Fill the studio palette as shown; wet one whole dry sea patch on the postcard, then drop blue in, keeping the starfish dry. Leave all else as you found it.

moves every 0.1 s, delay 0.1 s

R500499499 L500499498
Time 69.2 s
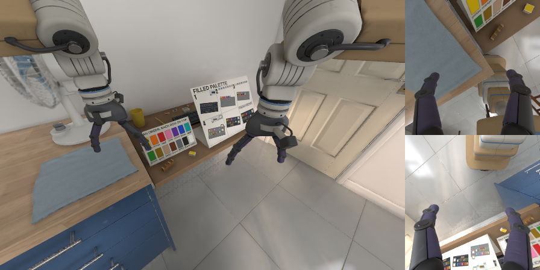C536 R537572318500600500400500494126t500426646i500574647e583499289 L441570328500600500600500506126t500575646i500426647e415499280 E497536

R500497499 L500497498
R500492498e498494500 L500492498e503495501
R500486498e499487500 L500486499e503488501
R501481498e499482500 L501480499e503482501
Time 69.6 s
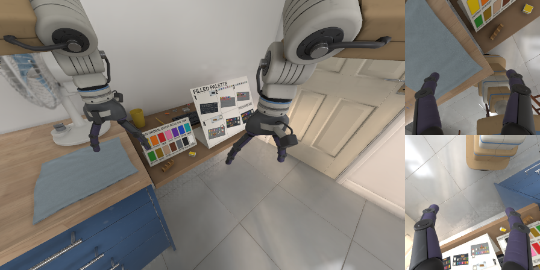C537 R537572318500600500400500494126t500426646i500574647e583499289 L441570328500600500600500506126t500575646i500426647e415499279 E497536

R501476499e498479499 L501476498e505479500
R500472499e496477498 L500473498e507478499
R500473498e496477498 L500473499e506478500
R500475498e497478499 L500474499e505479500
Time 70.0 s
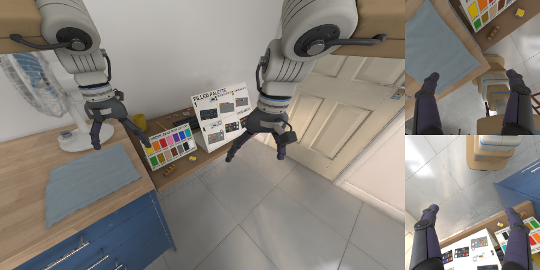C536 R537571319500600500400500494126t500426646i500574647e582500290 L441569329500600500600500506126t500575646i500426647e416500280 E497536

R500478499e498480500 L500478498e504481501
R500478499e498480500 L500478498e503480501
R500479499e498480500 L500479499e503481501
R500477499e497479499 L500478499e504480501
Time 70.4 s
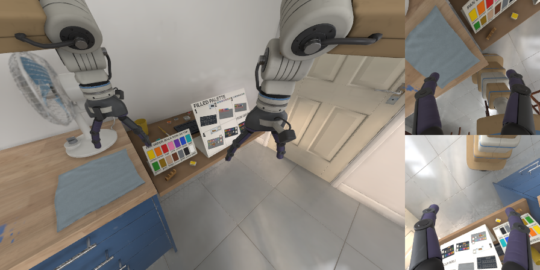C536 R537571320500600500400500494126t500426646i500574647e582500290 L441569330500600500600500506126t500575646i500426647e417500281 E497536

R500477499e498480500 L501478498e503480501
R500477498e498479500 L501477498e503480501
R500479498e498480500 L500479498e503481501
R500478499e498480500 L500478499e503481501
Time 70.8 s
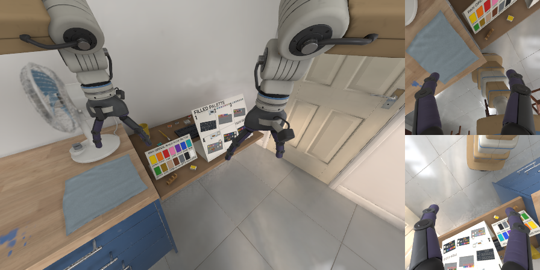C536 R537571321500600500400500494126t500426646i500574647e582500290 L441569331500600500600500506126t500575646i500426647e418500281 E497536

R500479499e498481501 L500478498e503481502
R500480499e499481502 L500480498e502481502
R500485498e500484503 L500486498e500485503
R500491498e499491502 L500492499e501491503
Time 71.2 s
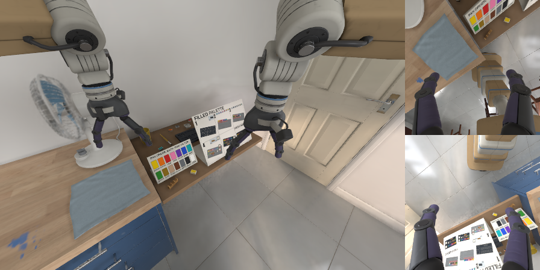C536 R537572322500600500400500494126t500426646i500574647e581500291 L440570332500600500600500506126t500575646i500426647e418500282 E497536

hold
hold
hold
hold
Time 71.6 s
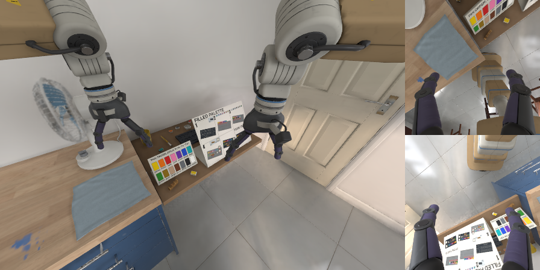C536 R537573321500600500400500494126t500426646i500574647e582500291 L440571332500600500600500506126t500575646i500426647e417500282 E497536

hold
B500499501
B501496506
B503492513
B506488521
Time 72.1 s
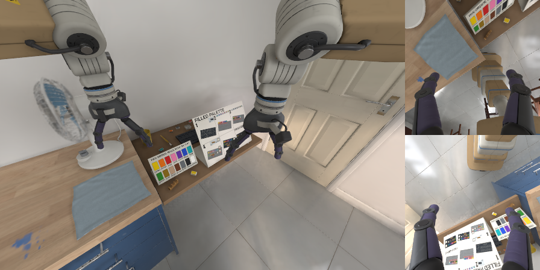C536 R537573322500600500400500494126t500426646i500574647e582500292 L440571332500600500600500506126t500575646i500426647e418500282 E497536

B508484528
B509479535
B511475542
L502498497 B513472549
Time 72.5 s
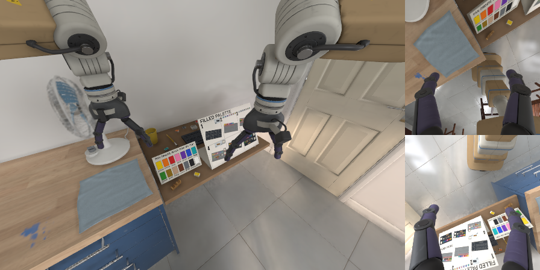C536 R537573322500600500400500494126t500426646i500574647e582500291 L440571332500600500600500506126t500575646i500426647e418500282 E497536

B514469554
B516465560
B518462565
R501499499 B520459570
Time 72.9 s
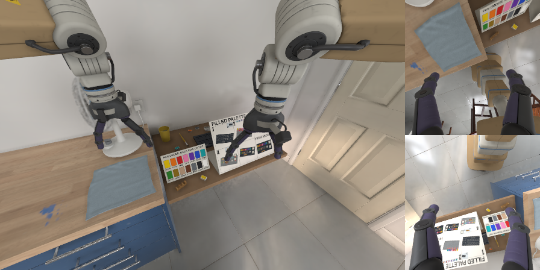C536 R537573322500600500400500494126t500426646i500574647e582500292 L441571332500600500600500506126t500575646i500426647e418500283 E497536

B520458572
B522455578
B523454580
B523453581
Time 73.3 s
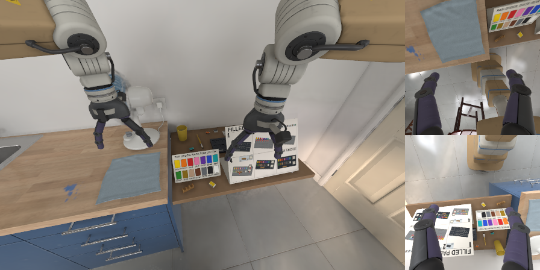C536 R537573322500600500400500494126t500426646i500574647e582500292 L440571332500600500600500506126t500575646i500426647e417500283 E497536

B523453582
B524452583
B524452584
B523453582
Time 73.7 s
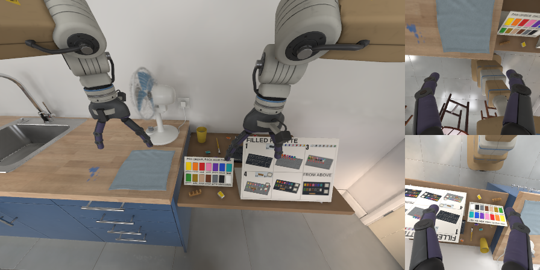C536 R537573322500600500400500494126t500426646i500574647e582500292 L441571332500600500600500506126t500575646i500426647e417500283 E497536

B523453580
B522455578
B521457575
B521458573
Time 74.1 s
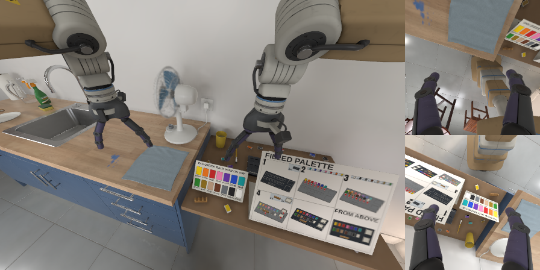C536 R537573322500600500400500494126t500426646i500574647e581500291 L440571332500600500600500506126t500575646i500426647e417500282 E497536

B519460569
B517463563
B516467557
B515469553
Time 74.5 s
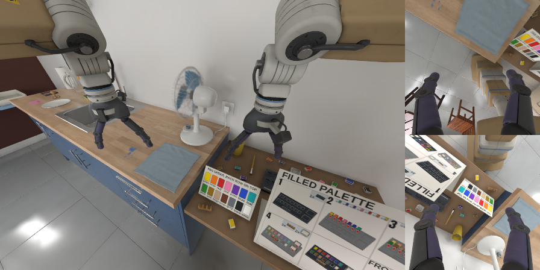C537 R537573322500600500400500494126t500426646i500574647e581500291 L440571332500600500600500506126t500575646i500426647e417500282 E497536

B512473547
B510477539
B509480533
B507485526
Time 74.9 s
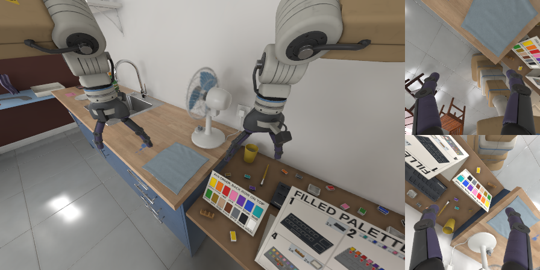C537 R537573321500600500400500494126t500426646i500574647e581500291 L440571332500600500600500506126t500575646i500426647e417500282 E497536

B504489519
B502494511
hold
hold
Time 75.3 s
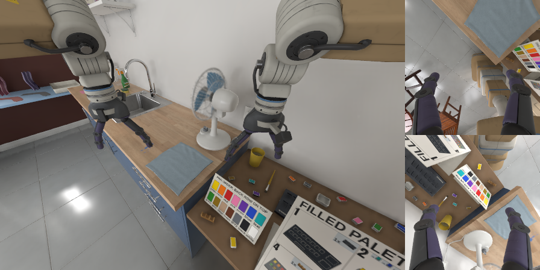C537 R537573321500600500400500494126t500426646i500574647e581500291 L440571331500600500600500506126t500575646i500426647e417500282 E497536

hold
hold
hold
E496501
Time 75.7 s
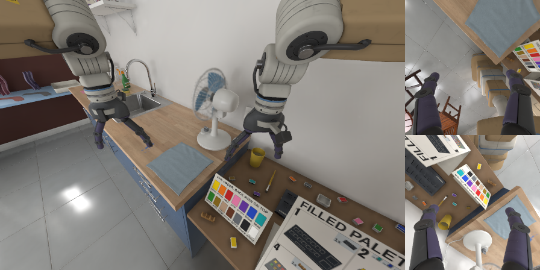C536 R537573322500600500400500494126t500426646i500574647e582500291 L441571332500600500600500506126t500575646i500426647e417500282 E497536

E479505
E449512
E415521
E385528
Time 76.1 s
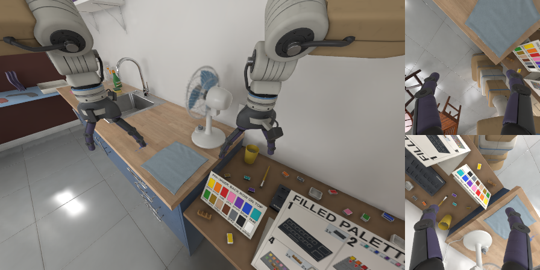C538 R530572324500600500401500486126t500426646i500574647e577499297 L433570327500600500599500514126t500575646i500426647e414499276 E492537

E367532
E362533
E373531
E396525
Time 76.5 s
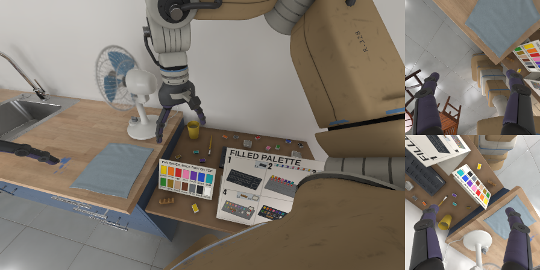C545 R479570327500600500421500438126t500426646i500574647e532497327 L393568280500600500579500562126t500575646i500426647e403497226 E462545

E432517
hold
hold
hold
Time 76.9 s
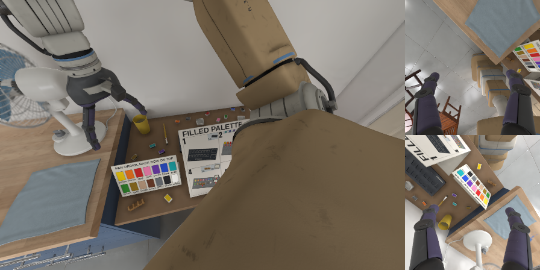C550 R446568313500600500449500414126t500426646i500574647e496495333 L383566239500600500551500586126t500575646i500426647e411495192 E441550

hold
hold
hold
hold
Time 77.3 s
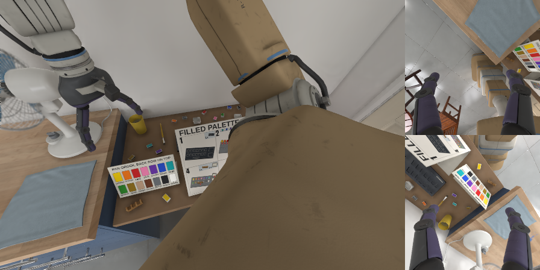C550 R445568313500600500450500413126t500426646i500574647e494495333 L383566237500600500550500587126t500575646i500426647e412495191 E440550

B497497505
B490488518
B482478534
B475470547
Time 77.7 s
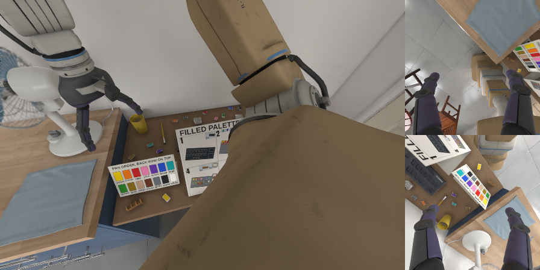C550 R445568312501600500450501413126t500426646i500574647e496495333 L384567237501600500550500587126t500575646i500426647e413495191 E440550

B471464555
B471464555
B473468550
B478475540
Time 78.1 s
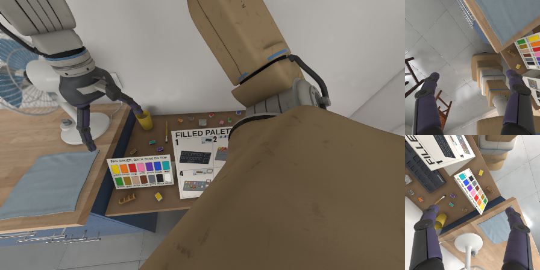C550 R445568313500600500450500413126t500426646i500574647e494495333 L383566237500600500550500587126t500575646i500426647e411495191 E440550

B488486523
hold
hold
hold
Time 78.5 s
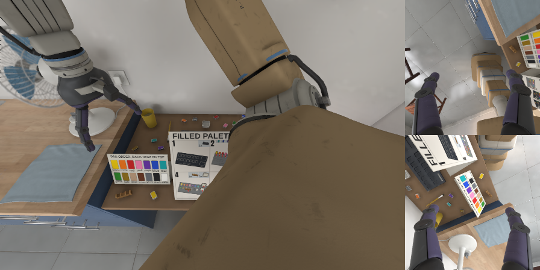C550 R444568313500600500450500413126t500426646i500574647e493495332 L382566237500600500550500587126t500575646i500426647e410496191 E440550

hold
hold
hold
hold
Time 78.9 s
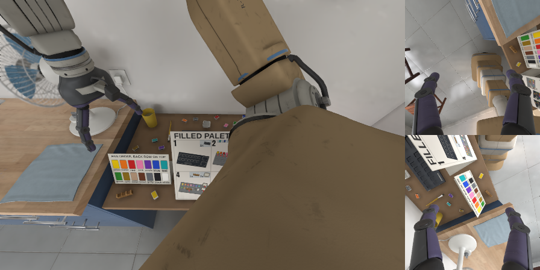C550 R445568312500600500450500413126t500426646i500574647e494495333 L383566237500600500550500587126t500575646i500426647e412495191 E440550

hold
hold
hold
B501498504
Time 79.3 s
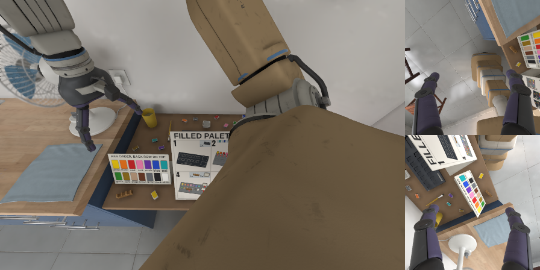C550 R445568313500600500450500413126t500426646i500574647e494495333 L383566237500600500550500587126t500575646i500426647e412495191 E440550

B504491517
B508482535
B511476549
B513474554
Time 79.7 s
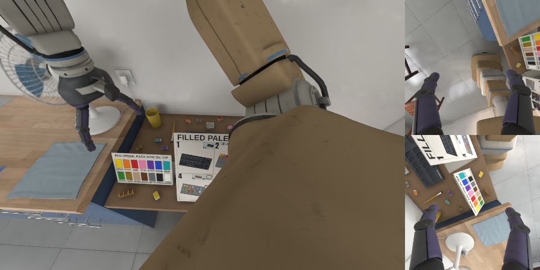C550 R445568313500600500450500413126t500426646i500574647e494495334 L383566238500600500550500587126t500575646i500426647e412495192 E440550

B512475550
B509481538
B505491519
hold
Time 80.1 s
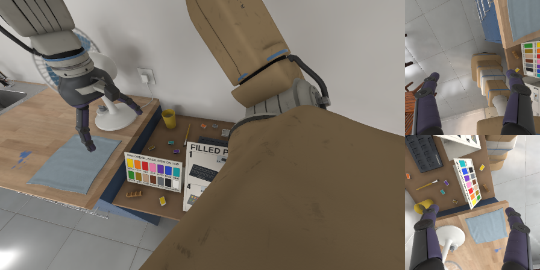C550 R445568312500600500450500413126t500426646i500574647e494495332 L383566237500600500550500587126t500575646i500426647e412495190 E440550

hold
hold
hold
R503509498500498500500t500503500i500497500e498503501
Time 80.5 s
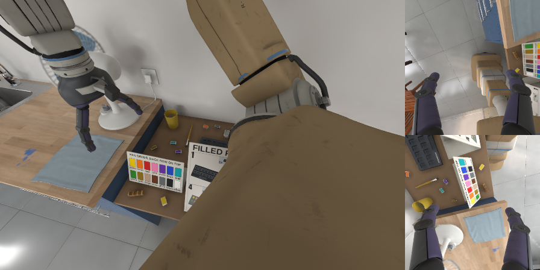C550 R445568313500600500450500413126t500426646i500574647e495495334 L383566237500600500550500587126t500575646i500426647e412495191 E440550

R506521494499495498500t500512500i500488500e497504502
R509535489498490496500e492510503
R511546486497484494500t500510500i500489500e484520503
R513552485497481492500t500507499i500490499e478527502
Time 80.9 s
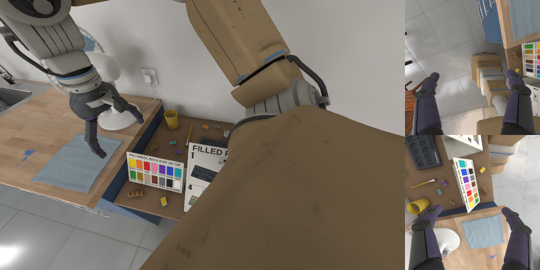C550 R447577310503600499457501410112t500435646i500564647e493497334 L383566237500600500550500587126t500575646i500426647e412495191 E440550

R512551485497481492500t500506500i500489500e475529498
R512552485497481492500t500506500i500489500e474529493
R512552485498481492500t500506500i500488500
R512552485499480492500t500507500i500489500
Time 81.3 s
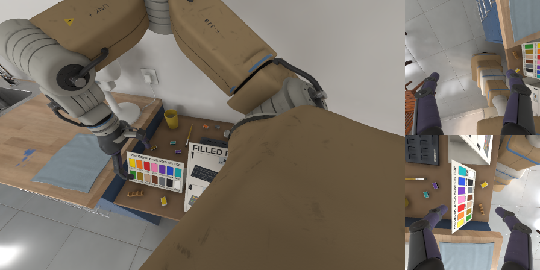C550 R451598304515599498481501402094t500443646i500553647e483509333 L383566237500600500550500587126t500575646i500426647e412495191 E440550

R512551484500481493500t500508500i500488500
R513552484501481493500t500508500i500488500
R512551485501481493500t500508500i500488500
R511551486502481493500t500508500i500488500
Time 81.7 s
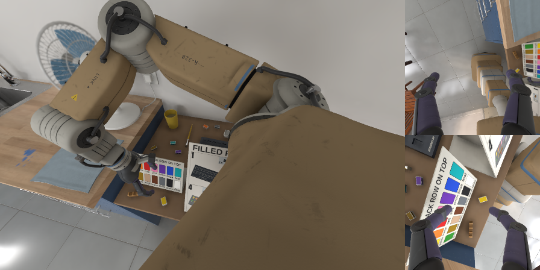C550 R457624297529596504515500401069t500453646i500538647e471525323 L383566237500600500550500587126t500575646i500426647e412495191 E440550

R511550486502482493500t500508500i500495500e484549465
R508539490502487495500t500511500i500495500e491542472
R505528495502492498500t500512500e497529481
R503516498501496500500t500503500i500494499e500519492
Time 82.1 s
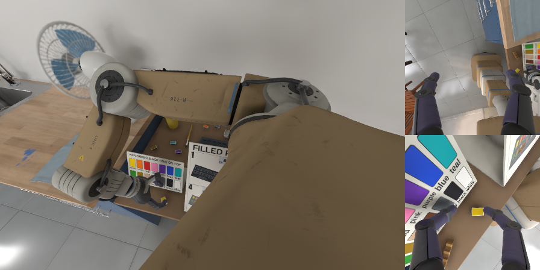C550 R462645292538591515539499408050t500463646i500529647e464544309 L383566237500600500550500587126t500575646i500426647e412495191 E440550

R502508499t500512497i500479494e502512499
Rt500505499i500494499
R501500501t500515496i500485495
Rt500498502i500511503
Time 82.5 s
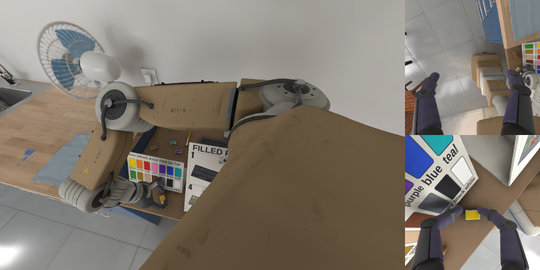C550 R462650292537591517542500409024t500475645i500515644e464549307 L383566237500600500550500587126t500575646i500426647e412495191 E440550

Rt500496502
Rt500493502
hold
hold
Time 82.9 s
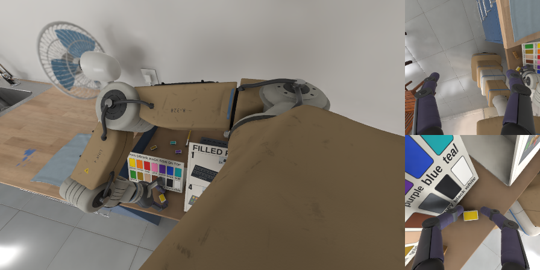C550 R462650292537591517542500409034t500474646i500524646e464549307 L383566237500600500550500587126t500575646i500426647e412495191 E440550

hold
hold
hold
R502498500
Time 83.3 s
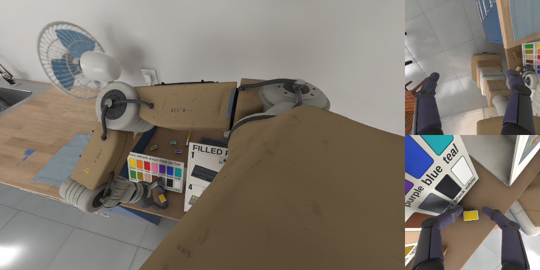C550 R462650292537591517542500409037t500473646i500526647e464549307 L383566237500600500550500587126t500575646i500426647e412495191 E440550

R503498500
hold
hold
hold
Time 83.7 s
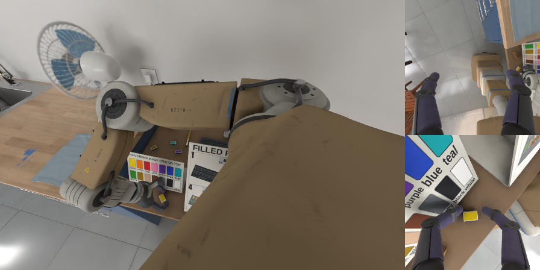C550 R462650292537591517542500409037t500473646i500526647e464549307 L383566237500600500550500587126t500575646i500426647e412495191 E440550

R500488500499500501500t500497500i500504500
R498476499498500504500
R491465497496500508500t500497500
R483457494494500512500
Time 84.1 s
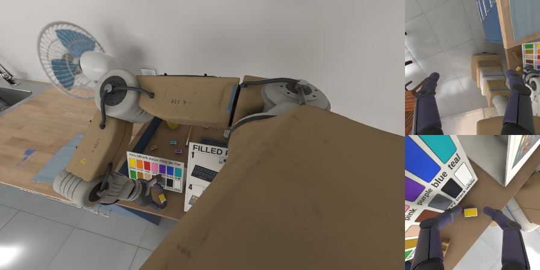C550 R461643291533593515542500409042t500470646i500529647e464545310 L383566237500600500550500587126t500575646i500426647e412495191 E440550

R474456491492500514500
R469459489492501514500
R467461488492501514500
R468463487492500514500
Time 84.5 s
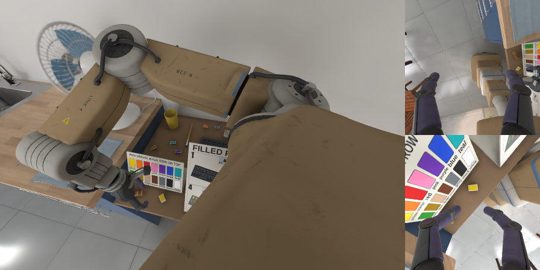C550 R448625287512599504542499409044t500470646i500530647e468531319 L383566237500600500550500587126t500575646i500426647e412495191 E440550

R474475490494500510500
R481488493497500506500
R490495496
hold
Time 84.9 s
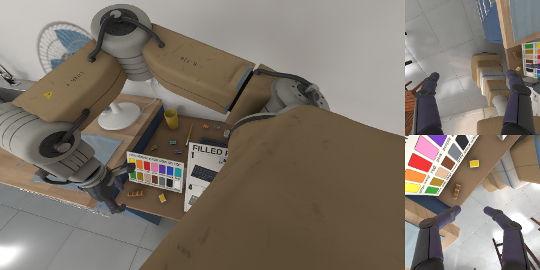C550 R437617283500600497542498410044t500470646i500530647e470524321 L383566237500600500550500587126t500575646i500426647e412495191 E440550

hold
R502499500
hold
B503501490
B509503472
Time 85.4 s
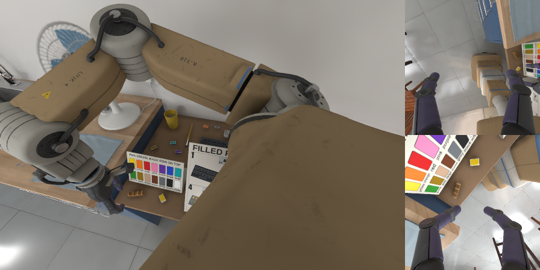C550 R436616282499600497542498409044t500470646i500530647e470524321 L383566237500600500550500587126t500575646i500426647e412495191 E440550

B514505456
B517506447
B516506448
B513505458
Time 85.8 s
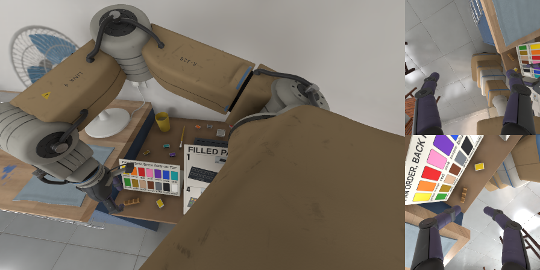C550 R436616283499600497542498409044t500470646i500530647e470525321 L383567238500600500550500587126t500575646i500426647e412495192 E440550

B509504473
hold
hold
hold
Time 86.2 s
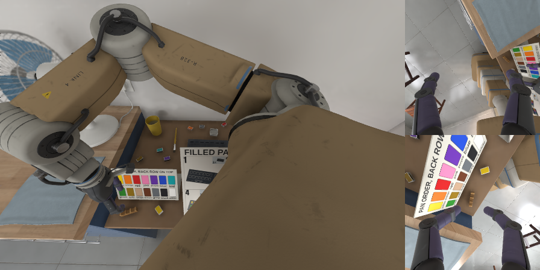C550 R437616282499600497542498410044t500470646i500530647e470524321 L384566237500600500550500587126t500575646i500426647e412495190 E440550

hold
hold
R508508504500498499500
R517519507501496499500
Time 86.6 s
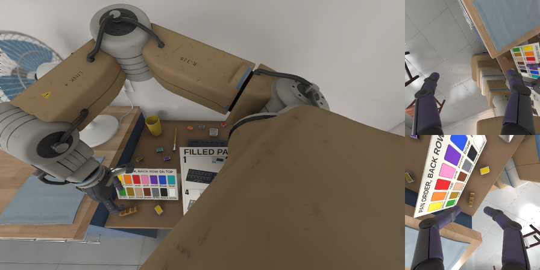C550 R436616282499600497542498409044t500470646i500530647e470524321 L383566237500600500550500587126t500575646i500426647e412495191 E440550

R527532507503490497500
R534543504504485495500
R536548495505483494500
R534547487506484494500
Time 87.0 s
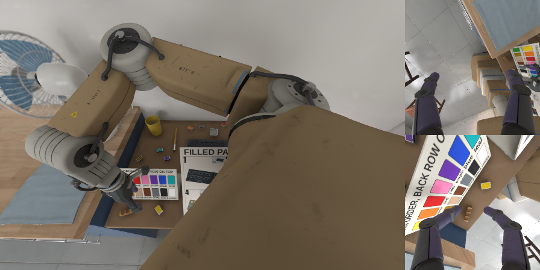C550 R447630285504600501555499416044t500469646i500530647e469533322 L383566237500600500550500587126t500575646i500426647e412495191 E440550

R524538487505488496500
R513528491503492498500
R506517496e499518493
R503508499500499500500e501513500
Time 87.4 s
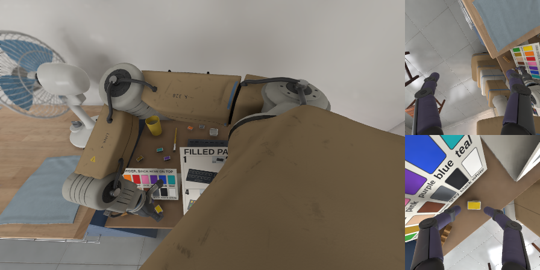C550 R457647281510599509569500428044t500469646i500530647e465545313 L383566237500600500550500587126t500575646i500426647e412495191 E440550

R501503500e501507501
hold
hold
R502499500
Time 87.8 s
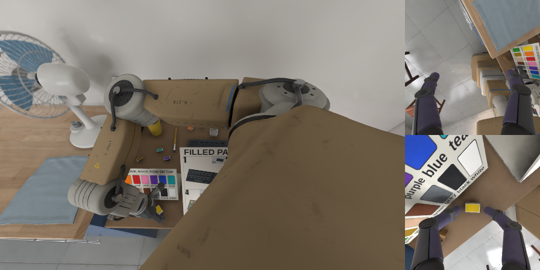C550 R457650280510599510570500429044t500469646i500530647e465549313 L383566237500600500550500587126t500575646i500426647e412495191 E440550

hold
hold
hold
R501502500t500505500i500495500
R501505499
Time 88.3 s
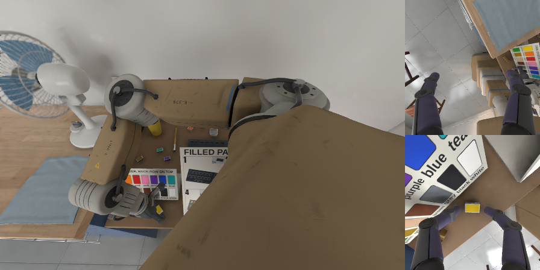C550 R457651280510599509570500429044t500470646i500530647e465549313 L383567237500600500550500587126t500575646i500426647e412495191 E440550

R501505499i500495500
R501504500t500505500i500495500
R501502500t500505499i500491498
Rt500518494i500473490
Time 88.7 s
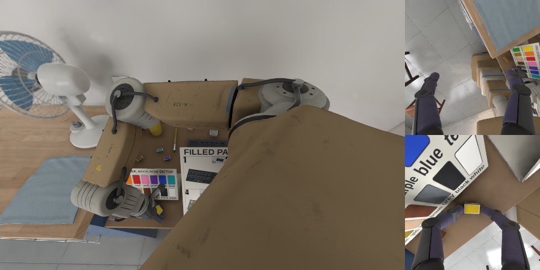C550 R457652280510599509570500429034t500475646i500525647e465551313 L383567237500600500550500587126t500575646i500426647e411495191 E440550

Rt500528488i500459479
Rt500528487
R502497499t500521492i500472487
R502491499500500500500t500519493i500476489
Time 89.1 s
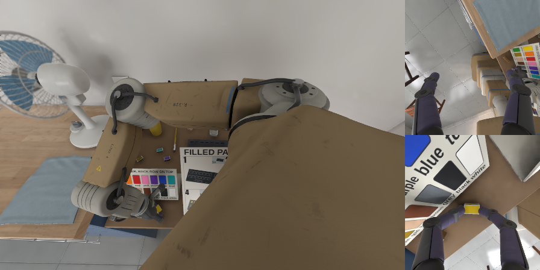C550 R457653280510599510570500429023t500478645i500518645e465551312 L383567237500600500550500587126t500575646i500426647e412495191 E440550

R501482500t500515495i500480492
R501476500t500509498i500489497
R501480501t500506499i500493498
R502487500t500508498i500490497
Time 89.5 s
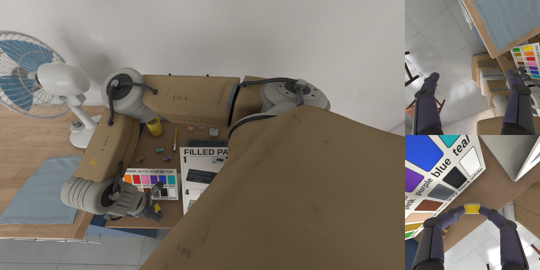C550 R457645280509599510570500429025t500478645i500519646e465546314 L383567237500600500550500587126t500575646i500426647e412495191 E440550

R502493500t500506498i500493498
Rt500505498i500494498
Rt500505499i500495499
Rt500504499
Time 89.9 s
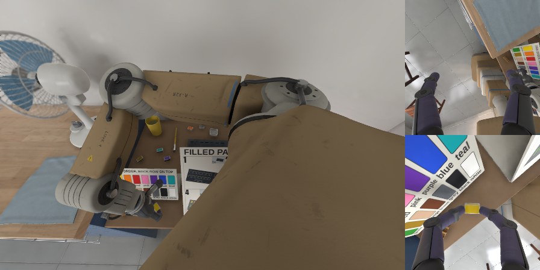C550 R457643280510599510570500429026t500478645i500520646e465544314 L383567237500600500550500587126t500575646i500426647e412495191 E440550

R501501500
R501512500
R501523500i500495498
R501522500
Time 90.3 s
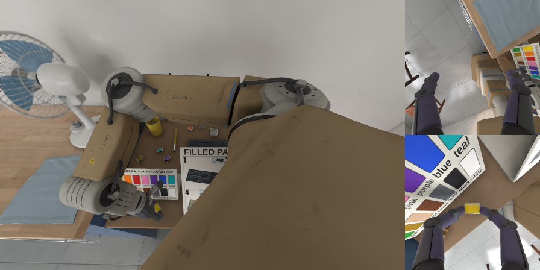C550 R457647280510599510570500429026t500478646i500521646e465546314 L383567237500600500550500587126t500575646i500426647e412495191 E440550

R502513500i500493498
R502507500i500495499
R501503500
Rt500504499i500493498
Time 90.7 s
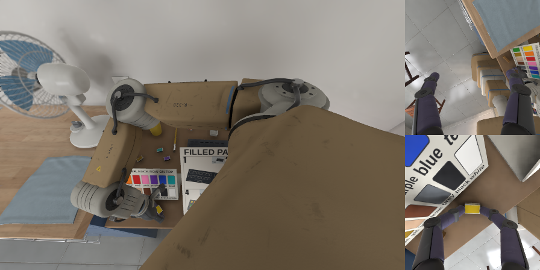C550 R457653280510599510570500429026t500478645i500521646e465551312 L383566237500600500550500587126t500575646i500426647e412495191 E440550

Rt500506498i500490497
Rt500508498i500488497
Rt500510497i500485495
Rt500508498i500488496
Rt500503499i500496499
Rt500499500i500501500
Rt500498500i500502500
Rt500498500
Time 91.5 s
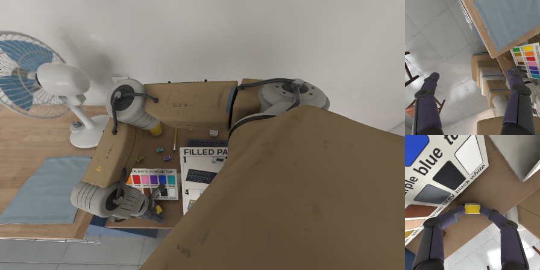C550 R457653280510599510570500429026t500478645i500521645e465551312 L383567237500600500550500587126t500575646i500426647e411495191 E440550

R502502500
hold
R501502500t500498501
Ri500502501
hold
Rt500497502i500502502
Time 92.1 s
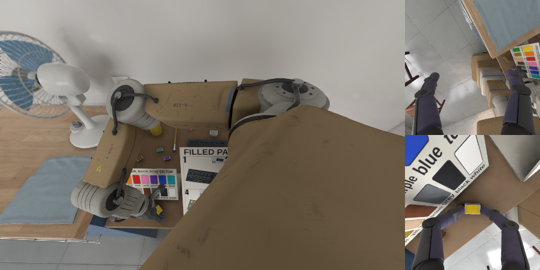C550 R457653280510599510570500429028t500478644i500522645e465551312 L383567237500600500550500587126t500575646i500426647e411495191 E440550

Rt500500501i500497501
Rt500513496i500479493
Rt500524489i500464482
Rt500528487i500461478
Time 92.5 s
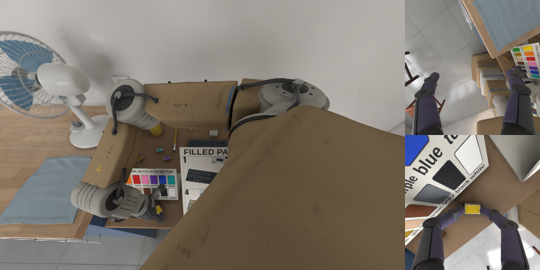C550 R457653280510599510570500429026t500478645i500520645e465551312 L383567238500600500550500587126t500575646i500426647e411495191 E440550

Rt500526489i500464481
Rt500524490i500466483
Rt500523491i500468484
Rt500522491i500469485
Rt500521492i500470486
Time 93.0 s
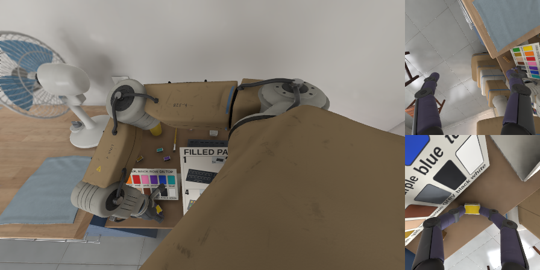C550 R457653280510599510570501429024t500479644i500519645e465551312 L383567237500600500550500587126t500575646i500426647e412495191 E440550

R503498499i500471487
R503492499t500520492
R501483500t500518493i500474489
R501477501t500511497i500483494
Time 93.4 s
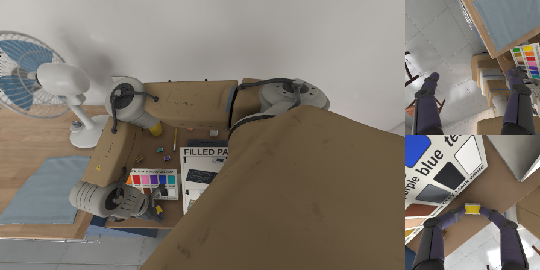C550 R457651280510599510570500429024t500479644i500520645e465550313 L383567237500600500550500587126t500575646i500426647e412495191 E440550

R502480500t500506499i500489497
R502487500i500490497
R501493500i500491497
Rt500507498i500492498
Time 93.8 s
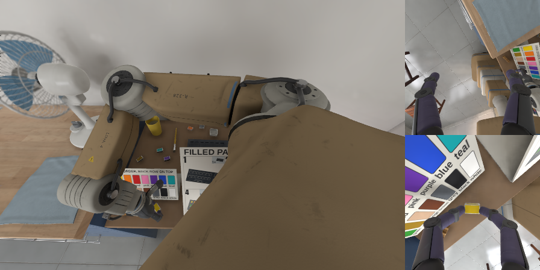C550 R457644280510599510570500429026t500478646i500520645e465545314 L383566237500600500550500587126t500575646i500426647e412495191 E440550

Rt500506498i500493498
hold
R501497500t500505498i500494498
R501488501t500504499
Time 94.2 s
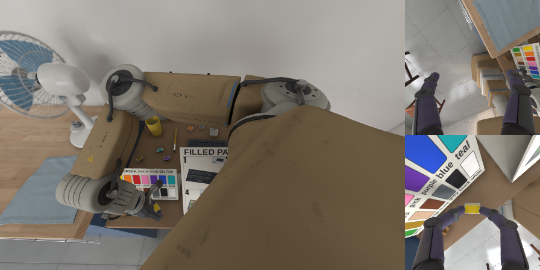C550 R457644280510599510570500429026t500478645i500520646e465545314 L383567237500600500550500587126t500575646i500426647e412495191 E440550

R502476503500501500500e501479505
R504461510500508499500t500505499i500493498e505462511
R506450518500515498500t500506498i500492498e512449520
R507451529497517497500t500507497i500490497e522453533
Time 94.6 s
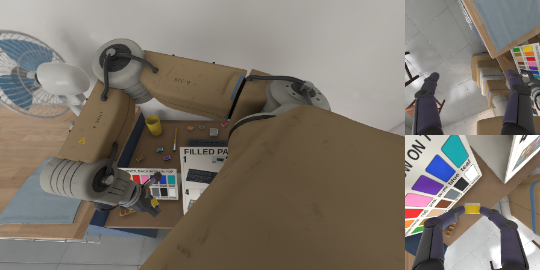C550 R458631283511599509564500423026t500478646i500521646e466535317 L383566237500600500550500587126t500575646i500426647e412495191 E440550

R509457539495517496500t500508497i500488496
R511468548494518496500t500509497i500486496
R512480554494518497500t500511496i500483494
R512493557496518498500t500513495i500480492
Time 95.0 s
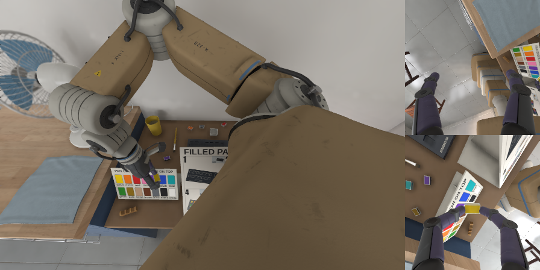C550 R462614301516599498541492409025t500479645i500520646e479520335 L383566237500600500550500587126t500575646i500426647e412495191 E440550

R512505555498517500500t500513496i500481493
R512516552501518501500t500511497i500484495
R513523548503518502500t500506498i500490497
R515527545506517502500t500508498i500489497
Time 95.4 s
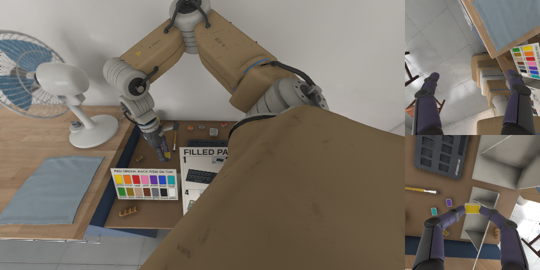C550 R466619324514599491516489402025t500479645i500520646e496523352 L383566237500600500550500587126t500575646i500426647e412495190 E440550

R519529544509517501500i500488496
R523529541511511500500i500487496
R527529539511505500500t500509497
R530529538509501500500t500508497i500488496e520520510
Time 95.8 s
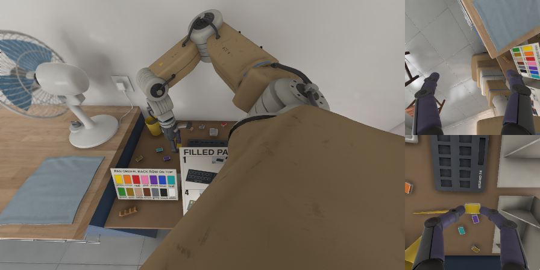C550 R475632343512599501496501400025t500479646i500520646e506531359 L383566237500600500550500587126t500575646i500426647e412495190 E440550

R529528535507500499500t500507498i500490497e521522510
R523523526t500506498i500491497e517521506
R516518517503500500500e514519504 L501499498
R508510507t500505499i500493498e508514502
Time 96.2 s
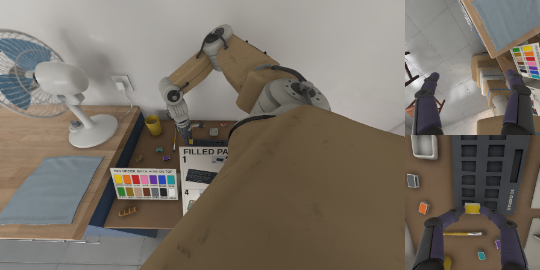C550 R486643357513599508495509400026t500478646i500520646e515539363 L383565237500600500550500587126t500575646i500426647e412495190 E440550

R503505501t500503499i500496499
R501502499t500502499i500497499
hold
hold
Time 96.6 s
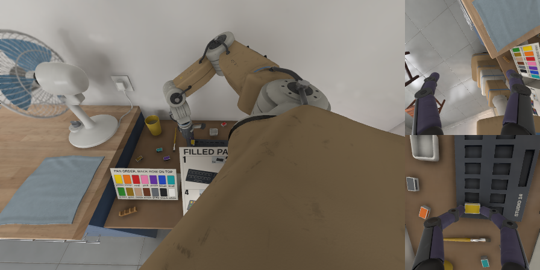C550 R487646359513599509495510401027t500478646i500521646e518543364 L383565237500600500550500587126t500575646i500426647e412495191 E440550

Rt500504499i500494499
R500498499t500505499i500492498
Rt500506499
hold
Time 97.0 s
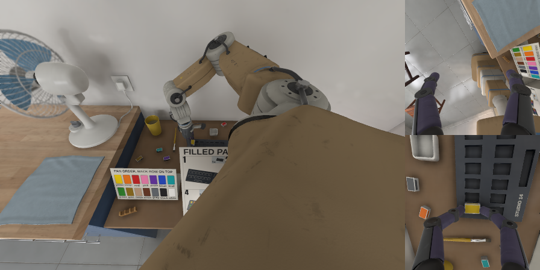C550 R487646359513599509495510401026t500478645i500521646e518543364 L383565237500600500550500587126t500575646i500426647e412495191 E440550

Rt500505499i500493498
Rt500504499i500495499
Rt500503499i500496499
R500498498
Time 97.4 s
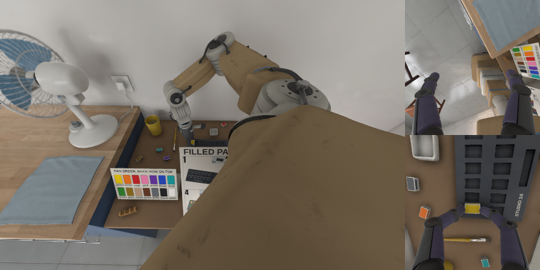C550 R487646359513599509495510401026t500478646i500521646e518543364 L383565237500600500550500587126t500575646i500426647e412495191 E440550

R500498497
hold
hold
hold
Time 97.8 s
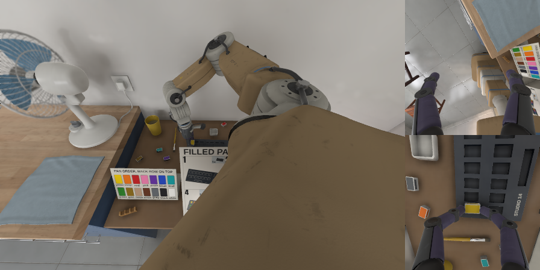C550 R487646359513599509495510401027t500478646i500521646e518543364 L383565237500600500550500587126t500575646i500426647e412495191 E440550

R500499500500500505500t500502499i500496499
R498500501499500509500
R498500501499499511500
R498500501500499511500t500503499
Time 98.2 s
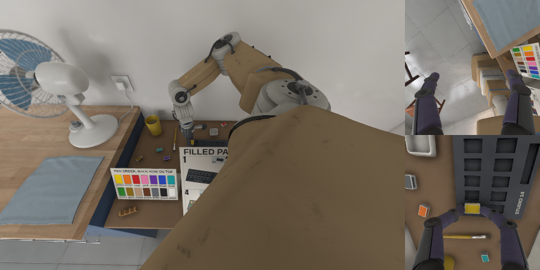C550 R486646359505600508494509401027t500478646i500521646e522543365 L383565237500600500550500587126t500575646i500426647e412495191 E440550

hold
R500499499500500502500
hold
hold
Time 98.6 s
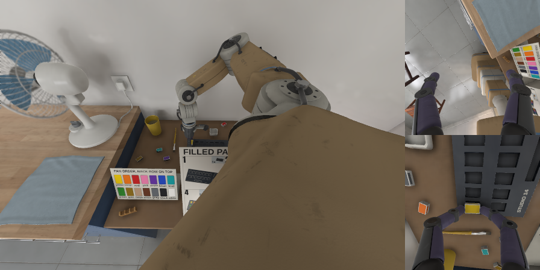C550 R485647360497600508494508400027t500478646i500521646e529544366 L383565237500600500550500587126t500575646i500426647e412495191 E440550

R501499499
R501500498
R502500497
R502499497
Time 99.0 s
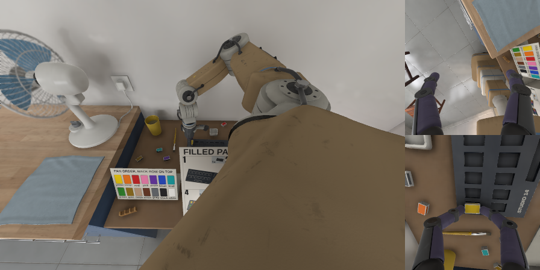C550 R485647360497600508494508400027t500478646i500521646e529544366 L383565237500600500550500587126t500575646i500426647e412495191 E440550

R501499498497500496500
R500500499494500493500
R499499499496500495500
R500499499499500498500t500505499i500496499
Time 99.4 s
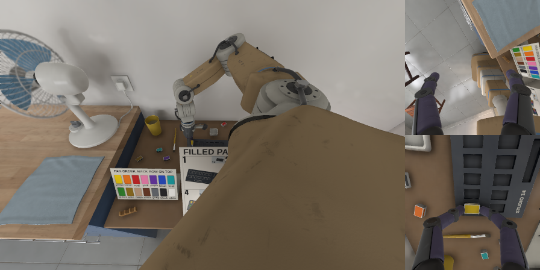C550 R486648359503600503495503400027t500477646i500520646e526544365 L383566237500600500550500587126t500575646i500426647e412495191 E440550

Rt500506499i500494498
Rt500505499i500496499
R501498498t500504499
Ri500496499
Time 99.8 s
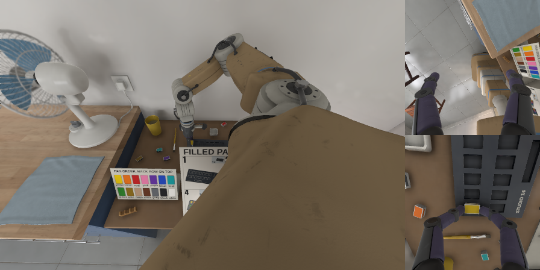C550 R486648359504600503495503400026t500477646i500520646e525544365 L383565237500600500550500587126t500575646i500426647e412495190 E440550

Ri500495499
hold
R500498499500500499500i500496499
R500498499499500497500t500504499i500497499
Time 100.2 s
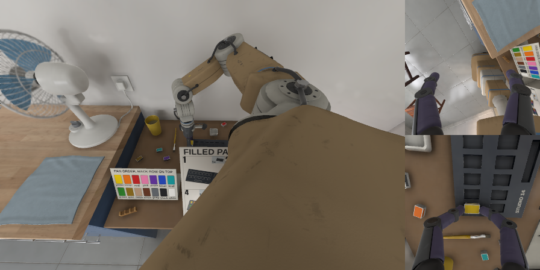C550 R486648359504600503495503400026t500477646i500520646e525544365 L383565237500600500550500587126t500575646i500426647e412495190 E440550

R499499500498499494500
R499499501498499493500i500496499
R499498500498500493500
hold
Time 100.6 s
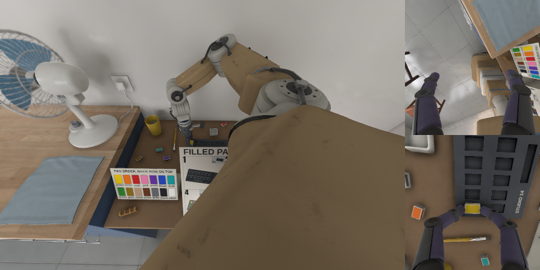C550 R485648360511599500496501400027t500478646i500521646e519544364 L383565237500600500550500587126t500575646i500426647e412495191 E440550

R500498499500500498500
hold
Rt500503499
R501499499
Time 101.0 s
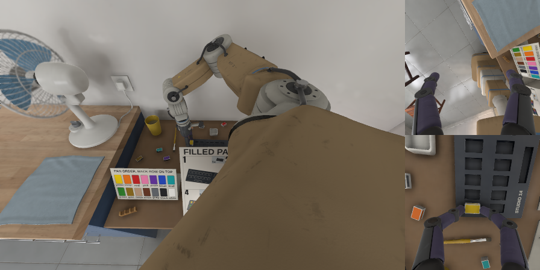C550 R485648360515599499495500400027t500478646i500521647e516545364 L383565237500600500550500587126t500575646i500426647e412495191 E440550

hold
R500499499
hold
hold
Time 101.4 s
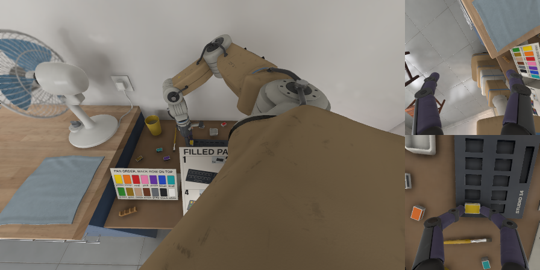C550 R485648360516599499495500400027t500478646i500521647e516545364 L383565237500600500550500587126t500575646i500426647e412495191 E440550

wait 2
R501496498
R501494498500500501500
R501496499502500506500
R502500499503500510500
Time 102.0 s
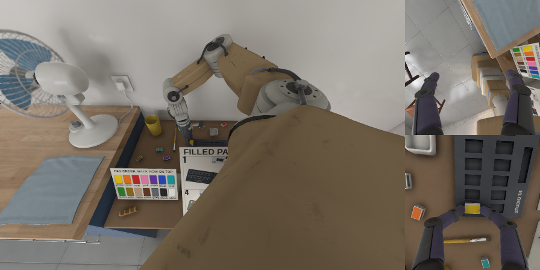C550 R485647360515599499496500400027t500478646i500521647e517544364 L383565237500600500550500587126t500575646i500426647e412495191 E440550

R502499499504500511500
R502497499504500511500
R501497499502500508500
hold
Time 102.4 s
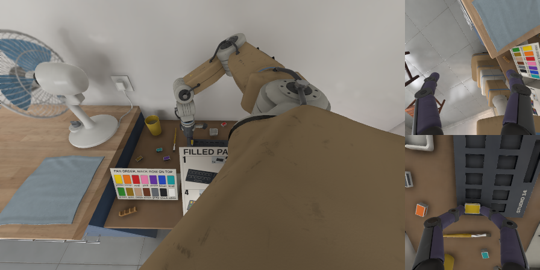C550 R485647360500600505495505400027t500478646i500521647e528544366 L383565237500600500550500587126t500575646i500426647e412495191 E440550

hold
hold
hold
R501499499
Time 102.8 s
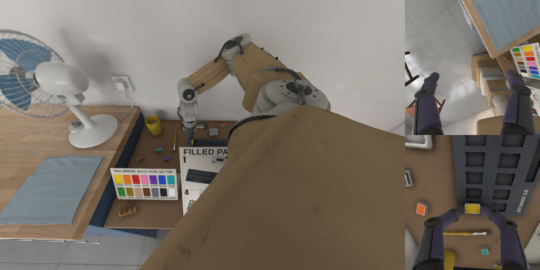C550 R485647360497600505495505400027t500478646i500521647e530544366 L383566237500600500550500587126t500575646i500426647e412495191 E440550

R502500497
R502499497500500499500
R500499498498500496500
R499500500495500493500
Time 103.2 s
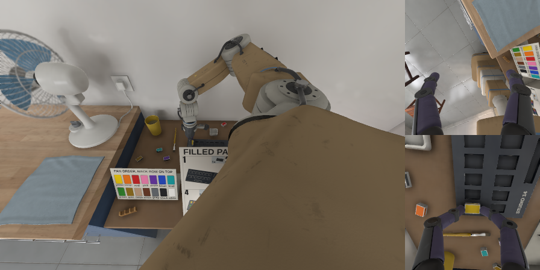C550 R486647360498600504495504400027t500478646i500521647e530545366 L383565237500600500550500587126t500575646i500426647e412495191 E440550

R499500500496500494500
hold
hold
R501498498
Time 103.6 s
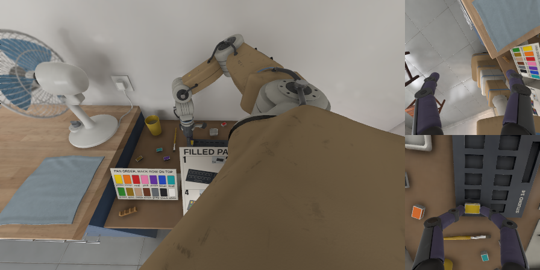C550 R486648360505600500496500400027t500478646i500521647e525545365 L383566237500600500550500587126t500575646i500426647e412495191 E440550

hold
hold
Rt500502500i500496499
Rt500501500i500499500
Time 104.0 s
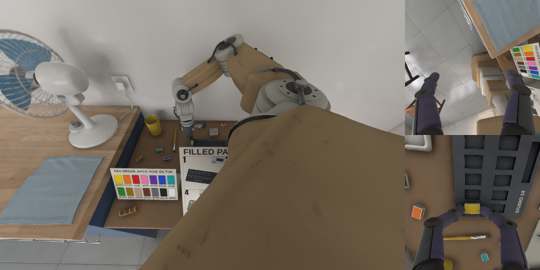C550 R486648360505600500495500400027t500478646i500521647e525545365 L383565237500600500550500587126t500575646i500426647e412495190 E440550

Rt500499500i500501500
Rt500497500i500504500
Rt500495500i500506500
Rt500492500i500508500
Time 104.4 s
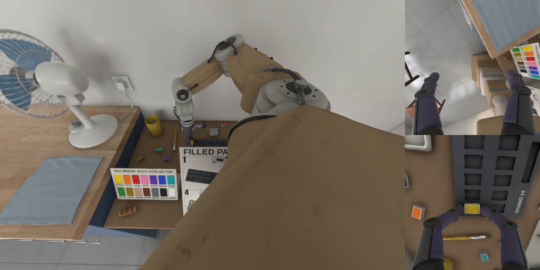C550 R486648360505600500496500400030t500476646i500522647e525545365 L383565237500600500550500587126t500575646i500426647e412495191 E440550

Rt500495500
hold
hold
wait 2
R500495499
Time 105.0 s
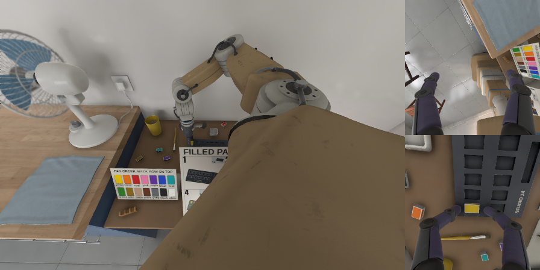C550 R486648360505600500495500400044t500469646i500530647e525545365 L383565237500600500550500587126t500575646i500426647e412495191 E440550

R500491499
R501486499
R501483500500499500500
R499482505500496500500e497489501
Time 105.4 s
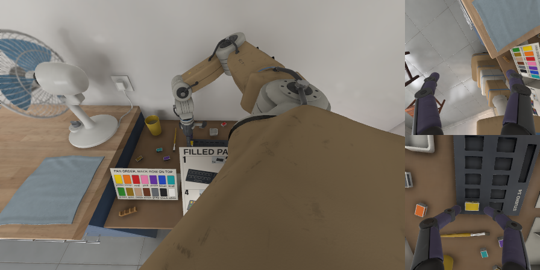C550 R486646360504600500496500400044t500469646i500530647e526543365 L383565237500600500550500587126t500575646i500426647e412495191 E440550

R497484511500491499500
R495490517500483498500
R495495522500476498500
R495497525501473498500
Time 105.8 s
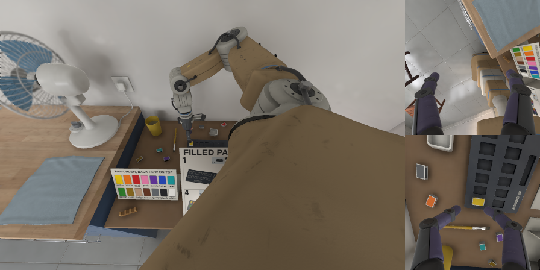C550 R484640365506600500510500401044t500469646i500530647e525540366 L383566237500600500550500587126t500575646i500426647e411495190 E440550

R495498525502473498500
R494498524502473498500
R494498524502473498500e486503498
R494498525502473499500e489505498
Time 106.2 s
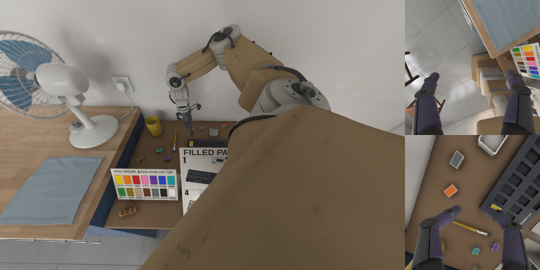C550 R482640376508600504549499413044t500469646i500530647e520539364 L383566237500600500550500587126t500575646i500426647e411495190 E440550

R495500524502473499500e489507499
R495505521502473499500
R496510518502474499500
R498513511502480499500e493514497
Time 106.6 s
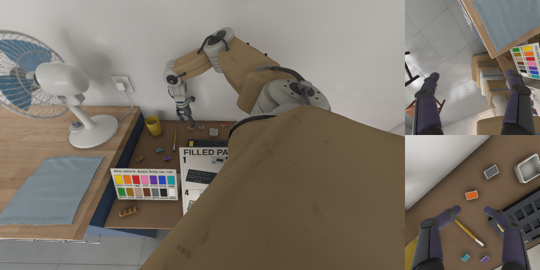C550 R479641387507599509579499439044t500469646i500530647e516541363 L383566237500600500550500587126t500575646i500426647e411495190 E440550

R499513504502488500500
R500510501
R500505499501498501500
hold
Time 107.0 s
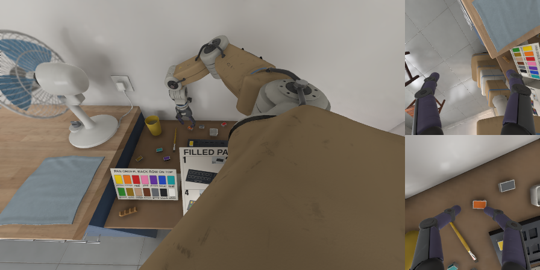C550 R478646391506599512590500457044t500469646i500530647e514545363 L383566237500600500550500587126t500575646i500426647e412495190 E440550

R501499498
hold
hold
hold
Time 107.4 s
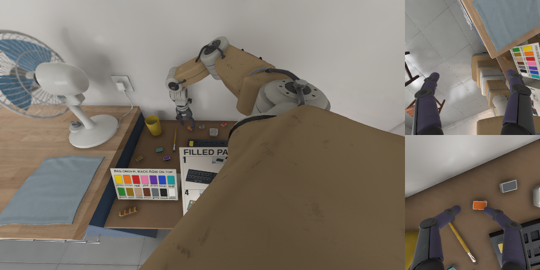C550 R478647391506599512591500458044t500469646i500530647e515546363 L383566237500600500550500587126t500575646i500426647e412495190 E440550

R509501497500501500500t500505500i500495500
R516505495500502500500
R513508496t500505500i500495500
R505508498t500505500i500495500
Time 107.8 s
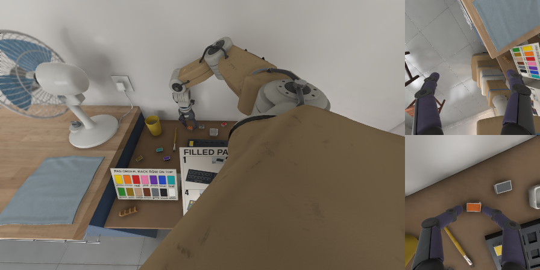C550 R482649390506599512590500456036t500474646i500526647e518546364 L383566237500600500550500587126t500575646i500426647e412495190 E440550

R501505498t500504499i500494499
Rt500514495i500480493
Rt500506499i500492498
R501497499t500510497i500486496
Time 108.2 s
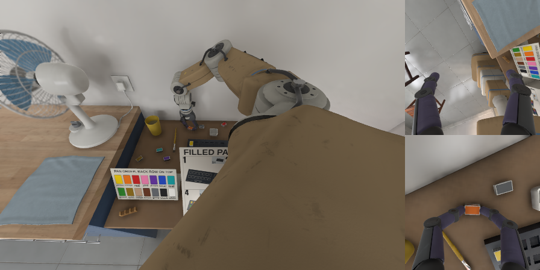C550 R483652390506599512590500456025t500479645i500520646e518548364 L383566237500600500550500587126t500575646i500426647e412495190 E440550

R501494499t500514495i500482493
R500489499t500512496i500483494
R500481499t500510497i500485495
R501476498t500509498i500487496
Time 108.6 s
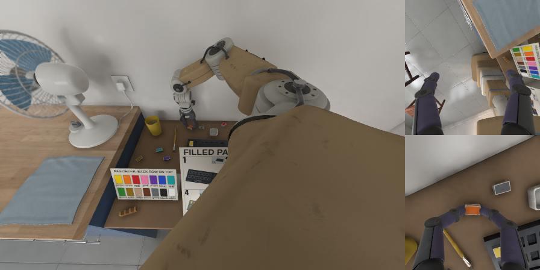C550 R483649390506599512590500456025t500479645i500521646e518547364 L383566237500600500550500587126t500575646i500426647e412495190 E440550

R501479498t500508498i500488497
R501486498500500499500t500507498i500490497
R500493499t500505498i500492498
Rt500504499i500494499
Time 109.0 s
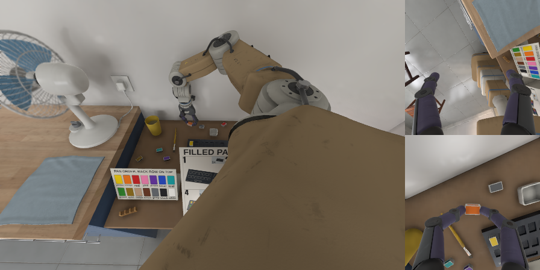C550 R483642390506599512590500456025t500479646i500521646e521542365 L383566237500600500550500587126t500575646i500426647e411495190 E440550

Rt500503499i500496499
Rt500502499i500497499
R502498497i500498499
R504498490501502501500t500501500
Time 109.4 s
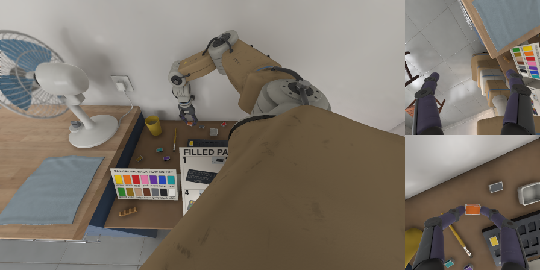C550 R483642390506599512590500456027t500478646i500522647e520542364 L383566237500600500550500587126t500575646i500426647e412495190 E440550

R505498484501506501500t500503500i500496499
R507497479501515502500t500506498i500491497
R508497477501524504500t500507498i500489497
R509498476501528505500t500505498i500492498
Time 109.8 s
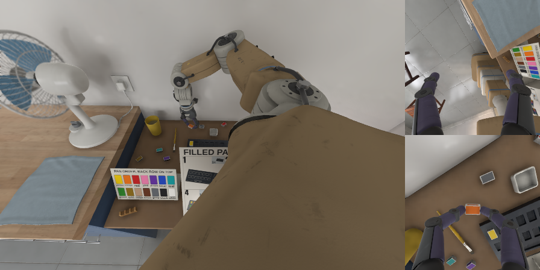C550 R485641383506599513582503442026t500479646i500522646e524542365 L383566237500600500550500587126t500575646i500426647e412495190 E440550

R509498476500528506500t500504499i500493498
R508497476500528506500t500503499i500494499
R509497476499528506500i500495499e510501500
R509497476498527506500e510500500
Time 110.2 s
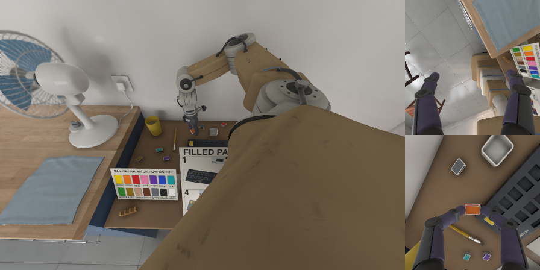C550 R488641373502599512550510414026t500479646i500522646e532544366 L383566237500600500550500587126t500575646i500426647e411495190 E440550

R508498476498527506500t500503499i500496499
R508500477498528506500t500502499
R508501478498527506500i500497499
R507505482498520505500t500502500
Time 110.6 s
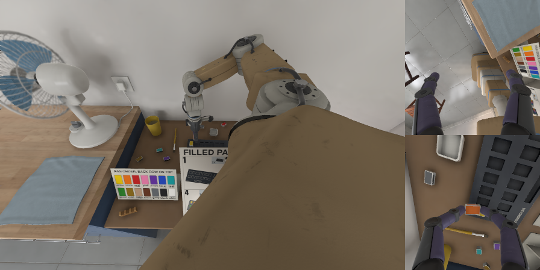C550 R492642363497599510510510401027t500478646i500522647e538544366 L383566237500600500550500587126t500575646i500426647e411495190 E440550

R504508488498511503500t500504499i500494498
R502507494499505501500t500506499i500491498
R501504497i500492498
R501501499t500505499i500494499
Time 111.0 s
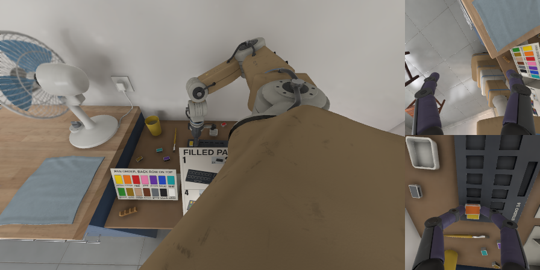C550 R493645359495599509494508401026t500479646i500521646e540546366 L383566237500600500550500587126t500575646i500426647e411495190 E440550

Rt500503499i500495499
R501499499t500502499i500496499
Ri500497499
Rt500502499
Ri500498499
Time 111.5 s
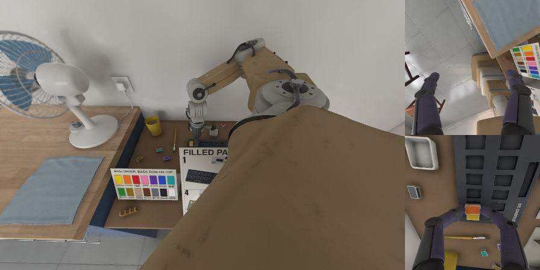C550 R493646360495599509494508401027t500478646i500522647e540547366 L383566237500600500550500587126t500575646i500426647e411495190 E440550

Rt500501500
Rt500502500i500497499
Rt500504499i500493498
R500501499498500500500t500505498i500492498
R499503500497500499500t500504499i500494499
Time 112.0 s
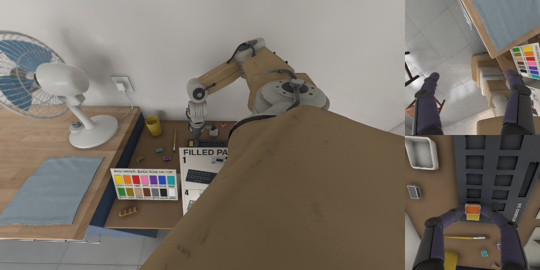C550 R493646360495599509494508401027t500478646i500522646e540547366 L383566237500600500550500587126t500575646i500426647e411495190 E440550

R499503500498499499500t500503499i500496499
R500501499
R501500498t500502499
R501500498i500497499
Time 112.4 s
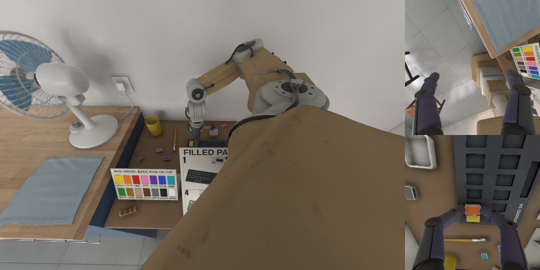C550 R493647360496600505495505400027t500479646i500522647e539547366 L383566237500600500550500587126t500575646i500426647e411495190 E440550

R501500497t500502500
R502499497500500499500t500503500i500495499
R501499498497500496500t500505499i500492498
R499500500495500494500i500493498
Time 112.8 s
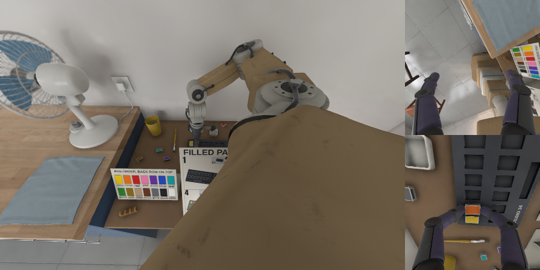C550 R493648359496600505495505400027t500478646i500522647e539548366 L383566237500600500550500587126t500575646i500426647e411495190 E440550

R499499500496500495500t500504499i500495499
Rt500503499i500496499
Ri500497499
Rt500502499i500497499
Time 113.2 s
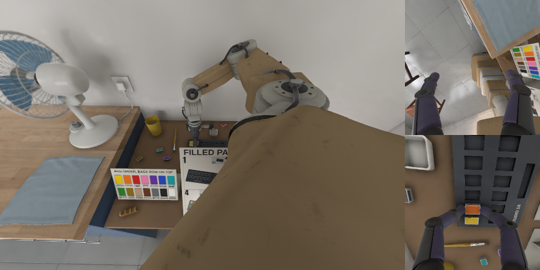C550 R493648359503600500495500400027t500478646i500521647e535548366 L383566237500600500550500587126t500575646i500426647e411495190 E440550

Ri500498499
hold
hold
R500496499t500504499i500494498
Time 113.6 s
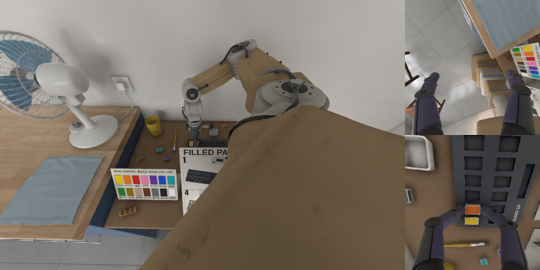C550 R493648359503600500495500400027t500478646i500522647e535548366 L383566237500600500550500587126t500575646i500426647e411495190 E440550

R500494499501500501500t500506499i500490498
R500495498504500503500t500507498i500489497
R500498498507500504500
R501499499506501503500t500505498i500493498
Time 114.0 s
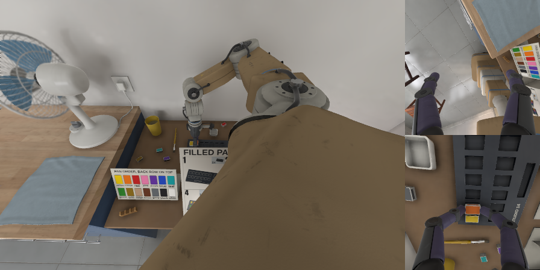C550 R493647359501600503495503400026t500479646i500521646e536547366 L383566237500600500550500587126t500575646i500426647e411495190 E440550

Rt500504499i500495499
R500500499t500503499i500496499
Rt500502499i500497499
R501500498
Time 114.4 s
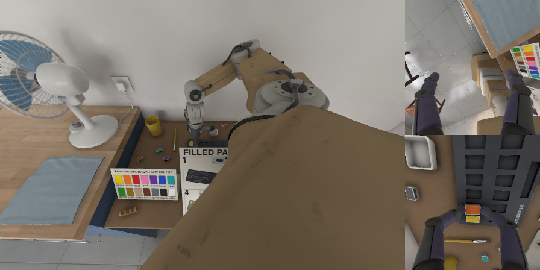C550 R493648360498600508494508400027t500479646i500522647e537548366 L383566237500600500550500587126t500575646i500426647e411495190 E440550

R502499497i500497499
R502499497497499497500i500496499
R500499499494499494500t500505499i500493498
R499499500496500495500t500506499i500491498
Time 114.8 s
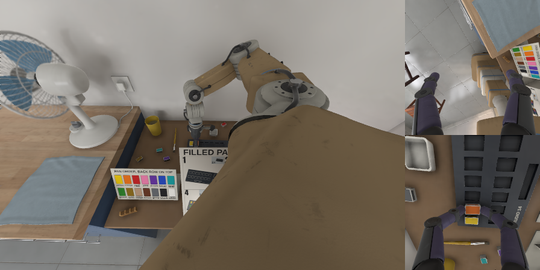C550 R493648359500600506495506400027t500478646i500522647e536548366 L383566237500600500550500587126t500575646i500426647e411495190 E440550

hold
Rt500505499i500493498
Rt500503499i500495499
Ri500496499
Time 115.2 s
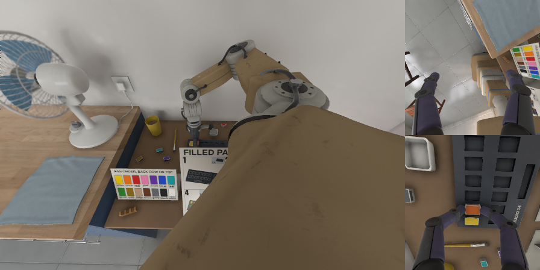C550 R493648359504600502495502400026t500479646i500521647e534548366 L383566237500600500550500587126t500575646i500426647e411495190 E440550

Rt500502499i500497499
hold
R500496499i500498499
R500494499501500501500t500501500
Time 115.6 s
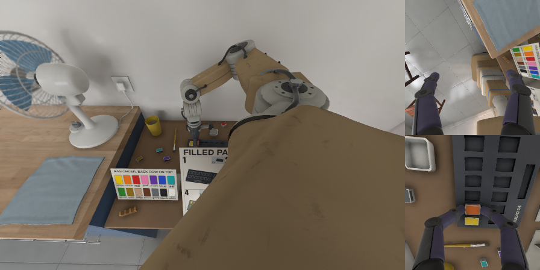C550 R493648359505600502495502400027t500478646i500522647e534548366 L383566237500600500550500587126t500575646i500426647e411495190 E440550

R500495499503500504500
R500498499505500506500t500503500i500495499
R501499499504500505500t500504499i500494499
Ri500495499
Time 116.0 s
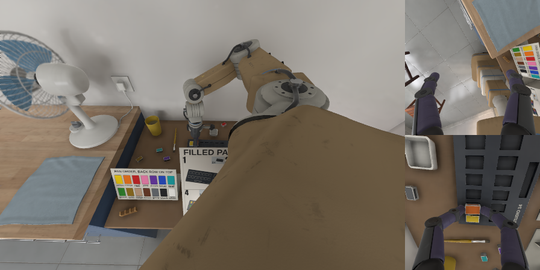C550 R493647360499600506495506400027t500478646i500522646e537548366 L383566237500600500550500587126t500575646i500426647e411495190 E440550

R500500499t500503499i500496499
R500501498t500502499i500497499
R501500497
R502499497499500500500i500498499
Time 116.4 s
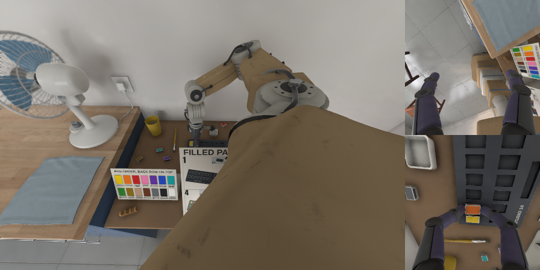C550 R493648360498600508495507400027t500478646i500522647e538548366 L383566237500600500550500587126t500575646i500426647e411495190 E440550

R501499498497500497500t500501500e491496501
R500499499495500494500
R499499500t500503499i500495499
R499498499499500499500t500505499i500494499
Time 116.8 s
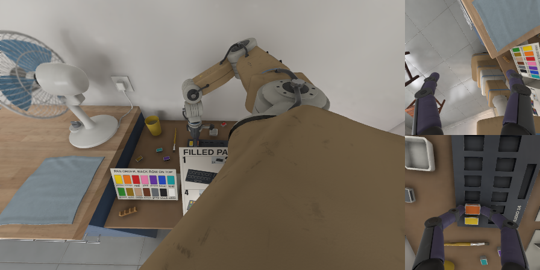C550 R493648359502600503495503400028t500478646i500522646e535547366 L383566237500600500550500587126t500575646i500426647e411495191 E440550

hold
Rt500504499i500495499
R501499499t500502499i500496499
Ri500497499
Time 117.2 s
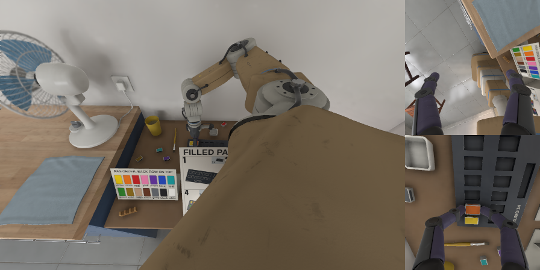C550 R493648359503600502495502400027t500479646i500522647e534547366 L383566237500600500550500587126t500575646i500426647e411495190 E440550

hold
Ri500498499
Rt500501500
R501497499t500502500
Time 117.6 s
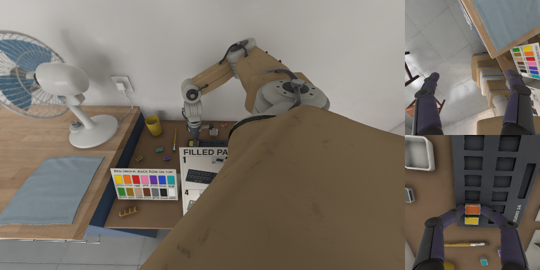C550 R493648359503600502495502400027t500479646i500522647e534547366 L383566237500600500550500587126t500575646i500426647e411495190 E440550

R500497500500500499500t500504499i500493499
R499497500501500498500t500505498i500493498
R499498500501500497500t500504499i500494499
Rt500503499i500496499
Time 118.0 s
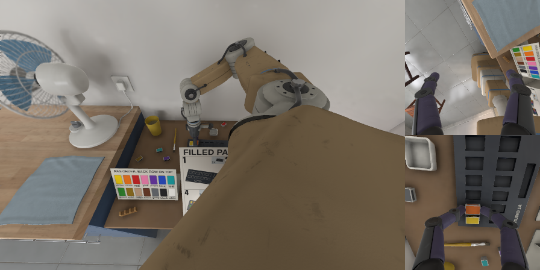C550 R493648360505600503495503400026t500479646i500522647e533547366 L383566237500600500550500587126t500575646i500426647e411495190 E440550

R501500499t500502499
R501501499i500497499
R500501499499500498500t500502500
R499500499497500494500
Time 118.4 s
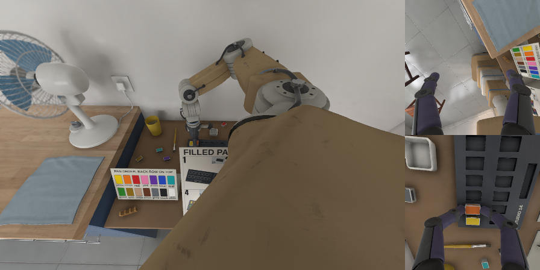C550 R493648360506600503495503400027t500478646i500522646e532547366 L383566237500600500550500587126t500575646i500426647e411495190 E440550

R499500499497500493500t500505499i500493499
R499500499t500503499i500496500
Rt500501500i500499500
hold
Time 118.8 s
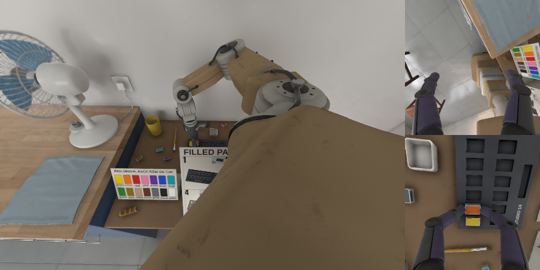C550 R493648360514599500495500400027t500478646i500522647e526548365 L383566237500600500550500587126t500575646i500426647e412495191 E440550

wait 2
R500499498
R500498498
hold
R500499498
hold
R500500498
hold
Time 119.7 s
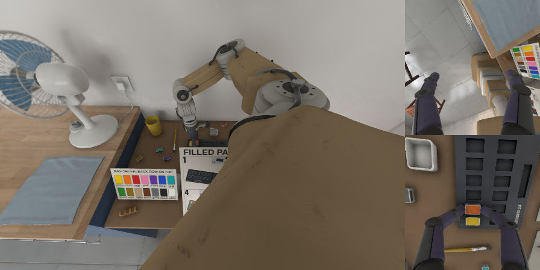C550 R493648360513599500495500400028t500478647i500522647e526547365 L383566237500600500550500587126t500575646i500426647e411495191 E440550

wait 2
Rt500501500i500499500
R500501498t500499500i500499500
Rt500498500i500502500
Rt500495500i500505500
Rt500491500i500510500
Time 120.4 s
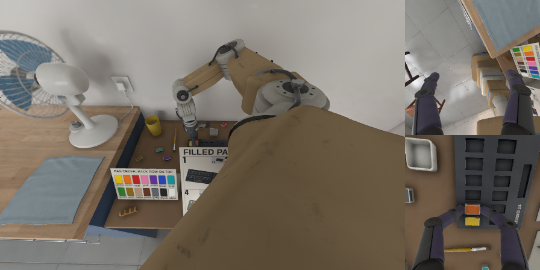C550 R492648360513599500495500400028t500477646i500522646e526548366 L383566237500600500550500587126t500575646i500426647e411495191 E440550

Rt500489500i500511500
Rt500489500i500511500
Ri500509501
Rt500494501i500508501
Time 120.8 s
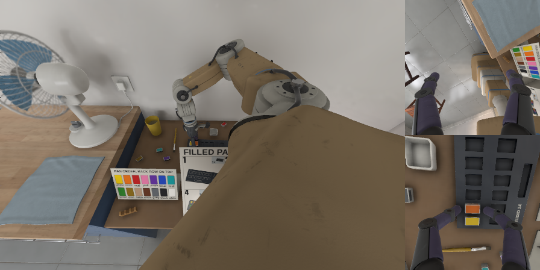C550 R492649360513599500495500400045t500468646i500530646e526548365 L383566237500600500550500587126t500575646i500426647e411495191 E440550

R501499499500500499500t500503500i500498501
R501497498t500516497i500482496
R501494498t500527492i500466488
R501490499t500529490i500462483
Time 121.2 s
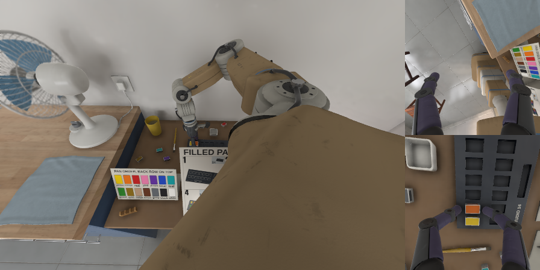C550 R493648360514599499495500400031t500475645i500522644e525548365 L383566237500600500550500587126t500575646i500426647e412495190 E440550

R501485499t500490503i500514504
R505484505500502501500i500526508
R513487513500505502500i500528509
R523491522501511504500i500512502
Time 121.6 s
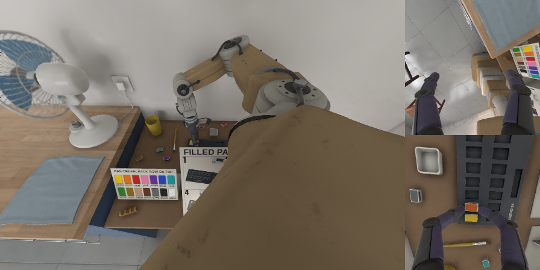C550 R494643362513599499493500400034t500474645i500525646e529545366 L383566237500600500550500587126t500575646i500426647e412495191 E440550

R532495529501518506500i500502500
R537497534502523507500t500499500
R539498536503525507500
R539498537504525507500
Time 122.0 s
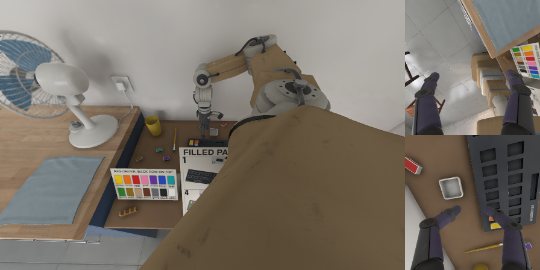C550 R507641375504600498466500406044t500470646i500531647e547544365 L383566237500600500550500587126t500575646i500426647e411495190 E440550

R538498537505524507500
R537499535505524507500
R537501535506525506500
R532504530506521505500
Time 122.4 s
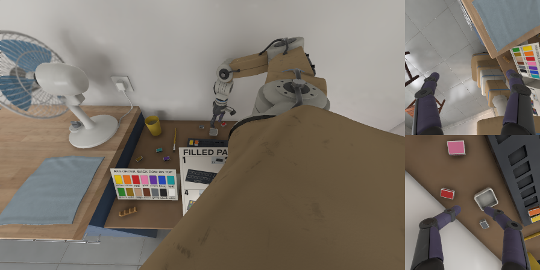C550 R523642392494600505434499425045t500469646i500531647e563544360 L383566237500600500550500587126t500575646i500426647e411495190 E440550

R522509519504513503500
R512510510502507501500
R504507503
R500503499
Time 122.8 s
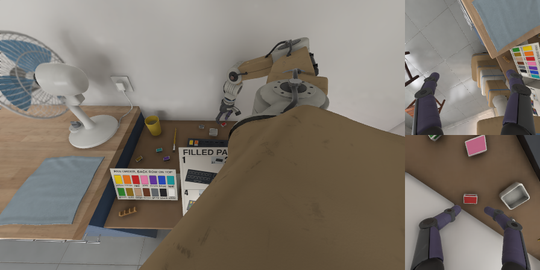C550 R531646400492599510421500438045t500470646i500531647e567544358 L383566237500600500550500587126t500575646i500426647e411495190 E440550

hold
hold
hold
hold
hold
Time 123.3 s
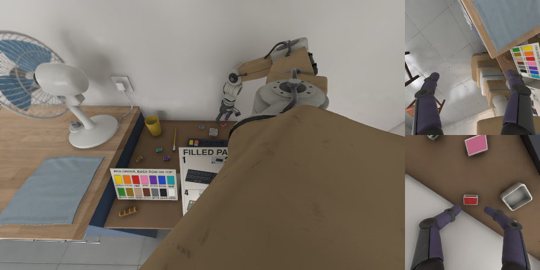C550 R531647400492599511421500438045t500470646i500531647e567545359 L383566237500600500550500587126t500575646i500426647e411495190 E440550

R505502496t500505500i500495500
R509507493501499501500
R507509494t500505500i500495500
R503509497t500505500i500495500
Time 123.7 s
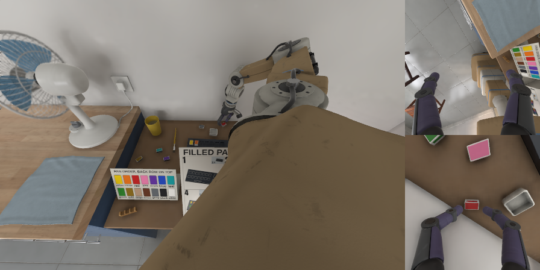C550 R533649399491599511422500438038t500473646i500527647e568545358 L383566237500600500550500587126t500575646i500426647e411495190 E440550

R500506498t500503499i500495499
R500500499t500513496i500480494
Rt500505499i500492498
Rt500511497i500484495
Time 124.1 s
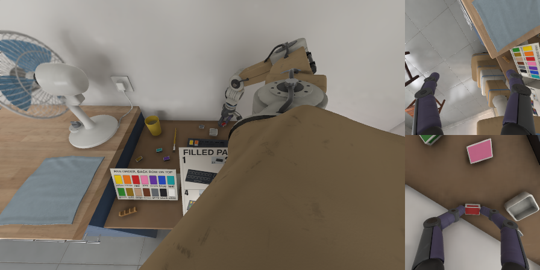C550 R534652398491599511422500438026t500479645i500520646e567545358 L383566237500600500550500587126t500575646i500426647e411495190 E440550

R500494499t500517494i500477491
R500489499t500514495i500480493
R500481498t500512496i500483494
R500476498t500509497i500487496
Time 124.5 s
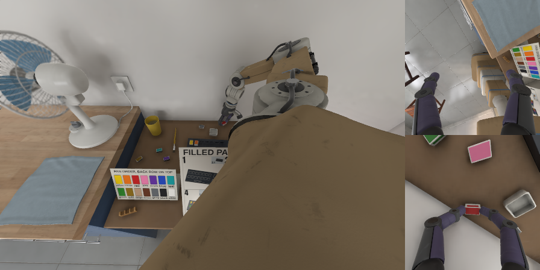C550 R534649398491599511422500438025t500479645i500520646e568545358 L383566237500600500550500587126t500575646i500426647e411495190 E440550

R501479499t500507498i500489497
R501487499t500506498i500491497
R500493499t500505499i500493498
Rt500504499i500494498
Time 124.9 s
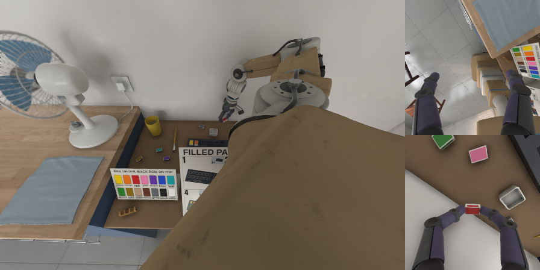C550 R534642398491599512422500438026t500479646i500521646e572543356 L383566237500600500550500587126t500575646i500426647e411495190 E440550

Ri500495499
Rt500504499i500496499
R499498497t500503499
R492498489500497500500i500497499
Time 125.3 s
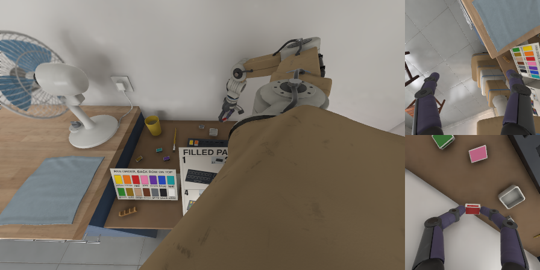C550 R534642398491599511422500438026t500479646i500521647e572543356 L383566237500600500550500587126t500575646i500426647e411495190 E440550

R484497480501492501500t500502499
R474497468503483504500e507502495
R465497457504473506500t500503499i500495498e508503493
R462496453505469506500t500506499i500492498
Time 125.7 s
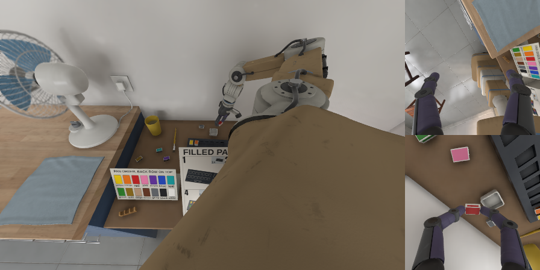C550 R524641388485598512435500424027t500478646i500522647e574543355 L383566237500600500550500587126t500575646i500426647e411495190 E440550

R461496452505469506500t500507498i500489497
R461498452506468506500t500508498i500488497
R462500454506469506500t500507498i500490497
R473506465505477504500t500505498i500493498
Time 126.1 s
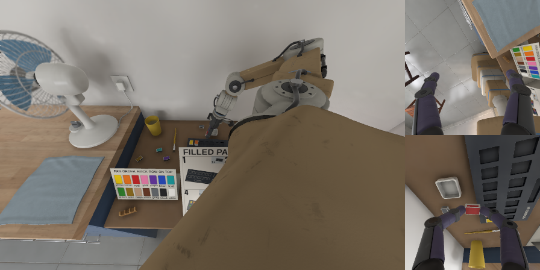C550 R507641368472595511477504403025t500479646i500521646e574544355 L383566237500600500550500587126t500575646i500426647e411495191 E440550

R483511477503485503500t500504499i500495499
R492509489501494502500t500503499i500496499
R497505496501498501500t500502499i500497499
R500502498i500498499
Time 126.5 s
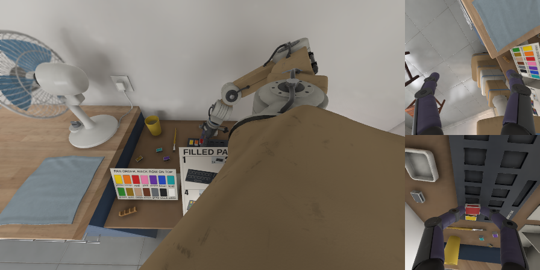C550 R500645359467594509495508400026t500479646i500522647e568545358 L383566237500600500550500587126t500575646i500426647e411495191 E440550

Rt500501500
Rt500503499i500495498
Rt500507498i500489497
Rt500509497i500488496
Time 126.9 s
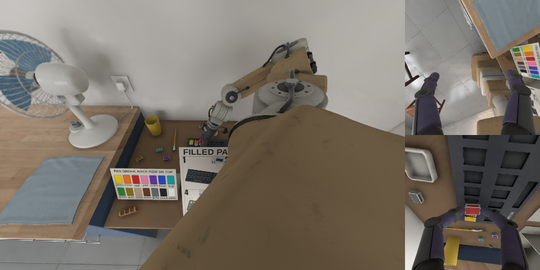C550 R500645359467594509496508400027t500478646i500522646e568545358 L383566237500600500550500587126t500575646i500426647e411495191 E440550

R500499499t500509497i500487496
hold
Rt500508498i500489497
R501499499t500507498
R502502501500501501500i500490497
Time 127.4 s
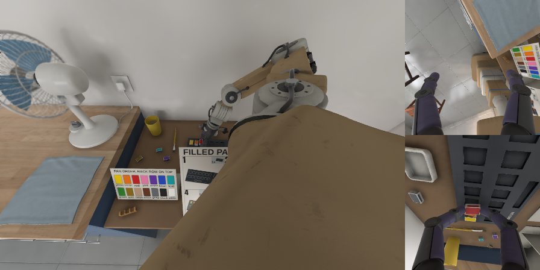C550 R500646359467594509496508400025t500479646i500521646e568545358 L383566237500600500550500587126t500575646i500426647e411495191 E440550

R503504503500503501500t500506498i500491497
R502503503500502501500t500505499i500492498
R501501500i500493498
R501500498
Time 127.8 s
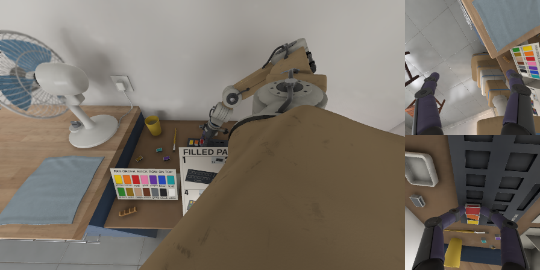C550 R501647361466594509493508401026t500479646i500521646e568545358 L383566237500600500550500587126t500575646i500426647e411495191 E440550

R501501498t500504499i500494499
R501500498t500503499i500496499
R502499497500500499500i500497500
R501500498497500496500t500502499i500498500
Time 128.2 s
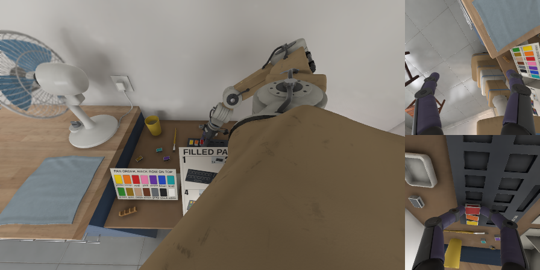C550 R501648361466594509493508401026t500478646i500521646e568546358 L383566237500600500550500587126t500575646i500426647e411495191 E440550

R499500499495500493500i500499500
R499500500496500494500
Rt500505499i500498500
Rt500507498i500494499
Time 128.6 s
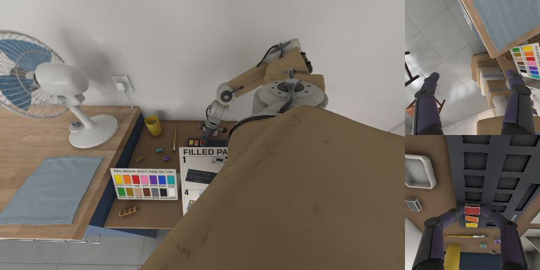C550 R501648360473596504494502400027t500478646i500521646e564546360 L383566237500600500550500587126t500575646i500426647e411495191 E440550

Rt500508498i500492498
Rt500507498i500493498
Rt500505499i500494499
Rt500503499i500496499
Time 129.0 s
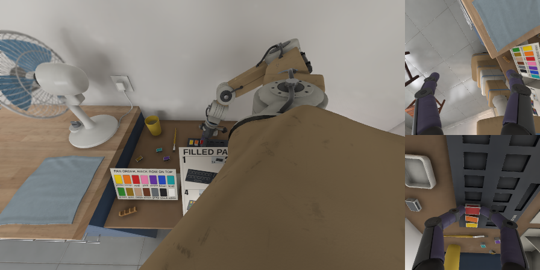C550 R501648360473596504494502400026t500479646i500521646e563546360 L383566237500600500550500587126t500575646i500426647e411495191 E440550

Rt500501500i500499500
Rt500499500i500501500
Rt500497500i500504500
Rt500495499i500506500
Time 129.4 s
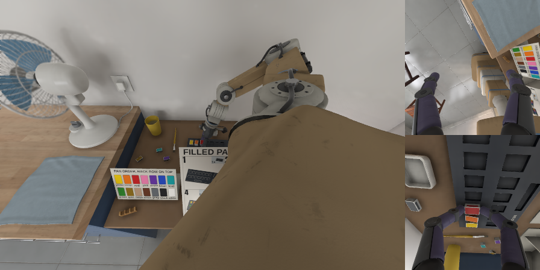C550 R501648360473596504494502400028t500477646i500521646e563546360 L383566237500600500550500587126t500575646i500426647e411495191 E440550

Rt500492500i500510501
Rt500493500i500511501
Rt500497500i500512501
Ri500511501
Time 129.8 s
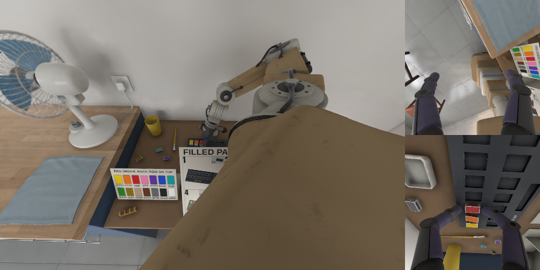C550 R501648361473596504494503400040t500469646i500526645e563546360 L383566237500600500550500587126t500575646i500426647e411495191 E440550

Ri500510502
Ri500509502
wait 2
R500496498
R501493498
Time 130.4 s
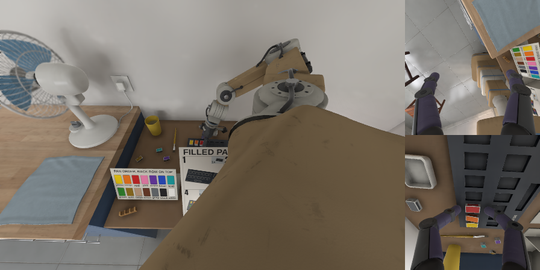C550 R501648361473596504494503400045t500469646i500531646e563546360 L383566237500600500550500587126t500575646i500426647e411495191 E440550

R500487499i500501501
R502483500i500495499
R512485504500503499500i500493499
R524490510499507497500
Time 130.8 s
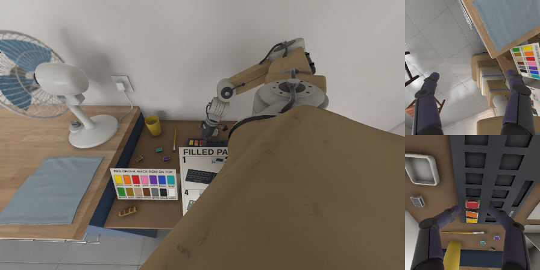C550 R501644361473596504494503400050t500469646i500536648e566545359 L383566237500600500550500587126t500575646i500426647e411495191 E440550

R537495515498512494500
R546497520498516492500
R550498521497518491500
R551498522496519490500
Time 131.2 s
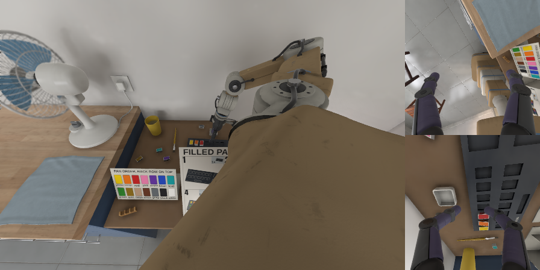C550 R516641367481598506477501403045t500469646i500531647e575543354 L383566237500600500550500587126t500575646i500426647e411495191 E440550

R550500522496519490500
R549502521495519491500e504502497 Le499501503
R536506515496513494500
R522511509498508496500
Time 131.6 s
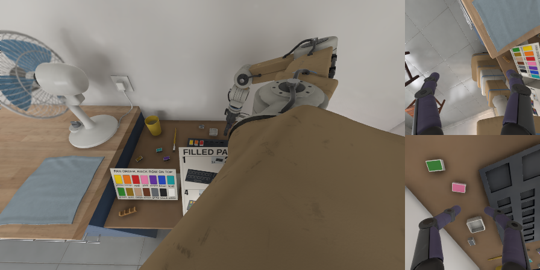C550 R539642377496600502451500413045t500469646i500531647e579542351 L383566237500600500550500587126t500575646i500426647e411495191 E440550

R511510503
R503505500
hold
R500499499
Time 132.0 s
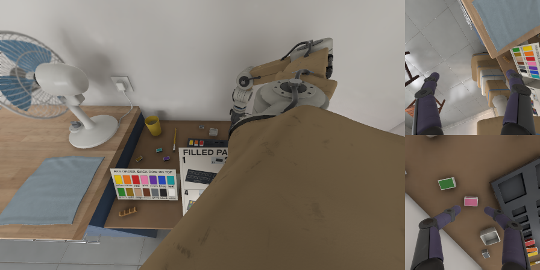C550 R545647380499600500445499417045t500469646i500531647e578543352 L383566237500600500550500587126t500575646i500426647e411496190 E440550

hold
R500499499
hold
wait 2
R505502497500501499500t500505500i500495500
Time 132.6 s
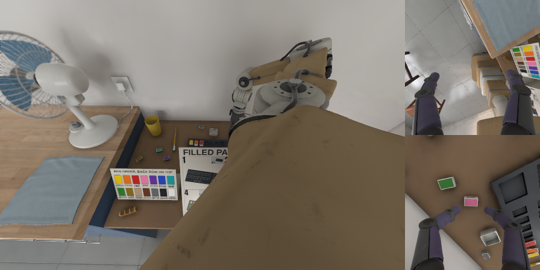C550 R545647380500600500445500417045t500469646i500531647e577543352 L383566237500600500550500587126t500575646i500426647e411496191 E440550

R508505496
R506508497t500505500i500495500
R502509499t500505500i500495500
R501506499i500495500
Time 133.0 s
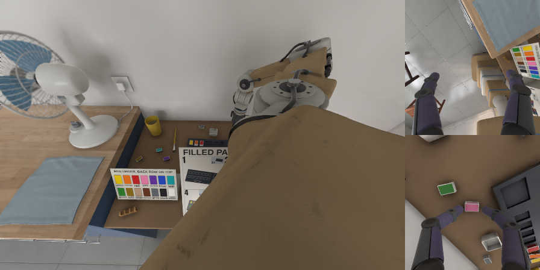C550 R547649379501600500444500417037t500474646i500527647e577543352 L383566237500600500550500587126t500575646i500426647e411496191 E440550

Rt500507498i500489497
Rt500501500i500498500
R500497499t500506498i500491497
R500494499t500512496i500483494
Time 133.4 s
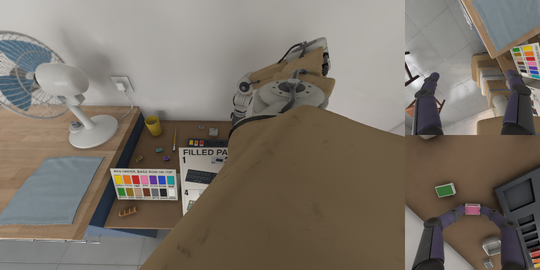C550 R547652379501600500444500417027t500478645i500521646e576543353 L383566237500600500550500587126t500575646i500426647e411496190 E440550

R500489499t500515495i500479492
R500481499t500513496i500482494
R500476498t500512496i500483494
R500480498t500510497i500485495
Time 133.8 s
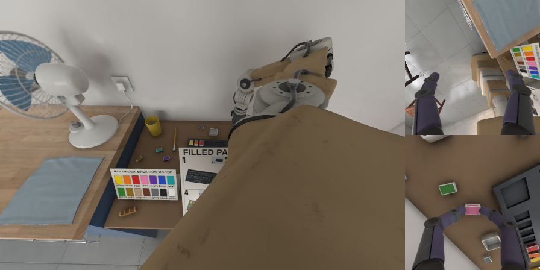C550 R547647379500600500444500417025t500480645i500521646e578543351 L383566237500600500550500587126t500575646i500426647e411496190 E440550

R500487499t500508497i500487496
R500494499t500507498i500489497
R500497499i500490497
Rt500506498i500491497
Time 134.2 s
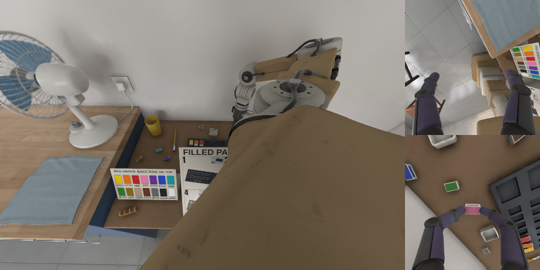C550 R547642379500600500444500417025t500479645i500521646e580542350 L383566237500600500550500587126t500575646i500426647e411496191 E440550

hold
R499498498t500505499i500492498
R491498494500499501500
R481498489501496502500
R468498483502489503500i500493498
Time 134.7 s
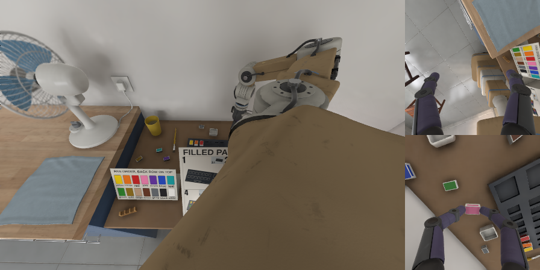C550 R546642379500600500444500417026t500479646i500521646e580542350 L383566237500600500550500587126t500575646i500426647e411496191 E440550

R458497478503483504500t500504499i500495499
R453497475504480505500t500503499i500496499
R453497475505480506500t500502499i500497499
R454498475505481506500i500498499
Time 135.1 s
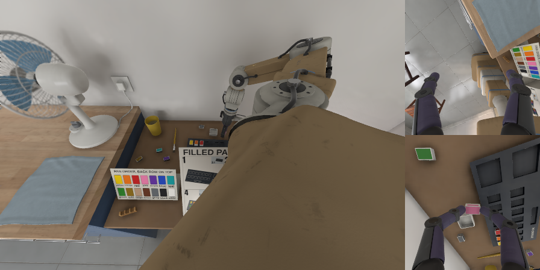C550 R528641370494600504465502406026t500479646i500521646e575542354 L382566237500600500550500587126t500575646i500426647e411496191 E440550

R455500476505481505500t500501499
R467505482504486504500t500503499i500495499
R480510489503492503500t500507498i500490497
R492509494501496501500t500511497i500485495
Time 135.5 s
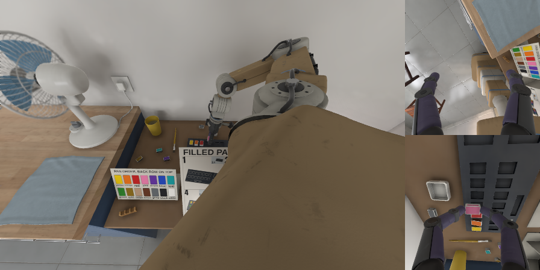C550 R509642361486599508490507401027t500478646i500522646e566545359 L383566237500600500550500587126t500575646i500426647e411496191 E440550

R498504497i500484495
R500501499t500509497i500486496
Rt500507498i500488497
Rt500506498i500491497
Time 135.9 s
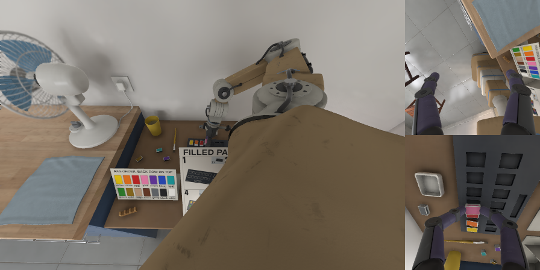C550 R507645360485598509493508401025t500480646i500521646e563546360 L383566237500600500550500587126t500575646i500426647e411495191 E440550

Rt500504499i500493498
Rt500503499i500495499
Rt500502499i500496499
Ri500497499
Rt500502499i500498499
R500499498t500503499i500495498
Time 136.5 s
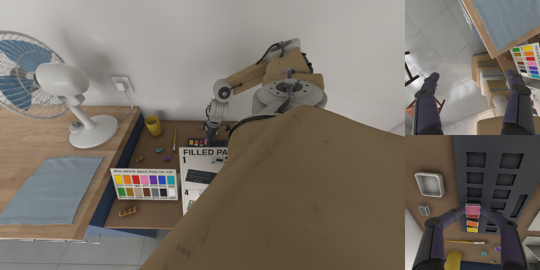C550 R507645360484598509493508401027t500479646i500522647e563546360 L383566237500600500550500587126t500575646i500426647e411496191 E440550

R500502499500500499500t500505499i500491498
R501504499500500497500t500508498i500487496
R501503499t500510497i500486496
R500501498t500509497i500488496
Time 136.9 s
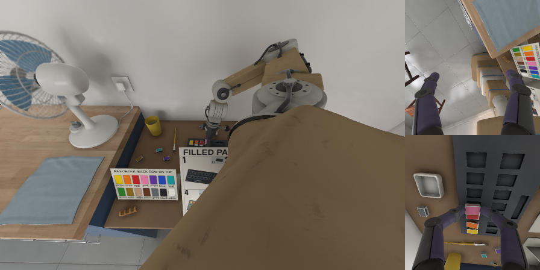C550 R507647360486599509493508401026t500479646i500521646e561546361 L383566237500600500550500587126t500575646i500426647e411496191 E440550

R501501499t500506498i500491497
R501501499t500504499i500494498
R501500497t500503499i500495499
R502499497499500499500i500495499
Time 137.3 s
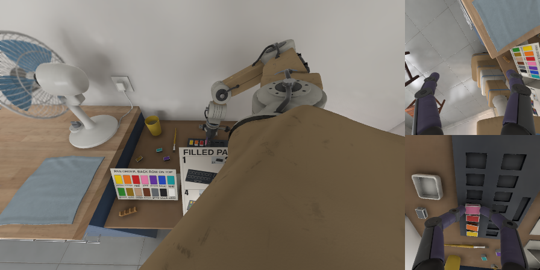C550 R507648360487599509493508401026t500479646i500521646e560547361 L383566237500600500550500587126t500575646i500426647e411495191 E440550

R501499498497500497500t500503499i500496499
R500500500495500495500i500495499e485499506
hold
R500498499499500499500t500505499i500494499
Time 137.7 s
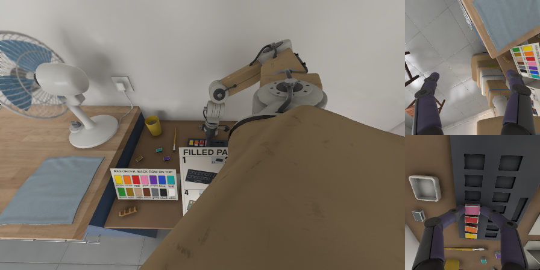C550 R507648360490599505494505400027t500478646i500521646e557547362 L383566237500600500550500587126t500575646i500426647e411496191 E440550

Ri500493498
hold
Rt500504499i500495499
Rt500503499i500497499
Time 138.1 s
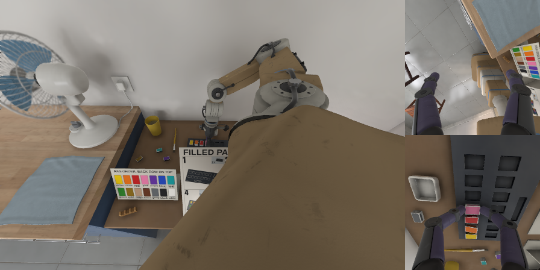C550 R507648360492600503494502400026t500479646i500521647e557546362 L383566237500600500550500587126t500575646i500426647e411495191 E440550

Rt500502499i500498499
R500499499t500501500i500499500
Rt500499500i500501500
R501499499t500497500i500503500
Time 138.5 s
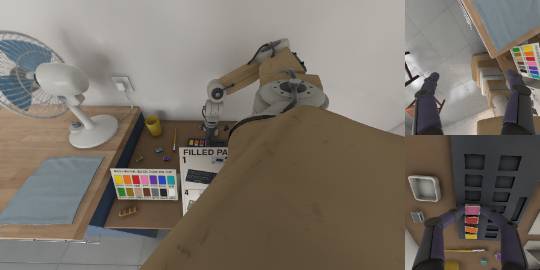C550 R507648360492600503494503400027t500478646i500522646e557546363 L383566237500600500550500587126t500575646i500426647e411495191 E440550

Rt500495500i500505500
Rt500491500i500510500
Rt500494500i500510500
Ri500510501
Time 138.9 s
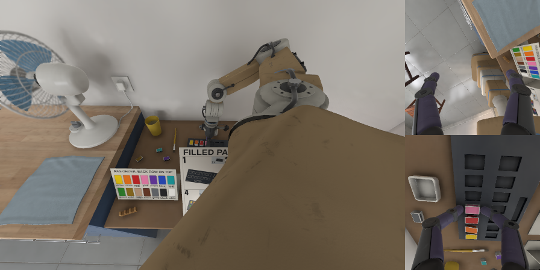C550 R508649360492600503494503400035t500473646i500524646e557546362 L383566237500600500550500587126t500575646i500426647e411496191 E440550

Ri500508501
hold
R500498498
R500496498
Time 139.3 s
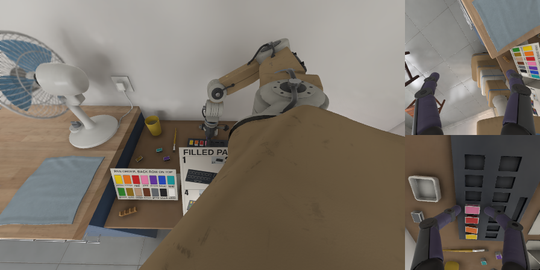C550 R508648360492600503494502400046t500469646i500531646e557546362 L383566237500600500550500587126t500575646i500426647e411496191 E440550

R500492499
R500487499i500498500
R498484499500501500500i500496500
R488486502500504500500i500495500
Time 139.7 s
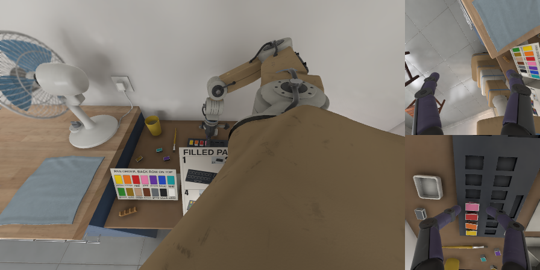C550 R507645360492600503493503400048t500469646i500534647e558546362 L383566237500600500550500587126t500575646i500426647e411495191 E440550

R475491504500509499500
R461494505499517498500
R453497503499524498500
R451498498499527498500
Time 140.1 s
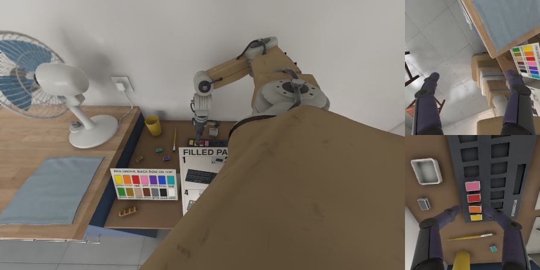C550 R495642362494600503475502403045t500469646i500530647e548545365 L383566237500600500550500587126t500575646i500426647e411496191 E440550

R450498492499528499500
R453498485499528499500e443503495
R455498480499528499500e445502491
R456498474499528499500
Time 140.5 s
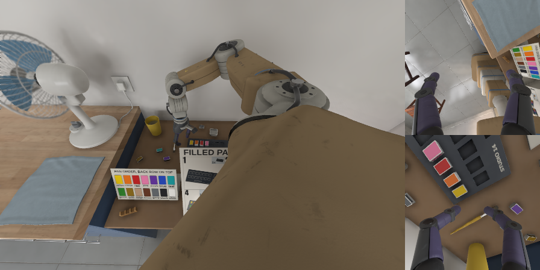C550 R476642359498600503442501419044t500469646i500530647e524547365 L383566237500600500550500587126t500575646i500426647e411495190 E440550

R460499468499528500500
R465500463499528500500
R471503462499526500500e462508481
R480507470499519500500e471503484
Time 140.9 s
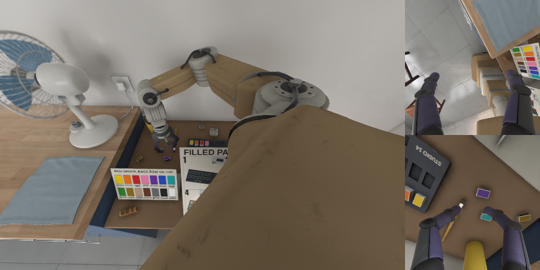C550 R457642344500600501411501454044t500469646i500530647e504550359 L383566237500600500550500587126t500575646i500426647e411495190 E440550

R488510479499512500500e481504488
R495508490499506501500
R499505496
hold
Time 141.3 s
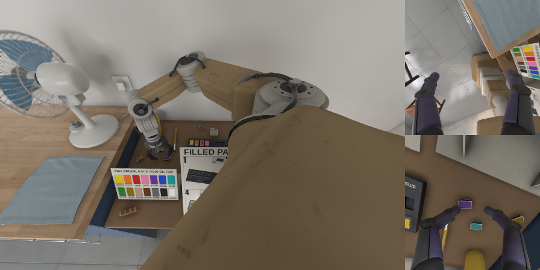C550 R452646337501600500405501469044t500469646i500530647e496552354 L383566237500600500550500587126t500575646i500426647e412495191 E440550

R501499499
hold
hold
hold
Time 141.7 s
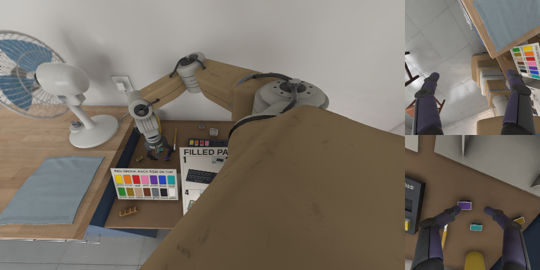C550 R452647337500600500405500469044t500469646i500530647e496552354 L383566237500600500550500587126t500575646i500426647e412495191 E440550

hold
hold
R501499500
hold
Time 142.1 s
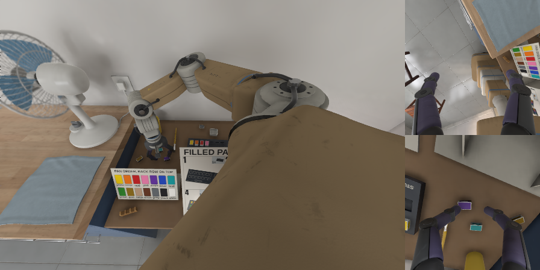C550 R452647337500600500405500469044t500469646i500530647e496552354 L383566237500600500550500587126t500575646i500426647e412495191 E440550

hold
hold
R509501501
R515505503
R512509503
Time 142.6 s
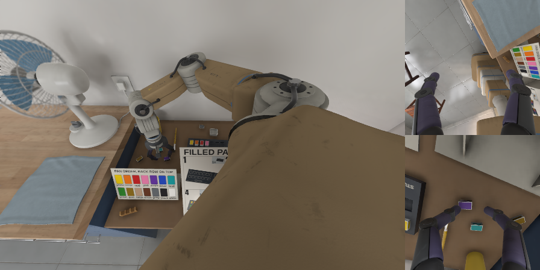C550 R453647337500600500405500469044t500469646i500530647e497553355 L383566237500600500550500587126t500575646i500426647e412495191 E440550

R505510501
R501506500501500500500
hold
hold
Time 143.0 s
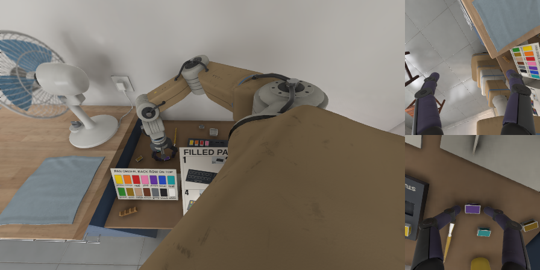C550 R456652338500600500405500469044t500469646i500530647e499555355 L383566237500600500550500587126t500575646i500426647e411495190 E440550

hold
R501498498t500505500i500494500
R501498498499500500500
Rt500505500
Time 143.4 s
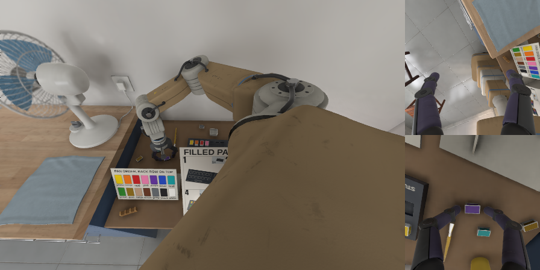C550 R456652338500600501405500469044t500469646i500530647e499555355 L383566237500600500550500587126t500575646i500426647e411495191 E440550

Rt500505500i500495500
Rt500508498i500488497
Rt500503500i500497500
Rt500508497i500488496
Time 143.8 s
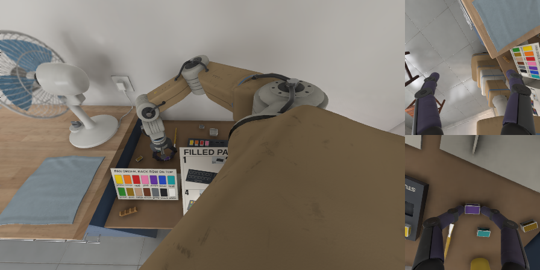C550 R456651338500600500405500469028t500477646i500522647e499555355 L383566237500600500550500587126t500575646i500426647e411495191 E440550

R501498499t500510497i500485495
R501494499t500509497i500487495
R501489499t500507498i500489497
R500481499t500506498i500491497
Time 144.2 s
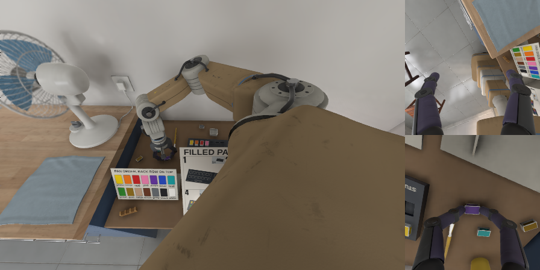C550 R456651338500600500405500469025t500478645i500520646e499555355 L383566237500600500550500587126t500575646i500426647e411495191 E440550

R500476499t500506499i500492498
R501480499t500505499i500493498
R501487498
R501493498t500504499i500494499
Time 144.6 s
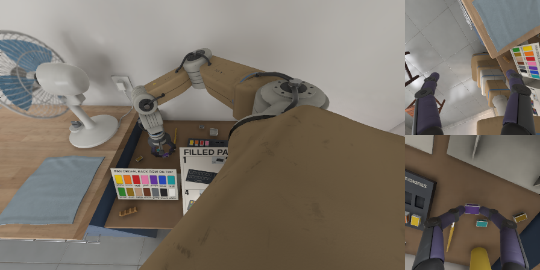C550 R456643338500600500405500469026t500478646i500520646e500550357 L383566237500600500550500587126t500575646i500426647e411495191 E440550

Rt500503499i500496499
R501498500t500502499i500497499
Ri500497499
R501498500t500501500i500498500
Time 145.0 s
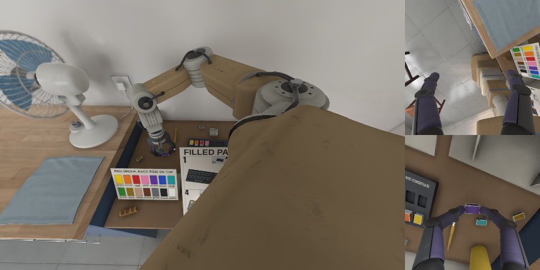C550 R456641338500600500405500469027t500478646i500521647e501550357 L383566237500600500550500587126t500575646i500426647e411495191 E440550

R506499507501498500500t500503500i500496499
R513499517501494500500t500504499i500494498
R524498528501484501500
R533497535502476502500i500495499e538489516
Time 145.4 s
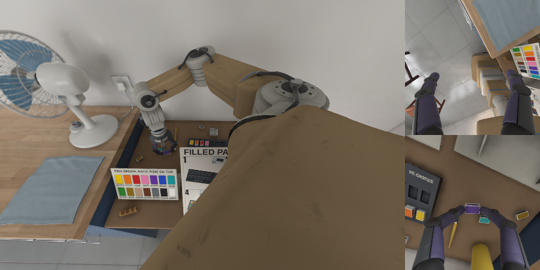C550 R459641342500600500406500465027t500478646i500521647e504549359 L383566237500600500550500587126t500575646i500426647e412495191 E440550

R539497534503472502500t500503499i500497499
R543497531503471502500t500502500
R546497524503472502500
R550498518504472501500i500497500
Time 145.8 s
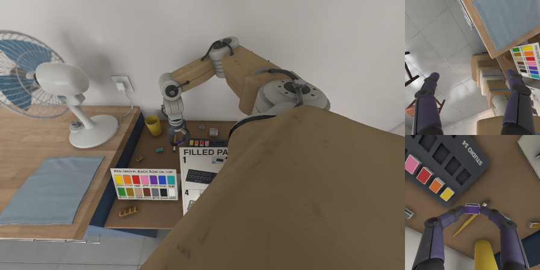C550 R474641357496600503427499432027t500478646i500521647e523545365 L383566237500600500550500587126t500575646i500426647e411495190 E440550

R552498510505471501500i500498500
R553498503505471501500t500502499
R553499497505471500500
R550502492505473500500
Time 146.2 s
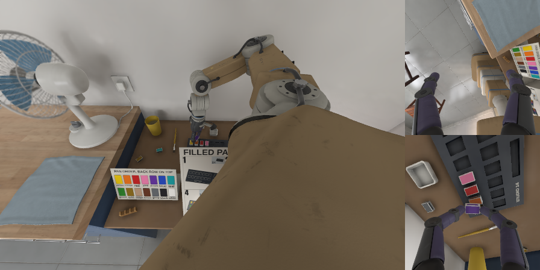C550 R496640362492599507462503408027t500478646i500522647e549544365 L383566237500600500550500587126t500575646i500426647e411495190 E440550

R538506491503480500500t500501500
R525509493502487500500
R512508496
R504505498
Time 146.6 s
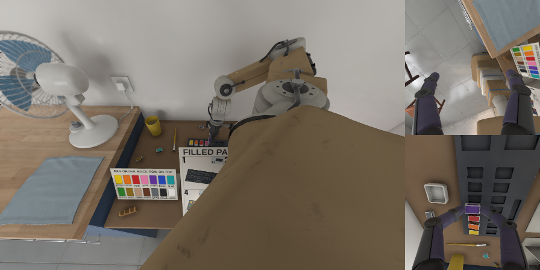C550 R513643360489599509492508401028t500477646i500522647e566545359 L383566237500600500550500587126t500575646i500426647e411496191 E440550

R501502499500500500500
Ri500498499
hold
hold
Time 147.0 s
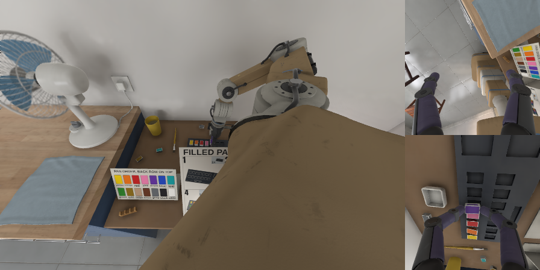C550 R514645360489599509493508401028t500477646i500522647e566545359 L383566237500600500550500587126t500575646i500426647e411496191 E440550

hold
hold
hold
R499499498
hold
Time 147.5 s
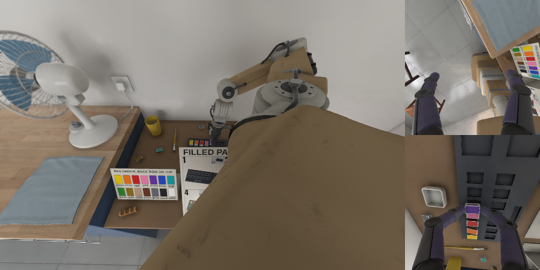C550 R514645360489599509493508401028t500477646i500522647e566545359 L383566237500600500550500587126t500575646i500426647e411495191 E440550

hold
hold
R501501498501500500500
R501503498
R501503498
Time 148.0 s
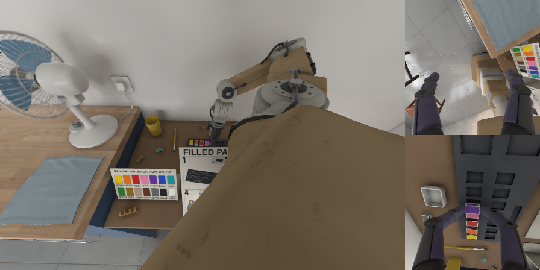C550 R513646360489599510493509401028t500477646i500522647e566545359 L383566237500600500550500587126t500575646i500426647e411495191 E440550

hold
R501501499
R501502499
R501501498
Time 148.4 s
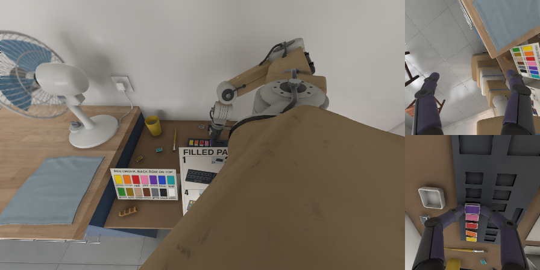C550 R514647359489599510493509401028t500477646i500522647e565545359 L383566237500600500550500587126t500575646i500426647e411495191 E440550

R501499497
R501499498498499498500
R500500499495499496500
R500500499496500497500
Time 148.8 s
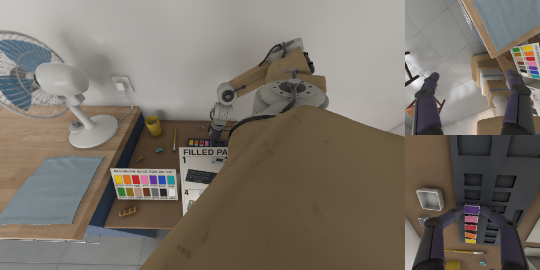C550 R514648359490599509494508401028t500477647i500521646e564546360 L383566237500600500550500587126t500575646i500426647e411496191 E440550

R500499499
Rt500503499
hold
hold
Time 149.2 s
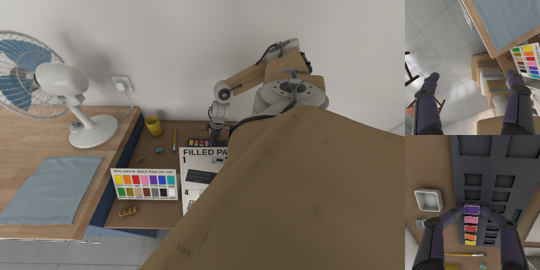C550 R514648359493600505494505400028t500477646i500521646e563546360 L383566237500600500550500587126t500575646i500426647e411495191 E440550

R500496499t500503499i500498500
R500494499t500504499i500497500
R500495498504500498500i500496499
R500498498507500497500
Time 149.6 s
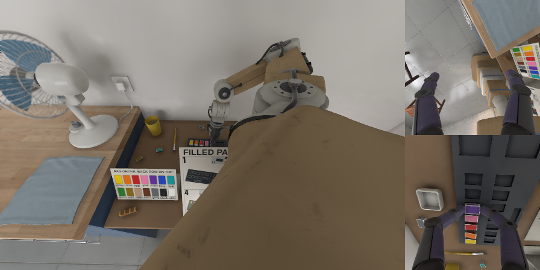C550 R514647359493600506494505400027t500478646i500522647e563545360 L383566237500600500550500587126t500575646i500426647e411495191 E440550

R499499499506500498500t500502499i500497499
R500499499
R501500499
R501501499
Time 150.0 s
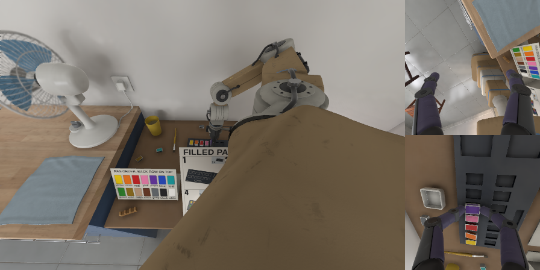C550 R514647359496599512494512401027t500478646i500522647e560546361 L383566237500600500550500587126t500575646i500426647e411495191 E440550

R501500498500500499500i500496499
R502499497t500503499i500495499
R501500498497500498500t500505499i500493498
R500500500494500496500
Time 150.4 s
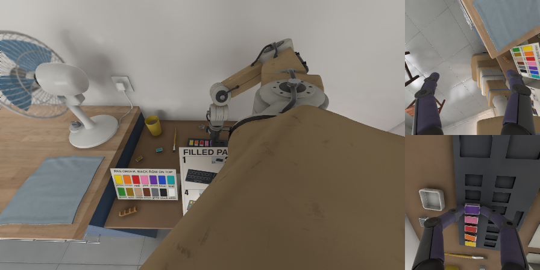C550 R514648359497599512494511401027t500478646i500521646e559546362 L383566237500600500550500587126t500575646i500426647e411495191 E440550

hold
R500499499499500499500i500495499
Rt500504499i500496499
Rt500503499i500498500
hold
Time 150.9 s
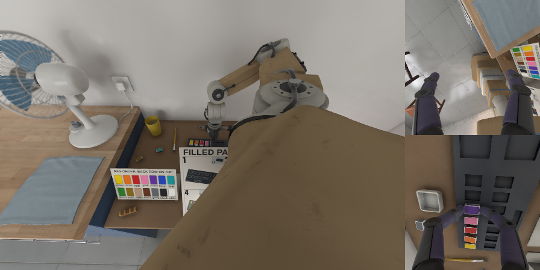C550 R514648359500600506494506400026t500478646i500520646e557546362 L383566237500600500550500587126t500575646i500426647e411495191 E440550

Ri500499500
Rt500502500
Rt500501500
Rt500499500i500501500
Rt500497500i500503500
Rt500496500i500505500
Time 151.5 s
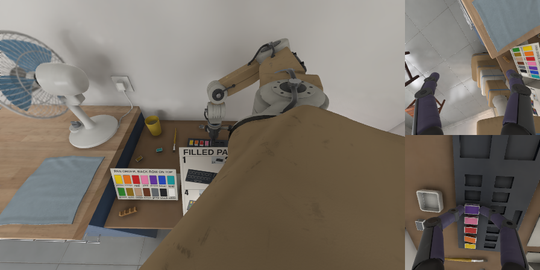C550 R514648359500600506494506400028t500476647i500520646e557546362 L383566237500600500550500587126t500575646i500426647e411495191 E440550

Ri500505500
hold
Ri500505501
hold
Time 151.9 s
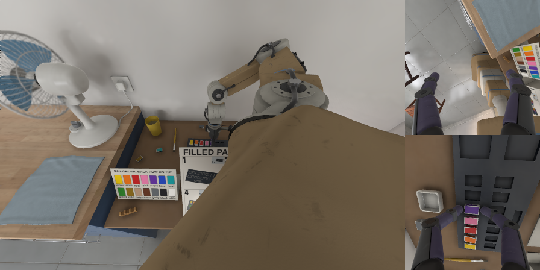C550 R514648359500600506495506400035t500472647i500524646e557546362 L383566237500600500550500587126t500575646i500426647e411495191 E440550

Ri500504501
Ri500504501
R500496498i500505501
R500492498
R500487499i500501500
R501484499i500499500
R501488499
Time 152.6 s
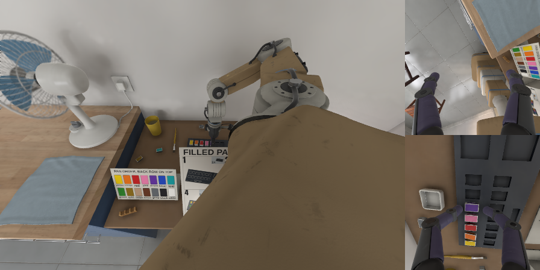C550 R514646359500600507495507400039t500472647i500528647e558546362 L383566237500600500550500587126t500575646i500426647e411495191 E440550

hold
hold
hold
R490496499t500506500i500495500
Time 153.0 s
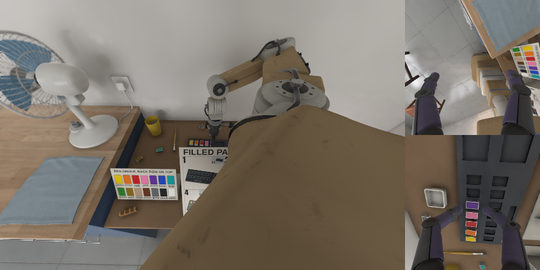C550 R514643359500600507494507400038t500472647i500527647e559545362 L383566237500600500550500587126t500575646i500426647e411495191 E440550

R479493499499500500500e476496508
R464493499497500500500t500506500i500495500
R454495500495501500500t500506500i500495500
R460500500496501500500t500506500i500495500
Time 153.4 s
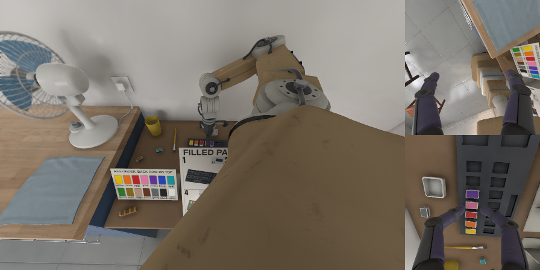C550 R505642359500600504495504400028t500478647i500523647e550544365 L383566237500600500550500587126t500575646i500426647e411496191 E440550

R474504499498500501500t500506500i500495500
R487504499t500506500i500495500
R496503499t500506500i500495500
R500501499500500500500i500495500
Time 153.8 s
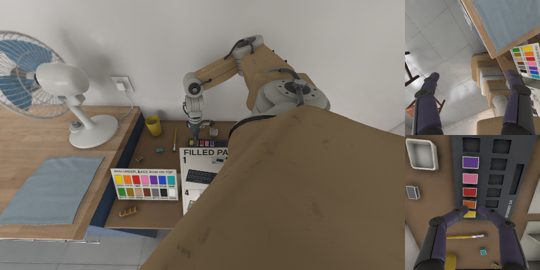C550 R493643359500600500494500400016t500485647i500517647e538545366 L383566237500600500550500587126t500575646i500426647e411495190 E440550

R501500499i500495500
Rt500503499i500496499
Rt500508496i500489495
Rt500500499i500498500
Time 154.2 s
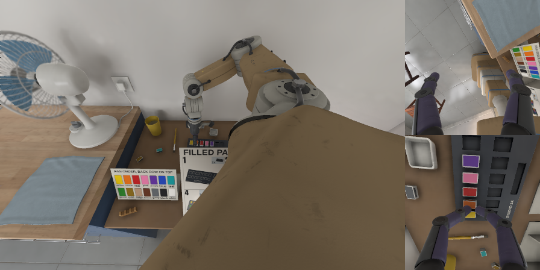C550 R492644359500600500494500400006t500490646i500512647e537545366 L383566237500600500550500587126t500575646i500426647e411496190 E440550

Rt500497501
hold
hold
R501501498
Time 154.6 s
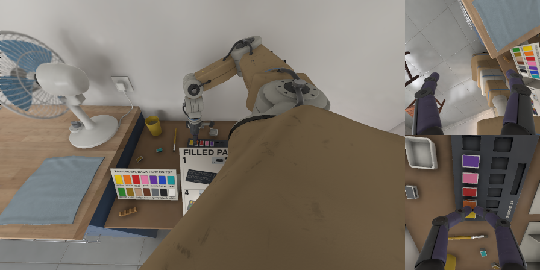C550 R492644359500600500494500400004t500490646i500510646e537545366 L383566237500600500550500587126t500575646i500426647e411496190 E440550

R502504498
R502504499
R501502500
R501500500
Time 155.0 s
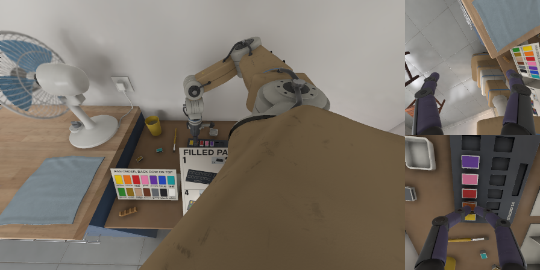C550 R493646359500600500494500400004t500489646i500510647e537546366 L383566237500600500550500587126t500575646i500426647e411496190 E440550

R501500500
R501500499
R500500498
R500500499
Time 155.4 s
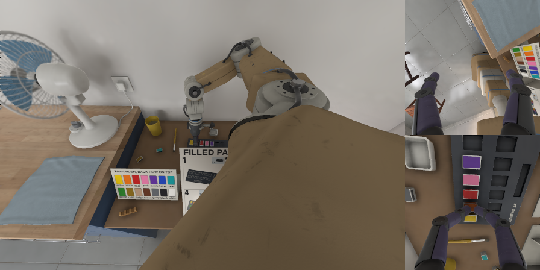C550 R493647360500600500494500400004t500489646i500510647e537547366 L383566237500600500550500587126t500575646i500426647e411496190 E440550

hold
hold
R501494499t500493500i500506500
R501489499t500484500i500513500
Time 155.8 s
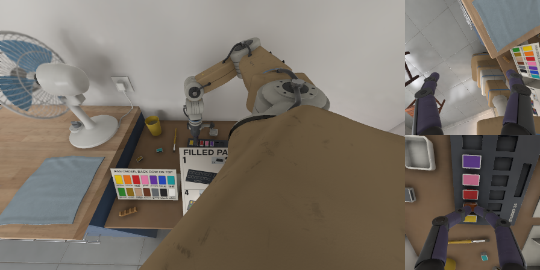C550 R493647360500600500494500400004t500490646i500510647e537547366 L383566237500600500550500587126t500575646i500426647e411496191 E440550

R500486498t500487500
R500485498t500493500
R500489499
R501494498
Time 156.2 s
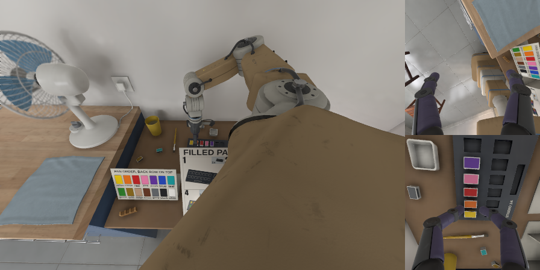C550 R493642360500600500494500400029t500476646i500522647e539545366 L383566237500600500550500587126t500575646i500426647e411496190 E440550

hold
R500498499
hold
hold
hold
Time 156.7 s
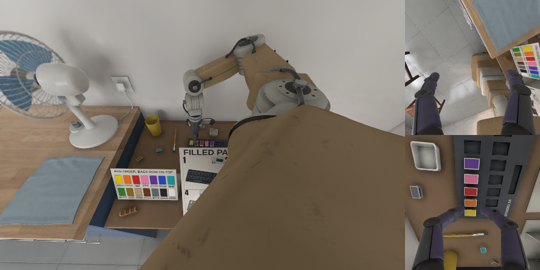C550 R493641360500600500494500400031t500476646i500523647e539544366 L383566237500600500550500587126t500575646i500426647e411496190 E440550

R510497503500503500500t500493500i500507500
R522495508501507501500
R535493515501516502500
R545491520500524502500
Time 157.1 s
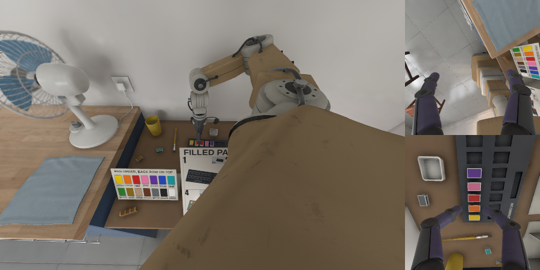C550 R500640363499600501486500401042t500470646i500528647e545544365 L383566237500600500550500587126t500575646i500426647e411496190 E440550

R549490521500528502500
R551490522501530501500
R549491522502529501500
R550491522502529501500e537504477
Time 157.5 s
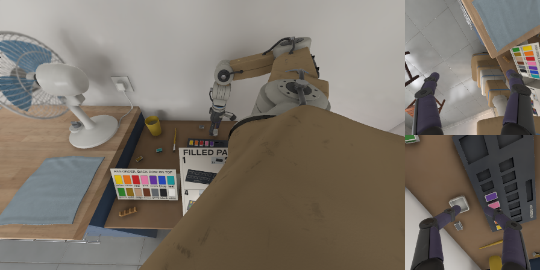C550 R520636373496600502446500416044t500469646i500530647e566543359 L383566237500600500550500587126t500575646i500426647e411496190 E440550

R550490522502529501500
R550491521502529501500
R549491521502529501500e521494484
R549491521502529501500e517490487
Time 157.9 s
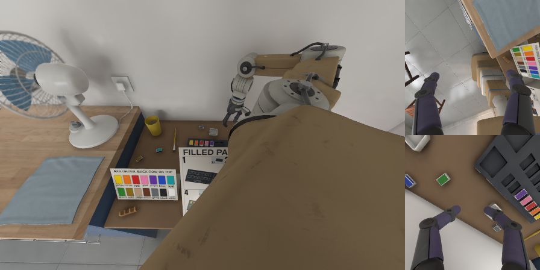C550 R539633382496600505419500442044t500469646i500530647e582545349 L383566237500600500550500587126t500575646i500426647e411496191 E440550

R549490522502529500500
R548491522503528500500
R549496522503529499500
R548504521503529499500
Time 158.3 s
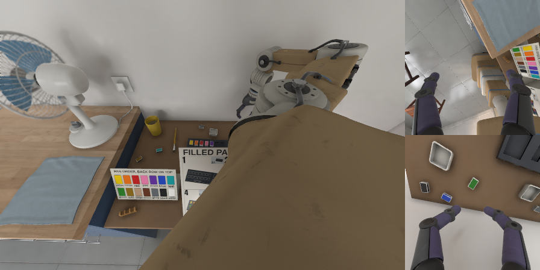C550 R563630393498599510401499488044t500469646i500530647e588542343 L382566237500600500550500587126t500575646i500426647e410496191 E440550

R539520517503529499500
R530534512503528499500
R517533507502520499500
R506525502502512499500
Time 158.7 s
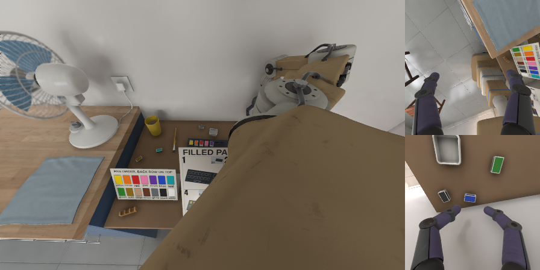C550 R579641400503599512404500530044t500469646i500530647e586544345 L382566237500600500550500587126t500575646i500426647e410496191 E440550

R501515500
R500507499
hold
R500499499500500500500
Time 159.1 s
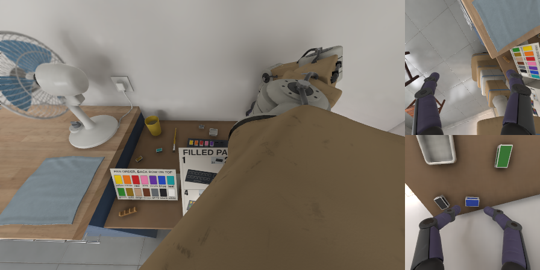C550 R580647401505599513407500537044t500469646i500530647e583546347 L382566237500600500550500587126t500575646i500426647e410496190 E440550

R500499498
hold
hold
hold
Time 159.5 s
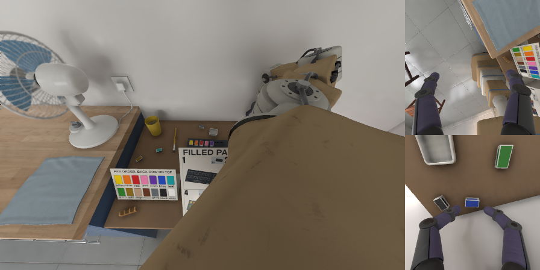C550 R580647401505599513407500537044t500469646i500530647e583546347 L382566237500600500550500587126t500575646i500426647e410496190 E440550

R500498499
Rt500506500i500495500
R499503497e499506500
R498507495i500495500e499506499
R499508496t500505500i500495500e497503501
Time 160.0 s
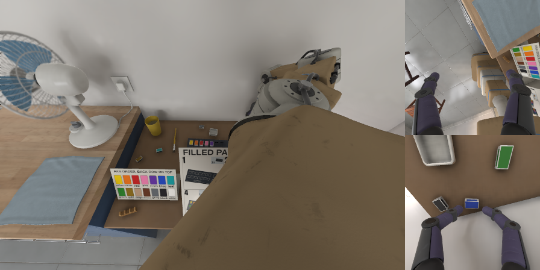C550 R579649401505599513407500537036t500474646i500526647e583547347 L382566237500600500550500587126t500575646i500426647e410496191 E440550

R501506497t500505499i500494499e496501502
Rt500515495i500480493
R500499499t500505498i500493498
Rt500499501i500500501
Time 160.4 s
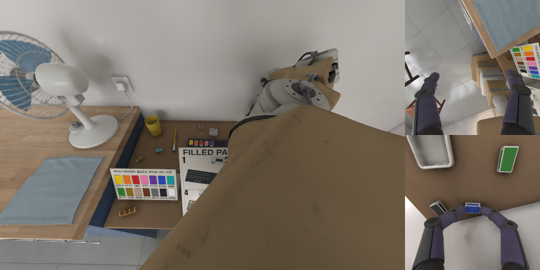C550 R579651400505599513407500537025t500479645i500521646e582548348 L382566237500600500550500587126t500575646i500426647e410496191 E440550

R500497499501500500500
R500494499
R500490498
R500482498
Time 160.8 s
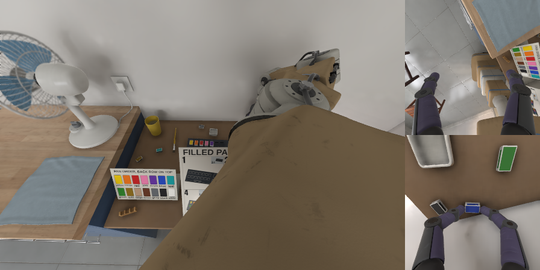C550 R579650400505599513407500537028t500477647i500522647e583548347 L382566237500600500550500587126t500575646i500426647e410496191 E440550

R500476498
R500480498
R501486499t500501499i500499499
hold
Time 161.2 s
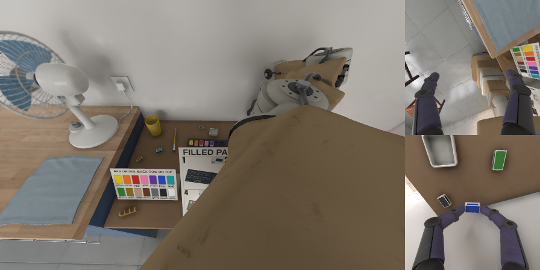C550 R579642400505599514407500537028t500477647i500522647e586545345 L382566237500600500550500587126t500575646i500426647e410496191 E440550

R500497499
Ri500498500
R500498498t500501500
R500500498
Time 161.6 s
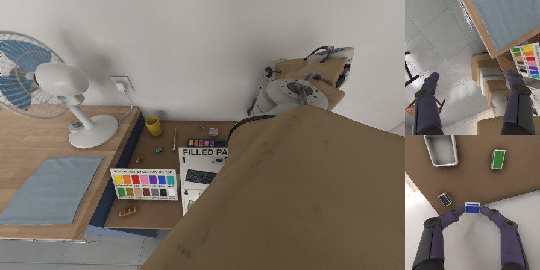C550 R579641400505599513407500537028t500478646i500522647e586545344 L382566237500600500550500587126t500575646i500426647e410496191 E440550

R500512498t500502500i500498499
R500523499
R500520499
R500512499
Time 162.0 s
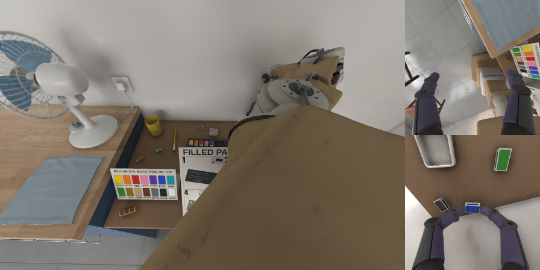C550 R579648400505599513407500536027t500478646i500522647e584546346 L382566237500600500550500587126t500575646i500426647e410496191 E440550

R501505498
R501501498
hold
R500499498
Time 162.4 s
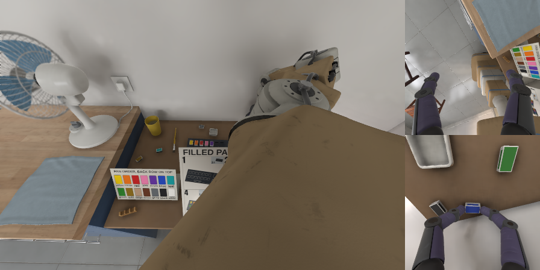C550 R579651400505599513407500537027t500478646i500522646e582547348 L382566237500600500550500587126t500575646i500426647e410496191 E440550

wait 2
Rt500497499i500502500
hold
Rt500497499i500503500
R500498499t500498500
hold
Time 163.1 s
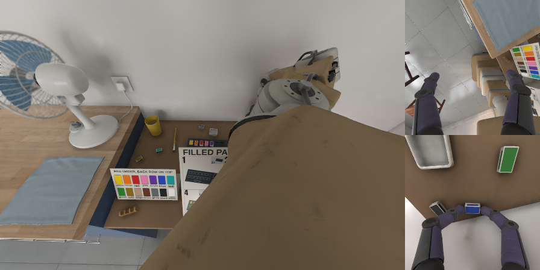C550 R579651400505599513407500537032t500475645i500523646e582547348 L382566237500600500550500587126t500575646i500426647e410496191 E440550

R500499499
R500500499t500500501
hold
hold
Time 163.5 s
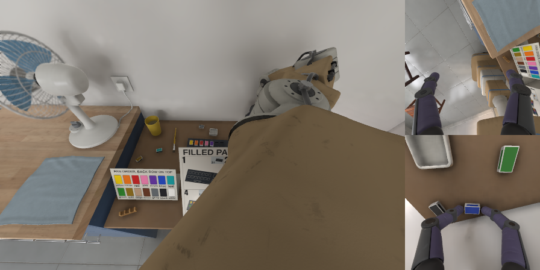C550 R579652400505599513407500536034t500474646i500525646e582547348 L382566237500600500550500587126t500575646i500426647e410496191 E440550

R501498498
hold
hold
hold
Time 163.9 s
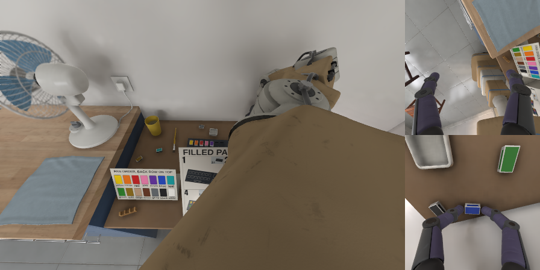C550 R579652400505599513407500537034t500475646i500525646e582547348 L382566237500600500550500587126t500575646i500426647e410496191 E440550

hold
hold
hold
Rt500504499i500496499
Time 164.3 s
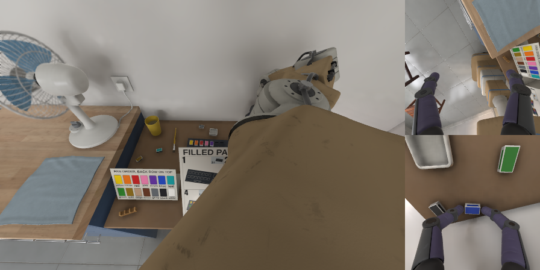C550 R579652400505599513407500537034t500475646i500525646e582547348 L382566237500600500550500587126t500575646i500426647e410496191 E440550

Rt500514496i500481494
Rt500525490i500466485
R500498498t500525488i500464482
Rt500518492i500474488
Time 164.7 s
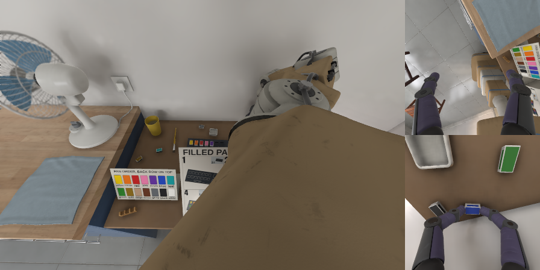C550 R579652400505599513407500537024t500479645i500520645e582547348 L382566237500600500550500587126t500575646i500426647e410496191 E440550

Rt500515494i500478491
Rt500513495i500480492
Rt500512496i500481493
R500496499i500482494
R500492499
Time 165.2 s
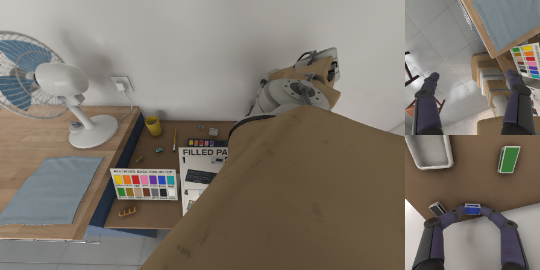C550 R579652400505599513407500537024t500479645i500520645e582547348 L382566237500600500550500587126t500575646i500426647e410496191 E440550

R501485498t500512496i500483494
R501478498t500511496i500484494
R500477498t500510497i500485495
R500483498
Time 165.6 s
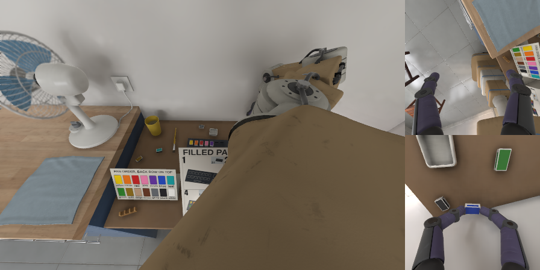C550 R579645400505599514407500537025t500479645i500520645e585546346 L382566237500600500550500587126t500575646i500426647e410496191 E440550

R500490498i500486495
R500495499t500510497
Rt500509497i500487496
Ri500488496
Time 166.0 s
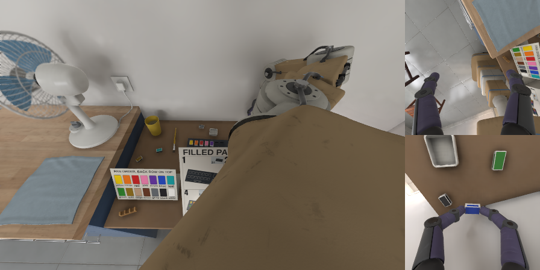C550 R579642400505599513407500536025t500479645i500520645e586544345 L382566237500600500550500587126t500575646i500426647e410496191 E440550

Rt500508497
R499493498500499500500i500489496
R498484497500496501500
R493477493500489501500e509497491
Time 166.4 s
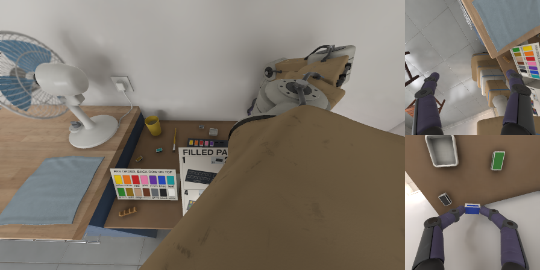C550 R579640400505599513406500535025t500479645i500520646e586544344 L382566237500600500550500587126t500575646i500426647e410496191 E440550

R483472486501479502500t500509497i500487496 Le501499502
R474476479502473502500t500510497i500485495e514494482
R468486475502471503500
R465494474502471503500t500512496i500483494
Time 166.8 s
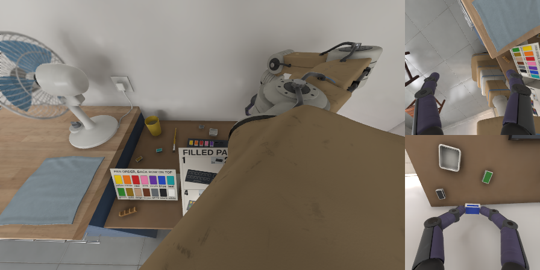C550 R570631394498599516400497503025t500479645i500520645e592541338 L382566237500600500550500587126t500575646i500426647e411495191 E440550

R465497474503471502500i500484495
R464498474503471502500
R464498473503471503500t500510497i500485495e503503495
R464498473503471503500e502504497
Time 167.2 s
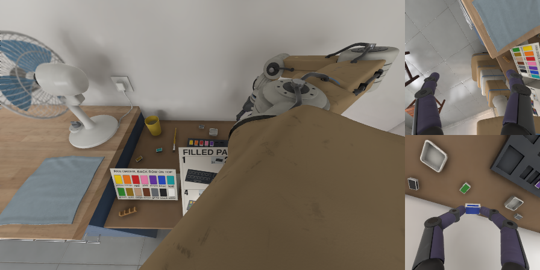C550 R554630383488598517408496461025t500479645i500521646e595540333 L382566237500600500550500587126t500575646i500426647e411495191 E440550

R464498473504471502500t500509498i500487496e501502500
R464498473504471502500t500508497i500488496e499502503
R465498474504471502500t500507498i500489497
R465500474504471502500t500506498i500491498
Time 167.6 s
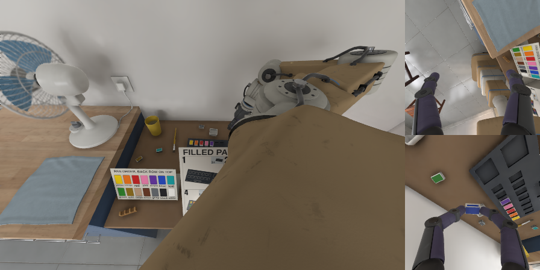C550 R538630372478596516434497425025t500479646i500521646e596542333 L382566237500600500550500587126t500575646i500426647e411495191 E440550

R466504475505472501500t500505498i500492498
R469513477506471501500i500492498
R476525482506471502500t500504499i500493498e488510514 Le500500503
R485529488504476502500e489511512
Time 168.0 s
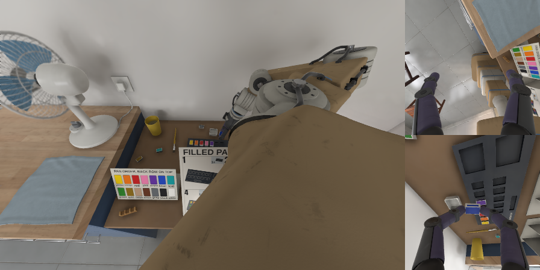C550 R524634362471595512473504404026t500479646i500521646e592543339 L382566237500600500550500587126t500575646i500426647e411495191 E440550

R494525494503484501500t500505498i500491497
R499517498502492501500t500506498i500492497
R500510499i500492498
R501504499501500500500t500507498i500490497e494497506
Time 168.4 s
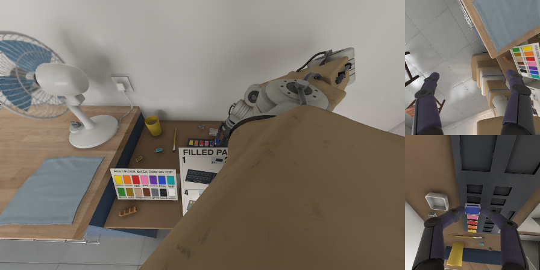C550 R521644359467594509493507401026t500479646i500521646e588546343 L383566237500600500550500587126t500575646i500426647e411495191 E440550

Rt500508498i500488497e494496505
Ri500488496
hold
Rt500507498i500490497
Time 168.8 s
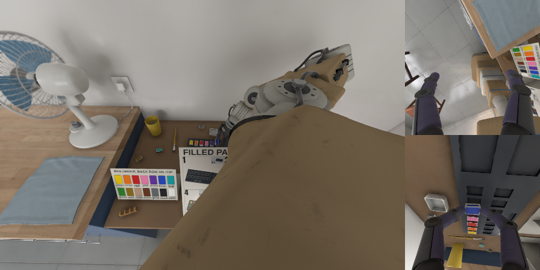C550 R521646359468594510493508401025t500479646i500521646e587545344 L383566237500600500550500587126t500575646i500426647e411495191 E440550

Rt500505499i500492498
Ri500494499
Rt500504499i500495499
Rt500503499i500496499
R501501498t500502499i500497499
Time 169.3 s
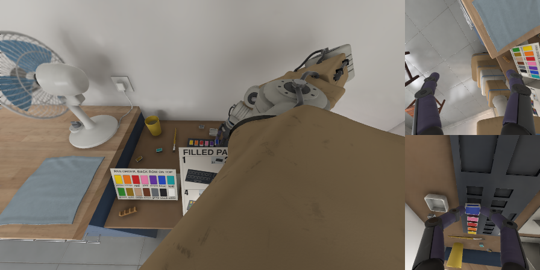C550 R521646359468594510493508401026t500479646i500521647e587545344 L383566237500600500550500587126t500575646i500426647e411495191 E440550

R502504498t500501499e496497505
R502504499i500498499e495496506
R502502499499500500500i500497499e495497505
R501501499t500505499i500493498e496497505
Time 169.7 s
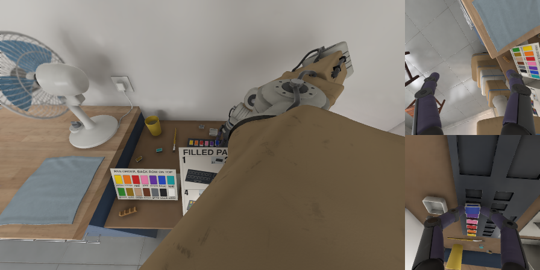C550 R521648359468594509493508401027t500478646i500522646e585544345 L383566237500600500550500587126t500575646i500426647e411495191 E440550

Rt500508498i500488496e495497505
R501500498t500510497i500486495
R501500497i500487496
R501499497499499498500t500507498i500490497
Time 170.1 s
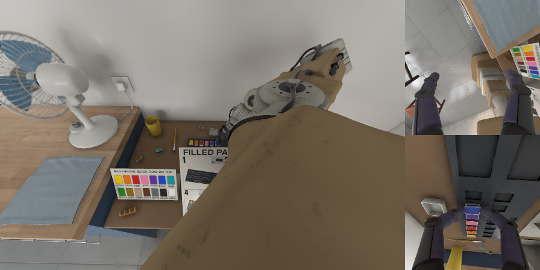C550 R522648359468594509493507400025t500479646i500521646e584543347 L383566237500600500550500587126t500575646i500426647e411495191 E440550

R500499498496499494500t500506498i500491497
R499499499495500494500i500492498
R500499499t500505498i500493498
R501499499499500499500
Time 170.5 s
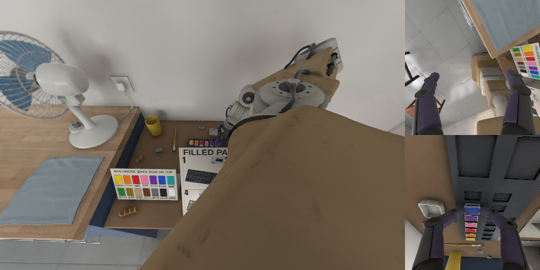C550 R522649359473596504494502400026t500478646i500520646e581543349 L383566237500600500550500587126t500575646i500426647e411495191 E440550

hold
Rt500508498i500491497
Rt500510497i500488496
hold
Rt500505499i500494499
Rt500499500i500500501
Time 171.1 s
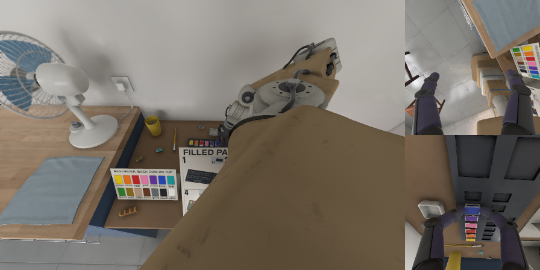C550 R522649359474596503494502400025t500479646i500520646e581543350 L383566237500600500550500587126t500575646i500426647e411495191 E440550

Rt500497500i500502500
Rt500496500i500505500
Rt500493500i500509500
Ri500510501
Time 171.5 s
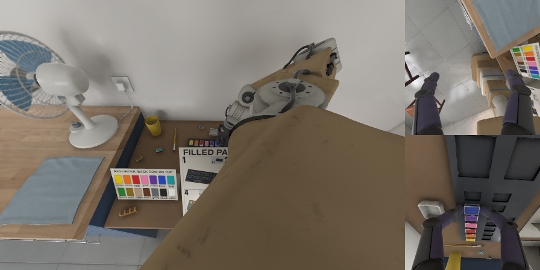C550 R522649359474596503494502400029t500476646i500521646e581543350 L383566237500600500550500587126t500575646i500426647e411495191 E440550

Ri500510501
Ri500509501
Ri500509501
hold
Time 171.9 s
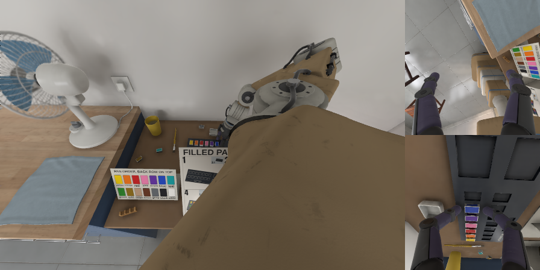C550 R522649359474596503494502400042t500470646i500528646e581543350 L383566237500600500550500587126t500575646i500426647e411495191 E440550

R500497498
R500494498
R500489499i500500501
R500485499i500496500
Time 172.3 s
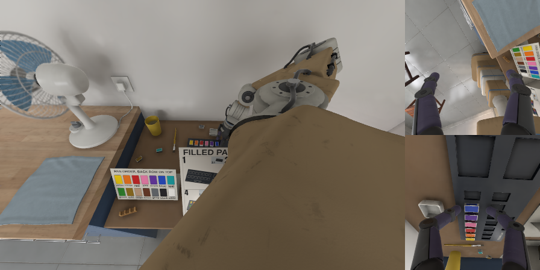C550 R522648359474596503494502400049t500469646i500535647e581543349 L383566237500600500550500587126t500575646i500426647e411495191 E440550

R493485503500502499500i500495500
R481488510500506498500
R467493517500512497500
R453496521499519496500
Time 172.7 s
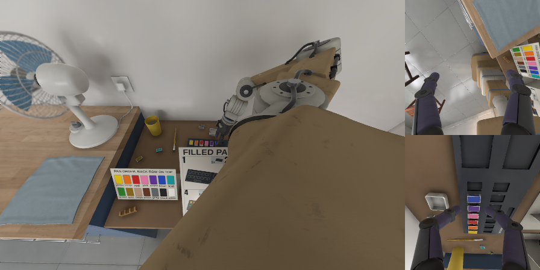C550 R519643360475597504492502400046t500469646i500532647e579543351 L382566237500600500550500587126t500575646i500426647e411495191 E440550

R446497519498523495500
R442497515498525495500
R441497508498525495500
R442498501498525496500
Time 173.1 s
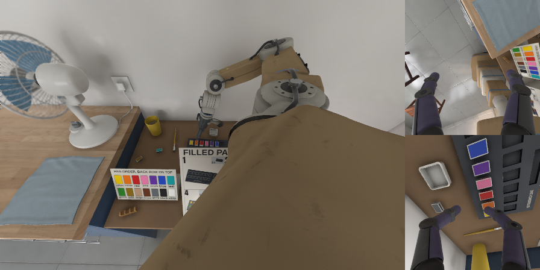C550 R496642369484598508459501409045t500469646i500531647e554546363 L383566237500600500550500587126t500575646i500426647e411495190 E440550

R442498495498525496500e425503502
R441498489497525496500
R443498483497525497500
R446498475497525497500
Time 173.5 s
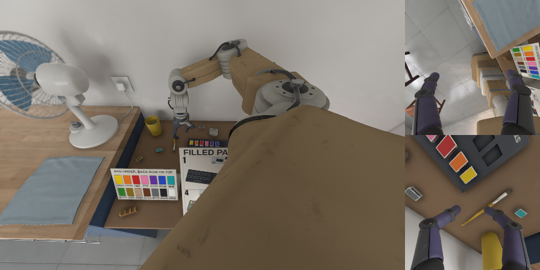C550 R470642369493599508428501430045t500469646i500531647e523547365 L383566237500600500550500587126t500575646i500426647e411495190 E440550

R448499469496525498500
R452502466496525499500
R460505468496521499500
R474508476498514499500
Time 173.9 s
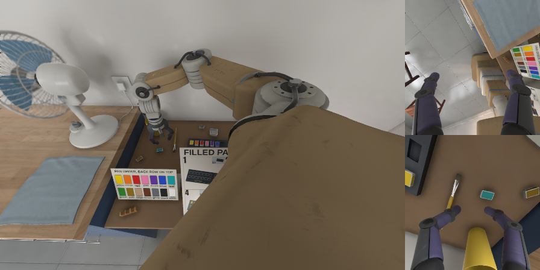C550 R447642356499600503407500462045t500469646i500531647e497551354 L383566237500600500550500587126t500575646i500426647e412495190 E440550

R485509485499507500500
R495507493
R500503497500500501500
R501500499
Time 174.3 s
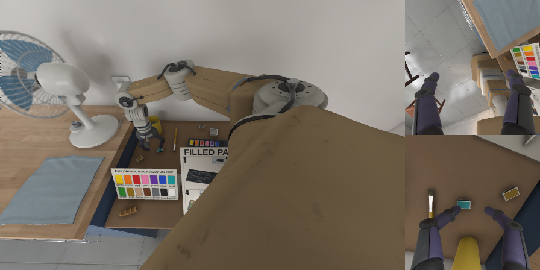C550 R440647349501600500403501475045t500469646i500531647e488555347 L383566237500600500550500587126t500575646i500426647e412495190 E440550

hold
hold
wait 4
R502499500
hold
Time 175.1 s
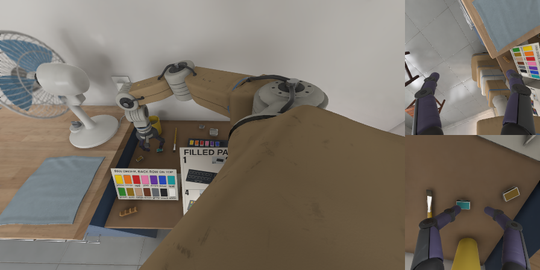C550 R439647349500600500403500475045t500469646i500531647e488555347 L383566237500600500550500587126t500575646i500426647e412495190 E440550

R502498500
R502498499
hold
R503499499t500505500i500494500
R510501501
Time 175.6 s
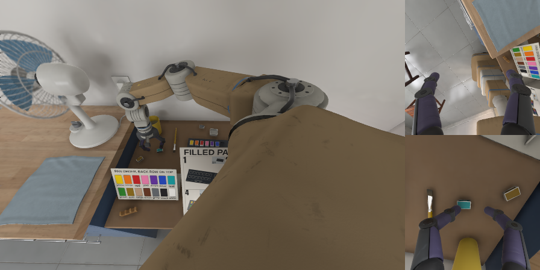C550 R440647350500600500403500475045t500469646i500531647e488555347 L383566237500600500550500587126t500575646i500426647e412495190 E440550

R517505502t500505500
R514508501t500505500i500494500
R506509500t500504499i500493498
R501506499t500514495i500479492
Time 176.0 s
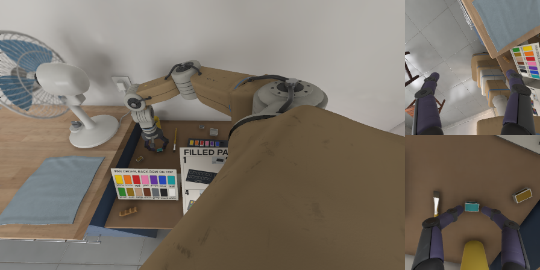C550 R444650351500600500403500475033t500475646i500524647e492557350 L383566237500600500550500587126t500575646i500426647e412495190 E440550

Rt500506498i500491497
Rt500510497i500486496
R501498499t500516495i500479492
R501494499i500477491
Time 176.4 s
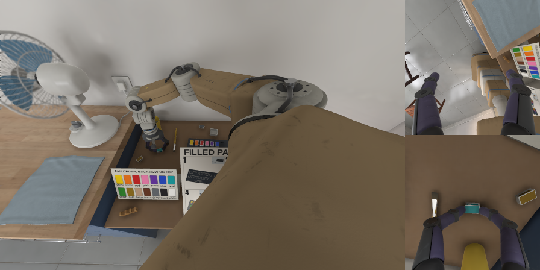C550 R444651351500600500403500475024t500479645i500519645e492558350 L383566237500600500550500587126t500575646i500426647e412495190 E440550

R501489499t500515495i500479492
R502482499t500510497i500485495e500488503
R502476499t500489504i500514506
R501480498
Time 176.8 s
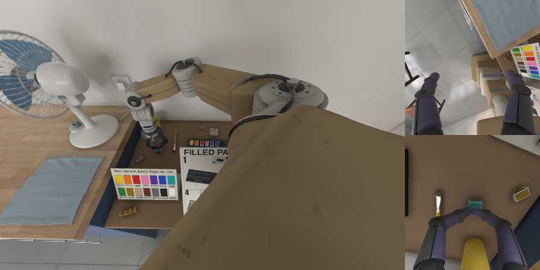C550 R445646351500600500403500475000t500490642i500504640e493554351 L383566237500600500550500587126t500575646i500426647e412495190 E440550

R501487498i500515505
R500492499
hold
hold
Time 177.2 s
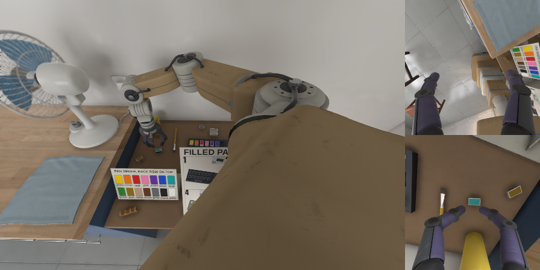C550 R444641351500600500403500475026t500478646i500521647e494551352 L383566237500600500550500587126t500575646i500426647e412495190 E440550

hold
R498501498t500491500i500509500
R495504497
R496508498
R499510499
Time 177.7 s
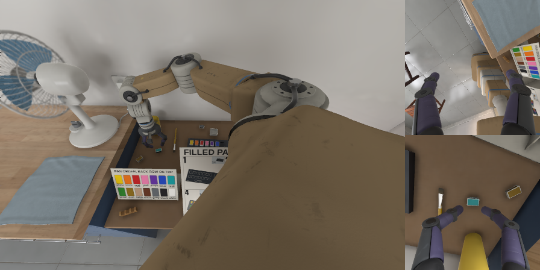C550 R443642350500600500403500475038t500472646i500527647e492552351 L383566237500600500550500587126t500575646i500426647e412495190 E440550

R501508499
R501505499
R501502499
hold
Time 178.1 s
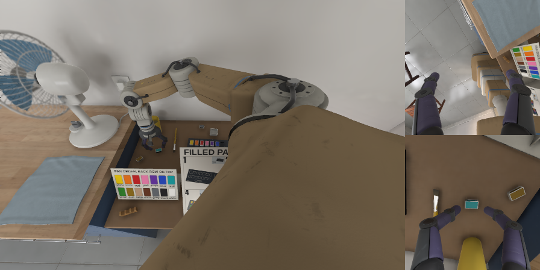C550 R442646350500600500403500475044t500469646i500530647e491554350 L383566237500600500550500587126t500575646i500426647e412495190 E440550

hold
hold
hold
R502506498t500505500i500495500
R503512497
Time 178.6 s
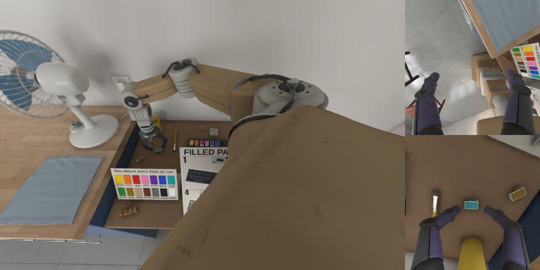C550 R442647350500600500403500475044t500469646i500530647e491554350 L383566237500600500550500587126t500575646i500426647e412495190 E440550

R502510497t500505500i500495500
R502505499t500505500i500495500
R501501499t500504499i500494499
Rt500514495i500480493
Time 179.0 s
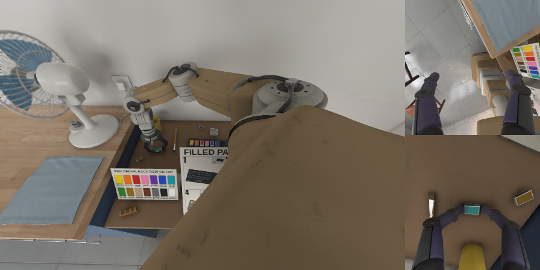C550 R443652350500600500403500475031t500476646i500524647e491557349 L383566237500600500550500587126t500575646i500426647e412495190 E440550

Rt500505499i500492498
Rt500510497i500486495
R502494499t500514496i500480493
R502488499i500481493
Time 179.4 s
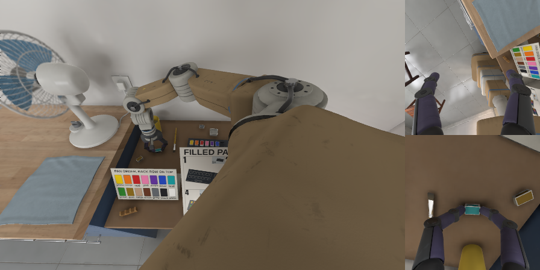C550 R443651350500600500403500475025t500479645i500520646e491557349 L383566237500600500550500587126t500575646i500426647e412495190 E440550

R501481499t500512496i500483494
R501477499t500510497i500486496
R501480499t500508498i500488497
R501486499t500507498i500490497e499489500
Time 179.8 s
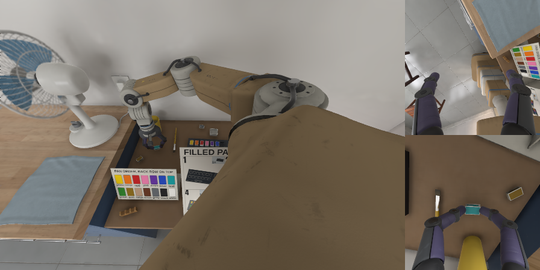C550 R443644350500600500403500475025t500479646i500521646e492553351 L383566237500600500550500587126t500575646i500426647e412495190 E440550

R501493498t500505498i500492497e495492498
Rt500504498i500494498
Rt500503499i500496499
Rt500504499i500495499
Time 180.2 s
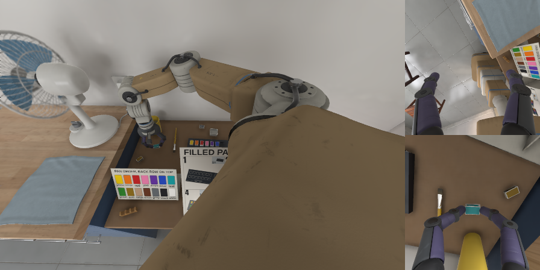C550 R443642350500600500403500475026t500479646i500521646e492550351 L383566237500600500550500587126t500575646i500426647e412495190 E440550

R503498499t500507498i500490497
R512498500500498501500t500508498i500488497
R524497501501494501500i500489497
R541497504501486501500t500506498i500490497
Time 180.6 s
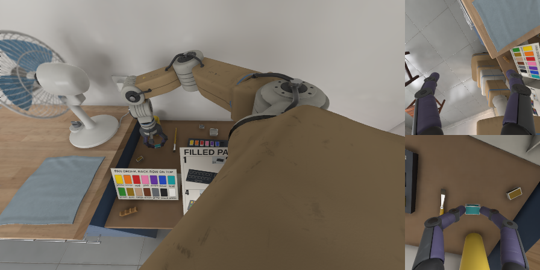C550 R446642350499600500404499473026t500479646i500521646e494550353 L383566237500600500550500587126t500575646i500426647e412495190 E440550

R553498505501479502500t500505499i500493498
R559498505502475502500t500503499i500495498
R558498505502475502500t500502499i500496499
R558498504502475501500i500497499
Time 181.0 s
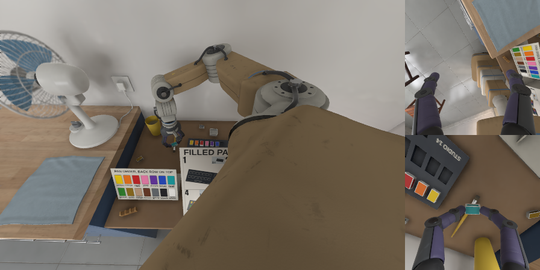C550 R468641353496600503417498444026t500479646i500521646e514549363 L383566237500600500550500587126t500575646i500426647e411495190 E440550

R558498504503474501500
R557497504503475501500t500505499i500493498
R559497504503475501500t500507498i500490497
R559498505504474501500t500508498i500489497
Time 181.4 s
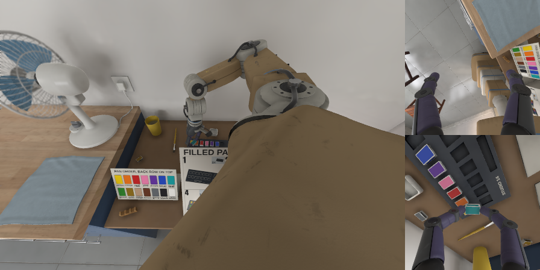C550 R493640355492600505445500417026t500479646i500521646e541547366 L383566237500600500550500587126t500575646i500426647e411495190 E440550

R557499505504475501500t500507498
R557500504504475500500t500506498i500491497
R555502504504475500500t500504499i500493498
R542506503504482500500t500503499i500495499e539493475
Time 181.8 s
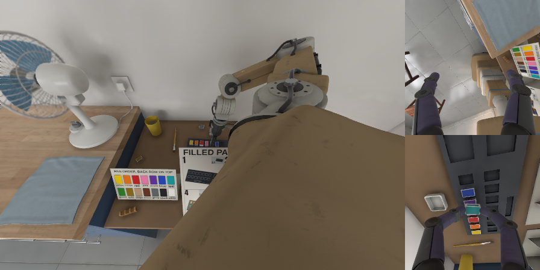C550 R518641358488599507479505402026t500479646i500521646e569544357 L383566237500600500550500587126t500575646i500426647e411495190 E440550

R526509502503489501500e522498484
R513508501t500503499i500496499e508499493
R505505500500498500500t500502499i500496499e501501499
R501502499i500497499
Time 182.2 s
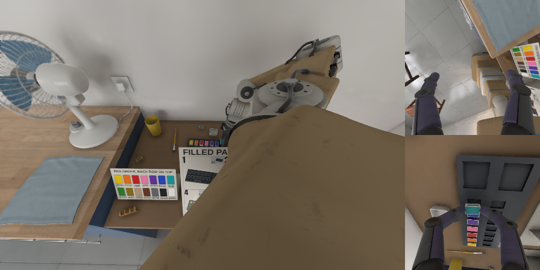C550 R528645359486599508493507400027t500479646i500522647e581541350 L382566237500600500550500587126t500575646i500426647e411495191 E440550

hold
Rt500504499i500494498
Rt500506498i500491497
Rt500507498i500489497
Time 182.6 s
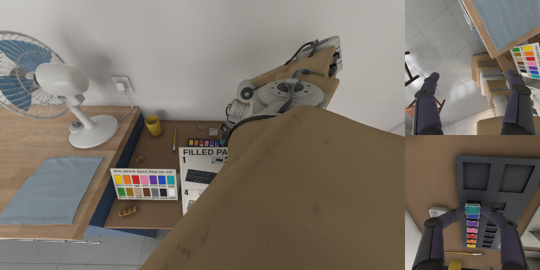C550 R528645359486599508494507400027t500478646i500522646e581542350 L383566237500600500550500587126t500575646i500426647e411495191 E440550

Rt500508498i500489497
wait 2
Rt500506498i500491497
Rt500504499i500493498
R499499498t500503499i500495499
Rt500502499i500496499
Ri500497499
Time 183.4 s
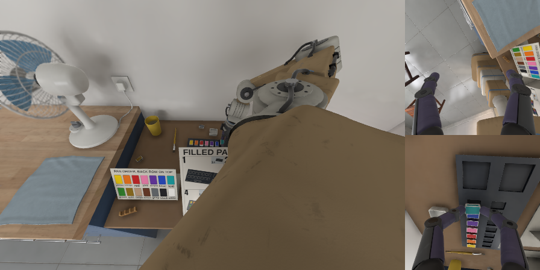C550 R528645359486599508494507400026t500479646i500521647e581542350 L383566237500600500550500587126t500575646i500426647e411495191 E440550

hold
Rt500504499i500495498
Rt500506498i500490497
R501501499t500508498i500488496
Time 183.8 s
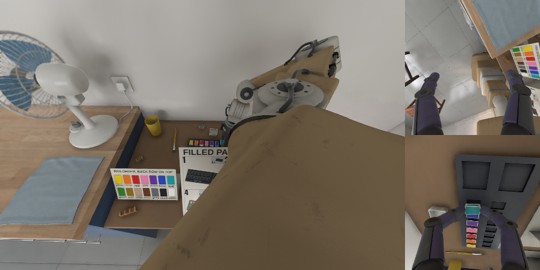C550 R528645359486599508494507400027t500478646i500521646e580542350 L383566237500600500550500587126t500575646i500426647e411495191 E440550

R502504499i500488496
R502504498t500508498
R501502498i500489497
Rt500506498i500491497
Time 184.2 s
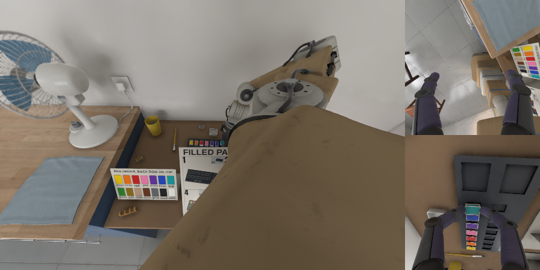C550 R528647359486599508494507400025t500479646i500521646e580542350 L383566237500600500550500587126t500575646i500426647e411495191 E440550

R500500498i500492498
R501500497t500505499i500493498
R502500497t500504499
R501499498497500497500i500494498
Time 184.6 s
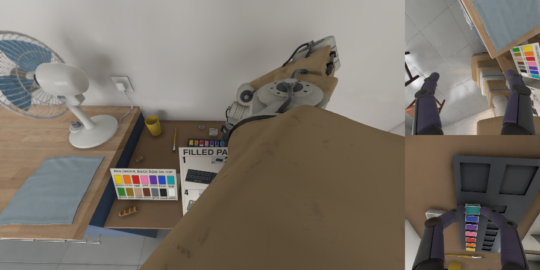C550 R528648359486599508494507400026t500479646i500521646e580542351 L383566237500600500550500587126t500575646i500426647e411495191 E440550

R500499500494500495500t500504499i500495499
Rt500504499i500496499
R500499499499500498500
Rt500503499i500496499
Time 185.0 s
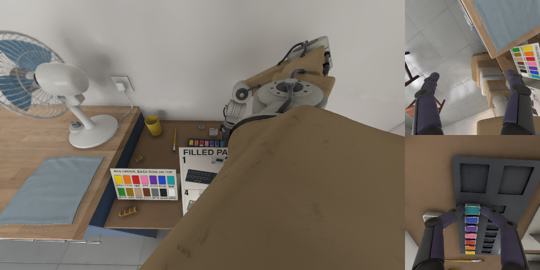C550 R528648359491600503494502400026t500478646i500521646e577543353 L383566237500600500550500587126t500575646i500426647e411495191 E440550

Ri500497499
hold
hold
Rt500502500i500498500
Rt500499500i500499500
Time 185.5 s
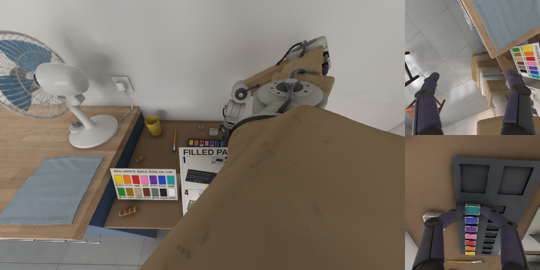C550 R528648359492600503494502400027t500478646i500521646e576543353 L383566237500600500550500587126t500575646i500426647e411495191 E440550

Rt500498500i500502500
Rt500496500i500504500
R500499499t500492500i500508500
hold
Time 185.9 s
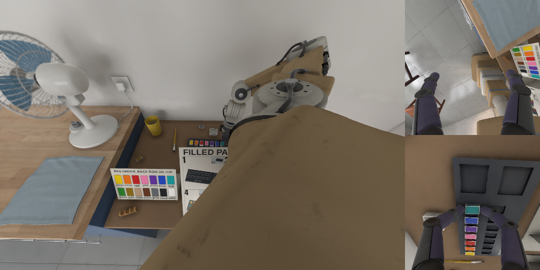C550 R528648359492600503494502400031t500476646i500523646e576543353 L383566237500600500550500587126t500575646i500426647e411495191 E440550

Rt500496500i500506500
Ri500505501
hold
hold
R501497498i500504501
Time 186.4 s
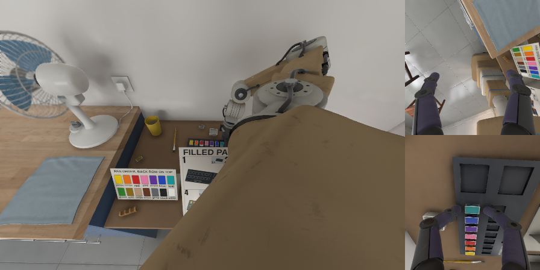C550 R528648359492600503494502400043t500469646i500529646e576543353 L383566237500600500550500587126t500575646i500426647e411495191 E440550

R501494498i500504500
R500489499i500501500
R500485499i500498500
R507485497500499500500i500498500
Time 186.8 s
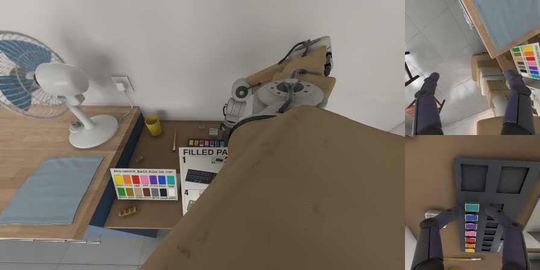C550 R528645358492600503494502400046t500469646i500532647e577542352 L383566237500600500550500587126t500575646i500426647e411495191 E440550

R518488493500495500500
R531493489499489499500
R541496486499483498500e527492474
R548498483500478498500e528490469
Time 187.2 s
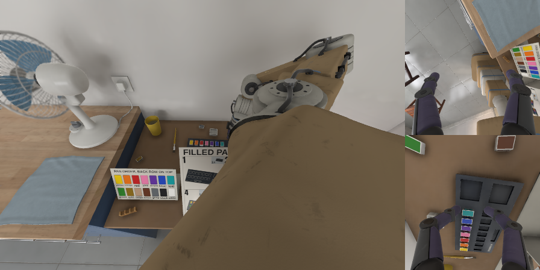C550 R538642356492600501506502400045t500469646i500531647e585540346 L383566237500600500550500587126t500575646i500426647e411495191 E440550

R549499483500477498500e525487468
R549499483500477497500e521486469
R549498483501476497500e519489466
R549499483501476497500
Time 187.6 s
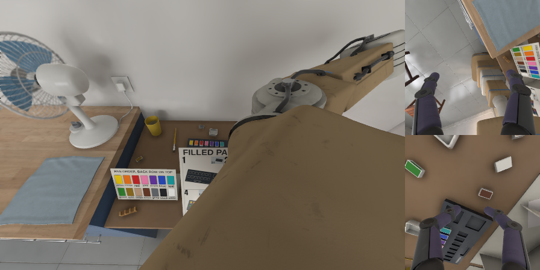C550 R559642349496600499539501408045t500469646i500531647e596535332 L382566237500600500550500587126t500575646i500426647e410496191 E440550

R549501483501476497500
R540505486501480498500
R527510490500487499500
R516510494500493499500
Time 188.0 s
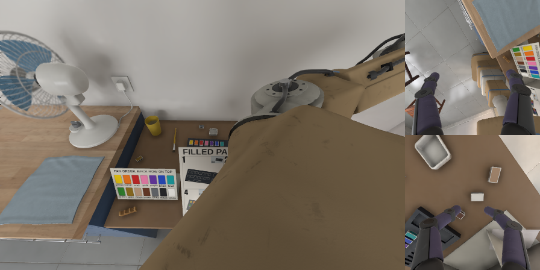C550 R578643343499600500566500425045t500469646i500531647e602529319 L382566237500600500550500587126t500575646i500426647e411495191 E440550

R506507497
R502503498
R500500499
R500499499
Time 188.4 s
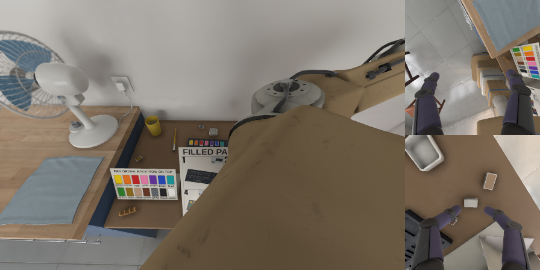C550 R581647342500600499569499428045t500469646i500531647e602531318 L382566237500600500550500587126t500575646i500426647e411495191 E440550

hold
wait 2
R501504501501500500500e501507500
R502509503e501511502
R501510502
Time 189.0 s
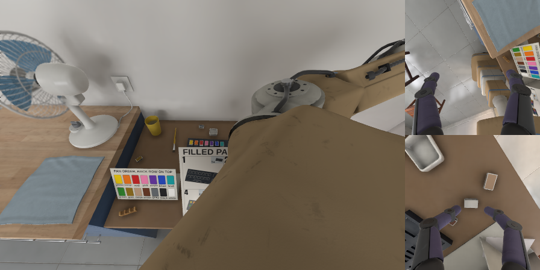C550 R581648342500600500569500428045t500469646i500531647e602532318 L382566237500600500550500587126t500575646i500426647e411495191 E440550

R501508500
R501504499
R500500499
hold
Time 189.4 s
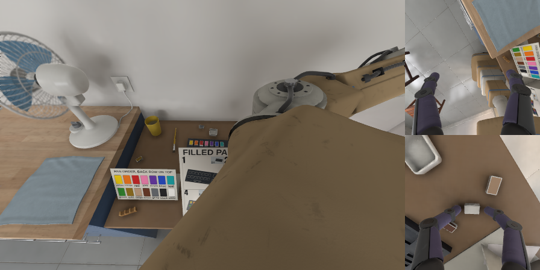C550 R581652343500600500569500428045t500469646i500531647e602536320 L382566237500600500550500587126t500575646i500426647e410496191 E440550

hold
R501498499500501500500t500506500i500494500
hold
Rt500506500i500494500
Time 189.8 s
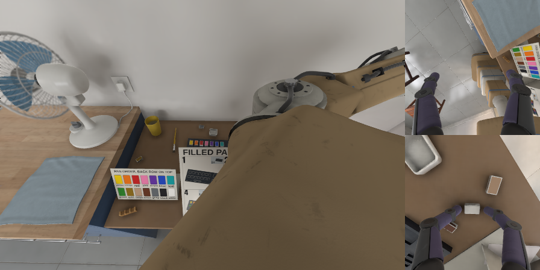C550 R581652343500600500569500427043t500470646i500530647e602536320 L382566237500600500550500587126t500575646i500426647e410496191 E440550

Rt500504500i500494500
Rt500509497i500488496
Rt500502499i500498499
Rt500501500i500499500
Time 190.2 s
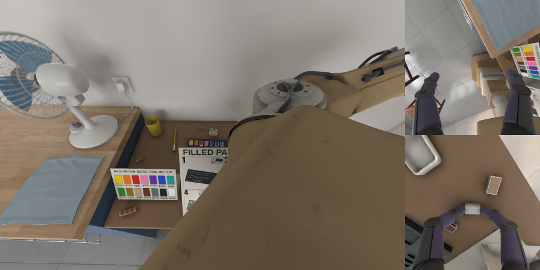C550 R581652343500600500568500427026t500478646i500521646e602536320 L382566237500600500550500587126t500575646i500426647e410496191 E440550

R500498499i500499500
R500494499t500506498i500490497
R501489499t500512496i500481494
R501482498t500513495i500480493
R500477498t500511496i500483494
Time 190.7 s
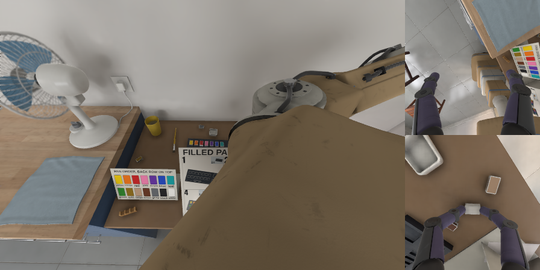C550 R581650343500600500568500427026t500479646i500521646e602534319 L382566237500600500550500587126t500575646i500426647e410496191 E440550

R500480499t500510497i500487496
R500487499t500508498i500489497
R500493499t500507498i500491497
Rt500506498i500492497
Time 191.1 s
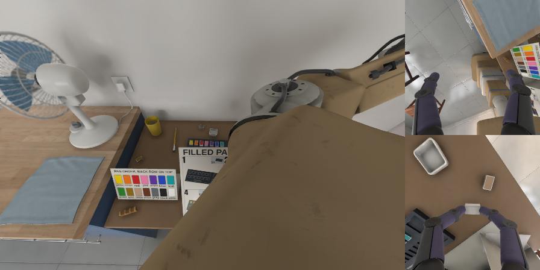C550 R581642343500600500568500427025t500479646i500520646e602528317 L382566237500600500550500587126t500575646i500426647e411496191 E440550

Rt500504499i500494498
Ri500495499
R499499500i500493498
R492498505501502501500
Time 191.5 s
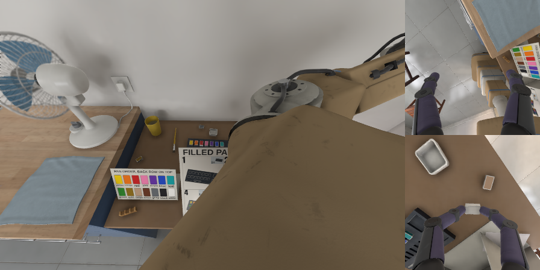C550 R581642343500600500568500427026t500478646i500521646e602528317 L382566237500600500550500587126t500575646i500426647e410496191 E440550

R482498513501506501500e497507512
R469497520501513502500i500494498e494512520
R456497524501520504500
R449497519502523505500
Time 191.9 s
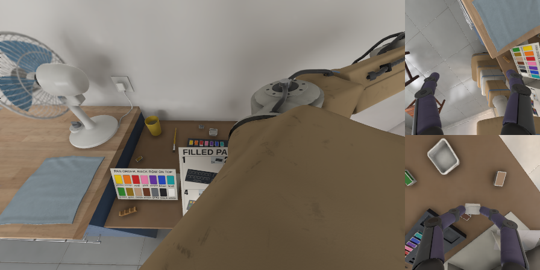C550 R573641349498600501561502420026t500478646i500521646e601530322 L382566238500600500550500587126t500575646i500426647e410496191 E440550

R445497512502524505500
R444497502501524505500e483517529
R444497493500524506500
R447499484500524506500i500493498
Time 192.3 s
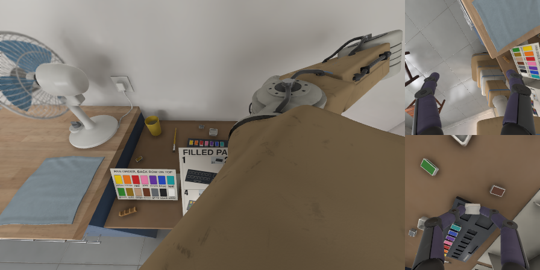C550 R550640355492600505529507405026t500478646i500521646e594536335 L382566237500600500550500587126t500575646i500426647e411495191 E440550

R451501478500523506500
R465506480500517504500
R479510486499510503500
R491509492
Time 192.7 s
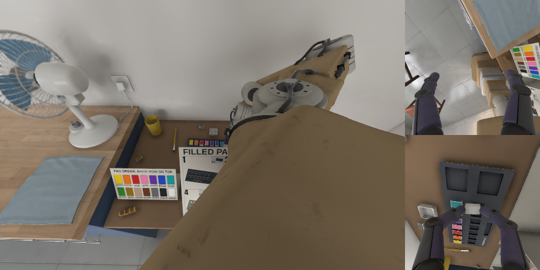C550 R529642347487599509498508400026t500478646i500521646e584541347 L383566237500600500550500587126t500575646i500426647e411495191 E440550

R498505496500501501500
R500501498
R500499499
R500499499
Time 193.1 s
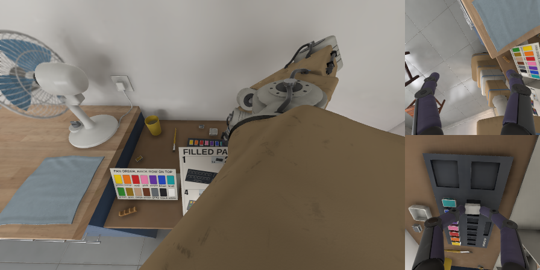C550 R527645346486599508494508400026t500478646i500521646e580542350 L383566237500600500550500587126t500575646i500426647e411495191 E440550

hold
hold
R501503498500500502500
R502506498500500504500
R502504499501500503500
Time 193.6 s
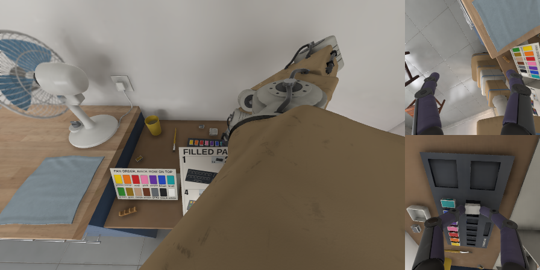C550 R527646345484598508494507400026t500478646i500521646e581542350 L383566237500600500550500587126t500575646i500426647e411495191 E440550

Re499497502
R501500499
R501501499
R501501498
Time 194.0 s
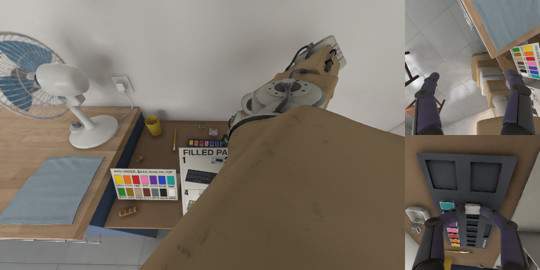C550 R527648345482598509493508401026t500478646i500521646e581542350 L383566237500600500550500587126t500575646i500426647e411496191 E440550

R502499497
R501499498497500497500
R499500500494500494500
R499500500496500495500
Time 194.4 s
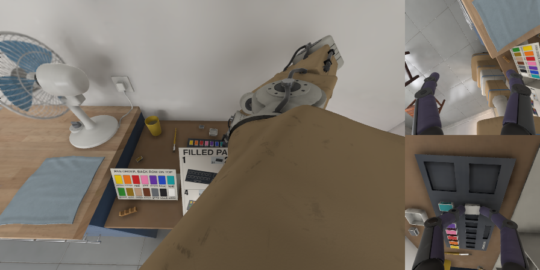C550 R527649345485599506494505400026t500478646i500521646e580542350 L383566237500600500550500587126t500575646i500426647e411496191 E440550

R500499499
Rt500506498
R501499499500500500500
hold
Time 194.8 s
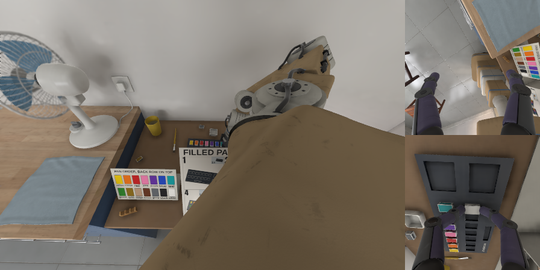C550 R527649345488599503494503400026t500478646i500521646e577543353 L383566237500600500550500587126t500575646i500426647e411495191 E440550

hold
Rt500505499i500494499
Rt500501500i500498500
Rt500499500i500501500
Rt500497500i500503500
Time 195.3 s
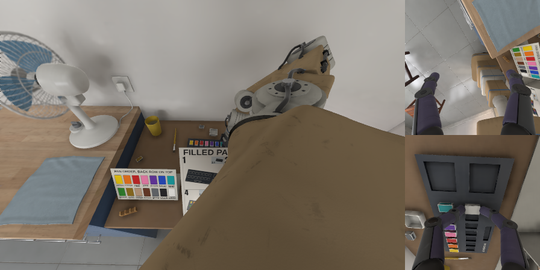C550 R527649345488599503494502400026t500478646i500521646e577543353 L383566237500600500550500587126t500575646i500426647e411496191 E440550

Rt500495500i500506500
Rt500492500i500510501
Rt500494500i500511501
Ri500511501
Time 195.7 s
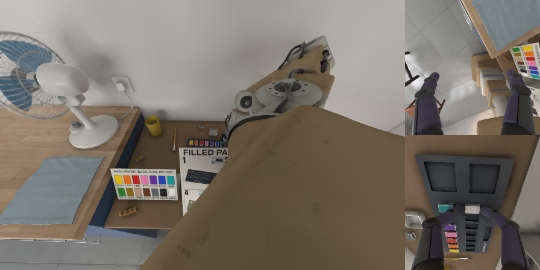C550 R527649345488599503494503400035t500473646i500524646e577543353 L383566237500600500550500587126t500575646i500426647e411495191 E440550

Ri500510501
hold
Ri500507501
hold
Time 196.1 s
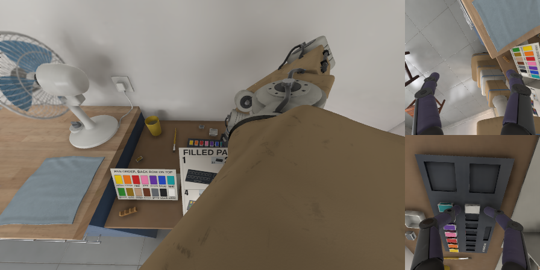C550 R527649345488599503494502400046t500469646i500531646e577543353 L383566237500600500550500587126t500575646i500426647e411495191 E440550

R500499498
R500496497i500505502
R500492497i500504502
R501487497i500498501
R502484499i500495499
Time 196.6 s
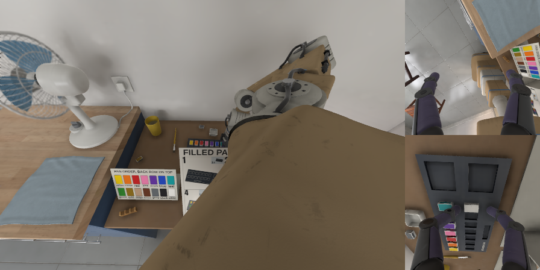C550 R527647345488599503494502400051t500469646i500536647e578543352 L383566237500600500550500587126t500575646i500426647e411496191 E440550

R509486509500502499500i500494499
R519490521500504498500
R529494534499506497500
R536497543499508497500e512497488
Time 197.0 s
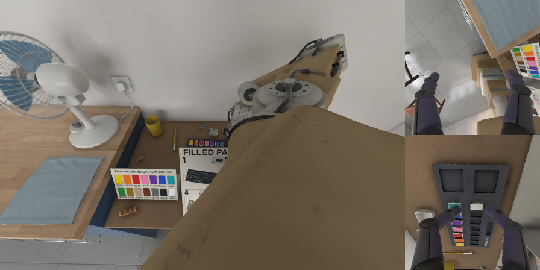C550 R531642349489599504491503400045t500469646i500531647e583540348 L383566237500600500550500587126t500575646i500426647e411495191 E440550

R538499546499510496500e507500493
R539499547498510496500
R538499546498510496500
R536501544499509495500
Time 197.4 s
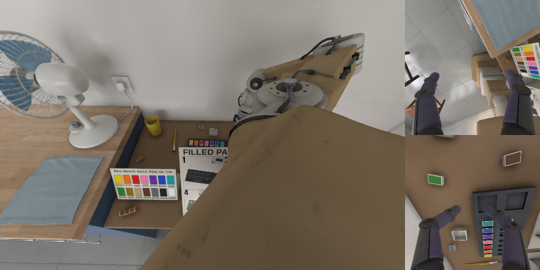C550 R547642369495600501478500403045t500469646i500530647e587538344 L382566237500600500550500587126t500575646i500426647e411495191 E440550

R528506534500507496500
R517511520500504498500
R508510509501502499500
R503505502
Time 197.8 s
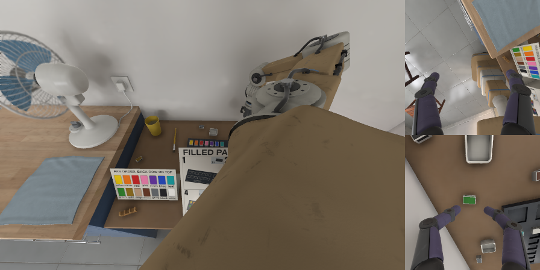C550 R560645384499600499467499405045t500469646i500530647e582539348 L382566237500600500550500587126t500575646i500426647e411495190 E440550

R501502499
hold
hold
hold
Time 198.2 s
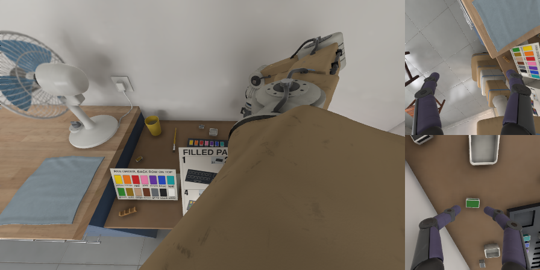C550 R560647385500600500467500406045t500469646i500530647e581540349 L382566237500600500550500587126t500575646i500426647e411495190 E440550

hold
R502504497500501499500
R504510496
R503510497
R501506498
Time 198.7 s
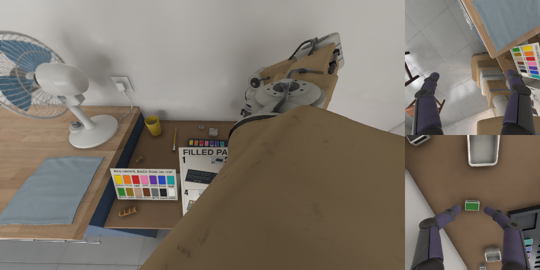C550 R561649385500600500466500406045t500469646i500530647e580540350 L382566237500600500550500587126t500575646i500426647e411495191 E440550

R500502498
hold
hold
hold
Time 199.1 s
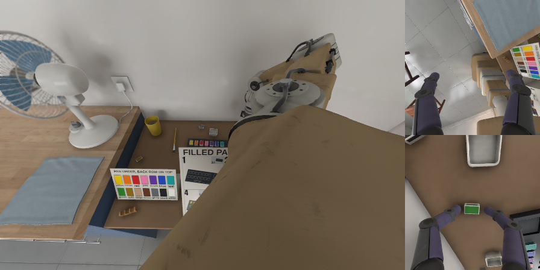C550 R561652384500600500466500406045t500469646i500530647e579541351 L382566237500600500550500587126t500575646i500426647e411495191 E440550

R501499499t500505500i500495500
hold
Rt500505500i500495500
R500498499t500505500i500495500
Rt500505499i500493498
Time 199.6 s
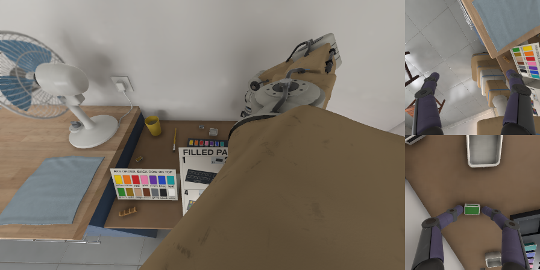C550 R561652384500600500466500406036t500474646i500526647e579541351 L382566237500600500550500587126t500575646i500426647e411495191 E440550

Rt500515495i500479493
Rt500505499i500492498
R500497499t500510497i500486496
R500494499t500514495i500481493
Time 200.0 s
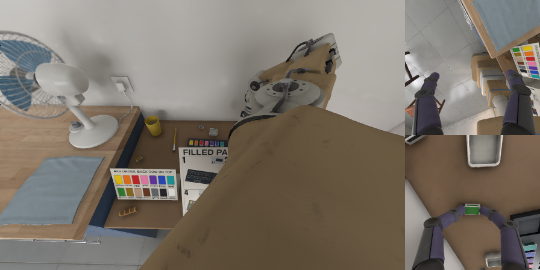C550 R561652384500600500466500406025t500478645i500520646e579541351 L382566237500600500550500587126t500575646i500426647e411495191 E440550

R500489499t500513495i500482493
R500481499t500511497i500484495
R501476498t500509497i500486495e510497492
R501480498i500487496
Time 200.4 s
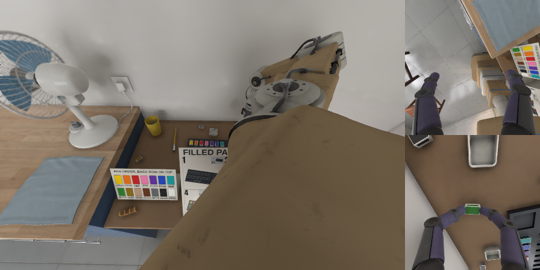C550 R561646384500600500466500406025t500479645i500520646e581540349 L382566237500600500550500587126t500575646i500426647e411495190 E440550

R500487499t500508498i500489497
Rt500507498i500490497
R500497499i500491497
Rt500505499i500492498
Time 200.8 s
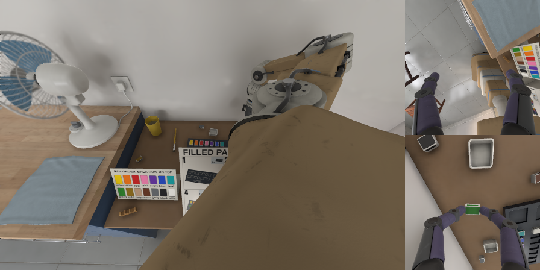C550 R561642385500600500466500406025t500479646i500521646e584539347 L382566237500600500550500587126t500575646i500426647e411495191 E440550

Ri500493498
R499498498t500504499i500494499
R491498494501500501500t500503499i500496499
R479498489501499501500i500497499
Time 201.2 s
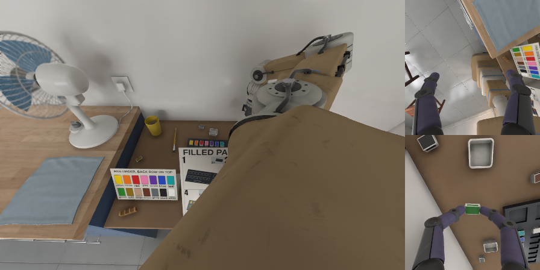C550 R561642384500600500466500406026t500478646i500521646e584539347 L382566237500600500550500587126t500575646i500426647e411495191 E440550

R466498482501497502500t500502499i500497499
R455498477501495503500i500498499
R450497475501494504500
R449497474502494504500t500504499i500494498
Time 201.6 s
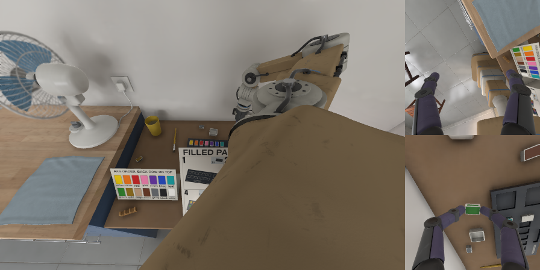C550 R544641376497600502471501404027t500478646i500522646e582539348 L382566237500600500550500587126t500575646i500426647e411495191 E440550

R451498475502494503500t500506498i500490497
R450498474502494503500t500508497i500487496
R449497474502494504500t500508497i500487496
R450497474502495504500t500508498
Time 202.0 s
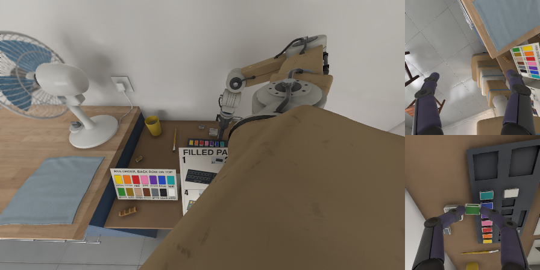C550 R522641366492600505480503402025t500479645i500521646e574542355 L383566237500600500550500587126t500575646i500426647e411495191 E440550

R450498474501495504500t500507498i500489497
R451498475502494504500
R449499475502494503500t500507498i500490497e449509516
R452502475502494503500t500506498i500491497e447508512
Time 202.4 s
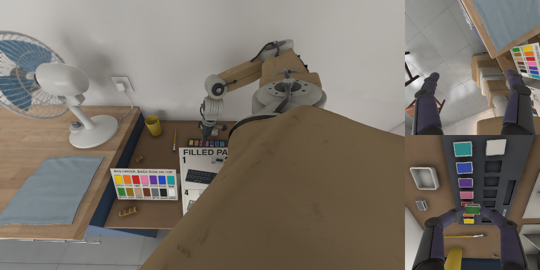C550 R500641355486599507488505401025t500479646i500521646e558546362 L383566237500600500550500587126t500575646i500426647e411495191 E440550

R463506481502496503500i500492498
R479509488501498502500t500505499
R490507493
R497504497i500493498
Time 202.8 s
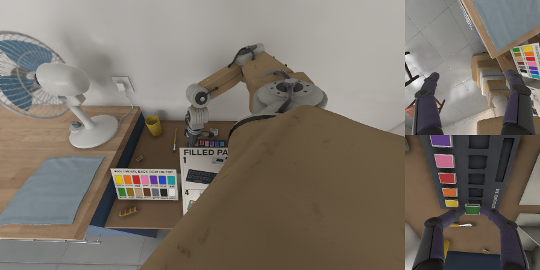C550 R486644349483598508493507400026t500479646i500521646e541550365 L383566237500600500550500587126t500575646i500426647e411495190 E440550

R499502498t500504499i500494498
Rt500503499i500495499
Rt500502499i500497499
hold
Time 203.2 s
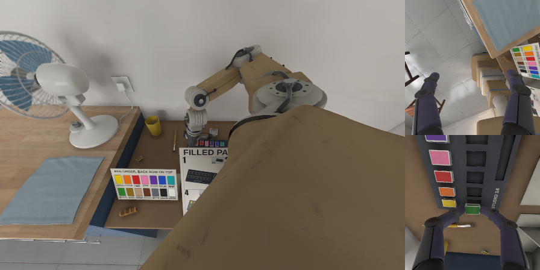C550 R485646348483598508493507400026t500478646i500521646e539551365 L383566237500600500550500587126t500575646i500426647e411495190 E440550

R501498499i500498499
Rt500504499i500495499
Rt500506498i500491497
Rt500508498i500488496
R500499499t500507498
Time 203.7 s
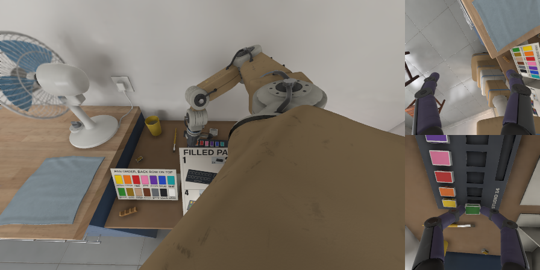C550 R485646348483598508493507400026t500479646i500521646e539551365 L383566237500600500550500587126t500575646i500426647e411495190 E440550

R501502499500499498500i500490497
R502504498t500506498
R501503498i500491498
R501501498500500499500
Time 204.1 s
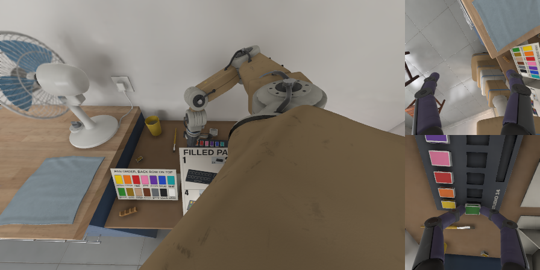C550 R486647348484598508494507400026t500479646i500521646e538552365 L383566237500600500550500587126t500575646i500426647e411495190 E440550

R501501498t500505499i500492498
hold
R501500498t500504499i500493498
R502499497t500503499i500495499
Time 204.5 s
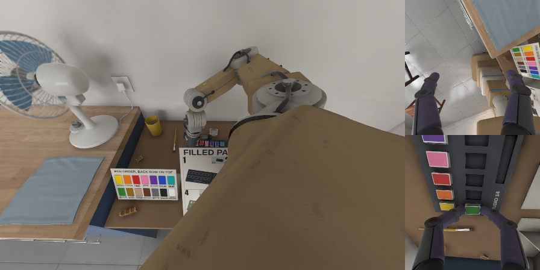C550 R486648348485599507494507400026t500479646i500521646e537552365 L383566237500600500550500587126t500575646i500426647e411495190 E440550

R501499498497500497500t500502499i500496499
R500499500495500494500i500497499
R499499500496500496500t500502499i500498499
Rt500503499i500496499
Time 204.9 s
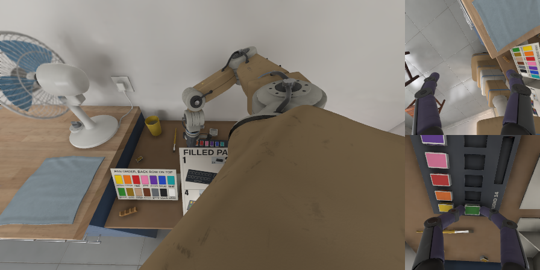C550 R486649348490599504494503400027t500478646i500521646e536552365 L383566237500600500550500587126t500575646i500426647e411495190 E440550

Rt500505499i500492498
Rt500508498i500488497
Ri500488496
Ri500490497
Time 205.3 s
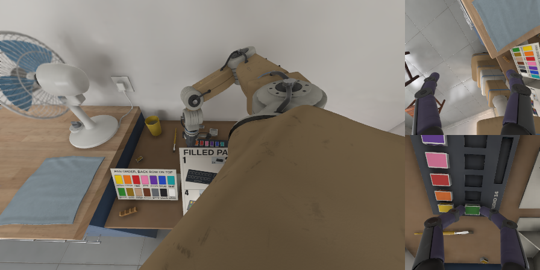C550 R486649348490600502494501400026t500478646i500521646e535552365 L383566237500600500550500587126t500575646i500426647e411495190 E440550

Rt500505499i500493498
Rt500501500i500498500
R501499499t500499500i500501500
Rt500497500i500503500
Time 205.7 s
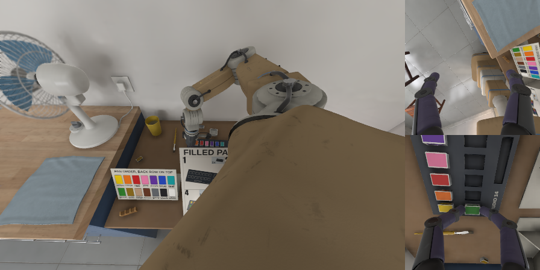C550 R486649348490600502494502400026t500478646i500521646e535552365 L383566237500600500550500587126t500575646i500426647e411495190 E440550

Rt500495500i500505500
Rt500492500i500509500
Rt500494500i500510500
Ri500510500
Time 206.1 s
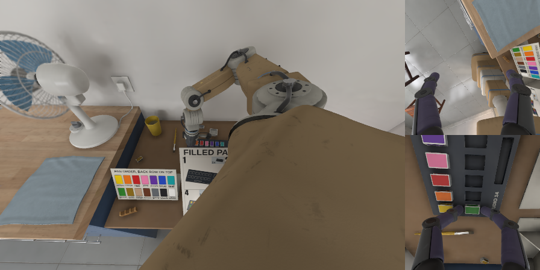C550 R486649348490600502494502400035t500473646i500525646e535552365 L383566237500600500550500587126t500575646i500426647e411495190 E440550

hold
Ri500505500
hold
Ri500501501
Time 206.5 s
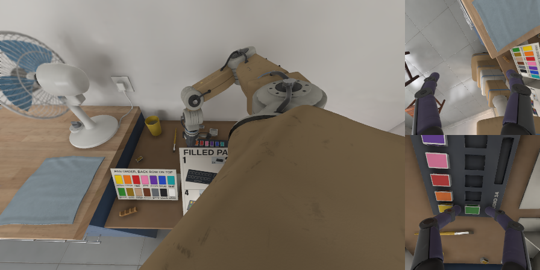C550 R486649348490600502494502400048t500469646i500533646e535552365 L383566237500600500550500587126t500575646i500426647e411495190 E440550

R500498498
R500495497i500499501
R500492497i500499500
R500487497i500497500
R498484497i500497500
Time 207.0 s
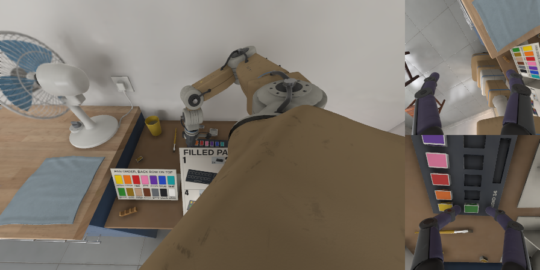C550 R486647347490600502494502400048t500469646i500533647e535552365 L383566237500600500550500587126t500575646i500426647e411495190 E440550

R488486496500502499500i500497500
R474491494500505500500
R460495492500510500500e457501496
R450497491500514501500e449502492
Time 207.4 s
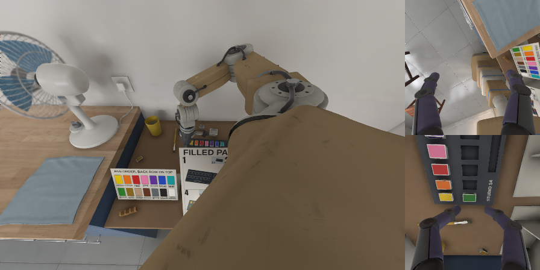C550 R480642346490600502491501400045t500469646i500530647e530550365 L383566237500600500550500587126t500575646i500426647e411495191 E440550

R447498491500515501500e449502488
R447498490500516502500e449504483
R448497490501516502500e452503480
R447498490501516502500
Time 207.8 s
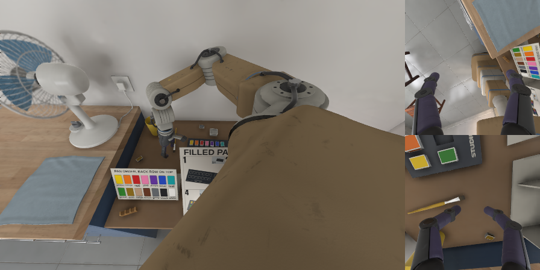C550 R458642343490599504469501405044t500469646i500530647e509551360 L383566237500600500550500587126t500575646i500426647e412495190 E440550

R446498490501516502500
R447499490501516502500
R448500490501516502500
R451503491501515502500
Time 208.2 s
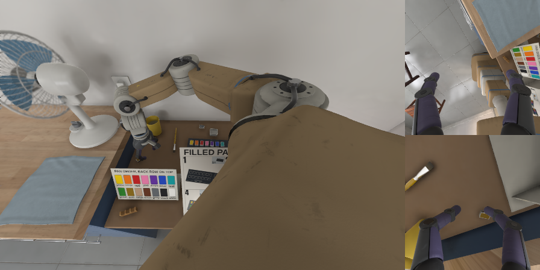C550 R434642339490599507447500415044t500469646i500530647e488552348 L383566237500600500550500587126t500575646i500426647e412495190 E440550

R463507493501511502500
R477510496501507501500
R490508499
R498505500
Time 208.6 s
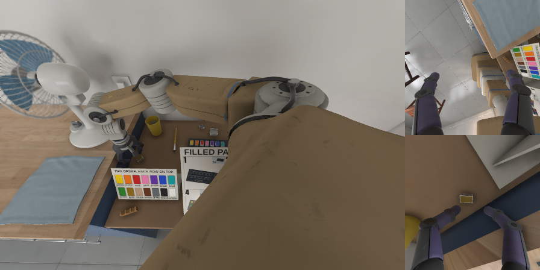C550 R418645336491599508433500426044t500469646i500530647e474555330 L383566237500600500550500587126t500575646i500426647e412495191 E440550

R499502500
hold
Ri500502500
R501500500i500503500
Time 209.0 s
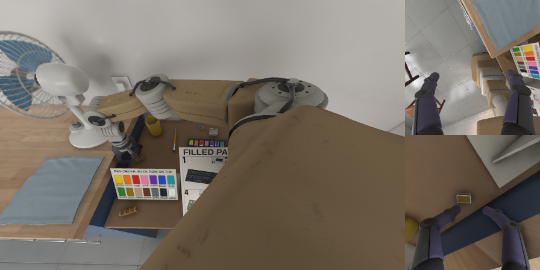C550 R416647336489599509433499426042t500469646i500528647e473556329 L383566237500600500550500587126t500575646i500426647e411495191 E440550

Ri500504499
hold
Ri500504499
Ri500505500
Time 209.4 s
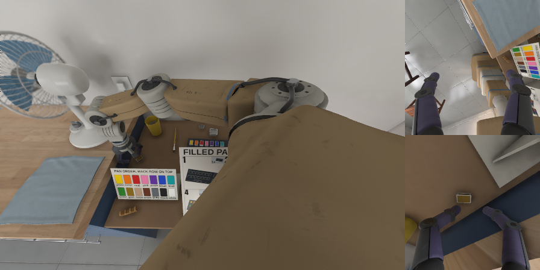C550 R416647336488599509434499425042t500469646i500528646e473556330 L383566237500600500550500587126t500575646i500426647e411495191 E440550

R502500499
R511503501501503498500i500506500
R520507503501503497500
R518510502501502497500i500501501
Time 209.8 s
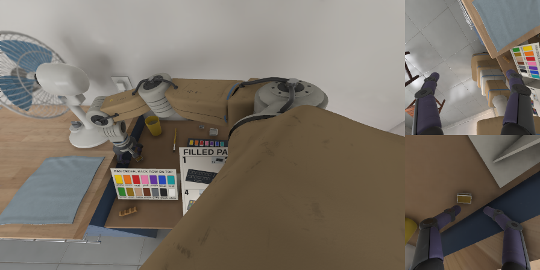C550 R417647336488599509433499426045t500469646i500531646e475557331 L383566237500600500550500587126t500575646i500426647e411495191 E440550

R509509500i500498501
R504505499
Ri500497500
hold
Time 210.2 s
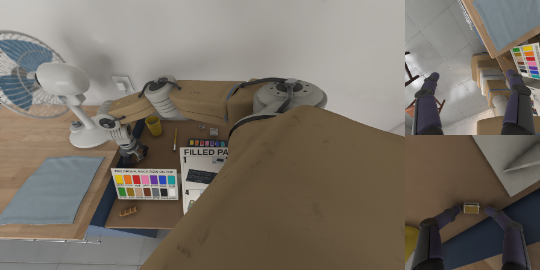C550 R422652337491599510431501427046t500469646i500532647e477559333 L383566237500600500550500587126t500575646i500426647e412495190 E440550

hold
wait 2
R503498500
hold
R503499500
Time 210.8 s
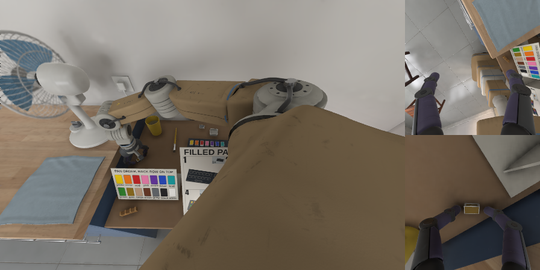C550 R422652337491599510431501427044t500469646i500530647e477559333 L383566237500600500550500587126t500575646i500426647e412495191 E440550

hold
hold
R502498499t500506500i500495500
R502497499500499501500
Ri500495500
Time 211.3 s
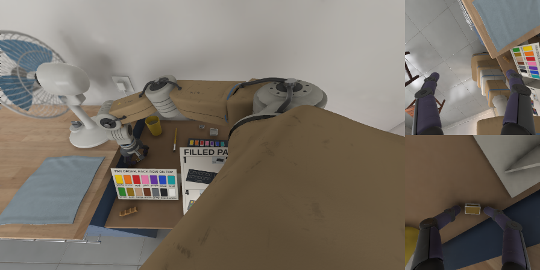C550 R422652337491599510431501427043t500470646i500529647e477559333 L383566237500600500550500587126t500575646i500426647e412495191 E440550

Rt500505500i500495500
Rt500508498i500489497
Rt500502500i500497500
Rt500508497i500488496
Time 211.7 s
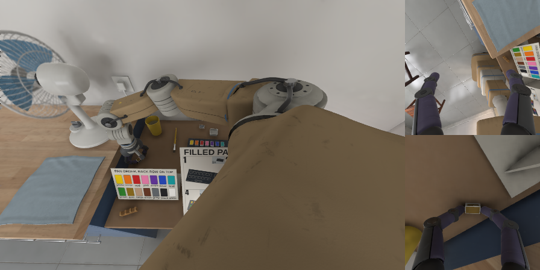C550 R422652337490599510432500427028t500478646i500522646e478559334 L383566237500600500550500587126t500575646i500426647e412495190 E440550

R502498499t500510496i500485495
R502494499t500510497i500486496
R502489499t500508498i500488497
R502482500
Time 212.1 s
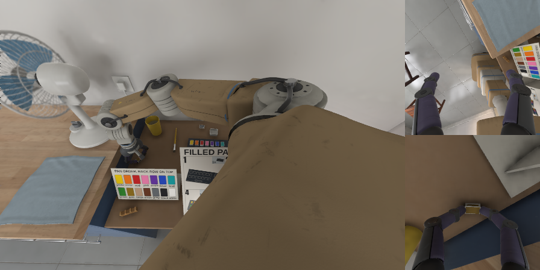C550 R422651337490599510432500427025t500479645i500521646e478559335 L383566237500600500550500587126t500575646i500426647e412495190 E440550

R502476500t500507498i500489497
R502479499t500505499i500492498
R502487499t500504499i500494498
R502493500t500503499i500496499
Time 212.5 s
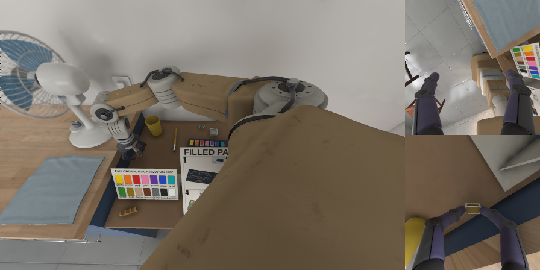C550 R422643337490599510432500427026t500479646i500521646e479554337 L383566237500600500550500587126t500575646i500426647e412495190 E440550

Rt500502499i500497499
R501498499i500498499
Rt500501500
Rt500503499i500496499
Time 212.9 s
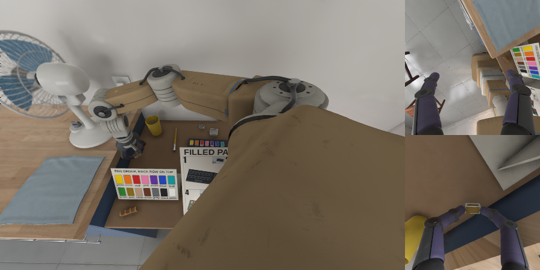C550 R422642337490599510432500427027t500478646i500522647e479554338 L383566237500600500550500587126t500575646i500426647e412495190 E440550

R504499499t500506499i500492498
R513499501500498500500t500507498i500490497
R524498503500496501500e517499521
R539498505501491502500t500505499i500492498e532497533
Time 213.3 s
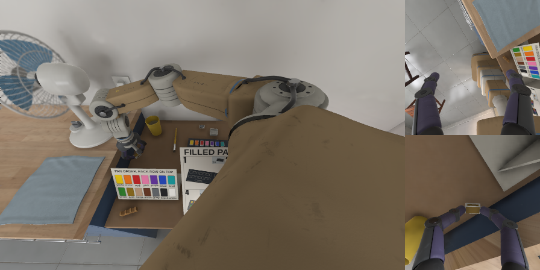C550 R424642338490599510433500426026t500479646i500522646e480554340 L383566237500600500550500587126t500575646i500426647e412495191 E440550

R552498507502486502500t500504499i500494499
R557497508502484502500t500503499i500496499
R559498508502484502500t500502499i500497499
R558498507502484502500
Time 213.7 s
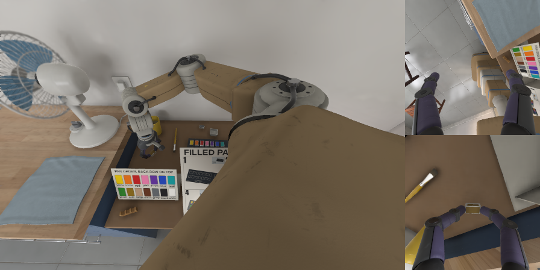C550 R444641340485598511447501415026t500479646i500522647e498553355 L383566237500600500550500587126t500575646i500426647e412495190 E440550

R557498507502483501500t500501499i500497499
R556498508503483501500t500502499
R555498507503484501500t500504499i500494498
R555499507503484501500t500507498i500490497
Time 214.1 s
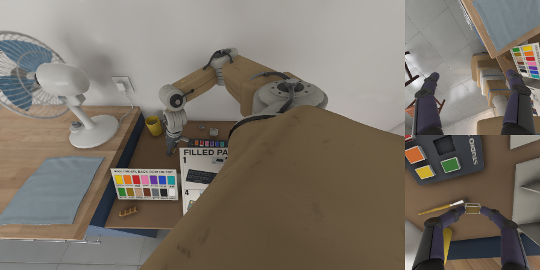C550 R468641344479597510470503405027t500478646i500522646e524552364 L383566237500600500550500587126t500575646i500426647e411495190 E440550

R553502507503485501500t500509497i500487496
R541506505502489501500
R526509503501493501500t500508498i500489497
R512508501t500507498
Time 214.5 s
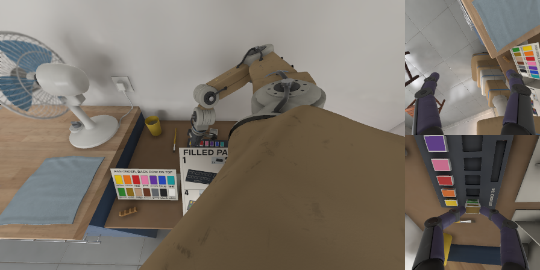C550 R489642347475596509490507401025t500479645i500521646e549550364 L383566237500600500550500587126t500575646i500426647e411495190 E440550

R504505500500499500500t500506498i500490497
R501502499t500505499i500491498
Ri500492498
Rt500504499i500493498
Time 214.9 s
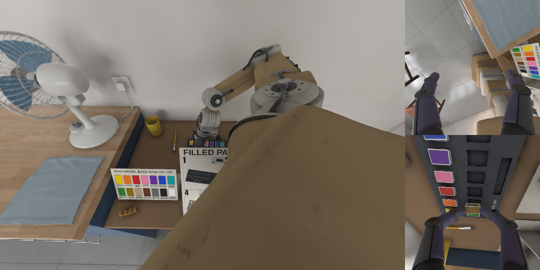C550 R493645348475596509493507400026t500479646i500521646e553550363 L383566237500600500550500587126t500575646i500426647e411495191 E440550

Rt500504499i500495499
Rt500503499i500496499
R500499499t500502499i500497499
Ri500497499
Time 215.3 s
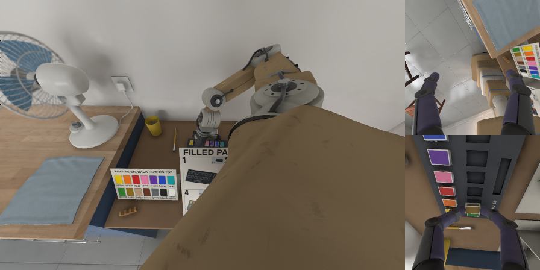C550 R493645348475596509493507400026t500479646i500522647e553550363 L383566237500600500550500587126t500575646i500426647e411495191 E440550

Ri500498499
Ri500497499
Rt500504499i500493498
R499498498t500506498i500490497
Rt500507498i500488497
Ri500490497
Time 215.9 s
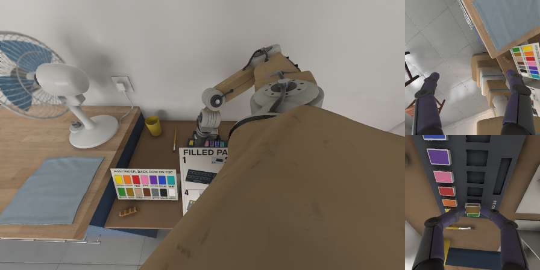C550 R492646348475596509493507400026t500479646i500521646e553550363 L383566237500600500550500587126t500575646i500426647e411495191 E440550

hold
Rt500505499i500493498
Ri500494498
R501500499t500504499i500495499
R501504499t500503499i500496499
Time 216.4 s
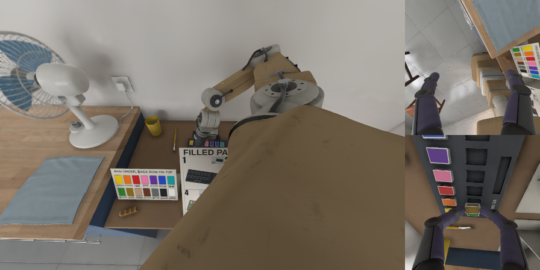C550 R492646348475596509493507400026t500479646i500521646e553550363 L383566237500600500550500587126t500575646i500426647e411495191 E440550

R501505498501500501500i500497499
R501502498t500502499
R501501498t500502500i500498500
R501501499i500496499
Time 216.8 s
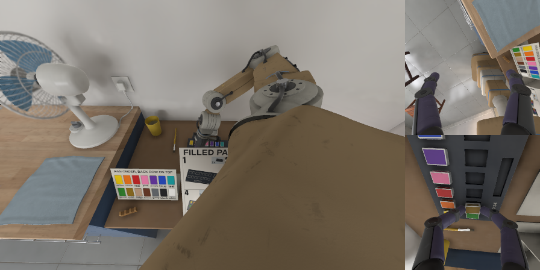C550 R492648348474596509493508401027t500479646i500522646e553551363 L383566237500600500550500587126t500575646i500426647e411495191 E440550

R501501499t500505499i500492498
R502500497t500504499i500493498
R502499497498500499500i500495499
R501499499495500496500t500503499i500497499
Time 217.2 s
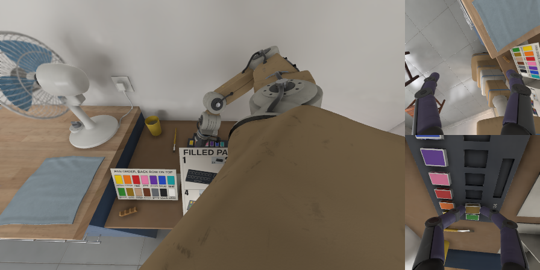C550 R493648347474596509493508401026t500479646i500521646e553551363 L383566237500600500550500587126t500575646i500426647e411495191 E440550

R499499500495500496500
R499499499t500502499i500498499
Ri500498500
hold
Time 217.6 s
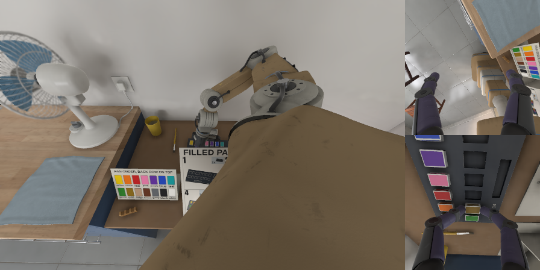C550 R493649347478597504493502400027t500478646i500522646e551551364 L383566237500600500550500587126t500575646i500426647e411495190 E440550

Rt500504499i500496499
Rt500505499i500495499
Rt500504499
Rt500503499i500496499
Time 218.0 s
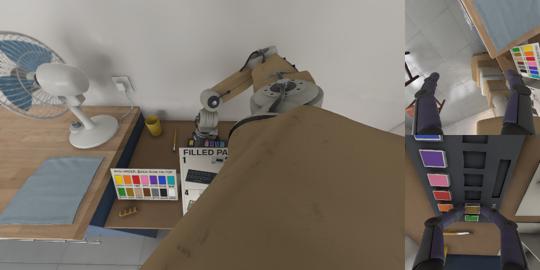C550 R493649347478597504493503400027t500478646i500521646e551551364 L383566237500600500550500587126t500575646i500426647e411495190 E440550

Rt500502499i500498499
Rt500501500i500499500
R500500499t500499500i500501500
Rt500497500i500503500
Rt500495500i500506500
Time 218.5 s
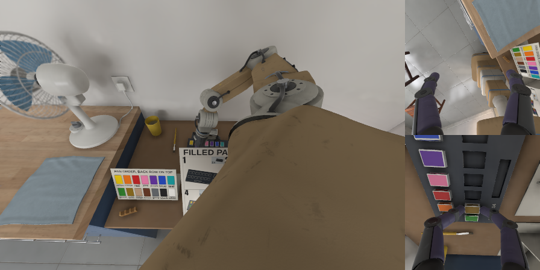C550 R493649347478597504493502400028t500477646i500521646e551551364 L383566237500600500550500587126t500575646i500426647e411495191 E440550

Rt500492500i500510501
Rt500494500i500512501
Ri500512501
R501499498i500512501
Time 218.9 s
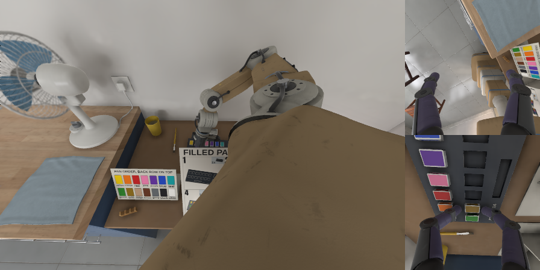C550 R493649347478597504493502400040t500469646i500526646e551551364 L383566237500600500550500587126t500575646i500426647e411495191 E440550

Ri500510501
Ri500508501
R501499498500499499500
R500498498
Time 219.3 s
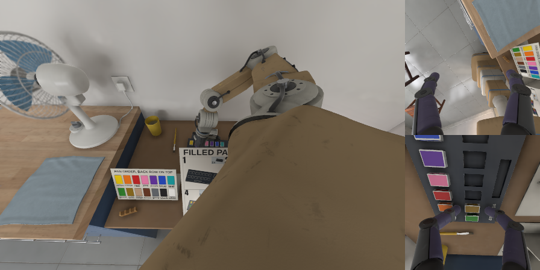C550 R493649347478597504493502400047t500469646i500532646e551551364 L383566237500600500550500587126t500575646i500426647e411495191 E440550

R500496498500500500500i500505502
R500492497i500503502
R501487497i500496500
R503484497i500493499
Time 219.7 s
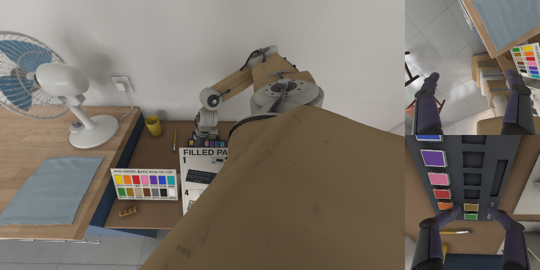C550 R493647347478598503494502400052t500469646i500537648e551551364 L383566237500600500550500587126t500575646i500426647e411495190 E440550

R514486498500502499500
R529491499500505499500
R544495498500510498500i500498500
R555497497499514497500
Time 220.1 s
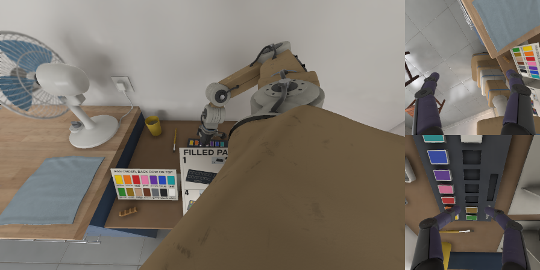C550 R502642346480598505488502401046t500469646i500531647e558548362 L383566237500600500550500587126t500575646i500426647e411495190 E440550

R559498498499515496500e546484477
R559498498499515496500e545484472
R558499498498515497500e543483468
R559499498498516497500e539479464
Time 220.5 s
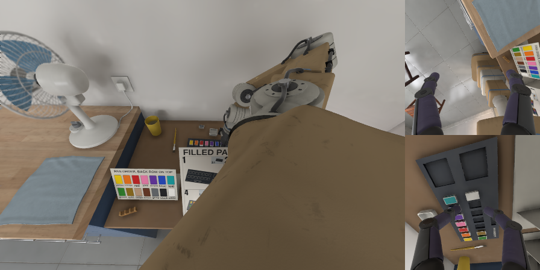C550 R527642346486599507466502406045t500469646i500530647e578541352 L383566237500600500550500587126t500575646i500426647e411495191 E440550

R559498498498516496500e534479463
R560498498498515496500e529481462
R558499498498515497500e523483464
R558499498497515497500e518486466
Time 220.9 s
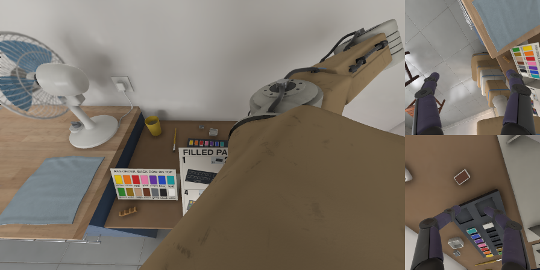C550 R553642346493600506445501416045t500469646i500530647e593532335 L382566237500600500550500587126t500575646i500426647e411496191 E440550

R558499498497515497500
R560499498497516497500
R559501498498515498500
R557503499498515498500
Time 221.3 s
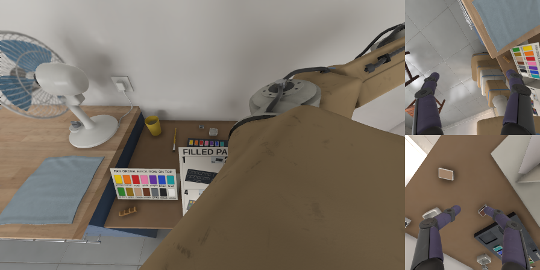C550 R578642345497600502427500432045t500469646i500530647e600525322 L382566237500600500550500587126t500575646i500426647e411495191 E440550

R542506499498511498500
R528509499499507498500
R514508499
R506505499
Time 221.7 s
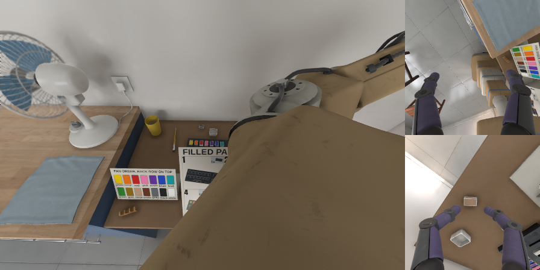C550 R595645345500600500418500443045t500469646i500530647e601526318 L382566237500600500550500587126t500575646i500426647e411495191 E440550

R502502498
R500500498500500500500
hold
R500499499
hold
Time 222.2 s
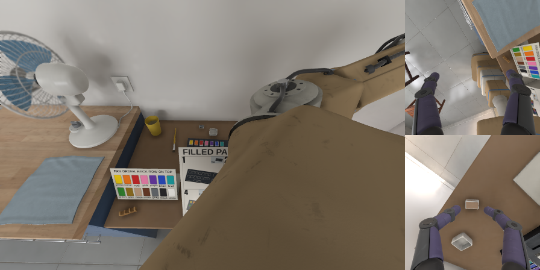C550 R595647345500600500418500443045t500469646i500530647e602528318 L382566237500600500550500587126t500575646i500426647e411495191 E440550

hold
R500505498e501508501
R501512498e501512503
R501510498500500499500e500512505
R500505499e500508503
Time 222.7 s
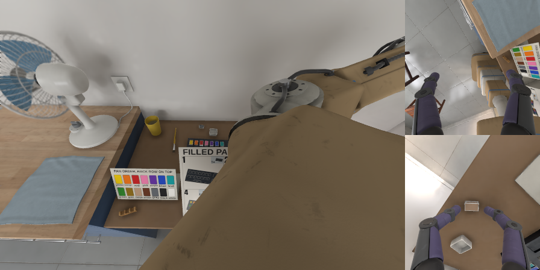C550 R596650345500600500418500443045t500469646i500530647e602530319 L382566237500600500550500587126t500575646i500426647e411495191 E440550

R500501499500500500500
hold
hold
hold
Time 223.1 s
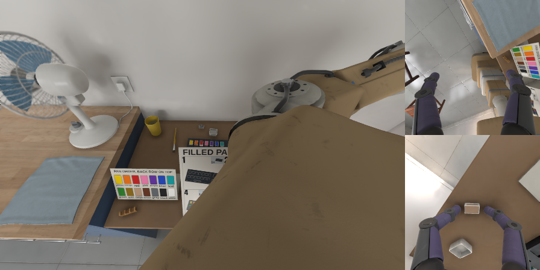C550 R595652345500600500418500443045t500469646i500530647e602532319 L382566237500600500550500587126t500575646i500426647e410496191 E440550

Rt500506500i500495500
R501498498
Ri500495500
R501499499t500505500i500495500
Rt500504499i500494499
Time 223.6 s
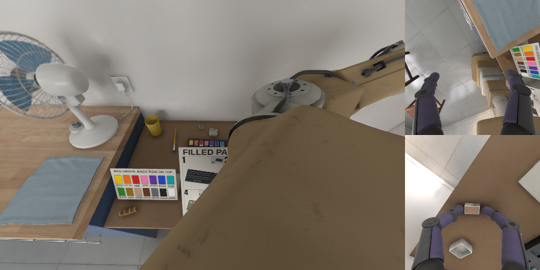C550 R596652345500600500418500443035t500474646i500526647e602532319 L382566237500600500550500587126t500575646i500426647e410496191 E440550

Rt500514495i500480493
Rt500505498i500493498
R500498499t500509497i500488496
R500494499t500512496i500484494
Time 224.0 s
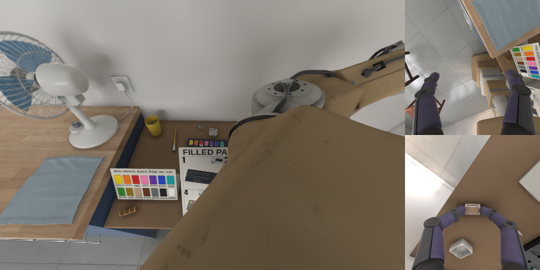C550 R596652345500600500418500443025t500479645i500521646e602532319 L382566237500600500550500587126t500575646i500426647e410496191 E440550

R500489498t500513496i500482494
R500482498
R501477499t500511496i500483494
R500479499t500510497i500484495
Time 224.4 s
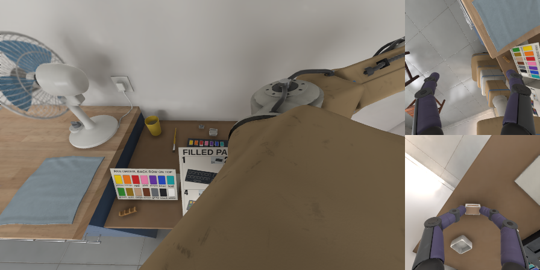C550 R596648345500600500418500443025t500480645i500521646e602529318 L382566237500600500550500587126t500575646i500426647e410496191 E440550

R500487499t500509497i500486495
R501494499t500508498i500487496
Ri500488497
Rt500507498i500489497
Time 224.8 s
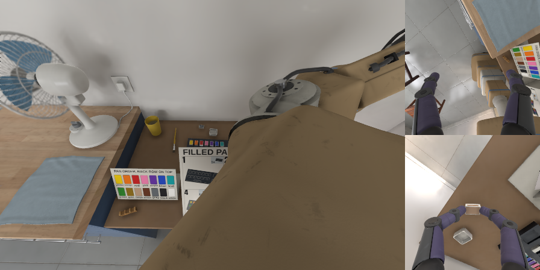C550 R596642345500600500418500443025t500479645i500521646e601524316 L382566237500600500550500587126t500575646i500426647e411496191 E440550

Ri500490497
R498498499t500504499i500493498
R489498499500499500500t500503499i500494498
R478499499501496501500i500495498
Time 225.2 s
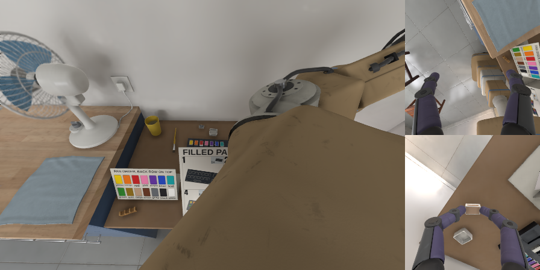C550 R595642345500600500418500443026t500479646i500521646e601524316 L382566237500600500550500587126t500575646i500426647e410496191 E440550

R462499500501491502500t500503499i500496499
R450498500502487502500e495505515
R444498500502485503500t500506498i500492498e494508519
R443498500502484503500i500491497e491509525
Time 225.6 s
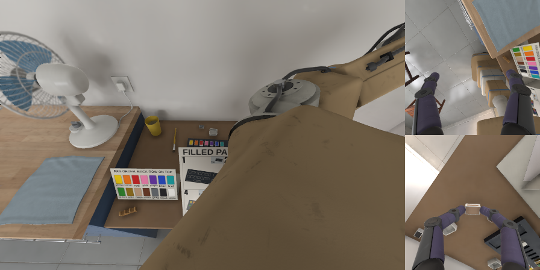C550 R580641345498600501426500433027t500478646i500522646e600524321 L382566237500600500550500587126t500575646i500426647e410496191 E440550

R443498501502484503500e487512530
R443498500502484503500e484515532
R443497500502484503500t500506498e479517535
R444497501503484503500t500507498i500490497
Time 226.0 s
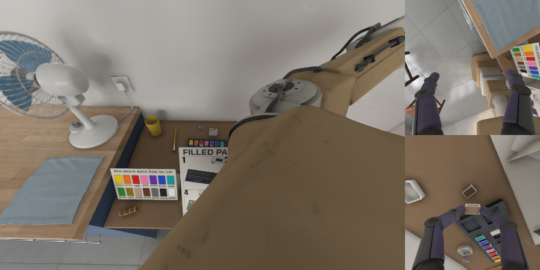C550 R555641346494600503444499417026t500479646i500521646e595529333 L382566237500600500550500587126t500575646i500426647e411496191 E440550

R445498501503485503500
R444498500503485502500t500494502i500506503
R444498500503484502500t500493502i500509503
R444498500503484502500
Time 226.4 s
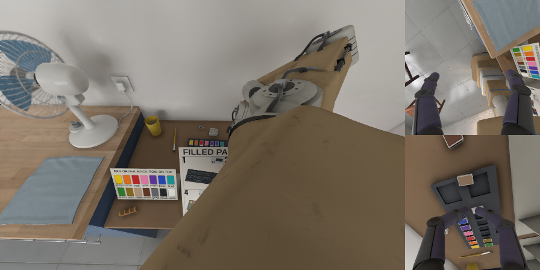C550 R530641347489599505465501406012t500484644i500513644e581537349 L382566237500600500550500587126t500575646i500426647e411495191 E440550

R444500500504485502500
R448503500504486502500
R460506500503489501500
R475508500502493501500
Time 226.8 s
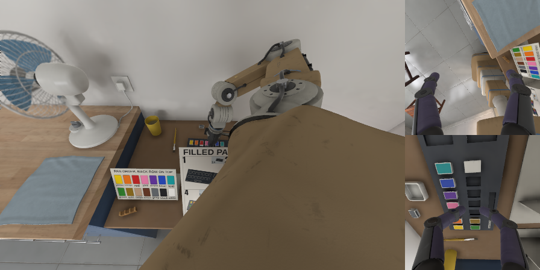C550 R506641347485599507487505401026t500478646i500521646e561547361 L383566237500600500550500587126t500575646i500426647e411495191 E440550

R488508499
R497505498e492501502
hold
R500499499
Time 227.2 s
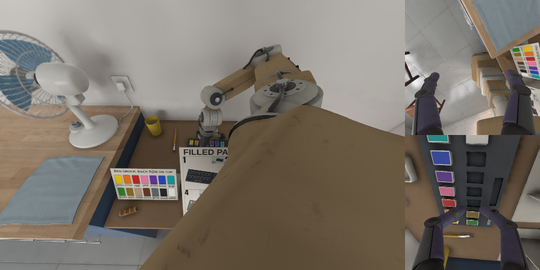C550 R499645347484598508494507400027t500478646i500521646e553550363 L383566237500600500550500587126t500575646i500426647e411495191 E440550

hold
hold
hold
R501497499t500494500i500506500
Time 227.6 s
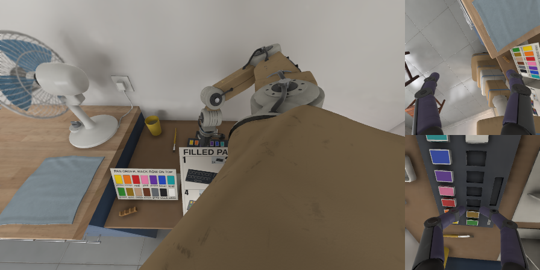C550 R499645347484598508494507400027t500478646i500521646e553550363 L383566237500600500550500587126t500575646i500426647e411495191 E440550

R500494499500500499500
R499491499498500496500
R498489498496500492500
R498491499495500489500
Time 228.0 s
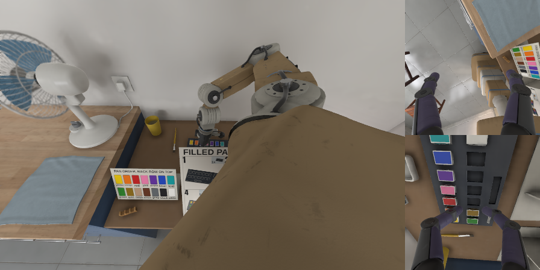C550 R499643347488599506494505400038t500473646i500527646e551549364 L383566237500600500550500587126t500575646i500426647e411495191 E440550

R498494499495500489500
R499496499497501494500
hold
R501498498500500499500
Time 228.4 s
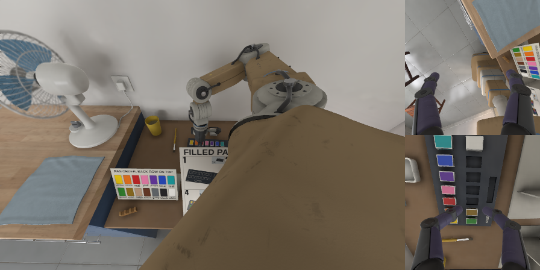C550 R499641347499600500493500400038t500472646i500527646e544549365 L383566237500600500550500587126t500575646i500426647e412495191 E440550

hold
R500499499
hold
hold
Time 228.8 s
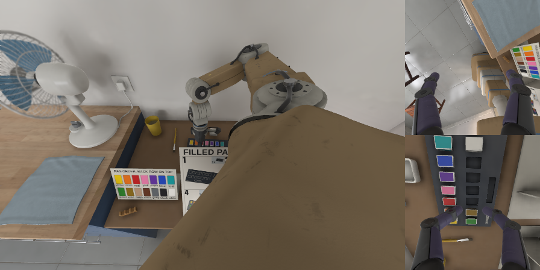C550 R499641347500600500494500400038t500472646i500527646e543549365 L383566237500600500550500587126t500575646i500426647e411495191 E440550

hold
R512498498t500497500i500503500
R525498497500501500500
R540498496500502500500
R551498496500504500500
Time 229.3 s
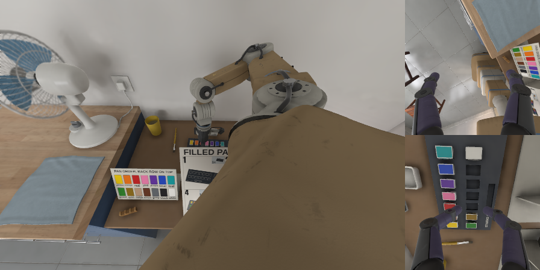C550 R504641347500600500493500400042t500470646i500529646e548549365 L383566237500600500550500587126t500575646i500426647e412495191 E440550

R556497496500505500500
R558497496500504500500
R557498495500504500500
R555499495500504500500e547479466
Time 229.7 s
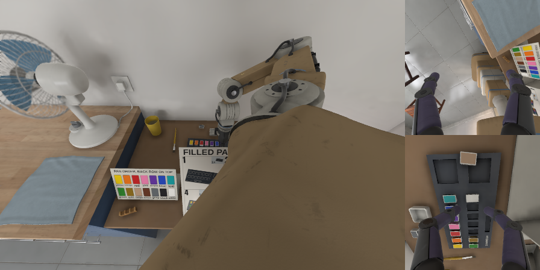C550 R527641346500600500487500401044t500469646i500530646e571543356 L383566237500600500550500587126t500575646i500426647e411495191 E440550

R542501496500503500500e535486470
R528504498500502500500e521492480
R516504499500501500500e507496492
R506503499e502499498
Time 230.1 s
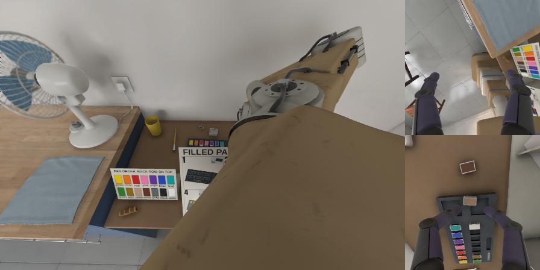C550 R545642345500600500482500402044t500469646i500530646e587536344 L382566237500600500550500587126t500575646i500426647e411495191 E440550

Re499500501
R500500499
hold
hold
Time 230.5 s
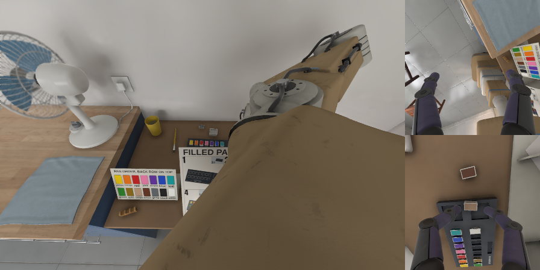C550 R547643345500600500482500402044t500469646i500530646e587535344 L382566237500600500550500587126t500575646i500426647e411495191 E440550

hold
R500505500
R499511501
R499510501
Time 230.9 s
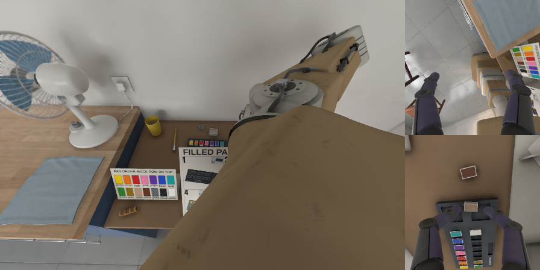C550 R547645345500600500482500402044t500469646i500530646e586536344 L382566237500600500550500587126t500575646i500426647e411495191 E440550

R500506499
hold
R500499499
hold
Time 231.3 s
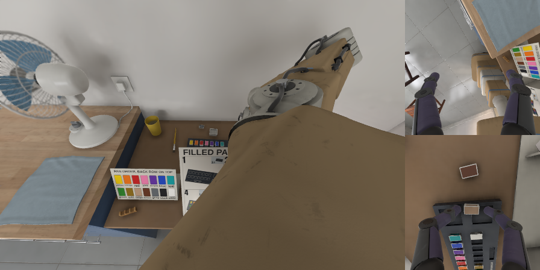C550 R547648345500600500482500402044t500469646i500530646e585537346 L383566237500600500550500587126t500575646i500426647e411495191 E440550

hold
Rt500505500i500495500
hold
hold
Rt500504500i500495500
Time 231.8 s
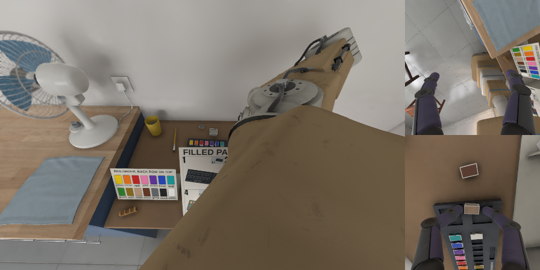C550 R547648345500600500482500402036t500474646i500526646e584537346 L383566237500600500550500587126t500575646i500426647e411495191 E440550

Rt500500501i500499500
R501499499t500508498i500488497
Rt500503500i500498500
R501498498t500511496i500485495
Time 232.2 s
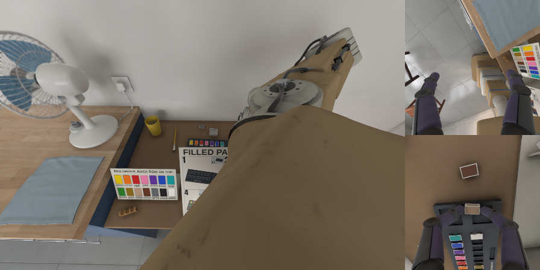C550 R547648345500600500482500402027t500477646i500521646e584537346 L383566237500600500550500587126t500575646i500426647e411495191 E440550

R500494498t500517494i500475490
R500489499
R500482499i500477491
R500477499t500514496i500481493e508495491
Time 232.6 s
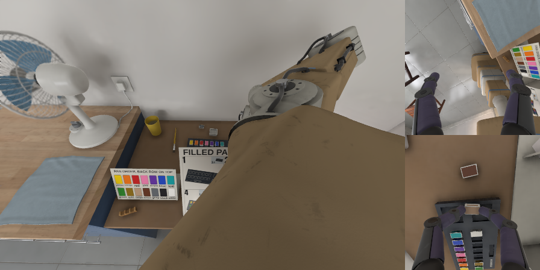C550 R547645345500600500482500402024t500479645i500520645e585536345 L383566237500600500550500587126t500575646i500426647e411495191 E440550

R501480499t500512496i500483494e508496491
R501487499t500510497i500485495
R500493499t500509497i500488496
Rt500507498i500490497
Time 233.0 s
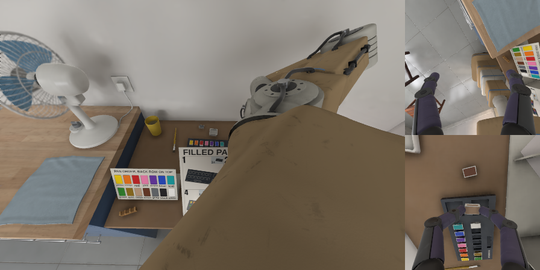C550 R547638345500600500482500402025t500479646i500520646e589534342 L382566237500600500550500587126t500575646i500426647e411495191 E440550

Rt500506498i500491497
Rt500505499i500492498
R499499499i500493498
R489499499501499500500
R477500500501498501500t500504498i500494498
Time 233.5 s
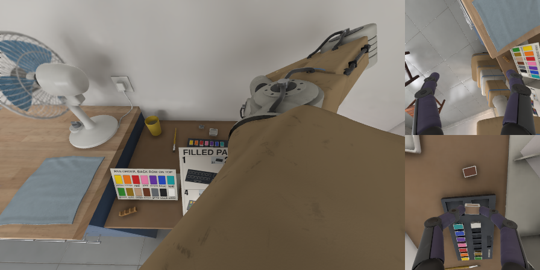C550 R546638345500600500482500402026t500478646i500520646e589534342 L382566237500600500550500587126t500575646i500426647e411496191 E440550

R461501500502497503500t500504499i500495499
R448501501503496505500t500503499i500496499
R442501501503496506500t500505499i500494499
R441501501503496506500i500493498
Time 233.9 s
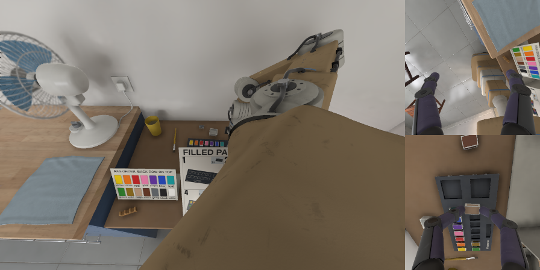C550 R531639346496600503486502401027t500478646i500521646e578539352 L382566237500600500550500587126t500575646i500426647e411496191 E440550

R443501501503495506500
R446503501504496506500t500504499i500494498
R459508500503497504500t500503499i500496499
R476512500502498503500t500502499i500497499
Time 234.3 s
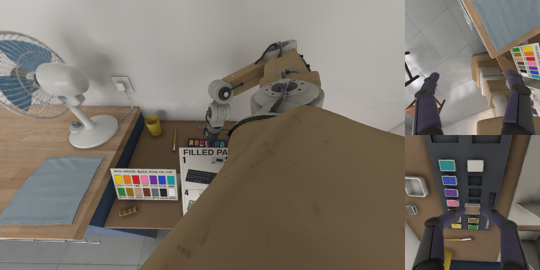C550 R505641347487599506492505400026t500478646i500521646e558547362 L383566237500600500550500587126t500575646i500426647e411495191 E440550

R490509499
R497505499
R500502499t500504499i500494498
Rt500506498i500490497
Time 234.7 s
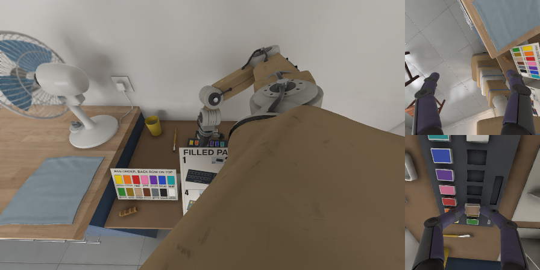C550 R499645347485599508494507400027t500478646i500521646e552551363 L383566237500600500550500587126t500575646i500426647e411495190 E440550

Rt500507498i500489497
hold
Rt500507498
Ri500491497
Rt500506499i500493498
Rt500505499
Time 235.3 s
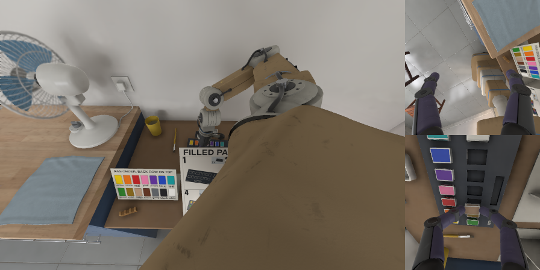C550 R498646347484598508494507400026t500478646i500520646e552551363 L383566237500600500550500587126t500575646i500426647e411495191 E440550

R501499499t500504499i500494498
R503501498499500499500t500503499i500496499
R504504497i500497499
R503503497t500502499i500497499
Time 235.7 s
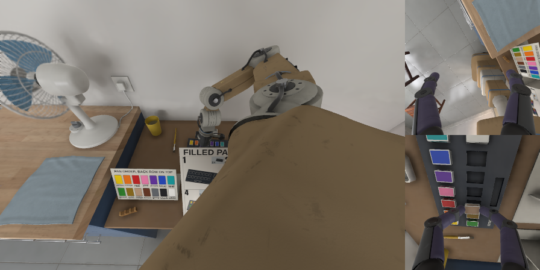C550 R499646347485599507494506400026t500478646i500521646e552551363 L383566237500600500550500587126t500575646i500426647e411495191 E440550

R502501498i500497499
R501501499t500503499i500496499
R500501499t500506499i500492498
R501500498t500508498i500489497
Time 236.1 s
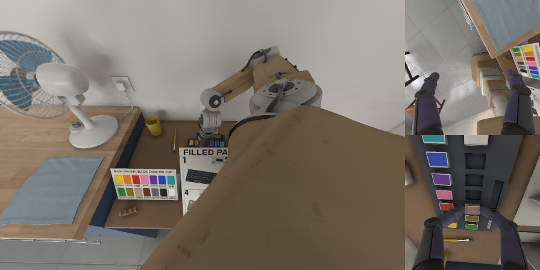C550 R500648347485599507494506400027t500478646i500521646e552551363 L383566237500600500550500587126t500575646i500426647e411495191 E440550

R502499497499499499500
R501499498497499497500t500506498i500491497
R500499499495500495500t500504499i500494499
R500499499496500496500t500503499i500496499
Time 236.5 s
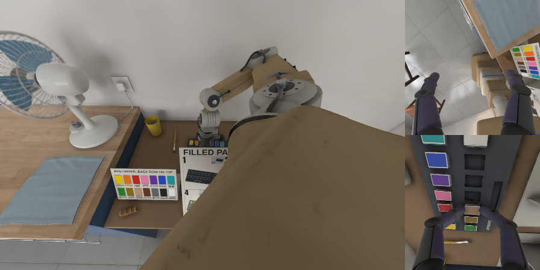C550 R500648347488599503495503400026t500478646i500520646e551552363 L383566237500600500550500587126t500575646i500426647e411495191 E440550

Rt500503499i500497499
Rt500502499i500497499
Ri500498499
hold
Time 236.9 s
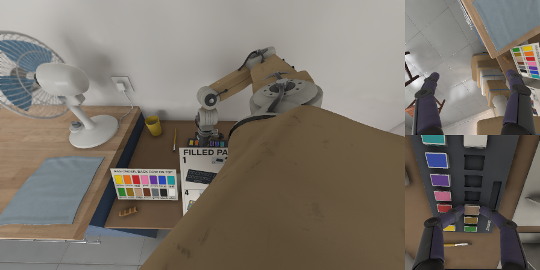C550 R500648347491600501495500400027t500477646i500520646e550552364 L383566237500600500550500587126t500575646i500426647e411495190 E440550

Rt500505499i500495499
hold
Rt500501500i500498500
R500499499t500498500i500501500
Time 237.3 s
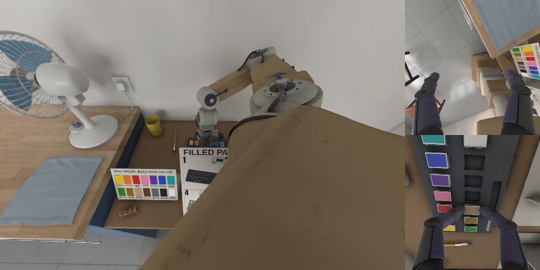C550 R500648347491600501495500400027t500477646i500520646e550552364 L383566237500600500550500587126t500575646i500426647e411495190 E440550

Rt500496500i500504500
Rt500495500i500506500
Rt500494500i500508500
hold
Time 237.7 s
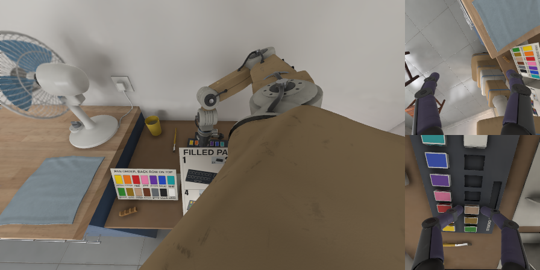C550 R500649347491600501495500400035t500473646i500525646e550552364 L383566237500600500550500587126t500575646i500426647e411495191 E440550

hold
hold
hold
hold
hold
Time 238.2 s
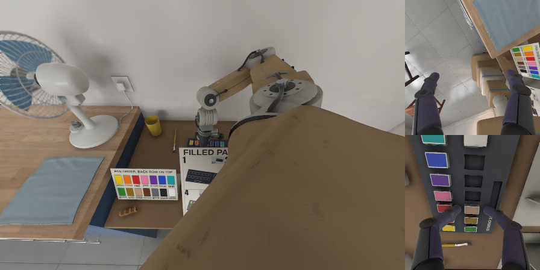C550 R500649347491600501495500400044t500469646i500529647e550552364 L383566237500600500550500587126t500575646i500426647e411495191 E440550

R501498498
R501495497
R500492497e497496501
R500487497e497493501
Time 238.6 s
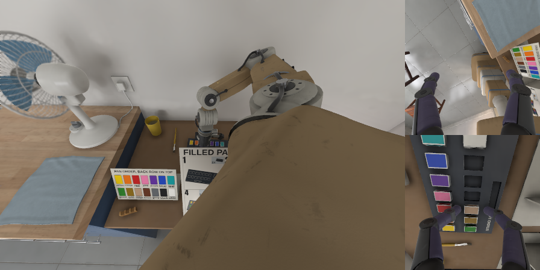C550 R500648346491600501495500400044t500469646i500530647e550552364 L383566237500600500550500587126t500575646i500426647e411495191 E440550

R503483497
R515486497
R529491497500499499500
R544495497500498498500
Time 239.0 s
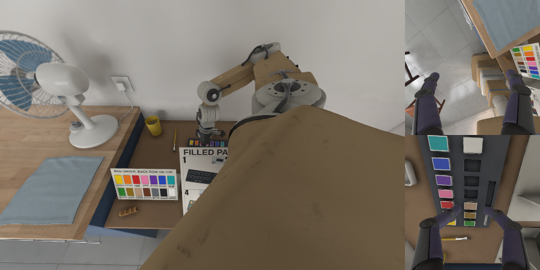C550 R503642346491600501495501400044t500469646i500530647e553548364 L383566237500600500550500587126t500575646i500426647e411495191 E440550

R554498497500497497500
R559499497500496497500
R560499497500496498500
R558498496499496498500
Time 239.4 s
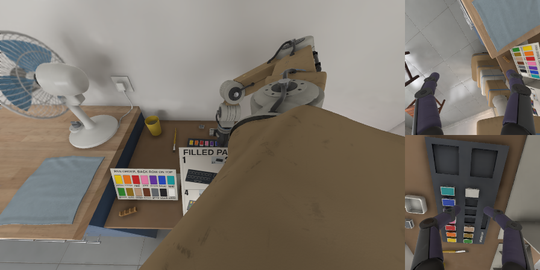C550 R524642345494600501499501400044t500469646i500530647e572542356 L383566237500600500550500587126t500575646i500426647e411495191 E440550

R558498496499496497500e539480464
R559500497500496497500e536482461
R556502497500497498500e528484464
R544507497500498498500e516491477
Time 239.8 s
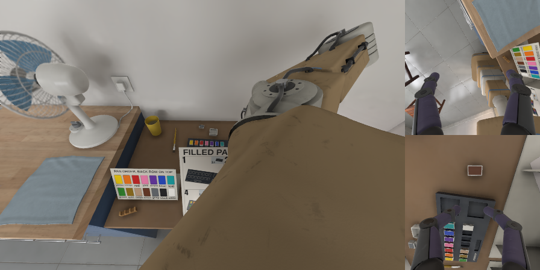C550 R546642344497600500504500400044t500469646i500530647e590533340 L383566237500600500550500587126t500575646i500426647e411495191 E440550

R528511498501498499500
R513509499
R504505499
hold
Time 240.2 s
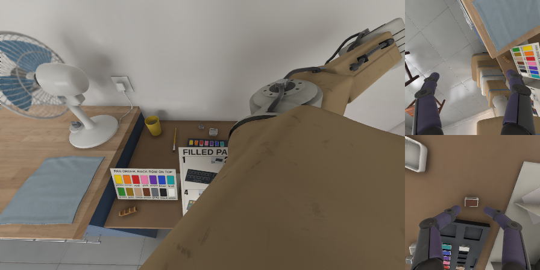C550 R563646344499600500508500400044t500469646i500530647e595531333 L382566237500600500550500587126t500575646i500426647e411496191 E440550

R500500499
hold
hold
hold
R502504499500500499500
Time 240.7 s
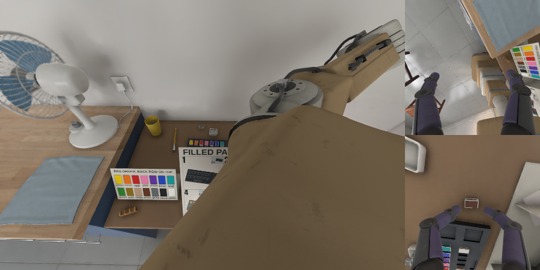C550 R563647344499600500508500400044t500469646i500530647e595532333 L382566237500600500550500587126t500575646i500426647e411495191 E440550

R503510500
R503510500
R502506499500501500500
R501502499
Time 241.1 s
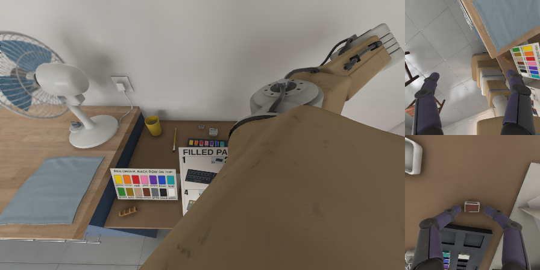C550 R564650344500600500508500400044t500469646i500530647e593534336 L382566237500600500550500587126t500575646i500426647e411495191 E440550

hold
hold
R500499499t500505500i500495500
R499499498
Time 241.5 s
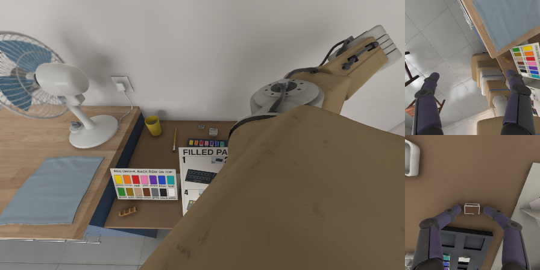C550 R564652344500600500507500400044t500469646i500530647e593534336 L382566237500600500550500587126t500575646i500426647e411495191 E440550

Rt500505500i500495500
Rt500505500i500495500
Rt500504499i500495499
Rt500514495i500480493
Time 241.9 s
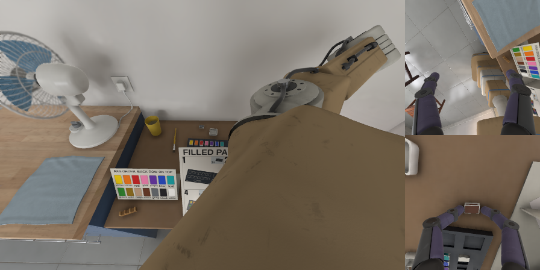C550 R564652344500600500507500400031t500476646i500523646e593534336 L382566237500600500550500587126t500575646i500426647e411495191 E440550

Rt500505498i500493498
R501498499t500511497i500486496
R501494499t500515495i500479492
R501489499500499500500i500478491
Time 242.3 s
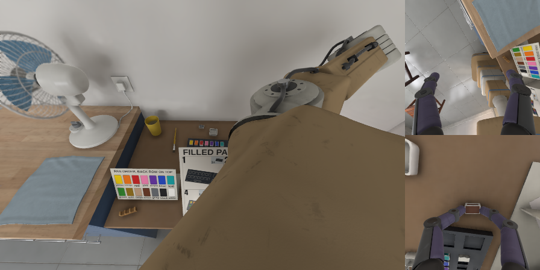C550 R564651344500600500507500400025t500479645i500521646e593534336 L382566237500600500550500587126t500575646i500426647e411495191 E440550

R500482499i500479492
R500477499t500512496i500482494
R500480498t500510497i500484495
R501487498t500509497i500486495
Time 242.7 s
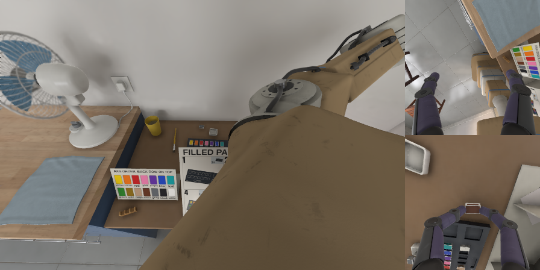C550 R564644344500600500508500400025t500479645i500521646e595530333 L382566237500600500550500587126t500575646i500426647e411496191 E440550

R501494499i500487496
R500498499t500508498i500488497
Rt500507498i500489497
Ri500490497
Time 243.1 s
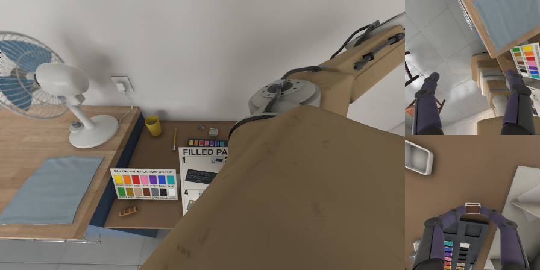C550 R564642344500600500508500400025t500479646i500521646e595528332 L382566237500600500550500587126t500575646i500426647e411495191 E440550

R498498499t500505499i500492498
R490498499501501501500t500504499i500494498e498506504
R478498500t500503499i500495499e495509511
R463498501501502502500t500503499i500497499
R451498501502503503500t500502499
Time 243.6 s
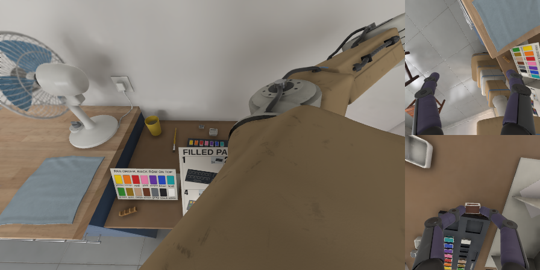C550 R559641344499600501507501400026t500478646i500521646e594530334 L382566237500600500550500587126t500575646i500426647e411496191 E440550

R445497502502504504500i500498499
R445497502502504504500i500496499
R445497501502504504500t500505499i500493498
R445497501502504504500t500508498i500488497
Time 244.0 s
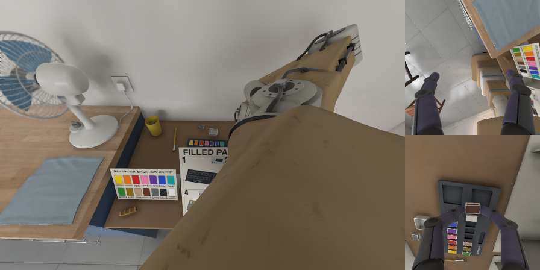C550 R536641346495600503501503400027t500478646i500522646e583537348 L382566237500600500550500587126t500575646i500426647e411495191 E440550

R445499501502505504500i500488496
R448501502502505504500
R461505501502503503500t500506499i500492498
R476509500501501502500t500504499i500494499
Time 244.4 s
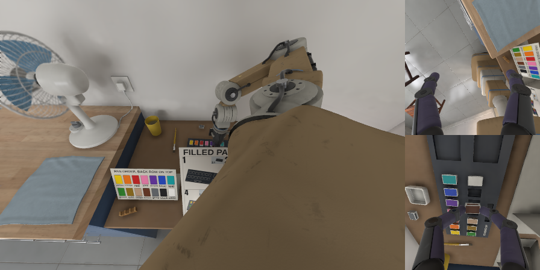C550 R512641347489599506494506400025t500479646i500521646e564546360 L383566237500600500550500587126t500575646i500426647e411495191 E440550

R489508499t500503499i500496499
R498505499i500496499
Rt500502499i500497499
R500500499i500498499
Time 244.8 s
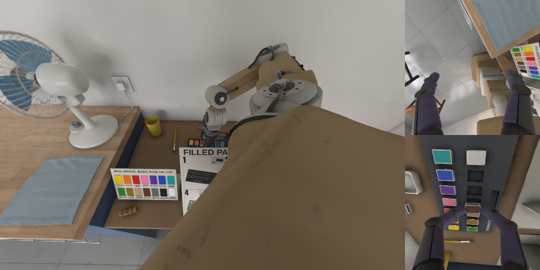C550 R506645347488599507493506400027t500478646i500521647e557549362 L383566237500600500550500587126t500575646i500426647e411495190 E440550

Rt500501500
hold
Rt500504499i500493498
Rt500505498
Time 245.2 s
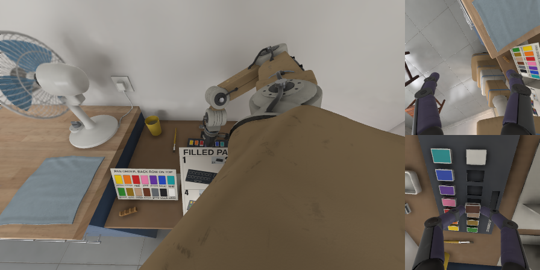C550 R505645347487599507493506400028t500478646i500522646e557549362 L383566237500600500550500587126t500575646i500426647e411495191 E440550

hold
Rt500504499
Rt500505499i500493498
R502501498501501499500t500506498i500491497
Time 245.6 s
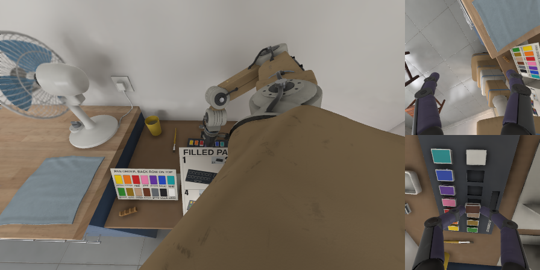C550 R505645347487599507494506400026t500479646i500521646e557549362 L383566237500600500550500587126t500575646i500426647e411495191 E440550

R502503497501501497500t500506498
R501503498501501498500t500505498i500492498
R501502499t500504499i500493498
R501501498t500505499i500492498
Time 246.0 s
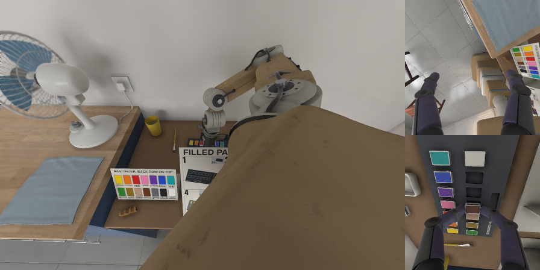C550 R506647347490599508492508401026t500479646i500521646e555550363 L383566237500600500550500587126t500575646i500426647e411495191 E440550

R501501498t500506499i500491498
R502501497t500506498
R502500497500500499500t500505498i500493498
R501499499497500497500t500504499i500495499
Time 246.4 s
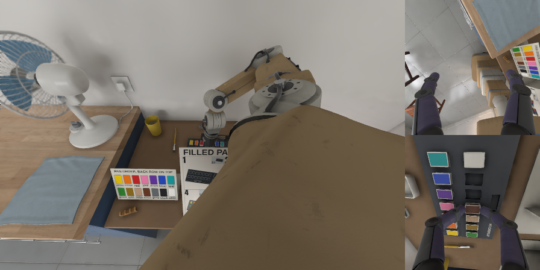C550 R506648346490599509492508401026t500479646i500521646e555551363 L383566237500600500550500587126t500575646i500426647e411495191 E440550

R499499500495500496500t500503499i500496499
R500499500496500497500i500497499
Rt500502499i500497499
Ri500498499
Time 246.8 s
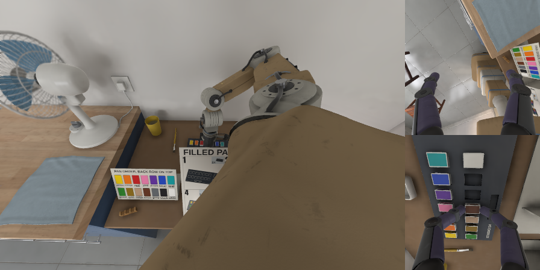C550 R506648346494600504492503400027t500478646i500521647e553551363 L383566237500600500550500587126t500575646i500426647e411495191 E440550

Ri500496499
Rt500505499i500493498
Rt500508498i500489497
Rt500506498i500491497
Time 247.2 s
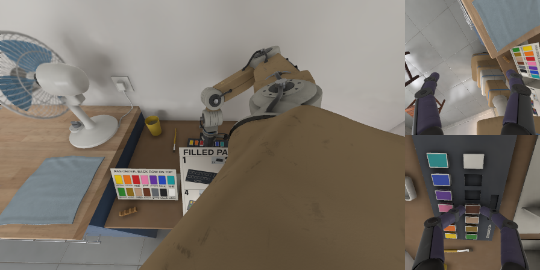C550 R506648347494600503492503400027t500478646i500522646e553551363 L383566237500600500550500587126t500575646i500426647e411495191 E440550

R500499498t500501499i500497499
Rt500498500i500502500
Rt500496500i500504500
R501499499t500495500i500506500
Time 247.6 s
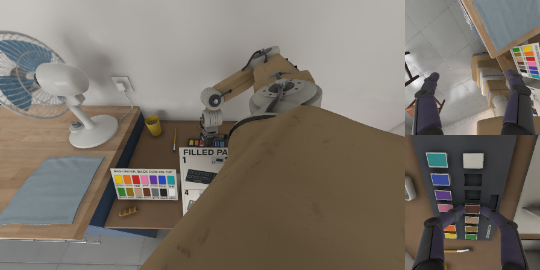C550 R506648346494600503492503400028t500478646i500522646e553551363 L383566237500600500550500587126t500575646i500426647e411495191 E440550

Rt500492500i500507500
Rt500495500
Ri500504500
Ri500503500
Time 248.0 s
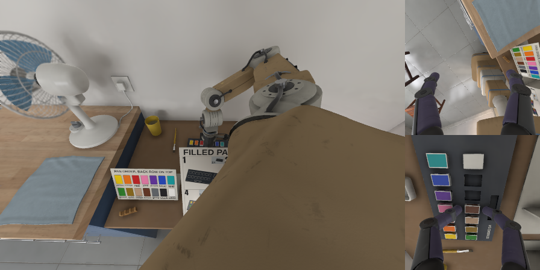C550 R506649346494600503492503400041t500470646i500528646e553551363 L383566237500600500550500587126t500575646i500426647e411495191 E440550

Ri500503500
R500498498i500502500
R500495498i500500501
R500491497
R500487497i500499500
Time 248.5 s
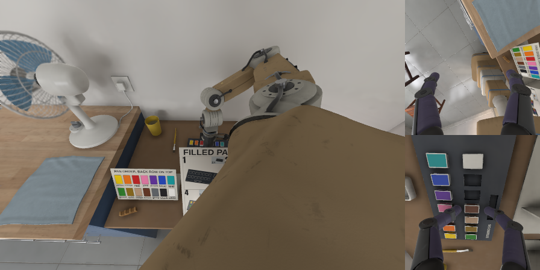C550 R506648346494600503493503400045t500470646i500531646e553551363 L383566237500600500550500587126t500575646i500426647e411495191 E440550

R499484498
R492486505500505499500e493494504
R484491514500511499500e483497504
R480495521500520499500e481500504
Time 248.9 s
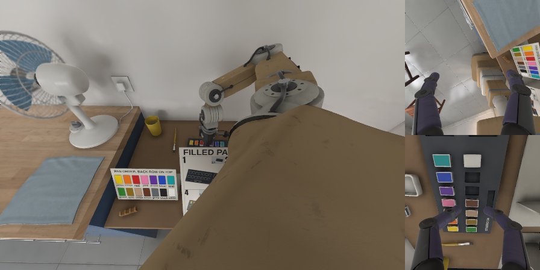C550 R505643347494600503490503401043t500470646i500530646e552549364 L383566237500600500550500587126t500575646i500426647e411495191 E440550

R478498525499528499500e480501504
R480498527499531499500
R483498529500532499500
R487498531500532500500
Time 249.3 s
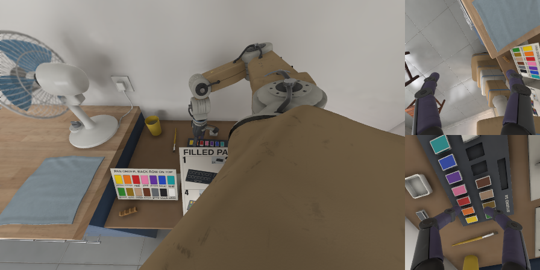C550 R496642358498600503454502411043t500470646i500530646e545549365 L383566237500600500550500587126t500575646i500426647e411495191 E440550

R491498532500531500500
R494498533500532500500
R498498534500532500500
R502499534499531500500
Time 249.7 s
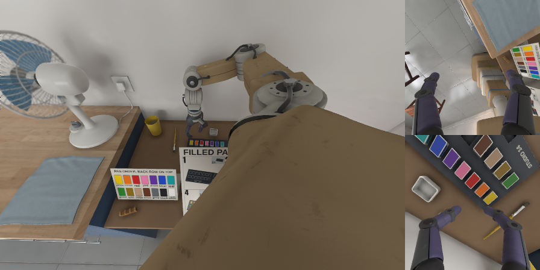C550 R491642372500600502418501443043t500470646i500530646e540549365 L383566237500600500550500587126t500575646i500426647e411495190 E440550

R506499534499532500500
R510500532500531500500
R511502529501529501500
R510506522501523501500
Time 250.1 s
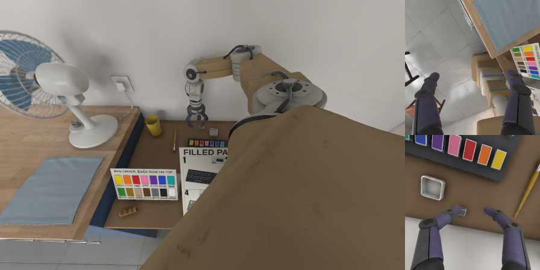C550 R494642387501600500401501488043t500470646i500530646e537550365 L383566237500600500550500587126t500575646i500426647e411495190 E440550

R508509514500514500500
R504508507500507500500
R502505501
R501502499
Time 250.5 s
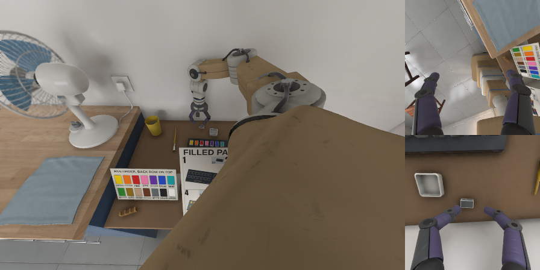C550 R497646395500600499401500513043t500470646i500530646e534553365 L383566237500600500550500587126t500575646i500426647e411495190 E440550

hold
hold
hold
hold
R506501496501500500500
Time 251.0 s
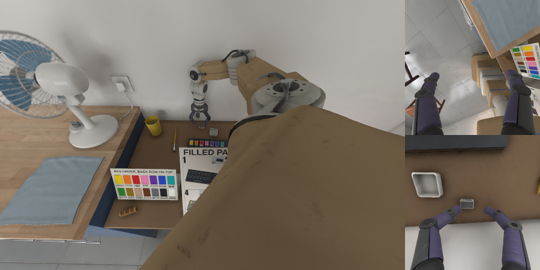C550 R497647395500600500401500513043t500470646i500530646e534553365 L383566237500600500550500587126t500575646i500426647e411495190 E440550

R510505495
R508509496
R503509497
R501505498
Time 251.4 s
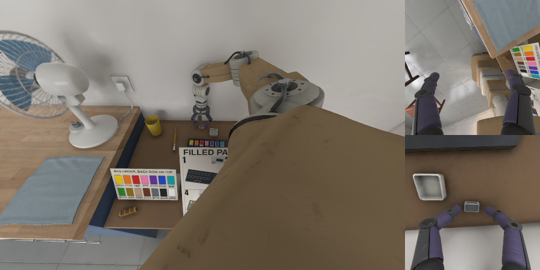C550 R499650394500600500401500513043t500470646i500530646e537554365 L383566237500600500550500587126t500575646i500426647e411495190 E440550

hold
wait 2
Rt500504500i500495500
R500498498
Rt500504500
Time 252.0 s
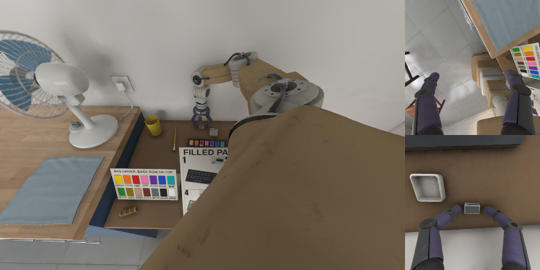C550 R500651394500600500401500513042t500471646i500529646e536555365 L383566237500600500550500587126t500575646i500426647e411495190 E440550

Rt500504500i500496500
Rt500504500i500496500
Rt500507498i500490497
Rt500502500i500498500
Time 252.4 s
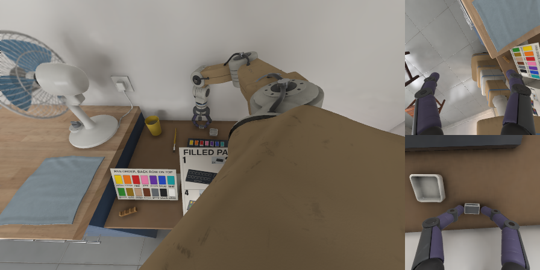C550 R499651394500600500401500513031t500476646i500524646e536555365 L383566237500600500550500587126t500575646i500426647e411495190 E440550

Rt500509498i500487496
R501494498t500516494i500477491
R501488498t500520492i500471487e500493501
R500481498t500516494i500477491e500489502
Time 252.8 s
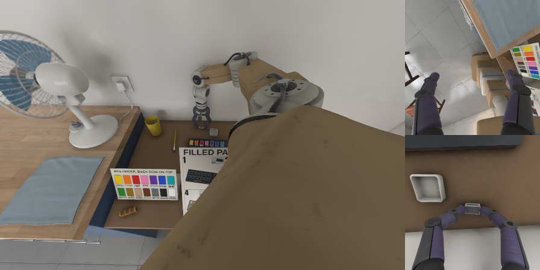C550 R499651394500600500401500513025t500479645i500520646e537554365 L383566237500600500550500587126t500575646i500426647e411495190 E440550

R501477499t500514495i500479492
R501480499t500512496i500483494
R500486498t500510497i500485495
R500493498t500509497i500487496
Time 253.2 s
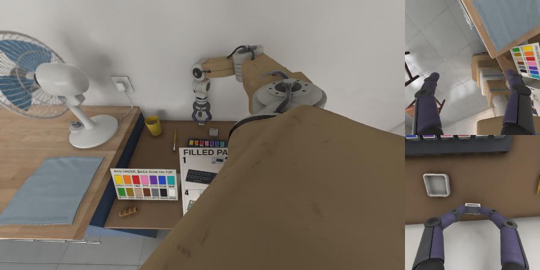C550 R500643394500600501401500513024t500479645i500520646e539550365 L383566237500600500550500587126t500575646i500426647e411495190 E440550

Rt500508497i500488496
Rt500508498i500489497
Rt500507498i500490497
R501496498500499500500
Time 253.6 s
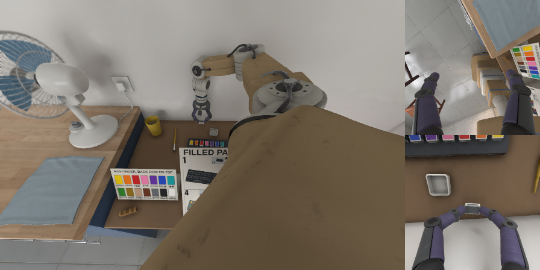C550 R499642394500600500401500513025t500479646i500520646e539550365 L383566237500600500550500587126t500575646i500426647e411495190 E440550

R501489496500497500500i500491498
R502483492501494500500t500506498i500492498
R505482482501485501500
R508484473501476501500t500504499i500493498
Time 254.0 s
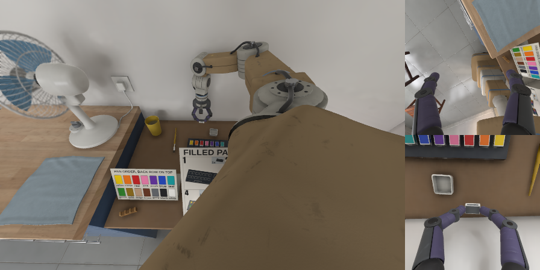C550 R500637392500600501400500505026t500479646i500521646e541548365 L383566237500600500550500587126t500575646i500426647e411495190 E440550

R509491468502472501500i500494498
R509495466502471501500t500503499i500495499
R510497466501472501500
R510498466502471500500i500496499
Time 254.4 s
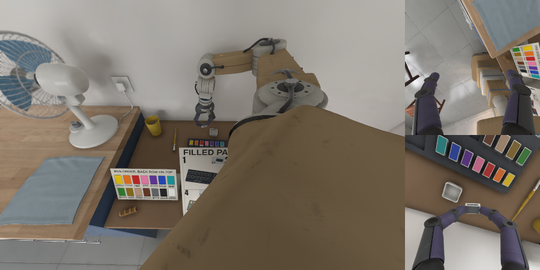C550 R503634379497600504407499464026t500478646i500521646e552545364 L383566237500600500550500587126t500575646i500426647e411495190 E440550

R510498466502471500500t500503499
R510498465502471500500
R510498465503472500500
R509498466503472500500
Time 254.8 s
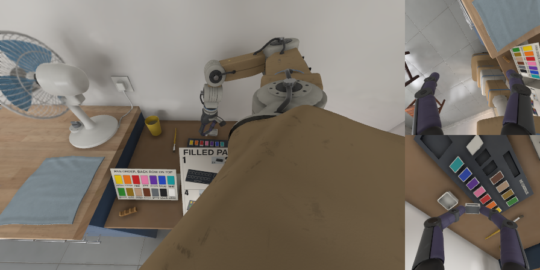C550 R507634364495600507431501428027t500478646i500521647e560544362 L383566237500600500550500587126t500575646i500426647e411495190 E440550

R509500466503471500500
R509503468504472500500
R508511472504472500500
R506519478504473500500
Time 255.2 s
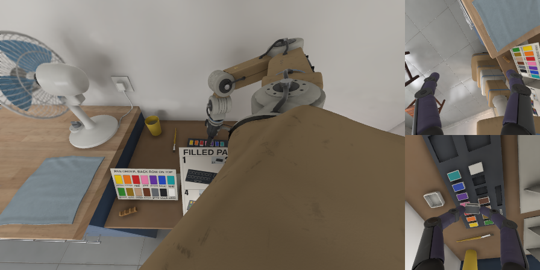C550 R511635352492599509462506408027t500478646i500521647e563544360 L383566237500600500550500587126t500575646i500426647e411495191 E440550

R504521487503480500500
R502517494502488500500
R501511497
R501505498
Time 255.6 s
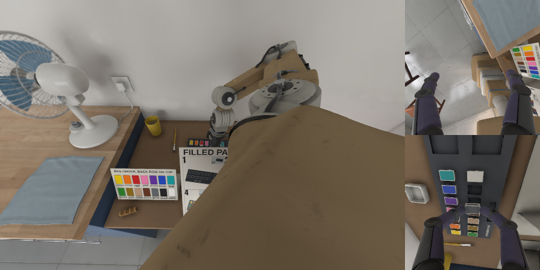C550 R512643346489599511492510401027t500478646i500521647e562547361 L383566237500600500550500587126t500575646i500426647e411495191 E440550

R501502499
hold
hold
hold
hold
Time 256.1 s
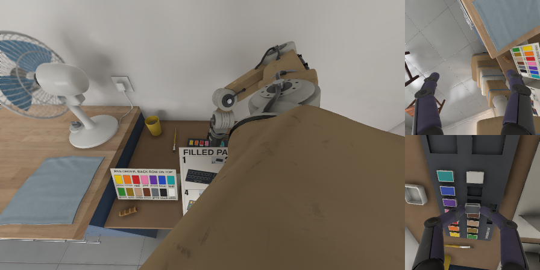C550 R513645346489599511493510401027t500478646i500521647e562548361 L383566237500600500550500587126t500575646i500426647e411495191 E440550

R501502498499499501500
R502504498498499501500
R502503499
R501501499
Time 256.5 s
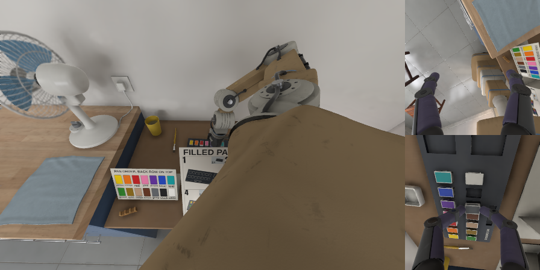C550 R513647346488599509494508401027t500478646i500521647e563548360 L383566237500600500550500587126t500575646i500426647e411495191 E440550

R500501499
R500502499
R501501498
R502499497499500500500
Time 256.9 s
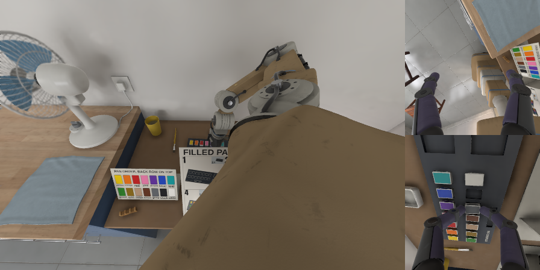C550 R513648346488599509494508401027t500478646i500521646e563548360 L383566237500600500550500587126t500575646i500426647e411495191 E440550

R501499498497500498500
R500500500495500496500
R499500499496500497500t500504499i500495498
R500499499i500494498
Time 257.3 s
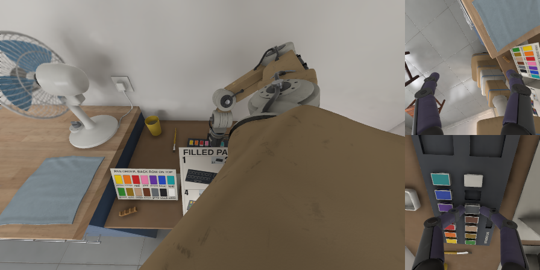C550 R513648346491599505494504400027t500478646i500521646e561548361 L383566237500600500550500587126t500575646i500426647e411495191 E440550

Rt500506498i500493498
Rt500507498i500492498
hold
Rt500507498i500491497
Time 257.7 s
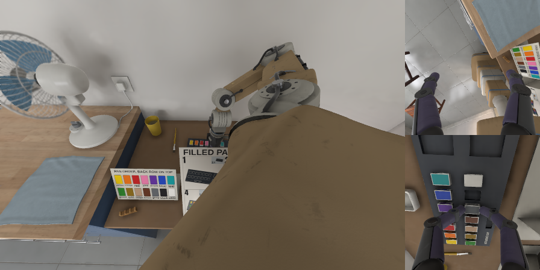C550 R513649346492600503494503400026t500478646i500521646e561548361 L383566237500600500550500587126t500575646i500426647e411495191 E440550

Rt500505498i500493498
Rt500502500i500498500
Rt500499500i500501500
Rt500497500i500503500
Rt500495500i500506500
Rt500492500i500509500
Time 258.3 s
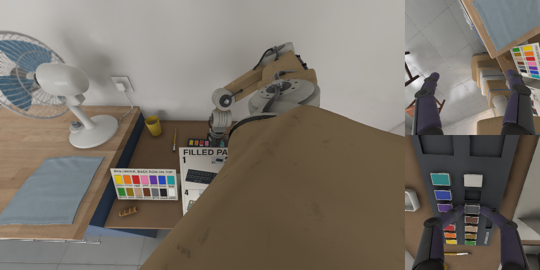C550 R513649346492600503494503400029t500476646i500522646e561548361 L383566237500600500550500587126t500575646i500426647e411495191 E440550

Rt500494500
Rt500497500i500507500
Ri500505501
Ri500504501
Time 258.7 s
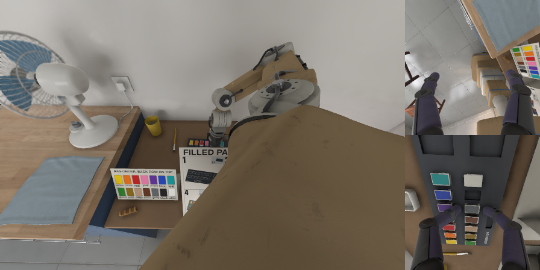C550 R513649346492600503494503400043t500469646i500529646e561548361 L383566237500600500550500587126t500575646i500426647e411495191 E440550

hold
R500496498i500503501
R500492497
R500487496i500499500
R503483498500500499500
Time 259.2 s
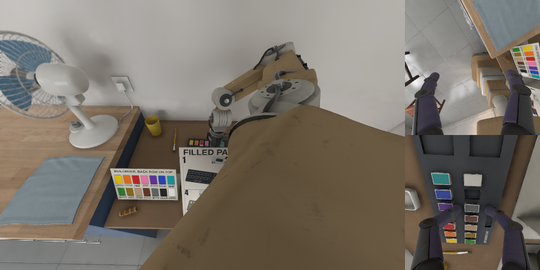C550 R513647346492600503494503400046t500470646i500532647e561548361 L383566237500600500550500587126t500575646i500426647e411495191 E440550

R514486506
R527491515500499498500i500498500
R541495524500498497500
R550497530499497496500e537484478
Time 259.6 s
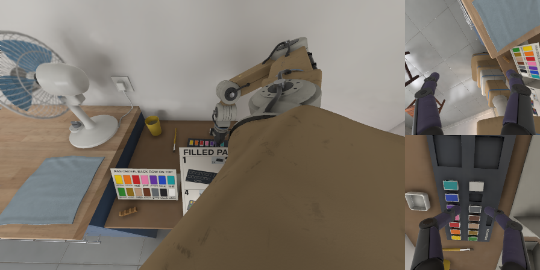C550 R519642349493600503495503400045t500470646i500531647e568544358 L383566237500600500550500587126t500575646i500426647e411495191 E440550

R554498532499497496500e533487477
R554499532500498496500e525490480
R555499533500497496500e518490484
R555498532500497496500e511493489
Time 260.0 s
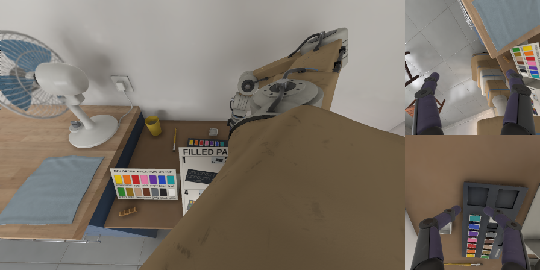C550 R542642363499600502499501400044t500470646i500530647e582537348 L383566237500600500550500587126t500575646i500426647e411495191 E440550

R554498531500497495500e507495493
R553498532500497495500
R554499532500497495500
R553499532501497495500
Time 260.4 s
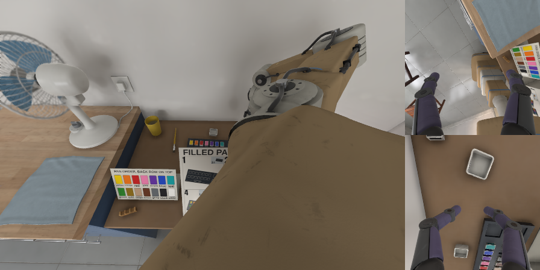C550 R563642376504600500503500400044t500470646i500530647e586535345 L382566237500600500550500587126t500575646i500426647e411496191 E440550

R554500531501497495500
R551503530501498495500
R540507523501498496500
R526510515
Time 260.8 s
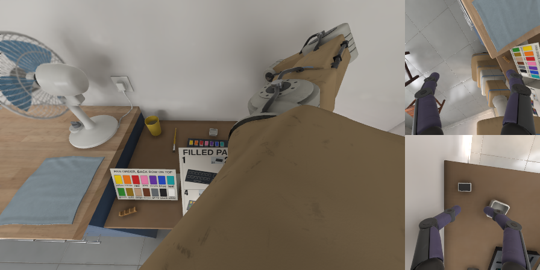C550 R586642390510599500507499400044t500470646i500530647e581536349 L382566237500600500550500587126t500575646i500426647e411495191 E440550

R513508510
R506506508t500494500
Rt500492500
R502504507t500491500
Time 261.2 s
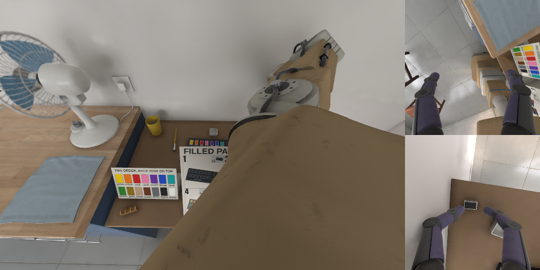C550 R596646396513599503510501401038t500476646i500530647e579540353 L383566238500600500550500587126t500575646i500426647e411496193 E440550

Rt500489500
R501503506497502500500t500488500
Rt500487500
Rt500487500
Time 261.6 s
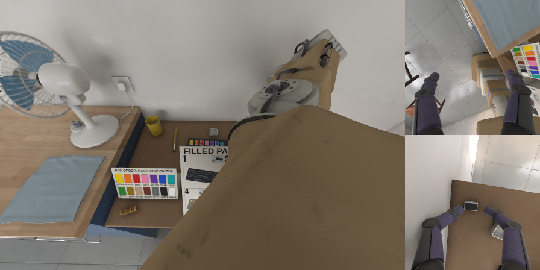C550 R597646396514599505511503401039t500474646i500530647e579539353 L383566238500600500550500587126t500575646i500426647e411496193 E440550

Rt500487500
hold
R500503508496503501500t500488500
R499508510494504502500t500488500
R499514512492506502500t500488499
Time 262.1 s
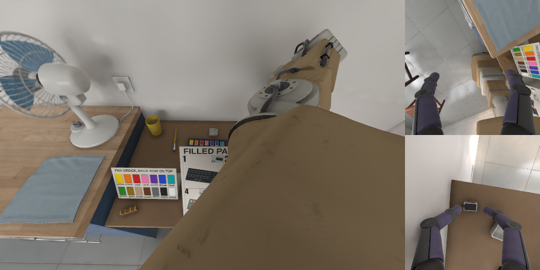C550 R597647396514599505510503401043t500471646i500530647e580539353 L383567238500600500550500587126t500575646i500426647e411496193 E440550

R501500502500500500500t500490499i500499500
R502503503500500500500
hold
R497501505t500495500
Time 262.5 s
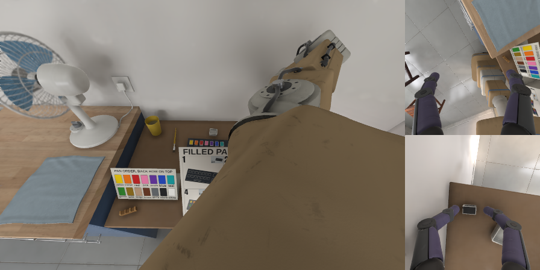C550 R597649394514599507510505401046t500466646i500529647e580539351 L383566238500600500550500587126t500575646i500426647e411496193 E440550

Rt500495500
R497499504t500501500i500495500
R497497497t500504500
R497494489t500505500i500496500
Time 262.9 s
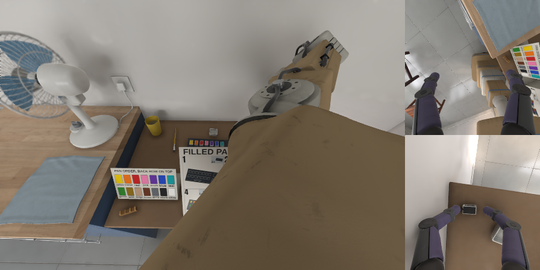C550 R597649394514599506509505400042t500469646i500527647e580540351 L382566238500600500550500587126t500575646i500426647e411496192 E440550

R498489482t500505500
R499484481498501500500t500503499i500496499
R499480487498506501500t500508498i500488497
R499478495499512503500t500502500i500501500
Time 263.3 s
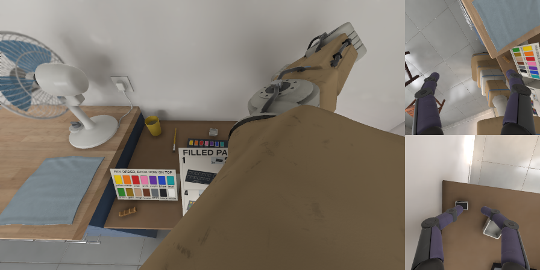C550 R597644388514599503507502400033t500474646i500523646e584535346 L382566237500600500550500587126t500575646i500426647e410496190 E440550

R500479499499520505500
R501479500499527505500
R501479500500530506500
R501481500501531506500i500501500
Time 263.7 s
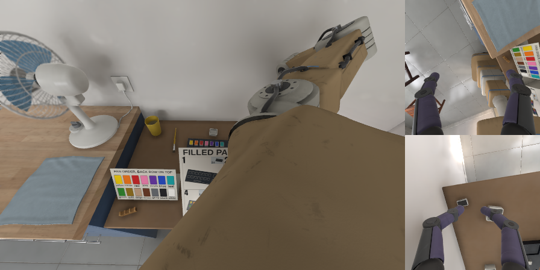C550 R597635388508600499474501403032t500476646i500524647e586532344 L382566237500600500550500587126t500575646i500426647e411496191 E440550

R500489503501531506500
R499499507502531506500
R499508509502531505500
R499513508503530504500
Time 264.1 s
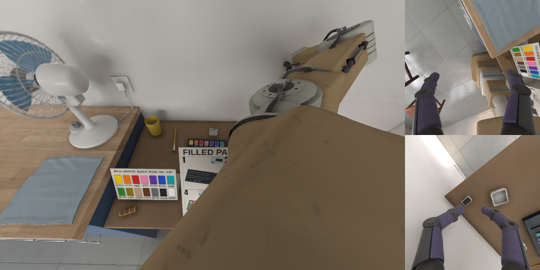C550 R596632390499600500437499422033t500476646i500524647e588533343 L382566237500600500550500587126t500575646i500426647e410496191 E440550

R499514507504530504500
R500514507505530504500
R500515506505531503500
R499515504505529502500
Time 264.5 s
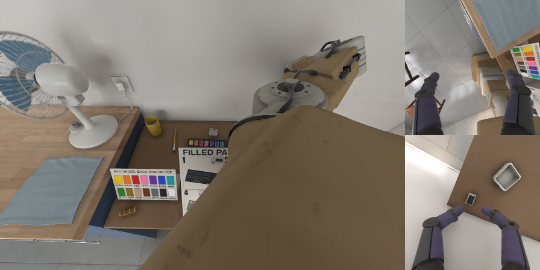C550 R596639394494600507407497463033t500476646i500524647e588540342 L382566237500600500550500587126t500575646i500426647e410496191 E440550

R499514503505522502500
R500512500503514501500
R500508499501507500500
R500505499
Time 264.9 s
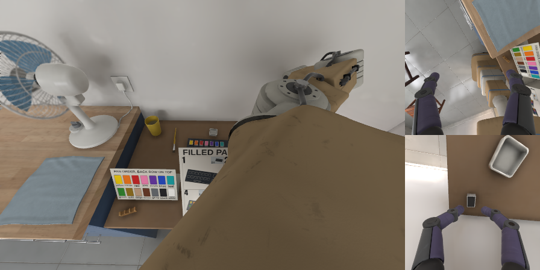C550 R595646396495599514400496492033t500476646i500524647e590545340 L382566237500600500550500587126t500575646i500426647e410496191 E440550

hold
R500499499
hold
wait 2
R501503496500499498500
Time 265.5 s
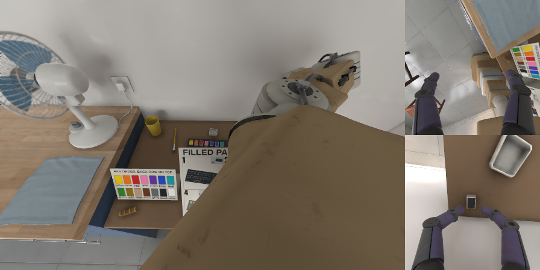C550 R595647396495599514400496493033t500476646i500524647e590547340 L382566237500600500550500587126t500575646i500426647e410496191 E440550

R501507494500499496500
R501508495
R501507497e498509501
hold
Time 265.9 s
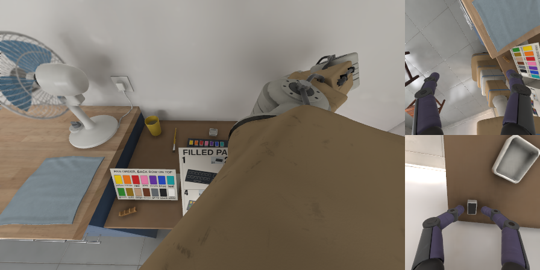C550 R596651395499599514400500492033t500476646i500524647e590548340 L382566237500600500550500587126t500575646i500426647e410496191 E440550

hold
hold
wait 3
R500499498
hold
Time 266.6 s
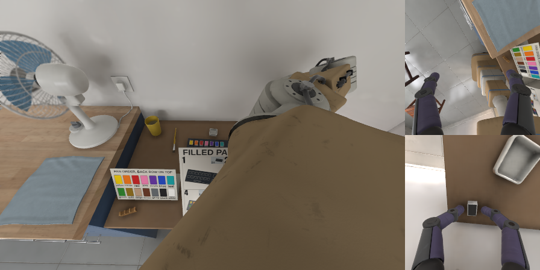C550 R596652395499599514400500492033t500476646i500524647e590549340 L382566237500600500550500587126t500575646i500426647e410496191 E440550

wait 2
R500498499t500505500i500495500
hold
R499497499t500505500i500495500
Rt500505500i500495500
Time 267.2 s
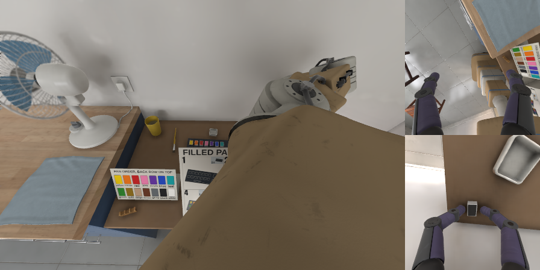C550 R596652395499599514400500492026t500479646i500522647e590549340 L382566237500600500550500587126t500575646i500426647e410496191 E440550

R500498499t500503499i500495499
Rt500513495i500481493
Rt500504499i500495498
Rt500510497i500487495
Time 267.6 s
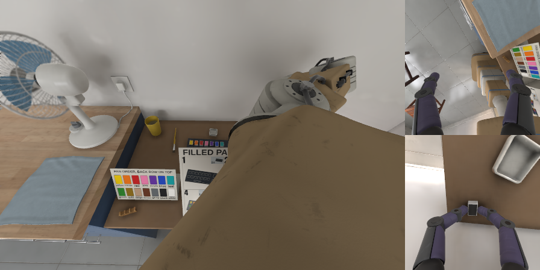C550 R595652395499599514400500492015t500484645i500516646e590549340 L382566237500600500550500587126t500575646i500426647e410496191 E440550

R501494498t500516493i500479490
R501488498i500477490
R500481498t500514494i500479491
R499477499t500512495i500481492
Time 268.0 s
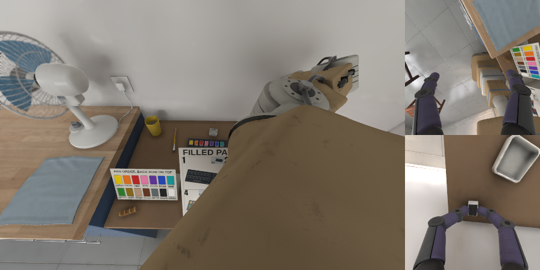C550 R596650395499599514400500492013t500486645i500515645e590548339 L382566237500600500550500587126t500575646i500426647e410496191 E440550

R500480499i500482493
R501486498t500511495i500483493
R500493499t500511496
R500497499t500510496i500484494
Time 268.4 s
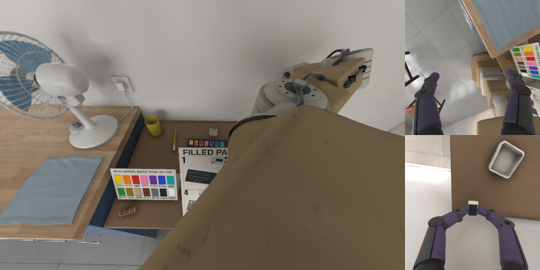C550 R596642395499599514400500492014t500485645i500515646e592544338 L382566237500600500550500587126t500575646i500426647e410496191 E440550

hold
Ri500485494
R499498498t500509497i500486495
R491498493
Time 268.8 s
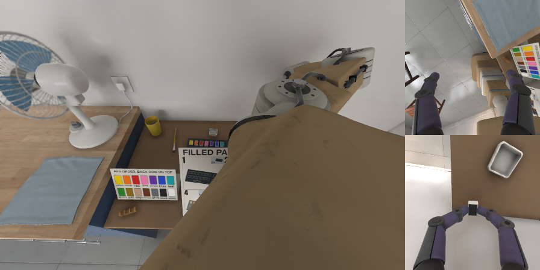C550 R595642395499599514400500492014t500485645i500515646e592543338 L382566237500600500550500587126t500575646i500426647e410496191 E440550

R482499486i500487495
R470499476t500509497
R459498470t500508497i500489496
R454498468500500501500t500507497i500491497e508504487
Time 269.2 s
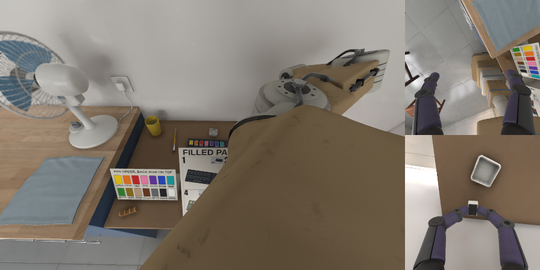C550 R585642388499599514400500492014t500485646i500515646e595543333 L382566237500600500550500587126t500575646i500426647e410496191 E440550

R454500467500500502500t500506498i500492498e505507491
R454504468t500505498i500493498e503506496
R459508470500500502500i500493498e499507502
R471514479t500504498i500494498e495509507
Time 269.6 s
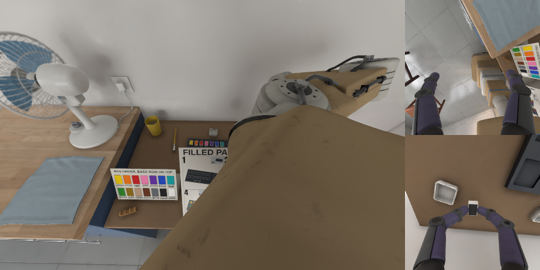C550 R568643376498599515400499492015t500485646i500516646e598545329 L382566237500600500550500587126t500575646i500426647e410496191 E440550

R487518490t500503499i500495499e494510508
R497516496i500496499
R500511498i500494498
R501506499i500495498
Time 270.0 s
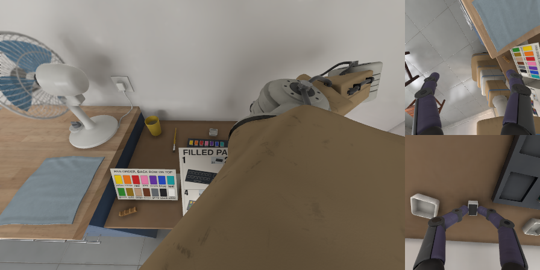C550 R560651370497599515400498492016t500484646i500516647e596548331 L382566237500600500550500587126t500575646i500426647e411496191 E440550

R500502499t500503499i500496498
hold
R500500499i500495499
Rt500506498i500491497
Rt500508497i500488496
hold
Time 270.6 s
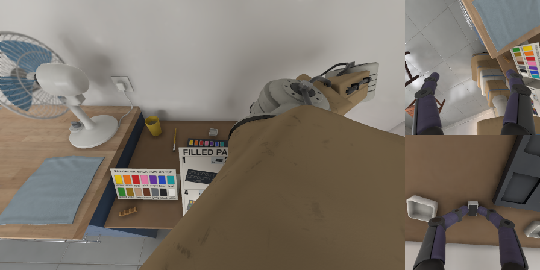C550 R560652371497599515400498492016t500484645i500516646e596549332 L382566237500600500550500587126t500575646i500426647e411496191 E440550

Ri500489496
Rt500505498i500492497
Rt500502499i500497499
Rt500499500i500501500
Rt500497500i500503500
Rt500495500i500505500
Rt500485500i500514500
Rt500483500i500512500
Rt500484500
Rt500490500i500503500
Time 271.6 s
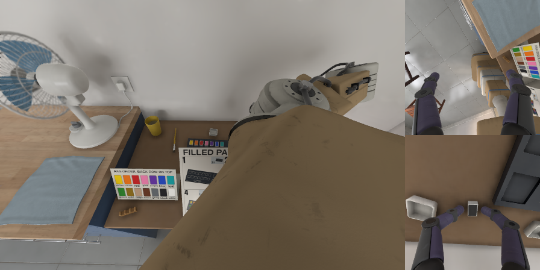C550 R560652370497599515400498492039t500472645i500527646e596549332 L382566237500600500550500587126t500575646i500426647e411496191 E440550

hold
Rt500498501
Rt500501501
Rt500503501
Rt500504500
Rt500505500
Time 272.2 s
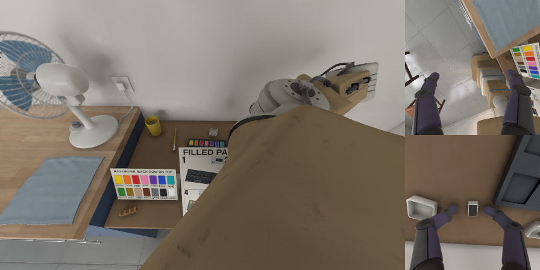C550 R560652370497599515400498492050t500463646i500530646e596549332 L382566237500600500550500587126t500575646i500426647e411496191 E440550

Rt500505500
Rt500505500
Rt500504500
Rt500504500
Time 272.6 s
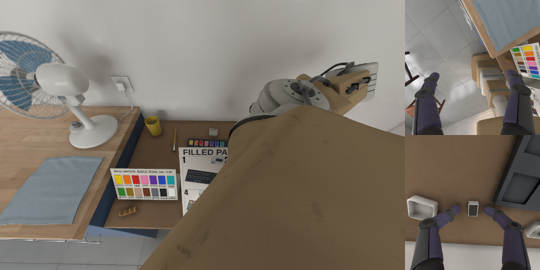C550 R560652370497599515400498492045t500469646i500530646e596549332 L382566237500600500550500587126t500575646i500426647e411496191 E440550

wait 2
R500496499
R500492499
R500487499t500499500
R500483498t500498500
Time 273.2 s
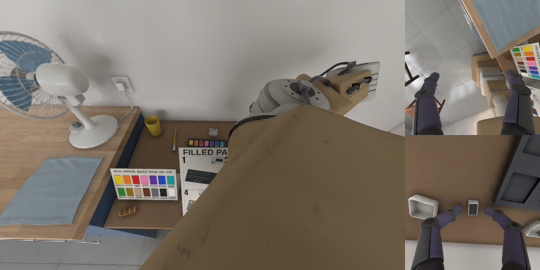C550 R560651370497599515400498492042t500471646i500530646e596549332 L382566237500600500550500587126t500575646i500426647e411496191 E440550

R500483498500495500500
R501486499499488500500
R501490500498480500500
R500493500497473499500e498496504
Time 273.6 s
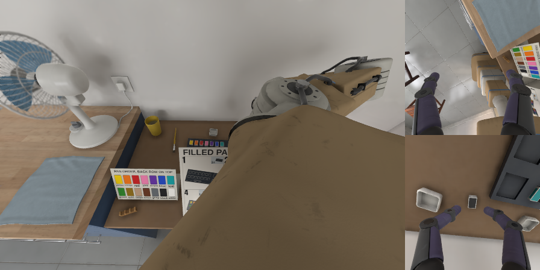C550 R560645370495599514401498484044t500470646i500530646e597545330 L382566237500600500550500587126t500575646i500426647e411496191 E440550

R500494500498470499500
R499495500498470499500
R499496501497471499500
R498497502498470499500
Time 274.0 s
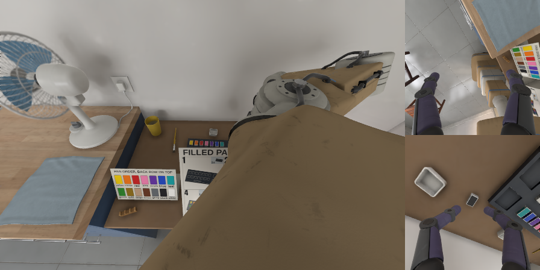C550 R559643371492599508417498444044t500469646i500530646e596543332 L382566237500600500550500587126t500575646i500426647e410496191 E440550

R498500501498470498500
R498502501498470498500e489499515
R499502501499471498500
R500502499499471497500
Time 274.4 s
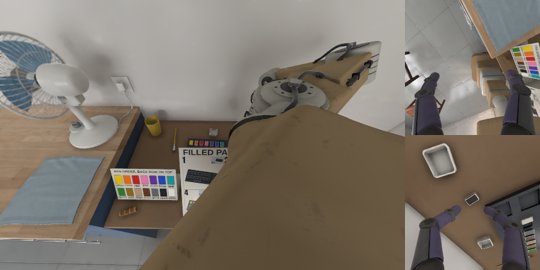C550 R558643371493600500451496413044t500469646i500530646e592540338 L382566237500600500550500587126t500575646i500426647e411496191 E440550

R500503498499470497500
R500503499500471498500
R500503499500478498500e493502508
R500503499500486498500
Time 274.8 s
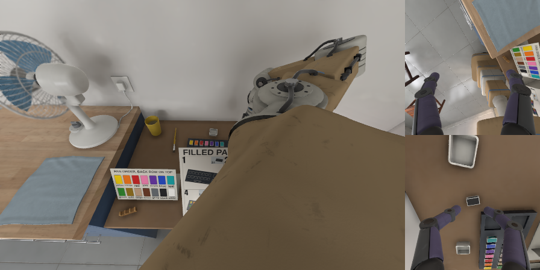C550 R558645371497600496488496401044t500469646i500530646e588539343 L382566237500600500550500587126t500575646i500426647e411495191 E440550

R500504499500493499500
R500504499500498500500
hold
hold
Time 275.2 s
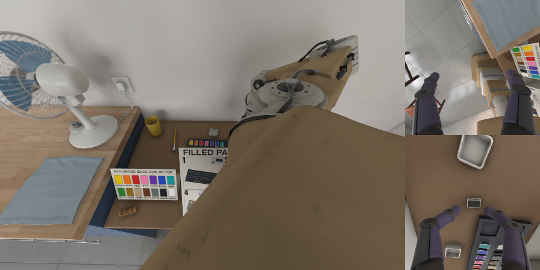C550 R558647372499600496507496400044t500469646i500530646e586540345 L382566237500600500550500587126t500575646i500426647e411496191 E440550

R501499499
hold
hold
hold
R502501496503500499500
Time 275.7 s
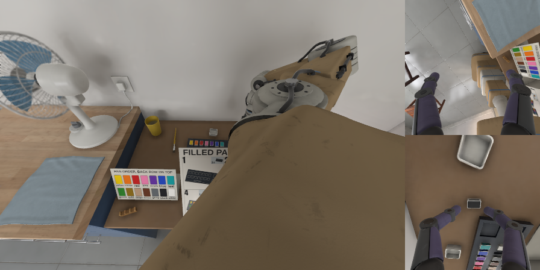C550 R558648372499600496507496400044t500469646i500530646e586540345 L382566237500600500550500587126t500575646i500426647e411496191 E440550

R504505494505499499500
R504508495
R502508497
R501505498
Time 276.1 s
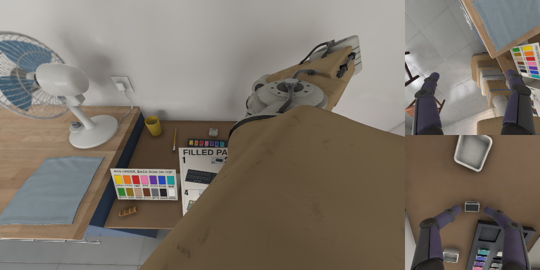C550 R559650371500600500507500400044t500469646i500530646e587540344 L382566237500600500550500587126t500575646i500426647e411496191 E440550

hold
hold
R500498499
hold
hold
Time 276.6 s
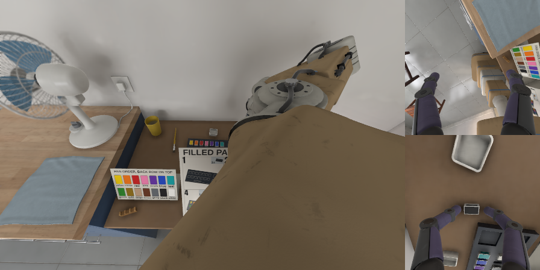C550 R560652370500600500507500400044t500469646i500530646e586541345 L382566237500600500550500587126t500575646i500426647e411496191 E440550

hold
R500498500
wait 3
R501499498t500506500i500496501
hold
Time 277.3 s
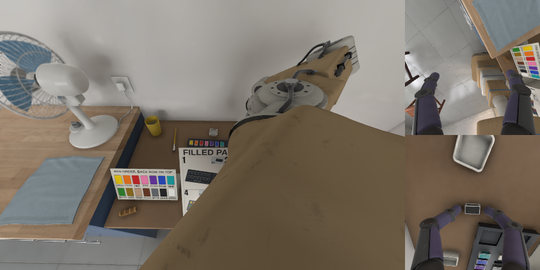C550 R560652371500600500507500400044t500469646i500530646e586541345 L382566237500600500550500587126t500575646i500426647e411496191 E440550

hold
Rt500504500i500495500
Rt500504499i500494499
Rt500514495i500480493
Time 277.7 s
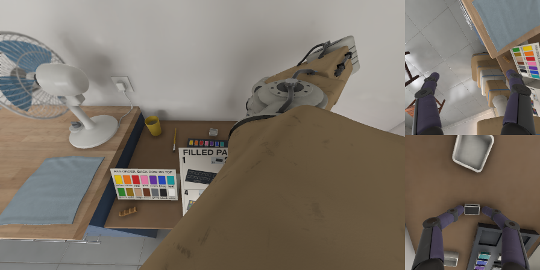C550 R560652370500600500507500400034t500476646i500526647e586541345 L382566237500600500550500587126t500575646i500426647e411496191 E440550

Rt500506499i500492498
Rt500510497i500487496
R500494499t500512496i500483494
R501488499t500511496i500484495
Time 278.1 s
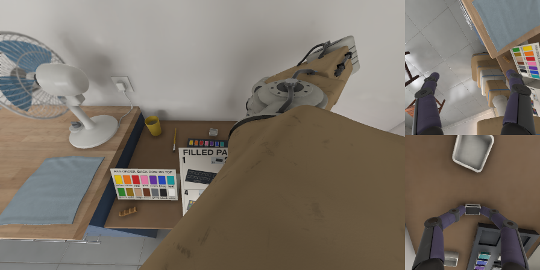C550 R560652370500600500507500400026t500479646i500521646e586541345 L382566237500600500550500587126t500575646i500426647e411496191 E440550

R501481498t500509497i500486496
R500477498t500507498i500488497
R500481498500501500500i500490497e506498493
R501487499t500505498i500491497
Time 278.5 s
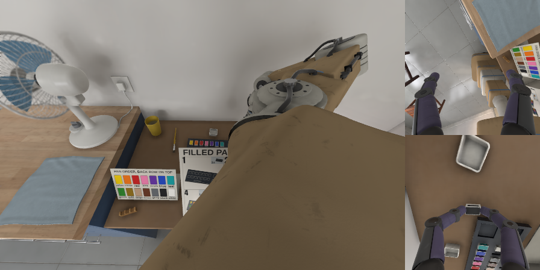C550 R560645370500600500507500400025t500480645i500521646e589538342 L382566237500600500550500587126t500575646i500426647e411496191 E440550

R501493499500500500500t500505499i500493498
Rt500504499i500494498
Rt500504499
Rt500504499i500495499
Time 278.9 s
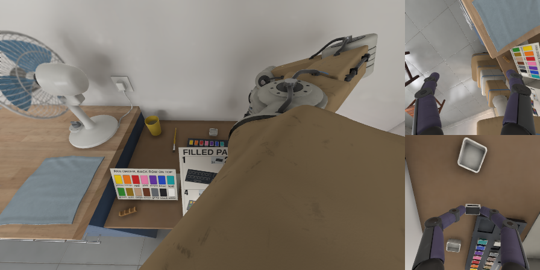C550 R560642370500600500507500400026t500479646i500521646e590538340 L382566237500600500550500587126t500575646i500426647e411495191 E440550

R499498498t500503499i500496499
R491498494
R480498488500501501500
R468498480501503504500
R458498474501504506500
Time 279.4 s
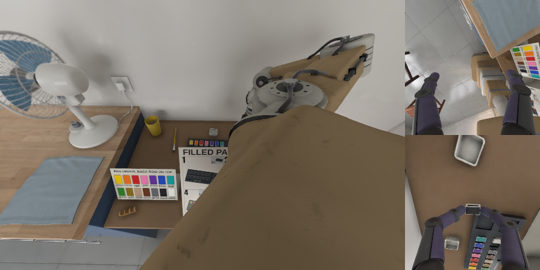C550 R555642368499600500506500400027t500479646i500522646e589538341 L382566237500600500550500587126t500575646i500426647e411495191 E440550

R453497471501505507500e492509510
R452497471501505507500
R452498471501505507500
R455500472501505507500
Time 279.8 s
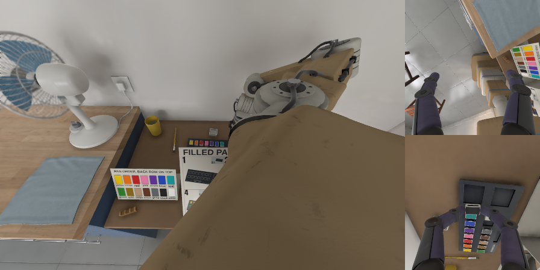C550 R535641357490599503499503400027t500479646i500522646e586541345 L382566237500600500550500587126t500575646i500426647e411496191 E440550

R466505478500503506500
R480510486500502504500
R491509493
R497505497
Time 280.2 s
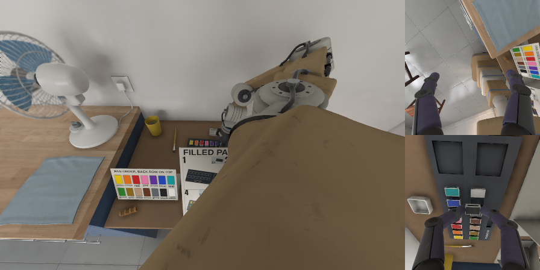C550 R520644348483598505493503400027t500479646i500522646e577543353 L383566237500600500550500587126t500575646i500426647e411495191 E440550

hold
hold
R501499499
hold
hold
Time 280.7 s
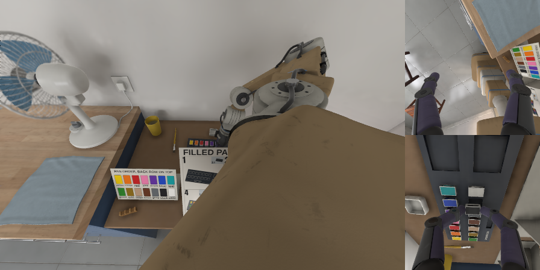C550 R519646347482598505493503400027t500479646i500522646e575544354 L383566237500600500550500587126t500575646i500426647e411495191 E440550

hold
R503501497502500499500
R504504495503499499500
R503503495503499499500
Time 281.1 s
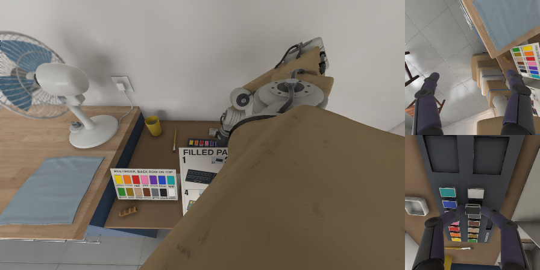C550 R520647347483598506493505400027t500479646i500522646e575544354 L383566237500600500550500587126t500575646i500426647e411495191 E440550

R501501497
R500501498
R501501499
R502500498
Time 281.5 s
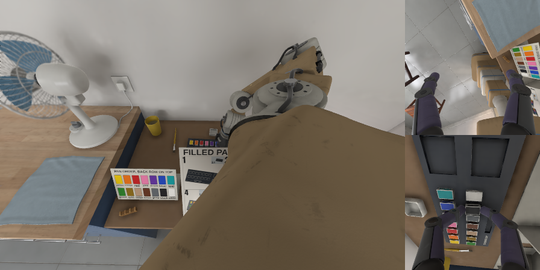C550 R520648346484598508494507400027t500479646i500522646e574544355 L383566237500600500550500587126t500575646i500426647e411495191 E440550

R502499497499500500500
R501499498497500497500t500504499i500495499
R499500500495500495500i500494499
R499500500496500496500
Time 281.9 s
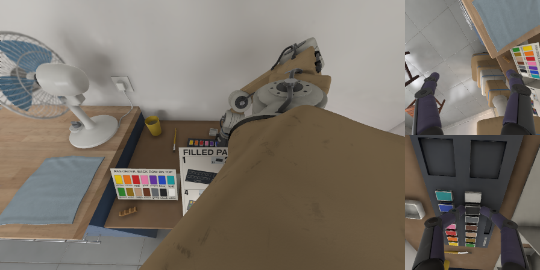C550 R521649346486599505494504400027t500479646i500522646e573544355 L383566237500600500550500587126t500575646i500426647e411495191 E440550

hold
R501499499500500499500i500496499
Rt500503499i500497499
Rt500502499i500498499
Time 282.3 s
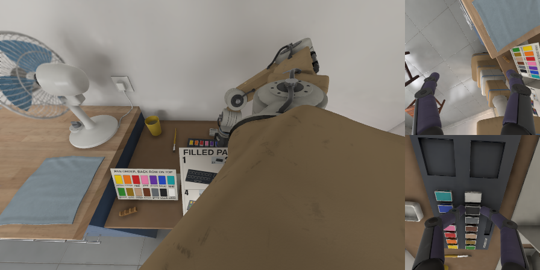C550 R521649346489599502494501400026t500479646i500522646e570545357 L383566237500600500550500587126t500575646i500426647e411495191 E440550

hold
Ri500498500
Rt500501500i500499500
Rt500499500i500501500
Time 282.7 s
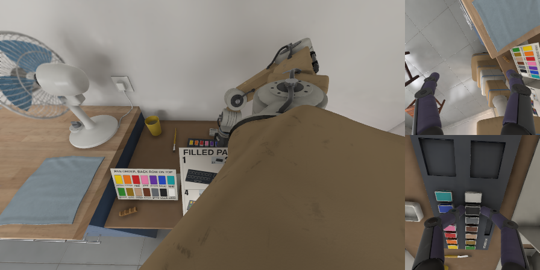C550 R521649346489599502494501400027t500479646i500522646e570545357 L383566237500600500550500587126t500575646i500426647e411495191 E440550

Rt500497500i500503500
Rt500495500i500505500
Rt500493500i500507500
Rt500495500i500508500
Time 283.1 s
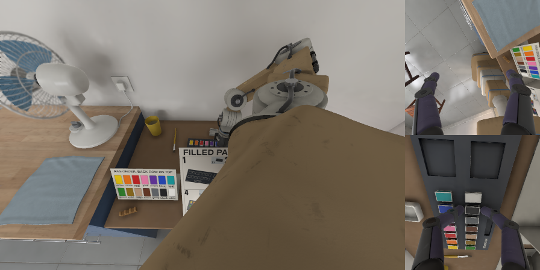C550 R521649346490599502494501400033t500475646i500524646e570545357 L383566237500600500550500587126t500575646i500426647e411495191 E440550

Ri500507501
Ri500506501
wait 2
R500496498
R500492497
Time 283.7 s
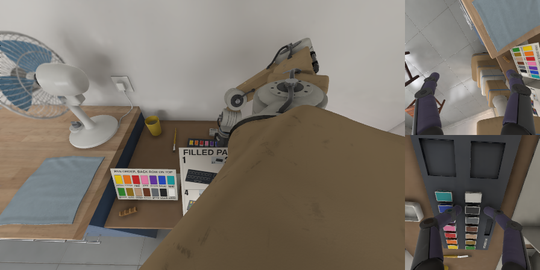C550 R521649346490599502494501400043t500471646i500530646e570545357 L383566237500600500550500587126t500575646i500426647e411495191 E440550

R500487497i500498500
R500483497i500497500
R501486497i500496500
R501491498
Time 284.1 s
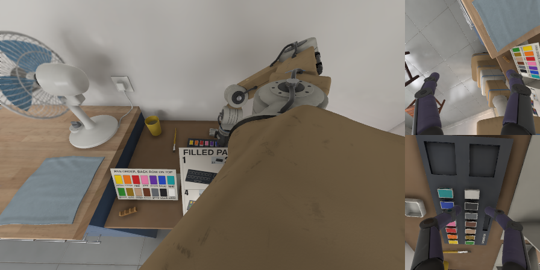C550 R521644345489599502494501400044t500471646i500531647e572544356 L383566237500600500550500587126t500575646i500426647e411495191 E440550

R500495499
R500497499
hold
hold
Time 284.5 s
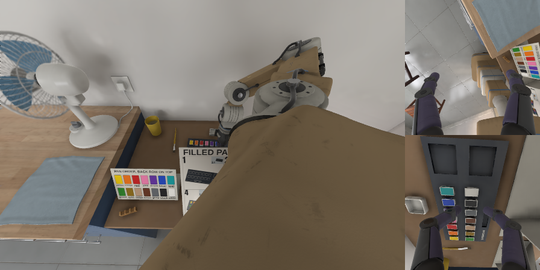C550 R521642345489599502494501400042t500471646i500529647e573544355 L383566237500600500550500587126t500575646i500426647e411495191 E440550

R510499503t500494500i500506500
R521499508500501500500t500491500i500509500
R533499514499503499500
R543499520499505498500
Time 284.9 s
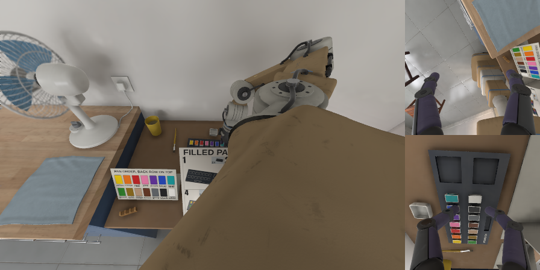C550 R527642348490599502493501400053t500464646i500534647e578543352 L383566237500600500550500587126t500575646i500426647e411495191 E440550

R548498522499505498500
R549499522499505498500
R549499522499506498500e516494480
R548499521499506497500e513495484
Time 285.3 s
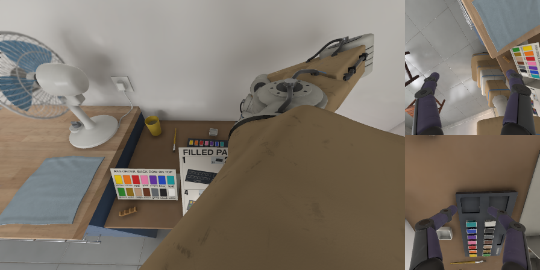C550 R547642358493600500485499401059t500462646i500537647e590538341 L382566237500600500550500587126t500575646i500426647e411495191 E440550

R548498521499505497500e508496489
R549499522499505498500e504495494
R549501522499506498500e500499499
R547502521499505497500e497502504
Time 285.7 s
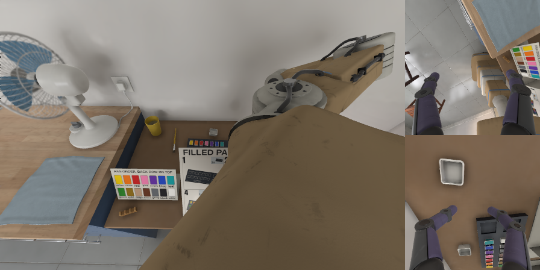C550 R566642366495600498478497402059t500462646i500537647e594536335 L382567237500600500550500587126t500575646i500426647e410496191 E440550

R535505515499503498500
R523508510500502499500
R511507504
R504504501500501499500
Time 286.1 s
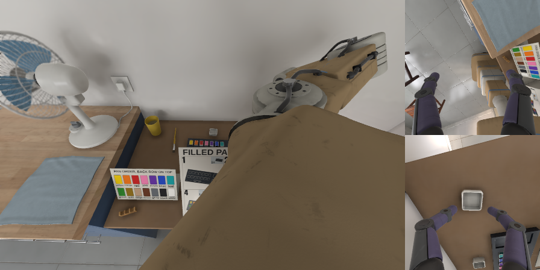C550 R582645374497600496473496404059t500462646i500537647e593537337 L382566237500600500550500587126t500575646i500426647e411495191 E440550

R501501499
hold
hold
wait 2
R502501496503499498500
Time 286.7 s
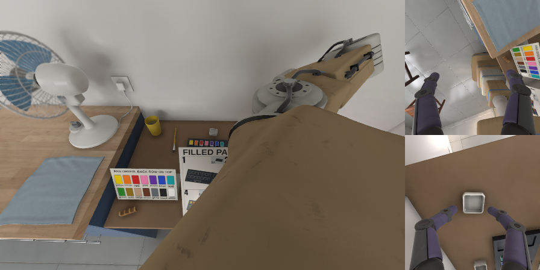C550 R583646374498600496472496404059t500462646i500537647e592538338 L382566237500600500550500587126t500575646i500426647e411495191 E440550

R504504493505499497500
R503507494
R501509497
R500507499
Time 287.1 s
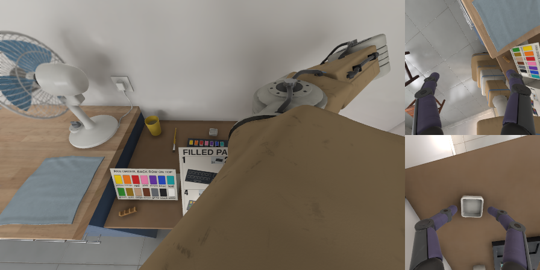C550 R584648373501600500473500404059t500462646i500537647e593538336 L382566237500600500550500587126t500575646i500426647e411495191 E440550

hold
hold
hold
hold
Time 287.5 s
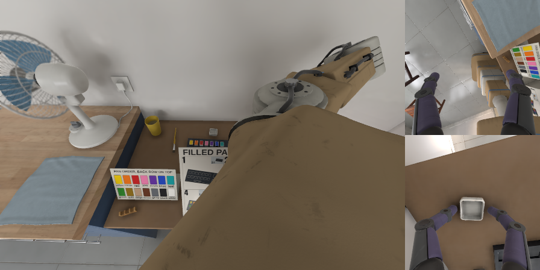C550 R584651373500600500473500404059t500462646i500537647e593539337 L382566237500600500550500587126t500575646i500426647e411495191 E440550

Rt500505500i500495500
R500498499
Rt500505500i500495500
Rt500505500i500495500
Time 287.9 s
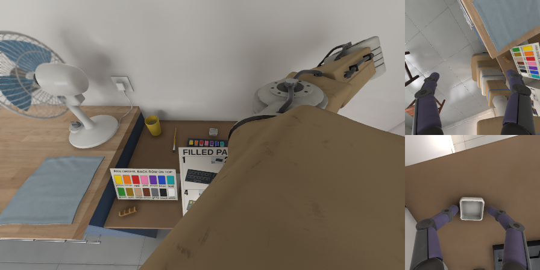C550 R584651373500600500473500404055t500464646i500536647e593539337 L382566237500600500550500587126t500575646i500426647e411495191 E440550

R501498499t500508499i500488498
Rt500503500i500497500
Rt500508498i500487497
R500497499t500511497i500484495
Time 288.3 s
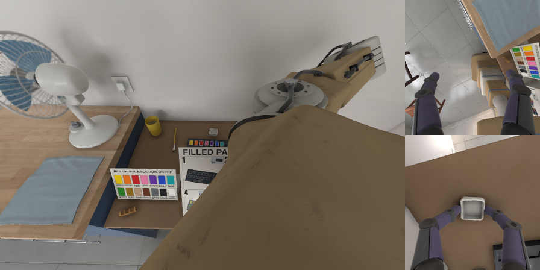C550 R584651373500600500473500404043t500470646i500529647e593539337 L382566237500600500550500587126t500575646i500426647e411495191 E440550

R500494499t500508498i500487497
R500489498t500506499i500491498
R500481498t500505500i500493499
R501476498t500504499i500495499
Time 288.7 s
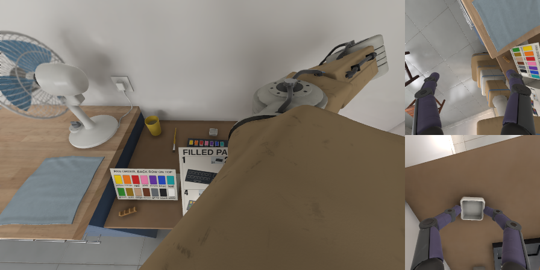C550 R584648373500600500473500404041t500470646i500528646e593538336 L382566237500600500550500587126t500575646i500426647e411495191 E440550

R501480499t500503499i500496499
R500488499t500502499i500497499
R500494499t500502500i500497500
R500497499t500503500i500496500
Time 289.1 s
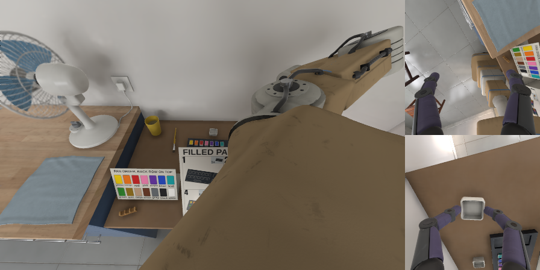C550 R584641373501600500473501404043t500470646i500529647e595534333 L382566237500600500550500587126t500575646i500426647e411495191 E440550

Rt500506499i500492499
R500498499t500505499i500493498
R498498498500499501500t500503500i500495499
R490498496i500496499
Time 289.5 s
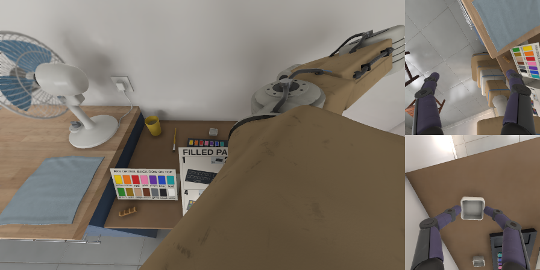C550 R584641373500600500473500404042t500470646i500529647e595533333 L382566237500600500550500587126t500575646i500426647e411495191 E440550

R480499492501498501500t500502499i500497499e502504498
R467499487502496502500t500502499i500498499
R456498484502494504500
R450497483503493505500
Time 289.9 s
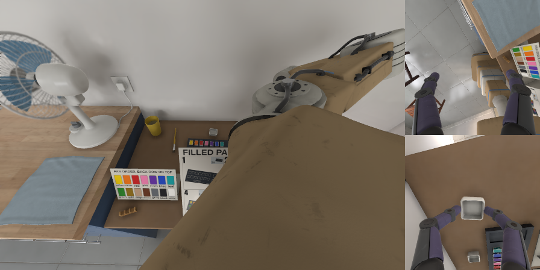C550 R575641370498600502477501403043t500470646i500529647e595534332 L382566237500600500550500587126t500575646i500426647e410496191 E440550

R449498482503492504500t500505499i500493499
R449499481503492504500t500508499i500489498
R453500483503493504500e491509514
R463503486502494504500t500506499i500490498e490511514
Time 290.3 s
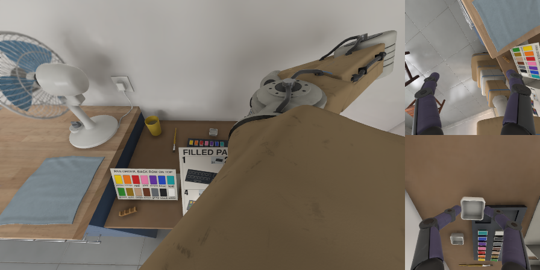C550 R553641363492600506487505401042t500471646i500529646e594536336 L382566237500600500550500587126t500575646i500426647e411496191 E440550

R476507491t500504499i500493499
R490507495500498501500t500503499i500494499
R497504498i500496499
R500501498t500502499
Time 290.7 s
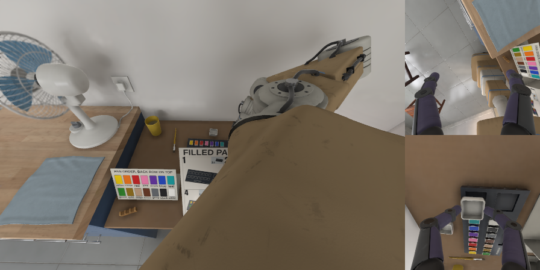C550 R542643359489599507493506400042t500471646i500529647e590539341 L382566237500600500550500587126t500575646i500426647e411496191 E440550

R501500498i500497500
Rt500502500i500497500
Rt500504499i500495499
R500498499i500494499
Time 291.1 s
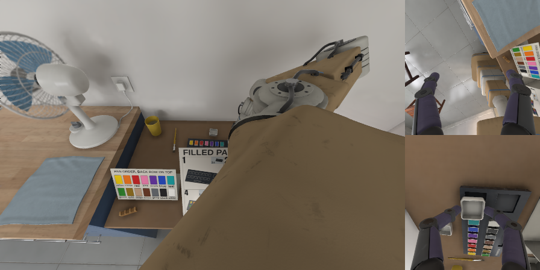C550 R541645359489599507494506400043t500470646i500530647e589540341 L382566237500600500550500587126t500575646i500426647e411496191 E440550

Ri500495499
Rt500502500i500496499
hold
Ri500497500
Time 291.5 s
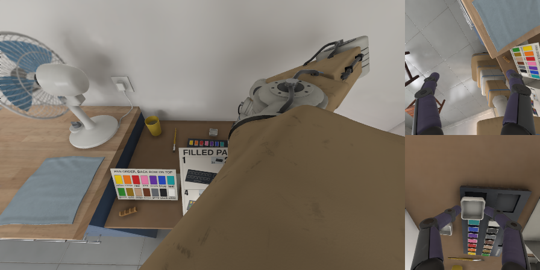C550 R541645359489599507494506400043t500470646i500530647e589540341 L382566237500600500550500587126t500575646i500426647e411496191 E440550

R502501497503500500500t500502500
R504503495504500501500i500498500
R503502495503500501500
hold
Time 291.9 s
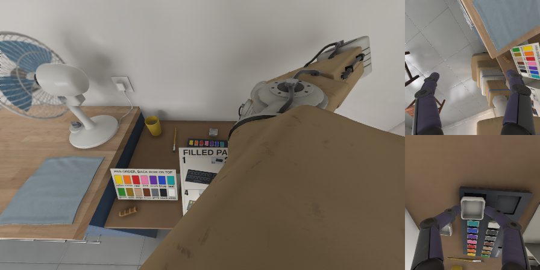C550 R542646358488599510494509401044t500470646i500530647e590540340 L382566237500600500550500587126t500575646i500426647e411496191 E440550

R500501499
R500502499
R502501498t500501499
R503499496
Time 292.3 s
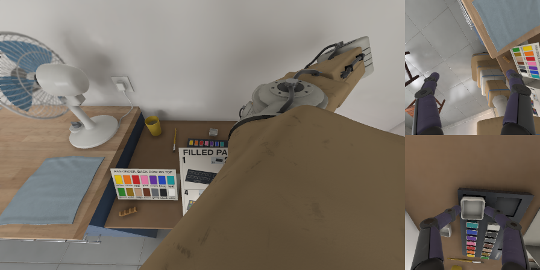C550 R542647358488599511494510401044t500470646i500530647e590540340 L382566237500600500550500587126t500575646i500426647e411496191 E440550

R502499497498500498500
R500500499496500496500
R499501501495500495500t500503500i500496499
R499500500495500496500t500505500i500494499
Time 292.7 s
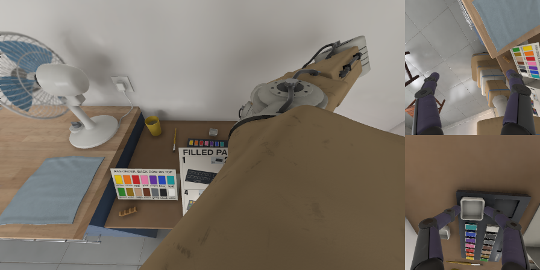C550 R543647358491599508494507400044t500469646i500530647e588540342 L382566237500600500550500587126t500575646i500426647e410496191 E440550

R499500500496501496500
R499501500496500496500t500504499i500495499
Rt500503499i500496499
R500500499499500499500t500502499i500497499
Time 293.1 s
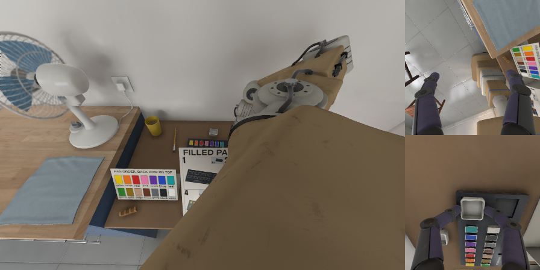C550 R542648358496600502494502400043t500470646i500529647e584541347 L383566237500600500550500587126t500575646i500426647e411496191 E440550

hold
Rt500502500
hold
Rt500503499i500495499
Rt500503499i500497499
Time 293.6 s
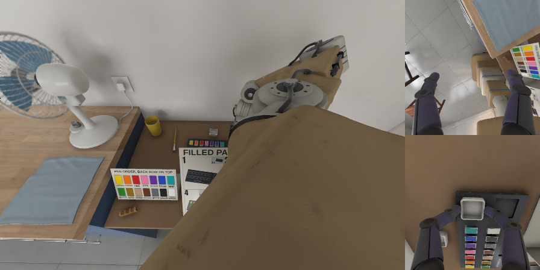C550 R542649358498600500494500400043t500470646i500529647e583541348 L383566237500600500550500587126t500575646i500426647e411496191 E440550

Rt500501500i500499500
R500499499t500499500i500501500
Rt500496500i500503500
Rt500494500i500505500
Rt500492500i500508500
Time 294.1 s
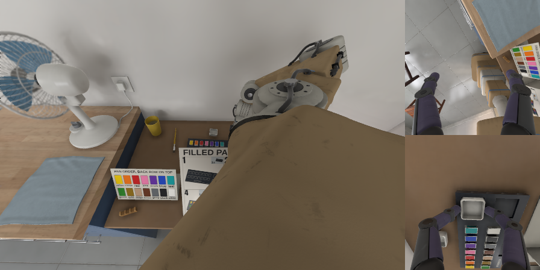C550 R542649358498600500494500400047t500468646i500531647e583541348 L383566237500600500550500587126t500575646i500426647e411496191 E440550

Rt500495500i500506500
hold
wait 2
R500498499
R501495499
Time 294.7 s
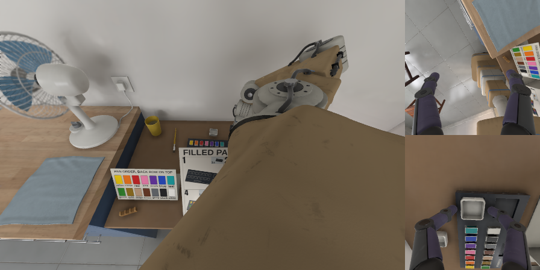C550 R542649358498600500494500400059t500462646i500538647e583541348 L383566237500600500550500587126t500575646i500426647e411496191 E440550

R501491499
R500486499
R498484500
R490488508
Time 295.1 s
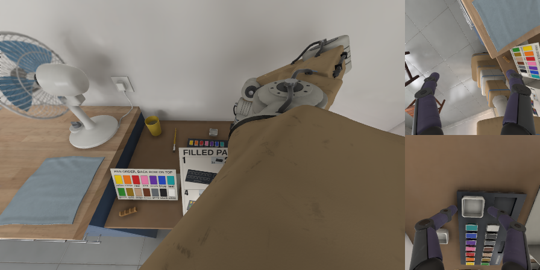C550 R542647358498600500494500400060t500462646i500538647e584540347 L383566237500600500550500587126t500575646i500426647e411496191 E440550

R480493518499501500500
R470496529
R463498536499502499500
R460499537498502499500
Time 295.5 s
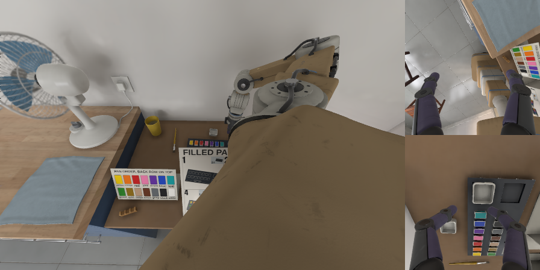C550 R534643366497600499493499400060t500462646i500538647e578542352 L382566237500600500550500587126t500575646i500426647e410496191 E440550

R462499535498502499500
R471504527
R482509517500501500500
R492508507
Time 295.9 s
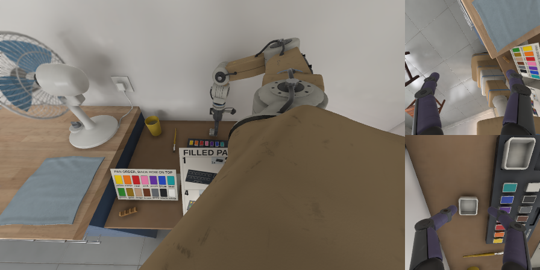C550 R519644381499600496490496401060t500462646i500538647e560545361 L383567237500600500550500587126t500575646i500426647e411496190 E440550

R498504501
hold
R501499499
R501499499
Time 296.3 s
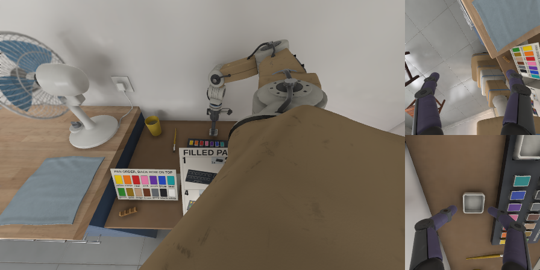C550 R516647383499600496490496401060t500462646i500538647e556547363 L383566237500600500550500587126t500575646i500426647e411495190 E440550

hold
hold
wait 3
R501498498
hold
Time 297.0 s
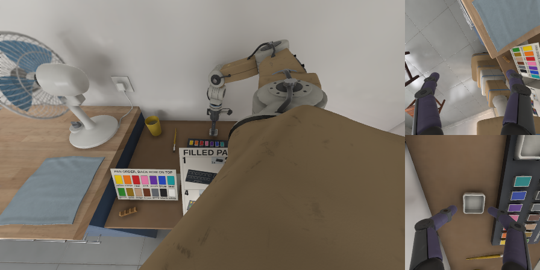C550 R516647383498600496490496401060t500462646i500538647e556547363 L383566237500600500550500587126t500575646i500426647e411495190 E440550

hold
hold
R502500496502500499500
R504503494504499498500
R503507494504499499500
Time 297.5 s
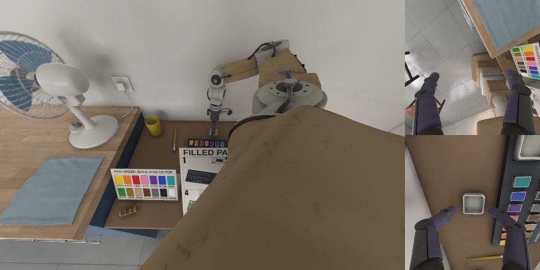C550 R516647383499600496489496401060t500462646i500538647e556547362 L383566237500600500550500587126t500575646i500426647e411495190 E440550

R501510497
R501506498
hold
hold
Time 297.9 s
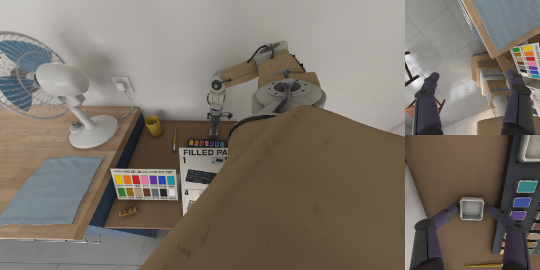C550 R517651382500600500490500400060t500462646i500538647e556548363 L383566237500600500550500587126t500575646i500426647e411495190 E440550

hold
R500498499t500505500i500495500
R500499500499500500500
Rt500505500i500495500
Rt500505500i500495500
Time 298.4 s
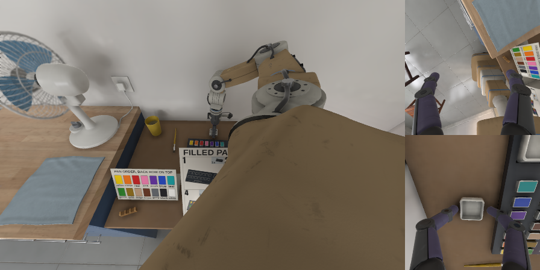C550 R517651382500600500490500400053t500465646i500535647e556548363 L383566237500600500550500587126t500575646i500426647e411496190 E440550

R500498498i500495499
Rt500514497i500479495
Rt500505499i500492498
R500497499t500511497i500485496
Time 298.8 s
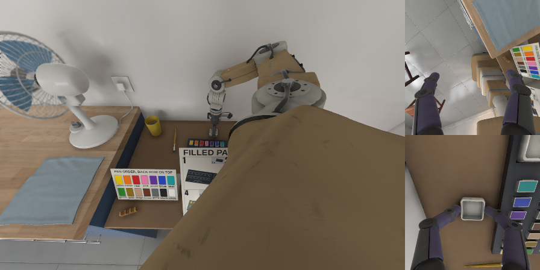C550 R517651382500600499490499400045t500469646i500530646e556548363 L383566237500600500550500587126t500575646i500426647e411495190 E440550

R500494499
R501489499t500509498i500487497
R501481498t500507499i500490498
R501476498t500506499i500491499
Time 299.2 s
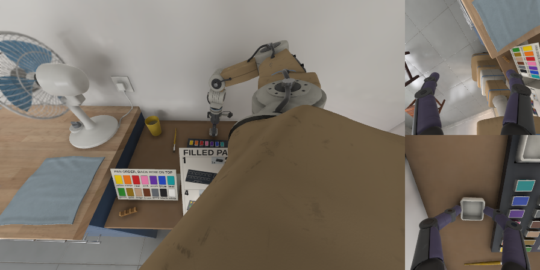C550 R517650382500600499490499400041t500471646i500528646e557547362 L383566237500600500550500587126t500575646i500426647e411495190 E440550

R500480499t500505499i500493499
R500486499t500504499i500494499
Rt500503499i500495499
Rt500502500i500497500
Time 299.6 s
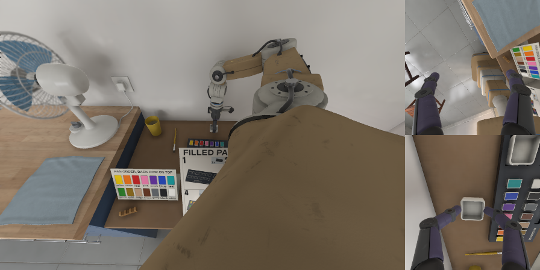C550 R517641382500600500490500400042t500470646i500529646e559545362 L383566237500600500550500587126t500575646i500426647e411496190 E440550

hold
R501498498
R502498497i500498499
R506498490t500502499
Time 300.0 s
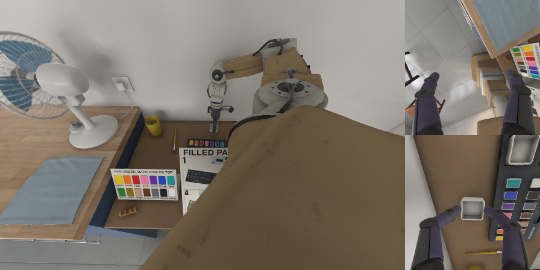C550 R517641382500600499490499400043t500470646i500530647e560545362 L383566237500600500550500587126t500575646i500426647e411495190 E440550

R511498479501500501500
R519498466502500503500t500501500
R527498455502499504500t500503500i500494499e540495479
R529497451502499505500t500507499i500489498e542496474 Le502503505
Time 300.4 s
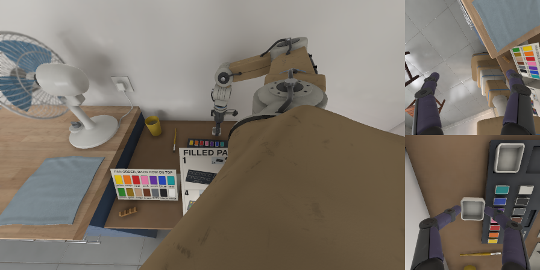C550 R521641376499600501490501400044t500470646i500530646e568543358 L383566237500600500550500587126t500575646i500426647e411495190 E440550

R528497451502499505500t500508498i500488497e541494471
R528498450502499505500t500507498i500491498e538492469
R526500453501499505500t500505499i500494499e534492467
R520504464501499503500t500504499i500495499e524495472
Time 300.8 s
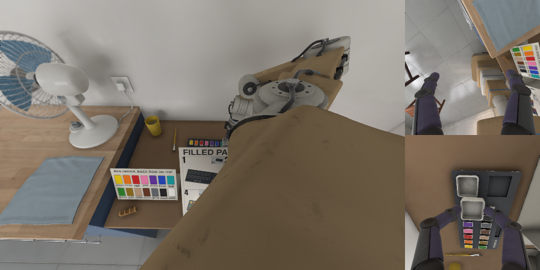C550 R534640352491599506492505400042t500471646i500529646e586540345 L383566237500600500550500587126t500575646i500426647e411495191 E440550

R514508475501499502500t500503500i500496500
R507507488t500502500i500497500
R503504496
R501502498t500502499i500497499
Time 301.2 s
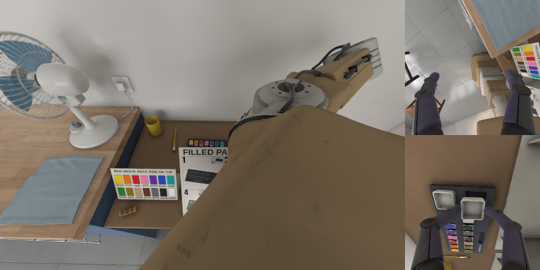C550 R540643342488599507493506400043t500470646i500530647e593540337 L382566238500600500550500587126t500575646i500426647e410496191 E440550

R500500499t500501499
hold
Ri500498500
Rt500505499i500494499
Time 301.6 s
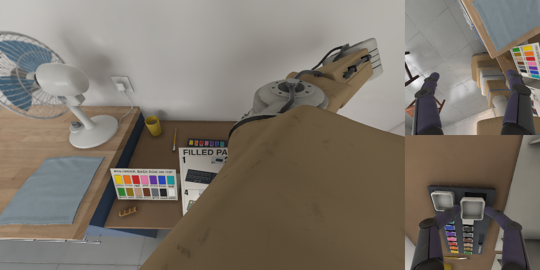C550 R541644342488599507493506400044t500470646i500529647e593540337 L382566237500600500550500587126t500575646i500426647e411496191 E440550

Rt500508499i500490498
Ri500489498
Rt500506499i500491498
R500499498t500503500i500494499
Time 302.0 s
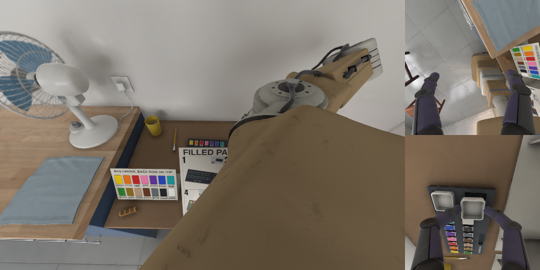C550 R541644342488599506493506400042t500471646i500529647e593540337 L382566237500600500550500587126t500575646i500426647e411496191 E440550

R498503496502500501500i500495499
R497505494503499501500t500502499i500496499
R499503496503499501500t500502499i500497499
R500502498
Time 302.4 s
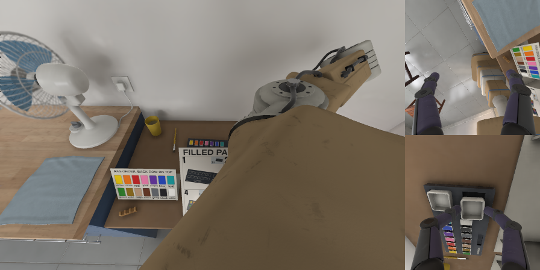C550 R540646340487599509494508401043t500470646i500529647e592541338 L382566237500600500550500587126t500575646i500426647e411496191 E440550

R500502498i500498500
R501502499t500503500i500496500
R502500498t500504499i500494499
R503499496
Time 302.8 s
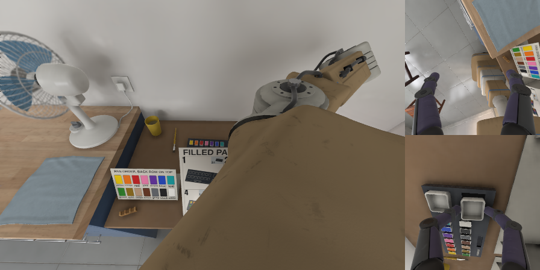C550 R540648340487599510494509401043t500470646i500530647e593542338 L382566237500600500550500587126t500575646i500426647e411496191 E440550

R502500497497500498500t500503499i500495499
R500500499495500496500i500497500
R500501500495501495500t500503500i500499500
R500501500496501495500
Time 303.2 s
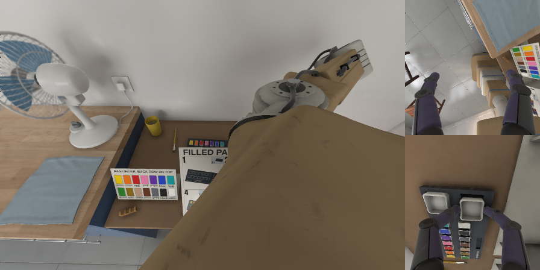C550 R540648340490599505494505400043t500469646i500528647e590542340 L382566237500600500550500587126t500575646i500426647e411496191 E440550

R499501500496500496500
R499501499496500496500e484500517
R499501499i500499500
R499501499
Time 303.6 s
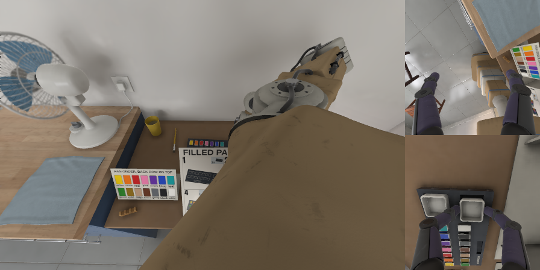C550 R540649340496600500493499400043t500469646i500529647e584542347 L383567237500600500550500587126t500575646i500426647e410496191 E440550

Rt500502500
Ri500499500
hold
hold
R500493499
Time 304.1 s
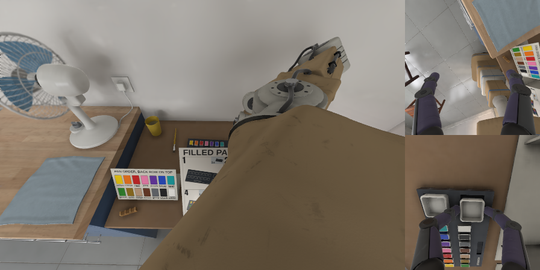C550 R540649341497600500493500400043t500469646i500529647e583542348 L382567237500600500550500587126t500575646i500426647e410496191 E440550

R501486499
R504489499502499499500
R507496499503499498500
R504500499502500499500
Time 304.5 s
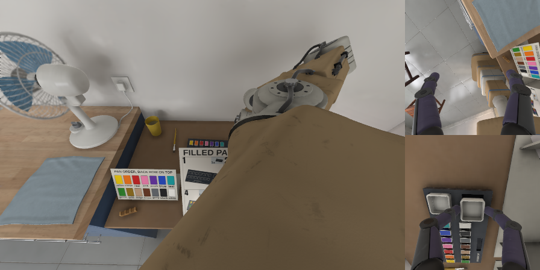C550 R541646341497600501494501400044t500469646i500530647e585541346 L383567237500600500550500587126t500575646i500426647e410496191 E440550

R502502500
R502501498
R503500496
R502499497498500498500
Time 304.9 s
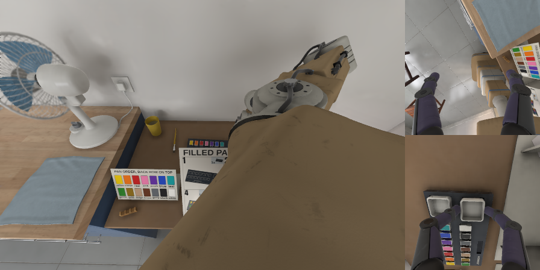C550 R542647340498600502494502400044t500470646i500530647e585541346 L383567237500600500550500587126t500575646i500426647e410496191 E440550

R500500499496500496500
R499501500495500495500
R498501501495500496500
R499500501496500496500
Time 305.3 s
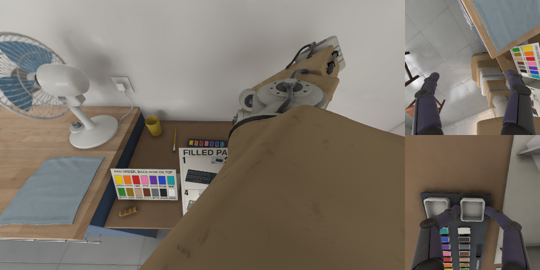C550 R542648340504600496494497400044t500470646i500530647e581542349 L382567237500600500550500587126t500575646i500426647e410496191 E440550

R499500500497500496500
R499501500498500498500
hold
hold
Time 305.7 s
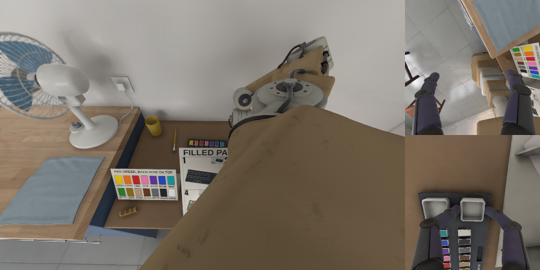C550 R542649341507599492493493400044t500470646i500530647e577543353 L383567237500600500550500587126t500575646i500426647e411496191 E440550

hold
Rt500501500i500499500
Rt500499500i500499500
Rt500498500i500502500
R500498498t500495500i500504500
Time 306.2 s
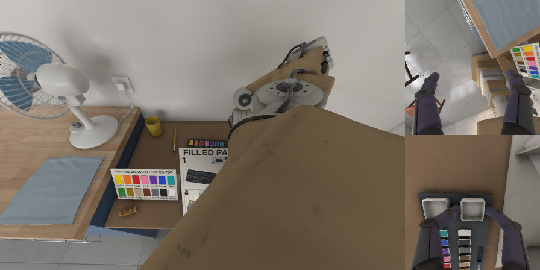C550 R542649341507599492493493400044t500469647i500530647e577543353 L383567237500600500550500587126t500575646i500426647e411496191 E440550

R498498497504500500500t500495500i500505500
R497498497507500500500
R498498497506500500500t500499500
R499498498
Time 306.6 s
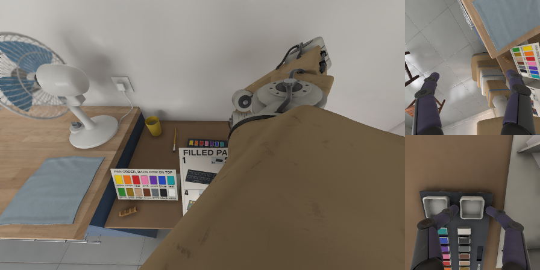C550 R541648340507600498493499400054t500464646i500534647e576543353 L383567237500600500550500587126t500575646i500426647e411496191 E440550

hold
hold
Ri500500499
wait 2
Rt500506499i500495500
R501500499
hold
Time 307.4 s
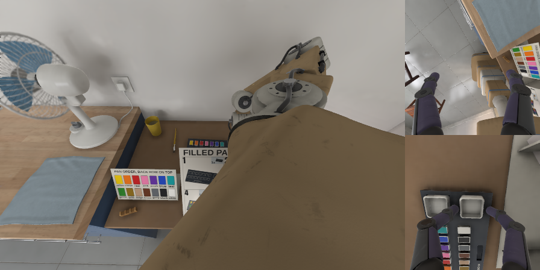C550 R540648340507600500493500400052t500466646i500534646e575544354 L383567237500600500550500587126t500575646i500426647e411496191 E440550

Rt500504499i500495499
Rt500511497i500485496
Rt500516496i500477493
Rt500515496i500480494
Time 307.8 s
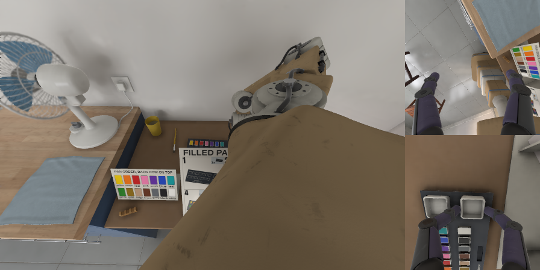C550 R541649340507600500493500400042t500470645i500529646e575544354 L383567237500600500550500587126t500575646i500426647e411496191 E440550

R500498498t500514497i500481495
R500494498t500511498i500485497
R500491498t500509498i500488497
R500493499t500508498i500491498
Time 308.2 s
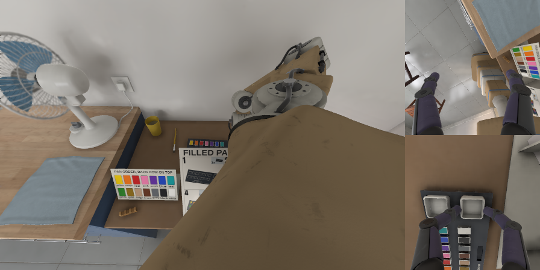C550 R541648340507600500493500400041t500471646i500528646e576543353 L383567237500600500550500587126t500575646i500426647e410496190 E440550

R500496499t500506499i500494499
Rt500504499i500496499
Rt500503500i500497500
Rt500502500
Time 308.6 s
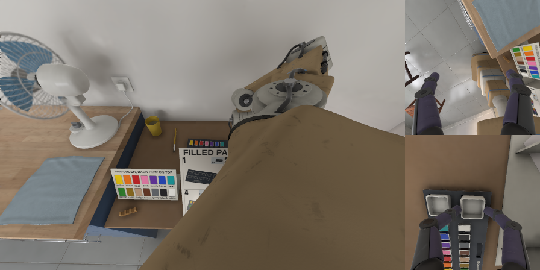C550 R541646340507600500493500400042t500471646i500529646e576543353 L383567237500600500550500587126t500575646i500426647e411496191 E440550

Ri500496499
Ri500496499
Ri500497499
Rt500502500i500498500
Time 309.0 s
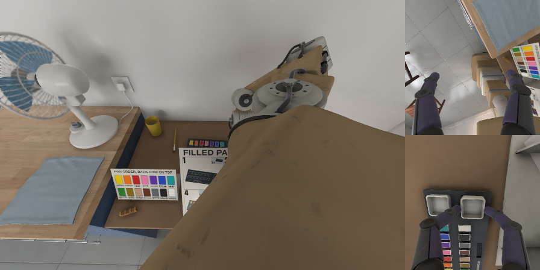C550 R541646340507600500493500400043t500470646i500530647e576543353 L383567237500600500550500587126t500575646i500426647e411496191 E440550

Rt500501500i500499500
R501497499
R500498499503500503500
R500499498506501507500
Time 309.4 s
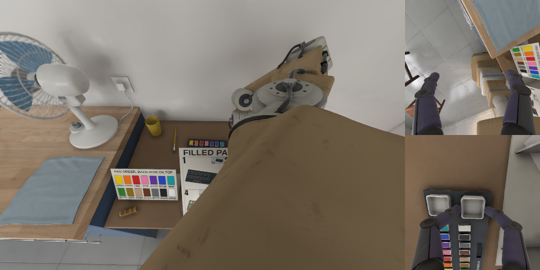C550 R541646340507600500493500400044t500470646i500530647e577543353 L383567237500600500550500587126t500575646i500426647e411496191 E440550

R501499498507501508500
R501498499507500508500
R501498499505500505500i500499500
hold
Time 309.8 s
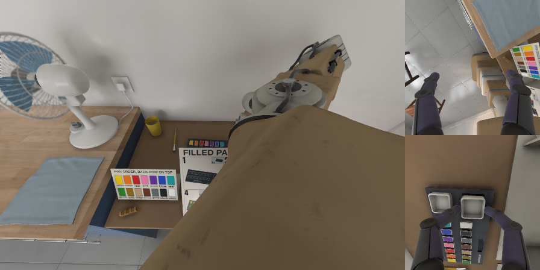C550 R540646341497600509492509401044t500470646i500530647e584541347 L383567237500600500550500587126t500575646i500426647e410496191 E440550

hold
hold
R500500499
R501502498
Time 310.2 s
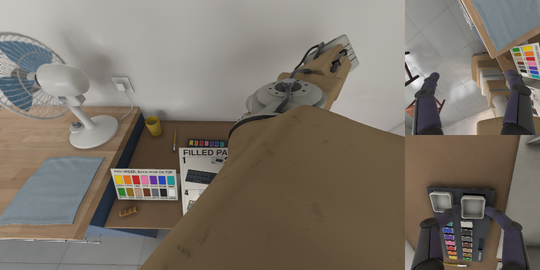C550 R540646341495599510492510401044t500470646i500531647e585541346 L382567237500600500550500587126t500575646i500426647e411496191 E440550

R502501497
R502499496
R501500497498500498500
R500500499495500496500
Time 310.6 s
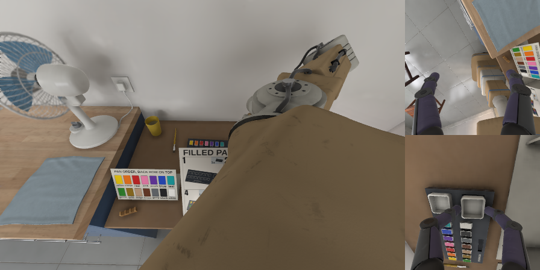C550 R540647340495599511492510401044t500470646i500531647e585541346 L383567237500600500550500587126t500575646i500426647e410496191 E440550

R500501500495500496500
R500501501496500496500
R499501500496500496500
R499501500496500496500
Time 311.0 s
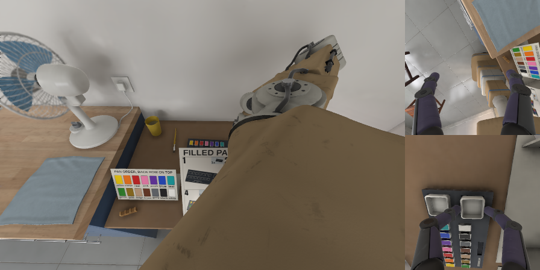C550 R541648340501600504492504400044t500470646i500530647e580542350 L383567237500600500550500587126t500575646i500426647e411496191 E440550

R499501500
hold
hold
R500499499
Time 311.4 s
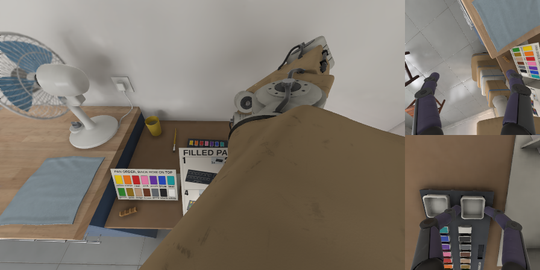C550 R540649341505600500492500400044t500470646i500530647e577543353 L383567237500600500550500587126t500575646i500426647e410496191 E440550

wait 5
R500499499
hold
hold
Rt500501500
Rt500501500i500499500
R500499499t500499500i500501500
Rt500496500i500504500
Rt500494500i500506500
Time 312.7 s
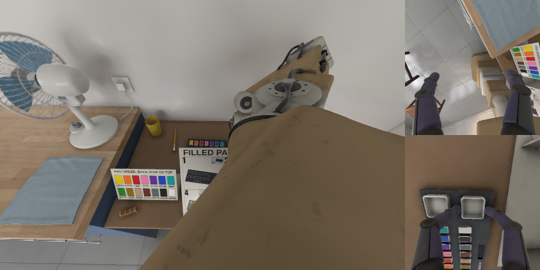C550 R540649341504600500493501400045t500469646i500531647e576543353 L383567237500600500550500587126t500575646i500426647e410496191 E440550

hold
Ri500502500
hold
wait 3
R501495498
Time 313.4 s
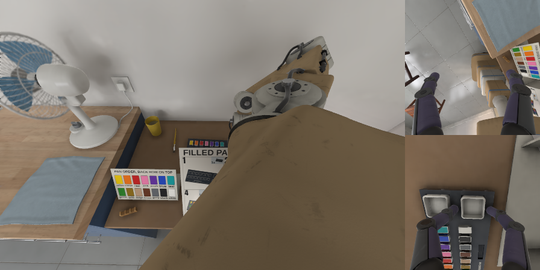C550 R540649341504600500493501400055t500464646i500535647e576543353 L383567237500600500550500587126t500575646i500426647e411496191 E440550

R501492497
R500487497
R500484497
R500486498
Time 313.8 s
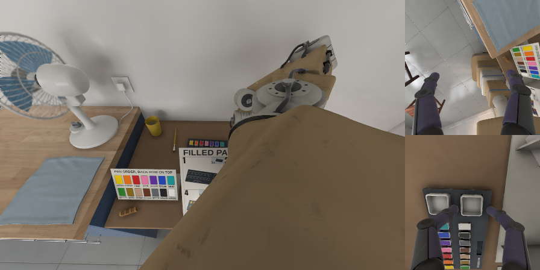C550 R540645340504600500493501400055t500464646i500535647e578542352 L383567237500600500550500587126t500575646i500426647e410496191 E440550

R501491498
R501495499
R500497499
hold
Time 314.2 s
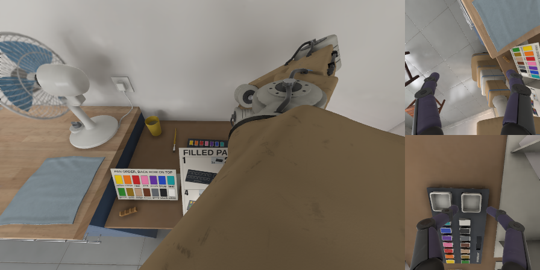C550 R540642340504600500492501400055t500464646i500535647e580541351 L383567237500600500550500587126t500575646i500426647e410496191 E440550

hold
R489499500t500494500i500505500
R474499502t500490500i500510500
R457499504500500499500
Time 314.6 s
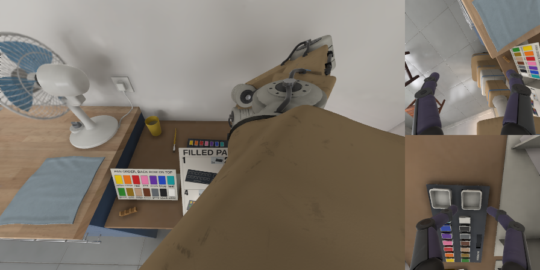C550 R536642340504600500493501400060t500461646i500537647e577542352 L382567237500600500550500587126t500575646i500426647e410496191 E440550

R444498505501499497500
R437495506502494496500
R438492504503487495500e413500517
R438489503504481494500e406485507
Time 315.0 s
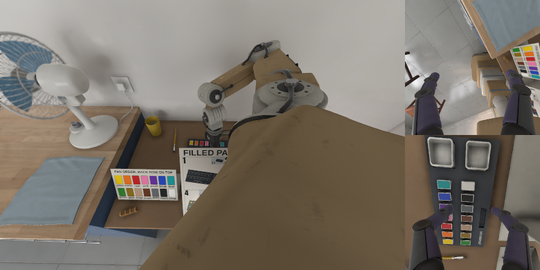C550 R512641343509600502499502400074t500454646i500545647e551548364 L383567237500600500550500587126t500575646i500426647e411496190 E440550

R441485504505478493500e412474496
R440480504506476494500e419469485
R441476502505476495500e431470477
R444473500503477495500e443471473
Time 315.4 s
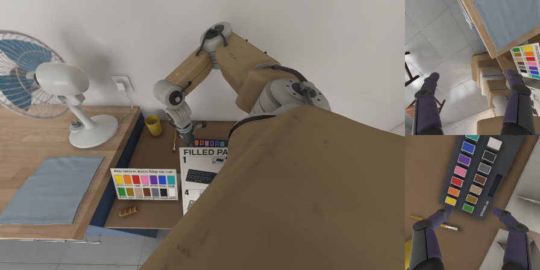C550 R490635345515598512528507404074t500454646i500545647e514537363 L383566237500600500550500587126t500575646i500426647e411495190 E440550

R447470497502478496500e453470470
R447467492500477498500e461469468
R451468486499477499500e468476469
R452470476498477499500e469480466
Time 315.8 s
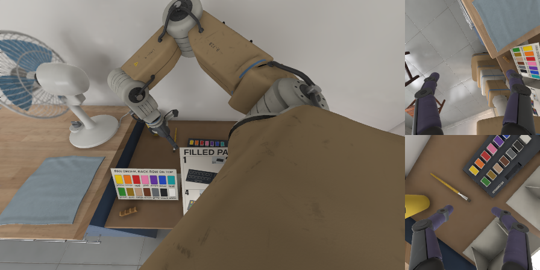C550 R463621344515597520563507423074t500454646i500545647e493524350 L383566237500600500550500587126t500575646i500426647e412495191 E440550

R456475467498477499500e470487465
R461483458498477500500e472493465
R467491451496477500500
R473501446494477500500
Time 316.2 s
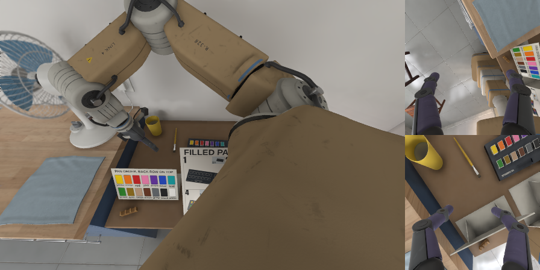C550 R444613328509597521586503449074t500454646i500545647e481517336 L383566237500600500550500587126t500575646i500426647e412495191 E440550

R478509444492477501500
R481515444490477501500
R484520447490478500500
R487527449491478500500
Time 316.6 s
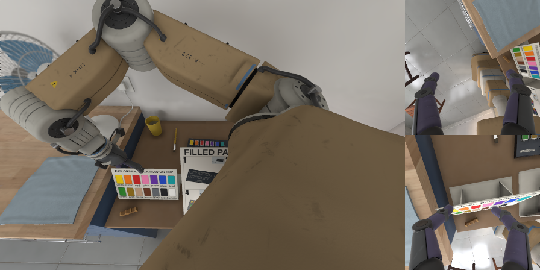C550 R435616307504599513597499478074t500454646i500545647e472521323 L383567237500600500550500587126t500575646i500426647e412495191 E440550

R489534451491477499500
R492541459493477499500
R494546467495478500500e488542475
R497540480497484501500e495540484
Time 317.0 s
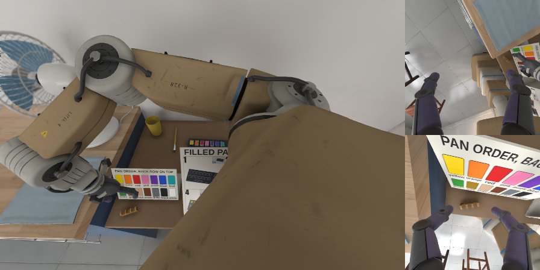C550 R429631286505600502599495513074t500454646i500545647e465532310 L383567237500600500550500587126t500575646i500426647e412495191 E440550

R500531491499490501500e499532490
R502518498500495501500e500521496
R502508500e502512500
R502503501e501508501
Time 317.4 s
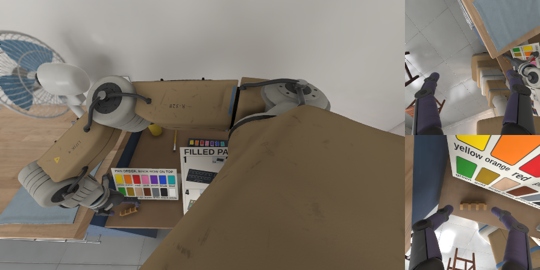C550 R428645279504600500595496530074t500454646i500545647e463546305 L383566237500600500550500587126t500575646i500426647e412495191 E440550

Re501505501
hold
hold
hold
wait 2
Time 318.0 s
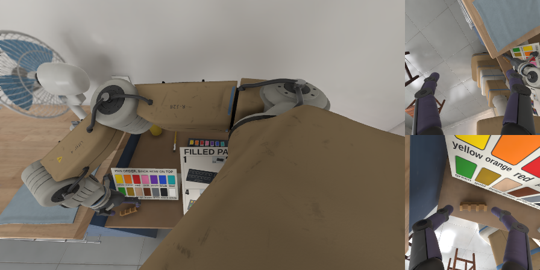C550 R428646280504600500595496530074t500454646i500545647e464548306 L383566237500600500550500587126t500575646i500426647e412495191 E440550

R502499502
R503499502
hold
hold
hold
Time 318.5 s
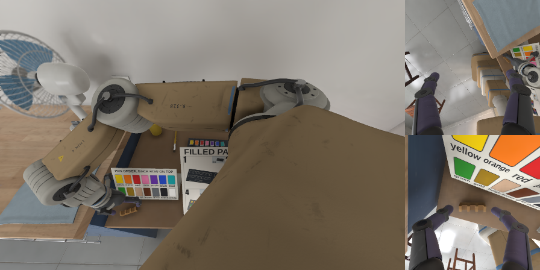C550 R428646280504600501595496530074t500454646i500545647e464548306 L383566237500600500550500587126t500575646i500426647e412495191 E440550

R504501499499500502500
R506504498499499504500
R506508498
R503509500
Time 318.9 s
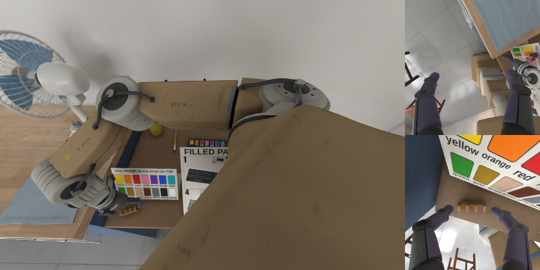C550 R429648279501600500595500531074t500454646i500545647e464548309 L383566237500600500550500587126t500575646i500426647e412495191 E440550

R501505500
R501501500
hold
R502499500
Rt500504500i500495500
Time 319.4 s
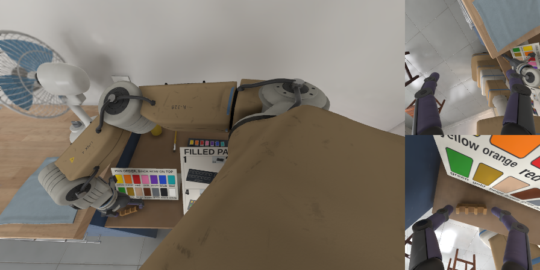C550 R430650279501600500595500531074t500454646i500545647e464550308 L383566237500600500550500587126t500575646i500426647e412495191 E440550

R502499500500500501500
Rt500504500
R502498500500501501500t500504500i500495500
Rt500504500i500495500
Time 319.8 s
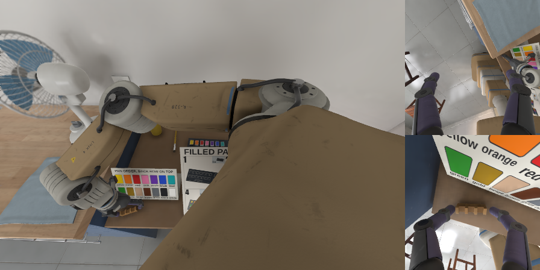C550 R430650279500600500595500531066t500458646i500541647e464550309 L383566237500600500550500587126t500575646i500426647e412495191 E440550

Rt500500499i500499500
Rt500509499i500487498
Rt500501500i500498500
Rt500510499i500485498
R501495500t500501500i500501500
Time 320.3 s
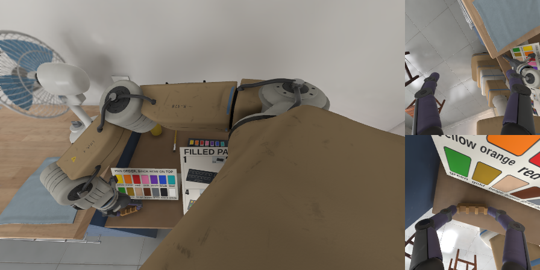C550 R430650279499600500595501530057t500462646i500535647e465550309 L383566237500600500550500587126t500575646i500426647e412495191 E440550

R501489500
R502482500i500502500
R502477501
R502480501t500502500
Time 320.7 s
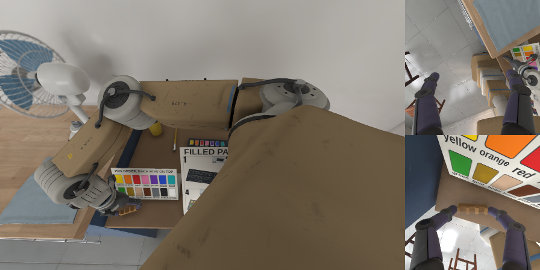C550 R430647279499600500595501530058t500462646i500537647e465547310 L383566237500600500550500587126t500575646i500426647e412495191 E440550

R502487501
R501493500i500499500
hold
Ri500498500
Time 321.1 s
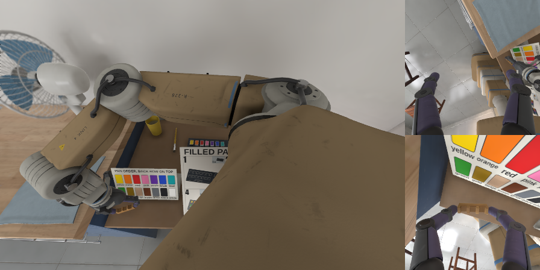C550 R430640279499600500595501530058t500463646i500538647e465543311 L383566237500600500550500587126t500575646i500426647e412495191 E440550

hold
R502501500i500497499
R502512500
R502523500
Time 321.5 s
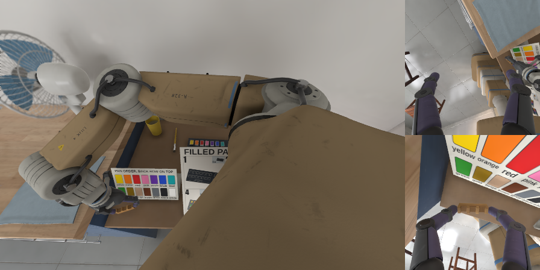C550 R430641279499600500595501530058t500463646i500538647e465544311 L383566237500600500550500587126t500575646i500426647e412495191 E440550

R501521500
R501513501i500497500
R502506501
R502503500t500501499
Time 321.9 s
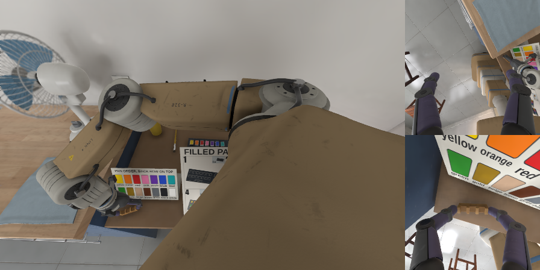C550 R430649279500600500595500530058t500463646i500537646e465550309 L383566237500600500550500587126t500575646i500426647e412495191 E440550

hold
Ri500497500
Rt500502500
Ri500497500
Rt500498500i500501500
hold
Rt500497500i500502500
Ri500502500
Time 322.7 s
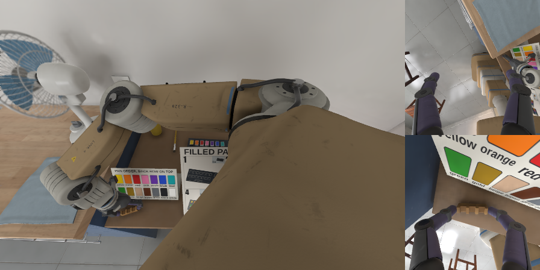C550 R430650279499600500595501530060t500461646i500537646e465550309 L383566237500600500550500587126t500575646i500426647e412495191 E440550

R502499500i500502500
R502500500i500502500
R502501500
hold
hold
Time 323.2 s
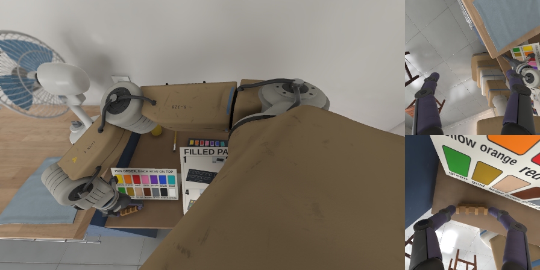C550 R430651279499600500595501530064t500460646i500540646e465551309 L383566237500600500550500587126t500575646i500426647e412495191 E440550

R501499500
hold
Ri500499500
Rt500509499i500487498
Rt500504500i500497500
Rt500513498i500482497
Rt500510499i500486498
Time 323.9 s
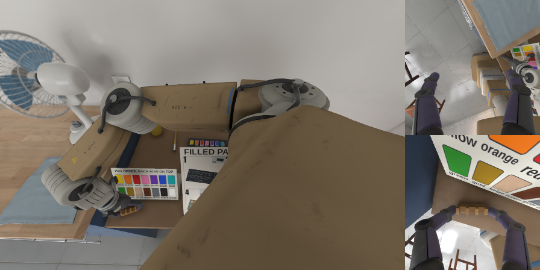C550 R430651279499600500595501530057t500463646i500536646e465551309 L383566237500600500550500587126t500575646i500426647e412495191 E440550

hold
Rt500507500i500490499
Rt500505499i500493499
R502498501t500504500i500495500
R502494501t500503500i500496500
R501489500t500502500i500497500
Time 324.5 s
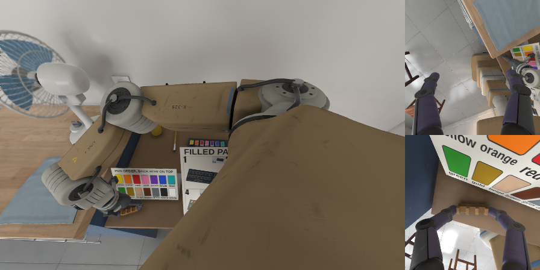C550 R430651279499600500595501530056t500463646i500536647e465551309 L383566237500600500550500587126t500575646i500426647e412495191 E440550

R501482500
R502477500i500497500
R502479500t500501500
R502487500i500498500
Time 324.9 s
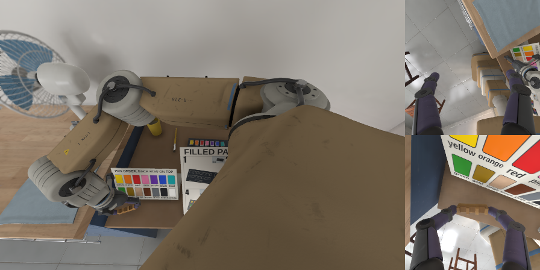C550 R430643279499600500595501530057t500463646i500537647e465546311 L383566237500600500550500587126t500575646i500426647e412495191 E440550

hold
R501497500
Rt500502499i500497499
Ri500496499
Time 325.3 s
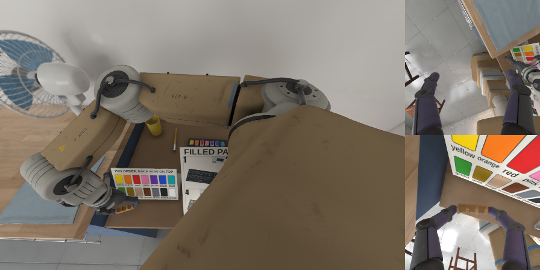C550 R430641279499600500595501530058t500463646i500537647e465544311 L383566237500600500550500587126t500575646i500426647e412495191 E440550

R502497501
R503487501t500504500i500495500
R505474502500501500500t500505500i500494500
R511459508499503500500
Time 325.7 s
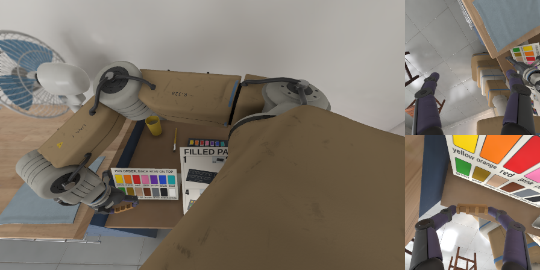C550 R430637279499600500595501530057t500463646i500536647e465543312 L383566237500600500550500587126t500575646i500426647e412495191 E440550

R519450516498505500500t500504499i500495499
R526453528498505499500t500502499i500496499e520459536
R530463538498505498500t500502500
R529472548498506497500i500497500
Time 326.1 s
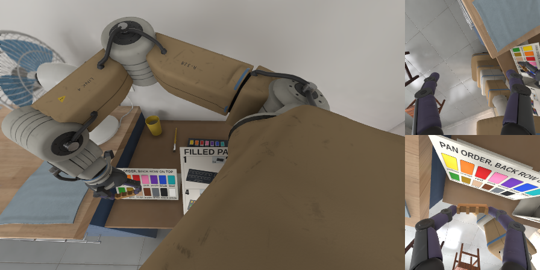C550 R438619288498600498597502524057t500463646i500536647e470529324 L383566237500600500550500587126t500575646i500426647e412495191 E440550

R525481555498506497500t500502500
R522490558497505497500
R523496560497505498500
R527502556497505499500
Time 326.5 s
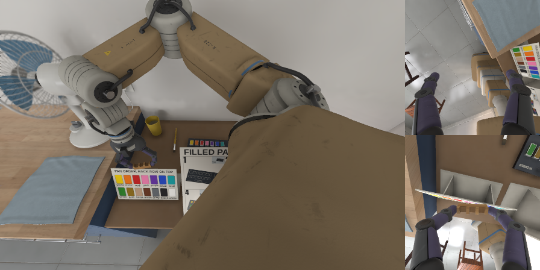C550 R448612312501600493599500515057t500463646i500537647e486522343 L383566237500600500550500587126t500575646i500426647e412495191 E440550

R533507552497505500500
R540512542497505500500e547509528
R547516532497506501500e551512524
R552519521497506502500e556518521
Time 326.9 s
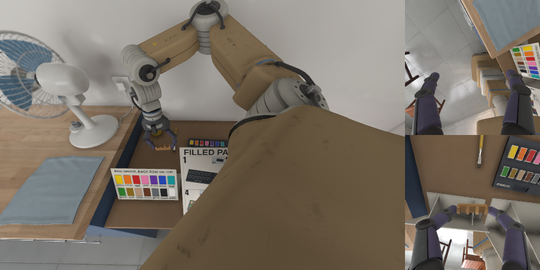C550 R463616333500599488600501507057t500463646i500537647e506525358 L383566237500600500550500587126t500575646i500426647e411495190 E440550

R556521513498506502500e558522516
R557524508498506502500
R554527503498506502500
R551532500498505501500
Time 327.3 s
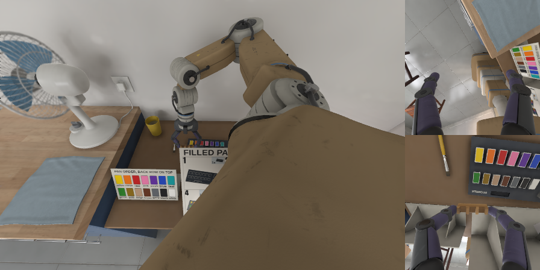C550 R487627338495599484600505498057t500463646i500537647e533535366 L383566237500600500550500587126t500575646i500426647e411495190 E440550

R545534498498505501500
R532531497499504500500
R518524498500502500500
R508515499500501500500
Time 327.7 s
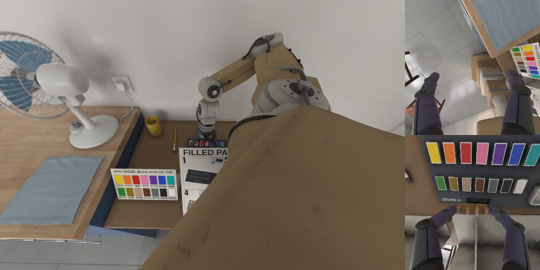C550 R502640338493598482600506492057t500463646i500537647e551543364 L383566237500600500550500587126t500575646i500426647e410496190 E440550

R502506499e502507499
R501502499e501504500
Re500502500
hold
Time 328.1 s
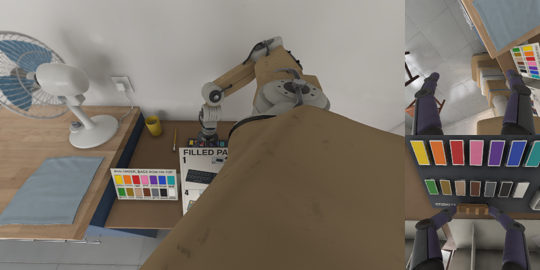C550 R505645338493598482599506491057t500463646i500537647e552546364 L383566237500600500550500587126t500575646i500426647e411496191 E440550

R500499498
hold
hold
hold
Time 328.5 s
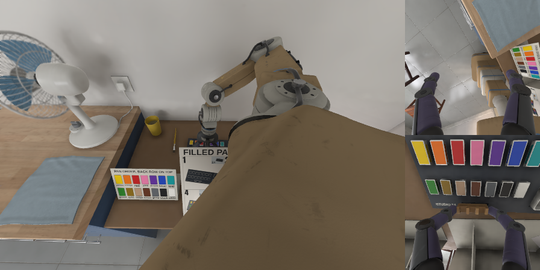C550 R504645338493598482599506491057t500463646i500537647e552546364 L383566237500600500550500587126t500575646i500426647e411495191 E440550

hold
hold
R499498497
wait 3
R503500496499500502500
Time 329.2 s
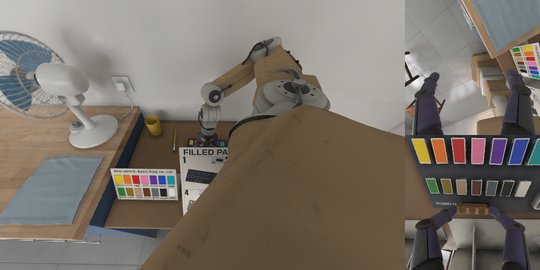C550 R504645338493598482599506491057t500463646i500537647e552546364 L383566237500600500550500587126t500575646i500426647e411495191 E440550

R504502494499499503500
R503502495
R501501497
R500501498
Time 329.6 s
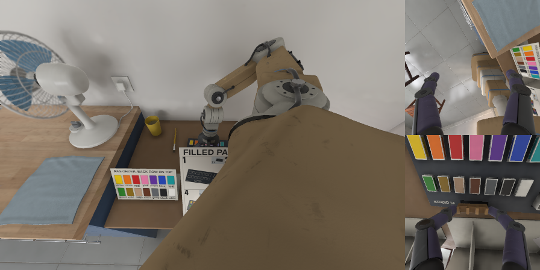C550 R505646336490598481599508492057t500463646i500537647e554546363 L383566237500600500550500587126t500575646i500426647e411495191 E440550

R501501499
R502500500
R503499501
R502499500504500498500
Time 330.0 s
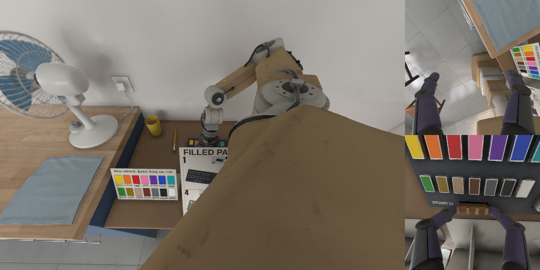C550 R505647336490598481599508492057t500463646i500537647e554546363 L383566237500600500550500587126t500575646i500426647e411495191 E440550

R500500497508500496500
R498500496509500496500
R499500496508500496500
R500501496508500496500
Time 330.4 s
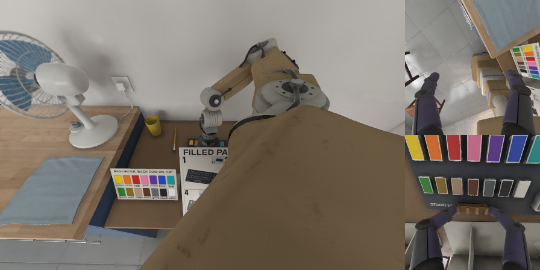C550 R505647336494599490600505492057t500463646i500536647e549547365 L383566237500600500550500587126t500575646i500426647e411495191 E440550

R500501497507500496500
R499500497504500498500
hold
R500499499501500500500
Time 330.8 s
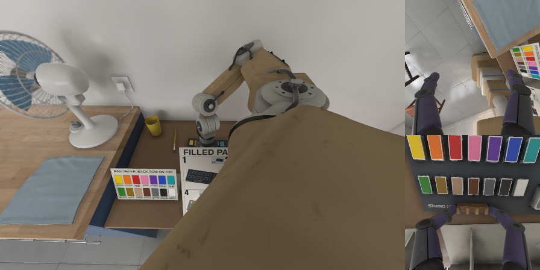C550 R505648336499600498600501493057t500463646i500536647e540548366 L383566237500600500550500587126t500575646i500426647e411495191 E440550

R500499499
hold
hold
Rt500501500i500498500
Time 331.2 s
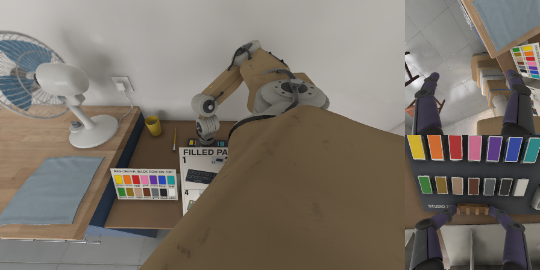C550 R505648336499600499600501493057t500463646i500537647e539549366 L383566237500600500550500587126t500575646i500426647e411495191 E440550

Rt500499500i500499500
Rt500498500i500502500
Rt500495500i500504500
Rt500494500i500507500
hold
Ri500503500
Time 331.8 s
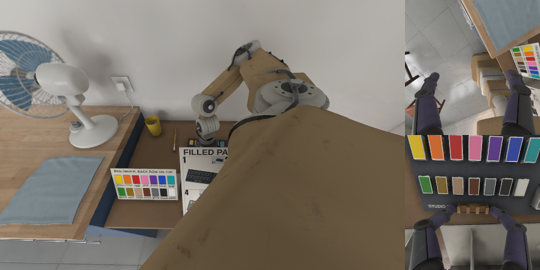C550 R505648336499600499600501493065t500459646i500540647e539549366 L383566237500600500550500587126t500575646i500426647e411495191 E440550

R501499499
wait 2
R500497499
R500494499i500501499
R500489498
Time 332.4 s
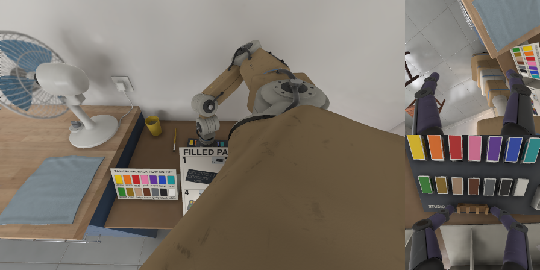C550 R505648336499600499600501493071t500456646i500543647e539548366 L383566237500600500550500587126t500575646i500426647e411495191 E440550

R501484498
R501481500500499500500
R500479502
R499479503500498500500
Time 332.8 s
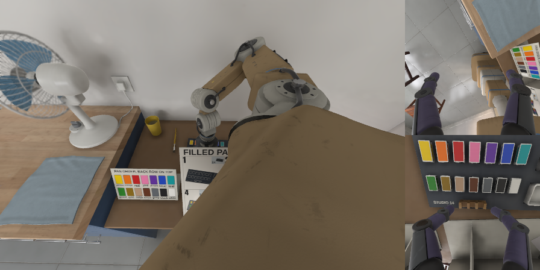C550 R505642336499600499600501493071t500456646i500544646e542546366 L383566237500600500550500587126t500575646i500426647e411495191 E440550

R499483503500497499500
R499491502500498499500
R499499500e496497501
R500502500e496499500
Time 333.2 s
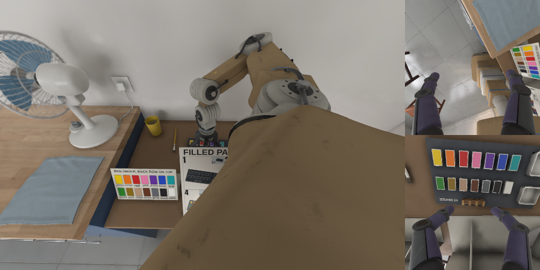C550 R505636338499600499600501496071t500456646i500544646e543543366 L383566237500600500550500587126t500575646i500426647e411495191 E440550

Re497499500
hold
R501499498
hold
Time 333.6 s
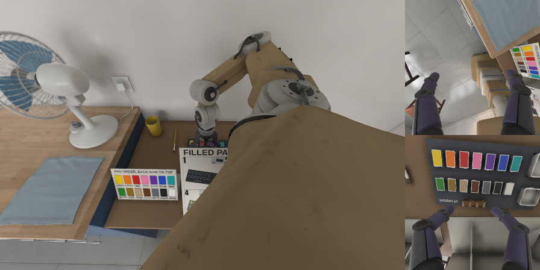C550 R504637338499600499600501496071t500456646i500544646e543543366 L383567237500600500550500587126t500575646i500426647e411496191 E440550

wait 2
Rt500498501i500501501
Rt500491502i500508502
Rt500482502i500519502
Rt500477500i500525500
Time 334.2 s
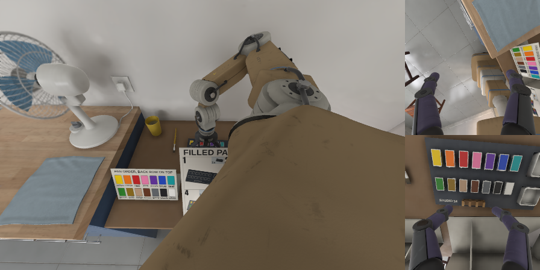C550 R505637338499600499600500496082t500451647i500549648e543543366 L383566237500600500550500587126t500575646i500426647e411496191 E440550

Rt500480499i500522499
Ri500513498
Rt500492498
Rt500496499
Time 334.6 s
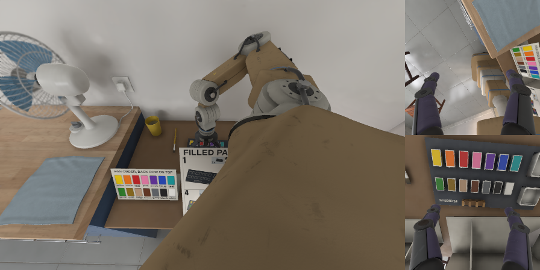C550 R505637338499600499600500496126t500427647i500573647e543543366 L383566237500600500550500587126t500575646i500426647e411496191 E440550

Rt500499499
R500495502t500513500i500488500
R500488507t500513500
R501483511t500511500i500489500
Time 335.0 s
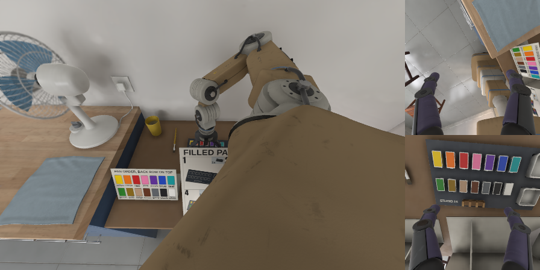C550 R505636339500600499600500496119t500432647i500567647e543543366 L383567237500600500550500587126t500575646i500426647e411496191 E440550

R501481513t500507499i500490499
R500485509t500506500i500489500
R500492503t500506500i500489500
Rt500506500i500488499
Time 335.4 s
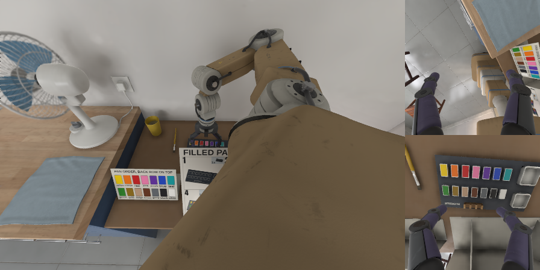C550 R504630343499600499600501496098t500442646i500556647e549540365 L383566237500600500550500587126t500575646i500426647e411496191 E440550

R500499499t500507500i500488496
Rt500507500i500488491
Rt500508500i500486485
Rt500508497i500489488
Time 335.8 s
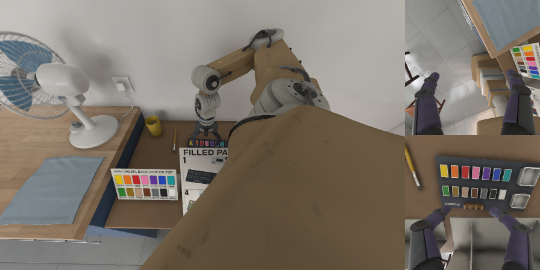C550 R505630344499600499600500496071t500450646i500538641e549540365 L383567237500600500550500587126t500575646i500426647e411496191 E440550

Rt500508494i500490492 B501500505
Rt500508491i500490498 B502500516
Rt500511488i500488499 B504499530
Rt500511490i500495500 B507499544
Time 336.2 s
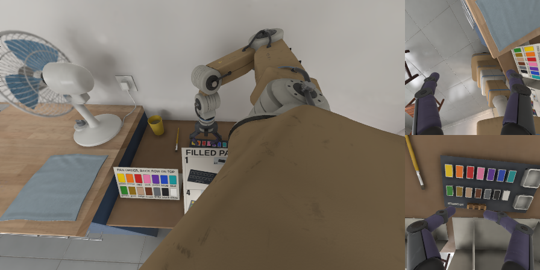C550 R504630344499600499600501496047t500461639i500525631e550540364 L383566237500600500550500587126t500575646i500426647e410496191 E440550

Rt500509493i500495500 B509499557
Rt500506497i500497500 B509499566
Rt500505499 B510499569
Rt500505500 B511500571
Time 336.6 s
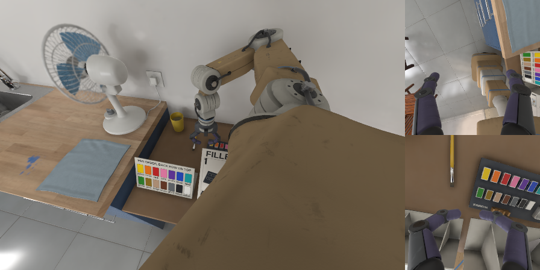C550 R504630344500600499600500496030t500473630i500519631e552540363 L383567237500600500550500587126t500575646i500426647e410496192 E440550

Rt500507500 B510500571
B510499568
Rt500504500 B509499559
Rt500499499i500498499 B507499549
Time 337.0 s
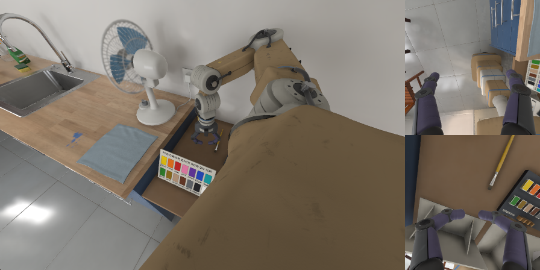C550 R505630344500600499600500496022t500480630i500518631e552540364 L383567237500600500550500587126t500575646i500426647e410496192 E440550

Rt500503498i500492497 B505499535
Rt500500499i500499500 B503500520
Rt500502501i500502501
hold
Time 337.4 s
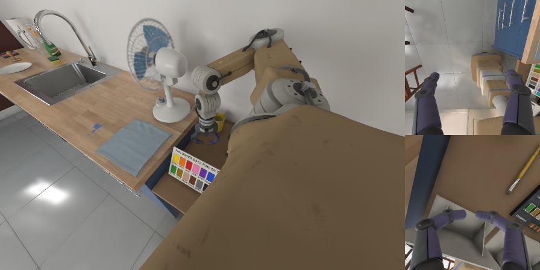C550 R505630344500600499600500496016t500481629i500513629e549540365 L383566237500600500550500587126t500575646i500426647e411495190 E440550

hold
hold
hold
hold
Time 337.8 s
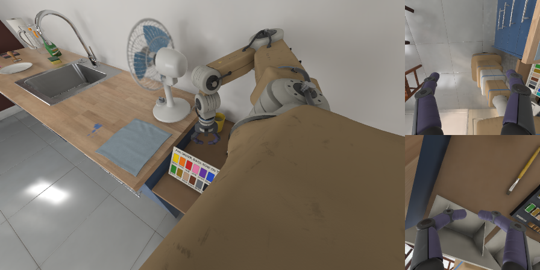C550 R505630344499600499600500496019t500482630i500517631e549540365 L383566237500600500550500587126t500575646i500426647e411496190 E440550

hold
R500497499 L501498498
R500492499e500500500 L501492498e501494503
R501484498e502497499 L501485498e501486503
R501477498e502491499 L501478498e501480503
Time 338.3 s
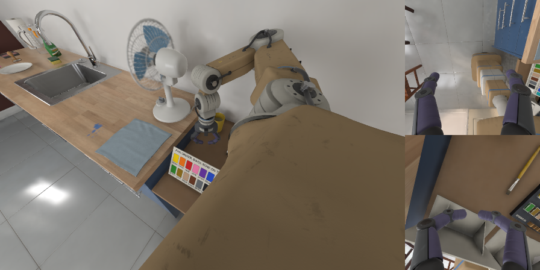C550 R504630344499600499600501496019t500482630i500517631e549541365 L383566237500600500550500587126t500575646i500426647e411495191 E440550

R501472499e501487499 L501473498e503478505
R501474499e500486499 L501474498e503479505
R500479499e499486500 L501478499e501481504
R500478498e499485500 L500479498e500480503
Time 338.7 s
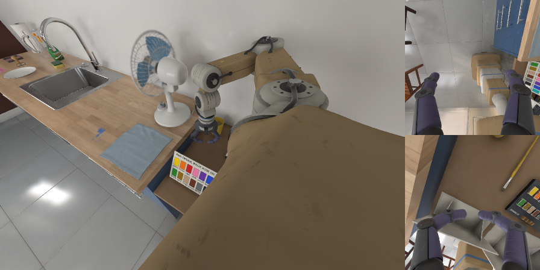C550 R504628344499600499600501496019t500482630i500517631e550545365 L383565237500600500550500587126t500575646i500426647e412495191 E440550

R500478498e499483500 L500479498e500480503
R500478498e499481500 L501478498e500480503
R501482498e498481500 L501483498e498482501
R501488499e498486500 L501490498e497488501
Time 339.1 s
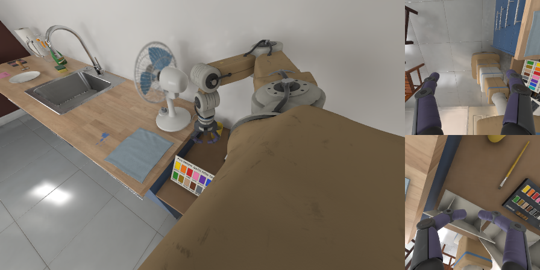C550 R504629344499600499600501496019t500482630i500517631e550547364 L382565238500600500550500587126t500575646i500426647e412495192 E440550

hold
L501499498
hold
hold
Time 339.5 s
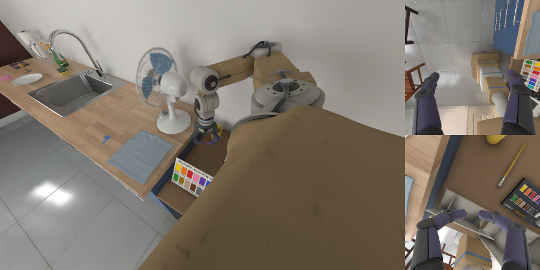C550 R504630344500600499600500496019t500482630i500517631e550547364 L382567238500600500550500587126t500575646i500426647e411496191 E440550

hold
R508505502500501500500
R517514507500503500500
R528523514500507500500
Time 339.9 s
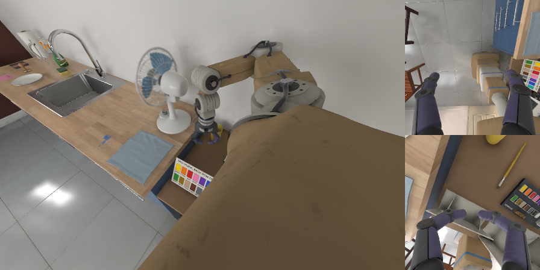C550 R505631345500600499600500496019t500482630i500517631e551547364 L382567238500600500550500587126t500575646i500426647e411496191 E440550

R537531519500511500500
R541534521501513501500
R541534521501513501500
R541534521501513500500
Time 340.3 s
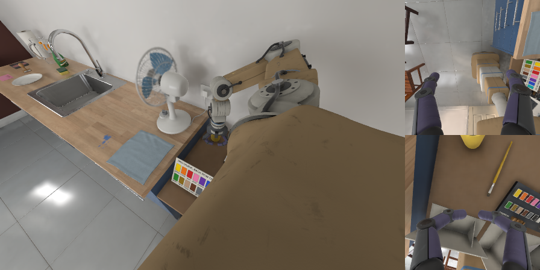C550 R517643351500600499599500484019t500482630i500517631e564546360 L382567238500600500550500587126t500575646i500426647e411496191 E440550

R540535521501513500500
R536537519501512501500
R532540517502512501500
R520534510502509500500
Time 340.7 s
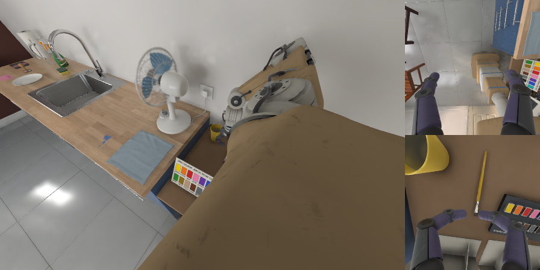C550 R536661362500600499593499463019t500482630i500518631e568546358 L382567238500600500550500587126t500575646i500426647e410496191 E440550

R510527503501506500500
R502516499
R500507498
R500502498
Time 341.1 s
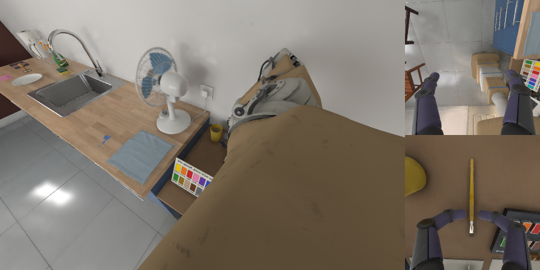C550 R542674365500600500589500454019t500482630i500518631e564552359 L382567238500600500550500587126t500575646i500426647e410496191 E440550

hold
hold
hold
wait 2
R500503498500498500500
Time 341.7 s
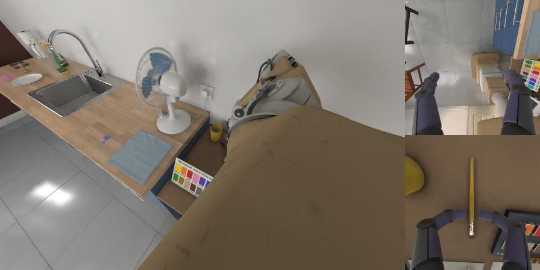C550 R542675365500600500589500454019t500482630i500518631e563553359 L382567238500600500550500587126t500575646i500426647e410496191 E440550

R499507497500497500500
R499509497
R500509498
R500506499
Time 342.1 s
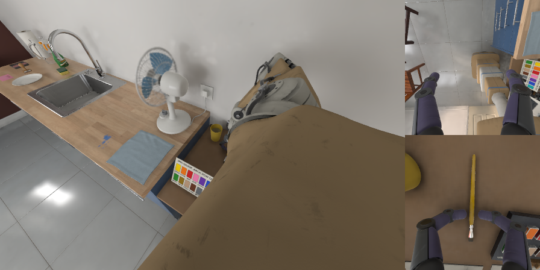C550 R541677365500600500590500457019t500482630i500518631e562555359 L382567238500600500550500587126t500575646i500426647e410496191 E440550

R500503499
hold
hold
hold
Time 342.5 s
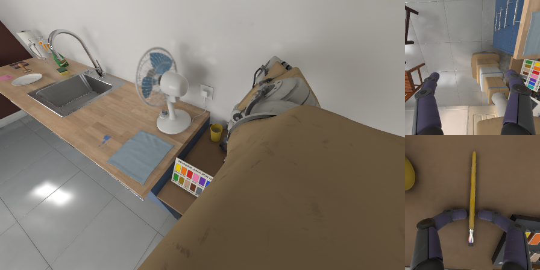C550 R541680364500600500590500457019t500482630i500518631e560557359 L382567238500600500550500587126t500575646i500426647e410496191 E440550

Rt500505500i500495500
hold
Ri500495500
Rt500503500i500495500
Rt500503500i500495500
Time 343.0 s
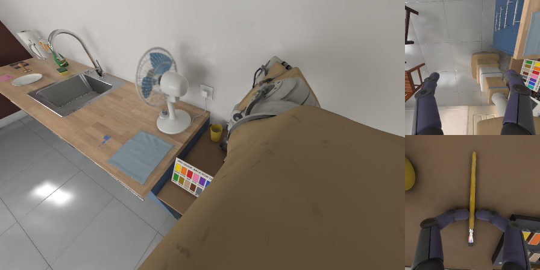C550 R541680364500600500590500457010t500486630i500513631e560557359 L382567238500600500550500587126t500575646i500426647e410496191 E440550

Rt500503500i500495500
Rt500504500i500495500
Rt500500499i500498499
R500499499t500501498i500496497
Rt500503497i500493495
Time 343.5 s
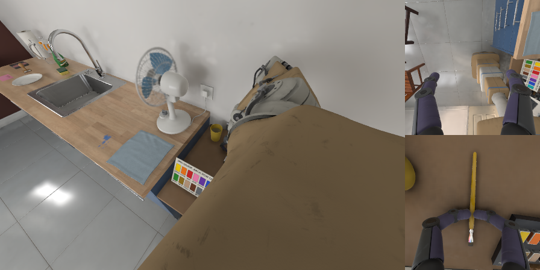C550 R541680364500600500590500457004t500489631i500509632e560557360 L382567238500600500550500587126t500575646i500426647e410496191 E440550

Rt500505497i500493495
Ri500493496
hold
hold
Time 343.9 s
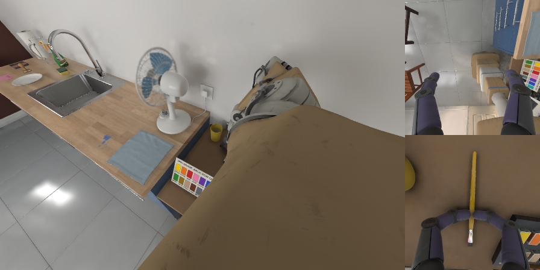C550 R541680364500600500590500457002t500489629i500508630e560557359 L382567238500600500550500587126t500575646i500426647e410496191 E440550

R500497499
R500496499
R500494499
R501492499
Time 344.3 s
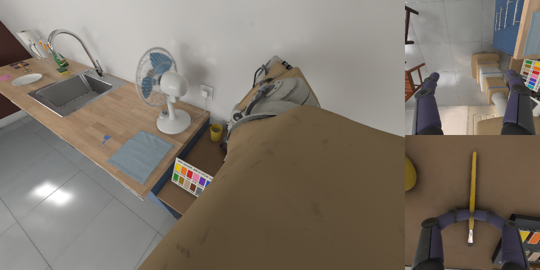C550 R541680364500600500590500457002t500489629i500508630e561557359 L382567238500600500550500587126t500575646i500426647e410496191 E440550

R501488499
R500484499
R500482498
R500482498
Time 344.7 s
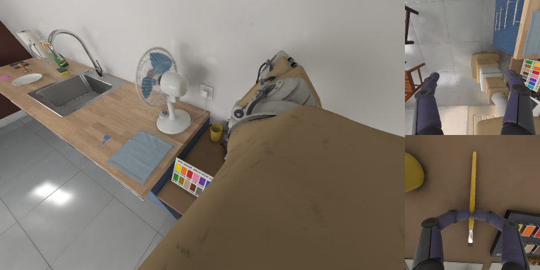C550 R541675365500600500590500457002t500489629i500508630e563553359 L382567238500600500550500587126t500575646i500426647e410496191 E440550

R500486499
R500491499
hold
hold
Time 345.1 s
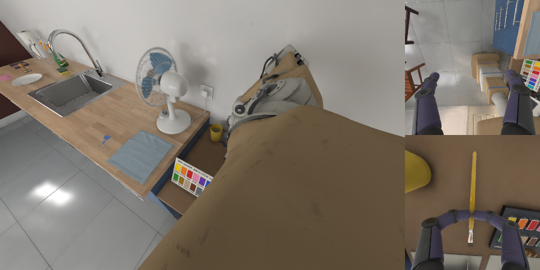C550 R541670365500600500590500457002t500489629i500508630e566550359 L382567238500600500550500587126t500575646i500426647e410496191 E440550

hold
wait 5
Re501501499
hold
Re500501499
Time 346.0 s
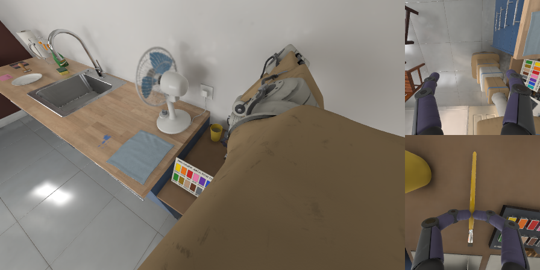C550 R541669364500600500590500457002t500489629i500508630e566549358 L382566238500600500550500587126t500575646i500426647e411495191 E440550

Re500501499
Re500501499
Re501501498
Re502502498
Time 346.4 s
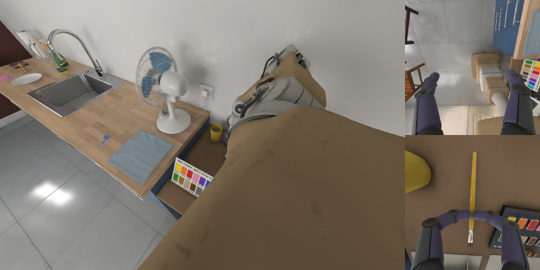C550 R541669364500600500590500457002t500489629i500508630e566550358 L382566238500600500550500587126t500575646i500426647e411496191 E440550

Re503502498
R501495499501500500500e504500498
R501484499503499499500
R503471501508499497500
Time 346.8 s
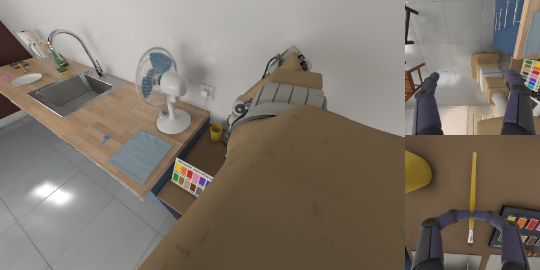C550 R541669364500600500590500457002t500489629i500508630e568550358 L382566238500600500550500587126t500575646i500426647e410496191 E440550

R506459505518499494500e491462506
R512456508526498492500
R516464512530498492500
R519474514529499492500
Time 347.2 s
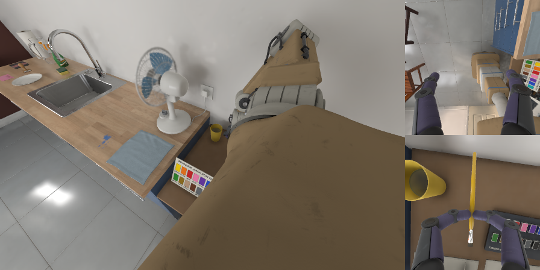C550 R545652369509595530591504460002t500489629i500508630e564536360 L382567238500600500550500587126t500575646i500426647e411496191 E440550

R520484509522500493500
R518490504516500495500
R516493502513500495500
R514494501513500495500e503514500
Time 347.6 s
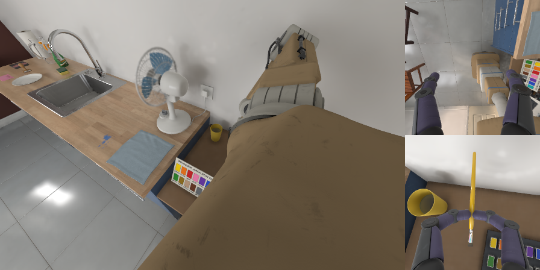C550 R552645373516582555592508462002t500489629i500508630e565538359 L382567238500600500550500587126t500575646i500426647e410496191 E440550

R509490503515499495500e500513500
R499478507519500493500e507517497
R482473513518500494500
R470476521511499494500
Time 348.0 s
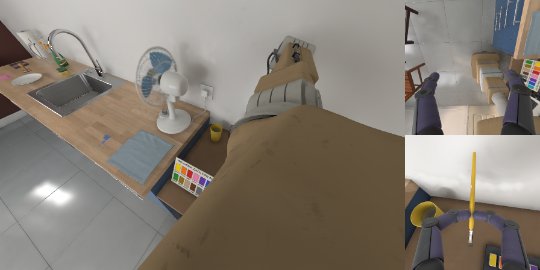C550 R554638376523564574593508464002t500489629i500508630e566543359 L382566238500600500550500587126t500575646i500426647e411496191 E440550

R461482529505498495500
R457485534505498493500
R455487537507497492500
R461491532509497494500
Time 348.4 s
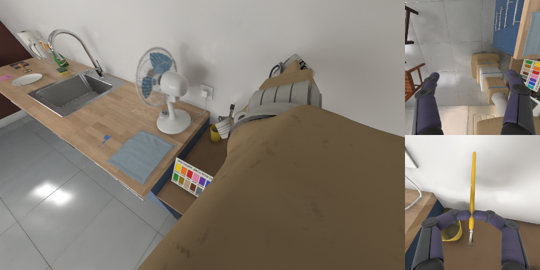C550 R537632389528554579594502466002t500489629i500508630e571554355 L382567238500600500550500587126t500575646i500426647e410496191 E440550

R470495523509498496500
R481497513506498498500
R490499506
R497500501
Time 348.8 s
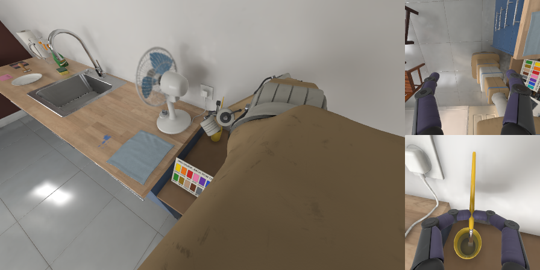C550 R526630398529544585595499468002t500489629i500508630e566567353 L382567238500600500550500587126t500575646i500426647e411496191 E440550

hold
R500499499
hold
hold
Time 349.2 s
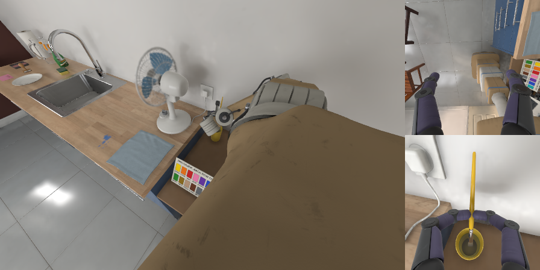C550 R525631399529544585595500468002t500489629i500508630e565568354 L382566238500600500550500587126t500575646i500426647e411496191 E440550

hold
R500502499
R499507499
R499515499501501501500
R500523499
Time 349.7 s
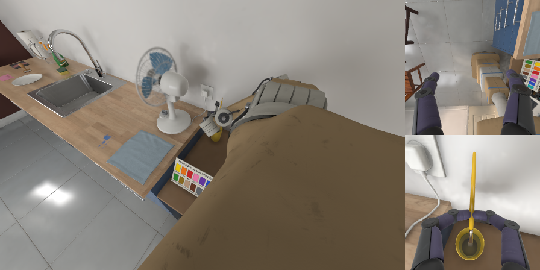C550 R525633399529544585595500468002t500489629i500508630e564569354 L382567238500600500550500587126t500575646i500426647e411496191 E440550

R500525498500500500500
R500523498
R501517498
R503510498
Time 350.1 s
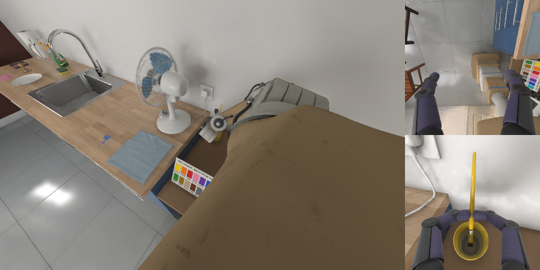C550 R525642399529543585595500468002t500489629i500508630e558574354 L382567238500600500550500587126t500575646i500426647e411496191 E440550

R500504498
R496500500
hold
R499498499
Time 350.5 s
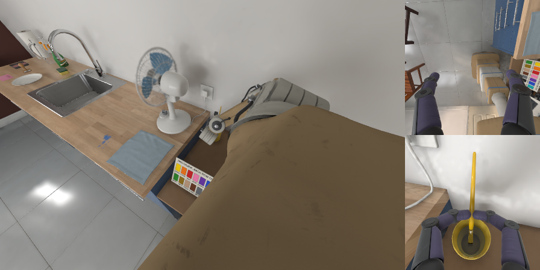C550 R525647399529544585595500468002t500489629i500508630e556575354 L382566238500600500550500587126t500575646i500426647e411496191 E440550

hold
hold
R502494498
R503489498
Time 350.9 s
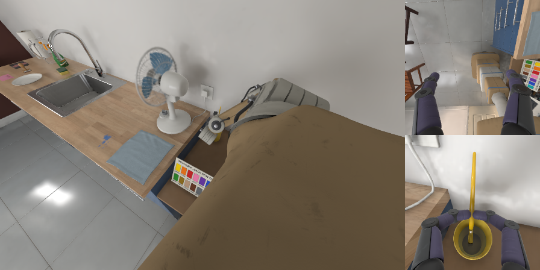C550 R524647399529544585595500468002t500489629i500508630e556575354 L382567238500600500550500587126t500575646i500426647e411496191 E440550

R503479498
R501470498
R501466499
R503468498
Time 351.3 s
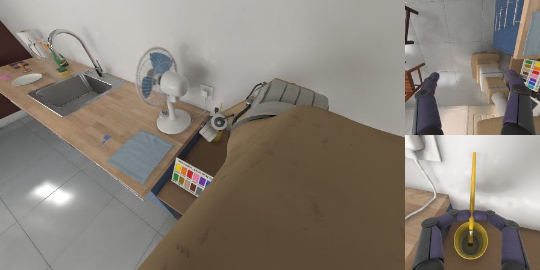C550 R525639399529544585595500468002t500489629i500508630e562572353 L382567238500600500550500587126t500575646i500426647e411496191 E440550

R513479490
R526490479
R538496470501500501500
R547498465
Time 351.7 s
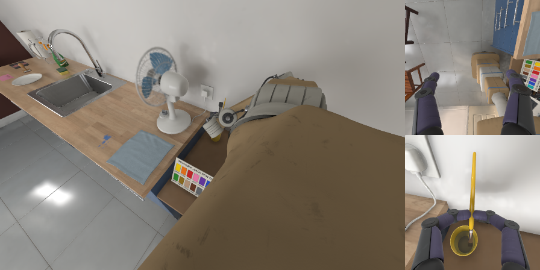C550 R531630395529544585595500468002t500489629i500508630e568565353 L382567238500600500550500587126t500575646i500426647e411496191 E440550

R552500462501501502500
R552501461500502504500
R552501461499508504500
R552501461497513503500
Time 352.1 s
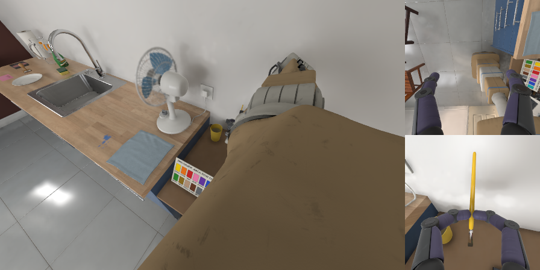C550 R551630379526545585595505468002t500489629i500508630e570553356 L382567238500600500550500587126t500575646i500426647e410496191 E440550

R551501462497515503500
R552501463498516503500
R552501463498517503500
R553501463499516503500
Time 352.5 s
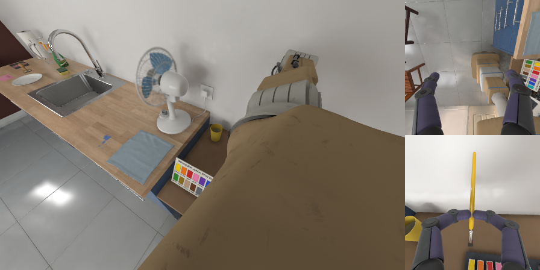C550 R571631365538550578588508453002t500489629i500508630e571550356 L382567238500600500550500587126t500575646i500426647e410496191 E440550

R553502463499516502500
R553502463498516501500
R554501463498516501500
R553501464498516500500
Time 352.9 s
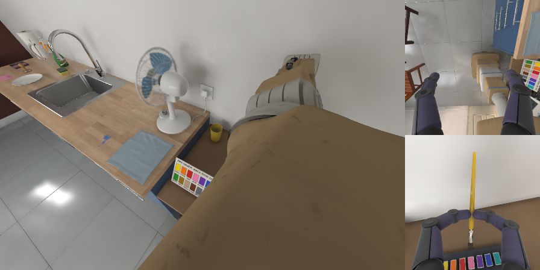C550 R596633348554553565572510432002t500489629i500508630e574551354 L382567238500600500550500587126t500575646i500426647e410496191 E440550

R554502464496516500500
R555502464495516500500
R555501465494515500500
R555501466493515500500
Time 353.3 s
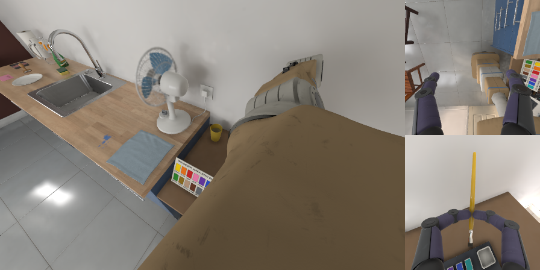C550 R619634333567556548555506417002t500489629i500508630e578552351 L382567238500600500550500587126t500575646i500426647e410496192 E440550

R557501466492516501500
R558500467492515502500e507502494
R557500467492515503500e507506492
R555501468493515503500
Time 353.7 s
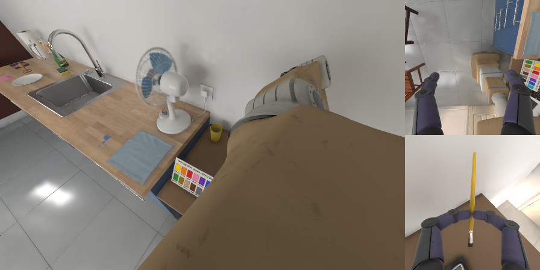C550 R643636320575561527536497407002t500489629i500508630e581553348 L382567238500600500550500587126t500575646i500426647e410496192 E440550

R554502467492515503500
R554502465491515504500
R550501461490515504500e514516479
R543499455489515504500e513517477
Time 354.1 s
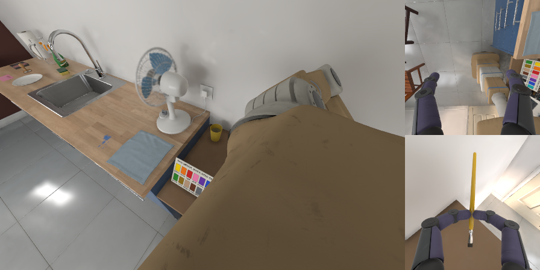C550 R667637305575566504516488402002t500489629i500508630e587557341 L382567238500600500550500587126t500575646i500426647e410496192 E440550

R522498448488515504500
R502495443487515503500
R482494444487515504500
R469494449487515505500
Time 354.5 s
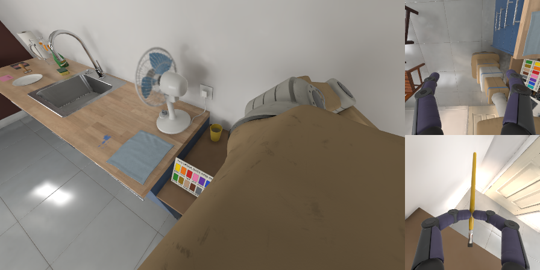C550 R677637284569569476495472404002t500489629i500508630e591562333 L381567238500600500550500587126t500575646i500426647e410496192 E440550

R461497453487516505500
R457501457487516506500
R455507459488515507500
R455514460489515507500
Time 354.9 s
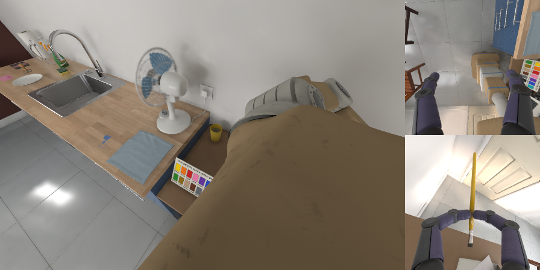C550 R661635262555566449477453414002t500489629i500508630e590562335 L382567238500600500550500587126t500575646i500426647e410496192 E440550

R457524463491512505500
R461532468493508503500
R468544475496504502500
R477550482498501501500
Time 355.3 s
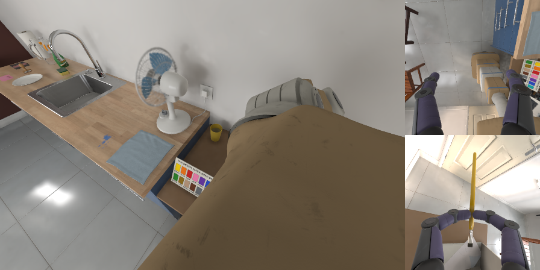C550 R644643248541563434468442425002t500489629i500508630e589570332 L382567238500600500550500587126t500575646i500426647e410496192 E440550

R487542490
R495528497500500500500
R498516499
hold
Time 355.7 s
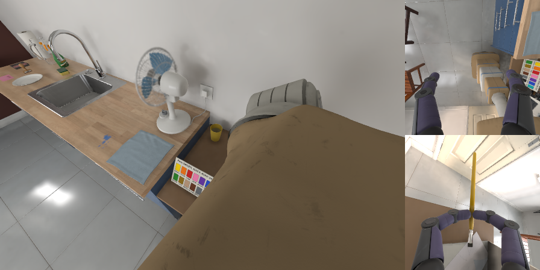C550 R635663242538561431467439428002t500489629i500508630e587581324 L382567238500600500550500587126t500575646i500426647e410496192 E440550

R501499499
hold
hold
hold
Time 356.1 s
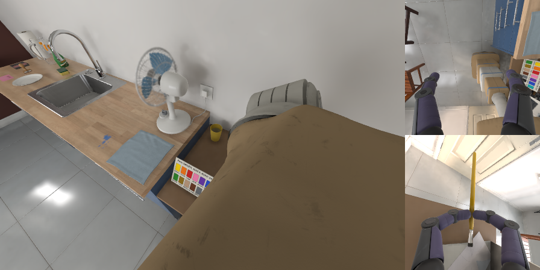C550 R635664242538561431467439428002t500489629i500508630e587582324 L382567238500600500550500587126t500575646i500426647e410496192 E440550

R498500495
R496501490
R495501488
R495500489
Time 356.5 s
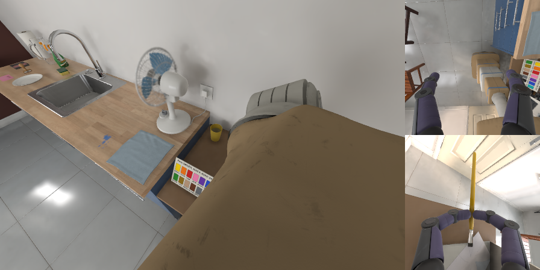C550 R634665240538561431467439428002t500489629i500508630e587583323 L382567238500600500550500587126t500575646i500426647e410496192 E440550

R497500493
hold
hold
hold
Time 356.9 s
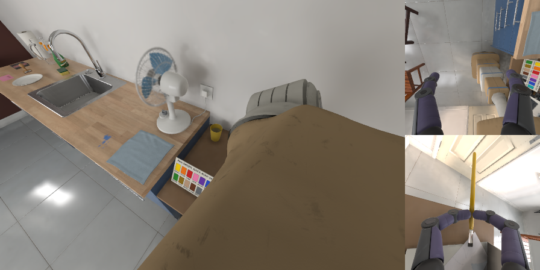C550 R633665237538561431467439428002t500489629i500508630e587584321 L382567238500600500550500587126t500575646i500426647e410496192 E440550

hold
hold
hold
hold
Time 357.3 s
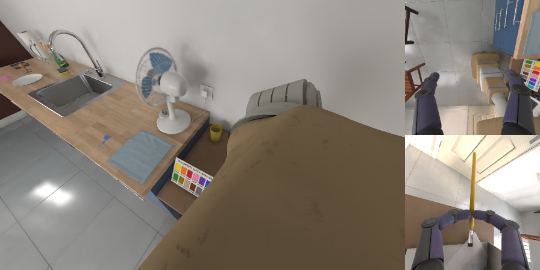C550 R633665237538561431467439428002t500489629i500508630e587584321 L382567238500600500550500587126t500575646i500426647e410496192 E440550

hold
R500500499
hold
hold
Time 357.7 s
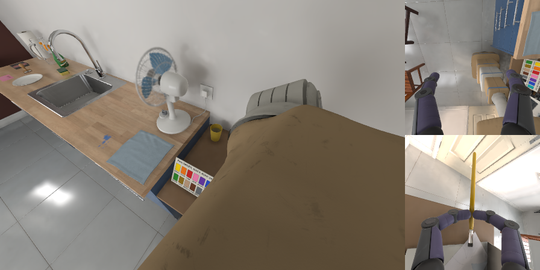C550 R633665237538561431467439428002t500489629i500508630e587584321 L382567238500600500550500587126t500575646i500426647e410496192 E440550

hold
R497501498
R495504497
R497506497
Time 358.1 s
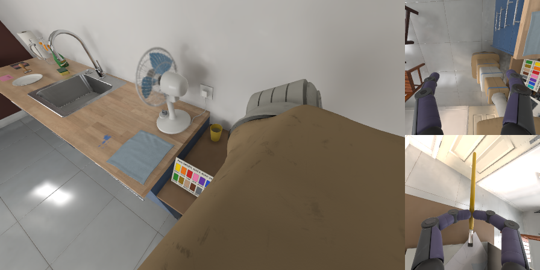C550 R633666237538561431467439428002t500489629i500508630e586584321 L382567238500600500550500587126t500575646i500426647e410496192 E440550

R499507498
R500504499
hold
R500500499
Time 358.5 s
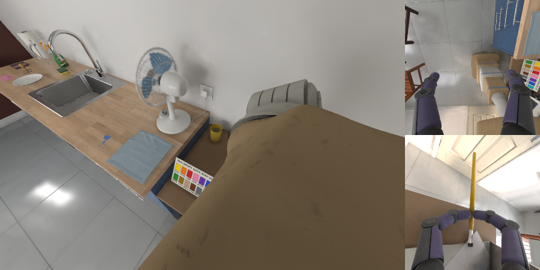C550 R632668237538561431467439428002t500489629i500508630e586586320 L382567238500600500550500587126t500575646i500426647e410496192 E440550

R500500499500500501500
hold
R501499499
hold
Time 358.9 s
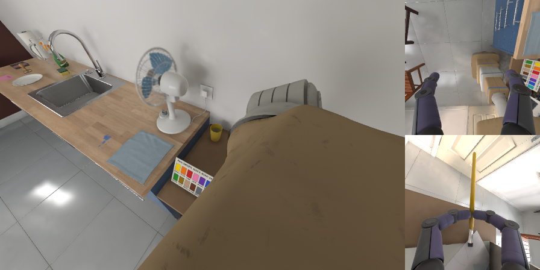C550 R631669237538561431468439428002t500489629i500508630e586586320 L382567238500600500550500587126t500575646i500426647e410496192 E440550

hold
R500500498
hold
R500500498
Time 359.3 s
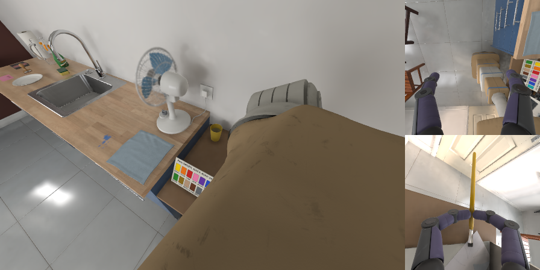C550 R632669237538561431468439428002t500489629i500508630e586586320 L382567238500600500550500587126t500575646i500426647e410496192 E440550

hold
hold
hold
hold
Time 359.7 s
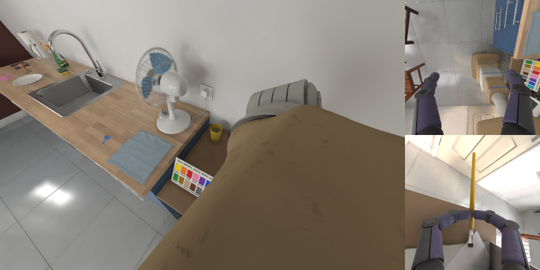C550 R632669237538561431468439428002t500489629i500508630e586586319 L382567238500600500550500587126t500575646i500426647e410496192 E440550

R500495499
R499492499
R497493502
R495497505
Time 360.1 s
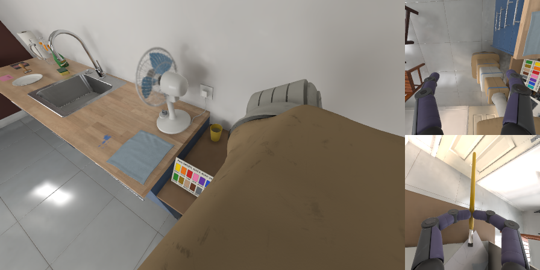C550 R631667236538561431468439428002t500489629i500508630e586585321 L382567238500600500550500587126t500575646i500426647e410496192 E440550

R496503504
R499507501
R500506499
R500501498
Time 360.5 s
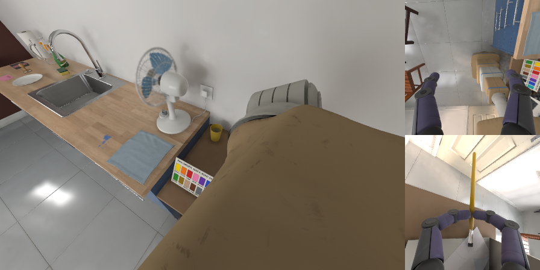C550 R630668238538561431468439428002t500489629i500508630e585585322 L382567238500600500550500587126t500575646i500426647e410496192 E440550

R500495499
R501491499
R505493498
R508498498
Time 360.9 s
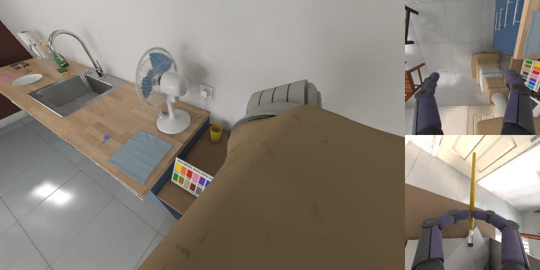C550 R630667238538561431468439428002t500489629i500508630e585584322 L382567238500600500550500587126t500575646i500426647e410496192 E440550

R506504498
R502507498
R500505499
hold
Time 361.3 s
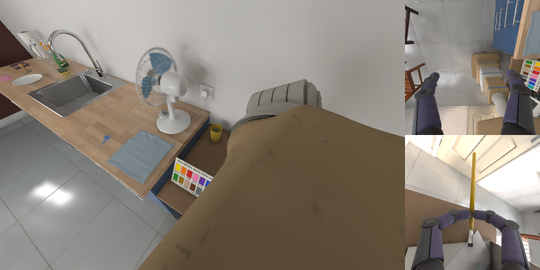C550 R632668238538561431468438428002t500489629i500508630e586585321 L382567238500600500550500587126t500575646i500426647e410496192 E440550

R500495499
R501491499
R504493500
R507498500
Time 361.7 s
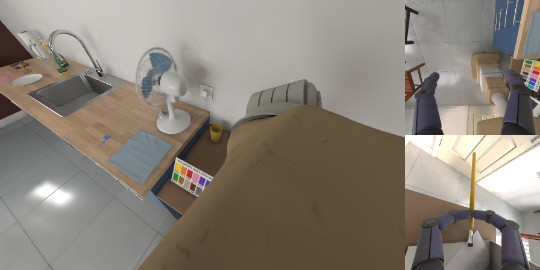C550 R632668238538561431468439428002t500489629i500508630e586584321 L382567238500600500550500587126t500575646i500426647e410496192 E440550

R506504499
R502507498
R500505499
hold
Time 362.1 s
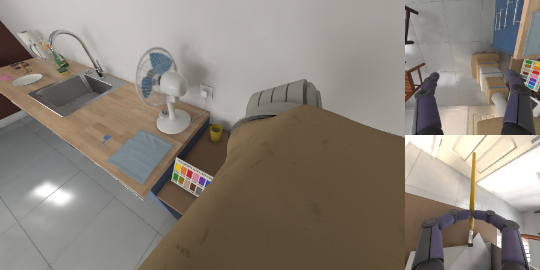C550 R634668238538561431468438428002t500489629i500508630e586585320 L382567238500600500550500587126t500575646i500426647e410496192 E440550

hold
hold
hold
R500495499
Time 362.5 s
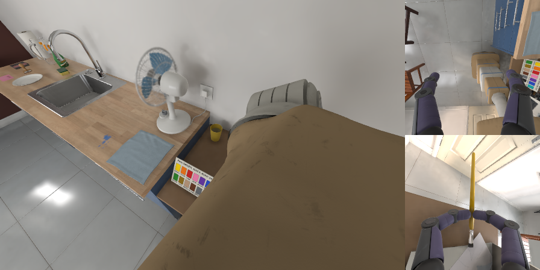C550 R634669238538561431468439428002t500489629i500508630e586585320 L382567238500600500550500587126t500575646i500426647e410496192 E440550

R500491498
R501493496
R502498493
R501504494
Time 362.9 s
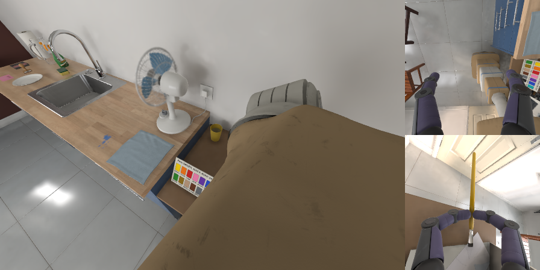C550 R634667238538561431468439428002t500489629i500508630e587584321 L382567238500600500550500587126t500575646i500426647e410496192 E440550

R500507497
R499505499
hold
R501495499
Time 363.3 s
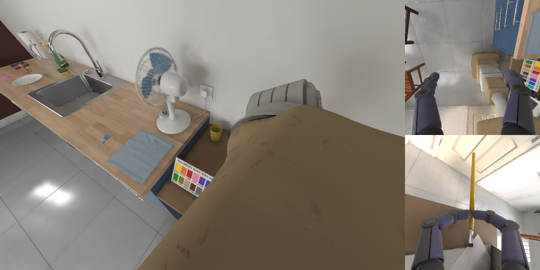C550 R634669237538561431468438428002t500489629i500508630e586586319 L382567238500600500550500587126t500575646i500426647e410496192 E440550

R500491498
R498493495
R495498491
R496504493
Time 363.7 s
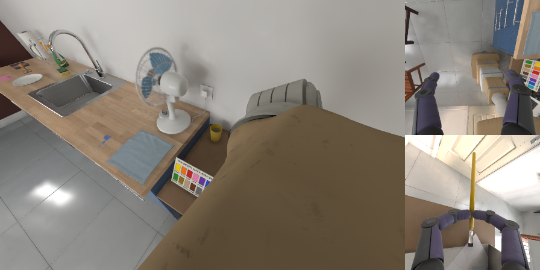C550 R633667236538561431468439428002t500489629i500508630e587585319 L382567238500600500550500587126t500575646i500426647e410496192 E440550

R498507496
R500505499
hold
R501495499
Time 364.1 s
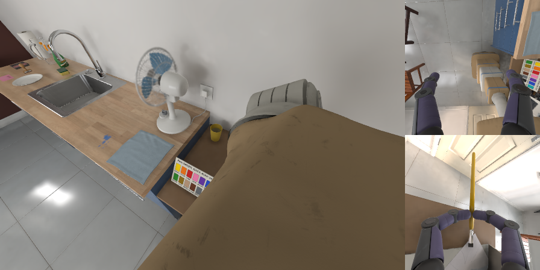C550 R632669235538561431468439428002t500489629i500508630e586586318 L382567238500600500550500587126t500575646i500426647e410496192 E440550

R501491499
R504493500
R507498501
R505504501
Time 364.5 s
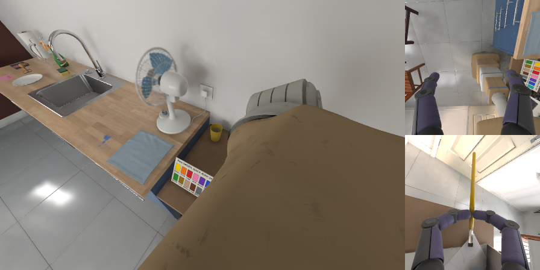C550 R633667235538561431468439428002t500489629i500508630e587585319 L382567238500600500550500587126t500575646i500426647e410496192 E440550

R502508500
R500506499
R500501499
R500495499
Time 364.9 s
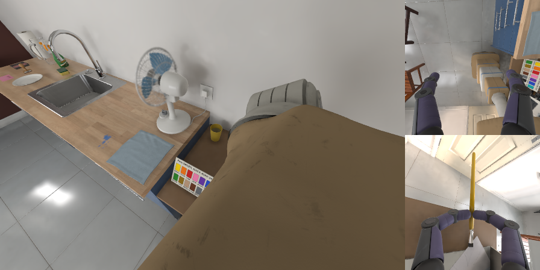C550 R634669235538561431468438428002t500489629i500508630e587586317 L382567238500600500550500587126t500575646i500426647e410496192 E440550

R500491498
R498493493
R497498490
R498503492
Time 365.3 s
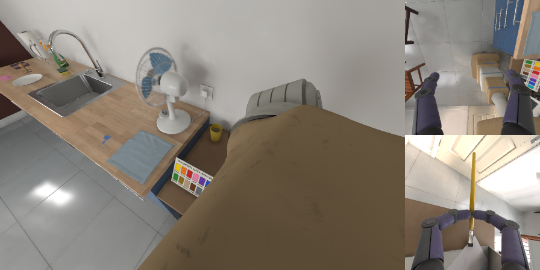C550 R634667234538561431468439428002t500489629i500508630e587585318 L382567238500600500550500587126t500575646i500426647e410496192 E440550

R499507496
R499506498
hold
R501495499
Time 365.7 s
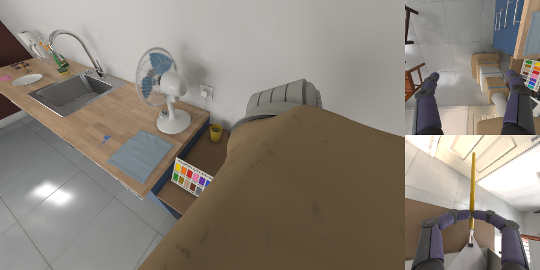C550 R633669232538561431468438428002t500489629i500508630e587587316 L382567238500600500550500587126t500575646i500426647e410496192 E440550

R501490500
R503493501
R506498502
R505504501
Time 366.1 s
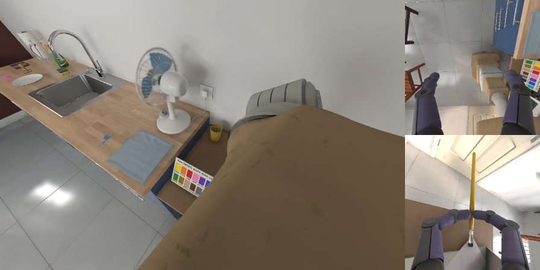C550 R634667233538562431468439428002t500489629i500508630e587585317 L382567238500600500550500587126t500575646i500426647e410496192 E440550

R502508500
R500506498
R500502499
hold
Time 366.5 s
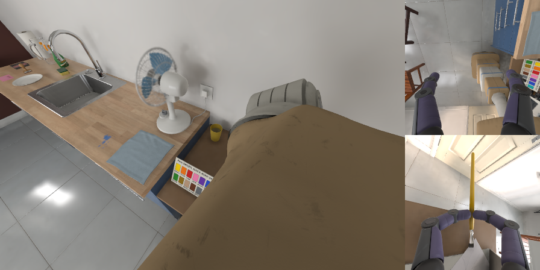C550 R635669233538561431468438428002t500489629i500508630e587587315 L382567238500600500550500587126t500575646i500426647e410496192 E440550

hold
hold
R500494499
R500489498
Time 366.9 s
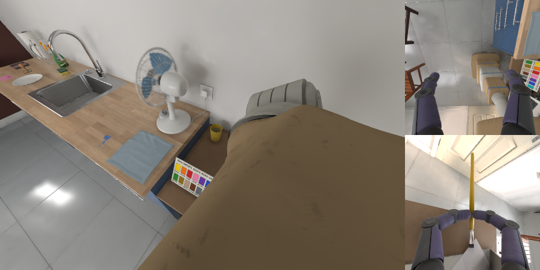C550 R635670234538561431468439428002t500489629i500508630e587587315 L382567238500600500550500587126t500575646i500426647e410496192 E440550

R498492493
R497498488
R498504490
R500509495
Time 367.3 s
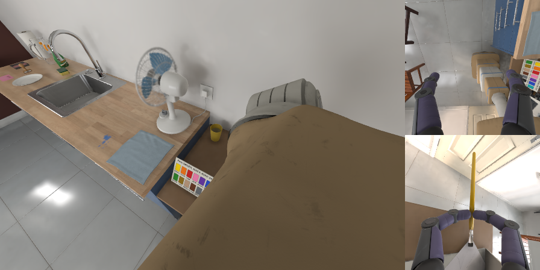C550 R634667231538561431468439428002t500489629i500508630e588586316 L382567238500600500550500587126t500575646i500426647e410496192 E440550

R500507498
R500501499
R500494500
R501489500
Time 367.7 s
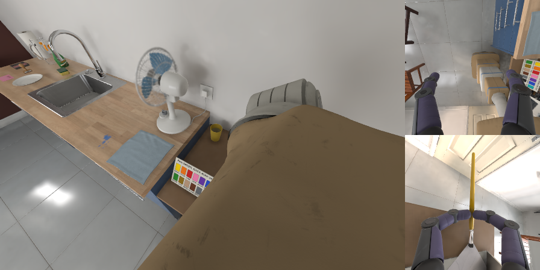C550 R634670230538561431468438428002t500489629i500508630e587587314 L382567238500600500550500587126t500575646i500426647e410496192 E440550

R503491501
R505497501
R504505501
R501509499
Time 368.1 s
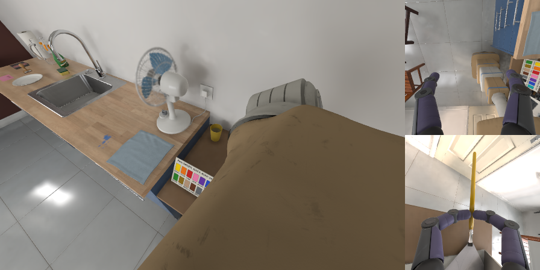C550 R635667231538561431468439428002t500489629i500508630e588586315 L382567238500600500550500587126t500575646i500426647e410496192 E440550

R500507499
R500501499
R500494499
R501489498
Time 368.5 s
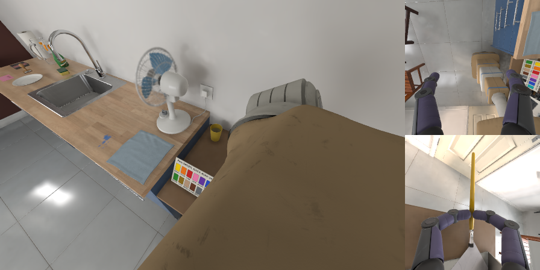C550 R635670231538561431468438428002t500489629i500508630e587587313 L382567238500600500550500587126t500575646i500426647e410496192 E440550

R502492495
R502497491
R501505493
R500509496
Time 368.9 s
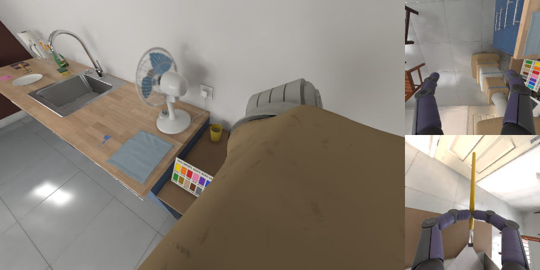C550 R636667230538561431468439428002t500489629i500508630e588586314 L382567238500600500550500587126t500575646i500426647e410496192 E440550

R500507499
R500501499
R500494500
R500489499
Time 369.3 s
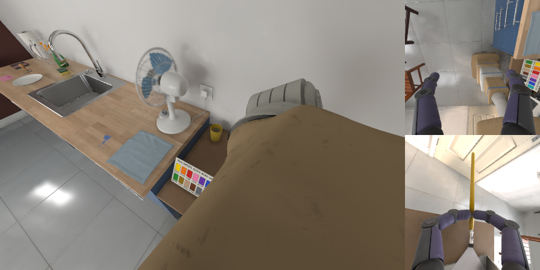C550 R636670229538561431468439428002t500489629i500508630e588587312 L382567238500600500550500587126t500575646i500426647e410496192 E440550

R498491498
R496498498
R496505498
R498509498
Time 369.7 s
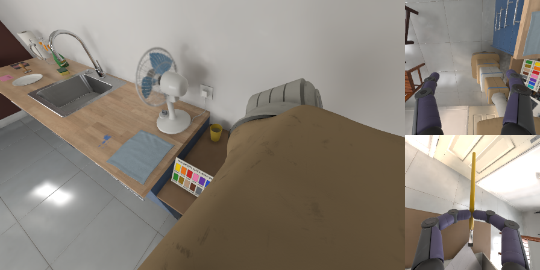C550 R635667229538561431468439428002t500489629i500508630e588586313 L382567238500600500550500587126t500575646i500426647e410496192 E440550

R500507499
hold
hold
hold
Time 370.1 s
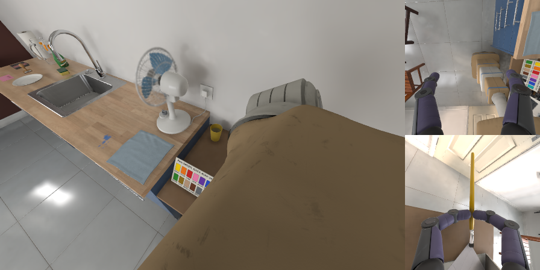C550 R634670229538561431468439428002t500489629i500508630e587588312 L382567238500600500550500587126t500575646i500426647e410496192 E440550

hold
R501496499
R501493501
R499492507t500505497i500493497
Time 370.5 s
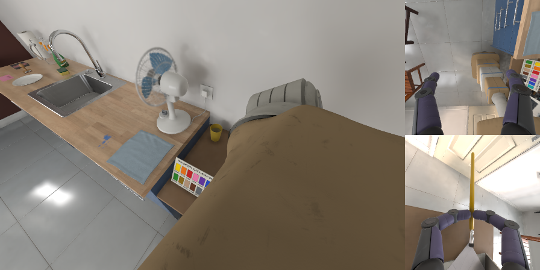C550 R634669229538561431468439428002t500489629i500508630e587587312 L382567238500600500550500587126t500575646i500426647e410496192 E440550

R497493514
R496494519
R497495519
R502495519
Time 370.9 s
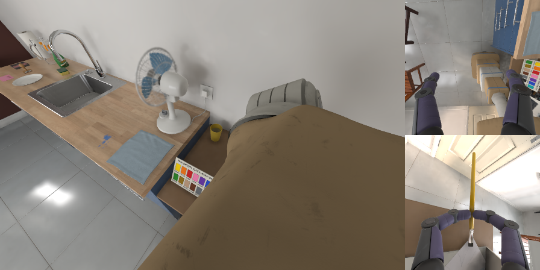C550 R633667234538562431468439428002t500489629i500508630e587585318 L382567238500600500550500587126t500575646i500426647e410496192 E440550

R508494518
R507485517501503499500e500488517
R504476519504507498500
R502478534507512496500
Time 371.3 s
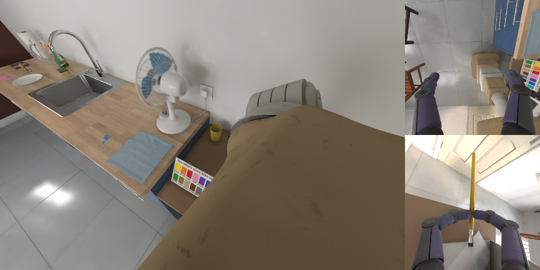C550 R635664242538562431467439428002t500489629i500508630e587580325 L382567238500600500550500587126t500575646i500426647e410496192 E440550

R500483549509516494500
R495491555510519493500
R491496557510520492500
R485498556510519491500
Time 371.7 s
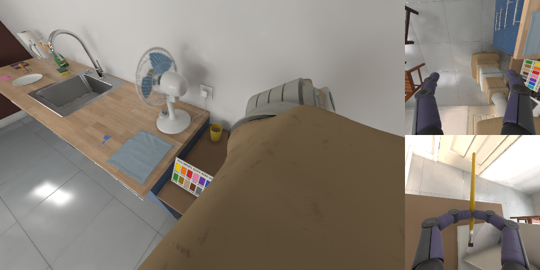C550 R634656262528568432446452431002t500490629i500508631e587567337 L382566238500600500550500587126t500575646i500426647e410496192 E440550

R477499554509519490500
R471499550508519490500
R465499547507519490500
R460498540506519490500
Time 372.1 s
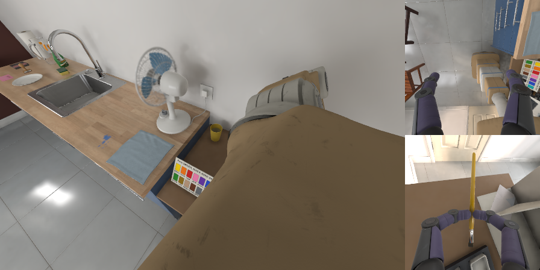C550 R624656286519573435422471444002t500490629i500508631e581557347 L382567238500600500550500587126t500575646i500426647e410496192 E440550

R455499537506519489500
R452500530505518488500
R452501525504518489500
R459503518502514491500
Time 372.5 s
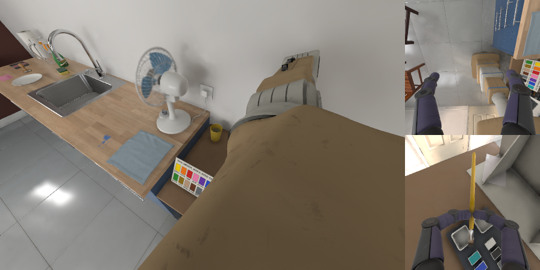C550 R608656301515576437408488463002t500490629i500508631e573549354 L382566238500600500550500587126t500575646i500426647e410496191 E440550

R472504510501508495500
R485504505500504498500
R494503501
R498502499
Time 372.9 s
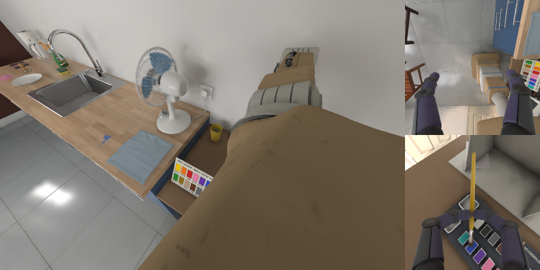C550 R592657308513577437402500480002t500490629i500508631e571547356 L382566238500600500550500587126t500575646i500426647e410496191 E440550

hold
hold
hold
hold
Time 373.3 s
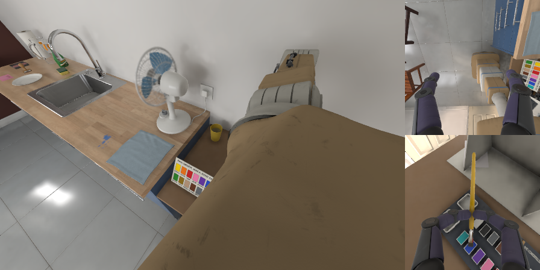C550 R591658308512576437402500480002t500490629i500508631e571548356 L382566238500600500550500587126t500575646i500426647e410496191 E440550

R501504501501500500500
R501509504t500504498i500492495
R501508503
R500503499
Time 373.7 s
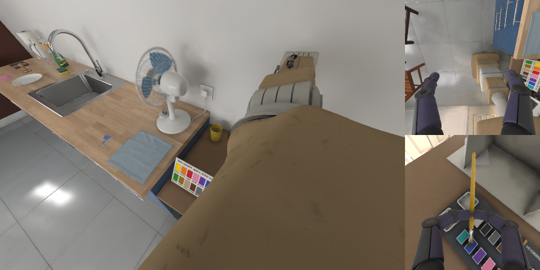C550 R591661310512577437402500480002t500490629i500508631e572550355 L382566238500600500550500587126t500575646i500426647e410496191 E440550

R498501495
R497499493
R500499497
R503499503
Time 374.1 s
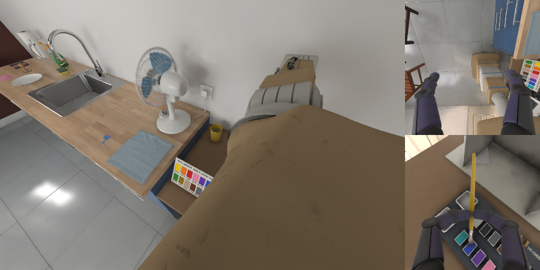C550 R590662308512577437402500480002t500489629i500508631e572551355 L382566238500600500550500587126t500575646i500426647e410496191 E440550

R501499500
R498499495
R498499494
hold
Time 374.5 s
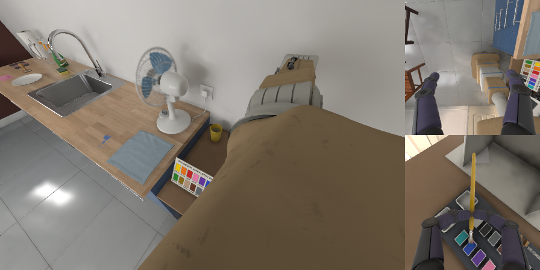C550 R590662308512577437402500480002t500489629i500508631e572551355 L382566238500600500550500587126t500575646i500426647e410496191 E440550

hold
hold
R500495499
R500491499
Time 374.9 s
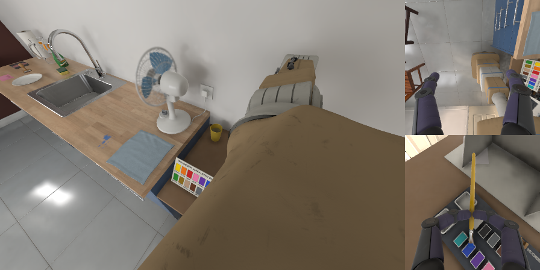C550 R590662308512577437402500480002t500489629i500508631e573551355 L382566238500600500550500587126t500575646i500426647e410496191 E440550

R500488499
R502487497
R515489493500498502500
R529492487499495505500
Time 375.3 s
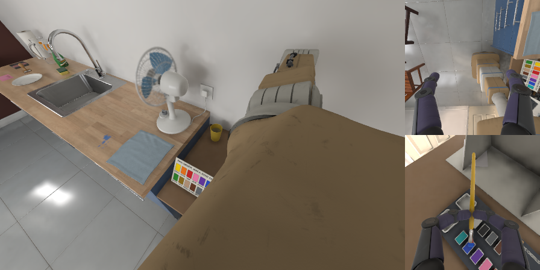C550 R590659308513577437402500480002t500489629i500508631e571547356 L382566238500600500550500587126t500575646i500426647e410496191 E440550

R544495478498490508500
R551497471497487511500
R551498465496486513500
R550498459496485513500
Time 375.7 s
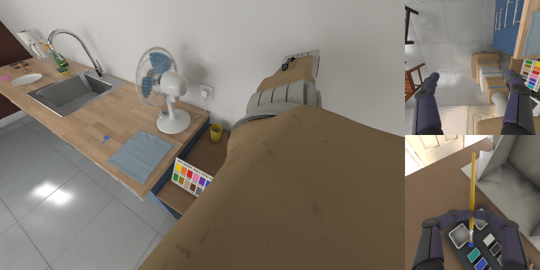C550 R604656301512576437405491470002t500489629i500508631e575551353 L382566238500600500550500587126t500575646i500426647e410496191 E440550

R543498454496485512500
R537498449495485511500
R531499445494485510500
R525499441493485510500
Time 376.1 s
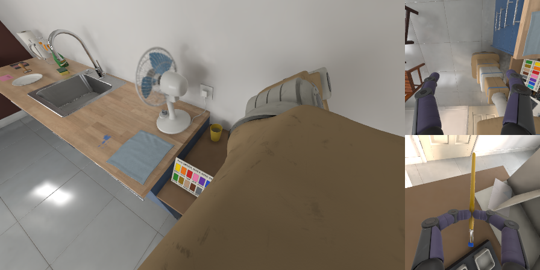C550 R626656280512573433420468450002t500489630i500508631e584560343 L382566238500600500550500587126t500575646i500426647e410496192 E440550

R518500440492485510500
R511502438492485510500
R504508439492485509500
R500514445492486507500
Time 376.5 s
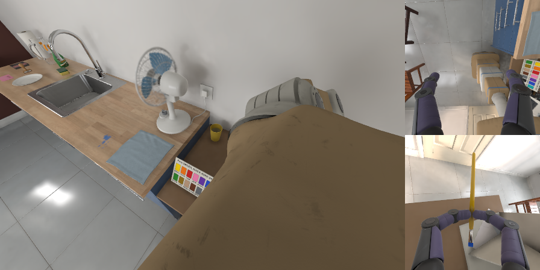C550 R634656258516568428436451440002t500489630i500508631e590570330 L382566238500600500550500587126t500575646i500426647e410496192 E440550

R498519461493490505500
R498520481497494502500
R496515490499497500500
R495506491
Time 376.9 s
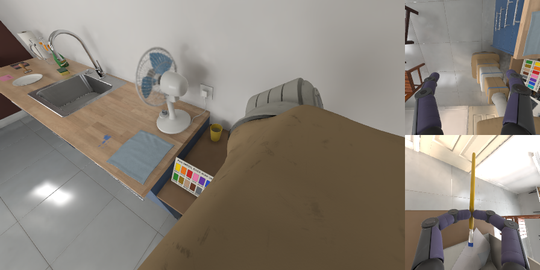C550 R635663238521562424452439437002t500489630i500508631e590581319 L382567238500600500550500587126t500575646i500426647e410496193 E440550

R495501490
R494501489
R496501493
hold
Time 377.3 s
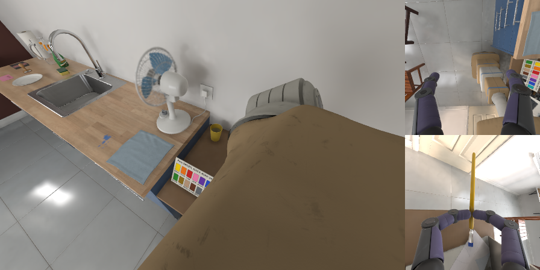C550 R633666233523561424453439436002t500489630i500508631e589583316 L382566238500600500550500587126t500575646i500426647e410496192 E440550

hold
hold
hold
hold
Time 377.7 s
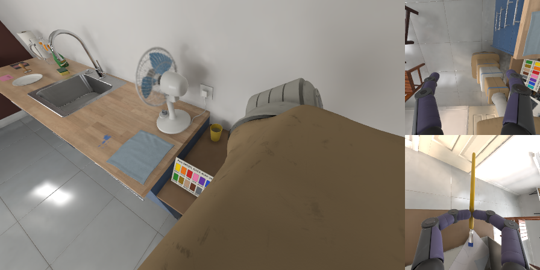C550 R632666233523561424453439436002t500489630i500508631e589583316 L382566238500600500550500587126t500575646i500426647e410496192 E440550

hold
R505500485
R508501474
R506506480t500504498i500491494
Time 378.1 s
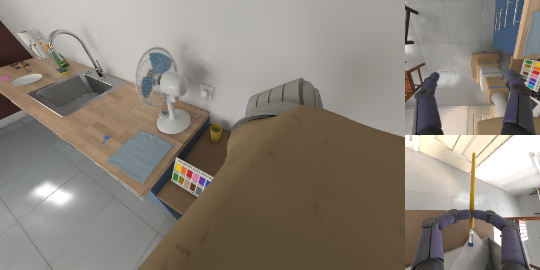C550 R633666233523561424453439436002t500489630i500508631e590584314 L382566238500600500550500587126t500575646i500426647e410496192 E440550

R502511493
R500508499
R500501499
R501493500
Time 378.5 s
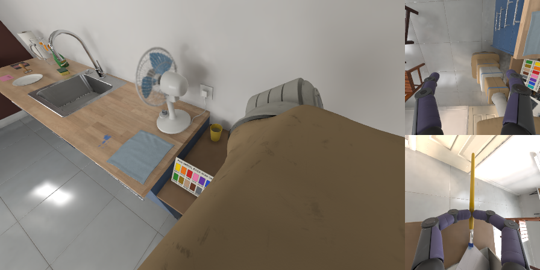C550 R634669226522561424453439436002t500489630i500508630e590586308 L382566238500600500550500587126t500575646i500426647e410496193 E440550

R500488501
R498491507
R496496512e496499515
R496504509
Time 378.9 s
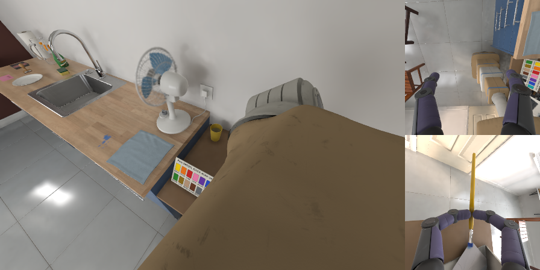C550 R634666228523561425453439436002t500489630i500508631e590584311 L382566238500600500550500587126t500575646i500426647e410496193 E440550

R499509503
R500507499
R500501499
R500494499
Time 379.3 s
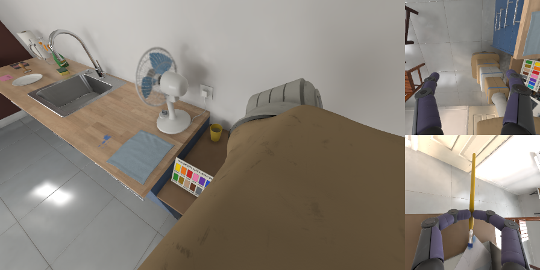C550 R633669230523561424453439436002t500489630i500508631e589586312 L382567238500600500550500587126t500575646i500426647e410496192 E440550

R500489500
R500491506
R499497511
R499504509
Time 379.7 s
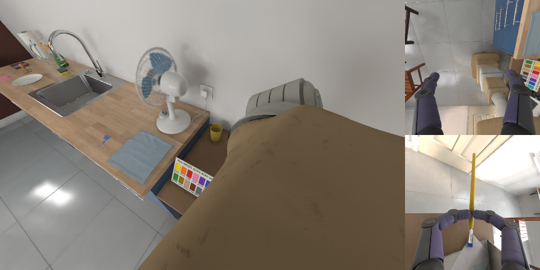C550 R633666232523561425453439436002t500489630i500508631e589584315 L382567238500600500550500587126t500575646i500426647e410496192 E440550

R500508503
R500506499
hold
R500495499
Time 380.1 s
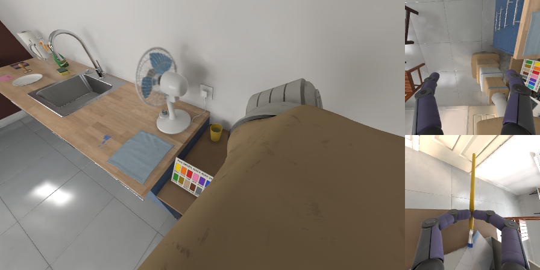C550 R633669234523561424453439436002t500489630i500508630e588585315 L382567238500600500550500587126t500575646i500426647e410496192 E440550

R500491499
R496492499
R493497499
R495504500
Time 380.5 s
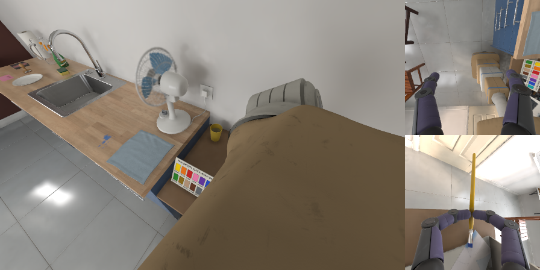C550 R632666234523561424453439436002t500489630i500508630e589584317 L382567238500600500550500587126t500575646i500426647e410496192 E440550

R498508499
R500506499
R501501499
R500495499
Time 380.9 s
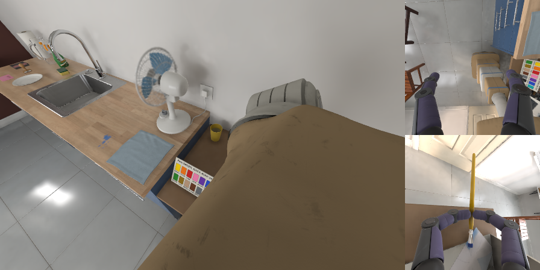C550 R631668234523561424453439436002t500489630i500508631e588585316 L382567238500600500550500587126t500575646i500426647e410496192 E440550

R500490499
hold
hold
R500499498
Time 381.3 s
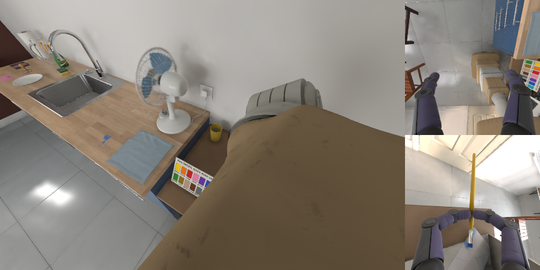C550 R631666234523561424453439436002t500489630i500508630e588584318 L382567238500600500550500587126t500575646i500426647e410496192 E440550

hold
R500498499
R501495501
R503492503
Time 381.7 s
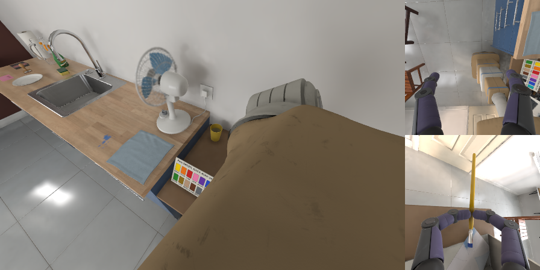C550 R631666234523561424453439436002t500489630i500508630e588584318 L382567238500600500550500587126t500575646i500426647e410496192 E440550

R506490508
R509490514
R510491515
R509493513
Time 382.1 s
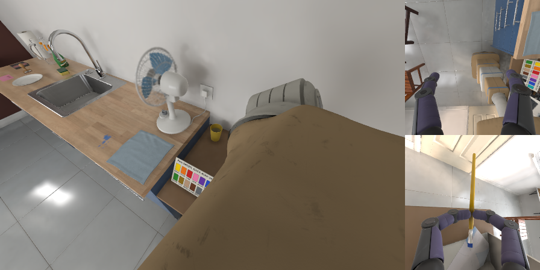C550 R633663238523561425453439436002t500489630i500508630e589580321 L382567238500600500550500587126t500575646i500426647e410496192 E440550

R506496509
R503498504
hold
hold
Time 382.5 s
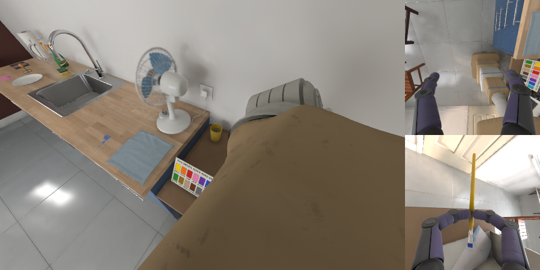C550 R636661243523561424453439436002t500489630i500508630e589578323 L382567238500600500550500587126t500575646i500426647e410496192 E440550

hold
R501488502501498501500
R502477508502496501500
R504476526505492501500
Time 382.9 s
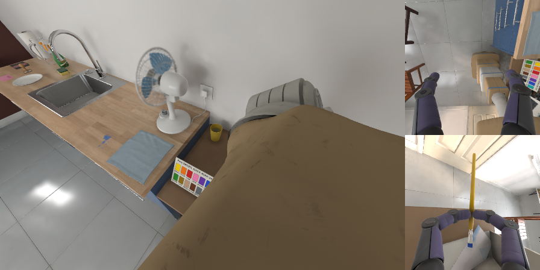C550 R636659243524562425454439435002t500489630i500508630e589577325 L382567238500600500550500587126t500575646i500426647e410496192 E440550

R505479545508487502500
R500489555509485503500
R494498558509484503500
R486503555508484504500
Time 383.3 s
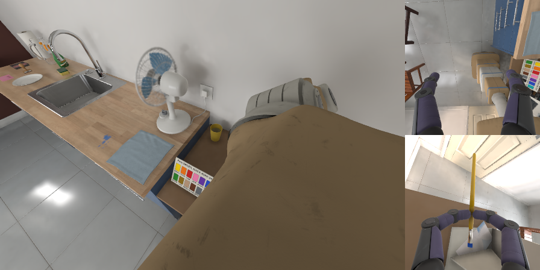C550 R637651261534570437469445422002t500489630i500508630e586566338 L382567238500600500550500587126t500575646i500426647e410496192 E440550

R479503553508484505500
R473503552508484505500
R468503549507485506500
R465503546507485506500
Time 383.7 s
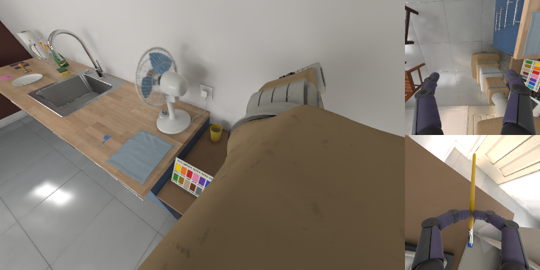C550 R628653286542579456493454411002t500489630i500508630e579556349 L382567238500600500550500587126t500575646i500426647e410496192 E440550

R462503545507484507500
R459502543506484508500
R457501541506484508500
R457501540506485508500
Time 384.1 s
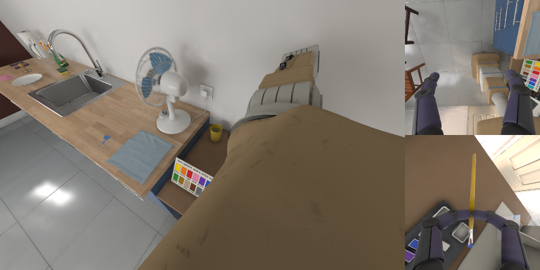C550 R614654305543586472515462409002t500489630i500508630e573546355 L382567238500600500550500587126t500575646i500426647e410496192 E440550

R456501539505485508500
R454501539504484509500
R455500537503484509500
R454501537503484509500
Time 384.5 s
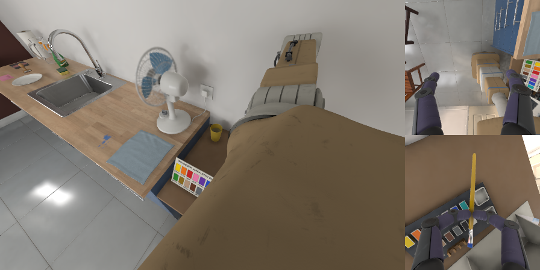C550 R592655326535593490544474414002t500489630i500508630e569539358 L382567238500600500550500587126t500575646i500426647e410496191 E440550

R453503537503484509500
R454504536502485509500
R453505537501484510500
R454508536500484510500
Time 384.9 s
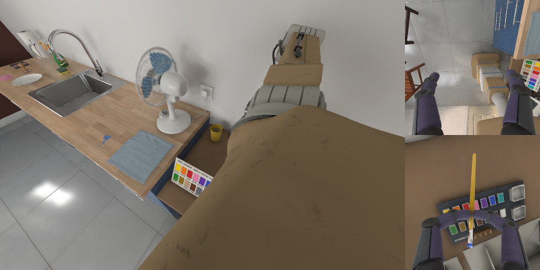C550 R571657342524597500566484427002t500489630i500508630e567536358 L382567238500600500550500587126t500575646i500426647e410496191 E440550

R453512535500484510500
R456519532500485510500
R459525530499485509500
R472528520499488507500
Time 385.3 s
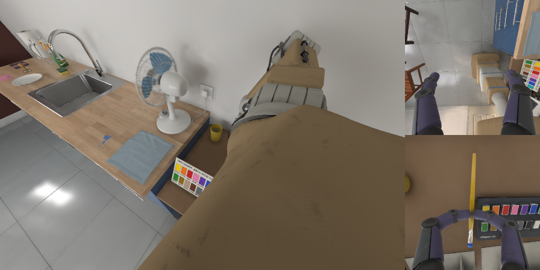C550 R553662356511599503582493443002t500489630i500508630e568543358 L382566238500600500550500587126t500575646i500426647e411496191 E440550

R484530511500492505500
R494524504
R499516500
R501509498
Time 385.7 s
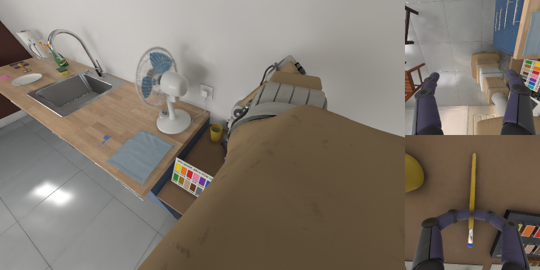C550 R541676365501600502590500456002t500489630i500508630e567557356 L382566238500600500550500587126t500575646i500426647e410496191 E440550

R501505498
hold
hold
hold
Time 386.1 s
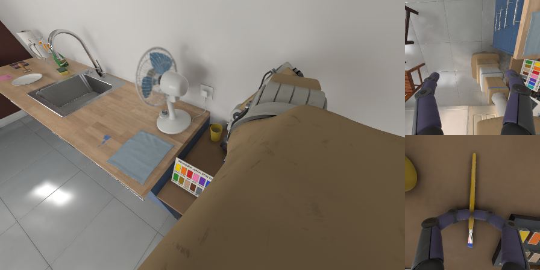C550 R541679365501600503590500456002t500489630i500508630e567560356 L382566238500600500550500587126t500575646i500426647e410496191 E440550

hold
hold
hold
R500497498
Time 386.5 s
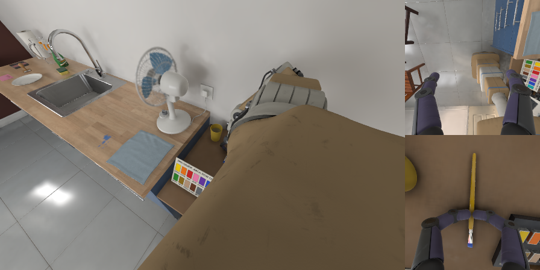C550 R542679365501600503590500456002t500489630i500508630e567560356 L382566238500600500550500587126t500575646i500426647e410496191 E440550

hold
R500498499
hold
Rt500503499i500493496
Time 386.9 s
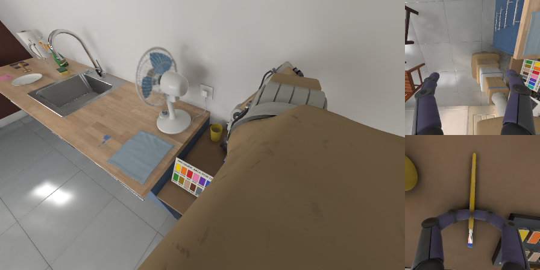C550 R541679364501600503590500456002t500489630i500508630e567560356 L382566238500600500550500587126t500575646i500426647e410496191 E440550

Rt500501500i500498499
Rt500499500i500501500
Rt500497500i500503500
Rt500494500i500506500
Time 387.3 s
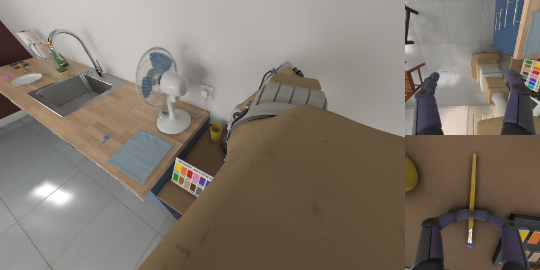C550 R541679365501600503590500456003t500489630i500508631e567560356 L382566238500600500550500587126t500575646i500426647e410496191 E440550

Rt500492500i500511500
hold
hold
hold
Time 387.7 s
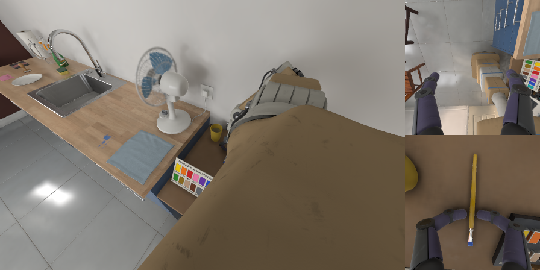C550 R541679365501600503590500456019t500481630i500517631e567560356 L382566238500600500550500587126t500575646i500426647e410496191 E440550

hold
hold
hold
R501497499
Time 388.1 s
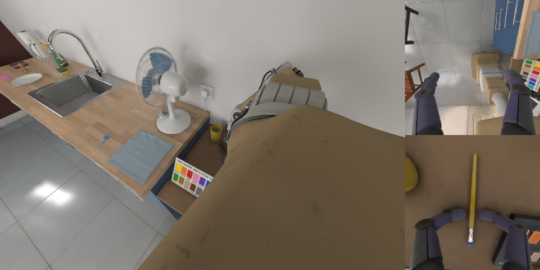C550 R541679365501600503590500456023t500480630i500519631e567560356 L382566238500600500550500587126t500575646i500426647e410496191 E440550

R501494499
R500491498
R500487499
R501483499
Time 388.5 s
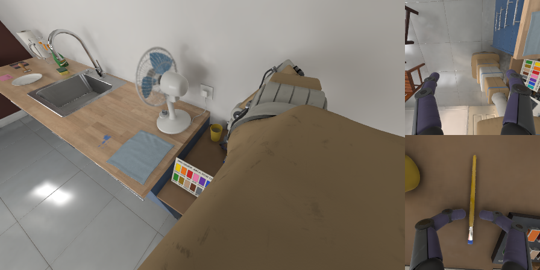C550 R541678365501600503590500456023t500480630i500519631e567558356 L382566238500600500550500587126t500575646i500426647e410496191 E440550

R501478498
R500473496
R499466491
R499462484
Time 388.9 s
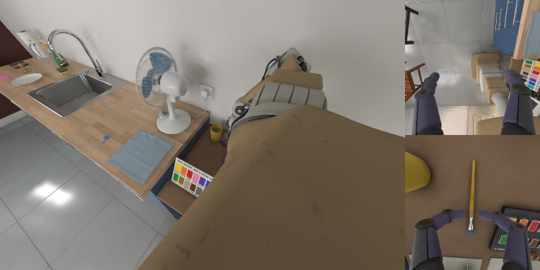C550 R541669364501600503590500456023t500480630i500519631e568549358 L382566238500600500550500587126t500575646i500426647e410496191 E440550

R499461477
R498465473
R499479478
R500493486
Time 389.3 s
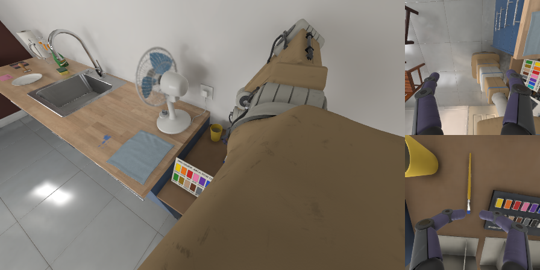C550 R541653356501600503590500456023t500480630i500519631e567534358 L382567238500600500550500587126t500575646i500426647e411496191 E440550

R500499493
hold
hold
hold
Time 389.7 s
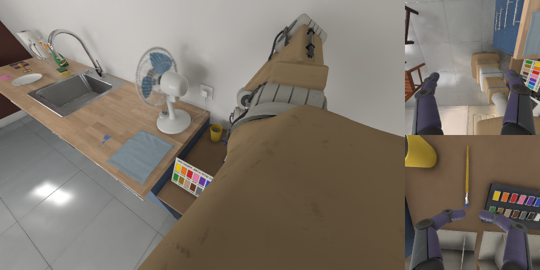C550 R540652352501600503590500456023t500480630i500519631e566533358 L382566238500600500550500587126t500575646i500426647e411496191 E440550

hold
hold
hold
hold
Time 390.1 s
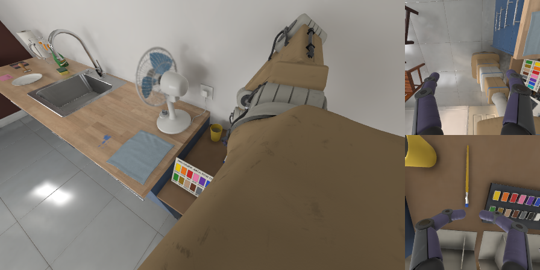C550 R540652352501600503590500456023t500480630i500519631e567533358 L382566238500600500550500587126t500575646i500426647e411496191 E440550

hold
hold
hold
hold
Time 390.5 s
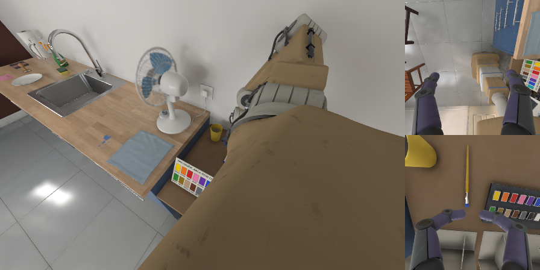C550 R540652352501600503590500456023t500480630i500519631e566533358 L382566238500600500550500587126t500575646i500426647e411496191 E440550

hold
hold
hold
hold
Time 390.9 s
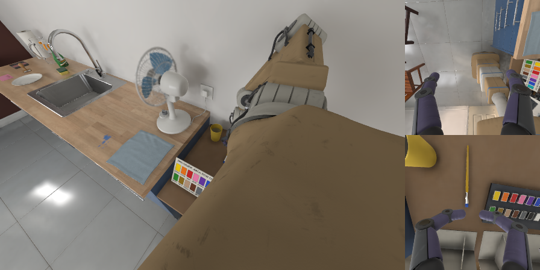C550 R540652352501600503590500456023t500480630i500519631e566533358 L382566238500600500550500587126t500575646i500426647e411496191 E440550

hold
hold
hold
hold
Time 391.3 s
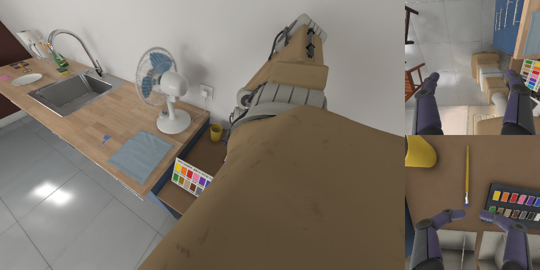C550 R540652352501600503590500456023t500480630i500519631e566533358 L382566238500600500550500587126t500575646i500426647e411496191 E440550

done
